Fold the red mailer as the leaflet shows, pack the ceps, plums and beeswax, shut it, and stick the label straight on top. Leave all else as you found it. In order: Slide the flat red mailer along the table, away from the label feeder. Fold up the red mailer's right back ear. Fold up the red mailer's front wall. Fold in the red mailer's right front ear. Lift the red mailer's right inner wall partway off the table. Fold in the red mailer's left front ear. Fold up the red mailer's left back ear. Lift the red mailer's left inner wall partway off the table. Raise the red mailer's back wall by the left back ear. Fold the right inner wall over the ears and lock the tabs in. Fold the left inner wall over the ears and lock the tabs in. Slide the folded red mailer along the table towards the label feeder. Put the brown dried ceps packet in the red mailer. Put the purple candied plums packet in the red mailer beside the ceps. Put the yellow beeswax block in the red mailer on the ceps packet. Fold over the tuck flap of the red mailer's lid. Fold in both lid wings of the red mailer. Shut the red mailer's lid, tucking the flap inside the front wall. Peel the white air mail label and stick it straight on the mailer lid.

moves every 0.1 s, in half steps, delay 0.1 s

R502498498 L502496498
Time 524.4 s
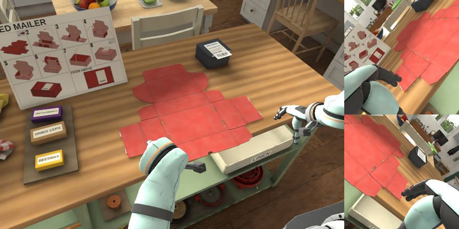C548 R594654370500600500472500596081t513490603i518589604m503590605e664584378 L497649334500600500528500404081t513510603i518411604m503410605e493625241

R502490498e496482494 L502488498e498478496
R504474498e495448482 L504474498e497442488
R504456496502500500500e495424474 L504458496502500502500e499420488
R504448496e495420472 L504448494e498414490
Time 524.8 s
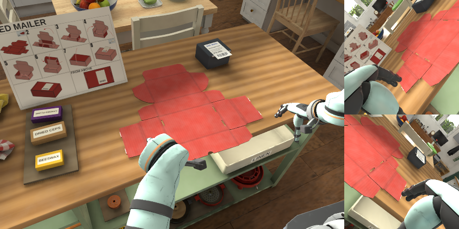C548 R594650370500600500472500596081t513490603i518589604m503590605e664578376 L497645334500600500528500404081t513510603i518411604m503410605e493619240

R502450498e497424474 L502448496e498416496
R502458500e495436478 L502456500e498428500
R502470502e493446482 L502468502e500438500
R502486502498500500500e491466488 L500486502498500498500e500460500
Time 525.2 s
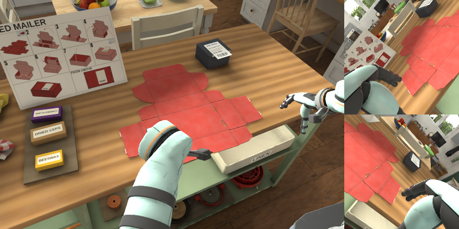C548 R594640370500600501472499596081t513490603i518589604m503590605e663561370 L497635333499600501528501404081t513510603i518411604m503410605e493601238

Re494486494 Le500486502
hold
hold
hold
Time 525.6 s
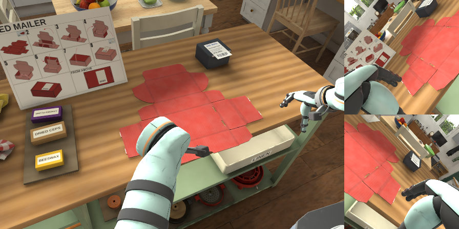C548 R594639370501600500472501596081t513490603i518589604m503590605e661557368 L497635334501600500528500404081t513510603i518411604m503410605e493596238

hold
B503506504
B509518511
L496500500500500500500 B515531519
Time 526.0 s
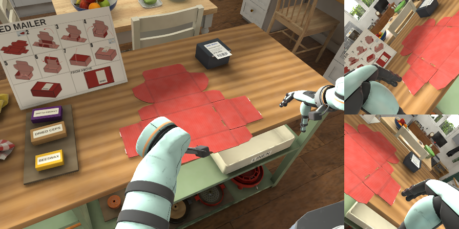C548 R592639370500600500471500596081t513490603i518589604m503590605e660557368 L496633333500600500529500404081t513510603i518411604m503410605e492596238

B520541525
B523547528
B524549529
B522545527
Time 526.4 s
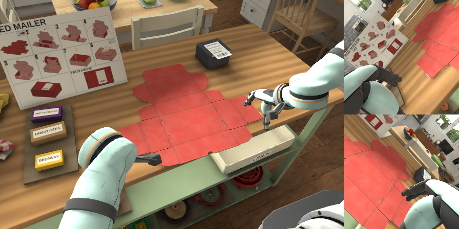C548 R562639371501600500464501593081t513490603i518589604m503590605e634557374 L469635326501600500536500407081t513510603i518411604m503410605e476596231

B517536523
L518488495 B511524516
B505510507
hold
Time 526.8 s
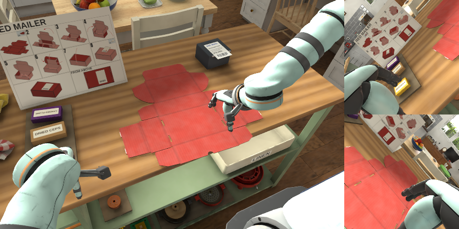C548 R540639369501600500458500591081t513490603i518589604m503590605e610556377 L450635318501600500542500409081t513510603i518411604m503410605e462596224

hold
hold
hold
R490500498
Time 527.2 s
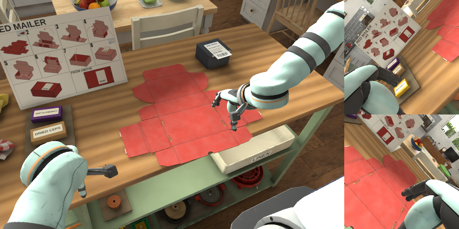C548 R543639370500600500458500591081t513490603i518589604m503590605e609557377 L453634319500600500542500409081t513510603i518411604m503410605e462596224

hold
hold
hold
hold
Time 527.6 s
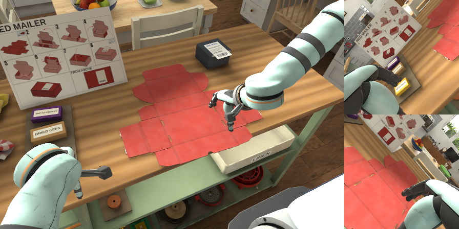C548 R541639369501600500458500591081t513490603i518589604m503590605e609557377 L451634319500600500542500409081t513510603i518411604m503410605e462596223

hold
R500500496498500500500
R500504490492502500500
R501508482484504501500e502510506
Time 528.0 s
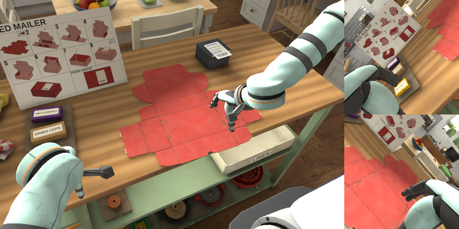C548 R542639369500600499458501591081t513490603i518589604m503590605e609557377 L451634319500600500542500409081t513510603i518411604m503410605e462596224

R503512472476508503500e504514508
R504516462466510503500e504520510
R500516452456514504500e507526514
R495512442448518506500e513530519
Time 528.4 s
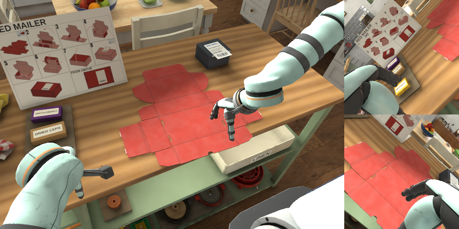C548 R541643361498597476464521591081t513490603i518589604m503590605e610560379 L451634319500600500542500409081t513510603i518411604m503410605e462596224

R489508433440522509500e513536519
R481498427431526511500e515544521
R475480427423530513500e519548521
R467462431417538514500e525554523
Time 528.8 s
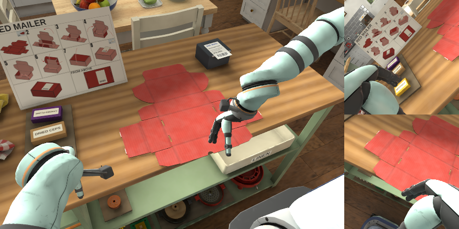C548 R538644347487579441476555580081t513490603i518589604m503590605e612568383 L451634319500600500542500409081t513510603i518411604m503410605e462596224

R456444444411546516500e525560521
R448426464405552518500e529562519
R440412493401558518500e533564517
R439406529399564516500e531568513
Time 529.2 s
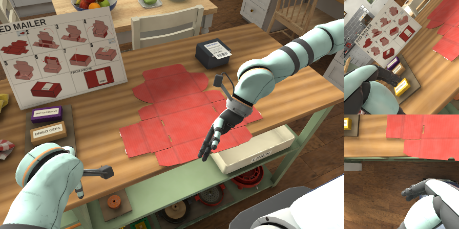C548 R525628334449516415487596526081t513490603i518589604m503590605e618580387 L451634319500600500542500409081t513510603i518411604m503410605e462596223

R443408570395572513500e540572512
R451418610393578511500e542574508
R468442647394582505500e546572504
R488474674392584499500e544574498
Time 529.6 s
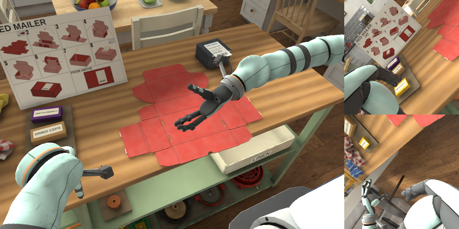C548 R512610350417464457477591466081t513490603i518589604m503590605e625593390 L451634319500600500542500409081t513510603i518411604m503410605e462596223

R512508689394586497500e546572494
R536538692396586493500e542568490
R554560683398584492500e535564487
R567576661405582486500e525560485
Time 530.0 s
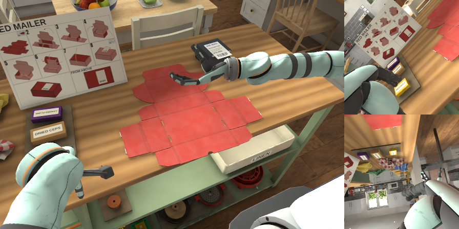C548 R515613399421474556439542433081t513490603i518589604m503590605e635608389 L451634319500600500542500409081t513510603i518411604m503410605e462596223

R576586631409576482500e515558483
R584596598411566478500e511554482
R587598562415556476500e507550482
R585592528417544474500e503544482
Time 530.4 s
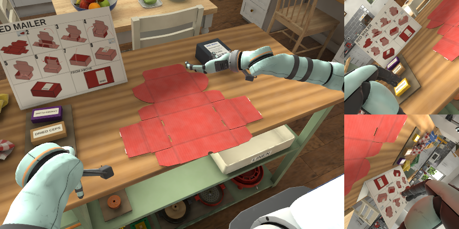C548 R533635426462536586411513456081t513490603i518589604m503590605e640619386 L451634319500600500542500409081t513510603i518411604m503410605e462596223

R578578501421534477500e499538484
R569564479425524479500e497536484
R562550467433514481500e495532486
R554534462441506485500e497528486
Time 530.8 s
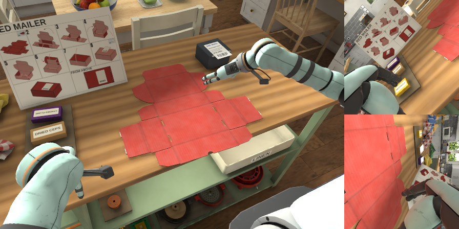C548 R550653425490583555405508470081t513490603i518589604m503590605e641628382 L451634319500600500542500409081t513510603i518411604m503410605e462596223

R548524462448500490500e497524488
R540516464456496492500e497520488
R535508470464496494500e496516490
R527504475472496497500e496514492
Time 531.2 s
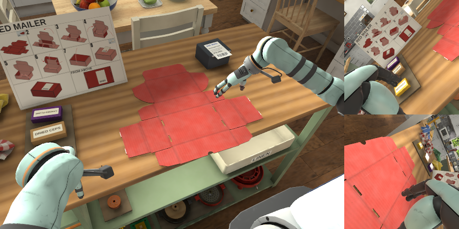C548 R560659416496598521405503468081t513490603i518589604m503590605e641634379 L451634319500600500542500409081t513510603i518411604m503410605e462596223

R521502481480494497500e496510496
R515500489488496499500e498506498
R508498494494498500500e498502498
hold
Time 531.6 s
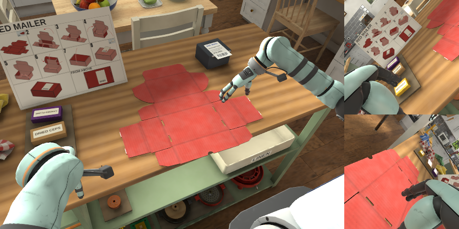C548 R563660412497600508406500465081t513490603i518589604m503590605e641637377 L451634319500600500542500409081t513510603i518411604m503410605e462596223

hold
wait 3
R504494498
hold
hold
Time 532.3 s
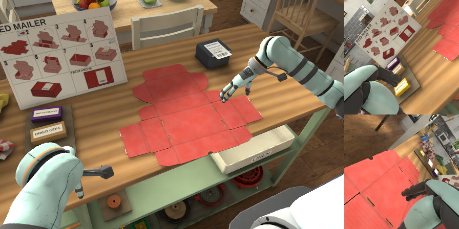C548 R563660412497600507407500464081t513490603i518589604m503590605e641636377 L451634319500600500542500409081t513510603i518411604m503410605e462596223

R502498498
hold
L504498500500502500500
R502500498 L517510515502514502500
R502504498 L535524534506526506500
R502508500 L542530544506534506500
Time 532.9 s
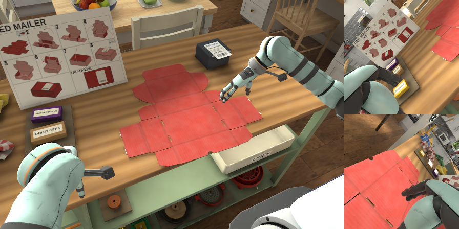C548 R563660411497600507407500464081t513490603i518589604m503590605e641637377 L453636320500600500537501407081t513510603i518411604m503410605e461596224

R502508500 L544530546506536506500
R502506498 L544530548506534506500e480498541
R504506498 L544528550506534506500
R504506498 L544526552506536506500
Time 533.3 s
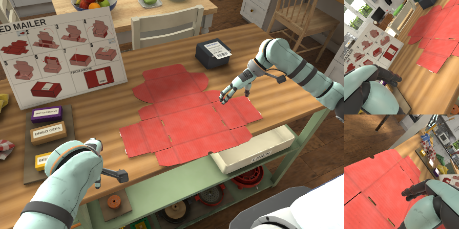C548 R563662411497600507407500464081t513490603i518589604m503590605e641637376 L461643331495600505512505401081t513510603i518411604m503410605e457594233

R502506498 L546526554506536506500
R500506500 L548524556506534506500
R502506500 L550524558506534506500
R504506498 L551524560506536508500
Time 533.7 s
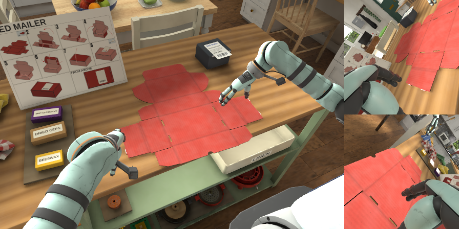C548 R563664411497600507407500464081t513490603i518589604m503590605e640638376 L471650343492599510485509402081t513510603i518411604m503410605e454607245

R504506498 L551522562506536508500
R502508498 L551520562506534508500
R502508498 L551520564506534508500
R502506498 L551520564504534508500e519548581
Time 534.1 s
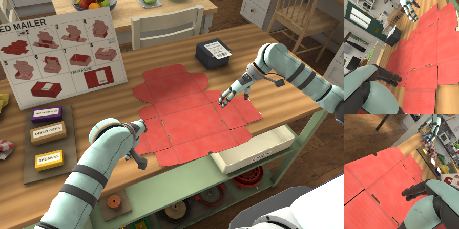C548 R564667411497600507407500464081t513490603i518589604m503590605e640639375 L482656358489598516458510410081t513510603i518411604m503410605e455620260

R502504498 L553520564504534508500
R500506498 L553522566504534508500
R500506498 L553520568504534508500
R502506498 L555520568504534508500
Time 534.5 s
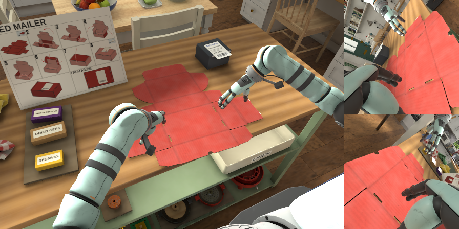C548 R563669412497600507407500464081t513490603i518589604m503590605e640641375 L493661373488597521435509425081t513510603i518411604m503410605e460629279

R502506498 L555520568504532510500
R502506498 L555522568504532510500
R502506498 L557524569502534508500
R502506498 L557524569502534508500
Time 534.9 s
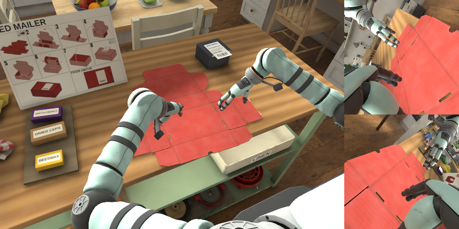C548 R564671411497600507407500464081t513490603i518589604m503590605e640641374 L505667390488596526417505444081t513510603i518411604m503410605e469632298

R502506498 L553522566502532508500
L534512542502520506500
L512502511
hold
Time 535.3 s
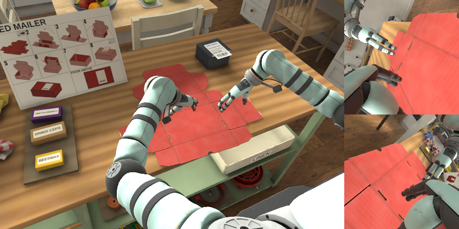C548 R564673412497600507407500464081t513490603i518589604m503590605e640642373 L516672403489595529406500465081t513510603i518411604m503410605e481631314

R498496496
hold
hold
hold
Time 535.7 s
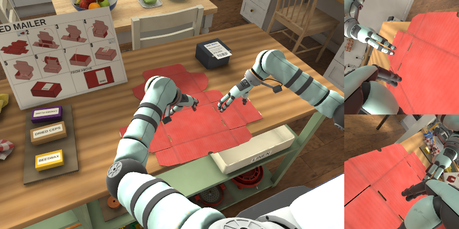C548 R564672411497600507407500464081t513490603i518589604m503590605e640642373 L516672403489595530406500465081t513510603i518411604m503410605e481631314

R500498498 L500496498
hold
hold
L500496498
R500496498 L500496498
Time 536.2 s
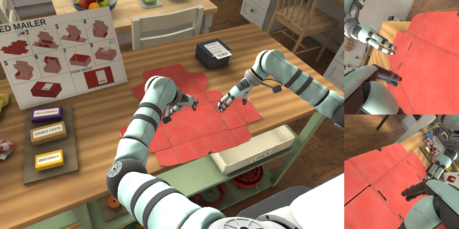C548 R564673412497600507407500464081t513490603i518589604m503590605e640642373 L516672403489595530407500464081t513510603i518411604m503410605e481631314

R500512498500502500500 L500512498
R502546498 L500546498
R502558498 L500560498
R500540498500500500500 L500544498
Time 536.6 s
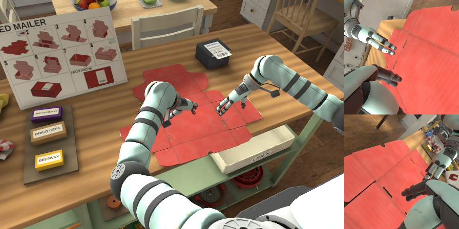C548 R564680412497600507406500465081t513490603i518589604m503590605e640644372 L516679403489595530407500464081t513510603i518411604m503410605e483633313

R500524498 L500526498500502500500
R500516498500500500500 L500516498
R502518494498500498500 L502516492496500500500
R507518488492498494500 L505516486490498498500
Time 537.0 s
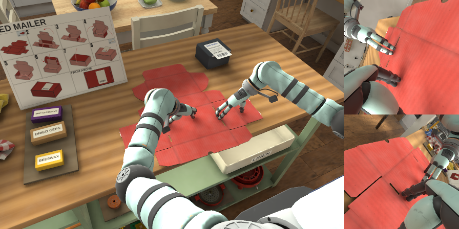C548 R564683411496600507406498465081t512489603i518589604m502589604e639646370 L516684403490595530406501465081t511511603i516410604m503410605e486636313

R511518476490496492500 L509514474482498497500
R516516465492496492500t504501501m503500502 L516512461474496495500t504499501
R520516455494494492500 L520514451470496493500t506499501
R524516453496494492500t505501501m504499503e521518481 L520514447468498493500t507499501i504502501
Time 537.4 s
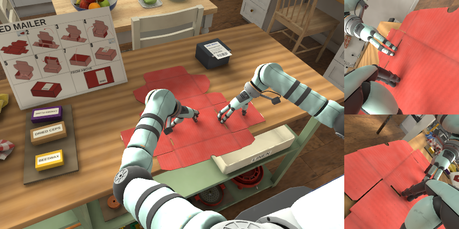C548 R565684407497600502407497464081t509488603i518589604m501591604e641647369 L518684398494598520407502463081t509511603i515410604m500409604e484636312

R524518455498494494500t506501501 L520516447472496493500i504502501m504502502
R522518455498494494500t506501501m504496503 L520516447478496495500t508498501m505504502
R520518459498494492500t507501501m503495502 L516518451486498499500m505504503
R515518467m502493502 L514518461492498504500t509497502m504506503
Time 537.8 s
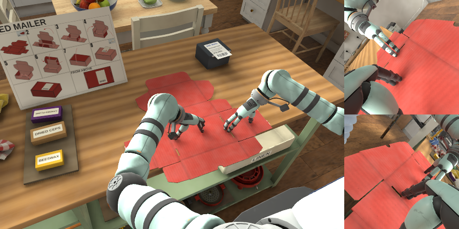C548 R570684396497600500408497460081t510489603i518589604m504594605e647650365 L523684386501600503409503459081t510512602i519411604m502407604e481637309

R511514476t508502501m502492502 L511514470494498504500
R509504486t508502501m503491503 L507504482m505508503
R506486494500498494500 L500484490t507496501i500501500
R502458502m502490503 L498454494i498500500m504509502
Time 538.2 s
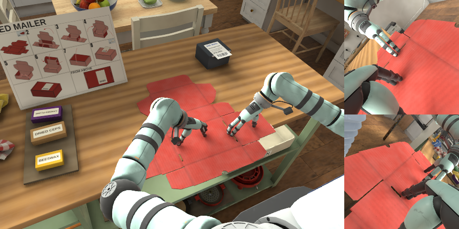C548 R572683393498600500409498459081t515489603i518589604m505592605e651651363 L525683382501600502409502458081t516511603i520412605m505408605e478638305

R497440520498500502500t499501500m499496500 L490422498t498500500m500502500
R494446550496500508500t496500500m498502499 L474408497t495502500i499499500m497497499
R487458571493500514500t495499500m498505498 L472424497t494502500
R484466581491500516500e449474532 L484462499498500500500
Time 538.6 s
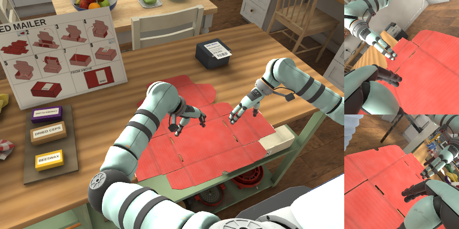C548 R571674399496600498409495459081t516491604i518589604m505585607e650645369 L522669381500600501409500458081t516510604i518411604m506413606e473630306

R484470587493500518500 Lm499499499
R484472587493500518500
R489476568495500514500
R495488530
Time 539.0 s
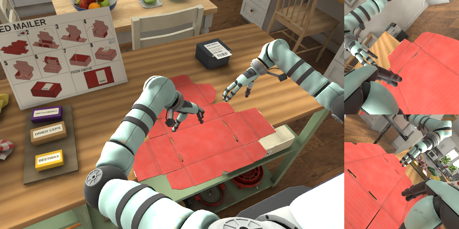C548 R567667420482598490411479459081t513490603i518589604m504590605e638637377 L520665382500600500409500458081t513510603i518411604m504411605e472627306

R500494506
hold
R502498496
L500498498
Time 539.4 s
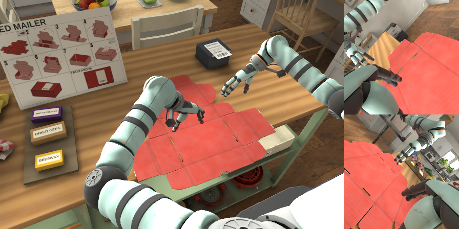C548 R566666422480598491411478459081t513490603i518589604m504590605e635635379 L520664381500600500409500458081t513510603i518411604m504411605e472627306

hold
hold
hold
hold
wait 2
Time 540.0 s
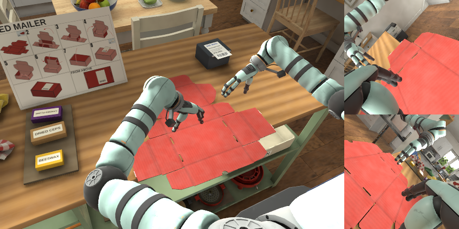C548 R566666422480598491411478459081t513490603i518589604m504590605e635635379 L520665382500600500409500458081t513510603i518411604m504411605e472627306

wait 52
Li499499500
Li498499500m500511501
Li497500500m500536490
Li496500500m501549470
Lm502537462
Lm501517471
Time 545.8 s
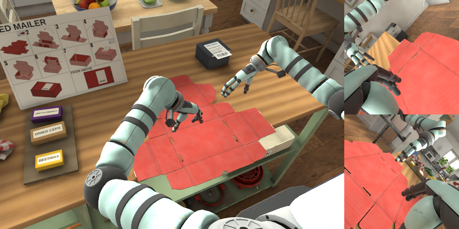C548 R566666422480598491411478459081t513490603i518589604m504590605e635635379 L520665382500600500409500458069t513510603i515411604m504446595e472627306

hold
Lm500502494
Lm500501496
hold
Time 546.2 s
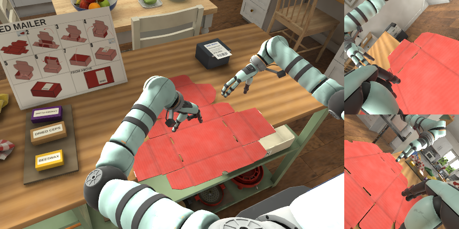C548 R566666422480598491411478459081t513490603i518589604m504590605e635635379 L520665382500600500409500458060t513510603i513412604m505463566e472627306

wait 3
Rm500499500
Ri498500500m499484499
Ri497500500m500463488
Ri496500500m501453468
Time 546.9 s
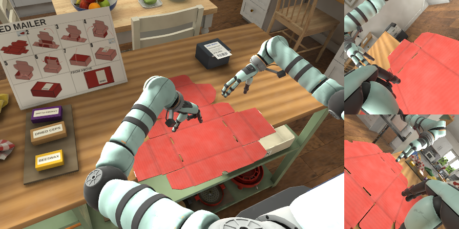C548 R566666422480598491411478459081t513490603i517589604m504585605e635635379 L520665382500600500409500458060t513510603i513412604m505464563e472627306

Ri497500500m502464463
Rm501484473
hold
Rm500499494
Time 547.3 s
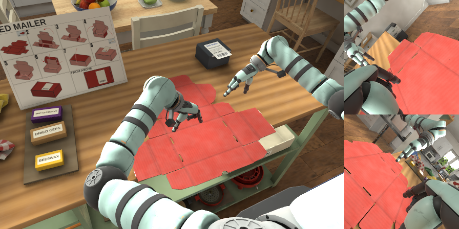C548 R566666422480598491411478459061t513490603i513589604m505537569e635635379 L520665382500600500409500458060t513510603i513412604m505464563e472627306

Rm500500496
hold
hold
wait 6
R488536495505504488500t500508500i499495501 L510532504500502500500t500495502i499502501
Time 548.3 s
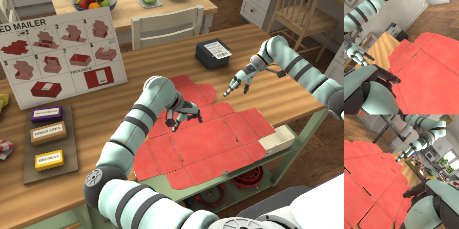C548 R566666422480598491411478459060t513490603i513589604m505537563e635635379 L520665382500600500409500458060t513510603i513412604m505464563e472627306

R476574495509506480500t500512496i499490497 L518566509500504500500t500490503i499506502m500500498
R478578495509504484500t500515490i500488493 L520572509500504500500t500497501i499502501m500500499
R486566495506502490500t500513488i500490489 L516562509500504500500i500501500
R492548494t500511490i500490488 L510544502
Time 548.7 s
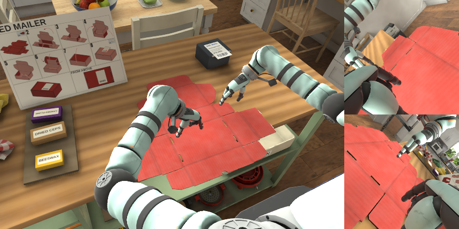C548 R563679422490599495409489461042t513502600i512577603m505537563e630637377 L523676383500600500408500460052t513504605i513416605m505464562e477633308

R498530494t500504495i500492493 L504526498
R494514494t500502498i500497497 L502520498
R488506491t500502500i500501499 L500522496
R488504493t501505499i500499499m500500499 L498522498i500496499
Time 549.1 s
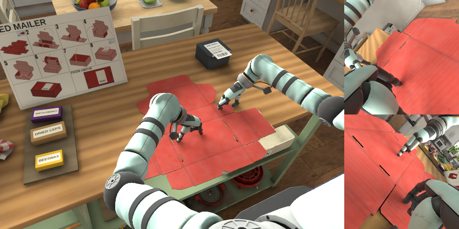C548 R562687421492600497408491461028t512511591i513567592m505537563e627639375 L524683384501600500408500461054t512507604i512419606m505464562e480636308

R490504498t502507499i501497499m500500497 Li501495499
R490498498498500502500 Lt502498500
R490492498498500504500i500498500m500500497 Li501495498
R492480498496500510500t502502500i500500501m500500502 Lt501497501i501494498
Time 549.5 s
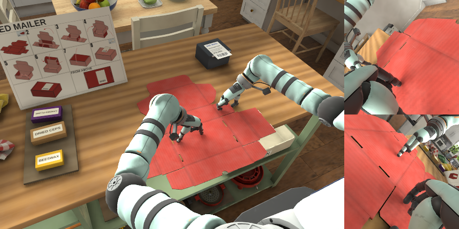C548 R561686421492600497408492461027t512511591i514565591m505537560e626639376 L524683384501600501408501461055t512508604i512418606m505464562e480636308

R492466496493500514500t502502499 Lt501496501
R488458493493500516500 Lt500495501
R482456491493500514500t501504498 Lt500495501i501493497
R471456487496500508500 Li501493497
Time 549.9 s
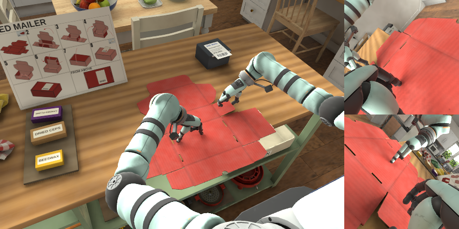C548 R560681421483598494409482462029t513510592i514565592m505537562e628639376 L524683384501600500408501461055t513508604i513418606m505464562e480636309

R457460482t502505498 Li501492496
R445478478 L498522496t500494502i500492496
R435498473t501504499 Li500491496
R431516469500500496500 Lt501494502i501490495
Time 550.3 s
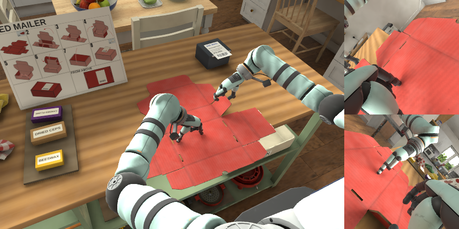C548 R553672418481598493410479462025t514513590i514565592m505537562e626637377 L524683384500600500408500461055t512508604i512417606m505464562e481636309

R435508475504500492500 Lt501494502i501489495
R445514480505500488500 Lt500495501i500499499
R451526480505500486500t500499500 Lt500493502i500507502m500500499
R459538482507500486500t499499500 Lt500488502i500512502m501500497
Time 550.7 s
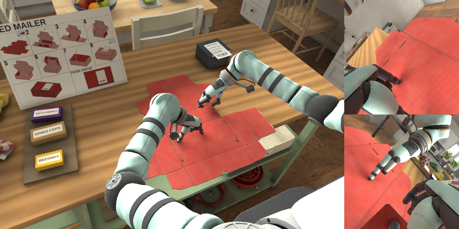C548 R539676412487599494409486462023t515515589i514565592m505537562e616637375 L524683384500600500408499461055t513506605i513414605m505464562e480636309

R469544487507500488500
R482528493t500499501 Lt501487503i501513503m500500497
R496508500502500498500t500499501 Lt501487503i501514503m500500497
Lt501489502i501511502
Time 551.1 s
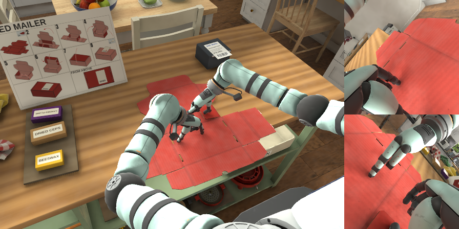C548 R533684409495600498408495461024t514514589i514565592m505537562e608635373 L524683384501600501408501461054t512506604i512415605m506464559e481636309

Rt500499501 Lm500500497
Rt499499500 Lt501488502i501512502
Lt501488502i501511502m500500498
R500500502t499499500 Lt501491502i501508502m500500498
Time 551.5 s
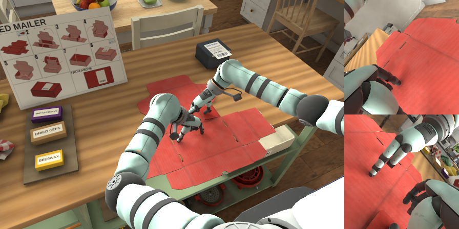C548 R533684409495600499408495461025t514513590i514565592m505537562e608635373 L524683384501600500408501461055t512507604i512416605m505464555e481636309

R500502504t500499500 Lt500493502i500506502m500499499
Lt500494501i500505501m500499500
Lt500495501i500504501m500500502
Lt501492502i501508502
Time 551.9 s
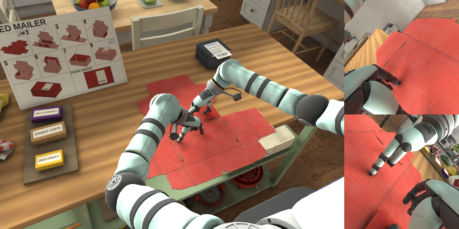C548 R533684409495600499408495461026t514513590i514565592m505537562e607635373 L524683384501600501408501461055t512506604i512415605m505463554e481636309

Rt501499501 Lt501489502i501511502m500499500
R510478504498502500500 Lt501488502i501512502m500499498
R530440509t502499501
R540426500500510502500t501500500 Lt501488502i501510502
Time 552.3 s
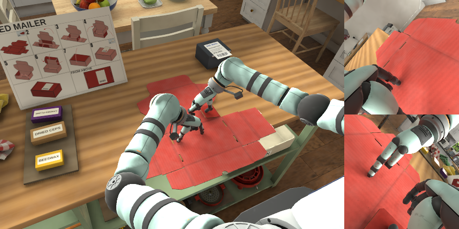C548 R534680410496600498408495462026t514512591i514565592m505537562e609635373 L524683384501600500408501461056t512507604i512416605m505462554e481636309

R541438476500524506500t499501500 Lt500491502i500508502
R540452458498530508500 Lt500493502i500506502
R536464452496534508500 Lt500494501i500504501m500501502
R532472449496536508500 Lt501495501i501503501m500501503
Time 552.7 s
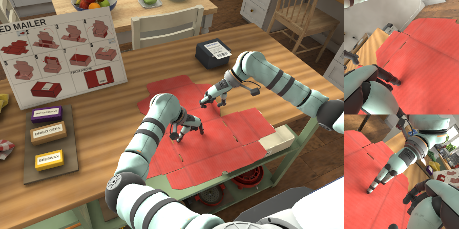C548 R543667404491600500403491480026t514513591i514565592m505537562e626641374 L524683384501600500408501461056t512507604i512416605m505462554e481636309

R530476445498534508500 Lt501491502i501506502
R529486441500532510500 Lt501490502i501507501m500499500
R529498439499532512500e550548446 Li501507501
R531508433501532514500e545556428 Lt501492502i501506502m500500499
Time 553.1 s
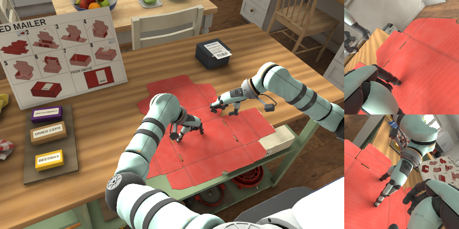C548 R550663391484599503401484506026t514513591i514565592m505537562e641649368 L524683384501600500408501461056t512507604i512416605m505463556e481636309

R531520427503532516500e544562408 Lt500493502i500505502
R529528425503530518500e541562390 Lt500494501i500504501m500501501
R529532425505530518500e536556371 Lt500495501m500500502
R529532425505530516500e532548357 Lt501491502i501506502
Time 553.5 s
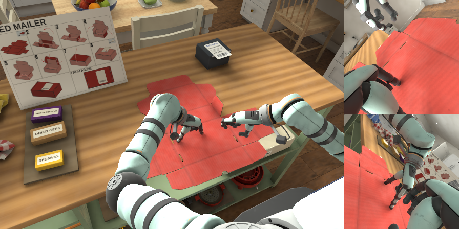C548 R557668375473596511409471529026t514513591i514565592m505537562e651662347 L524683384500600500408500461056t512508604i512417605m505463556e481636309

R529532425505530516500 Lt501489503i501508502m500500499
R525540435505526514500 Li501507501m500500498
R520552451503522512500 Lt501490502i501507501
R513562471504514506500 Lt501488502i501511502m500500498
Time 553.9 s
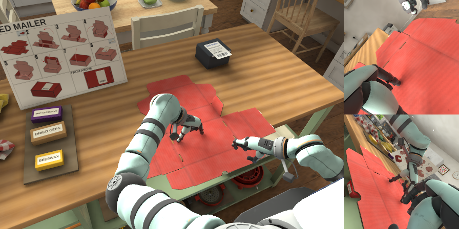C548 R563676360464591521422458546026t514513591i514565592m505537562e658670315 L524683384501600501408501461055t512507604i512416605m505463555e481636309

R504564490502506502500 Lt501487502
R496550506 Lt501490502i501509502m500499498
R493524518 Lt501492502i501507502m500499500
R491504524 Lt501494501i501505501m500500501
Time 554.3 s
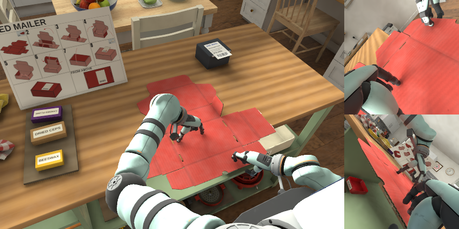C548 R563688358463590524425456549026t514513591i514565592m505537562e661669303 L524683384500600500408501461056t512507604i511416605m505462553e481636309

R491498524 Lt501495501i501504501m500501503
R493488518498500498500 Li501503501m500501503
R496472510496500494500 Lt501496501m500501503
R494456510494500490500 Li501502501m500500503
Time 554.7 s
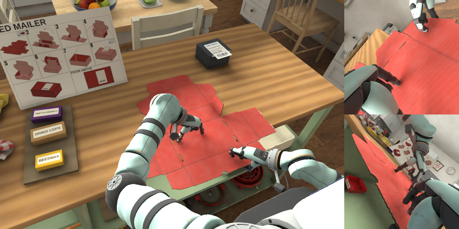C548 R562687362464591523424458549026t514513591i514565592m505537562e660669307 L524683384500600500408501461056t512507604i511416605m505463556e481636309

R491448516491500486500t499500499 Lt501497501
R489448526491500488500t499501499 Lm500500502
R482452539494500492500 Lt501496501i501503501
R478462549t499503498 Lt501494501i501504501
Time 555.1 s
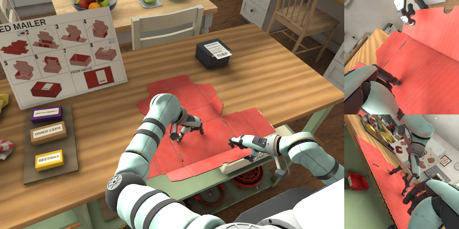C548 R560677365472594518421467552027t515511591i514565592m505537562e652671314 L524683384500600500408500461056t512507604i511416605m505463559e481636309

R477472557500500500500 Lt501493502i501505502m500500499
R475484561502500502500 Lm500500498
R473496563500500500500 Lt501494501i501504501
R473510561498500496500t498502499 Lt501492502i501506502m500500498
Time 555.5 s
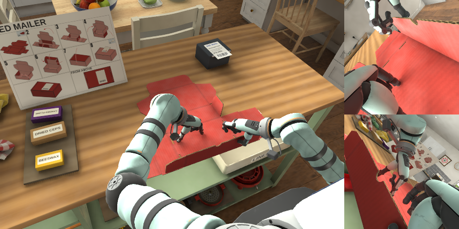C548 R556672377472594518421467551026t515513590i514565592m505537562e644671326 L524683384500600501408500461055t511507604i511417605m505463558e481636309

R476522557496500496500 Lt501487502i501510502m500500498
R482522543498500496500 Lm500500498
R491512522 Lt501488502m500500498
Rt498501500 Lt501489502i502509502m500500498
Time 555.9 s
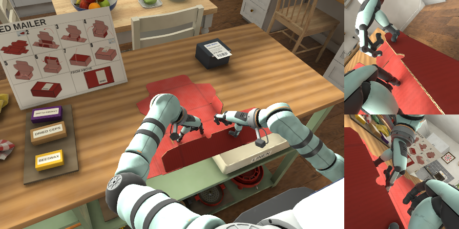C548 R551675386475595516420470552025t515514590i514565592m505537562e639669335 L524683384500600500408500461055t511507604i510416605m505463556e481636309

R498504506 Lt501491502i502507502m500499498
Lt502493502i503505502m500499499
R512496497500500502500t497501500 Lt502495501i503503501m500500501
R537484482502498504500 Li503504501m500500503
R555480474504494504500t497500500 Lt501492502i502505502
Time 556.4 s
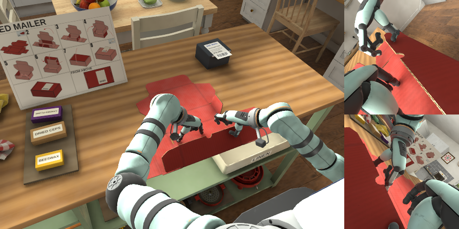C548 R553675386475595517420470552024t515514590i514565592m505537562e640669334 L524683384500600500408500461056t511507604i511416605m505463554e481636309

R565490477502490504500t497500500 Lm500500501
R559504487500482502500 Lt500493502i501504501
R544516498500472498500t499499500
R536522506498464496500 Lt501491502i502508502
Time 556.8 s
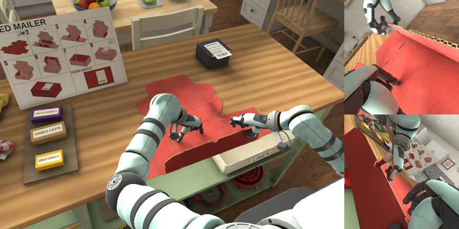C548 R565672381471594516417467545024t512514590i514565592m505537562e655668332 L524683384500600500408500461055t512507604i511416605m505463556e481636309

R534524507496462496500 Lm500500499
R526520511498462496500t500499501e544460546 Lm500500498
R509512516498462496500t501500501e520464551 Li502507502
R489504524498464498500t502500500
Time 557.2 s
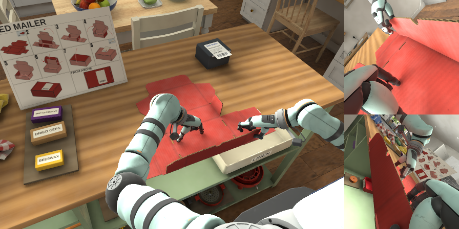C548 R572677382470595507407470520026t512513590i514565592m505537562e668659341 L524683384500600501408501461055t512507604i511416605m505463555e481636309

R469498529500464500500
R455496522500462500500 Lt501489502i502509502
R447498512498462500500 Lt501488502i502510502m500499499
R446500500500464500500t501500500
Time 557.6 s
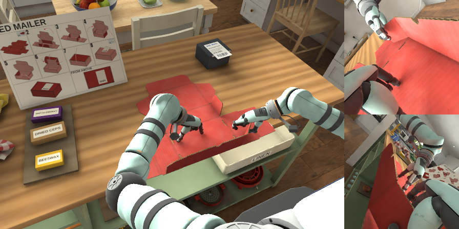C548 R567678387470595498405470493026t515513590i514565592m505537562e663653355 L524683384500600501408501461055t512507604i511416605m505463554e481636309

R447500486500464500500 Lt501489502i502509502
R449502472500468498500 Lt501491502i502507502
R454504458500476500500 Lt501493502i502505502m500501501
R464508446500486500500 Lt500494501i501504501m500501502
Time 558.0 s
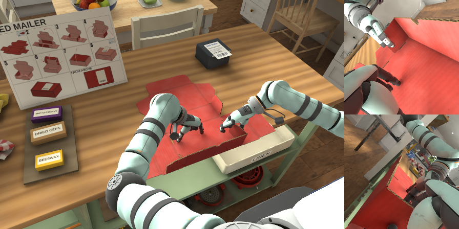C548 R555678384472596491410471468029t515511591i514565592m505538563e650650364 L524683384501600500408501461056t512508604i511416605m505462553e481636309

R477514437t501504499e491526474 Lt500493501i501504501
R484514445t505506498 Lt500489502i501507502
R491514472m501497501 Lm500500499
Rt510507497m501496501 Lt502490503i499505501
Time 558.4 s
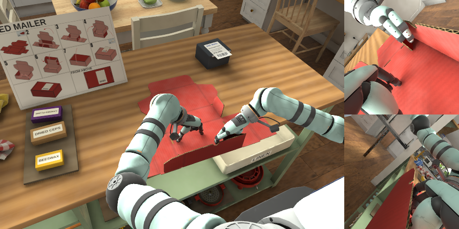C548 R550679373474596490412472461031t508509592i514565592m505539562e647653362 L524683384501600501408501462056t511509603i514418606m505463555e481636308

R494512494496504502500t510508497 Lt502492502i499503500
R496512494t510508496m500496501 Lm500500501
Rt510509495m500495501 Lt502489502i499506501
R498496506m500496500 Lt502487503i499507501m500499500
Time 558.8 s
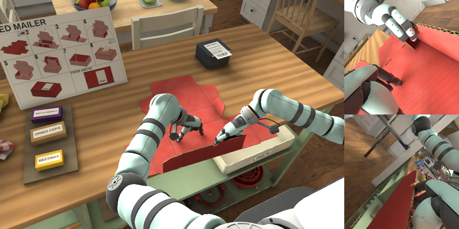C548 R550679372474596490413472460030t508510592i514565592m506539562e647653362 L524683384501600501408501462056t511509604i514418606m505463554e481636309

R503470528t510510494m500495500 Lt502488503i499506501m500499499
R518442547496506500500t510509493m500495500 Lt502489503i499505501
R538430548498504496500t506504495m500498499 Lt502490502i499504501
R554434540502506494500t499496502m500502500 Lt502488502i499507501
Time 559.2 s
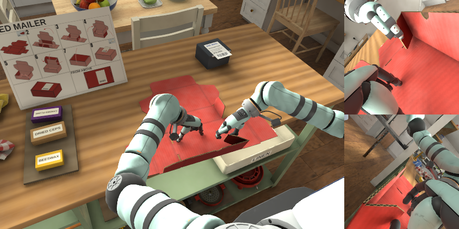C548 R552672378474596489412472461018t517519587i514565592m505534563e648649366 L524683384501600501408501462055t511508604i514418606m505462554e481636309

R571444533502512492500t497493504 Lt502484503i499512502
R583464526500520496500t496493504e577476489 Lm500500499
R585488520498528502500t497496502e586498460 Lt502487503i499510502
R583506516498534506500 Lt502488502i499509501
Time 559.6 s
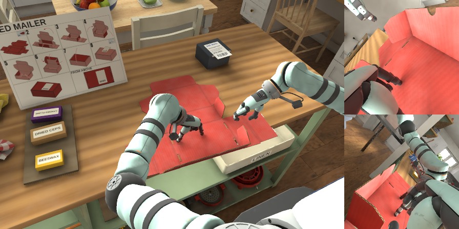C548 R567660385477597493408476469024t515514590i514565592m505536562e661641369 L524683384501600500408501462055t511507604i514417606m505462554e481636309

R581512514498534508500t499500500
R577518513497532512500t499500500 Lt502487502i499509501
R568530513499530516500 Lt502487502
R558542513499528520500 Lt502488503i499506501
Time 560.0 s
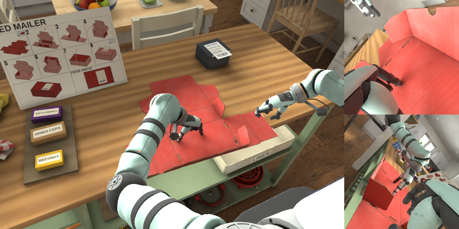C548 R586663388469595499405469494025t514513591i514565592m505536563e680642354 L524683384501600501408501462055t511508604i514419606m505462553e481636309

R552550512501526522500 Lt502490503i499504501
R540560512501522518500e500548414 Lt502491502i499503500
R524568509501514512500 Lt502490502i499505501m500501501
R508570506502508506500 Lt502486503i499510502
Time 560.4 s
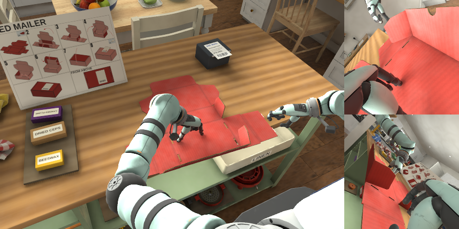C548 R597674391455589506412454512025t513513591i514565592m505536563e685651334 L524683384501600501408502462055t511507604i514418606m505462553e481636309

R498566506 Lt502482503i499515502
R492548508 Lt502483503i499514502m500499499
R483522513 Lt502484503i499512502
R479504519 Lt502485502
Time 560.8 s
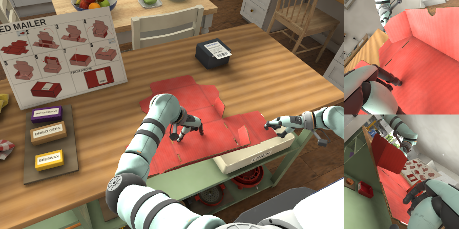C548 R598687392452587509414451514025t513513591i514565592m505536563e679657329 L524683384501600501408501462054t511507604i514418606m505463554e481636309

R477498519 Lt502486502i499510501
R483488515498500498500 Lt502487502
R490470508498500494500 Lt502488502i499508501
R492452502498500490500 Lt502489502i499506501
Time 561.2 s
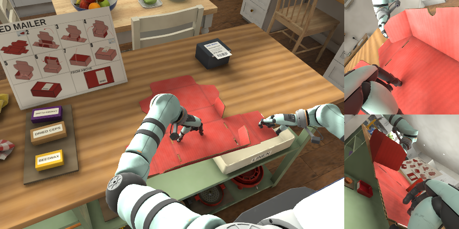C548 R594687396453588508413452515025t513513591i514565592m505536563e677658333 L524683384501600500408501462054t511507604i514419606m505462553e481636309

R488438499499500486500 Lt502491502i499504501
R480432495497500486500e514466543 Lt502492502i499503500
R470430491497500486500e506468548 Li499502500m500501501
R463432486497500486500e498468554 Lt502493502m500501502
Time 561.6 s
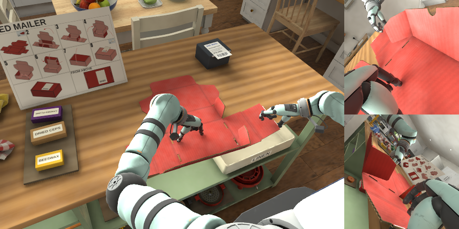C548 R592675395462592507409461515026t513513591i514565592m505536563e681651341 L524683384501600501408501462054t511507604i514419606m505462553e481636309

R455434484497500486500e485472557
R447440482497500488500 Lm500500502
R441448477496500490500 Lt502491502i499504501m500500501
R437456475496500492500 Lt502489502i499506501m500500499
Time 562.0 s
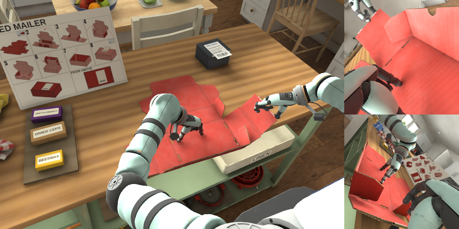C548 R583661391472596506406471516026t513513591i514565592m505536563e678644353 L524683384501600501408501462054t511507604i514419606m505463555e481636309

R433462475498498494500t501501499 Lt502488502i499507501
R433470475498498494500 Lm500500498
R433480473498500494500e434502537 Lt502490502i499507501
R447476482498498496500 Lt502492502i499505501
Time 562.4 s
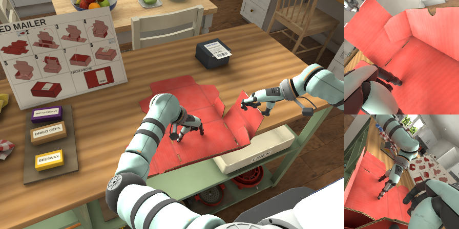C548 R569653385478597504404477516025t513513590i514565592m505536563e667641365 L524683384501600500408501462054t511506604i514418606m505463554e481636309

R472462495500492496500t501500500 Lt502494502i499504501m500500501
R482468503500484494500 Lt502495501i499502500m500500502
R470488505500474490500 Lm500500503
R460502504501468488500 Lt502492502i499506501
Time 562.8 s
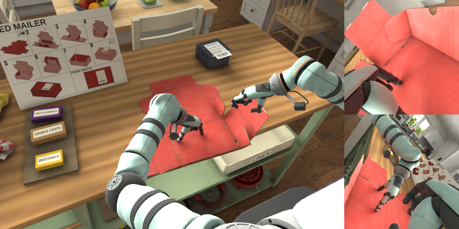C548 R561646382482598503402482510025t514513590i514565592m505536563e657637373 L524683384501600500408501462053t511506605i514418606m505463554e481636309

R456504504501466488500t499500500 Lt502489502i499507501m500500499
R454504502501466488500 Lt502490502i499506501
R456504502501468488500 Lt502489502m500500498
R456506502503468488500 Li499506501m500499498
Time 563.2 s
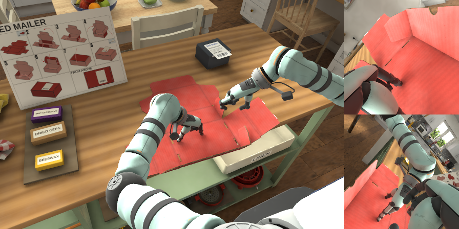C548 R552647383491600500402491484025t514513590i514565592m505536563e645632379 L524683384501600500408501462054t511507604i514419606m505463555e481636309

R456506502503466488500e431484511 Lt502490502
R468504501500474490500 Li499505501
R484500501 Lt502491502i499504501
Lm500501501
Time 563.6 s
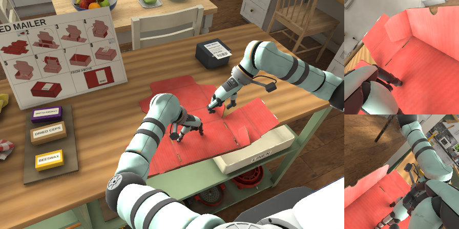C548 R544649383499600500407499463025t513513590i514565592m505536563e631628382 L524683384501600500408501462054t511507604i514419606m505462553e481636309

Lt501492502i498504501
Lt501493502
Rt500499501i500501501 Li499504501m500500501
Rt501496507i500506508m499501510
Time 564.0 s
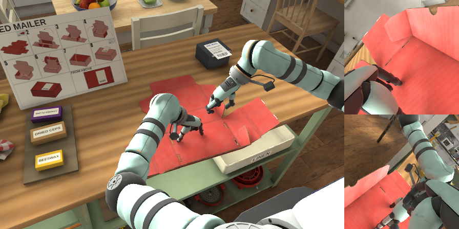C548 R543649383500600500408500461025t513513590i514565592m505536563e630628382 L524683384501600500408501462053t511506604i514418606m505463554e481636309

Rt501489512i501515512m499508526
R500500500t501482512i503518510m498532539
Rt501481506i504513505m499550531
Rt499488502i502506502m499545516
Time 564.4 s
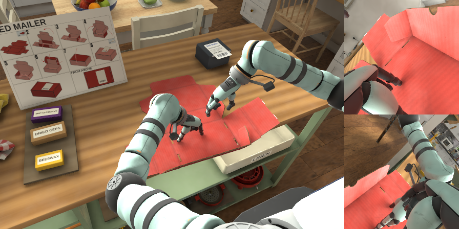C548 R543649383500600500408500461047t514503602i514581604m504544589e630628382 L524683384501600500408501462053t511506605i514418606m505463555e481636309

Ri502504500
Rt498498499
Rt499499500
Rm500501500 Lt502492502i499506501m500500501
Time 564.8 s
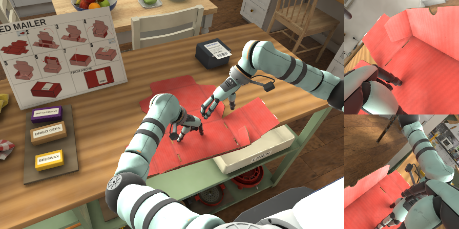C548 R543649383500600500408500461081t513491604i517588605m503588606e630628382 L524683384501600500408501462053t511506605i514418606m505463555e481636309

R498508502t500504501i500497501m500499500 L498500498t501480502i499518501
R494526502500502500500t500511502i500496501m500498500 L498458498t502466500i500532499
R492536500t500504501i500498501 L498418498500498500500t503459496i502540496m500500499
R494538498502504500500t500504501i500498501m500499500 L498398490502496500500t503470493i503527493m500500498
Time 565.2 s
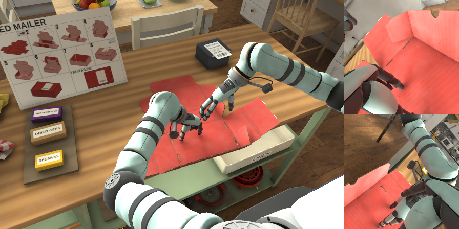C548 R542652383500600500408500461081t513494604i518586605m503588605e630630381 L524680384500600500408500461028t512489607i513434607m505463555e479634309

R494538494t500497500i500499500m500497500 L497410472504490498500i502514494
R496530496m499496500 L494444462504486494500t499534499i498467496m500501508
R504490500500502498500m497493501 L504510504500504500500t499531495i497470494
R508488508m493491502 L509520520t498521488i497468502
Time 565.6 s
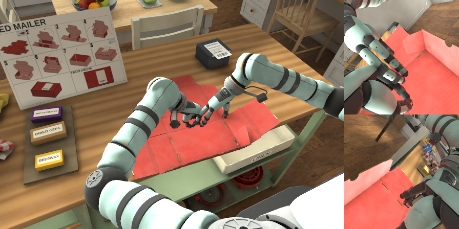C548 R540658382498600501408498461080t513495605i518582606m509591603e630634379 L522664380501600501411502454000t514469603i515451603m505463555e471627305

Rm496494501 Lt500503487
Rm497497501 Lt500495495i500500502
Rm497498500 Lt500492505i502523493m500500498
R500496496500500500500 Lt501482499i504534482m500500497
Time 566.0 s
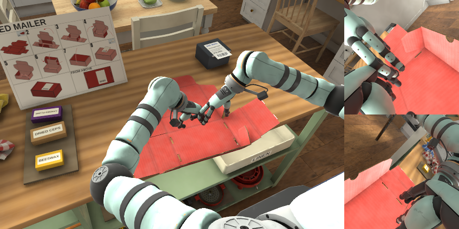C548 R541657383500600500407500462075t513494605i518581607m504583605e630632380 L523667383500600500409500459035t513489592i512420604m505464562e474628308

Rm498500500 Lt499507499i499496494m500500501
Lt499509495i498485497m500500502
R502498502m498501500 Lt499511497i498487499
R500510500500504500500m498501500 L499484480504494498500t500501497i500498496
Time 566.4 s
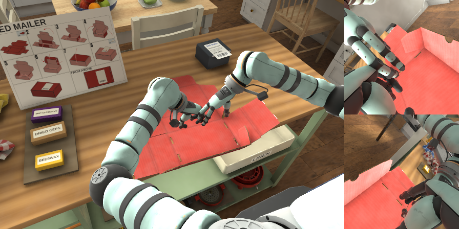C548 R541657383500600500408500462075t513494605i518581607m503583605e630632380 L523667383500600500409500459025t513487593i513434595m505464562e474628308

R496532498500506498500 L494458452510482492500i501502498
R494546500 L491454432515474489500t500499500
R496558510498510494500m493492503 L491464424517474487500t501489498i502511497m500500498
R493556514m492492503 L491482422519474489500t500499500i500501500m499500500
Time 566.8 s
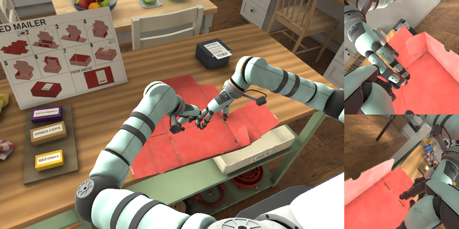C548 R540661381497600501408498461079t513494605i518581607m510590603e630636378 L520662376504600503416505446027t513488591i513433592m505464562e467628298

R495560520494514492500m489491503 L495488420521478489500i500499500m500500501
R495558512 L491494424519478489500m500500501
R500556502m499500500 L485500431515474489500e493524394
R502546498m502503499 L485500433513472489500
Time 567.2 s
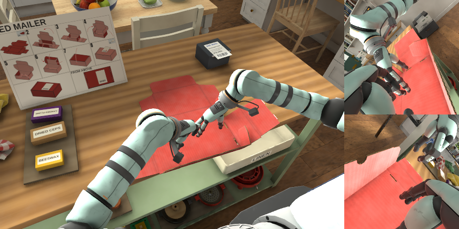C548 R538674383499600501407499464075t513494605i518581607m501582606e629641374 L518660361511598514431518430024t513486591i513435591m505464563e460631276

R502530496 L487500433513470489500
R502520498500502500500 L493520440508476490500
R502518500500502500500 L502548448504486494500
R502512500500498500500 L505546466502494498500
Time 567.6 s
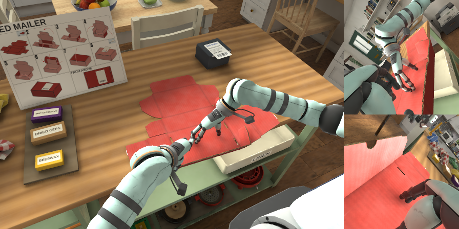C548 R538682382500600500406500466076t513494605i518581607m503585605e628644371 L515662346515596525450529419025t513487591i513435591m505464563e462635253

R504508502500494498500 L505520488
R502508502500490498500i500504498
R502508502500486498500i500504498
R502508500500486498500i500504497
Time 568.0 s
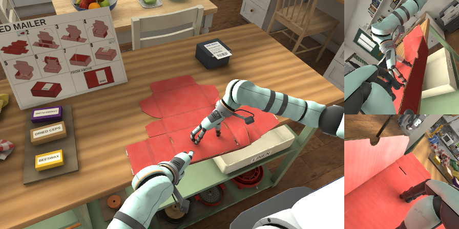C548 R538683383499600499407499462077t514494605i517582606m503585605e627644371 L515668342515595527452531418025t513487591i513435591m505464563e465638247

R502508498502488496500t498500500i501505497
R502512498502492496500
R502518498t496501500i500501500m502500502
R504520498i500499501m503500502
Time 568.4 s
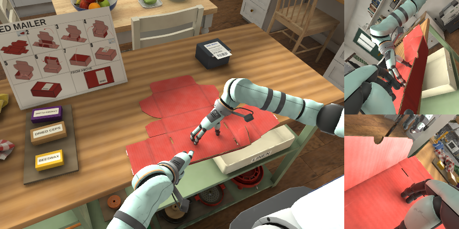C548 R538683383499600500410499456080t515493604i518586604m502584604e626644372 L515668342515595527452530418025t513487591i513435591m505464563e465638247

Rt496502500
Rt496502500m504501502
Rt495503500i500499501
Rm504501503
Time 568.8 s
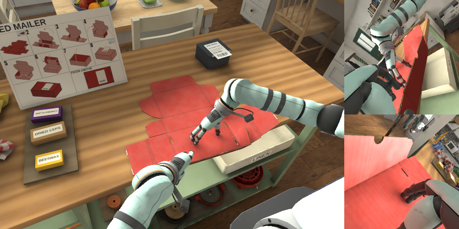C548 R538683383498600500410498456080t514492604i518585605m502584604e626644372 L515668342515595527452530418025t513487591i513435591m505464563e465638247

Rt495504500
Rt494504501m504501503
L502498502
Rt494504501m505501502
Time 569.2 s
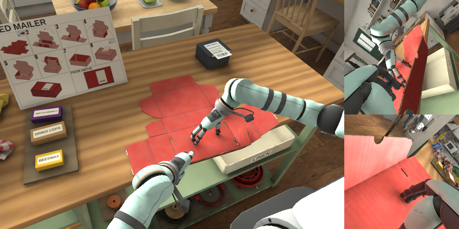C548 R538683383497600500410498456079t513493604i518585606m503584605e626644372 L516668342515595527452530418025t513487591i513435591m505464563e465638247

L500498502
hold
hold
R504520492500494494500t496504500
R507520488
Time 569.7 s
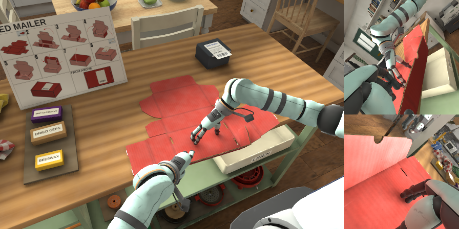C548 R538683383497600500410497456079t512494604i518585606m503585605e626644371 L516668343515595527452530418025t513487591i513435591m505464563e465638247

R509520484500492494500
R511520480500490496500
R513520477500490494500t501506501
R513520477500490494500t504506502m504497502
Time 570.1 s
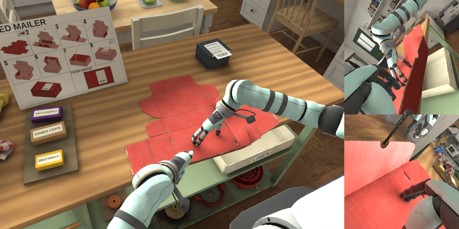C548 R539683381497600499412497453081t506492603i518585606m503588605e628645371 L516669343515595527452530418025t513487591i513435591m505464563e465638247

R511520482t507506502
Rt509506503m504494502
Rt510506503m503499501
Rt509508503i500497501m500498501
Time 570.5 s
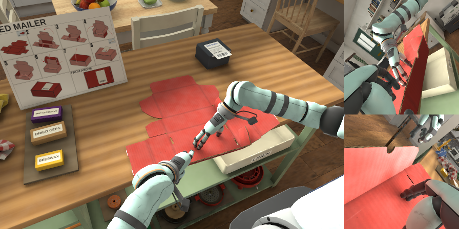C548 R540683379497600500413497450081t504493603i518585606m504589605e629645371 L516668343515595527452530418025t513487591i513435591m505464563e465638247

R504516494t508510503i500496501m500497501 L500498500
R504506496t508507503i500498501e494504496 L498496500
R502494494t508501501i500502499m500498500 L498492498500502500500
R491488480t507496499i500505498m500499500 L498490496500506500500
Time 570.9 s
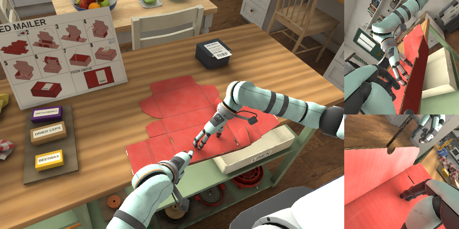C548 R540683378498600499414498450078t507496605i518583606m504590605e628645371 L515668343515595526452530418025t513487591i513435591m505464563e465638247

R480486463500502498500t504493499 L498492494498506500500
R472490453500502498500 L498492494498504500500
R472498451500502498500t500498500 L498492494500504500500
R484500463
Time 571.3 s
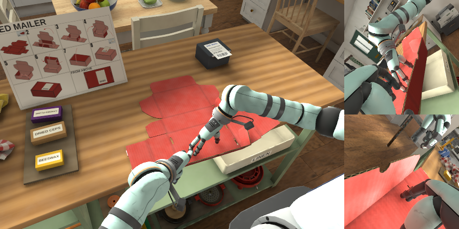C548 R535682370500600500413500450081t513490603i518584606m504589605e625645370 L514667342516595525449530420025t513487591i513435591m505464563e463634247

R501500478
R509500484
R509500484
R509500484
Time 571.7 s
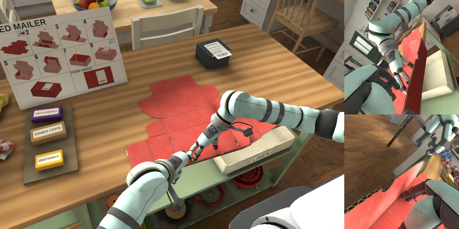C548 R534682365500600500413500451081t513491604i517584606m504589605e624647369 L514667342516595525448530420025t513487591i513435591m505464563e462633247

R508498490500502500500i501504499
R513494523500508500500i501505498
R518490557500514500500i501505498
R521490571500516500500i500502499
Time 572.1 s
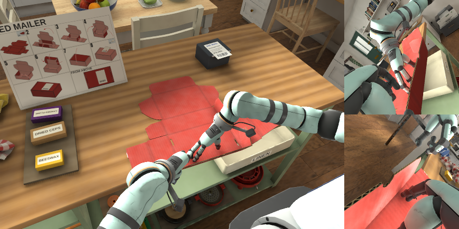C548 R536682368500600500411500455081t513491604i518587605m504589605e626647369 L514667341516595525448530420025t513487591i513435591m505464563e462633247

R521492567500516500500
R514504545500512500500
R507518518i500503499
R504522504
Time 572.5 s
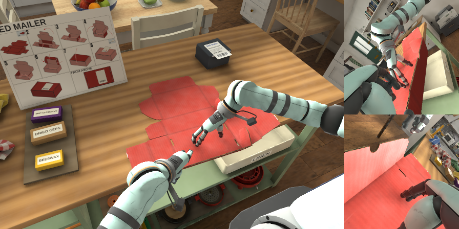C548 R539682380501600499407500464081t513491604i518585606m504589605e629644371 L514667342516595525448530420025t513487591i513435591m505464563e462633247

R504520500502500500500
R504520500
hold
R502518500t501500500i500502499m500499502
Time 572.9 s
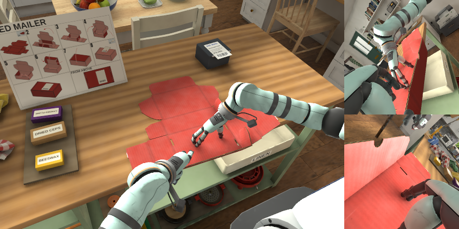C548 R539683380498600500407498464081t512490604i518587605m504589604e630646370 L515666341516595525448530420025t513487591i513435591m505464563e462633247

Ri500503499
Rt501500500 L500500504
Rm499500503 L495518512498502500500
L489536522
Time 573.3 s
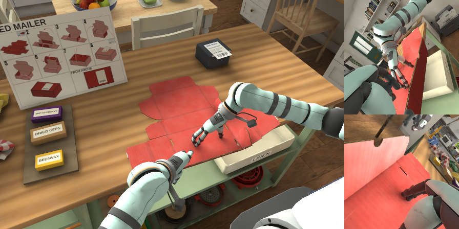C548 R539683380498600500407498464081t512490603i518589604m504589604e630646370 L514667342516595525448530420025t513487591i513435591m505464563e462633248

Ri500499500 L487542525
L489542526500502500500
L487530531500506500500
Rm499499502 L482516539500510500500e500508538
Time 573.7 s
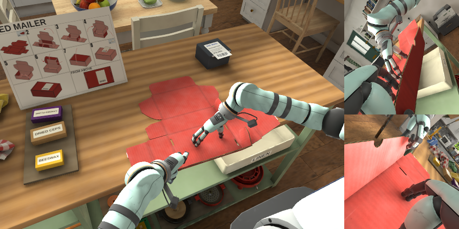C548 R539683380497600499407497464081t513490603i518588604m504589605e630646370 L512677347517596524446529421025t513487591i513435591m505464563e464637251

L484506545500518502500e496500552
L492494552500526502500
L504492552500532500500
Rt501501500 L516494549500534500500
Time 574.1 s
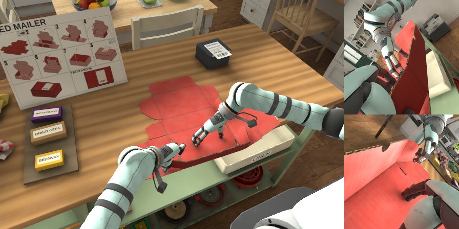C548 R539683380497600499407497464081t512490603i518588604m504589605e630646370 L509678356519596522436529429026t514487591i513435591m505464563e463637263

Rm498500502 L526494543500534500500
L536498538500536500500
L545500528500536500500
Rt501501500 L551500516500532500500
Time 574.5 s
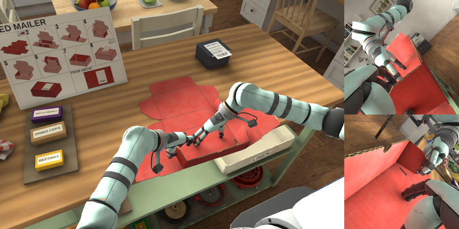C548 R539683380497600499407497464081t513490603i518588604m504589605e630646370 L517678366525596515417529452027t514488591i513435591m505463563e466638279

L556502502500524500500
L560506491500516498500
Rt501502500m498500501 L561510477t500494497
Rt501503500 L551514470t502493497m500504498
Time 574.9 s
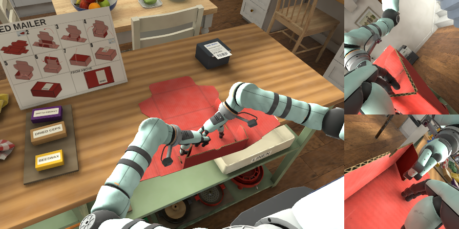C548 R539683380497600499407497464081t513490603i518588604m504589606e630646370 L529679366527596510410528467032t510492592i513435591m505460564e470640289

Rt501503500 L529510477t503494497
Rt501505501 L508502492t503497498m500501500
Rm498498501 L500500498500500498500t503499499
Lm500499500
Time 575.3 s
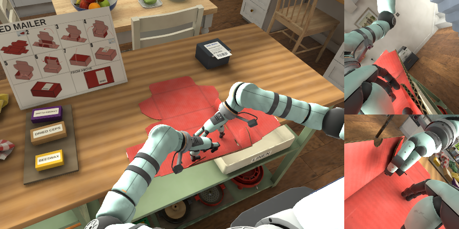C548 R540683380497600500407497464081t513491603i518588604m504590605e630646370 L535680362527596510411529466022t514484589i513435591m505464562e471642287

Lt501502500
Rm498497502 Lt501502501
Lt500503501
hold
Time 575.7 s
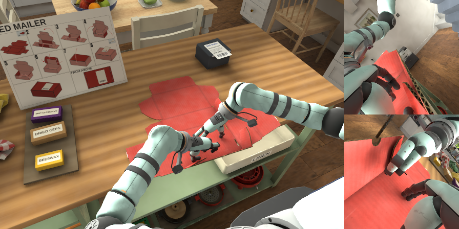C548 R540683380498600500407498463081t513491603i518588604m504590605e630646370 L535680362528596510411530466024t515485589i513435591m505463562e471642287

Lt500502501
Rm497496502
hold
Lt499501500
hold
L492490504
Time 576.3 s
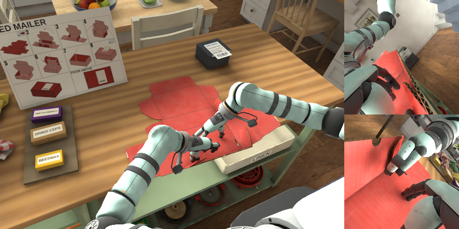C548 R540683380498600500407498463081t513491603i518588604m503590605e630646370 L535680362528596510411530466026t514487590i513435591m505463562e471642287

Rt502505501 L475464517
Rm498495503 L457440522500500502500
L443428512498500506500t500499500
L434430503496500508500
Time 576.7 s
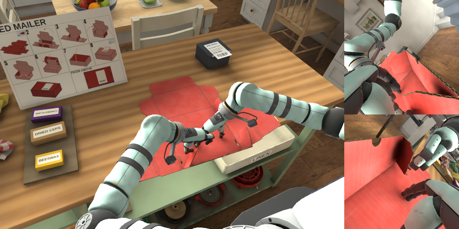C548 R540683380498600500407498463081t513491603i518588604m503589605e630646370 L528671365526596510410528466027t514488590i513435591m505463562e469638288

L424442509496500510500
L417460524496500508500
Rt501504501m498495502 L420484549498500504500
L425508565500500504500
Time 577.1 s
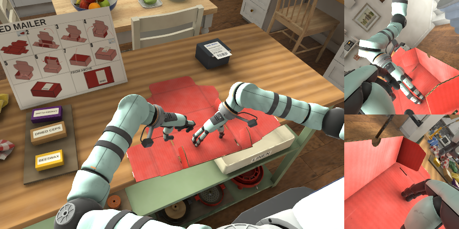C548 R539683380497600499407497463081t513492603i518588604m503589605e630646370 L510660369521598507409522465026t513487590i513435591m505463562e462626290

L431530569498500508500
L437548567495500512500
L445562560495500514500
L458572550497500516500
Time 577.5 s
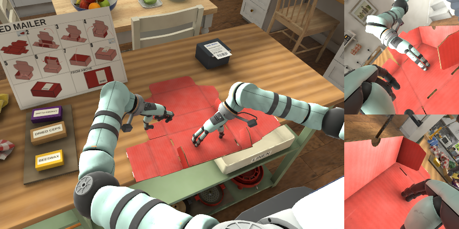C548 R539683380497600499407497463081t513491603i518588604m503589605e630646370 L495668384516599505408517465026t513487590i513435591m505463562e468625303

L474574535497500514500
Rt500504501 L489568520
L500556510
L504538504500498504500
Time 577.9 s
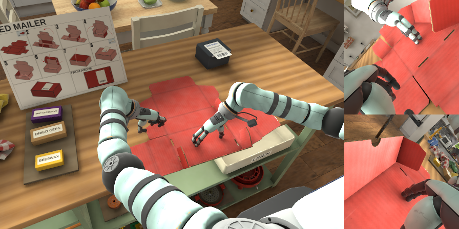C548 R539683380497600499407497463081t513491603i518588604m503589605e630646370 L490684390510599503407510465026t513487590i513435591m505463562e479626315

L508518502
L512506505
Rm498496501 L514506505
L514504505
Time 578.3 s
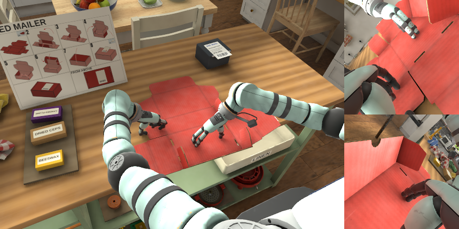C548 R539683380497600500407497464081t513491603i518588604m503588605e630646370 L491686391508600503407508465027t513488591i513435591m505463562e482627317

L512500505500502498500
L510492502502502494500t500497500
L510478502505500488500t500496499
Rm498498502 L510466502505500484500
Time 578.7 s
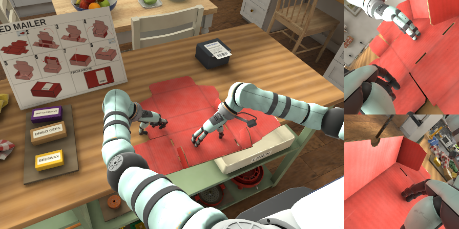C548 R539683380498600499407498463081t514491603i518588604m503588605e630646370 L491685391510599504407511465029t514490592i513435591m505463562e482628316

L514460505505500484500t500494498
L522458507505500488500
Rt499504500 L536460512502500492500t500493497
L549468518t501494497
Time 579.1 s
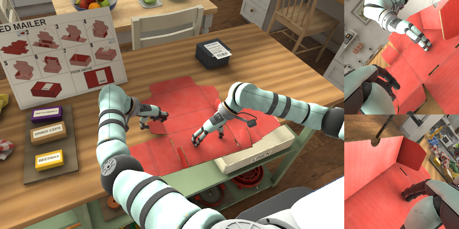C548 R539683380498600500407498464081t513491603i518588604m503588605e630646370 L493678391519598507408520465028t514490591i513435591m505463562e479627314

Rt499504501m499500503 L561484523t502494498e509496512
L569502523498500500500e517500517
Rt499503501 L571522525496500504500t501499500
Rm499502501 L567534525496502510500t502504502
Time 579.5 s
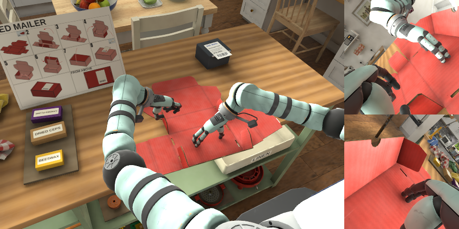C548 R539683380497600500407497464081t513493603i518588604m503586606e630646370 L504670395519598508409520465019t512480587i513435591m505463562e480624316

Rt499502500 L559536523495500512500t502507503
Rm499501501 L549532518495500512500t501505502
L539542514495500512500t500504502
Rt497502500m498502501 L530542511495500512500t500503501
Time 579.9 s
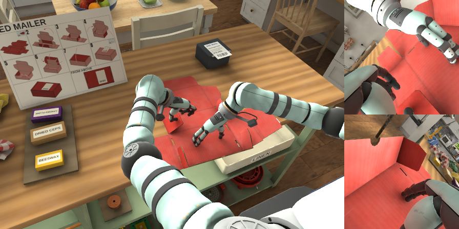C548 R540683380498600499407498464081t515494603i518588604m504588606e630646370 L518679401509600503407509465025t515486590i513435591m505463562e488626322

L514526505t499502501
Rt497502500m498502501
hold
Rt496501500 Lt499501500
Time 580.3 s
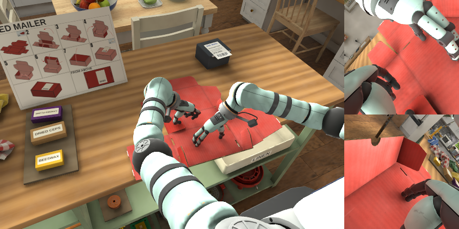C548 R540683380498600500407498464081t514495603i518588604m504588606e630646370 L521684401504600501406505465026t514488591i513435591m505463562e494627325

Rm498502501
Lt499501500
hold
Rt496502500
Lt499500500
hold
Rm497503500 Lt500500501
Lt501500500
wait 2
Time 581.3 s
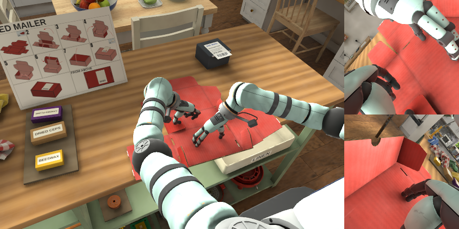C548 R540683380498600500407498464081t514494603i518588604m503588605e630646370 L521684401504600501406505465026t514487590i513435591m505463562e494627325

Lt501501500
Rt496502500
Rm498503501 L498500500
Rm498504501
Lt502500500
hold
Rt495502500 Lt502500500
Lt502500500
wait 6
Rm498505501
hold
hold
hold
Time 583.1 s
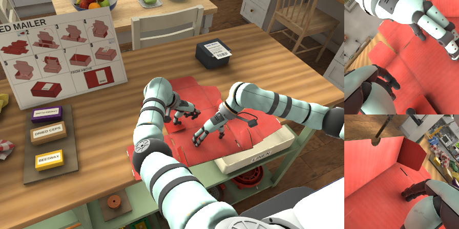C548 R540683380498600499407498464081t513495603i518588604m504588605e630646370 L521684401505600501406505465026t516487590i513435591m505463562e494627325

hold
hold
hold
hold
Rt495502500
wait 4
Rm497506500 Lt500500501
hold
hold
hold
Lt499500500
hold
hold
Lt498500500
hold
hold
Rm498506499
Lt499500500
hold
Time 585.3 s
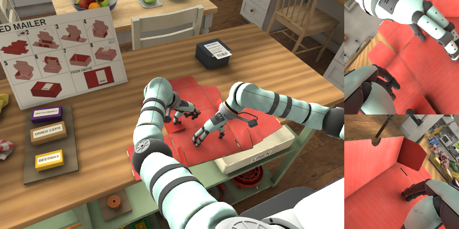C548 R540683380498600500407498464081t513495603i518588604m503590605e630646370 L521684401505600501406505465026t515487590i513435591m505463562e494627325

Lt499500500
hold
Rm499502501 Lt499500500
hold
Rm499501501
hold
Rm500500501
Rm500500502
hold
Rm500499502
R500520500
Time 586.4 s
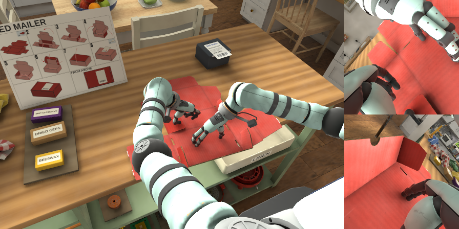C548 R540683380498600500407498464081t513494603i518588604m503591605e630646370 L521684401505600501406505465026t514487590i513435591m505463562e494627325

Rm500498502
hold
hold
hold
Rm500497501
hold
hold
Rm500497502
Rm500496502 Lt501500500
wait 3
Rm500495502
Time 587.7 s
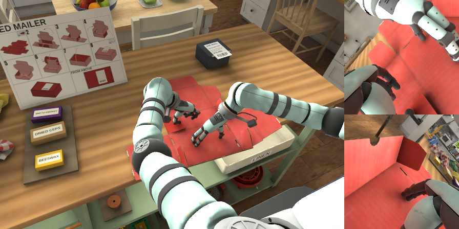C548 R539683380498600500407498464081t513493603i518588604m503590605e630646370 L520684401505600501406505465026t514487590i513435591m505463562e494627325

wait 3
Rm500494502
Rm500494503
hold
hold
Rm500494502
Rm500493502
hold
Rt496503501 Lt500501501
hold
hold
Rm500493502
Rt497503500
Lt500501500
hold
hold
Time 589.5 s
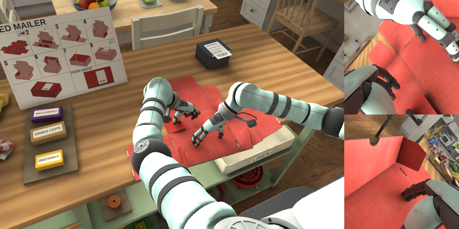C548 R539683380498600499407498464081t513493603i518588604m503589605e630646370 L521684401505600501406505465026t514487590i513435591m505463562e494627325

hold
L480462493
L461424482500500498500
L451416466504502490500
L448424452507502482500t499500500e422488443
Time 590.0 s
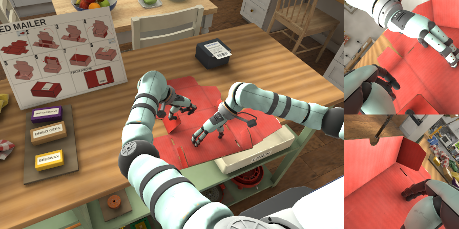C548 R539683380498600499407498464081t513493603i518588604m503589605e630646370 L515673399506600502407506465026t514488591i513435591m505463562e487624322

L447438438507498478500
Rm500492501 L451452428507490478500t499499500
L461474430505480484500
Rm500492502 L471494435504472490500
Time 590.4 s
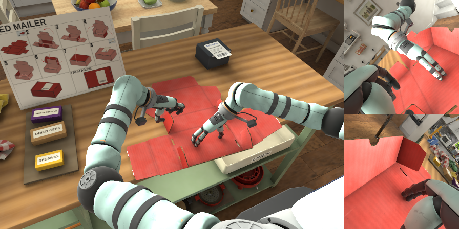C548 R539683380498600499407498464081t513493603i518588604m503589605e630646370 L506662387518598508409520463026t513487591i513435591m505463562e470624305

L477502437504466492500
Rt497504501 L481504439502466492500
L481506439502466494500
L479506441502466494500
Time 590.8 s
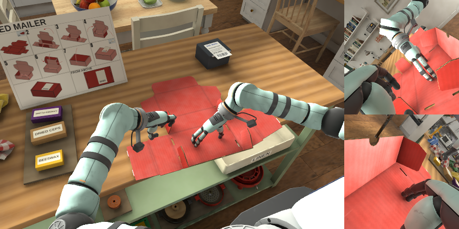C548 R539683380498600500407498464081t513492603i518588604m503589605e630646370 L499662371521596518425527440026t513487591i513435591m505463562e460627283

L480506443504468494500
L482510445504468494500
L486514451506466494500
Rt498503500 L490520462508466494500
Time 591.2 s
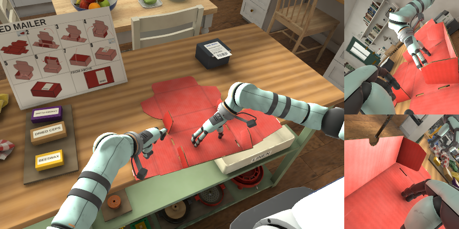C548 R539683380498600500407498464081t513492603i518588604m503588605e630646370 L495664359519595525441532426026t513487591i513435591m505463562e457625262

Rm501493503 L493526470510468494500
L497528476512470495500
L499528476512470495500
L497532478512470495500
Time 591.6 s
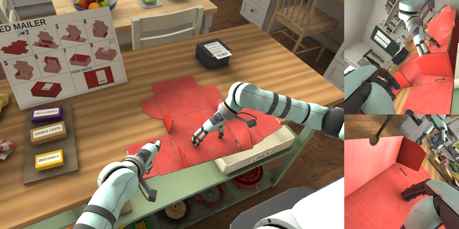C548 R539683380498600500407498464081t513493603i518588604m504589605e630646370 L493670351515591539466541416026t513487591i513435591m505463562e459627248

L495548484510476496500
Rm500493502 L496562492506484498500
L500566500502492500500
L502560506
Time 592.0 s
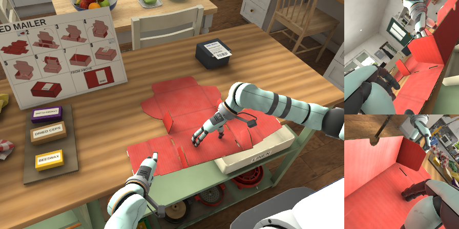C548 R539683380497600500407497464081t513493603i518588604m503589605e630646370 L493681348511588547481548414026t513487591i513435591m505463562e470641238

L501534516
L503510524
L503500526
L501496524
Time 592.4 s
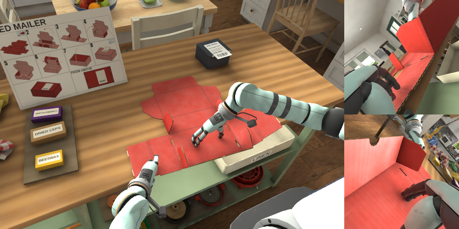C548 R539683380497600500407497464081t513493603i518588604m503589605e630646370 L493688352511588547481548414026t513487591i513435591m505463562e473645241

L497484516496500502500
L490472504494500502500
L478460497492502502500
L472454495490508502500
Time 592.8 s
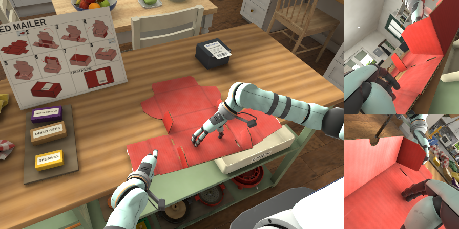C548 R539683380497600500407497464081t513493603i518588604m503589605e630646370 L492684354510589544480545413026t514487591i513435591m505463562e472645244

L474448495490516504500
L482444497490524504500
L498450502490530504500
L512456507490532504500
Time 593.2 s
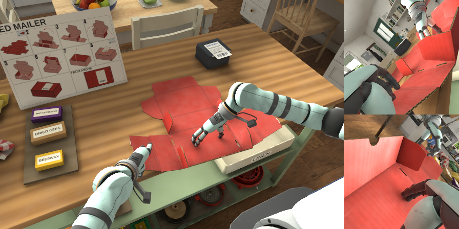C548 R539683380497600500407497464081t513493603i518588604m503589605e630646370 L487674352512592537469539413026t513487591i513435591m505463562e459626248

Rt499503500 L524458507492534504500
L534456509492534502500t500499499
L543452514490526504500
L553450518490516506500
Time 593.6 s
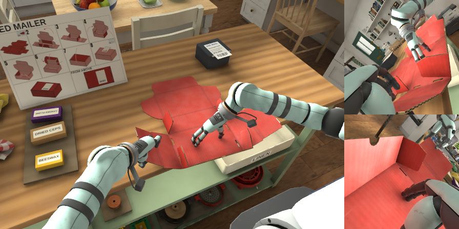C548 R539683380497600500407497464081t513493603i518588604m504589605e630646370 L493664354518595526445531422026t513487591i513435591m505463562e454617255

L559452521492508506500t501500499
L563456523494504504500
L567464525494500504500
L567472525494500504500
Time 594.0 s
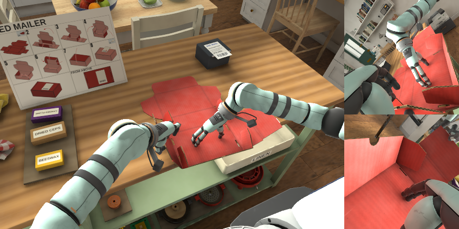C548 R539683380497600500407497464081t513493603i518588604m504589605e630646370 L506654358515597519440524424026t514487590i513435591m505463562e453613266

L557470521
Rm500493501 L541468518498502502500
L525470521498510504500
L513474531496520504500
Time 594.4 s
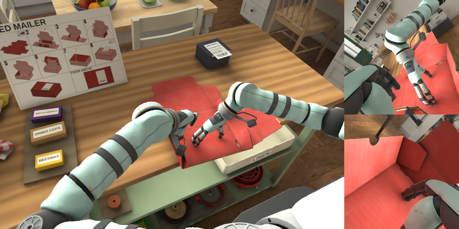C548 R539683380498600500407498464081t513493603i518588604m504589605e630646370 L517648362513598516438520424026t514487590i513435591m505463562e454612278

Rm500493502 L508486540496528504500t501500500
L512496547496534504500t500501501
Rt498503501 L516500547496536506500
L516502547498534506500t499500500
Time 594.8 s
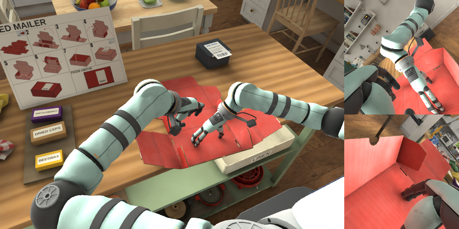C548 R539683380498600500407498464081t513493603i518588604m504589604e630646370 L520646371512599509422516440026t514487590i513435591m505463562e457611291

Rm499493503 L516502549498534506500t499500500
L512504549496534506500
L488518554496526508500
L461536558498518508500
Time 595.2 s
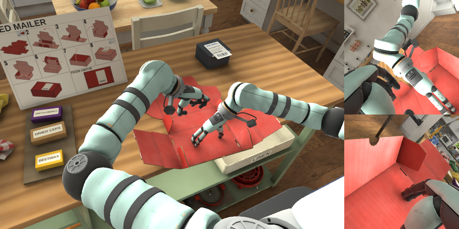C548 R539683380498600500407498464081t513493603i518588604m503589605e630646370 L522648382510599504408510462026t513487590i513435591m505463562e466612306

L443546558498508510500
L430550555498500510500
L426552553498498510500
L430548549498498510500
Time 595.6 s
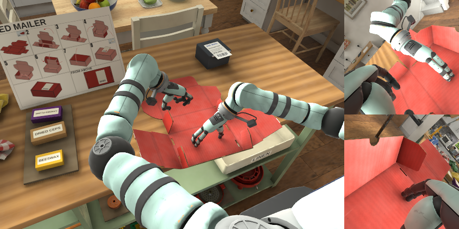C548 R539683380498600500407498464081t513493603i518588604m503589605e630646370 L508658394504600500405504468026t513487590i513435591m505463562e475614317

L457530530500498508500
Rt499502500
hold
hold
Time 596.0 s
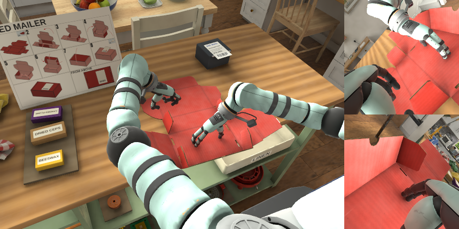C548 R539683380498600500407498464081t513493603i518588604m503589605e630646370 L501663399500600500405500468026t513487590i513435591m505463562e482614323

hold
hold
Rm500492502 L498500500
hold
hold
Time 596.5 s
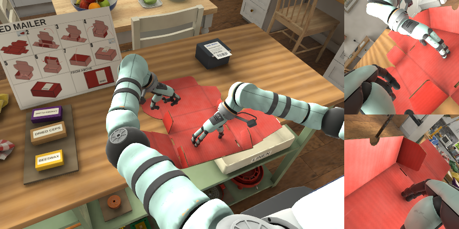C548 R539683380498600500407498464081t513493603i518588604m503589605e630646370 L501664399500600500406500467026t513487590i513435591m505463562e482614323

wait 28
Rm500492503
hold
hold
hold
hold
hold
hold
Rm500492502
hold
hold
hold
hold
Rm499492501
hold
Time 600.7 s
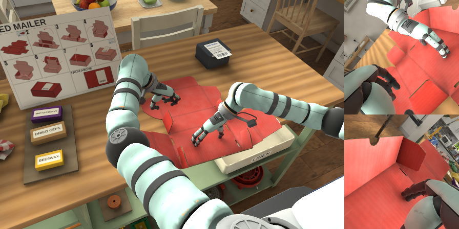C548 R539683380497600499407497464081t513493603i518588604m504589606e630646370 L501664399500600500406500467026t513487590i513435591m505463562e482614323

hold
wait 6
Rm500492503
hold
hold
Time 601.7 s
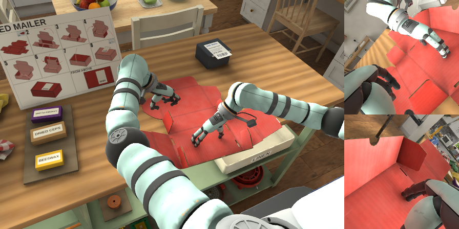C548 R539683380498600500407498464081t513493603i518588604m503589605e630646370 L501664399500600500406500467026t513487590i513435591m505463562e482614323

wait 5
Rt499502500
hold
hold
hold
Rm500491502 L508520502t500498500i500503500
L514540503t501495500i501505500
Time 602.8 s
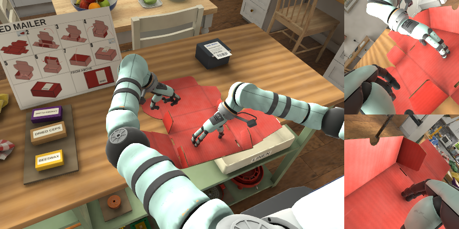C548 R539683380498600500407498464081t513493603i518588604m503589605e630646370 L501664399500600500406500467026t513487590i513435591m505463562e482614323

L510542502
L504538500t500497500i500505500
L500530500i500505500
L498520500t500499500i500505500
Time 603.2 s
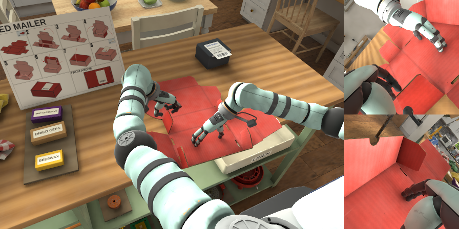C548 R539683380498600499407498464081t513493603i518588604m504589605e630646370 L503674400500600500406500467018t514483590i514441591m505463562e486618324

L496510498t501497500i501505500
L494510496t501496500i501505500
L492508496t501496500i501505500
L492506496500502500500t500496500i500505500
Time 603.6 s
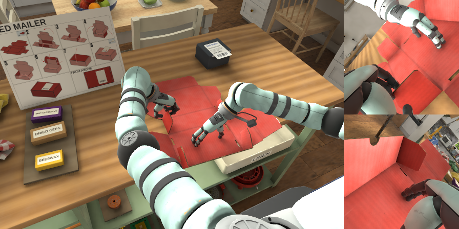C548 R539683380498600499407498464081t513493603i518588604m504589605e630646370 L502675400500600500406500467012t514479591i515447592m505463560e487619325

L492504494t500496500i500505500
L494502494t500496500i499500500
Lt500496500i500499500
Lt500496500
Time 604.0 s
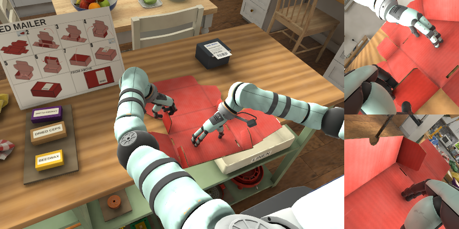C548 R539683380498600499407498464081t513493603i518588604m504589605e630646370 L501675400500600500405500468007t515475591i515449592m505463560e487619324

Rm499490502
Lt500497500
Lt500497500
Lt500497500
Lt500497500
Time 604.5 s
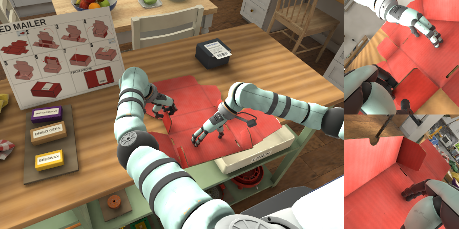C548 R539683380498600499407498464081t513493603i518588604m504589605e630646370 L501675399500600500405500468003t515471591i515448592m505463560e487619324

Lt500497500
Lt500497500
Lt500497500
Lt500496499
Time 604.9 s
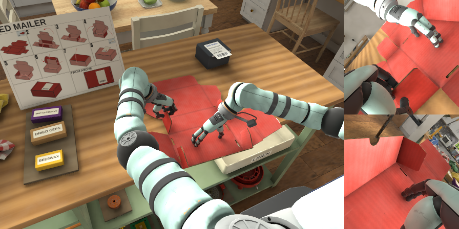C548 R539683380498600499407498464081t513493603i518588604m504589605e630646370 L501675399500600500405500468000t515467591i515448592m505463560e487619324

Rm499490503 Lt500498499i500501499
Lt500499498i500504498m500500501
Lt501496496i501508496m500500499
Lt501492494i502511494m500500498
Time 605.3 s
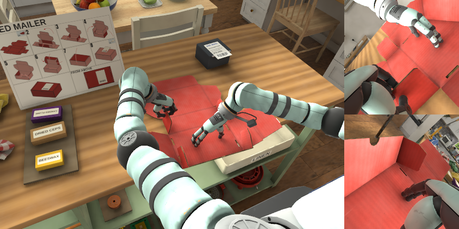C548 R539683380498600499407497464081t513493603i518588604m503589605e630646370 L501675399500600500405500468000t515464590i515448592m505463560e487619324

Lt501492495i502511494m500500498
Lt501492496i502510495m500500498
Rm499490502 Lm500500498
Lm500500497
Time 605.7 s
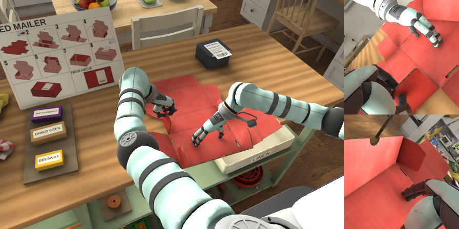C548 R539683380497600499407497464081t513493603i518588604m503589606e630646370 L501676399500600500405500468000t515463588i515451591m505463557e487619324

hold
hold
Lt502492495m500499498
Rm499490502
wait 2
L503494488504500502500
L507484474510500504500
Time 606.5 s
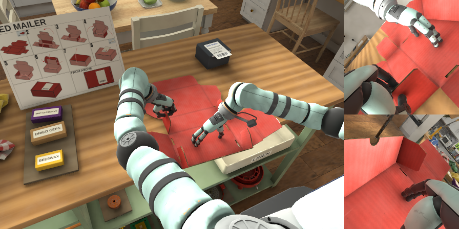C548 R539683380497600499407497464081t513493603i518588604m503589605e630646370 L501676399500600500405500468000t515463588i515451591m505462553e487619324

L510482464514500505500
L512484458516500505500e442504443
Re492508492 L514488457514502505500
L516494457514502503500
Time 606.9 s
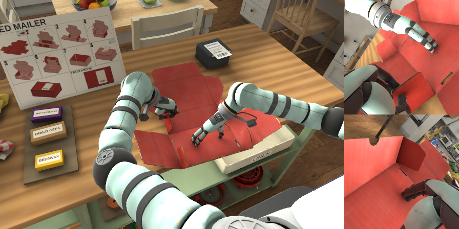C548 R539683380497600499407497464081t513493603i518588604m504589605e630646370 L502672395497600508406499467000t514463588i515451591m505462553e474621313

L516500457514500503500
L516506457514500505500
L516512459514502505500
L514518461514502505500
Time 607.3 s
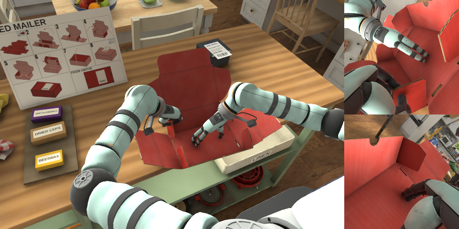C548 R539683380497600499407497464081t513493603i518588604m503589605e630646370 L505671385492597521406500467000t515463588i515451591m505462553e466622301

L512520464514500505500
L511522470512500503500
Rm500490501 L507518480506502502500
hold
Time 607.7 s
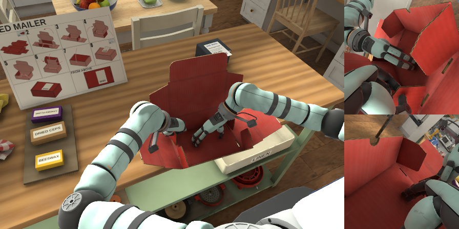C548 R539683380497600499407497464081t513493603i518588604m503589605e629646370 L508674379489595531406500467000t515464588i515451591m505462552e463626292

L502506498t503490494i502510494
Rm500490502
Rt500502500
hold
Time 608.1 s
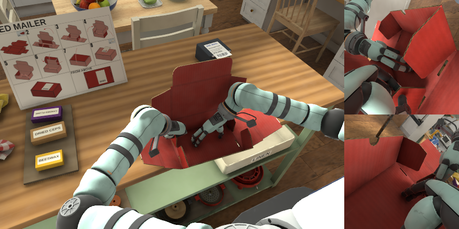C548 R539683380498600500407498464081t513493603i518588604m503589604e629646370 L508675377489594533405500468000t514464589i515452591m505462552e463626291

hold
Rm500490503
Rt500503501
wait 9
Rm499491503
hold
hold
Rt501502500
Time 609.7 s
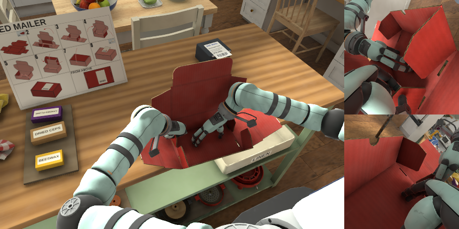C548 R539683380497600499407497464081t513493603i518588604m503589605e629646370 L508675377489594533405500468000t514464589i515452591m505462552e463626291

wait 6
Rm500490502
hold
hold
hold
hold
Rm499491501
hold
hold
hold
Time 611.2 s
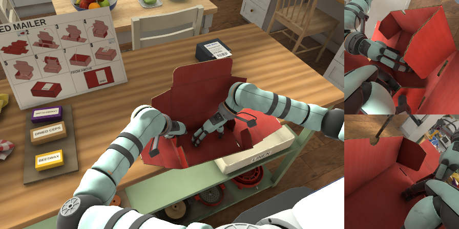C548 R539683380498600500407498464081t513493603i518588604m503589605e629646370 L508675377489594533405500468000t514464589i515452591m505462552e463626291

hold
hold
hold
Rm500490503
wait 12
Lt504489494i502509495
hold
hold
hold
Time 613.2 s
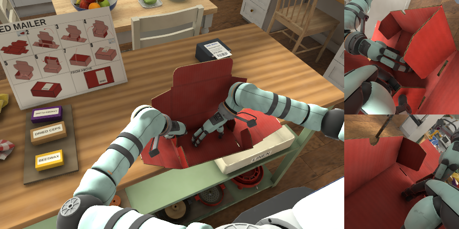C548 R539683380498600500407498464081t513493603i518588604m504589605e629646370 L508675377489594533405500468000t515464589i516452591m505462552e463626291

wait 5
Rm499490502
hold
hold
Rm499490503
R504512500t501506502i500498501m499487502
R506474496t501501500i500501500m499491503 L500506500
R506428494
R510398492500504496500t499496500m501504499 L500508500
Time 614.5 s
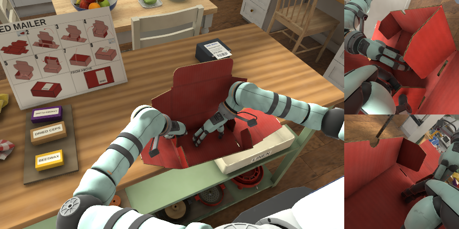C548 R540681380499600500407499464076t514496604i518588605m502581607e630645371 L508675377489594533405500468000t515464589i516452591m505462552e463626291

R518396491498508498500t499495500m501508498
R534414495496518500500m501508498
R552436502494530502500m500505499
R560456505492534504500t500499500e566492501
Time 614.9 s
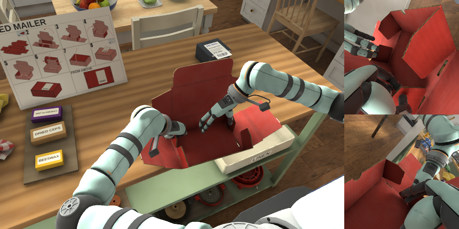C548 R544660378500600499404500471081t513491603i518589604m503587606e635635378 L508675377489594533405500468000t515464589i516452591m505461552e463626291

R562472507490534504500e566500493
R562478507492534502500e568494491
R560480507492536502500e567490489
R560480507492536502500e567488485
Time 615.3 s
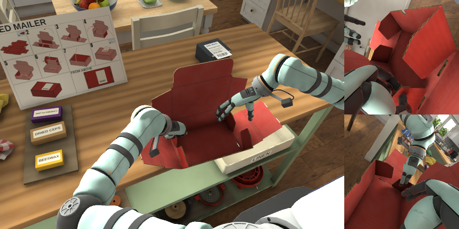C548 R556653379496600494400496495081t513489603i518589604m503589606e650634377 L508675377489594533405500468000t515464589i516452591m505461552e463627291

R560478507492534502500
R560478507492534502500
R560480507492536502500
R560480507492536502500
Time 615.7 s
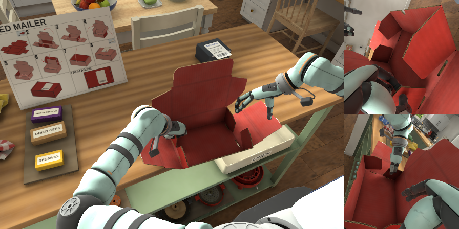C548 R569648381492599490403495522081t513490603i518589604m503589606e666630374 L508675377489594533405500468000t515464589i516452591m505461552e463627291

R560480507494534502500
R560478507494534502500e559474469
R556480504494532502500
R534488503496520502500
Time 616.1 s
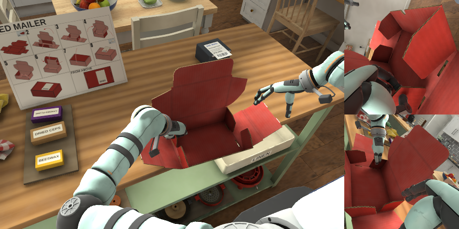C548 R584643382486598487415495552081t513490603i518589604m503589606e680624367 L508675377489594533405500468000t515464589i516452591m505461552e463627291

hold
hold
hold
R520522503498514504500
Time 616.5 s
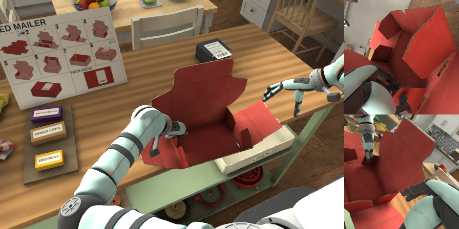C548 R589642383484598487420495559081t513490603i518589604m503589606e685621365 L508675377489594533405500468000t516464589i516452591m505461552e463627291

R542546508494528510500
R550552508493532512500
R550554508495532512500e538542420 L500506500
R548554506495532512500e530548415
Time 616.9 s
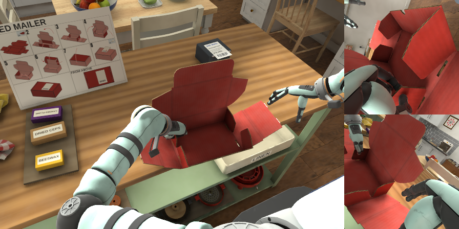C548 R596650384476596487431493572081t513490603i518589604m503589606e692626354 L508675377489594533405500468000t516464589i516452591m505461552e463627291

R544554506495532512500
R538558506493532512500
R526564503492530510500
R498568494492526508500
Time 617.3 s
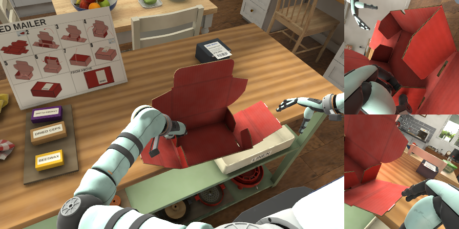C548 R606663386464593490452491587081t513490603i518589604m503589606e697636335 L508675377489594533405500468000t516464589i516452591m505461552e463627291

R469564487490524504500
R445534480494520500500
R433504477498518498500
R429486475500520496500e414568502
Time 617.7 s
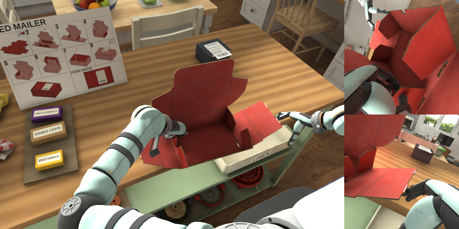C548 R600676384458591491469495595081t513490603i518589604m503589606e688651327 L508675377489594533405500468000t516464589i516452591m505461552e463627291

R429480475500518494500e404564504 L500506500t504489493m500501501
R429478475500518494500e398554504
R431480477502520494500
R441484477504524496500 L500506500
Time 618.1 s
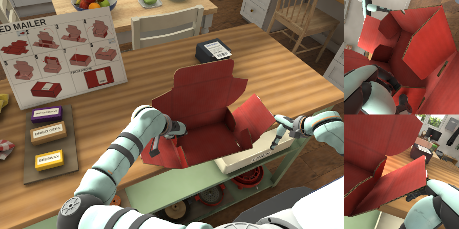C548 R587673379460592496481496598081t513490603i518589604m503589606e667664328 L508675377489594533405500468000t516464589i516452591m505461551e463627291

R453490478506530496500
R461494480506532496500e417522468 L502506500
R465496482506532496500e433512483
R474494497512524497500e462502510 L502510496
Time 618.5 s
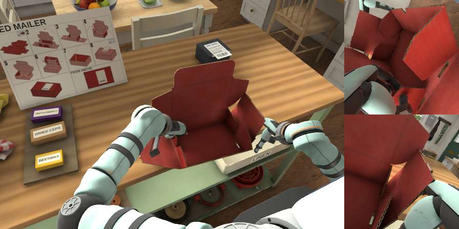C548 R574670375463593508502492600081t513490603i518589604m503589606e646671322 L508675377489594533405500468000t516464589i516452591m505461551e463627291

R483492511518516497500e485498523 L504514492
R491492516520510497500 L502514492
R491490516520506497500 L500514496
R491490514520502499500t504500501 L500516496
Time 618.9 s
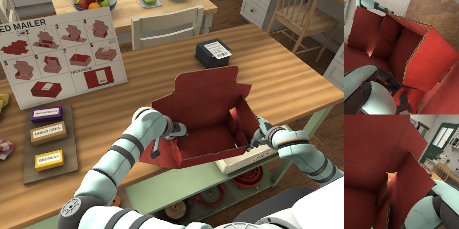C548 R570669375468592524518482597081t510489603i518589604m503589606e641672325 L509676377488594533405500468000t516464589i516452592m505462551e463627291

R494490510522498499500e515496517 Lt500490494i501510494
R494490504524494499500t504502501
R496490502524492501500
R496490502522490503500t504504502 L500514496
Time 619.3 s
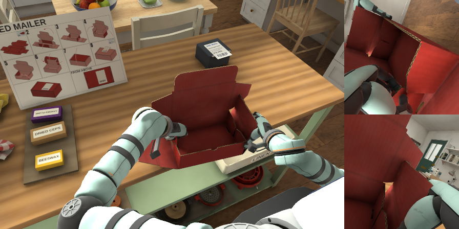C548 R568666378468586541518463591081t511487602i518589604m503589606e644671329 L509677377489594533405500468000t516464589i515452591m505462551e463627291

R496492502520490503500t504505502
R498496502512494501500
R498498502t505507503
R498498502502500500500t505508503
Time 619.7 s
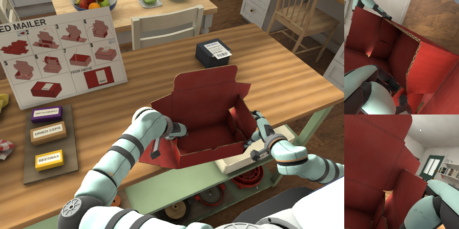C548 R567665378464579550513451587081t512486602i518589604m503589606e650668333 L509677376489594533405500468000t515465589i515452591m505462551e463627291

hold
Rt505509503
R498500502
R490498494506494500500t505508503 L500516496
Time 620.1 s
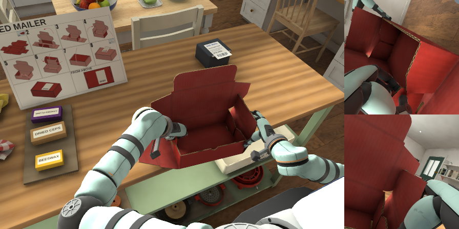C548 R567664378464579550512451586081t512488603i518589604m503589606e650668334 L509677376489594533405500468000t515465589i515452591m505462551e463627291

R483494485512488499500 L500520496
R482496489514482497500t505507502e517484535
R486500493512478495500t503505501e526476545
R490502498510476492500t502503501
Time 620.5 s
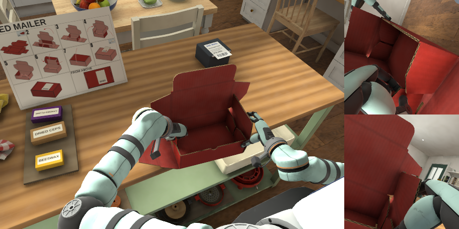C548 R564664375460575553504444583081t515493604i517590604m503589606e652667338 L509677376489594533405500468000t515465589i516453591m505462550e463628291

R490502498510474490500t501501501i502499501
R488504497510472490500
R488504499506472490500t499500500i503498501
R488504499502472490500t498499500i504498501
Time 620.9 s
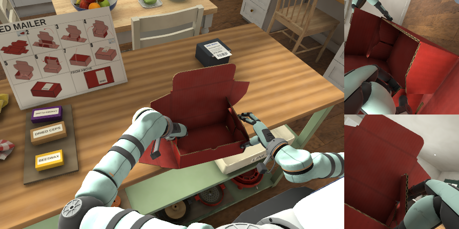C548 R563664374455573551486438577081t516494605i515590604m503589606e658660347 L509677376489594533405500468000t515465589i516453591m505462550e463628291

R488504499501472488500t498498500e518462549
R488504499497474486500t498498500i505498501e514460549 L498512498
R488504499495474486500t498499500e510460544 L496506498
R490506500489476483500t497499500i504498501e508458542 L496502500
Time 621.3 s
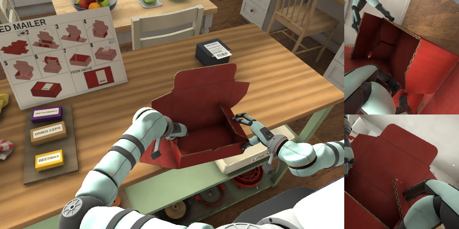C548 R561665374452577542467439572081t515491604i517589604m503589606e662653356 L509677376488594532405500468000t515465589i516453591m505462550e463628291

R492508500485478483500 L498498504
R492510498485478483500t498499500 L498498504
R494512498483480483500
R498512502481482481500
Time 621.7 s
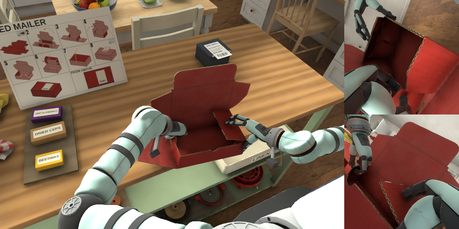C548 R559668373456586527448451570081t513490603i520589604m503590605e663645365 L509676377489594532405500468000t515465590i516453591m505462551e463627291

R500508504483482479500i499500500
R504500506483480477500t501500500i498501499m501499500
R508494508483480475500i497501499
R508492510483478475500
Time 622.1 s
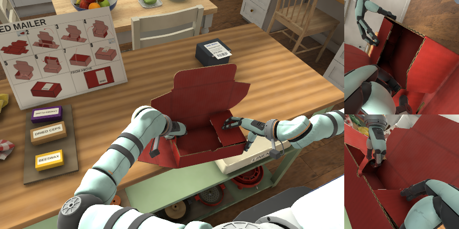C548 R559670374467594509432470567081t512489603i520588605m503591605e662634373 L508676377489594532405500468000t515465590i516453591m505462551e463627291

R508490510483478477500m500498500
R510490508485478479500
R510494510489476481500e489438526
R508498510497470488500m499497501e493448518
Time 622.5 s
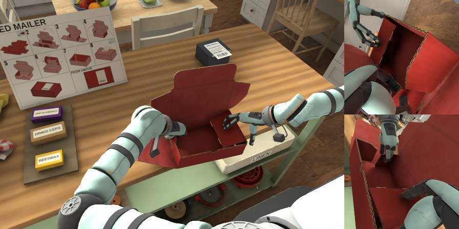C548 R561668375481598495419487558081t513490603i517585605m504591605e660620381 L508676377489594532405500468000t515465590i516453591m505462551e463627291

R508500510502468494500m499496502
R507500512506466496500
R505502512506466496500m499496501
R506504510506466496500
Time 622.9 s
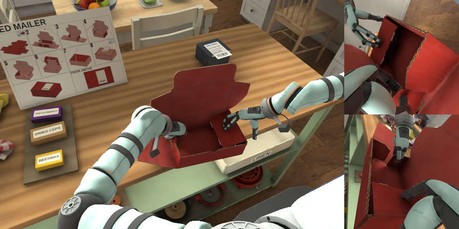C548 R563668378491599492406494534081t513490603i517585605m504590605e660610384 L508676377489594532405500468000t515465590i516453591m505462551e463627291

R506504510506466496500
R503504512506466500500
R501506512506466502500
R499506512504466502500
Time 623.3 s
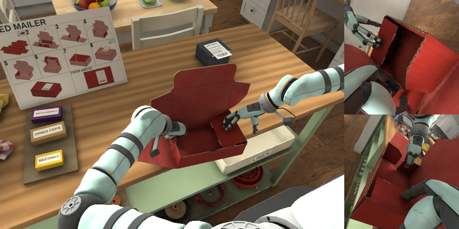C548 R564669381494600495401494508081t513490603i517585605m503589605e660604385 L508676377489594532405500468000t515465590i516453591m505462551e463627291

R499508512504466502500
R499508514506466504500
R499506512504468504500i501504499m500500501
R500504506502480500500i500505498
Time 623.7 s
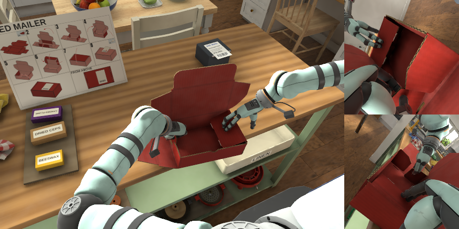C548 R563670384492600497402491485081t513490603i517586605m503588605e658603386 L509676377489594532405500468000t515465590i516453591m505462551e463627291

hold
Ri500503499m501500500
hold
Rm501500500
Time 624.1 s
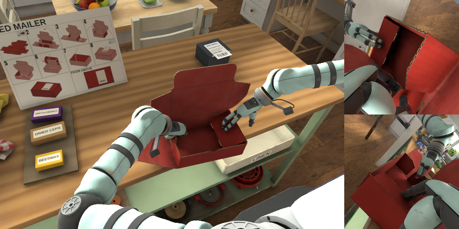C548 R563670386490599497404490473081t513490603i518588604m503589606e657605386 L509676377489594532405500468000t515465590i516453591m505462551e463627291

Ri501500500
R500504496i500499501m500501500
R496516496
R492526498502502496500
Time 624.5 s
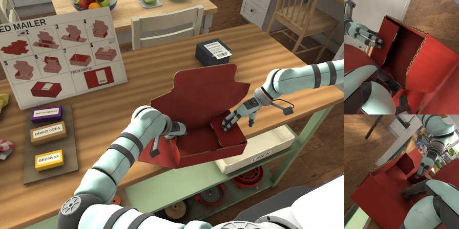C548 R563671386491600497404490473081t513490603i518590604m504589606e657605386 L509676377489594532405500468000t515465590i516453591m505462551e463627291

R494530498502502494500
R500530498502502494500m500499500
R504528498500500494500
R506524498500500494500
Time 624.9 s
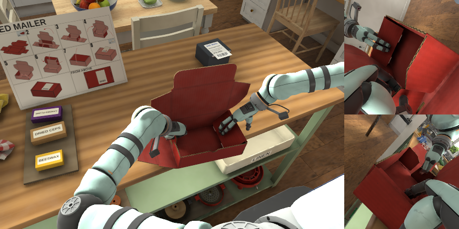C548 R562677386493600498404493475081t513490603i518589604m504590605e654608386 L508676377489594532405500468000t515465590i516453591m505462551e463627291

R504514500m499499500
hold
hold
hold
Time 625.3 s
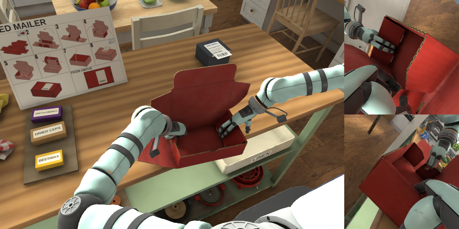C548 R563680386495600498403495475081t513490603i518589604m503590605e653610386 L508676377489594532405500468000t515465590i516453591m505462551e463627291

Rt502516501i500502499m500501500
Rt503526502
Rt503534502
Rt504533496i500499500m500488500
Rt504531494i501500500m500480501
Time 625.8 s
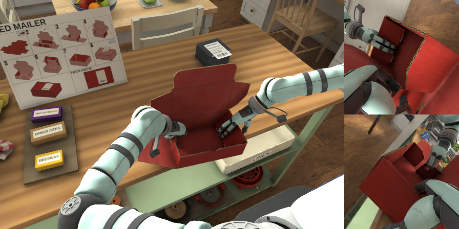C548 R563680386496600498403495475060t516518606i518589604m503591605e653610386 L508676377489594532405500468000t515465590i516453591m505462551e463627291

Rt503525492
Rm500480499
Rt502522489m499481497
Rt501526485i500502499m499481496
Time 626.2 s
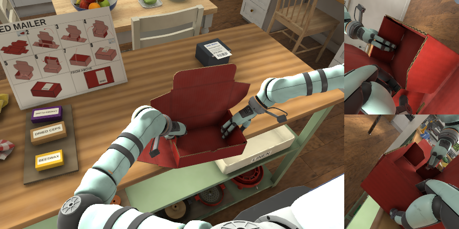C548 R563680386496600498403495475030t519539602i519587605m503575606e653610386 L509676377489594532405500468000t515465590i516453591m505462551e463627291

Rm499481496
hold
hold
Rm501481496
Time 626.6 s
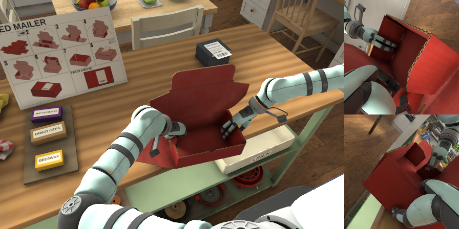C548 R563680386496600498404495474024t518543601i518585605m501574606e653610386 L508676377489594532405500468000t515465590i515453591m505462551e463627291

hold
hold
hold
hold
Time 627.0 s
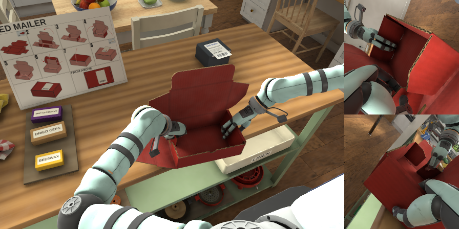C548 R563680386496600498404495474022t518544600i518585605m501573605e653610386 L508676377489594532405500468000t515465590i515453591m505462552e463627291

hold
R496498502500502506500
R496500506498502510500
R498502504
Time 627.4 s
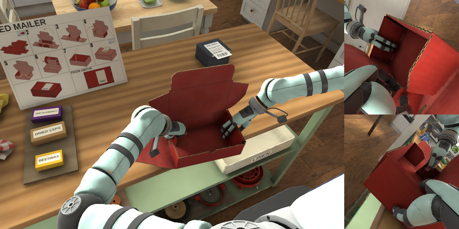C548 R563681386494600498404494474022t518544600i518585605m501573605e654611386 L508676377489594532405500468000t515465590i515453591m505462552e463627291

R498504502i500501500 Lt500488493
R498508500500502502500
R498512500i500499500
R498516500
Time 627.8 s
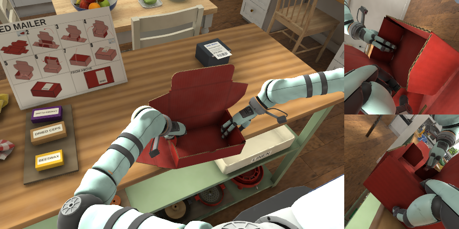C548 R563682387491600497404490474022t518544600i518587605m501572605e655613385 L508676377489594532405500467000t515465590i515453592m505462552e463627291

R498520500i500499500
R498522500i500501500
R498524500
R498526500
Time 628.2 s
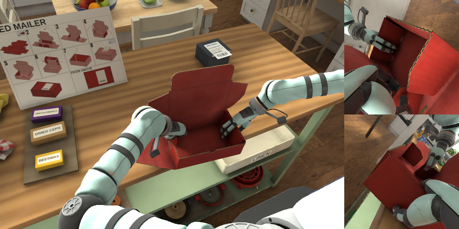C548 R563682387490599497404489474023t518545600i518588605m501572605e655614385 L509676377489594532405500467000t515465590i515452592m505462552e463627291

hold
hold
R498520500t499506496i499499500m502499500
R496518500t495491503i499496501m502498500
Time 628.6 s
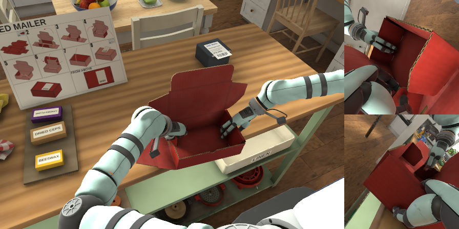C548 R562682386490599497404490474023t518544600i518588605m501572605e654614385 L509676377489594532405500467000t515465590i515452592m505462552e464627291

R496522500t496495502i499494502m502496500
R500520500t497500500
R504522500t499502499i500498501m500496500
R504526500
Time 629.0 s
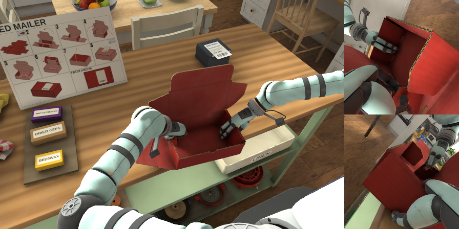C548 R561683386489599497404489474025t514539602i517582607m503571605e654614385 L508676377489594532405500468000t515465590i515452592m505462552e463627291

R504528500
R504530500
hold
hold
R506518502t501511495i500493501m500494499
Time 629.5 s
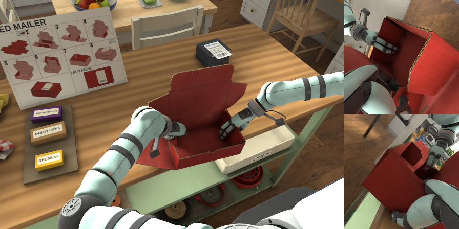C548 R561683386488599497404488475025t514538602i517580607m503570605e654615384 L508676377489594532405500468000t515465590i515452592m505462552e463627291

R508508502t502522487i500483501m500489498e496490504
R508504502t503525484i499480501m501487498 L502500500500500500500
R506502502t503524484m501486497 L502500500
Rt503524484i500489500m500485497
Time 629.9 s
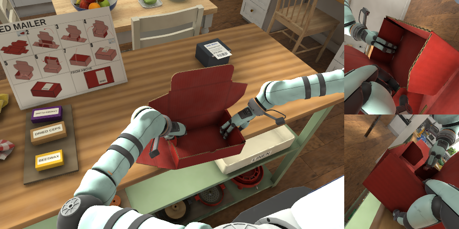C548 R562683386490599497404490474017t514541601i517571608m503571605e654613385 L508676377489594532405500467000t515465590i515452592m505462552e463627291

Ri500489500
hold
hold
R504508500
R504512500
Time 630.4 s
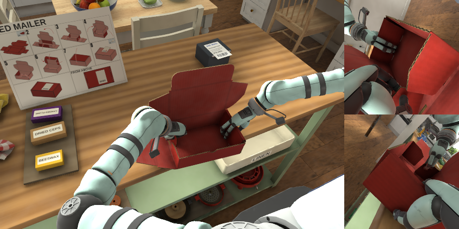C548 R562683387491600497404490474017t514541601i517571608m503570605e654613385 L508676377489594532405500467000t515465590i515452592m505462552e463627291

R504516500
R504520500
R504524500i499487500m501487497
R504528500
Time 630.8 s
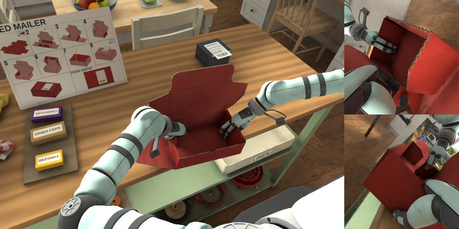C548 R562683387490599497404490474017t514541601i517570608m503570605e654613385 L508676377489594532406500467000t515465590i515452592m505462552e463627291

R504530500
hold
hold
R504522500t502519489i500493500m500490498
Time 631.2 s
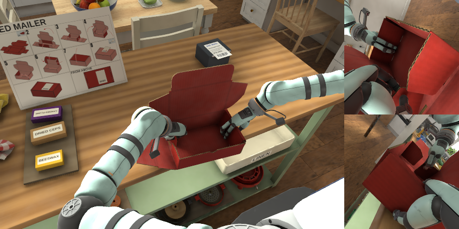C548 R562683387489599497404489474017t514541601i517570608m503570605e654614385 L508676377489594532406500467000t515465590i515452592m505462552e464627291

R502516498t501514493i500498500m500492499
R500518498t501510495i500501500m500493499
R502524500t501508496i500503500m500494499
R502528500t500507497i500504500m500495500
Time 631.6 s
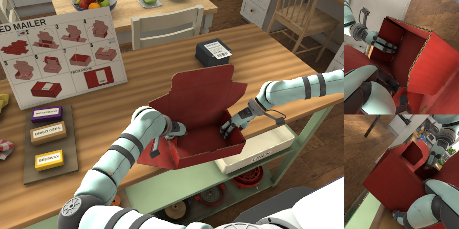C548 R562683387490599497404489474018t514540602i517571608m503570605e654614385 L509676377489594532406500467000t515465590i515452592m505462552e463627291

R502530498t500505498i500504500m500496500
R502532498t500505498i500503499
R502534500t500504498
Ri500503500 Lt499489492i502510493
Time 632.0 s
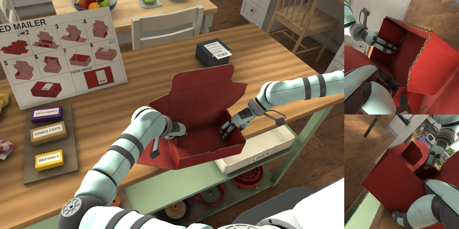C548 R561683386489599497404489475021t514539602i517576608m503570605e654614385 L509676377489594532406500467000t515465590i515452592m505462552e463627291

Rt500504499m500497500
R504534500
Rt500504499
hold
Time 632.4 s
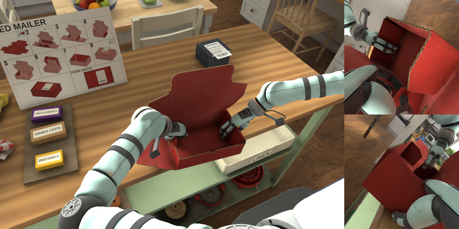C548 R561683386488599497404488475023t514538602i517579607m503570605e654615384 L508676377489594532406500467000t516466590i518452592m505462552e463627291

R504532500t500507497i500498500m500496499
R502520502500496494500t502518490i500489501m500491498
R498506504500492494500t504527483i500480501m500487498
R496498504t504526483m501487497
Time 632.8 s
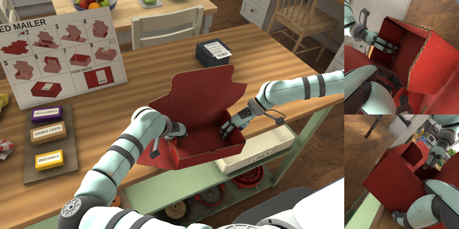C548 R561683387490599496405489472019t514540602i517572608m503570605e654615385 L508676377489594532406500467000t516466590i518452592m505462552e463627291

R496490502
R496488500t503526483
R496488496i499489499
R498492496500500500500t504527482
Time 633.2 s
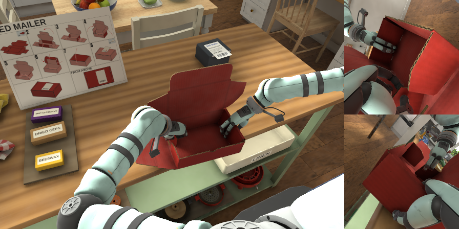C548 R561682387491600497405491471015t514540602i518568609m504567605e653613385 L508676377489594532406500467000t516466590i518452592m505462552e463627291

hold
hold
R494500500t503522487i500493499m500492498 L500500496
R494506500t501508497i500498500m500497500 L496500496
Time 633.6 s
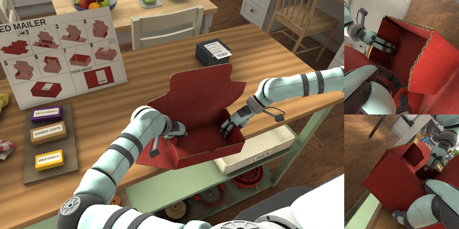C548 R561682387492600497405491471014t514540602i517567608m504567605e653613385 L508676377489594532406500467000t516466590i518452592m505462552e463627291

R494504498t500499500i500501500m500501500 L496500494
R494500498t500498500m500501500 L496498494
R494500498500500498500t500499499i500502500m500502499 L494498496
R494496498502500496500t500499499i500503500m500503500 L494498496
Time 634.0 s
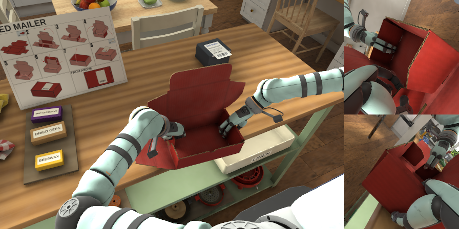C548 R560682387491600497405491471018t514537603i517568608m504568605e652614385 L507676377489594532406500467000t516466590i518452592m505462552e463627290

R494492496502502494500t499494500i500506500m500505500
R494488496502500492500t499483501i500512498m500503500
R498490498t499474500i500514497m500502500
Rt499476500i500511497
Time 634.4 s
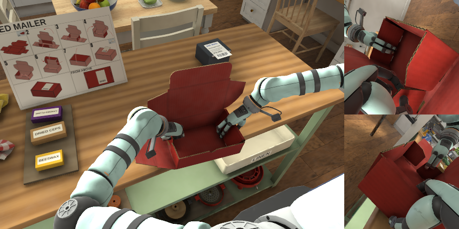C548 R559681387495600498405495471033t514529603i517576608m504573605e649612386 L506676376489594532406500467000t515466590i518453591m505462552e462626290

Rt499487500i501507498 L502500498t501488493i499508495
Rt500497501i501498499
Rt500501501i500493499
hold
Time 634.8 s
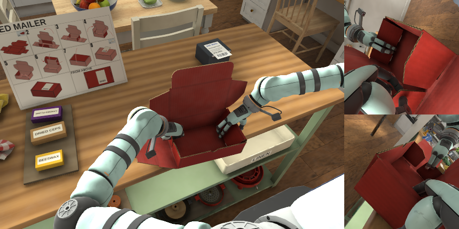C548 R559681387496600498405496470056t513509604i518580607m504574605e649611387 L506676376489594532405500467000t514465590i517454591m505462552e462626289

R500498498i500497498
R500498496i500494499
Rt500505500i500500501m500498500
R502498498t501517498i500493501m500494500
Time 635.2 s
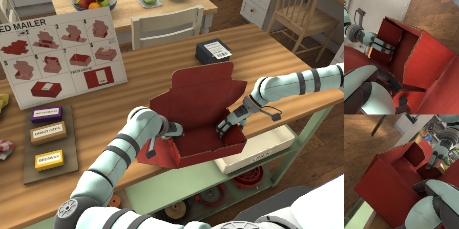C548 R559681387496600498405496470051t513510605i517573605m503574605e649611387 L506676376489594532405500468000t514465590i517454591m505462552e462626290

Rt502529493i500485499m500490499
Rt502529491i500481498m500489498
Rt499485502i500500499m500500501
Rt498475503i500507499m500504501
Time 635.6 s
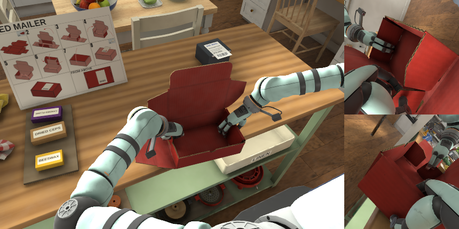C548 R559681387496600498405496470019t514532601i518562605m504564604e649611386 L506676376489594532405500467000t514465590i517453591m505462552e462626290

Rt498472502i500508499 Lt503488492
Rt500489500i500505499
Rt501500500i500502500
Rt500504500i500499500
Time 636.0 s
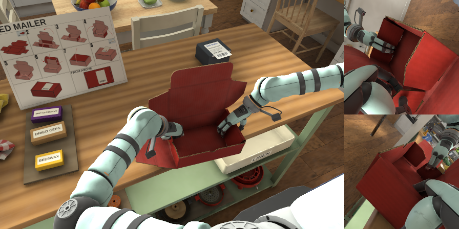C548 R559681387496600498405496470051t512506604i518571604m503569605e649611387 L506676376489594532405500467000t514465590i517454591m505462552e462626290

Rt500505500i500495501m500501500
Rt502517500i501490501
Rt502523499i501498501m500498500
Rt503526496i500494500m500488501
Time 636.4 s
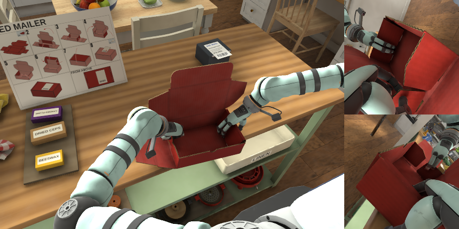C548 R559681387496600498405496470038t514517605i518566606m503570605e649611386 L506676376489594532405500467000t514465590i517454591m505462552e462626290

Rt503526494i500491501m500487500
Rt504526491i500482497m500484497
Rt503528488m500482493
Rt503529485m500482493
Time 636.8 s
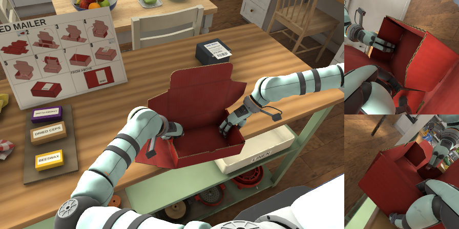C548 R559681387496600498405496470013t516534604i519560606m503559606e649611386 L506676376489594532405500467000t514465590i517453591m505462552e462626290

Rt502529484m500483492
Rt502529481m501483491
hold
hold
R498500498
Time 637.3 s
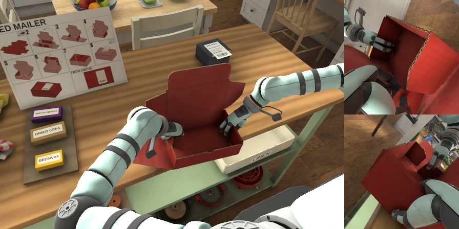C548 R559681387496600498405496470003t515540602i519556605m502555604e649611386 L506676376489594532406500467000t514465590i517453591m505462552e462626289

R498504498
R498506500
R498510500500502500500
R498514498
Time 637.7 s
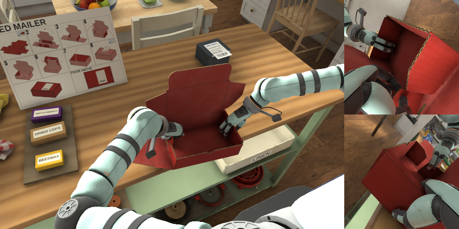C548 R559682387496600498405495470003t515540602i519556605m502555604e649612386 L506676376489594532406500467000t514465590i517453591m505462552e462626290

R498518498
R498522500 Lt504487492
R498524500
hold
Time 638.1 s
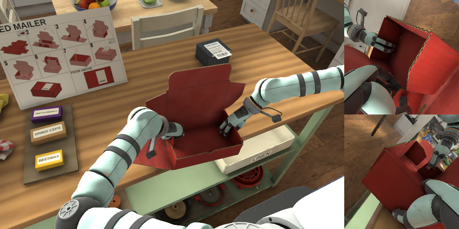C548 R559682387495600498405494470003t515541602i519556605m502556603e649613386 L506676376489594532406500467000t515465590i517453592m505462552e463626290

hold
hold
hold
hold
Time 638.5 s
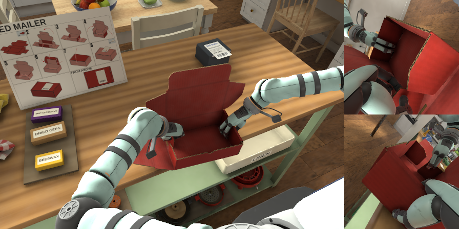C548 R559682387495600498405494470003t515541602i519556605m502555603e649613386 L506676376489594532406500467000t515465590i517453592m505462552e463627290

Rt497497501i497500501m500499500
R498522498t496496501i496501501
Rt496496502i496500501m500499500
hold
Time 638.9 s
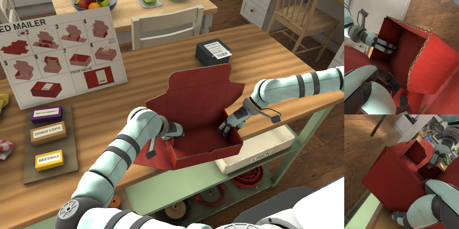C548 R559683387495600498405494470007t514537603i517557606m502556603e649613386 L506676376489594532406500467000t515465590i517453592m505462552e463627290

Rt500503499i500501500m500498500
Rt502507497i503501499
hold
Rt502504499i503500500m500499500
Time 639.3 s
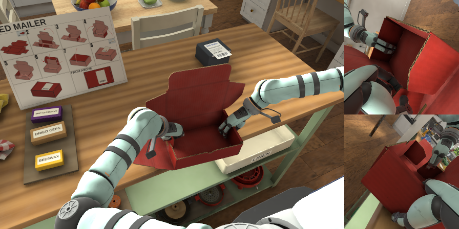C548 R559683387494600498405493471007t512537603i517557605m502556604e649614386 L506676376489594532405500467000t515465590i517453592m505462552e463627290

Rt502506497i502499500m500499499
Rt503508497i502499501m501499499
Rt503510495i501499501m501498498
Rt504512494i499499501
Rt503510496 Lt502490494i500507496
R500514498t501503499i499500500m500499500 L500498500t501497498i500502499
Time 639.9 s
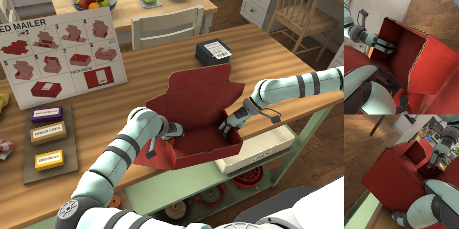C548 R559683387494600498405494471006t514537603i519556606m502556603e649613386 L506676376489594532405500467000t515465590i516453592m505462552e463626290

R500512498500500494500t500499501i501501500m500501501 L500494500t500501500i500499500
R498508498502502492500t500498500i501502499 L500486498t500502500
R498506496t500498500i501503500m500502500 L502474496t500502500i501498500
R498502496500500494500t500497500i500504500m500503500 L502460494t500503500i500497500
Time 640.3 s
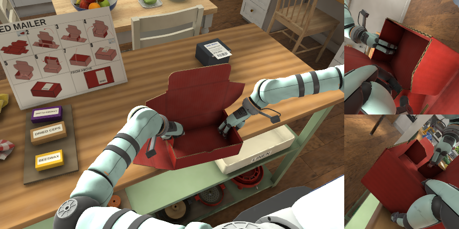C548 R559683387496600499404496472009t513536603i519557605m502557604e649613386 L506674376489594532405500468000t515467590i516452592m505462553e462626290

R496500496500500494500t500492500i500506500m500506500 L500446490t500507500i500494500m500500501
R496498496502500494500t500481501i499510500m500512501 L497438488496502496500t499512501i498490500m500501505
R496496496502500494500t500482501i499508500m501511501 L493438486490504490500t498516501i498486500m500502506
R496494496502502494500t500486501i499503500m501507501e484486507 L483448485485504483500t498514500i498489500m500501506
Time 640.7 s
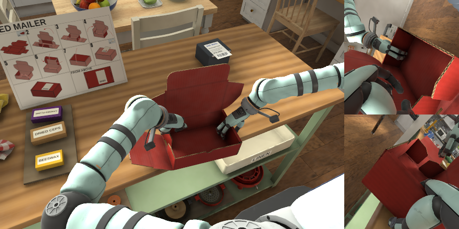C548 R558683386499600499404499472030t513524604i519566605m502566604e647611387 L506663374491595530405501468010t515476591i515443592m505463555e459620289

R494494496502502494500i499499500m501501501e482484507 L475460487481506477500m500500505
R492498496502500494500m500498501 L472466489479506475500i499498499
R492498496502500492500m500496501 L470468489479506473500
R492498494502500492500i500499500 L459470482481508471500m500500501
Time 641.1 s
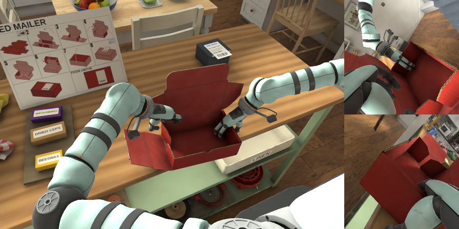C548 R557682386503600501404503472041t513514605i518566605m503569605e644609388 L501654371509598516405513471025t513487591i514435591m505464561e458614289

R492498494502500494500m500498500 L445474478487506471500
R492500496502500494500 L427486471495504474500
R492500496502500494500 L413496466501502476500e499522480
R494504496500500494500 L409510466505500476500e509542484
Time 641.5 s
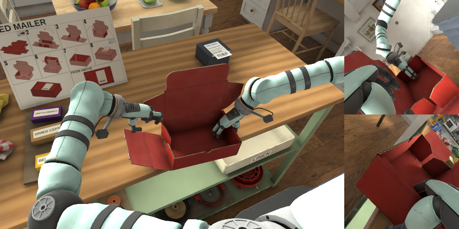C548 R555682385508600502404509472038t513514605i518564605m503565605e640607389 L487650365530595509409531474025t513487591i513435591m505464562e457614287

R496508496i500502500 L411522468507500476500e520558499
R500512498i500503500 L413532468507500476500e537572522
R502514498t499499500i500505501 L421538469505500480500e550572546
R502514498i500506501m501504501 L457530480501500488500e536542540
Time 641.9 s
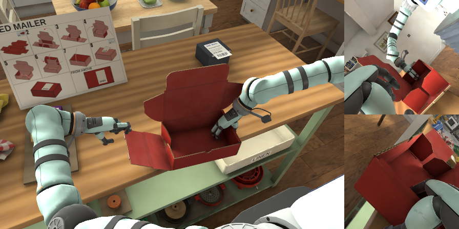C548 R554682385509600502404510473037t513513605i518562604m503563604e638607389 L467654358548587515416550477025t513487590i513435591m505464562e461626286

Ri500507501 L492516494
Rt500500499i500508501m501505501
R502514498i500509501m500506501
Ri500510501
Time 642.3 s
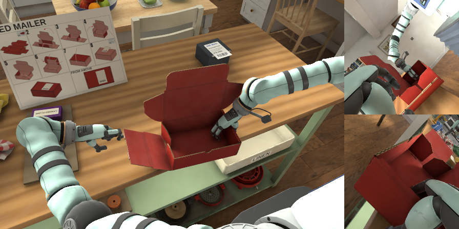C548 R554682385509600502404509472037t513513604i518561604m504564604e638607389 L464658356550585514418553477025t513487590i513435591m505464562e465632290

Ri500511502m500506502
Ri500512502m500506502
L500496502
Rt500501501i501513501m500506502
Ri501514501m500506502 L500498500
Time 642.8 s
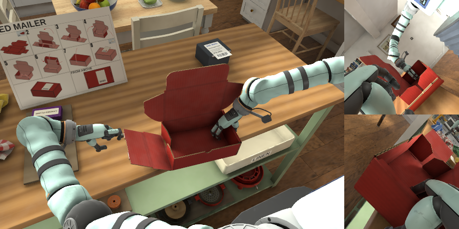C548 R554682385509600502404509472038t513512604i517562605m504565605e638607389 L464657356550585514418552476025t513487590i513435591m505464562e465631291

Ri501515501
hold
Ri500516500m499506502 Lt500500501i500499502m500500501
Ri500517500 Lt500504506i500494508m500499510
Rm499506502 Lt501511512i501485513m499488530
Ri501517500 Lt502519512i503481511m498469540
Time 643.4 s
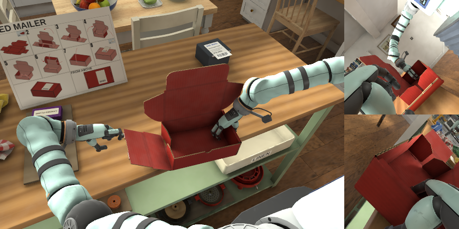C548 R554682385509600502404509472039t513513605i518564605m504565605e638607389 L464657356550585514418552476027t513488592i513433594m505464565e465631291

Lt502519506i504487505m499451531
Ri500508500m500505501 Lt499512501m500463514
Ri500503500 Li502497499m500477501
Ri500498500m500504501 Lt498503499m500489499
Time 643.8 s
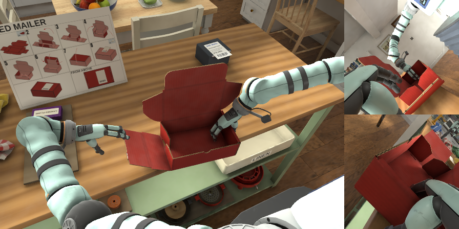C548 R553682385508600502404508472046t513513605i518577606m503567606e638607389 L464657356550585514418552476078t515508604i517414605m504422606e465631291

Ri500496500 Lt499502500m500493500
Ri499493500m500503501
Rt500505499i499498500m500500501 Li500499500
Rt501512498i499492501m500496500
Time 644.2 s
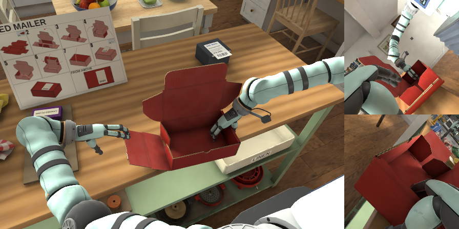C548 R553682385508600502404508472046t513513605i518577605m503567605e638608389 L464657356550585514418552476081t513511603i518411604m504411605e465631291

Rt500506499i499496501m500498500
Rt500504499i499494500m500496499
R508516500502500494500t500502500i500493500
hold
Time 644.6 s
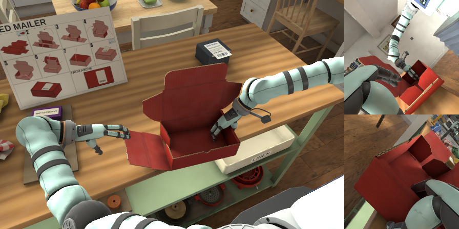C548 R553682385508600501404508472036t513521603i518576605m503563605e638608389 L464657356550585514418552476081t513511603i518411604m504410605e465631290

Rt500502500m500498500
Rt500503500i499492501
hold
Rt500501500
Rt500499500i500493500
Ri500494500
Rt500498500
Rm500501500
Rt500498500i500495501
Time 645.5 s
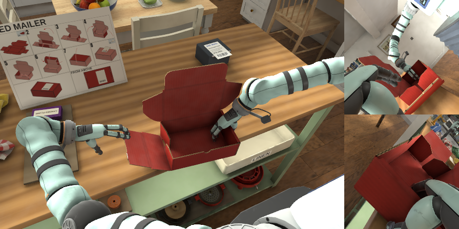C548 R553682385508600502404508472036t513520604i518577604m503561605e638608389 L464658356550585514418552476081t513511603i518411604m504410605e465631290

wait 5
Rm500500501
hold
Rt500499501
hold
hold
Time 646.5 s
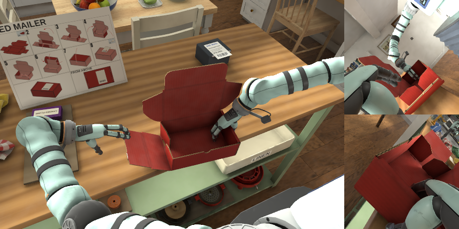C548 R553682385508600502404508472039t512518604i518577604m503562605e638608389 L464658356550585514418552476081t513511603i518411604m504410605e465631290

hold
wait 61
L495528486500484500500
L485558469500468500500
L480568463500464500500
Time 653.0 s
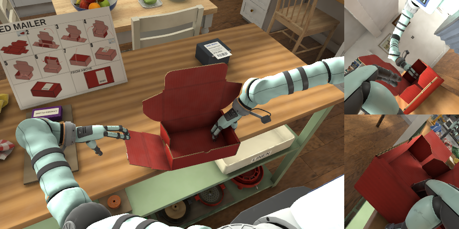C548 R553682385508600502404508472039t512518605i518577604m503562605e638608389 L464658356550585515418552475081t513511603i518411604m504410605e466634288

L485562467500466500500
L515536487500478500500
L546504508
L565478525500504500500
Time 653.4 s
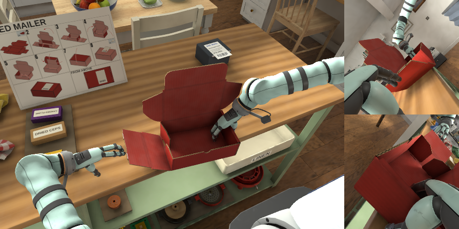C548 R553682385508600502404508472039t512518605i518576605m503561605e638608389 L461673350545585528428552454081t513511603i518411604m504410605e470645275

L575462533500512500500
L577458535500518500500
L574460537500520502500e508498540
L572466539498524508500e508492550
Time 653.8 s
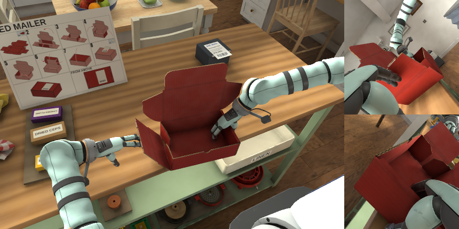C548 R553682385508600502404508472039t512518605i518577605m503562605e638608389 L477667356546585524424552460081t513511603i518411604m504411606e472648276

L572474539495526514500e506484556
L571486535493520520500e510488548
L569498529491514524500
L561512521491506528500
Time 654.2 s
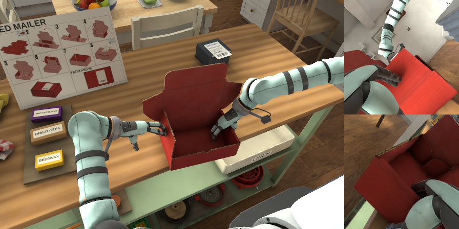C548 R553682385508600502404508472039t512518605i518577605m503561605e638608389 L492662364540591513414542472081t513511603i518411604m504411606e474645287

L553524516491502530500m499496499
L536536510491500530500m499495499
L516546505493500528500m500496499
L506546502495500522500
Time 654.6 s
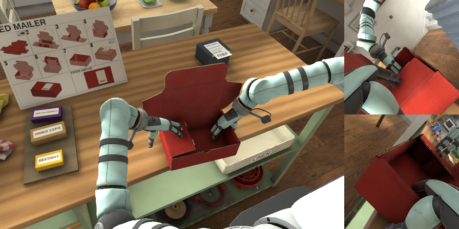C548 R553682385508600502404508472039t512518605i518577605m503562605e638608389 L502667367519598505406520473081t513511603i518411604m503411605e477646292

L498542500495500516500m500499500
L494542498495500514500m500500501
L494534498498500510500i500502501m500501501
L498520498m500502501
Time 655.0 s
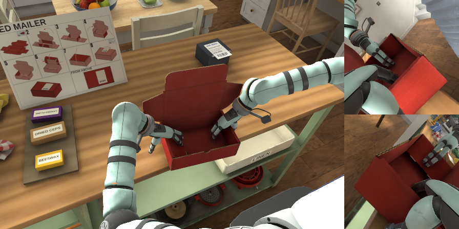C548 R553682385508600502404508472039t512518605i518577605m503562605e638608389 L502677367506600502404507472081t513511603i518409604m503408604e479648292

hold
Li500503501m500503501
hold
hold
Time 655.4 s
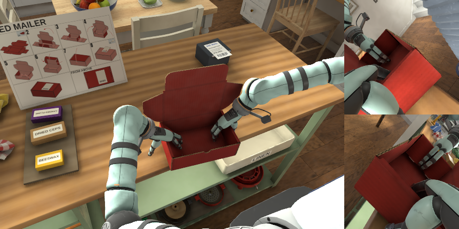C548 R553682385508600502404508472039t512518605i518577605m503562605e638608389 L502680367505600501404505472081t513511603i518410604m503409605e480648292

Lm500502500
hold
Lm500502500
Li501502501
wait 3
Lt502485502i500499500m500499500
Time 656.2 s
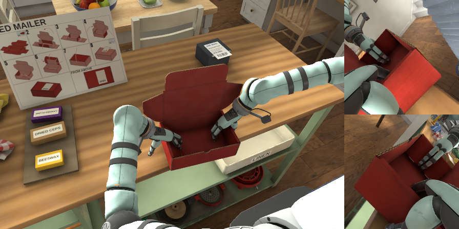C548 R553682385508600502404508472039t512518605i518577605m503562605e638608389 L501680367505600501404505472081t513511603i518411604m503410605e480648292

Lt503478503
Lt504465502m500499500
Lt504464496m500509500
Lt504466493i500501500m500520501
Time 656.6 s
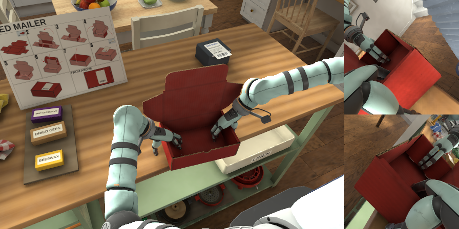C548 R553682385508600502404508472039t512518605i518577605m503562605e638608389 L501680367505600501404505472062t516484606i518411604m503409605e480648292

Lt503474492m500520501
Lm499517501
Lt502478489m499519497
Lt502473483m499519496
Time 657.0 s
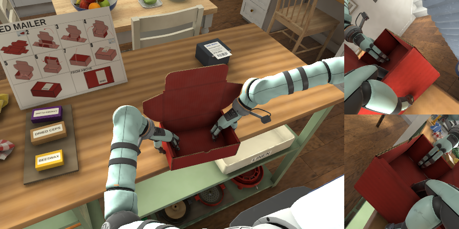C548 R553682385508600502404508472039t512518605i518577605m503561605e638608389 L501680367504600501404504472030t519462602i518415605m503425607e480648292

Lt502472482m500519496
Lm500519496
hold
Lm501519496
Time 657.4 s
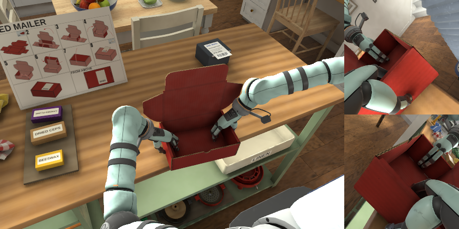C548 R553682385508600502404508472039t512518605i518576605m503561605e638608389 L501680367504600501404505473026t518459602i518415606m501426606e480648292

hold
hold
hold
hold
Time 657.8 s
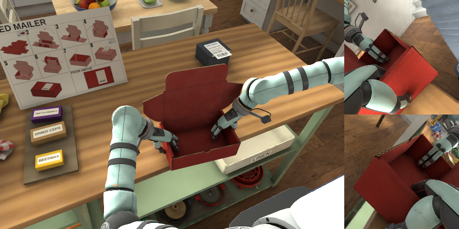C548 R553682385507600502404508472038t512517605i518576605m503561605e638608389 L500680367504600501404504473024t518458601i518415606m502428606e480648292

hold
hold
hold
hold
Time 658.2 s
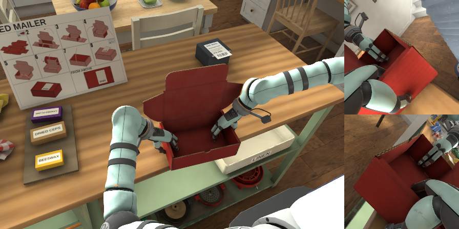C548 R553682385507600502404508472038t512517605i518576605m503561605e639608389 L500681367504600501404504473023t518458601i518415606m502431605e480648292

hold
hold
hold
hold
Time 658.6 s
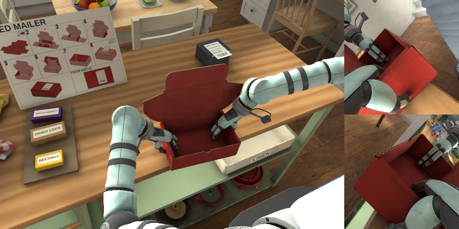C548 R553682385507600502404508472038t512517605i518576605m503561605e639608389 L500681367504600501404504473022t518457601i518415605m502432605e480648292

hold
hold
Lm502512500
Li501508502m502513500
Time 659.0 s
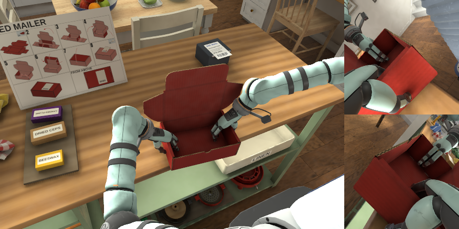C548 R553682385507600502404508472039t512517605i518576605m503561605e639608389 L500681367504600501404504473022t518457601i518415605m502432605e480648292

Li501520503
Li502520502
Li500520500m500513498
Li500520499m500510499
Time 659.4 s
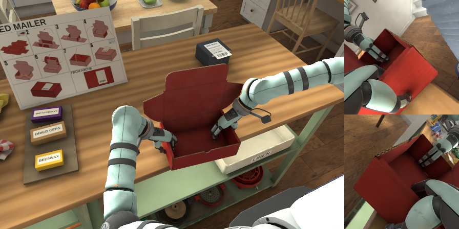C548 R553682385507600502404508472039t512517605i518576605m503561605e639608389 L500680367504600501404504473012t518458601i519433609m503435607e480648292

Li500520498
Li499520496m501504500
Li498520496m501508499
hold
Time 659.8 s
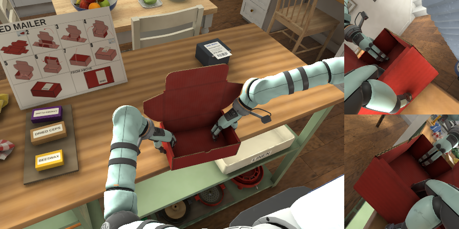C548 R553682385507600502404508472039t512517605i518576605m503561605e639608389 L501680367504600501404504472004t518458601i520442609m504441607e480648292

hold
hold
L504500502m500508498
L504504502m500509498
L504508500m501510498e512510503
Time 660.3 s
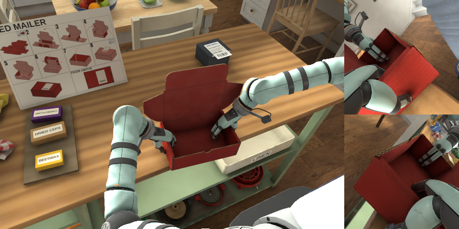C548 R553682385507600502404508472039t512517605i518576605m503561605e638608389 L501681367504600501404504472004t519459602i520443609m504443607e480648292

L504514500
L504518502i498517496m500510498
L504522500
L504526500
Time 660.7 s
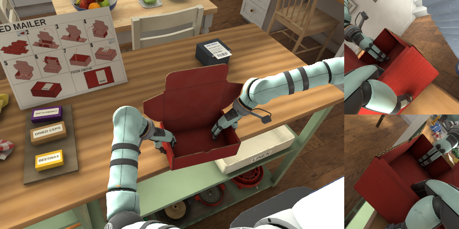C548 R554682385507600502404508472039t512517605i518576605m503561605e638608389 L501681367504600502404505473004t519460602i521444608m505444608e481649292

L502530500
L502528500
hold
hold
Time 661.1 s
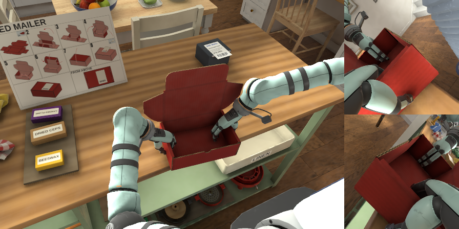C548 R554682385508600502404508473039t512517605i518576605m503561605e638608389 L501682367505600502404505472004t519461602i521445608m504445608e481649292

hold
R506502500500498498500 L502520500
R510492500498498504500 L502514500
R512488501495498514500t500497500m500503500 L502510500
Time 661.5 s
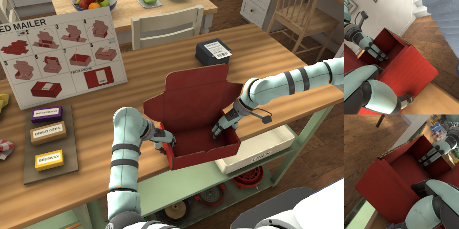C548 R554682384507600501404507472038t512517605i518575605m503561605e639608389 L501682367505600501404505473004t519461602i521445608m504445608e481649292

R512490501495500520500t500495500i500493500m500504500 L502506500
R510496500497500514500 L502504498
hold
hold
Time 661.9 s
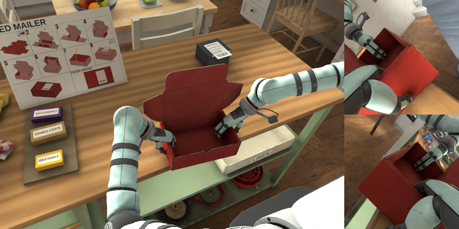C548 R556681385497600499404496472039t512515605i518569605m503564606e646611387 L501681367504600501404504473004t519461602i521445608m504445608e481649292

hold
R500498500t500503500i500497500m500497500 Li497517496m500509497
R498496500t500506500i500495500m500494500 L502506500t501482490i498510498m500510497
Lm500511497
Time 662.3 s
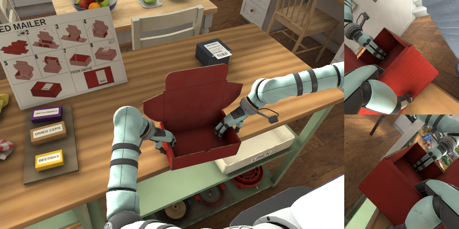C548 R556681385496600499404496471039t512513605i518565605m503565606e646611387 L501681367504600501404504473004t519461602i521445608m504445608e481649292

Rt500505500i500495500m500494500
Rt500505500i500495500m500494500
Rt500505500i500495500m500494500 Lm500511497
Rt500505500i500495500m500494500
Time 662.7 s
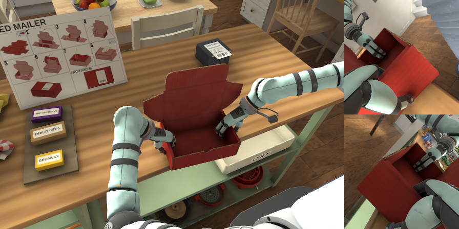C548 R556680385496600499404496471026t512520605i518559605m503557606e646610387 L501681367504600501404504473004t519462602i521445608m504446609e481649292

R500500502t500505500i500495500m500494500
R498500510t500506500i500495500m500494500 L498506506500498500500
R495498520500496500500t500506500i500495500m500494500 L495506514500496500500
R490498536500494500500t500506499i500495500m500499499 L493506526500492500500
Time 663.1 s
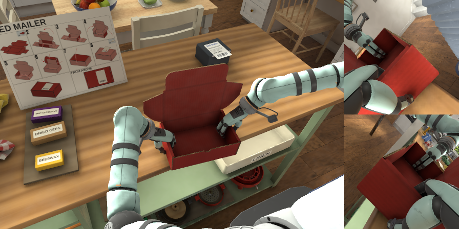C548 R555681386496600498404495471013t513526605i518553605m503550606e646611387 L501681368504600501404505472004t519462602i521445608m504446609e481649293

R484500551500492500500t500506500i500495500 L490506538500490502500
R481500563500490500500t500501500i500495500 L488506544500488502500
R479498565500490500500t501504498i500498499m501496499 L486506545500488500500
R479498561502490500500t501511496i499494497m501494499 L488506544500488500500
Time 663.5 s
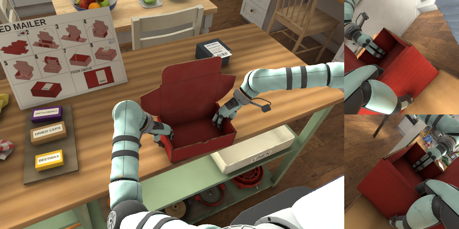C548 R552681397496600498406495465007t512530605i518549606m503550605e640615387 L499681375504600501406504466004t519462602i521445608m504446609e483647298

R482498555502490500500t502517494i499491496m500493498 L488506540500490500500
R486498541t502517494 L491506530500492500500
R491498528502496500500i499491496m500494497 L493506520500494502500
R495498514 L498506510
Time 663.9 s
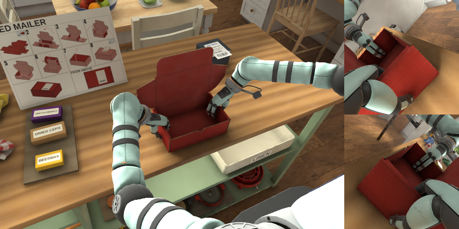C548 R548681409496600497409495459005t513531604i518548605m503548606e630618386 L497681384504600501408505460004t519462602i521445608m504446609e485643306

Rm501493497
L500506500500498500500
R500498500
Rt501512496i500493498m500495498 Lt500485493i499507499m500508498
Rt500504499i500498499m500498499 Lt500495498i500502500m500503499
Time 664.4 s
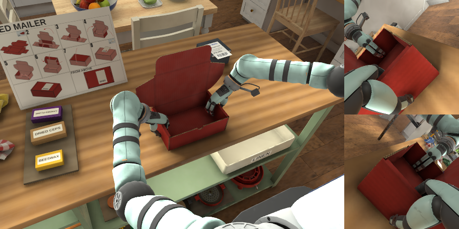C548 R548681410496600498409495458004t513531604i517548605m503548605e628618386 L497681385504600502409504459004t519462602i521445608m504446609e485643307

Rt500499500i500501500m500501500 Lt500501500i500499500m500499500
Rt500499500i500501500m500501500 Lt500501500i500499500
Rt500498500i500502500m500502500 Lt500502500i500498500m500498500
Rt500498500i500502500m500502500 Lt500502500i500497500m500497500
Rt500494500i500506500m500506500 Lt499506500i499491499m500494499
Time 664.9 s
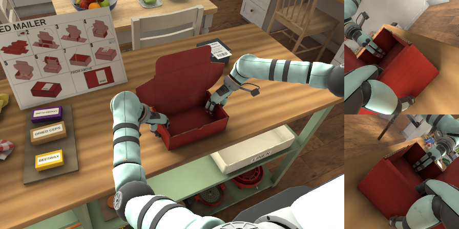C548 R548681411496600498409495458009t512529605i517550605m503550606e628618386 L497682385504600502409504459008t519464603i521444608m504445609e485643307

Rt500489499i500511500m500511499 Lt496516501i498488497m500491498
Rt500485499i500516500m500515499 Lt495520502i497485494m499487497
Rt500483500i501518500m500517500 Lt495522501i499487495m499484496
Rt500483500i501517500m500516500 Lt497521501i499487498m499486499
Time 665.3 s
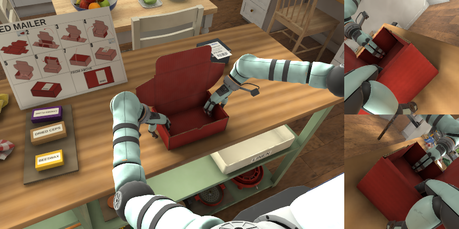C548 R548681411496600498409495458029t512519604i517561605m503560605e628618386 L496682385504600502409504458029t516478604i519435606m504437606e485643306

Ri500510500 Lt498520500i500488501m500486500
Ri500504500 Lt499515500i499491501m500490501
Lt500507499
Li500498500
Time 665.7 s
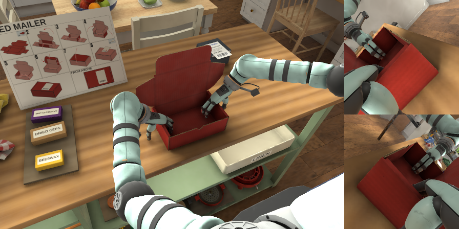C548 R548681411496600498409495458060t512503604i517576605m503576605e628618386 L496682385504600501409504458070t513502605i518419605m503420605e485643306

hold
Lt500501500
R500494498 L500496498
R500490498 L500490498
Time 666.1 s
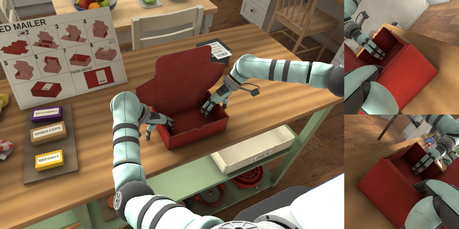C548 R548681411496600498409495458061t512502604i518576605m503576605e628618386 L496682385504600501409504458074t513504604i518417605m503417605e485643306

R502478498 L502480498
R502464498 L502466498
R502448498e506468510 L502446498
R500432496e505458512 L500432498
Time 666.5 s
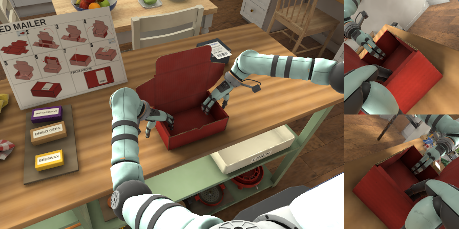C548 R548675411496600498409495458061t512502604i518576605m503576605e629616387 L496677386504600502409504458075t513504604i518417605m503417605e484642306

R502428498e508460508 L500428498
R506430498498502502500e512464507 L500428496500498500500
R526446495498512506500 L494448492500486500500
R550464492498524510500 L486466489500474498500
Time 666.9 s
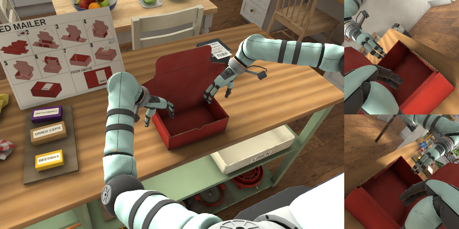C548 R548660411495600498409494460061t512502604i518576605m503576605e633606389 L496662385503600502410504456075t513504604i518417605m503417605e480637307

R569474489496530510500 L485474485498470498500
R581478489496530510500 L481478483498468500500e487508475
R587482490496530510500 L475480483500468500500e487510475
R589484490496530510500 L473482483500468500500
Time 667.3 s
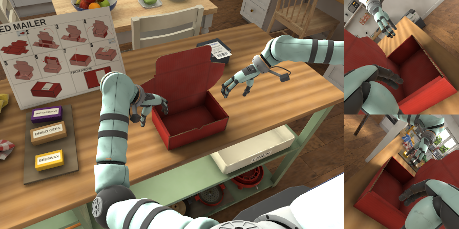C548 R564655409486599498403486482061t512502604i518576605m503576605e654601387 L492657382504600502423504436075t513504604i518417605m503417605e476637301

R591486488496532510500 L469484483498470500500
R591486488496532508500 L469486483498470500500
R591488488496530508500 L467486481500468500500
R589488488496530508500 L463486480500468500500
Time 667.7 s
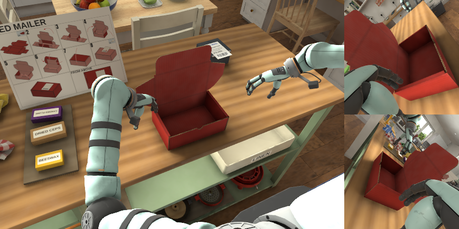C548 R584652407479598500402479507061t512502604i518576605m503576605e676596377 L485654379503600502441503420075t513504604i518417605m503417605e472638295

R585488488496530506500 L463486482498468500500
R581490489496530506500 L463486482498470502500
R577492487496532508500 L461486482500470502500e491500480
R571490487496532508500 L463486484500468500500
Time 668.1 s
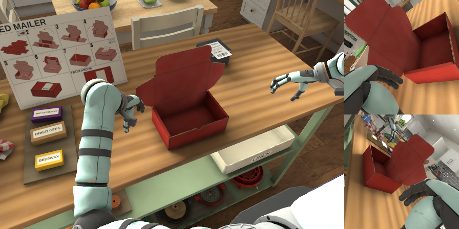C548 R601650405474597502407475527061t512502604i518576605m503576605e691587363 L477652376502600501459502409075t513504604i518417605m503417605e468637288

R567490487498530506500 L463484484500468502500
R559490489498528504500 L465484486500472502500
R534492493498518502500 L478490491498482500500
R510496496
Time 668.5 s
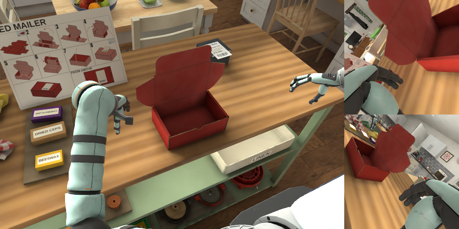C548 R616648403470595507419471551061t512502604i518576605m503576605e698577351 L468648372501600502484502401075t513504604i518417605m503417605e466636284

hold
hold
hold
hold
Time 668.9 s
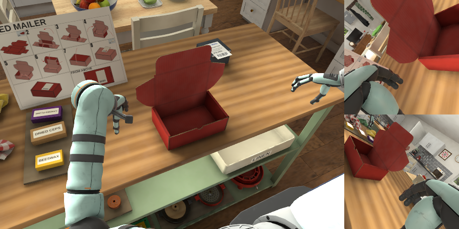C548 R617649403470595507419471551061t512502604i518576605m503576605e698576350 L468649373501600501485501401075t513504604i518417605m503417605e465636283

R502496496 L500496494
R502496496 L500496492
hold
hold
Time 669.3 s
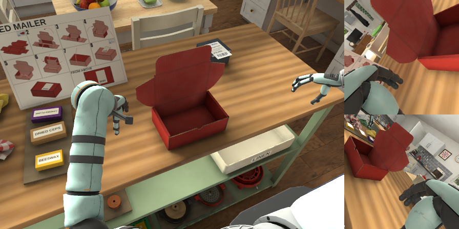C548 R617648402470595507419471551061t512502604i518576605m503576605e698576350 L468648372501600501485501401075t513504604i518417605m503417605e465636283

hold
B502502500
B507511501
R498496498 B515523502
B522533503
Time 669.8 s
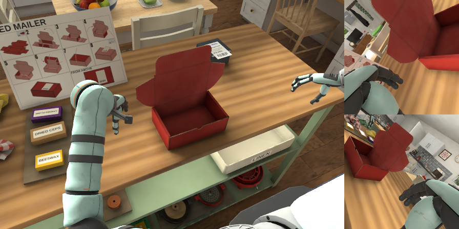C548 R616648403470595507419471551061t512502604i518576605m503576605e696576350 L467648372501600501485501401075t513504604i518417605m503417605e463636283

B527541504
B530547505
B531548505
B529545505
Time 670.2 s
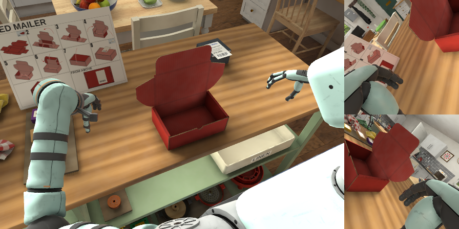C548 R596648406470595507419471550061t512502604i518576605m503576605e674576355 L447648373501600501486501401075t513504604i518417605m503417605e442636284

B525538504
B519529503
B511517502
hold
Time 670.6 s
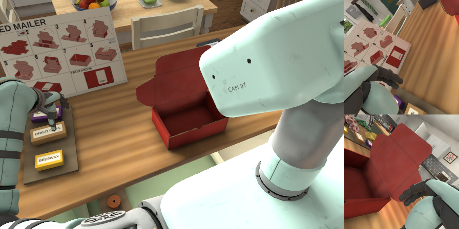C548 R569648409471595506418472549061t512502604i518576605m503576605e653576358 L421649375502600501487501401075t513504604i518417605m503417605e421636286

hold
hold
L500498500
R496498500500500500500
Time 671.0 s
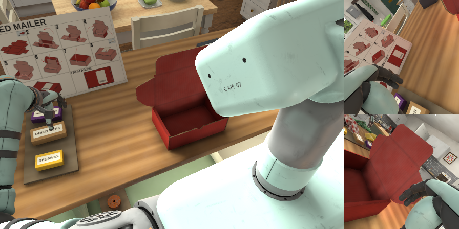C548 R569648409470595506418471549061t512502604i518576605m503576605e651576359 L422648374501600501487501401075t513504604i518417605m503417605e420636286

hold
hold
hold
hold
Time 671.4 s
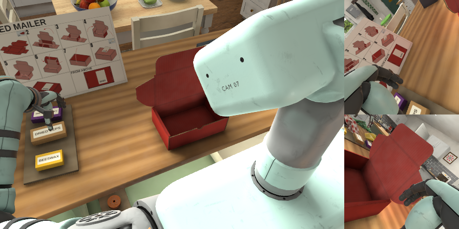C548 R568648410470595506418471549061t512502604i518576605m503576605e651576359 L420649375502600501487501401075t513504604i518417605m503417605e420636286

hold
L480512507500486500500t500503500i500497500m500497500
L455528518500470500500
L447530522500466500500
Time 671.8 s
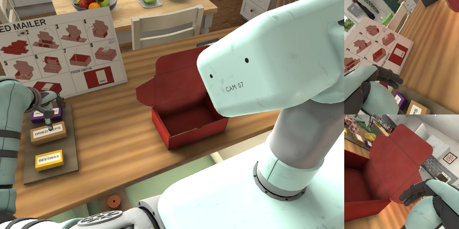C548 R569648409470595506418471549061t512502604i518576605m503576605e651576359 L419650375501600501492501400076t513505604i518416605m503417605e420636286

L447526520500466502500
L453528518500464502500
L461536516500464502500
L469548515500466502500
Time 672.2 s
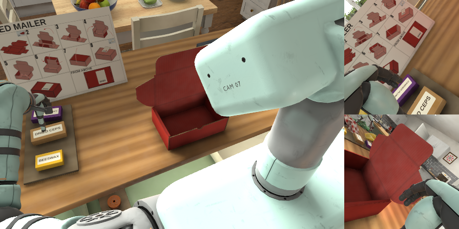C548 R568648410470595506418471549061t512502604i518576605m503576605e651576359 L407657380501600500518500402081t513507604i518414605m503415605e422637289

L480556509500470502500
L490536504500482502500
L498510500
hold
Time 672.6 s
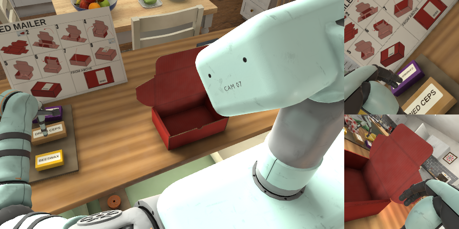C548 R568648410470595506418471549061t512502604i518576605m503576605e651576359 L403667383501600500538500408081t513507604i518414605m503415605e425641291

hold
L498520498500498502500t500494500i500506500m500505500
L498542498
L498546496i500505500m500505500
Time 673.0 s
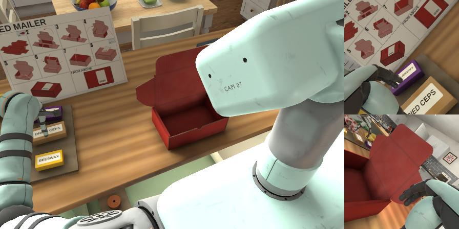C548 R569648409470595506418471549061t512502604i518576605m503576605e651576359 L402669383500600500539500408078t513506605i518416605m503415605e426642291

L500542498t500496500i500505500m500505500
L500532498t500495500i500506500m500505500
L500520498t500494500i500506500m500505500
L500508498t500495500i500506500m500505500
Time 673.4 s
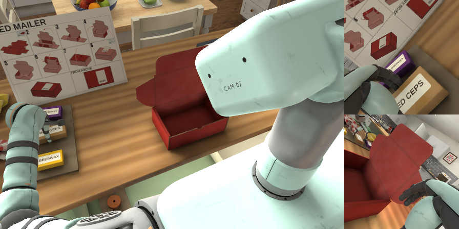C548 R568648410470595506418471549061t512502604i518576605m503576605e651576359 L402679383500600500539500408064t513499605i518424605m503422605e428644290

L500500498t500495500i500506500m500505500
Lt500495500i500506500m500505500
Lt499500500i500500501m500505500
Li500499500m500505500
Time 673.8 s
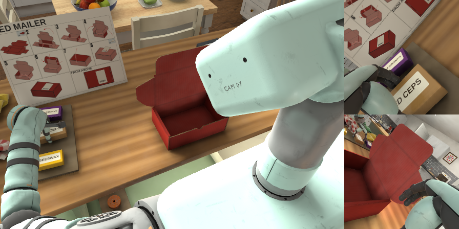C548 R568648410470595506418471549061t512502604i518576605m503576605e651576359 L402681383499600500539500408054t513495604i518429605m503428605e428645290

Lt500496500i500503500m500501500
Lt501490500i500506499
Lt501486499i500508499m500502499
hold
Li499508499m500504499
hold
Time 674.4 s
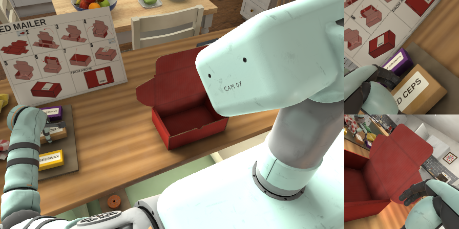C548 R568648410470595506418471549061t512502604i518576605m503576605e651576359 L402681383499600500539500408051t513493604i518430605m503429605e428645290

hold
L500484498
L504468498500502500500
L528450491500516498500
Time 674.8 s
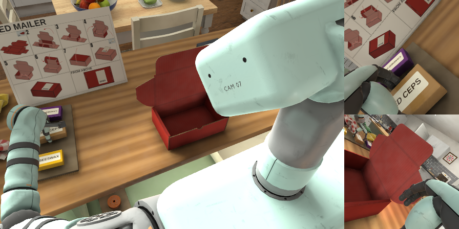C548 R568648410470595506418471549061t512502604i518576605m503576605e651576359 L402680383499600500539500408051t513494604i517430605m503430605e428645290

L555438484498530498500
L573438483498536498500
L579444483498536498500
L585450484498536498500
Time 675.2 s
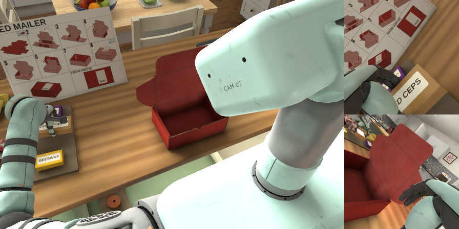C548 R568648409470595506418471549061t512502604i518576605m503576605e651576359 L413668381500600499521499402051t513494604i517430605m503430605e425643288

L591456484498538496500e500498504
L595464486500538496500
L599470488500536498500
L603476488498536498500
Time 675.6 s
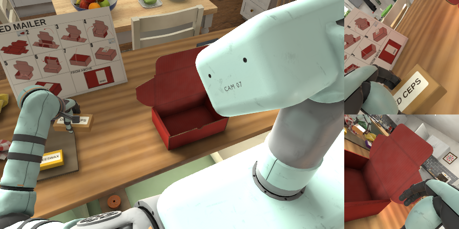C548 R568648410470595506418471549061t512502604i518576605m503576605e651576359 L432659378501600499493499400051t513494604i517430605m503430605e425642288

L605480491498538496500
L606484495500538496500e519506533
L606490499500536498500e526510537
L606494501500536498500e528508541
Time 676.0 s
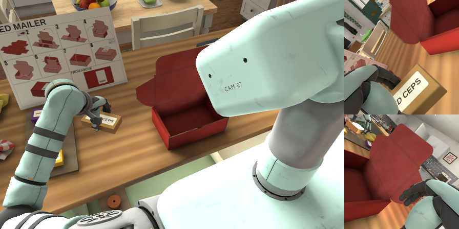C548 R569648409470595506418471549061t512502604i518576605m503576605e651576359 L455655376501600498466498406051t513494604i517430605m503430605e427642293

L604496505500536498500t499488500i500508500e532506545
L602500508500536498500e538506550
L601502514502536498500e546506552
L597504520502536498500e550504554
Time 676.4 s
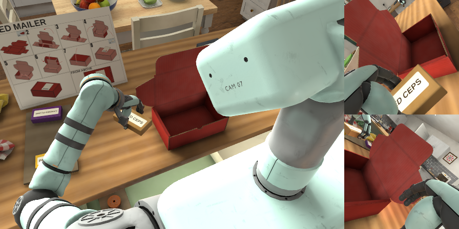C548 R569648410470595506418471549061t512502604i518576605m503576605e651576359 L479655378501600497442498419051t512494604i517430605m503430605e434643303

L591506526502536498500e554500556
L587506532502536500500e558494557
L580506540502536500500e562488557
L572506547504536500500e556472558
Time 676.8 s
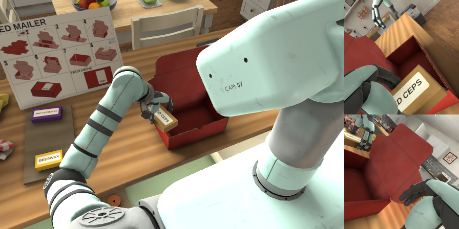C548 R569648410470595506418471549061t512502604i518576605m503576605e651576359 L500657385500600498421499438051t512494605i518430605m503430605e446643316

L562506549504534500500t502488499e540454558
L535502530502520500500e518464537
hold
L496496498
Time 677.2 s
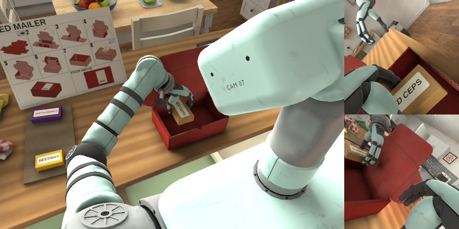C548 R569648410470595506418471549061t512502604i518576605m503576605e651576359 L513659394499600499409499458051t512493604i518430605m503430605e455635327

hold
hold
hold
hold
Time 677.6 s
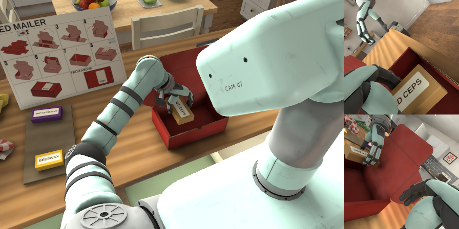C548 R569648409470595506418471549061t512502604i518576605m503576605e651576359 L513659394500600500409499458051t513493604i518430605m503430605e455636327

hold
hold
L494526502e494498498
L492556506e498506494
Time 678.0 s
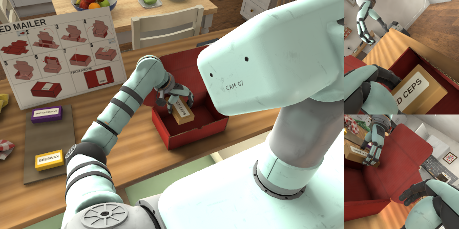C548 R569648410470595506418471549061t512502604i518576605m503576605e651576359 L513659394500600500409499458051t513493604i518430605m503430605e455636327

L494566504
L498564500502502500500
L500560498
L500554496
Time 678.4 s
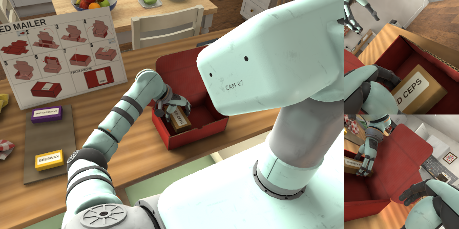C548 R569648410470595506418471549061t512502604i518576605m503576605e651576359 L512673396499600500409499459051t513493604i518430605m503430605e456639325

L498538496
L498522496
L500508498
hold
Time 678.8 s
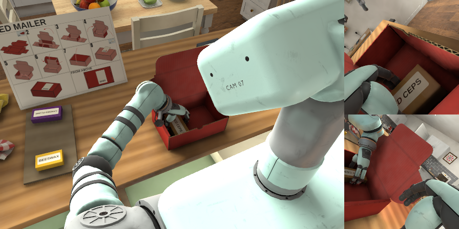C548 R569648410470595506418471549061t512502604i518576605m503576605e651576359 L512682396499600500409500459051t513493604i518430605m503430605e458643323

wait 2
L500498498
hold
L498498498
hold
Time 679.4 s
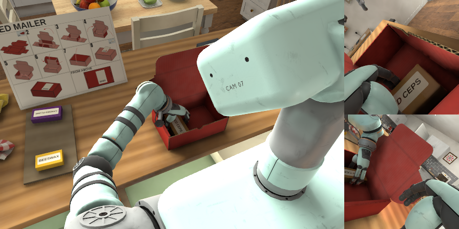C548 R569648410470595506418471549061t512502604i518576605m503576605e651576359 L512682396499600500409500459051t513494604i518431605m503430605e458643323

Lt500493500i500505500m500502500
L498500498t500499500i500501500m500501500
L498502498t500501500i500499500m500499500
Lt500501500i500498500m500498500
Lt500502500i500498500m500497500
Lt500502500i500497500m500497500
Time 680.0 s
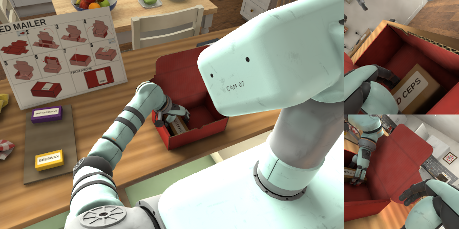C548 R569648409470595506418471549061t512502604i518576605m503576605e651576359 L512683396500600500409500459055t513496604i518430605m503428605e458643323

Lt500507500i500490500m500492500
Lt500510500i500485500m500485500
Lt500508500i500484499m500485500
Li500486497m501487499
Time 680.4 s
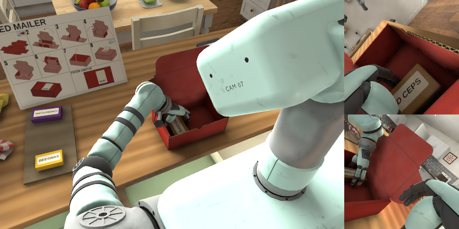C548 R569648409470595506418471549061t512502604i518576605m503576605e651576359 L512683396500600501409500459073t513504604i518418606m503419605e458643323

Li500498499
Li500502501
Li500504501m500498500
L500496496i500503501m500500501
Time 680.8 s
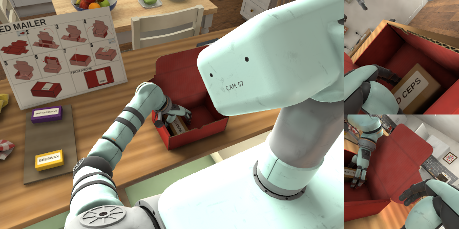C548 R569648410470595506418471549061t512502604i518576605m503576605e651576359 L512683396500600500409500459081t513507604i518413605m504410604e458643323

L500492496m500501501
L500484498m500503501
L498468498m500505501
L498440498
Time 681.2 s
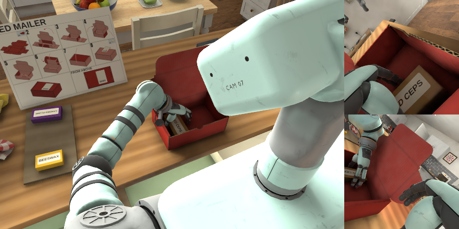C548 R569648410470595506418471549061t512502604i518576605m503576605e651576359 L512681396499600500409500459081t513506604i518415605m504411605e458643323

L500420496m500503500
L500414496
L487424487498496500500
L458452460498486502500
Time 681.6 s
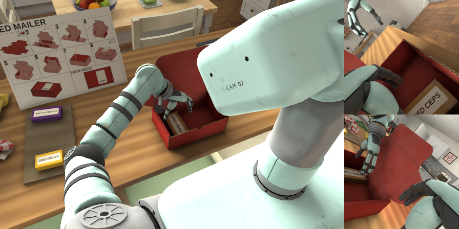C548 R569648410470595506418471549061t512502604i518576605m503576605e651576359 L512664395499600500409499458079t513506604i518415605m504415605e454636326

L432476441500478502500
L419484438500474502500
L412486448498472502500e435506439
L410486460498472502500e445502440
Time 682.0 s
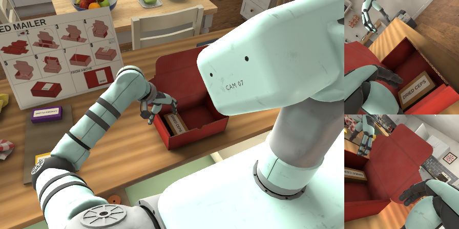C548 R568648409470595506418471549061t512502604i518576605m503576605e651576359 L496659384497600500418498443079t513506604i518415605m504415605e439635317

L405488470498472502500
L403490480498472502500
L400494488500472502500
L398494498500470502500
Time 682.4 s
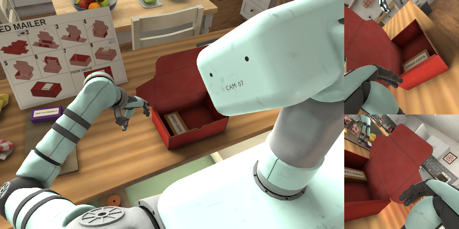C548 R569648410470595506418471549061t512502604i518576605m503576605e651576359 L475656378497600499432497427079t513506604i518415605m504415605e427634304

L400496506500470502500e477492467
L401498514502472502500
L403498520502472502500
L403500524500472502500
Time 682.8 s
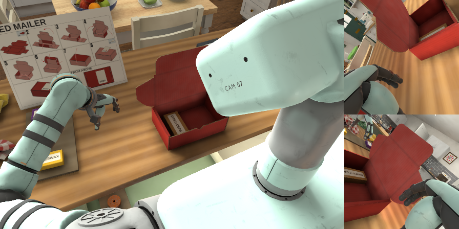C548 R568648409470595506418471549061t512502604i518576605m503576605e651576359 L453656381496600499450497413079t513506604i518415605m504415605e421632296

L405502528502472502500
L407504532502472502500
L408506534502470500500
L410510536502470500500
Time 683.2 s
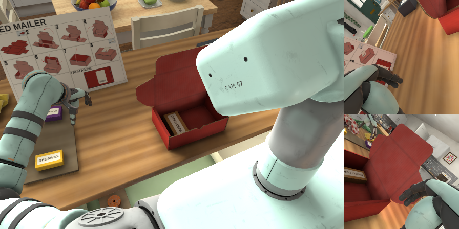C548 R568648410470595506418471549061t512502604i518576605m503576605e651576359 L432657388497600498470497405079t513506604i518415605m504415605e420629296

L410512540504470502500
L412514540504470502500
L416516540504468500500
L420520539502466500500
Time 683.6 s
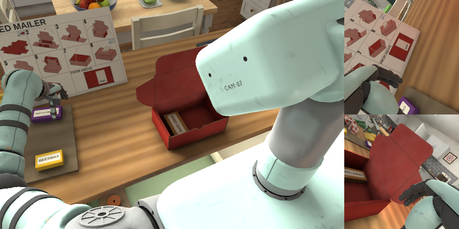C548 R568648410470595506418471549061t512502604i518576605m503576605e651576359 L411661396498600499493498400079t513506604i518415605m504415605e422627302

L426522535502466500500
L433524531504468500500
L447522522504474500500
L474510509502486502500
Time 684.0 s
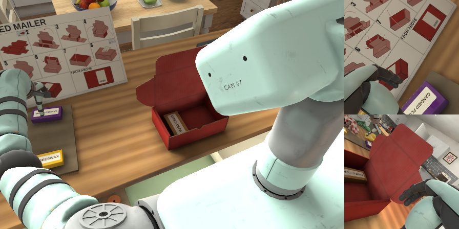C548 R568648410470595506418471549061t512502604i518576605m503576605e651576359 L395667404500600500518500402079t513506604i518415605m504415605e426622313

hold
hold
hold
L502498498500500500500
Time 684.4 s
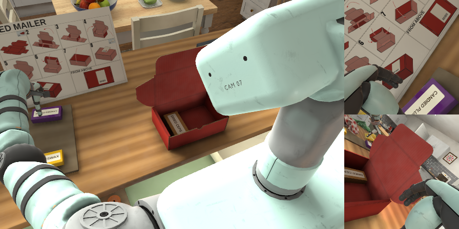C548 R568648409470595506418471549061t512502604i518576605m503576605e651576359 L393667405499600500522500402079t513506604i518415605m504415605e428621316

Lt500497500i500502500m500502500
L504514498t500494500i500505500m500505500
L506534496500500498500i500505500
L504544496t500495500i500504500m500505500
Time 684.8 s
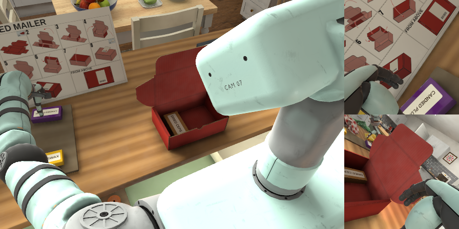C548 R568648410470595506418471549061t512502604i518576605m503576605e651576359 L394670405500600500522500402071t513502604i518419605m504418605e429621316

L502544496t500495500i500504500m500505500
L502534496t500494500i500504500m500505500
L502522496t500495500i500504500m500505500
L500510496t500495500i500504500m500505500
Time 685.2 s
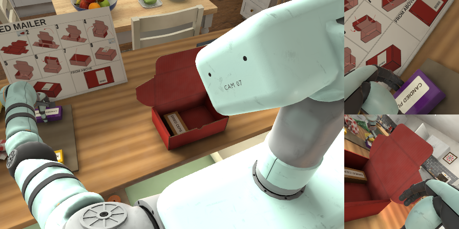C548 R568648410470595506418471549061t512502604i518576605m503576605e651576359 L394680405500600500522500402060t513496604i518424605m504424605e432623319

Lt500495500i500504500m500505500
Lt500495500i500505500m500505500
Lt500501500i500505500m500505500
Lt500499500i501500500m499500500
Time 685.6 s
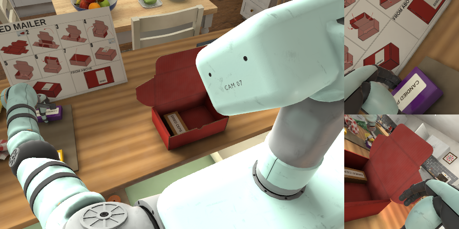C548 R568648410470595506418471549061t512502604i518576605m503576605e651576359 L394681405500600500522500402052t513493604i517429605m504429605e433623320

Lt500494500i500501500m499500500
L502496496t500488500i500503500m500501500
Lt500487499i500506499m500503499
Li500507500m500504499
Li500508500m500506499
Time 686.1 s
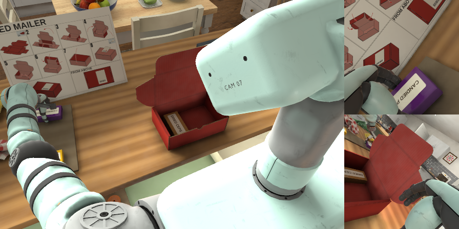C548 R568648410470595506418471549061t512502604i518576605m503576605e651576359 L394681405500600500522500402050t513491605i518429605m503428605e433623319

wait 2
Lt501489499
hold
L502496494
hold
L502494496
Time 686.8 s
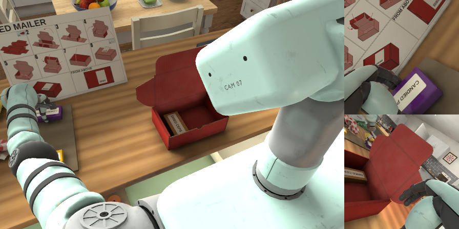C548 R568648410470595506418471549061t512502604i518576605m503576605e651576359 L394681405500600500522500402049t513491604i518430606m503429605e432623319

hold
L502496496
L502496496
L502486496
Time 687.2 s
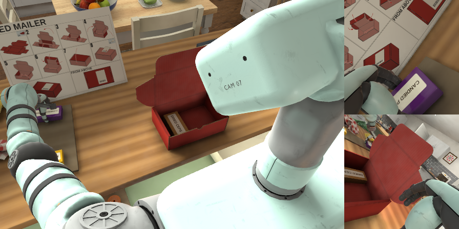C548 R568648410470595506418471549061t512502604i518576605m503576605e651576359 L394681405500600500522500402049t513491604i518430606m503429605e432624319

L502472494500502500500
L517462471500512498500
L541456442500526496500
L559456429498534494500
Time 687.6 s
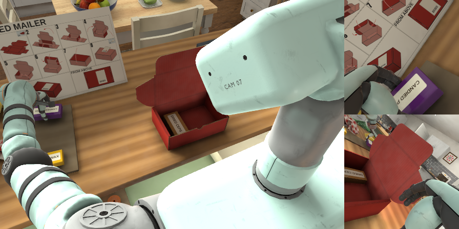C548 R568648410470595506418471549061t512502604i518576605m503576605e651576359 L396676403501600500518500402049t513491604i518430606m503429605e429626313

L573458431498536494500
L583462444498534494500
L590468454498532494500
L596470462498530494500
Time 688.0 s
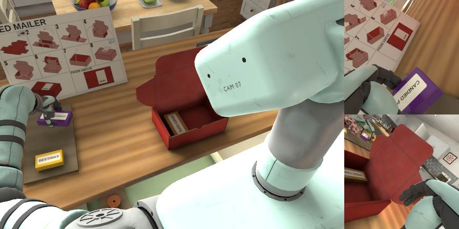C548 R568648409470595506418471549061t512502604i518576605m503576605e651576359 L411667389503600499492499400049t513491604i518430606m503429605e421632295

L599472468500530496500
L601474472500528496500
L603476476500526496500
L605478483500526496500
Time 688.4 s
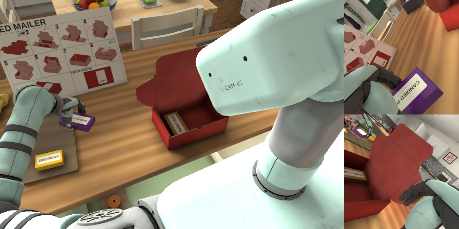C548 R568648410470595506418471549061t512502604i518576605m503576605e651576359 L433662382505600498471499404049t513491604i518430606m503429605e420634290

L607480487500526496500
L607482491500526496500
L606482495500524498500
L606484499502524498500
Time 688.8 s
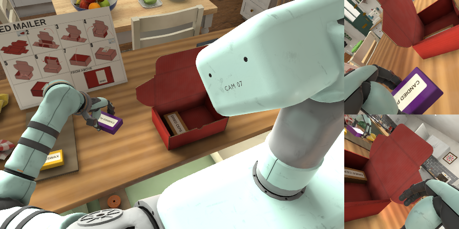C548 R569648410470595506418471549061t512502604i518576605m503576605e651576359 L457658379506600497453500412049t513491604i518430606m503429605e422635293

L606486503502524498500e534512550
L606486507502524498500t500488499i499507499m501504499e540512556
L604488511502524500500e544506558
L603492515502524500500
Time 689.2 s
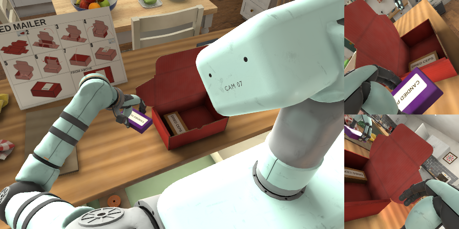C548 R569648410470595506418471549061t512502604i518576605m503576605e651576359 L480656380505600497438501422049t513491604i518430606m504429605e429636304

L603492519502524500500
L599494524502524500500
L597496532504524500500
L596500540504524502500e579494560
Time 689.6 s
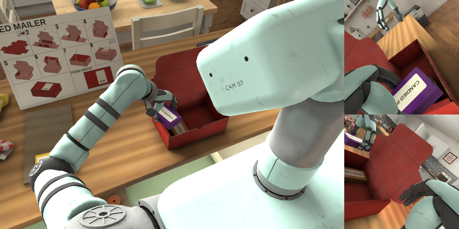C548 R569648410470595506418471549061t512502604i518576605m503576605e651576359 L501655384504600497426501433049t513491604i517430605m504429605e440635318

L592502546504526502500e581480560
L586506554504528502500e577460561
L577508561504526504500e586456556
L548504542504516502500e567474535
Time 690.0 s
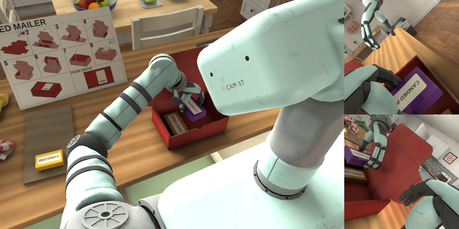C548 R569648410470595506418471549061t512502604i518576605m503576605e651576359 L522656394502600498414500450049t513491604i517430605m504429605e458630332

L515498515504506500500e526492509
L498496500e504498500
hold
L496498496
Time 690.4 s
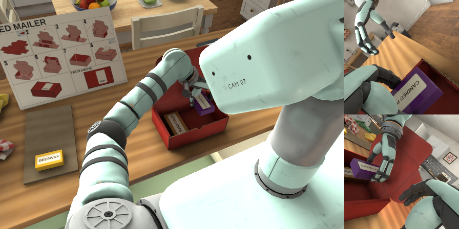C548 R569648410470595506418471549061t512502604i518576605m503576605e651576359 L531658402500600500409499459049t512491604i517430605m504429605e466626337

L498522500
L498550504
L498562504
L496564500
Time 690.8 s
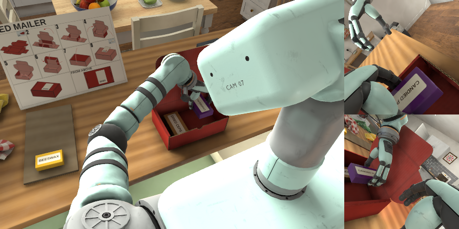C548 R569648410470595506418471549061t512502604i518576605m503576605e651576359 L530664402500600500409500459049t512491604i517430605m504429605e467629335

L498560496
L498554496
L498540496
L500526496
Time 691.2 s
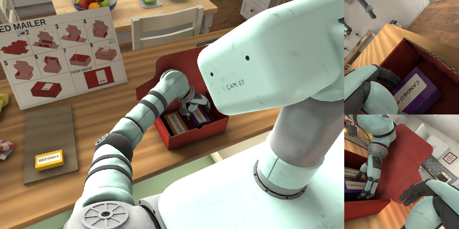C548 R569648410470595506418471549061t512502604i518576605m503576605e651576359 L530678403500600500409500459049t512491604i517430605m504429605e471635333

L500512498
hold
hold
hold
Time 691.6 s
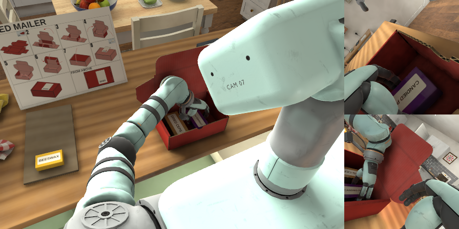C548 R569648410470595506418471549061t512502604i518576605m503576605e651576359 L530682403500600500409500459049t512491604i517430605m504429605e472636332

hold
hold
L496496498
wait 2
Lt501490499i499506500m500503500
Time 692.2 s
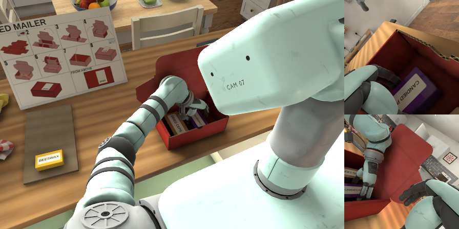C548 R569648410470595506418471549061t512502604i518576605m503576605e651576359 L530682403500600500409500459050t513491604i517430605m504429605e472636332

Lt500496500i500502500m500501500
Lt500501500i500499500m500499500
hold
Lt500502500i500498500m500498500
Lt500502500i500498500m500498500
Lt500505500i500496500m500496500
Lt500510500i500491500m500491500
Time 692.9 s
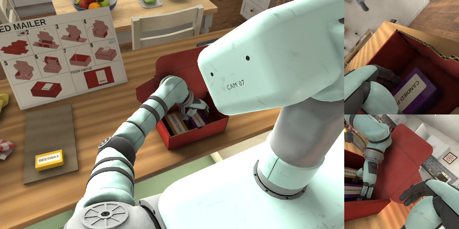C548 R569648410470595506418471549061t512502604i518576605m503576605e651576359 L530682403500600500409500459055t512494604i517427605m504427605e472636332

Lt500508500
hold
hold
hold
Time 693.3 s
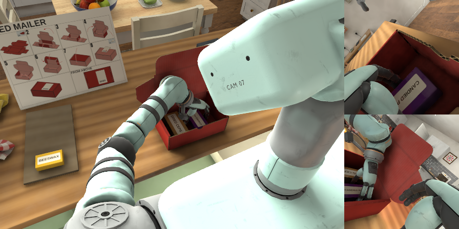C548 R569648410470595506418471549061t512502604i518576605m503576605e651576359 L530682403500600500409500459071t512502605i517419605m504419605e472636332

L500494496
L500488496
L498480498
L498454498
L500426498
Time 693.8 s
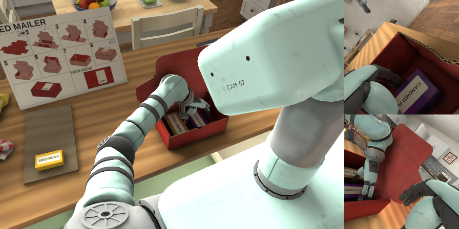C548 R569648410470595506418471549061t512502604i518576605m503576605e651576359 L530680403500600500409500459073t512503604i517418605m504418605e471635332

L500414498
L496416494
L479436473500488500500
L454462446502472500500
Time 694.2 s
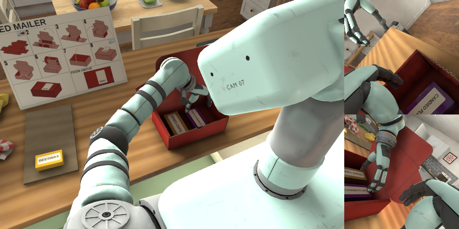C548 R569648410470595506418471549061t512502604i518576605m503576605e651576359 L530663403500600500409500459073t512503604i517418605m504418605e467629335

L435478431502466500500
L425484431500466500500
L419486438500464500500
L416488444500464500500
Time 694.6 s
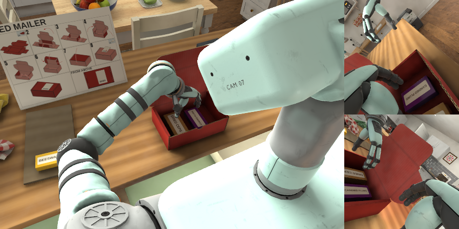C548 R569648409470595506418471549061t512502604i518576605m503576605e651576359 L517657390499600502421500438073t512503604i517418605m504418605e448632326

L410490450500466502500e433508439
L406492456500468502500
L402496462500468500500
L399498464500468500500
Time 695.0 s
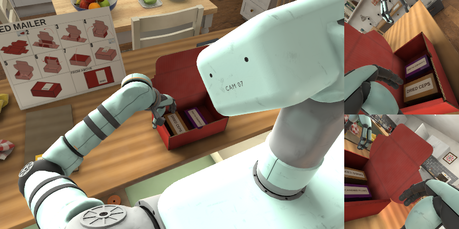C548 R569648410470595506418471549061t512502604i518576605m503576605e651576359 L497655379498600503440501420073t512503604i517418605m504418605e433634312

L399500466500468500500
L399500470500468500500
L399502474500470500500e465494428
L399504476500470500500e473496429
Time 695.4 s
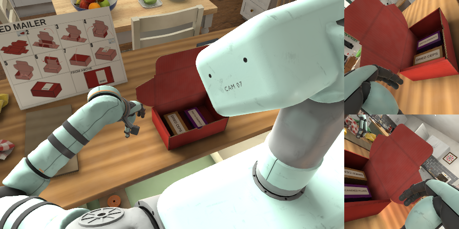C548 R568648409470595506418471549061t512502604i518576605m503576605e651576359 L475655372498600503462502408073t512503604i517418605m504418605e421631296

L399506476500470500500
L401508478500470500500
L401512478500470500500
L399514478500470500500
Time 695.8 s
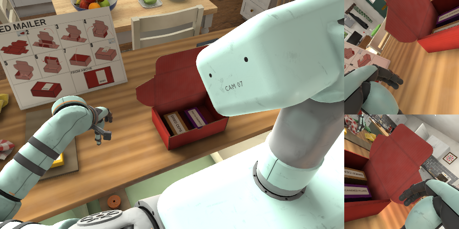C548 R568648409470595506418471549061t512502604i518576605m503576605e651576359 L453656367498600503484503401073t512503604i517418605m504418605e415629280

L401514478498470500500
L403518478498470500500
L407522476500468498500e500500460
L413522474498468498500e501504466
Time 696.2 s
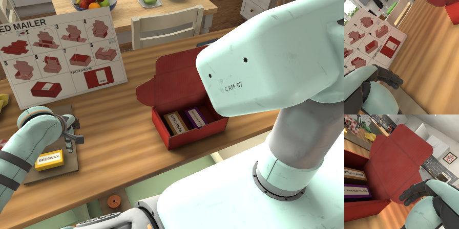C548 R568648409470595506418471549061t512502604i518576605m503576605e651576359 L430660363499600502507502400073t512503604i517418605m504418605e413626268

L423524473498470500500
L433526473498470500500
L459518480498480500500
hold
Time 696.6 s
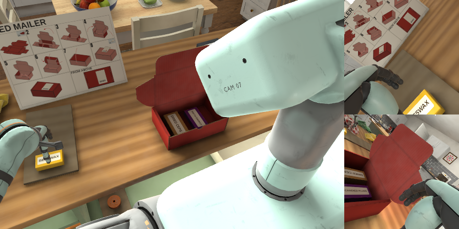C548 R568648409470595506418471549061t512502604i518576605m503576605e651576359 L414666358500600500528500404073t512503604i517418605m504418605e413627261

L500498498
hold
hold
hold
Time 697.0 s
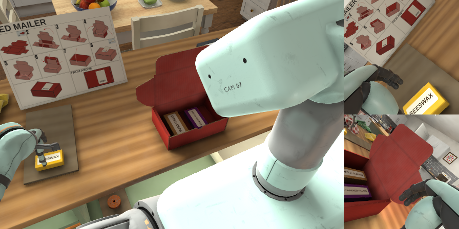C548 R568648410470595506418471549061t512502604i518576605m503576605e651576359 L411668356500600500533500406073t512503604i517418605m504418605e413627260

hold
L504498500
hold
hold
hold
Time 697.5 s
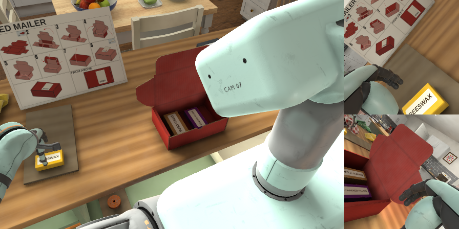C548 R568648409470595506418471549061t512502604i518576605m503576605e651576359 L411668356500600500533500406073t512503604i517418605m504418605e413627260

L498518500500502500500t500496500i500505500m500505500
L496540500t500495500
L498546500500502500500t500495500i500505500m500505500
L500542498t500495500i500505500m500505500
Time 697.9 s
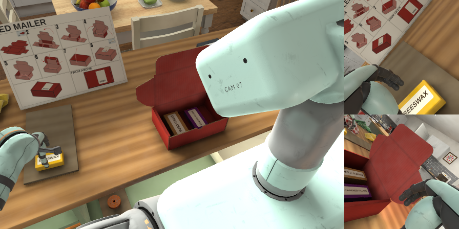C548 R568648409470595506418471549061t512502604i518576605m503576605e651576359 L411674357500600500532500405064t513499605i517423605m504422605e414629261

L500532498t500495500i500505500m500505500
L500520498t500495500i500505500m500505500
L500508498t500496500i500505500m500505500
Lt500496500i500505500m500505500
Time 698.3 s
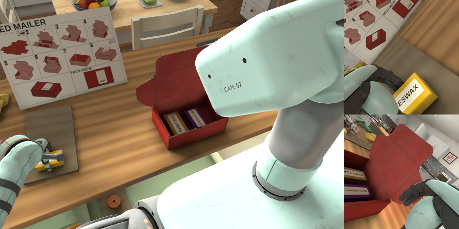C548 R568648409470595506418471549061t512502604i518576605m503576605e651576359 L411680357500600500532499405053t513494605i517429605m504428605e416633261

Lt500496500i500505500m500505500
Lt500496500i500505500m500505500
Lt500501500i500502500m499505500
Lt500497500m499500500
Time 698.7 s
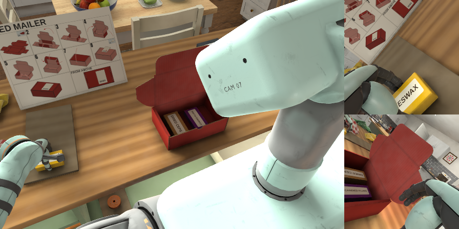C548 R568648409470595506418471549061t512502604i518576605m503576605e651576359 L411681357500600500532500405046t513491605i517433605m504433605e416633261

Lt500492500i500503500m500500499
Lt501487499i500506499m500501499
Lm500503499
Lt501489499i500508499m500505500
Lt500489499
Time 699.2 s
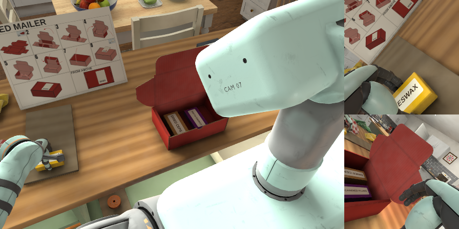C548 R568648409470595506418471549061t512502604i518576605m503576605e651576359 L411681357500600500532500405044t513489605i517433605m503433605e416633261

hold
hold
L502484498
L506468500502502500500
L528456505500514500500
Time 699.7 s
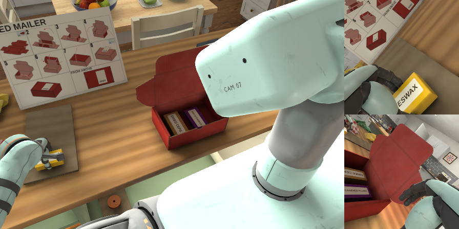C548 R568648409470595506418471549061t512502604i518576605m503576605e651576359 L411679357500600500532500405044t513490605i517434605m503433605e416633261

L554448512500528498500
L567448517500534498500
L573452521498536498500
L579456523498536498500
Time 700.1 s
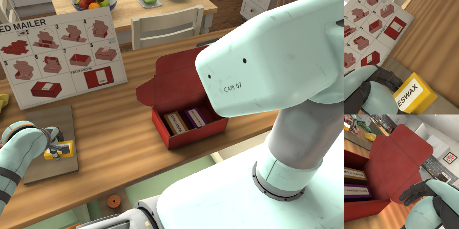C548 R568648409470595506418471549061t512502604i518576605m503576605e651576359 L423668360501600500511500401044t513490605i517434605m503433605e414628263

L583462524500534498500
L585466524500534498500
L587470524500534498500e510508554
L589474526500534498500e513512559
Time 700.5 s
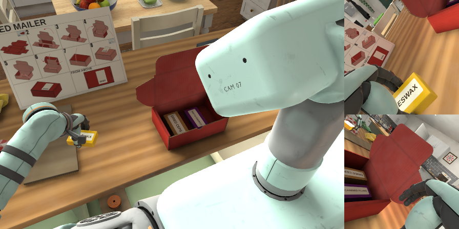C548 R568648410470595506418471549061t512502604i518576605m503576605e651576359 L441661366501600499485499401044t513490605i517434605m503433605e413627273

L591476528502536498500
L593480528502534498500
L593484528500534498500
L593488530500534498500
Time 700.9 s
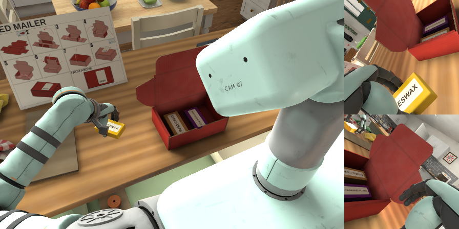C548 R569648410470595506418471549061t512502604i518576605m503576605e651576359 L462657373501600499459499409044t513490605i517434605m503433605e416629287

L593490530502534498500
L593492532502534498500e545512572
L591496532502534500500e551512570
L587498532502534500500e553506568
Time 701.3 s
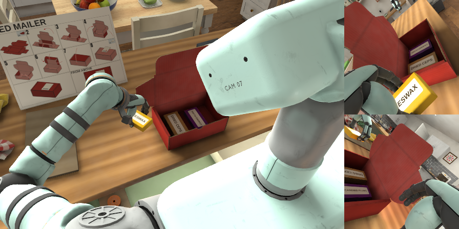C548 R569648410470595506418471549061t512502604i518576605m503576605e651576359 L483655380502600499436500423044t513490605i517434605m503433605e424630304

L585498532502534500500e557502565
L581502532502534500500
L577504533502534500500
L573504533502534500500
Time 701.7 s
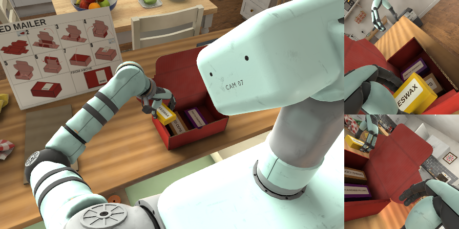C548 R569648410470595506418471549061t512502604i518576605m503576605e651576359 L501656388501600499418500443044t513490605i517434605m503433605e437631319

L565504531504530500500
L537502518502518500500
hold
hold
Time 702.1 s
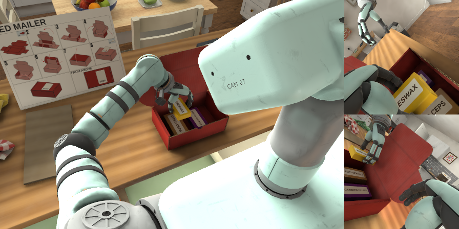C548 R569648410470595506418471549061t512502604i518576605m503576605e651576359 L513658394500600499409500459044t512490605i517434605m503433605e449629329

L496496496
L498498498502500500500
L500498498
L500514500
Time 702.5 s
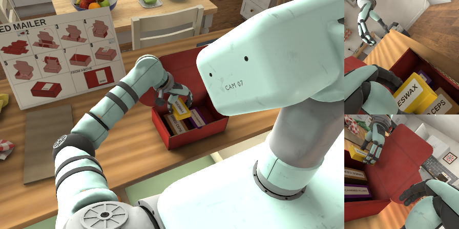C548 R569648409470595506418471549061t512502604i518576605m503576605e651576359 L513658394500600500409500459044t512490605i517434605m503433606e449629329

L496544504
L496562504
L498564500
L498554496
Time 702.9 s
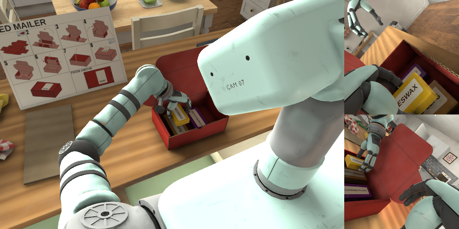C548 R569648410470595506418471549061t512502604i518576605m503576605e651576359 L512669395500600500409500459044t512490605i517434605m503433605e451633327

L498536496
L500516496
L500504498
L498498498
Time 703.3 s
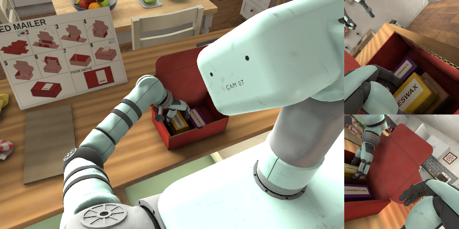C548 R569648410470595506418471549061t512502604i518576605m503576605e651576359 L512676395500600500409500459044t512490605i517434605m503433605e453637325

hold
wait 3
L496496496
hold
Lm501505499
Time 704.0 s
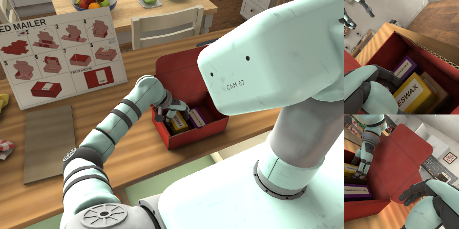C548 R569648410470595506418471549061t512502604i518576605m503576605e651576359 L512676395500600500409500459044t512490605i517434605m503433605e453637325

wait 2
Lt500494500i500504500m500502500
Lt500499500i499500500m499500500
Lt500501500i500499500m499499500
Lt500501500i500498500m500498500
Lt500502500i500498500m500498500
Lt500503500i500497500m500497500
Lt500508500i500492500m500492500
Lt500508500i500491500m500491500
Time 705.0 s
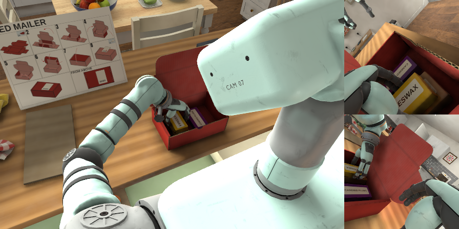C548 R569648410470595506418471549061t512502604i518576605m503576605e651576359 L512676395500600500409500459050t512493605i517431605m503430606e453637325

hold
hold
hold
hold
L500490498
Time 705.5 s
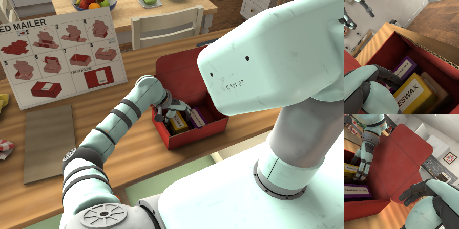C548 R569648410470595506418471549061t512502604i518576605m503576605e651576359 L512676395500600500409500459066t512501605i517422605m503422606e453637325

L500482498t500499500
L498470498
L498454496
L500442496
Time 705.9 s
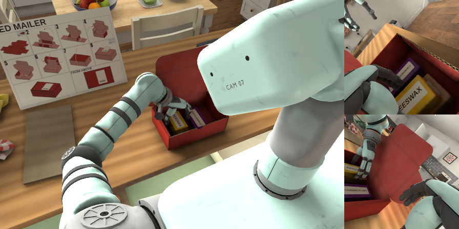C548 R569648410470595506418471549061t512502604i518576605m503576605e651576359 L512673395500600500409500458066t512500605i517422605m503422606e452636326

L500440498
L498442490506500502500
L497446478516500507500e476492493
L491456470524500511500
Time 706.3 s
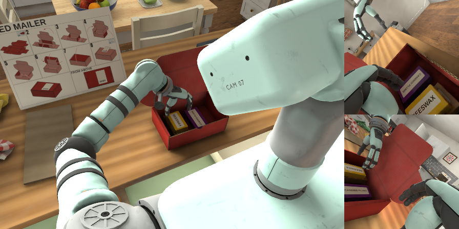C548 R569648410470595506418471549061t512502604i518576605m503576605e651576359 L512660395499600502409500458066t512500605i517422605m503422606e449630328

L489470468526500511500
L487482469524500511500
L483494473524500511500
L481498471526500511500
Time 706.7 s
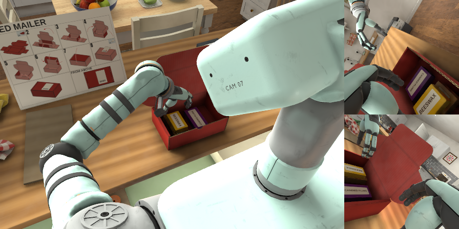C548 R569648409470595506418471549061t512502604i518576605m503576605e651576359 L509653389490597521409500458066t512500605i517422605m503422606e442631323

L479498467526500511500
L485496471518500509500
L493496484508500504500
L498498496
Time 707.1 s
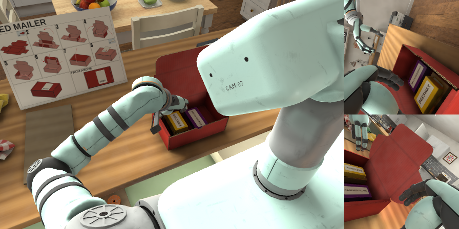C548 R569648410470595506418471549061t512502604i518576605m503576605e651576359 L505653383483591538409500458066t512500605i517422605m503422606e437635316

hold
hold
hold
B500499500
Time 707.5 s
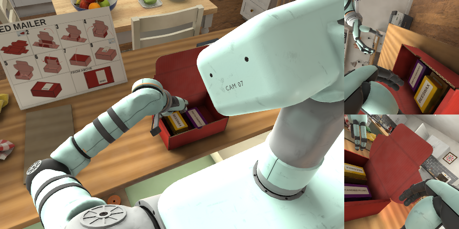C548 R569648410470595506418471549061t512502604i518576605m503576605e651576359 L505653383482591538409500458066t512500605i517422605m503422606e437635315

B497493499
B491481498
B485467496
B480457494
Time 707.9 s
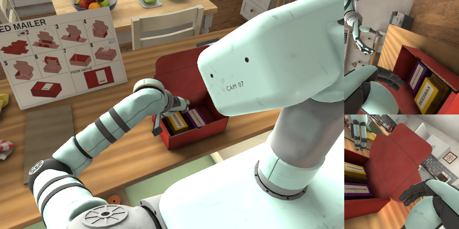C548 R571648410471595506418472549061t512502604i518576605m503576605e656576359 L508653383483591538409501458066t512500605i517422605m503422606e441635316

B477451494
B477449494
B478451494
B480457494
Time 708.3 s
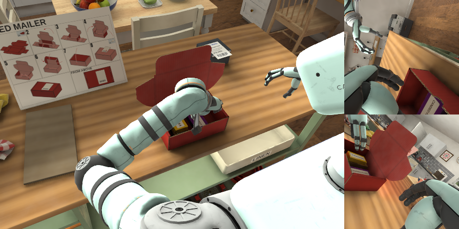C548 R599648409470595507419471551061t512502604i518576605m503576605e680576357 L536653384483591539408500460066t512500605i517422605m503422606e465635318

B485466496
B491479497
hold
hold
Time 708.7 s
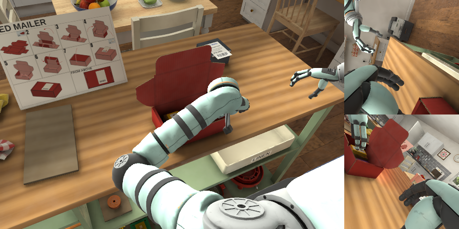C548 R619648409470595507420470552061t512502604i518576605m503576605e698576356 L554653385483591539408500461066t512500605i517422605m503422606e482635320

hold
hold
hold
hold
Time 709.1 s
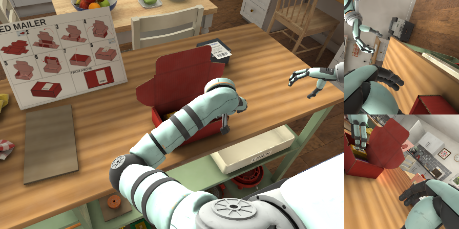C548 R616648409471595507420471552061t512502604i518576605m503576605e698576356 L551653385484591539408501461066t512500605i517422605m503422606e482635320

hold
hold
hold
hold
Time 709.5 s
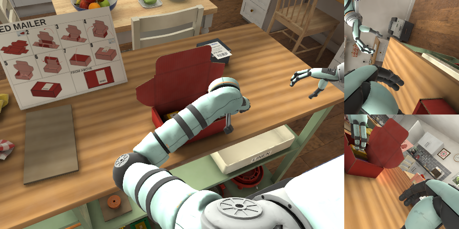C548 R618648409470595507420471552061t512502604i518576605m503576605e698576356 L554653385484591539408500461066t512500605i517422605m503422606e482635320

R464474510500496504500 L486492503510500504500t500498500i500503500m500503500
R431452521500492508500 L476486509520500509500t500497500i500505500m500505500
R421444525500494508500 L472484511522500509500t500497500
R419442524500496508500 L470484511522500509500t500497500i500505500m500505500
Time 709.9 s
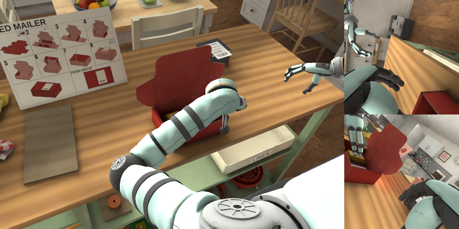C548 R610643412467594506419469550061t512502604i518576605m503576605e696579360 L550652387481587545408500461062t512498605i517424605m503424606e481635318

R417442522500496508500 L468484509524500509500t500497500m500504500
R417442518500498510500 L470484509524500509500t500497500
R419442517502502510500 L470486511524500509500t500497500
R417444516504502508500 L472486511522500509500t500497500
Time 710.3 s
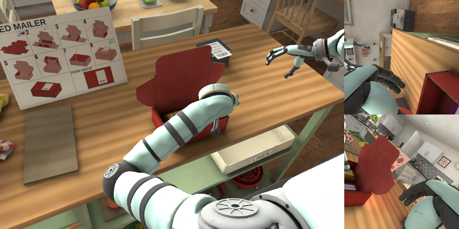C548 R591631418461592504420464547061t512502604i518576605m503576605e689583371 L543649390475577559408500461054t513495605i517429605m504429606e478636314

R417446516504504508500 L472486509522500509500t500495500i500505500m500503499
R415446514504506510500 L470484511524500509500t500500499i500501500m500501500
R413446510506510510500 L470484511524500509500t500496500i500503500m500502500
R413448510506512508500 L470486511524500509500t500501500i500498500m500499500
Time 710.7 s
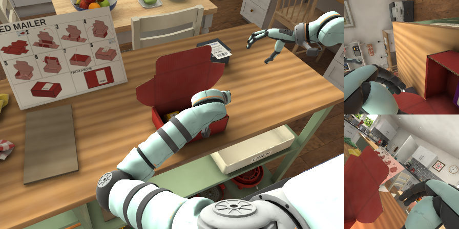C548 R572620422456589507423458549061t512502604i518576605m503576605e678585381 L536645394470563571408500462047t513491605i517432605m504431605e475638309

R414452508506514508500 L470486511522500509500
R412456504508516508500 L470486511522500509500t500501500
R410460504510518508500 L470486511524500509500
R406462502510520508500 L470486511524500511500
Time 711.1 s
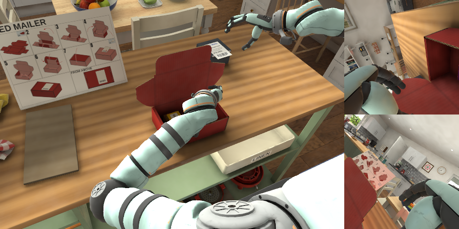C548 R555610424452587515430453553061t512502604i518576605m503576605e662588391 L530643397467550580408500462049t513491605i517430605m504430605e472639304

R404468498512522509500 L472486511522500511500
R404472496514524509500 L472486511522500509500
R404480494514528507500 L469486513524500507500
R402486490516530507500 L469486513524500509500
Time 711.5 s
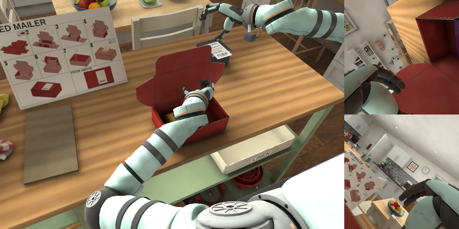C548 R531602426451581531444443560061t512502604i518576605m503576605e639592397 L523639400464531588408500462049t513491605i517430605m504430605e471640300

R404494488516530507500e372516486 L471486513522500509500
R412504488516530505500e383514477 L473488517520500509500
R440524489512522503500e417524476 L479492525
R472540493506510502500e457532484 L485494531
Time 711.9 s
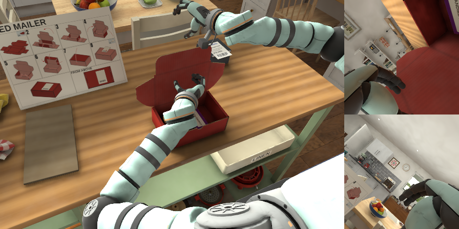C548 R510600424457575550461434564061t512502604i518576605m503576605e612595394 L516636404462513592408500462049t513491605i517430605m504430605e470642297

R494526498504504502500e486520493 L495496522
R506510500
hold
hold
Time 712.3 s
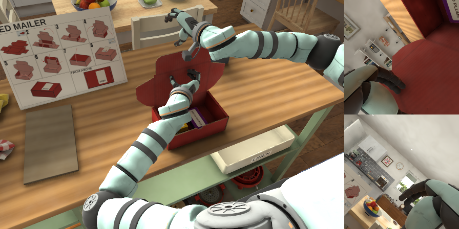C548 R505606424458573555465432564061t512502604i518576605m503576605e607599392 L513636409462512592407500462049t513491605i517430605m504430605e470640299

hold
hold
R504498502 L504498500
R504498502 L506498500
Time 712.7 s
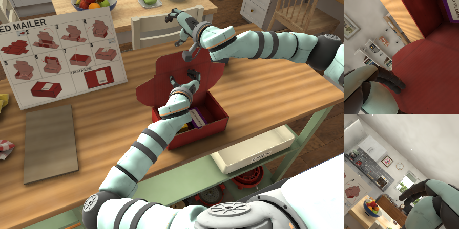C548 R506606424459573555465432564061t512502604i518576605m503576605e607599392 L513636409462512592408500462049t513491605i517430605m504430605e470640299

R504498500
L504496498
hold
hold
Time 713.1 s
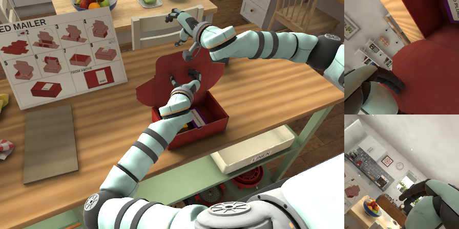C548 R506606424459573555465432564061t512502604i518576605m503576605e607599392 L514636409462512592408500462049t513491605i517430605m504430605e471640299

R508510494498500500500 L500496506502498500500
R513522487 L497496514
R517520477 L502496506
R519512467 L504496496
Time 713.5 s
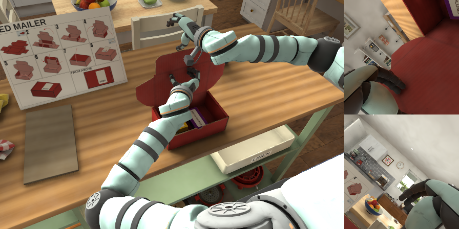C548 R507609422459573554465432564061t512503604i518576605m503576605e608601392 L513636411461512592408500461049t513492605i517430605m504430605e471640300

R517508467 L504498494
R513508473t500495500e506508500
R511512474t499493500 L500502502
R513516473t499491499 L500506504
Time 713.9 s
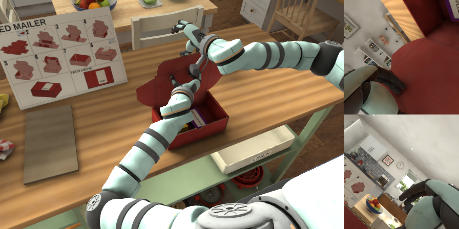C548 R510611416459573554465432564056t513508605i518576605m503576605e610604392 L514636409461512591408500461049t513492605i517430605m504430605e472641300

R513522473t500490499 L500506502
R511524476498500498500t500489499 L500506502
R509526482490500494500t500490499 L500506502
R505526488480500489500 L500508502t502500500m500499501
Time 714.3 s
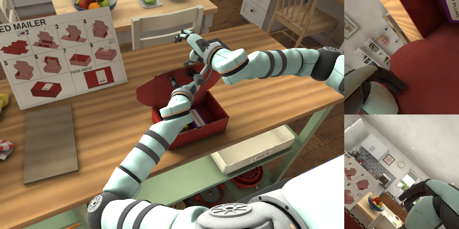C548 R513615411459574554464433565060t513504605i518576605m503576605e611609392 L514637410461512592408500461049t511492604i517430605m503430605e472642299

R502524494473500485500t499492499e494494500 L500510502
R502524496471500485500e492488500 L500510502
R502526496469500483500 L498512504
R500526498469498483500t499491498 L498514504
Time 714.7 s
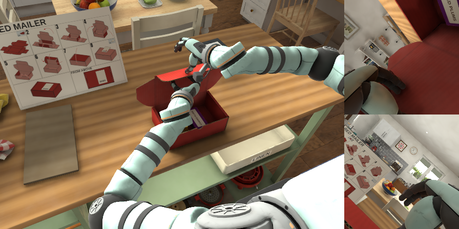C548 R514621409469588536458453577061t513503605i518576605m503576605e610608392 L514640410462511592408500461049t513492604i517430605m503430605e473643299

R500526500471498483500 L500516502t501499500
R500526500471500485500 L500516496
R500526498473500487500t499494499 L496514460t499500500
R500526498475500487500 L489510421t499500500
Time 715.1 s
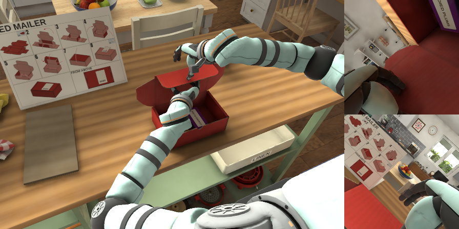C548 R514628408480597515453478585067t513497603i518576605m503576605e607607391 L513644408462512592408500461049t513491604i517430605m503429606e474645297

R500526500475500485500t499501500 L476502403
R500524502475500485500t499503501 L460492402m500501499
R498524504477500487500t499505501 L442486415
R500524508478500489500t500506501 L431482435
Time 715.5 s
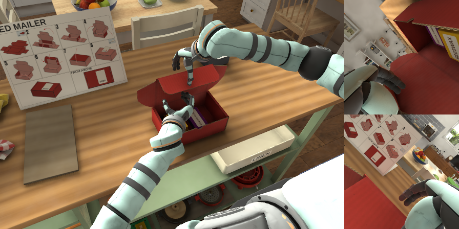C548 R514634408492600494452501587069t512495603i518576605m503576605e603606389 L506644388462512592408500461049t513491604i517430605m503430605e468645278

R500516506486500493500t500507501 L454486464
Rt500507500
Rt500507500
R504498500t501506500
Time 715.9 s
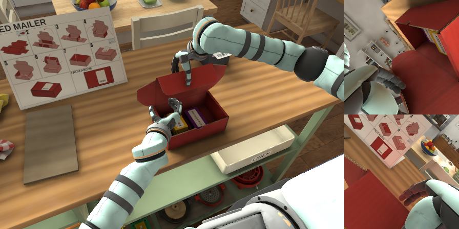C548 R513637409497599485452511587064t512500604i518576605m503576605e600606388 L498642381462512592408500461049t513491604i517430605m503430605e462638267

Rt501505501
hold
Rt500504501i500497500m500497500 L500496498502500498500
R498496504t500502500i500492500m500491500 L494496500505496486500
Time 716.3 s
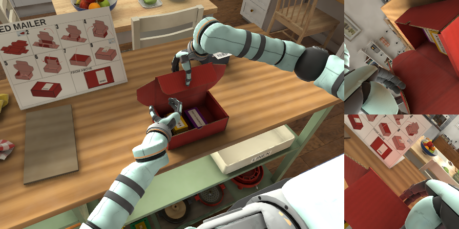C548 R513637409496599485452511587061t512503604i518576605m503576605e600606388 L498642381462512592408501461049t513491604i517430605m503430605e462638267

R496496506t501500500i500488500m500488500 L486492503505492472500
R500500502i500488500m500488500 L484492503507490466500
R502504500i500488500m500488500 L484492501507490466500
R504506498502500500500t501503500i500496500m500497500 L484490501507490466500
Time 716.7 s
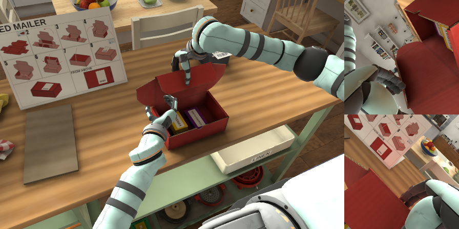C548 R513637409496599485452511587050t512501604i518563605m503563605e599606388 L495642382459516590413521456049t513491604i517430605m503430605e467644264

R504508498t501510501m500502500 L484490501507488466500
R504508498 L484492501507488466500
R502508500 L486492503507490466500
R502510502 L486492503507490466500
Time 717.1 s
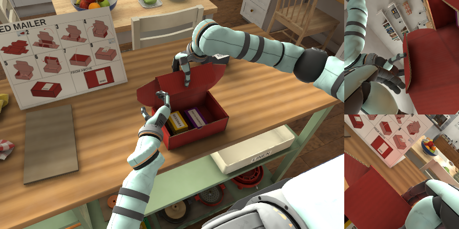C548 R513639409497599485452511587043t512506605i518561605m503563605e599607388 L490640382457522587425546452049t513491604i517430605m503430605e476653263

R502510502 L484492501507490466500
R502510502 L484492501507490466500
R500510504 L484490503509490468500
R500508504t501506499i500497499m500496499 L484490501509488468500
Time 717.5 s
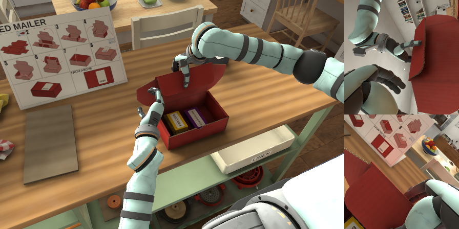C548 R513641410497599485452511587042t512508605i518561605m503563605e599608387 L486639383458529586444566450049t513491604i517430605m503430605e485660263

R502506504 L484492501507488466500
R502506504t501506499i500496499 L484492503507490466500
R502504504t501506500i500496500m500497500 L484492501507492468500
R502502502m500497500 L492494500503494482500
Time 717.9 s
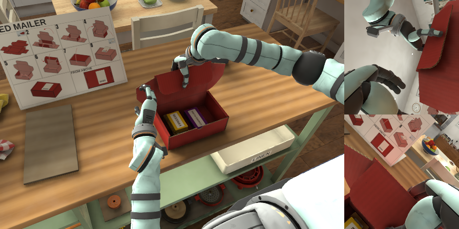C548 R513643411497599485452511587034t513512604i518558604m503560604e599609387 L482638383459535585467581451049t513491604i517430605m503430605e495666266

Rt500506500i500497500m500497500 L500496500
Rt500506499i500496499m500497500
Rt500507499i500495499m500497500 L502496500502500500500
Rt500508499i500494499m500496500
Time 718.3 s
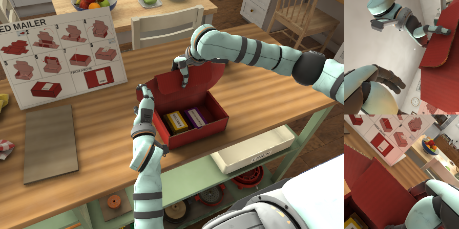C548 R513643411497599486452511587029t513515604i518556605m503556604e599609387 L481638383460536584472583451049t513491604i517430605m503430605e499668268

Rt501509499i500493499 L502496498500500500500
Rt501510499i500492499m500496500
Rt501512498i499491498m500496499
Rt501513498i499491498m500495499
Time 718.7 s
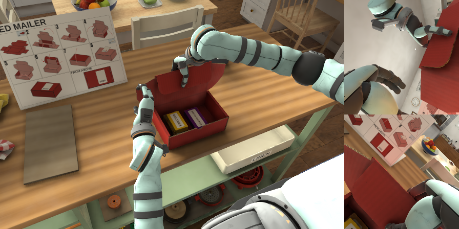C548 R512643411497599486452511587023t513518604i518553605m503553605e599609387 L481638383460536584473583451049t513491604i517430605m503430605e499668268

Rt501514497i499490497m500495499
Rt501513497i500489497m500495499
R504494496t501513497i500489497m501494499 L504494498
R504494496t501509498i500492498m501496499
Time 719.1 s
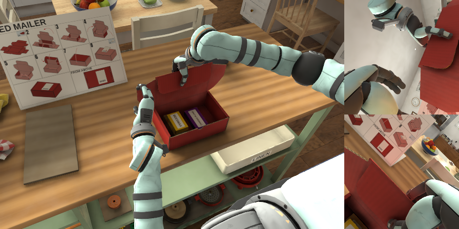C548 R512644411497599486452511587010t513525603i517547604m503548604e599609387 L481638383460536584473583451049t513491604i517430605m503430605e499668267

Rt500504499i500495499m500498500
Rt500501500i500497500
Rt500499500i500498500m500500501
R504490498t500501500i500499500 L502498502500500498500
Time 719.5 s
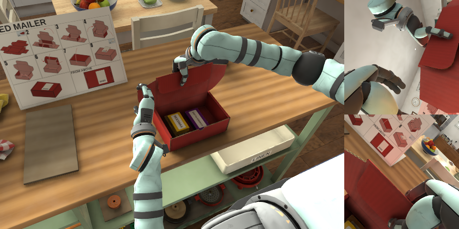C548 R513643411496599486452510587009t513525604i518546605m503546604e599609387 L481638383460536584473583451049t513491604i517430605m503430605e499668268

R504480494i500499499m500499499 L500496504502498494500
R506474492t500503499i500500499m500500499 L498494504502496492500
R506472492t500502499i500500499m500501499 L498494504502496492500
R510466494t500501499i500501499m500502499 L496496504502498492500
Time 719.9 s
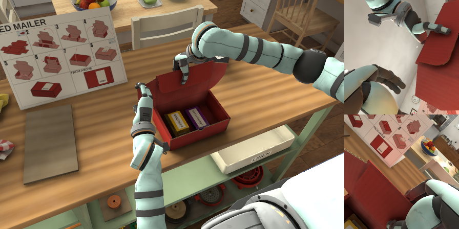C548 R513640410496599486452510587013t513522604i518548605m504548605e600608388 L480638384460537584477585452049t513491604i517430605m503430605e501668269

R520458497t500500499i500501499m500502499 L496496504502498490500
R534452501t500494500i500511500m500512500 L496496504502496490500
R548450508t500486500i500520500m500518500 L498496504502496492500
R567462519t500486501i499524499m500518501 L500494506502498492500
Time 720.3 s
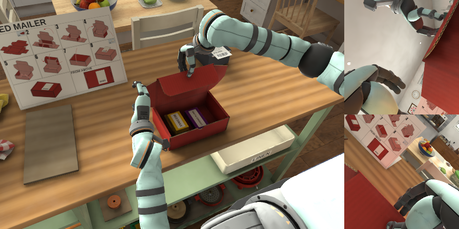C548 R518631410496599486452510587025t513519604i518556605m504556604e603604390 L479637386461538584485587453049t513491604i517430605m503430605e503669272

R587478534t500492501i499512500 L498494506502498490500
R596490542t500498500i499502500 L496496506502496490500
R600494544i500497501 L496494506502496492500
R600494544500500500500 L496494504502498492500
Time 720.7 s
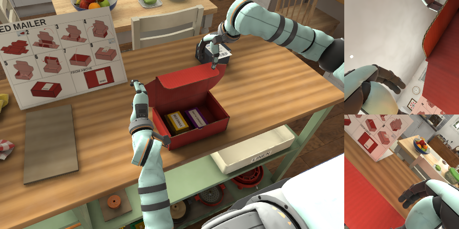C548 R537627418496599486452510587050t512508605i517572605m503570605e619603395 L478637387462539584492589455049t513491604i517430605m503430605e506670274

R598492544502500500500 L496496502500498490500
R580494538510500504500 L496496504500496490500
R551498526524502509500 L494496504502496492500
R527500517531504513500 L494496504502496492500
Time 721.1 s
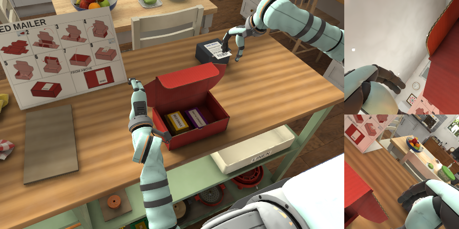C548 R556626427493599493452503587049t512509604i518570605m503570605e638605396 L477637389463541583499589455049t513491604i517430605m503430605e509670277

R512500511531504515500 L494494504502496490500
R504502506533502515500 L494496504502498490500
R502504506533502513500 L494496504502498490500
R502502506533502515500 L494496504502496492500
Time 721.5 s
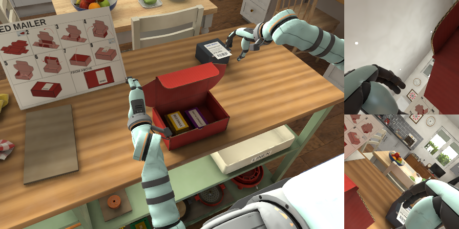C548 R558627431481597518455475586049t512509604i518570605m503570605e647612393 L475637390465542583507590457049t513491604i517430605m503430605e512671280

R504502506533502515500 L494496504502496492500
R504504508533504515500 L496494504502496490500
R504504508533504515500 L496494504502498490500
R504504508533502515500 L494496506502498492500
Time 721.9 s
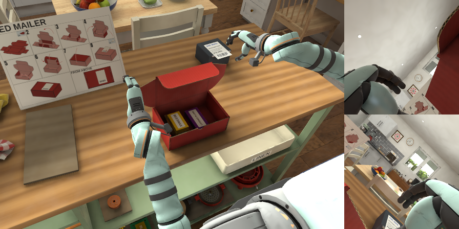C548 R558628434471586542461449577049t512509604i518570605m503570605e651620390 L474636391465544583514590459049t513491604i517430605m503430605e515671284

R502504508533502515500 L492496510502498494500
R502504508535504516500e509536480 L493496514502498496500
R502504508535504516500 L495498514
R504506510533502515500 L495498514
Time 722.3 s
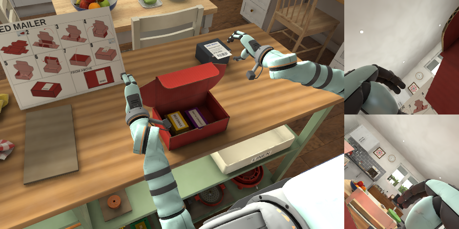C548 R559628437463568563470427562049t512509604i518570605m503570605e654629385 L472636394466544583519590460049t513491604i517430605m503430605e517670287

R504506510533502515500 L495496516
R496518504529502513500 L495496516
R484538495522502511500e481542479 L495498514
R484538493514502507500 L496496510
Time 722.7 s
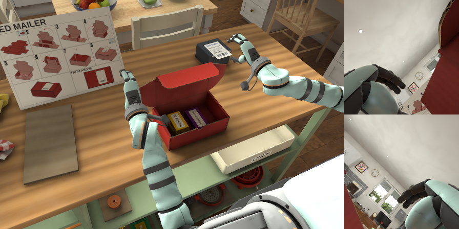C548 R558632439458548577479413544049t512509604i518570605m503570605e654638380 L471636398466544583519590460049t513491604i517430605m503430605e516669291

R492516496
R498500498 L500496498
hold
hold
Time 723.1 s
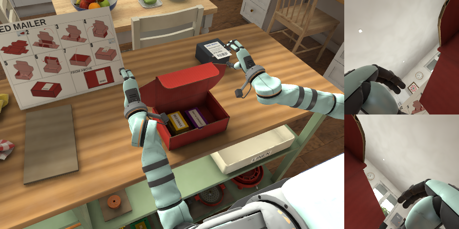C548 R556636439457544579481410540049t512509604i518570605m503570605e652642378 L471636399466544583519590460049t513491604i517430605m503430605e515669292

hold
hold
R498496498 L498498498
hold
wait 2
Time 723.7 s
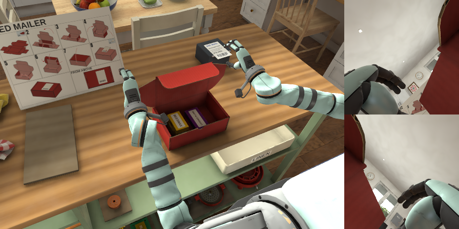C548 R556636439457544579481410540049t512509604i518570605m504570605e652642378 L471636399466544583519590460049t513491604i517430605m503430605e515669292

R492498494502500500500 L508498502
R486498489504500502500 L516498507502502500500
R487498485504502502500 L520496509
R491502482504502500500 L520496507502502500500
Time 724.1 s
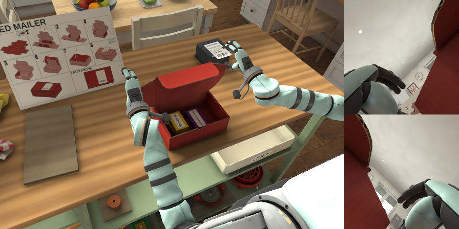C548 R554636438457543580482410539049t512509604i518570605m504570605e650643378 L473636401467543584518590461049t513491604i517430605m503430605e516669293

R499506476 L520502493
R505506470 L519506479502500502500
R505508468 L521508475
R501510468t503498501 L523510475t503501500e511508472
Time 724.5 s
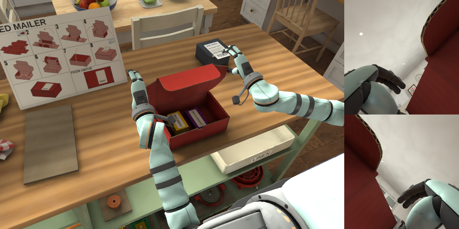C548 R554638433458542581482409538048t510510604i518570605m503570605e650646375 L477637399467542584517591462048t510490604i517430605m503430605e519669291

R497510468500500502500 L525510477t505502500e509508472
R493508468t506497501 L529510481500500498500e519506477
R489508468496502508500t509496501 L533510485502498492500t509504501e539504486
R487508471493506512500t510496500 L531508487507494488500t510504501e554502492
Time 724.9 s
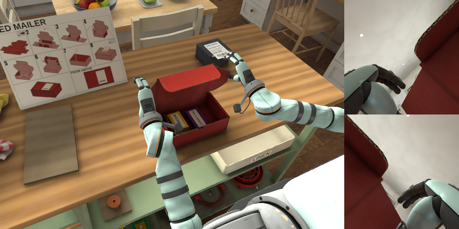C548 R554640426458541581483409538048t507510604i518570605m503570605e650649372 L483640394467542584518591462047t508490604i517430605m503430605e522671285

R491504482t510497500 L520506493504494490500t509504501
R496500494500502504500t508498500 L508502498502498496500t507503500
hold
hold
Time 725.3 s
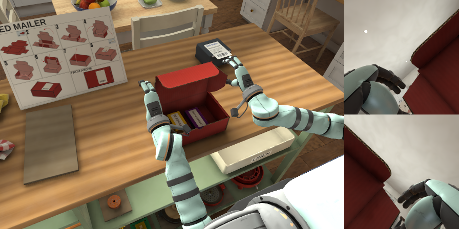C548 R553641423458541581488409540050t515508605i518570605m503570605e648653369 L486641392467542585523591464050t515492605i517430605m503430605e530671284

Rt503499500
Rt502499500 Lt502501500
Lt501500500e484502495
Rt501500500 Lt501500500e464502488
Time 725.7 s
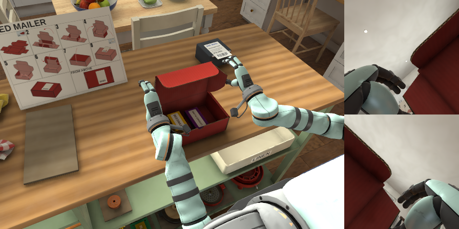C548 R553641423458541581489409540050t515508605i518570605m504570605e648653369 L486641392467542585523591464050t516493605i517430605m503430605e530671284

Lt499500500e456502488
Rt500500499 Le452500488
Rt500500499 Le446498488
Rt500499500 Le440494487
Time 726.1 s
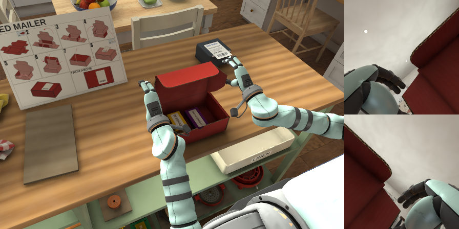C548 R553641423458541581489409540049t514508604i518570605m503570605e648653369 L486641393466542584523591464050t514492605i517430605m503430605e520672281

R494498490496504506500t500499500 L508498498502498492500t501500500e466496495
R485500479491510516500t500499500 L520498501507496480500t501500500e514500507
R483498483485504517500 L522496505503500476500t501500500e508500510
R486496495478492509500 L512496509493510476500t501500500
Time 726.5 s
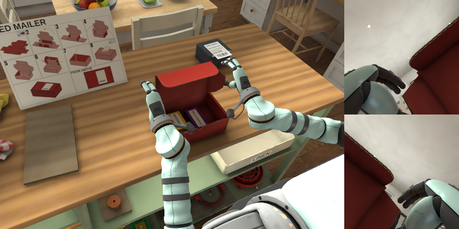C548 R550641420458542580497411545049t513509604i518570605m504570605e644656366 L489641393469543585532589467049t513492604i517430605m503430605e514671280

R488496503474484505500t501499501e505484518 L503494512485516477500
R490494506474482503500 L501494512483518479500t501500500
R492492506474482503500 L504494510485520477500
R492494506474482503500 L504492508485518477500
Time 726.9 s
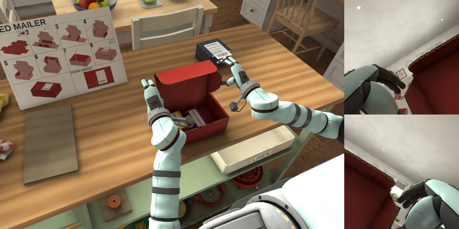C548 R547641421447555565493421561050t512508605i518570605m504570605e644654369 L490641396488555582541578454050t512492604i517430605m503430605e503668282

R492494504474482505500 L502492508485518477500
R494494506472484505500t502501500 L502494510485518477500
R494494506472484505500 L502496510485516477500
R494494508474482505500t503502500 L502496510485516475500t503499500
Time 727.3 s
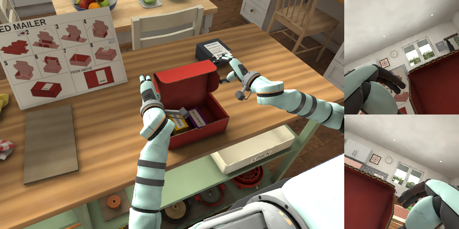C548 R545641422438565544486435575050t511507605i518570605m504570605e646649373 L491641398509565575546564439050t511492604i517430605m503430605e491662285

R492494504478478503500t504502500 L504496508489522481500
R490496502486474501500e523452533 L506496508492528490500t504499500
R490496500490470502500 L508496506494530492500
R490496500492468502500 L508496506494532492500
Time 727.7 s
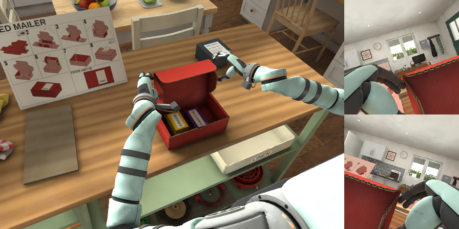C548 R543641423431569523473446580049t512509605i517570605m504570605e650640379 L492641400530569566541554426050t512492604i517430605m503430605e479654287

R490496498494468502500 L510496506496532494500t504499501i501501500
R490498496496468502500 L510496504500532494500
R492498494496470502500 L510498500500530494500t503498500
R496498492498474504500t503501499 L510498496500526496500t503497500
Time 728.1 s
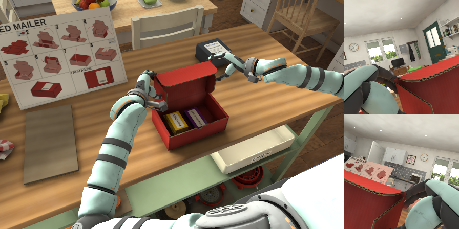C548 R540641422427568502455449573050t513508605i517570605m504570605e654629386 L494641401548568555524551417051t513493605i518430605m503430605e466641287

R501502482500482502500 L513502487502516500500t500496500i500503500m500501500
R507508470504492498500 L517506475502506504500t500491500i500506500m500503500
R512510462508498498500t502501500 L521510467504502506500t500491499
R514512463508502498500 L522512465504500506500t501495500m500503500
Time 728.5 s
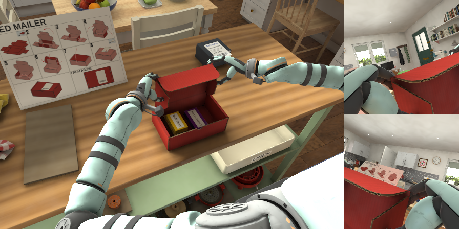C548 R541643417427568495447448567049t513509604i518570606m504570605e657623387 L497643398552568551515552416044t512489605i518433605m503432605e461634285

R511516466508504498500 L519518469504498508500i500504500m500503500
R509520470510504496500t502501501 L517524473504496508500t501500500i500503500m500502500
R509524474506504494500 L515526475500494508500t501501500i500502500
R509528476500506492500t501500501 L515528479494494506500t501502500i500501500
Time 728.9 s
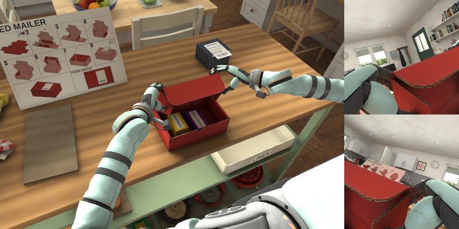C548 R543647411429570502447445564048t514509604i518570606m504570605e659631382 L500647391547570554513555418039t512486604i518433605m504435605e464640279

R507530480494506490500 L511530482488494503500t501503500m500499500
R505532486491506486500 L509534486484494503500
R504534492491506486500 L504536492482496503500
R502534496493504488500t500499500e492494508 L502536496482496503500i500501500
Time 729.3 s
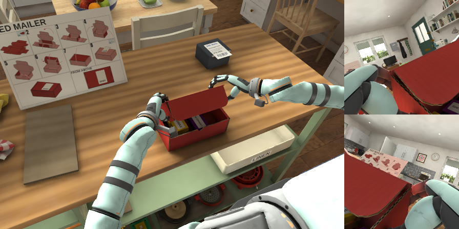C548 R545655407436576501445453569049t514509605i518570606m504570605e659635380 L502655388542576549515547413043t511488604i518433606m504433605e468645276

R502524498494502490500e494492508 L502526496488496501500t501501500
R502508500e496496504 L500512498
Rt500504500i500498500m500498500
Rt500507500i500496500m500497500
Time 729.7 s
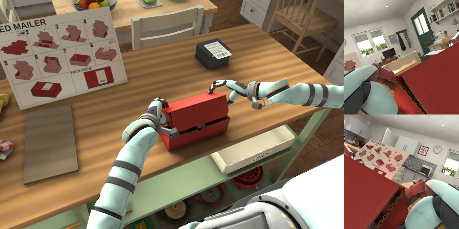C548 R546660407440580500444458571051t513507605i518570606m504571605e658634381 L502659388541580545517542411047t511491604i518432606m504431605e469646277

L500498498500500500500
Rt501507500i500496500m500497500
Ri500496500m500497500
Rt501506499i500495499m500496499
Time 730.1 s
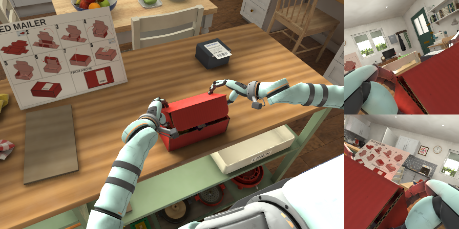C548 R545659407440580500444458571045t512511605i518568606m504570605e658634381 L502659388541579545516542411047t511491604i518432606m504432605e469646277

hold
L500496498500500500500
Rt501505500i500495500m500496500
L502498498
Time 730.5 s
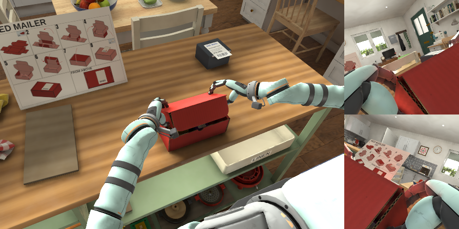C548 R545659407440580500444458571042t512514604i518567605m504568605e658634381 L502659387541579545516542411047t511491604i518433606m504432605e468646277

L502498498
R506494498
R522482505t502500500i499499500m500499500 Lt501500500i500499500m499500500
R534470511498502498500t501494500i499504500m500503500 Lt501501500i500497500m500497500
R530462509499506488500t501491500i500507500m500506500 Lt501502500i500496500m500497500
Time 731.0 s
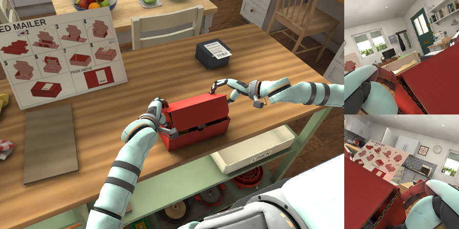C548 R546659407440580499444458571038t511515605i518565605m504567605e661632381 L502659387541579545516542411047t511491604i518433606m504432605e468646277

R520462501497508478500i500506500 Lt502502500i500496500m500497500
R506466492495510472500 Lt502502500m500498500
R499470488495510470500 Lt502502500
R497470488497510468500
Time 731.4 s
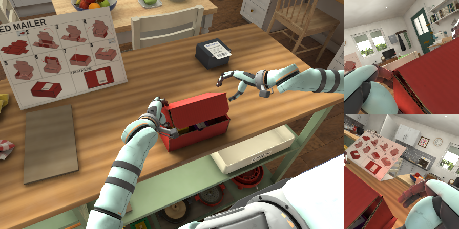C548 R552651408452588501443468576052t512507605i518571605m504572605e661622386 L502659387541579545516542411053t512493604i518428606m504427605e468646277

R497470486497510466500
R499470486495510466500 Lt502501501i499501500
R499470488495512466500
R497472488497512466500 Lm500501501
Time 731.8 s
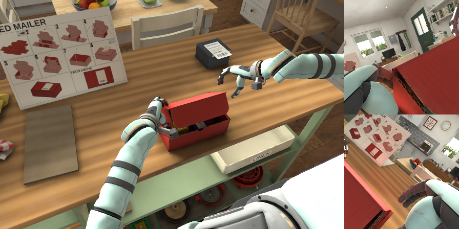C548 R552645406476597501443485581052t512507604i518572605m504572605e651611393 L502659387541579545516542411055t512494604i518427606m504427605e468646277

R489474483497510470500 Lt501498500m500501500
R463482472499508478500 Lt501491500i500505500m500503500
R438490461501504486500 Lt501483498i500510499m500506499
R424498457502502496500 Lt501479497i500513499m500507499
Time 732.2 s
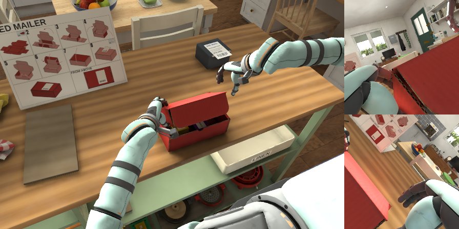C548 R548641402497600500448499585052t512507604i518572605m504572605e635602396 L502659387541579545516542411053t513493605i517428606m504427605e468646277

R426506457506500502500 Lt501488498i500509499m500505499
R446516458510500506500 Lt501493499i500509499m500507500
R468524459512500509500 L498496496t501500500i500506500m500505500
R486530463514500509500 L484486489498500500500t501502501i499504500m500504500
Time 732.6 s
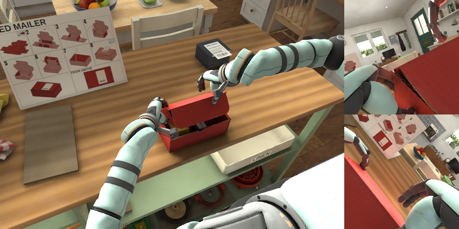C548 R534642394499600503449497586052t512507604i518572605m504572605e617602395 L502659388541579545516542411035t512479603i518432605m504431605e468646277

R495528472514500509500 L471476487496502502500t501503501i499502500m500501500
R501516484 L466468493496508508500t501501500i500503500m500503500
R502504494 L466466501497516512500t501507500i500497500m500498500
L472470507495524514500t500512500i500492500m500493500
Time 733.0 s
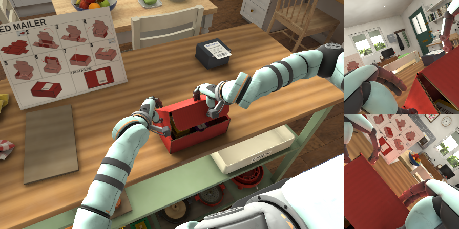C548 R530648387493599513450485585053t512507604i517573605m504572605e614607393 L496655386540581542513540409034t513482604i517436605m504435605e463638276

L477474513493526518500
Rm499500501 L479476515493528518500
Ri501498500 L479474515493528518500i500498500
L481474515495528518500
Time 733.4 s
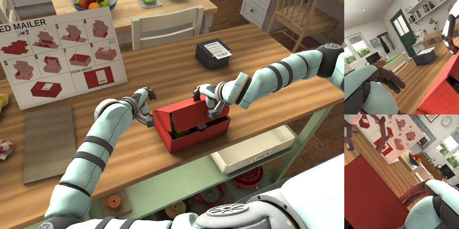C548 R530649387493599513450485585053t512507604i517573605m504572605e614607393 L490650387537587533493538408050t513492604i518429605m504429605e456624281

Rm500499500 L487480517495528518500
L497486522495528520500
L507494526497530520500
Ri501498500 L517504531499528520500
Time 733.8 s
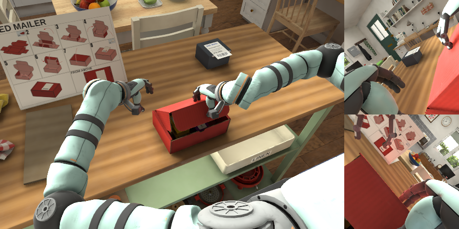C548 R530649387493599513450485585054t512506604i518573605m503573606e614607393 L486646392529593520465530411053t513494604i518428605m504428605e456620291

L527512533499528518500
L528514535499528518500
Ri500498500 L528514535499528520500
L530514535499528520500
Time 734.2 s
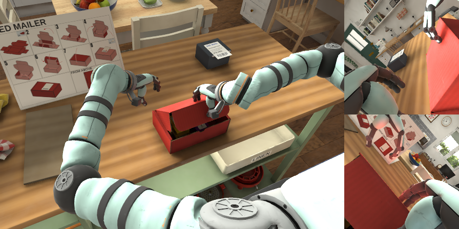C548 R530649387493599513450486585054t512506604i518573605m503572606e614607393 L489649398521597514445524420053t513494604i518428605m504428605e461620305

Rm501499499 L530514535499528520500
L528514535501528520500
L530516535501528520500
Ri500497500m500499500 L532520535499526520500
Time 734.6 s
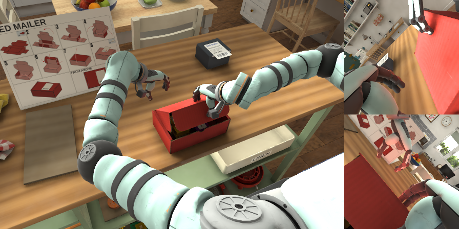C548 R530649387493599513449486585053t512506604i518572605m504572605e614607393 L495653408508599510423512437053t513494604i518428605m504428605e470618318

L535528534499524516500
L539544526499516512500
L541556516502508508500
L540558510502504504500
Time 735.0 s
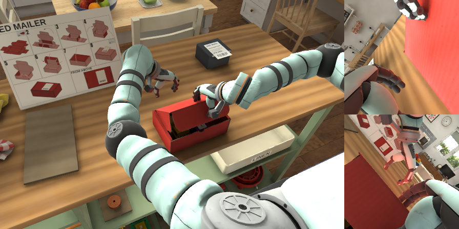C548 R530649387493599513449486585053t512506604i518572605m504572605e614607393 L503661415498600508413502451053t513494604i518428605m504428605e482617330

Ri500498501 L534550505
Rm499499501 L518526501
L506504498
hold
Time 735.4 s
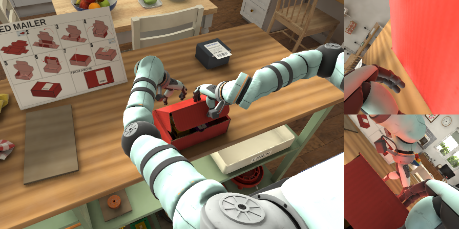C548 R530649387493599513449486585053t512506604i518572606m504572605e614607393 L509672418496600509412500453053t513494604i518428605m504428605e488622333

hold
hold
Ri500498499
Rm500500499
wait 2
R504512496512496507500 L505494488500498500500
R506524494519494513500 L509494478500496500500
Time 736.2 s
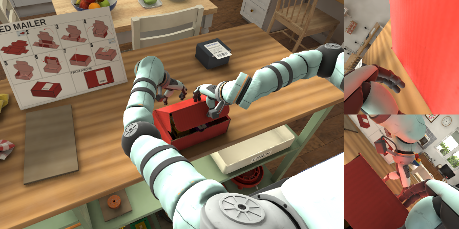C548 R530649387493599513449486585053t512506604i518572605m503572605e614607393 L509672418496600509412501453053t513494604i518428605m504428605e488622333

R502526500516496511500 L511496472500496500500
R498526510 L509498474502496500500
R495526514502498502500i499499501 L505498486
R495526512502498502500t500501500e502506498 L502498496
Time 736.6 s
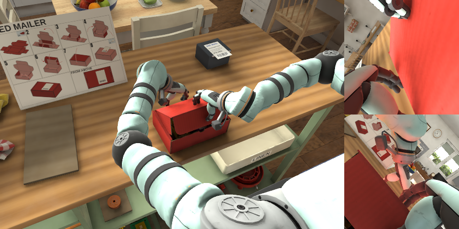C548 R530654388486596523448473581053t513506604i518571605m503572605e616612393 L511672413495599509413501450053t513494604i518428605m504428605e483624327

R502526502510500506500
R509524488518500511500t500502500i500499500
R509516486514500509500
Rm501500501
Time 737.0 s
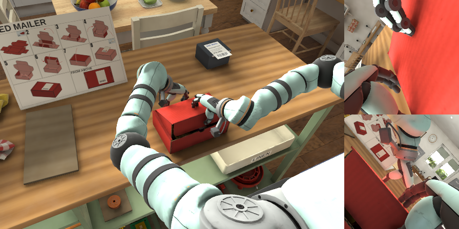C548 R530659389481594530449465579055t513505604i517573606m503572605e616616392 L511672412495599509413501450053t513494604i518428605m504428605e482625327

Rt500503500i500499500
Rt500506500i500497500m500498500
Rt500508500i500495500m500496499
R506502496490500494500t500507500
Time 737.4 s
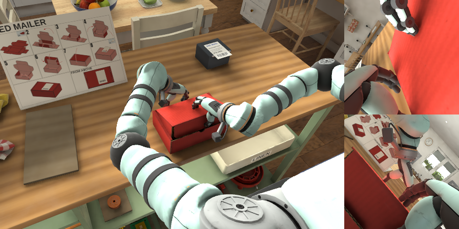C548 R530660388480593532450462578055t513506604i517574605m504574606e617618391 L511672412495599509413501450053t513494604i518428605m504428605e482625327

R512504493479500487500
R512504495475500483500t500504500i500496500m500497500
R508504496475500483500t500502500i500497500
R504504498473502483500t500503500i500497500m500496500
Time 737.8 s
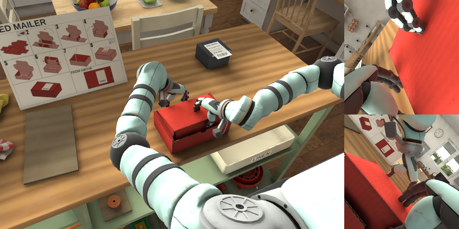C548 R532661387488597520447477581051t513510605i518572605m504573605e617616392 L511672412496599509413501450053t513494604i518428605m504428605e482625327

R502506498473502483500t500502500i500498500m500496500e490480504
R502508498475500483500t499502500
R502510500477500485500t499502500m500496500
R500510500480500489500t499500500i500499500m500499500
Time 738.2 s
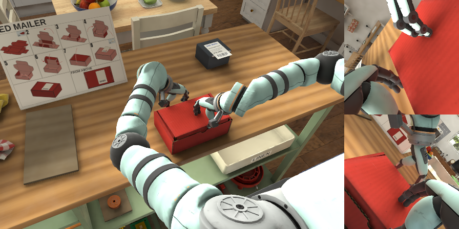C548 R533663386500600501446500584051t513509605i518572605m504573605e616612393 L511672412495599509413501450053t513494604i518428605m504428605e482625327

R500508500486500491500t500497500i500500501
R500506498i501500500
R502498498500500500500t500497500i501500500
R502498498
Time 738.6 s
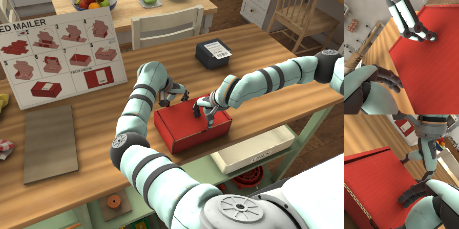C548 R533664386506599491446511584051t513508605i517572606m504572605e614611392 L511672412495599510413501450053t513494604i518428605m504428605e482625327

Ri500499500
hold
hold
R502502496
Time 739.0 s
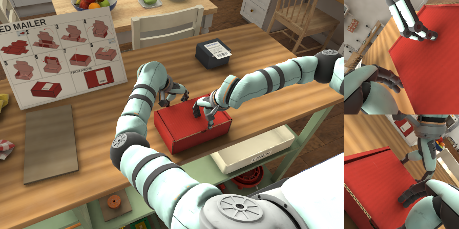C548 R533664386506599491446511584053t512507605i518572605m504572605e615611392 L511672413496599509413501450053t513494604i518428605m504428605e482625327

R502506496498500498500
hold
hold
hold
hold
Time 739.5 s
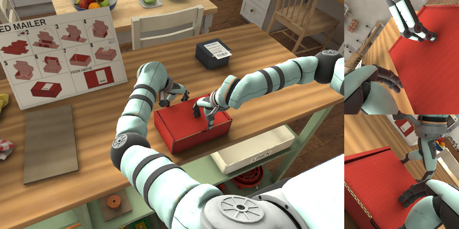C548 R533664386506599491446511584053t512506605i518572605m504572605e614611392 L511672412495599509413501450053t513494604i518428605m504428605e482625327

hold
Rm499501501
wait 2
R502496498t500505499i500494500m500495500 L498494506
R502484498t500510500i500488500m500489500 L493488512
R502464498t500511500i500488500m500488500 L493462514
R508448502502500500500t500504500i500498500m500499500 L493440512
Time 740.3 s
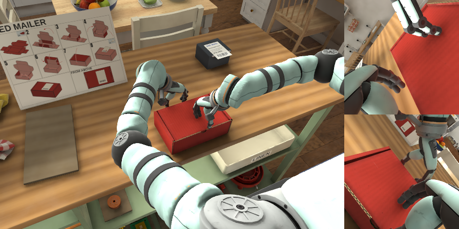C548 R533663386507599490446512584044t513511604i518567605m503567605e614610393 L510671414496599509413501450053t513494604i518428605m504428605e483624328

R533452525510506506500t501516497i500491498m500496499 L486450501500500500500
R560466553518512511500t500502500i500497500m500497500 L476474491498500498500
R563478571520512511500i500499500m500499500 L472484489496500498500
R556486583518510509500t501511498i500492499m500494499 L472488489496500500500
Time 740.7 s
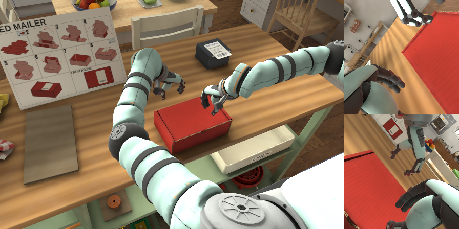C548 R539654393502600497450503586023t513523603i518557604m503560605e622605395 L506662415496600509413501450053t513494604i518428605m504428605e482619329

R550490588518510509500t500499500i500501500m500499500 L473488487496500500500
R546494590516510509500t501508498i500496499m500497499 L471488485496500498500
R542496590516508507500t499494501i500505501m500501501 L471488483
R540496590518508507500i500503501 L473488483498502500500
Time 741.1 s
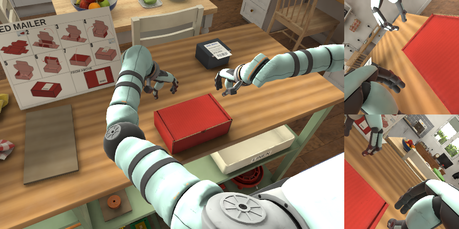C548 R550652413495599510457489590019t513525603i518556604m503558605e637605396 L500660413497600506413501450053t513494604i518428605m504428605e479617328

R540496590516508507500 L473488483496502500500
R540498590516508507500 L473488485496500498500
R540496590518508507500e520498497 L473488485
R540496590518508505500 L471488483498500500500
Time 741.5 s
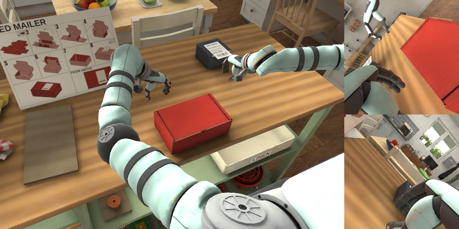C548 R559652434491597522463476590025t512521604i518558605m503558606e646606395 L493658409499600504413500451053t513494604i518428605m504428605e476616326

R542496590518508505500 L471488483496502500500
R542496588518508507500 L471488485
R544494588520508507500 L473486485496500498500
R543492580518508507500 L477488485
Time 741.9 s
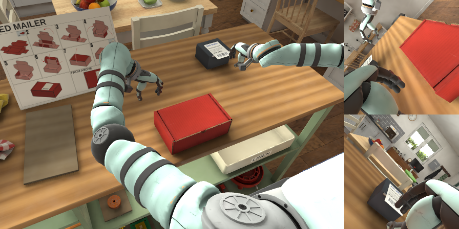C548 R568652455489593535470463588025t512520604i518558605m503558606e650607394 L486656406499600502413500451053t513494604i518428605m504428605e474614324

R526492547512506505500 L486490489
R509496512
L500496496
hold
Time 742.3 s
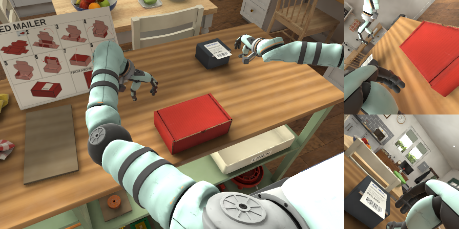C548 R574651467488589543474455585025t512520604i518558605m503558606e651608393 L483654405500600500413500451053t513494604i518428605m504428605e473613324

hold
hold
hold
R498496496
hold
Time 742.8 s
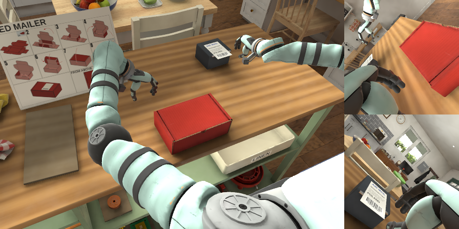C548 R574651467488589544475455585025t512520604i518558605m503558606e651608393 L483654405500600500413500451053t513494604i518428605m504428605e473613324

hold
R500498498
hold
B499496503
B498485513
B497470527
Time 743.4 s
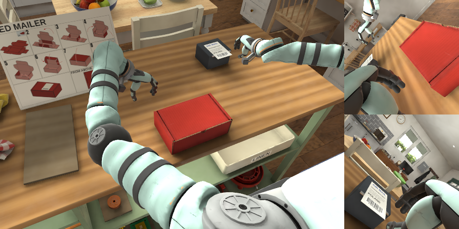C548 R573651467488589544474455585025t512520604i518558605m503558606e651609394 L483654404500600500413500451053t513494604i518428605m504428605e474613324

R512498501500500502500 L512494501 B496457538
B495449544
B495447546
B495451543
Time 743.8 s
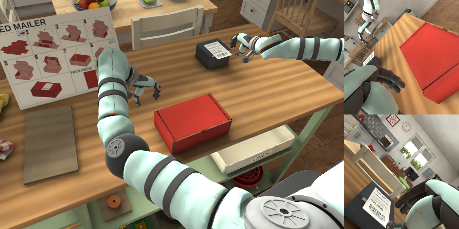C548 R571651470483589542466454582025t512520604i518558605m503558606e656609406 L487654399500600500419500442053t513494604i518428605m504428605e487613317

B496461534
B497475522
hold
hold
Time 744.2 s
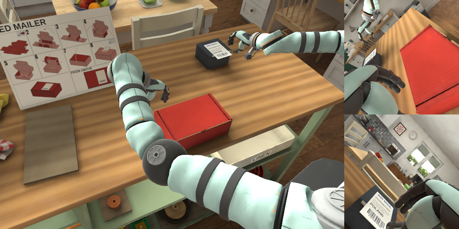C548 R569651475478589540457455578025t512520604i518558605m503558606e658609419 L494654394499600500425499434053t513494604i518428605m504428605e500613313

hold
hold
R510498502
hold
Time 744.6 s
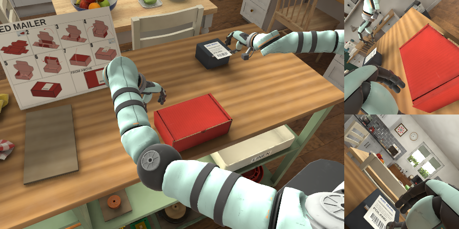C548 R567651473479589540457455578025t512520604i518558605m503558606e659609419 L491655393500600500425500433053t513494604i518428605m504428605e500613312

hold
hold
hold
Li500499500
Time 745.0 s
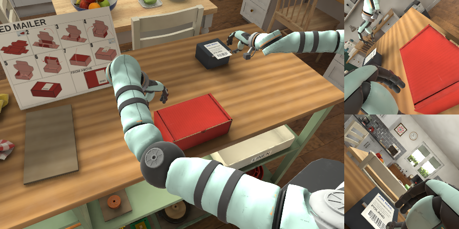C548 R568651474478589540457455578025t512520604i518558605m503558606e659609419 L493654394500600500425500434053t513494604i518428605m504428605e500613313

Lt500502501i499496501m500505499
Lt500507501i498491501m500521490
Lt500513500i496487499m501531474
Lt500514499i496488498m501528464
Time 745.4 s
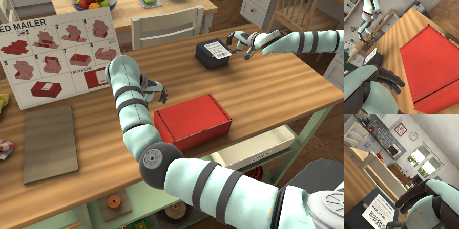C548 R568651474478589540457455578025t512520604i518558605m503558606e659609419 L493654393500600500425500434054t513496605i517423606m504436602e500613312

Lm502515472
Li499496499
Lm500502494
Lm500500496
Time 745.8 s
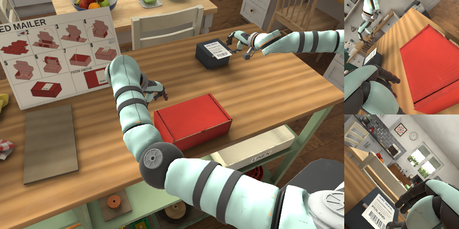C548 R568651474478589540457455578025t512520604i518558605m503558606e659609419 L493654393500600500425500434060t513509604i513411604m505464567e500613312

R502502498504500502500 Lt500501500
R504522496516502509500 Lm500499498
R506540492525502513500
R506548492531500515500
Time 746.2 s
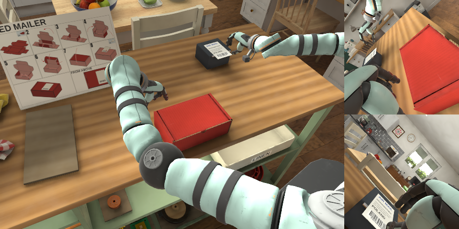C548 R568653474476586545459449576025t512520604i518558605m503558606e660612418 L493654393500600500425500434061t512511603i513411604m505464563e500613312

R504550494531502517500
R500544500527502517500
R496536508523500513500e475544481
R489520518514500507500
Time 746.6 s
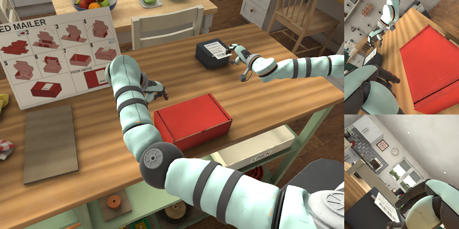C548 R568664474467571562467430563025t512520604i518558605m503558606e660627413 L493654393500600500425500434061t512511603i513411604m505463563e500613312

R487506525
R485500527
R487496523
R493496514
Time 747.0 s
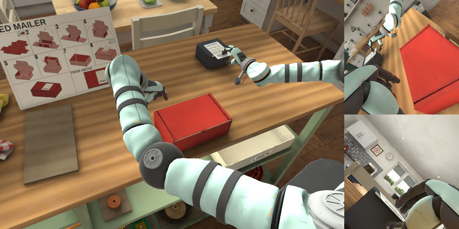C548 R565667480465566566469425558025t512520604i518558605m503558606e653630412 L493654394500600500425500434061t512511603i513411604m505463563e500613312

hold
hold
hold
hold
R502496498
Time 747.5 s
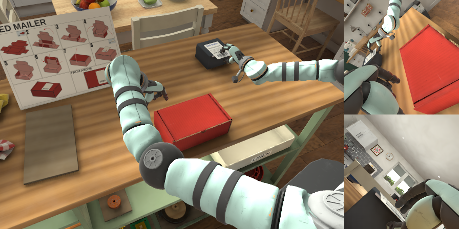C548 R564667482465566566469425558025t512520604i518558605m503558606e651629411 L493654393500600500425500434061t512511603i513411604m505463563e500613312

R502494498
hold
R502496498
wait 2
Rt500504500i500496500m500496500
Rt500505500i500495500m500494500
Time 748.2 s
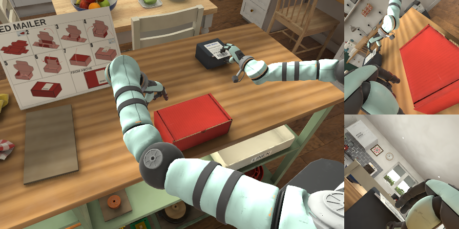C548 R564667482465566566469425558025t512520604i518558605m503558606e651629412 L493654393500600500425500434061t512511603i513411604m505463563e500613312

Rt500505500i500494500m500494500
Rt500504500i500494500m500494500
Rt500504500i500494500m500494500
Rt500504500i500494500m500494500
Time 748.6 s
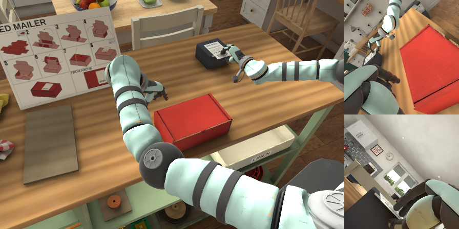C548 R564667482465566566469425558013t513526604i518551606m503551606e651629412 L493654393500600500425500434061t512511603i513411604m505463563e500613312

Rt500504500i500494499m500494499
Rt500504500i500494500m500499499
Rt500505500i500498500
Rt501505498i500496498m500496498
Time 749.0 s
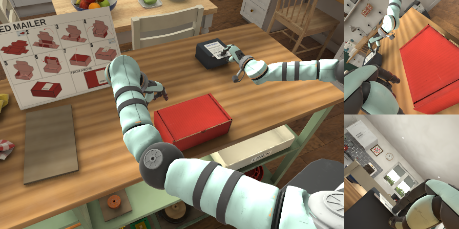C548 R564667482465566566469425558005t513529605i518546606m503548606e651629412 L493654393500600500425500434061t512511603i513411604m505463563e500613312

Rt501506498i499494497m500495499
Rt501510497i499492496m500493499
Rt501511497i499492497
R502500500500500500500t501513496m501494498
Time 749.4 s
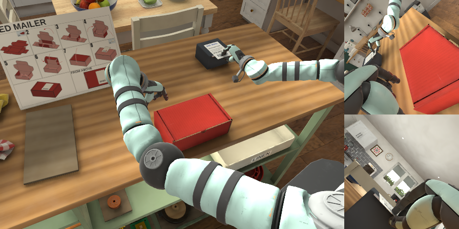C548 R564666482465566567469425558003t513529605i517544605m503546606e651629412 L493654393500600500425500434061t512511603i513411604m505463563e500613313

Rt501514495m501493497
hold
R502498500t501515495i500492497m501492497 Lt500497501i500503501
R502490500 L502500500t500492501i499508501
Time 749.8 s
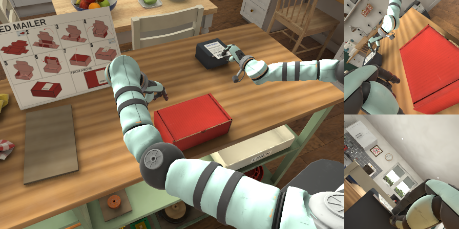C548 R564666482465565567469424558001t513531604i517543605m503546606e651629412 L493654393500600500425500434061t512511603i513411604m505463563e500613313

R502480500t501515494i499490496m501491496 Lt500489497i500511496
R502472500 L502500498t500489493i500512491
R502462500t501514494i499488495 L502500496t500489488i500511487
R502446500t501515494i500487494m500492496e507472512 L502498496t500490489i500510490
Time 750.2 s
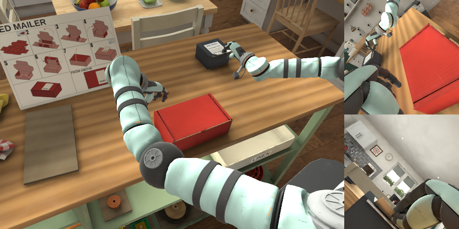C548 R564662483465566567469425558000t513534603i517543605m504544606e653628412 L492655394500600500425500434040t513497600i513426599m505463563e501614313

R502434502e505464514 L504498496t501488493i501510495
R500432504e503466514 L504500496t501489497i501510499
R498434506e501468512 Lt501491499i501511500
R496434506e500466510 L500502498t501490499i501510500
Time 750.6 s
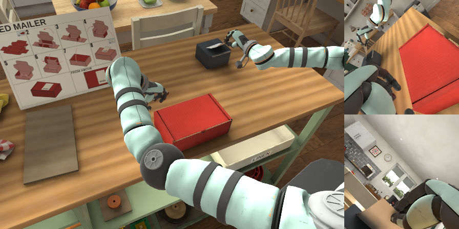C548 R564649483465566567469425558000t513535603i519542605m505543606e655621415 L493656393500600500425500434021t513484591i514439592m505463563e501614313

R492434498502500502500e498468508 Li501505500
R484446461e498484504 L502500498i501504500
R473458423500502500500e494502500 L502500498i500501500
R470468409e484510497 L502500496t500500498i501507497m500500499
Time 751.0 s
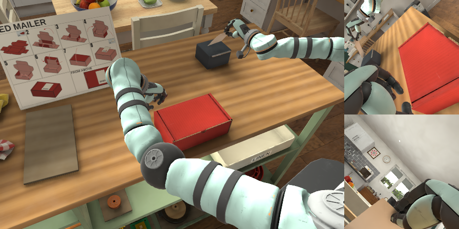C548 R561636478465565567470424558000t513535603i519542605m505543606e656615417 L493657394500600500425500434009t514476591i515446592m505463563e501614313

R468472409498502500500e476514495 L500500496t500502500i500501500m500501500
R466478406t502515494i498489495m499492495e468520493 L500500498t500499500i500501500m500501500
R466484406498502500500e460526488 L502500498t501492498i501506498m500500499
R466490406498502500500e455530484 L502500498t500498500i499499500m500499500
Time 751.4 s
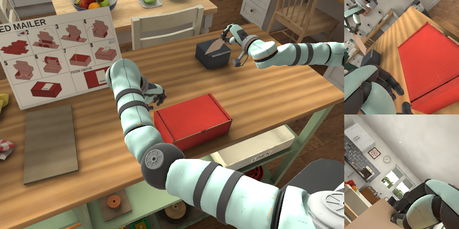C548 R554631458466566567470425559000t513534604i521541605m504543605e652618416 L493657394500600500425500434007t514475590i515449591m505464562e501615313

R466494404498502500500e449532480 L502500498t500500501i499497501
R468500405496502498500e445536474 L504500498m500500501
R468504407496502498500e441540467 L502500498t500501501
R468508409496504498500e440540461 L502500496
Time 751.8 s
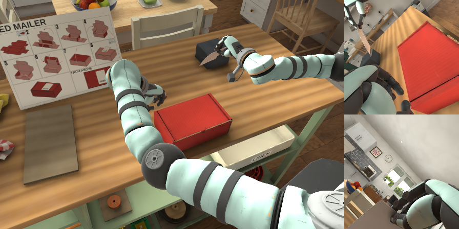C548 R546631437468569565471427562000t513534604i522540604m503543605e642625412 L493658394500600500425500434006t514474591i515448592m505463562e501615313

R468514409496504498500t504516493e440540455 L504500498
R470518409496502498500e442540449 L502500498
R470522409494502498500e444538446 L502500498
R470526409494502498500e444534442 L504500498
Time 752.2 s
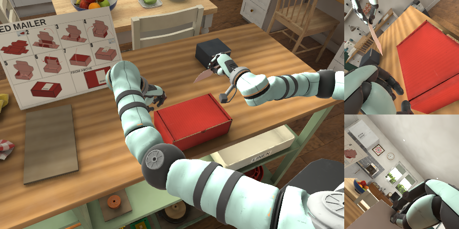C548 R539635416471571564471430565000t513534604i522540605m503543605e629635402 L492659394500600500425500434006t514474591i515447592m505464563e502615313

R472528411494502498500i494490495m501492495e449532438 L504500498
R472530413494504496500e453528434 L502500498
R475528421
R488514453496500498500i494489494m502492495 L504498498
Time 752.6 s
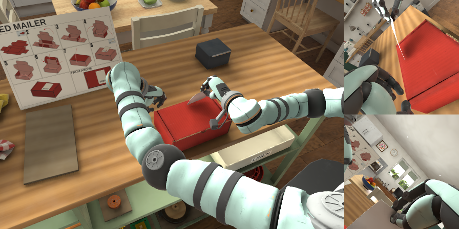C548 R532642397474575561471433569000t513534604i522540604m502542605e617642387 L492660394500600500425500434006t515474591i515447592m505464563e502616313

R499502488498500500500
hold
Ri497489495
hold
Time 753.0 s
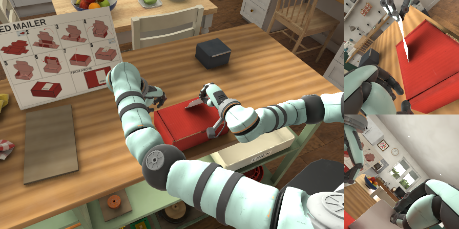C548 R531644393475575561471434569000t513534604i518541605m504542604e614644382 L493660394500600500425500434006t515474591i515447592m505464563e502616313

L502496498
R504498500i494488494 L504496498
L506494498
hold
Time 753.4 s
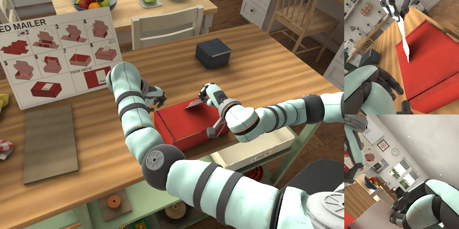C548 R531644393475575561471434569000t514533604i522540605m504542605e615644382 L493660394500600500425500434006t515474591i515447592m505464563e502616313

L504496498
hold
hold
R504504496 L504496500500502500500
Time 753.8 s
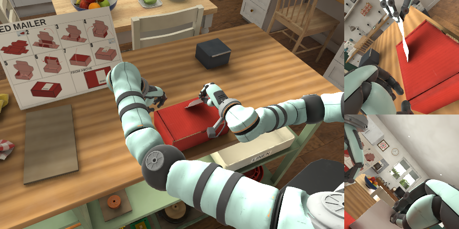C548 R531644393475575561471434569000t513534604i520541605m504542604e615644382 L493660394500600500425500434006t515474591i515447592m505464563e502616313

R506516492t505516494 L506498504
R508524490 L506498504500502500500
R508526490 L504498500
R506526490 L512502503
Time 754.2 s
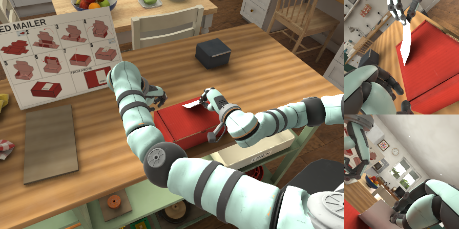C548 R532648392475575561471434569000t514534604i520541605m504542604e616646381 L493660394500600500424500435006t515474591i515447592m505464563e502616315

R506526490 L522508507
R508526490e504504498 L534510511
R508526490 L545512518
R506526492 L547514520
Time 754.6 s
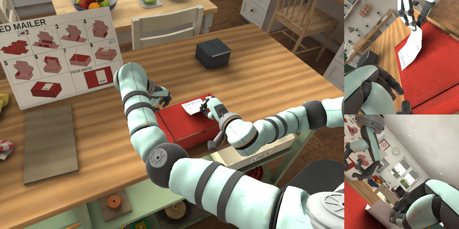C548 R532654390474575561471434569000t514534604i520541605m504542604e617648380 L497662396500600500424500435006t515474591i515447592m505464563e503617315

R506526490 L543516518
R506518492 L532516511
L518516505
L508512500
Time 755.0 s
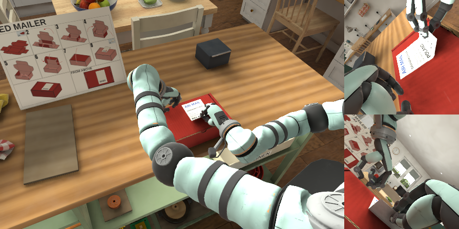C548 R533660388474575561471434569000t514534604i520541605m504542604e619650379 L506667400500600500424500435006t515474591i515447592m505464563e506620317

L502506498
L502502498
L502502498
hold
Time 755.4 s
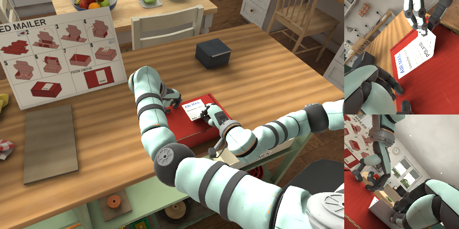C548 R534660388474575561471434569000t514534604i520541605m504542604e619650379 L506668401500600500424500435006t514474590i515448591m505464563e507621318

hold
R500494500500498500500 Li500500501
R500490500500496500500
R502496500500496500500 Lt500499500
R502502498
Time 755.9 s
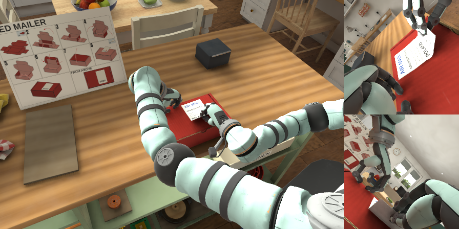C548 R533659388474575560469434569000t514534604i520541605m504542604e619650379 L506668401500600500424501435006t515474590i515448591m505464563e507621318

R502502498
hold
hold
hold
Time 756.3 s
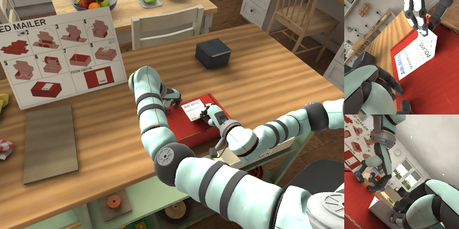C548 R533660388473575560469434569000t514534604i520541605m504542604e619650379 L506668401500600500424501435005t515473590i515448591m505464563e507621318

L506494498
L518488501
L547484516500498500500t500501500
Rt505517493m500493496 L573484527
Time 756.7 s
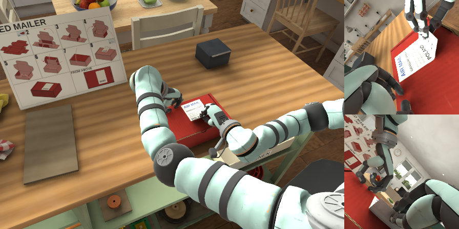C548 R533660388473575560469434569000t514534604i520541605m504542604e619650379 L508667401500600500424500435005t515473590i515448592m505464563e507621318

L579494529
L567504525
L539510514
L514510503
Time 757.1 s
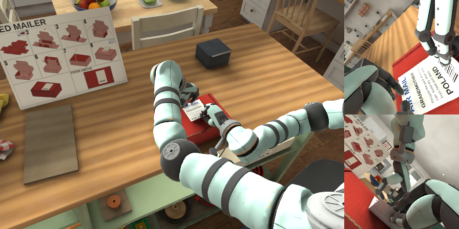C548 R533660388473575560469434569000t514534604i520541605m505542605e619650379 L521667407500600500425500434006t514474590i515448592m505464563e511622322

L502508496
L500508496
hold
Lt500500501i499498501
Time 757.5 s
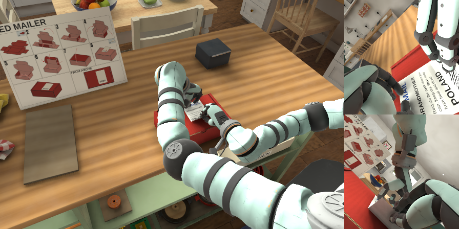C548 R533660388473575560469434569000t514534604i520541605m505542604e619650380 L525668408501600500425501434005t514474590i515449591m505464562e512623322

hold
Li499498502
Rt504513495i496489495m499495498 Li499498502
Rt501504498i498497498m500498499 Li499497502
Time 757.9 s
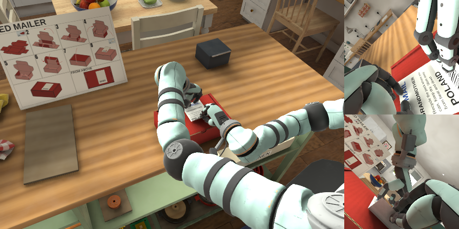C548 R533660388473575560469434569000t514534604i520541605m505542604e619650380 L525668408501600501425501434005t514474590i515449590m505464562e512623322

Rt500499500i500501500m500501500 Lt501500502i499497503
Rt500499500m501502500
Rt500499500i501502500m501502500
Rt501498500i500503500m501503500 Li499497503
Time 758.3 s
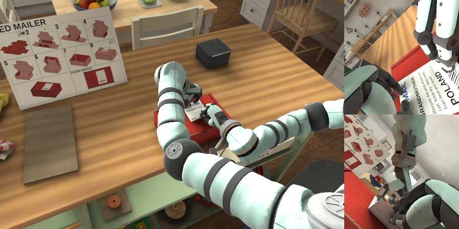C548 R533660388473575560469434569000t513532604i521542605m505543605e619650380 L525668408501600501425501434005t514473590i515448591m505464562e512623322

Rt501495500i500508500m500507500
Rt500487500i500514501m499513501
Rt500483499i499515500m499514500 L500508498i499496503
Rt500484499i498511500m499510500
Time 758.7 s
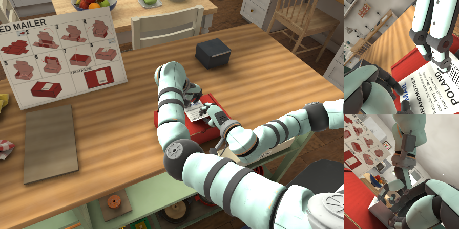C548 R533660388473575560469434569011t513526604i521550605m505550605e619650380 L525668408501600501425501434005t514473590i515448591m505464562e512623322

Rt500489499i498506500m499505500
Rt499493499i498502500
hold
Rt499498500 Li499495503
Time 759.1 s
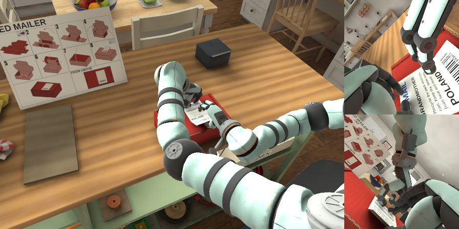C548 R533660388473575560469434568035t513512604i519560605m504560605e619650380 L525668408501600501425501434005t514473590i515448591m505464562e512623322

R504496496t500505501
R510498490t500508501
R517498483 Lt501501501
R521498477e508510494 Lt501502501
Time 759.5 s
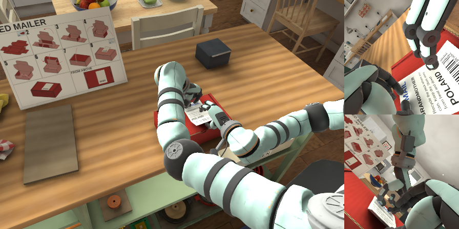C548 R534660387473575560469434568036t513512604i518560605m504560605e620650379 L524668408501600501425501434005t514473590i515448591m505464562e512623322

R525496477t500502500 Li498495503
R541484482
R557468488
R568458497
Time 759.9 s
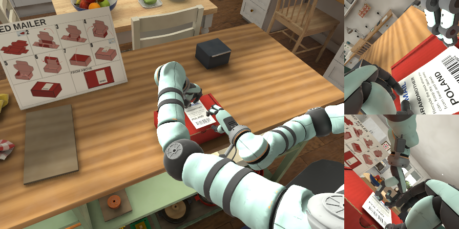C548 R540659382473575560469434568030t513517604i518560605m504560605e623654377 L524668408501600501425501434005t515473590i515448591m505464562e512623322

R574452503500500500500
R574450503e542514510 Lt501502502i498494504
R570452505e534512507
R544470504e520508501
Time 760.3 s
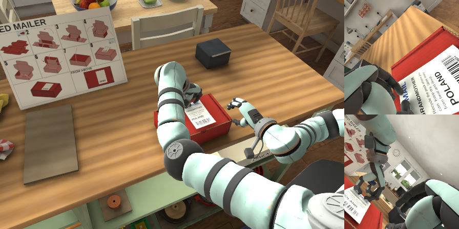C548 R556649381472576559468434569030t513517604i518560605m504560605e633658379 L525668408501600501425501434005t515473590i515448591m505464562e512623322

hold
hold
R500498500 Li498493503
hold
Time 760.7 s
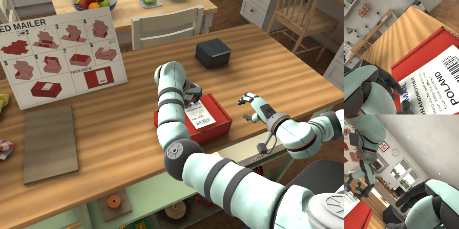C548 R561645382473575560469434568030t513517604i518560605m504560605e636659379 L525668408501600501425501434005t515473591i515448592m505464562e512623322

hold
Lt501503501
R500498502
hold
Li498493504
hold
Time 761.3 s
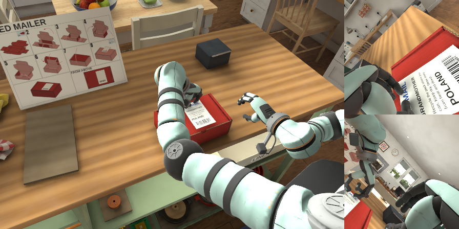C548 R561645382473575560469434568030t513517604i518560605m504560605e635659379 L525668408501600501425501434006t515474590i515448591m505464562e512623322

hold
L504508490
L511508476
L515508467
L516510463t499500500i499498502
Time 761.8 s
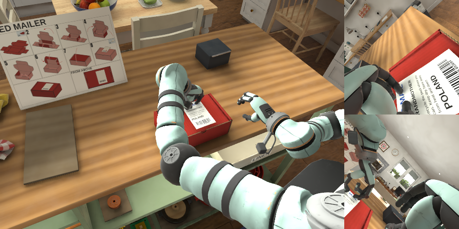C548 R561645382473575560469434569030t513517604i518560605m504560605e636659379 L526668405501600501425501434008t515475591i514445592m505464562e510624320

L516510461t500496498i501504499m500500499
L516508461t500492497i501508497m500500497
L511506470t501490495i502510495
L505502484t501491496i502508496m500500497
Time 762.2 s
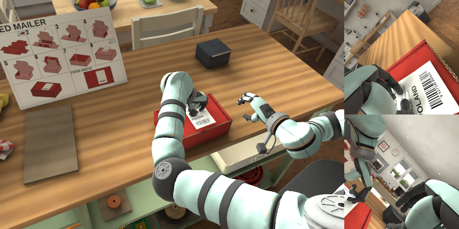C548 R561645382473575560469434569030t513517604i518560605m504560605e636659379 L529669398500600501425501434003t515472590i515449590m505464561e506627312

L502500494t501496498i501504499m500500497
Lt499508503i498493504m500500502
Lt499508504m500500504
L502500496t499507503i498491504
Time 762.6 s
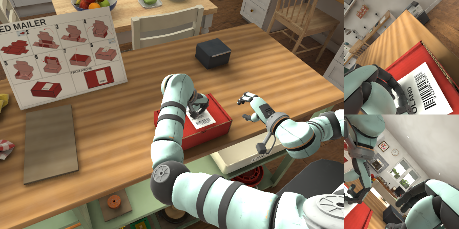C548 R561645382473575560469434569030t513517604i518560605m504560605e635659379 L530669397500600500425501434000t515468588i516453589m505464559e505628311

L504508492t499504502i498493503
L507510484t500504502i499494503
L511508474t500504502i499495504
L511508468i499496504
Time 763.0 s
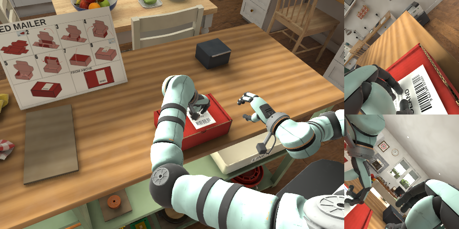C548 R561645382473575560469434569030t513517604i518560605m504560605e636659379 L531669395501600501425501434005t514472589i515447590m505464562e505628309

L511508468t501504502
L511508468
L511508468
L511508470i499498503
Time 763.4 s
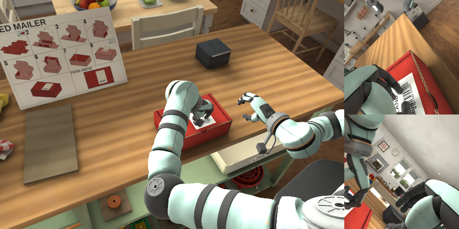C548 R561645382473575560469434569030t513517604i518560605m504560605e636659379 L533669389501600501425501434008t514475591i515446591m505464562e502629304

L509506474t501501501i499499503
L503506484
L496508498t500499501
L490508510t500498500i500500502
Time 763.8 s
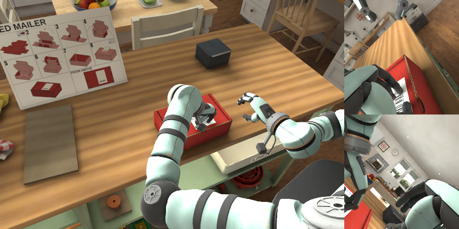C548 R561645382473575560469434568030t513517604i518560605m504560605e636659379 L534669385501600501425501434009t515476591i514446592m505464562e501629300

L483508519i500500502
L481508527
L483508529t499499500i499498502
L485508529t499500500
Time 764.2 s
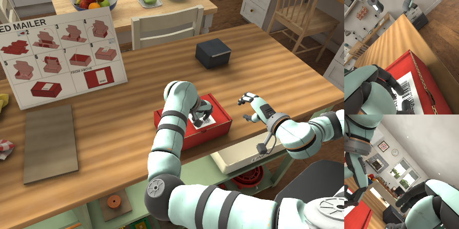C548 R561645382473575560469434568030t513517604i518560605m504560605e635659379 L531669390501600500425501434004t516473591i515449591m505464562e502629304

L485506529
L485506529i498495503
L487508529t498501501
L485508529t498502501i498494503
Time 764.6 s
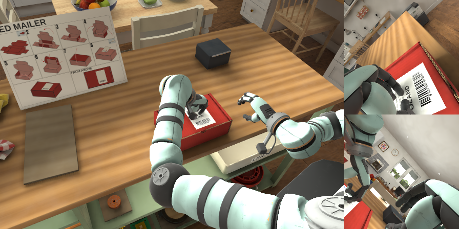C548 R561645382473575560469434568030t513517604i518560605m504560605e635659379 L528669396501600500425501434003t515472590i515450591m505464562e505627310

L485508529
L485508529i498493504
L485508529
L487508527i498493504
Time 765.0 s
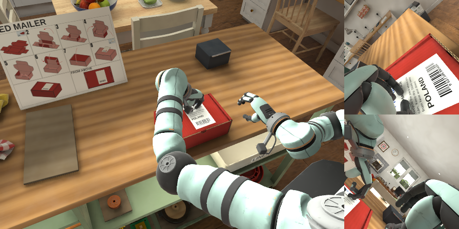C548 R561645382473575560469434568030t513517604i518560605m504560605e635659379 L525668402501600500425501434004t514473590i515449591m505464562e508626316

L487508523
L489508518t500502502i498493504
L493508512i498493504
L496508508
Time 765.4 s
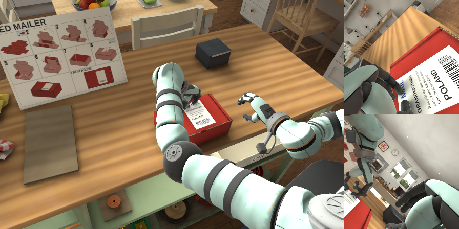C548 R561645382473575560469434568030t513517604i518560605m504560605e635659379 L523668406501600500425501434005t514473590i515448591m505464562e511623321

Lt499502502i498493504
hold
hold
R512492507t500494500i500507500m500507500 L498490500t498509501i497487503
R522486511t500489500i500512500m500512500 L496470496t496516501i496479502
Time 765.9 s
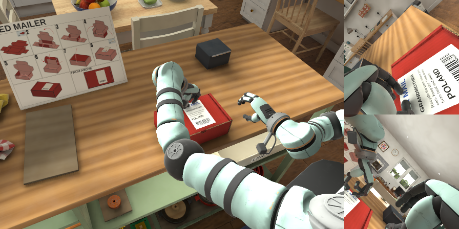C548 R561645382473575560469434568030t513517604i518560605m504560605e635659379 L523668407501600501425501434006t515473590i515448591m505464562e512623322

R526484511t500486500i500514500m500514500 L485452475500492500500t496517500i496477498
R530484507t500490500 L472444447502484498500t499510499i499492497
R528482505 L461444426506478496500i501501498
R526482507 L454448416506474496500i501506499
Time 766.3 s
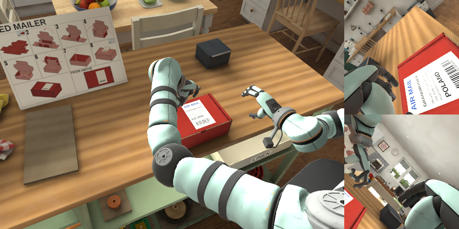C548 R566643385473576559468435569057t513505604i518574605m504574605e639660380 L519660402501600501429501430034t511490591i512425592m505464562e504621315

R526486509 L450454414504472496500t501500500
R526486511e515496513 L450454416504472494500
R525486513e515494515 L450452416504474494500
R524486511 L455456422502476496500
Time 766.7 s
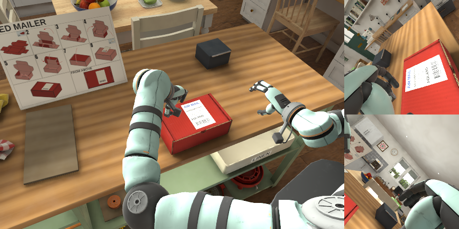C548 R571640387473575560468434568060t513503604i518575605m504575605e643660382 L508649384503600506446507416032t513491591i513430591m505464562e493619291

R516490505 L474472451502484498500
hold
R504498502 L500496500
hold
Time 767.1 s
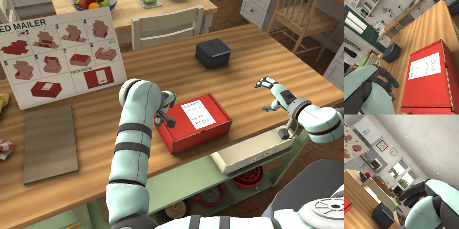C548 R575638388473575560469434568060t513503604i518575605m504575605e645659383 L502643373503600509456510411032t513491591i513430591m505464562e490615278

hold
hold
hold
R504498496
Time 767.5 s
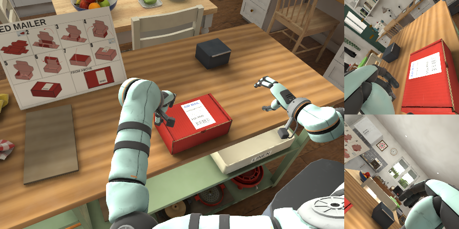C548 R575638389473575560469434569060t513503604i518575605m504575605e645659383 L502643373504600509456509411032t513491591i513430591m505464562e490615278

hold
hold
hold
hold
R502496498
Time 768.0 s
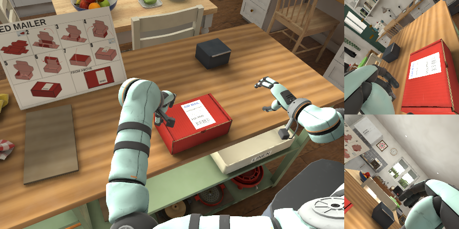C548 R575638388473575560469434569060t513503604i518575605m504575605e645660383 L502643373504600509456509411032t513491591i513430591m505464562e490615278

hold
hold
hold
hold
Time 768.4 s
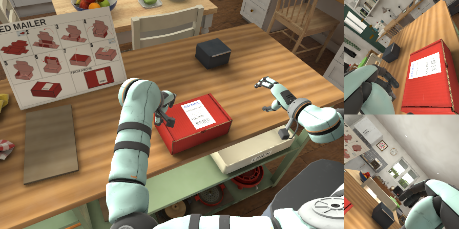C548 R575638388473575560469434569060t513503604i518575605m504575605e645660383 L502643373504600509456509411032t513491591i513430591m505464562e490615278

hold
hold
hold
hold
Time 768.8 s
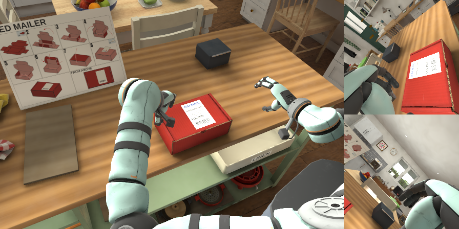C548 R575638388473575560469434569060t513503604i518575605m504575605e645660383 L502643373504600509456509411032t513491591i513430591m505464562e490615278

hold
hold
hold
hold
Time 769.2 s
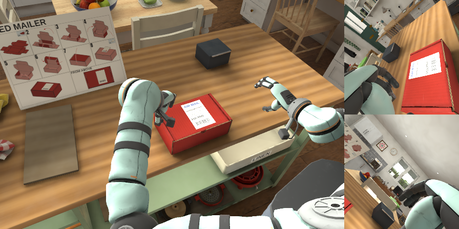C548 R575638388473575560469434569060t513503604i518575605m504575605e645660383 L502643373504600509456509411032t513491591i513430591m505464562e490615278

done
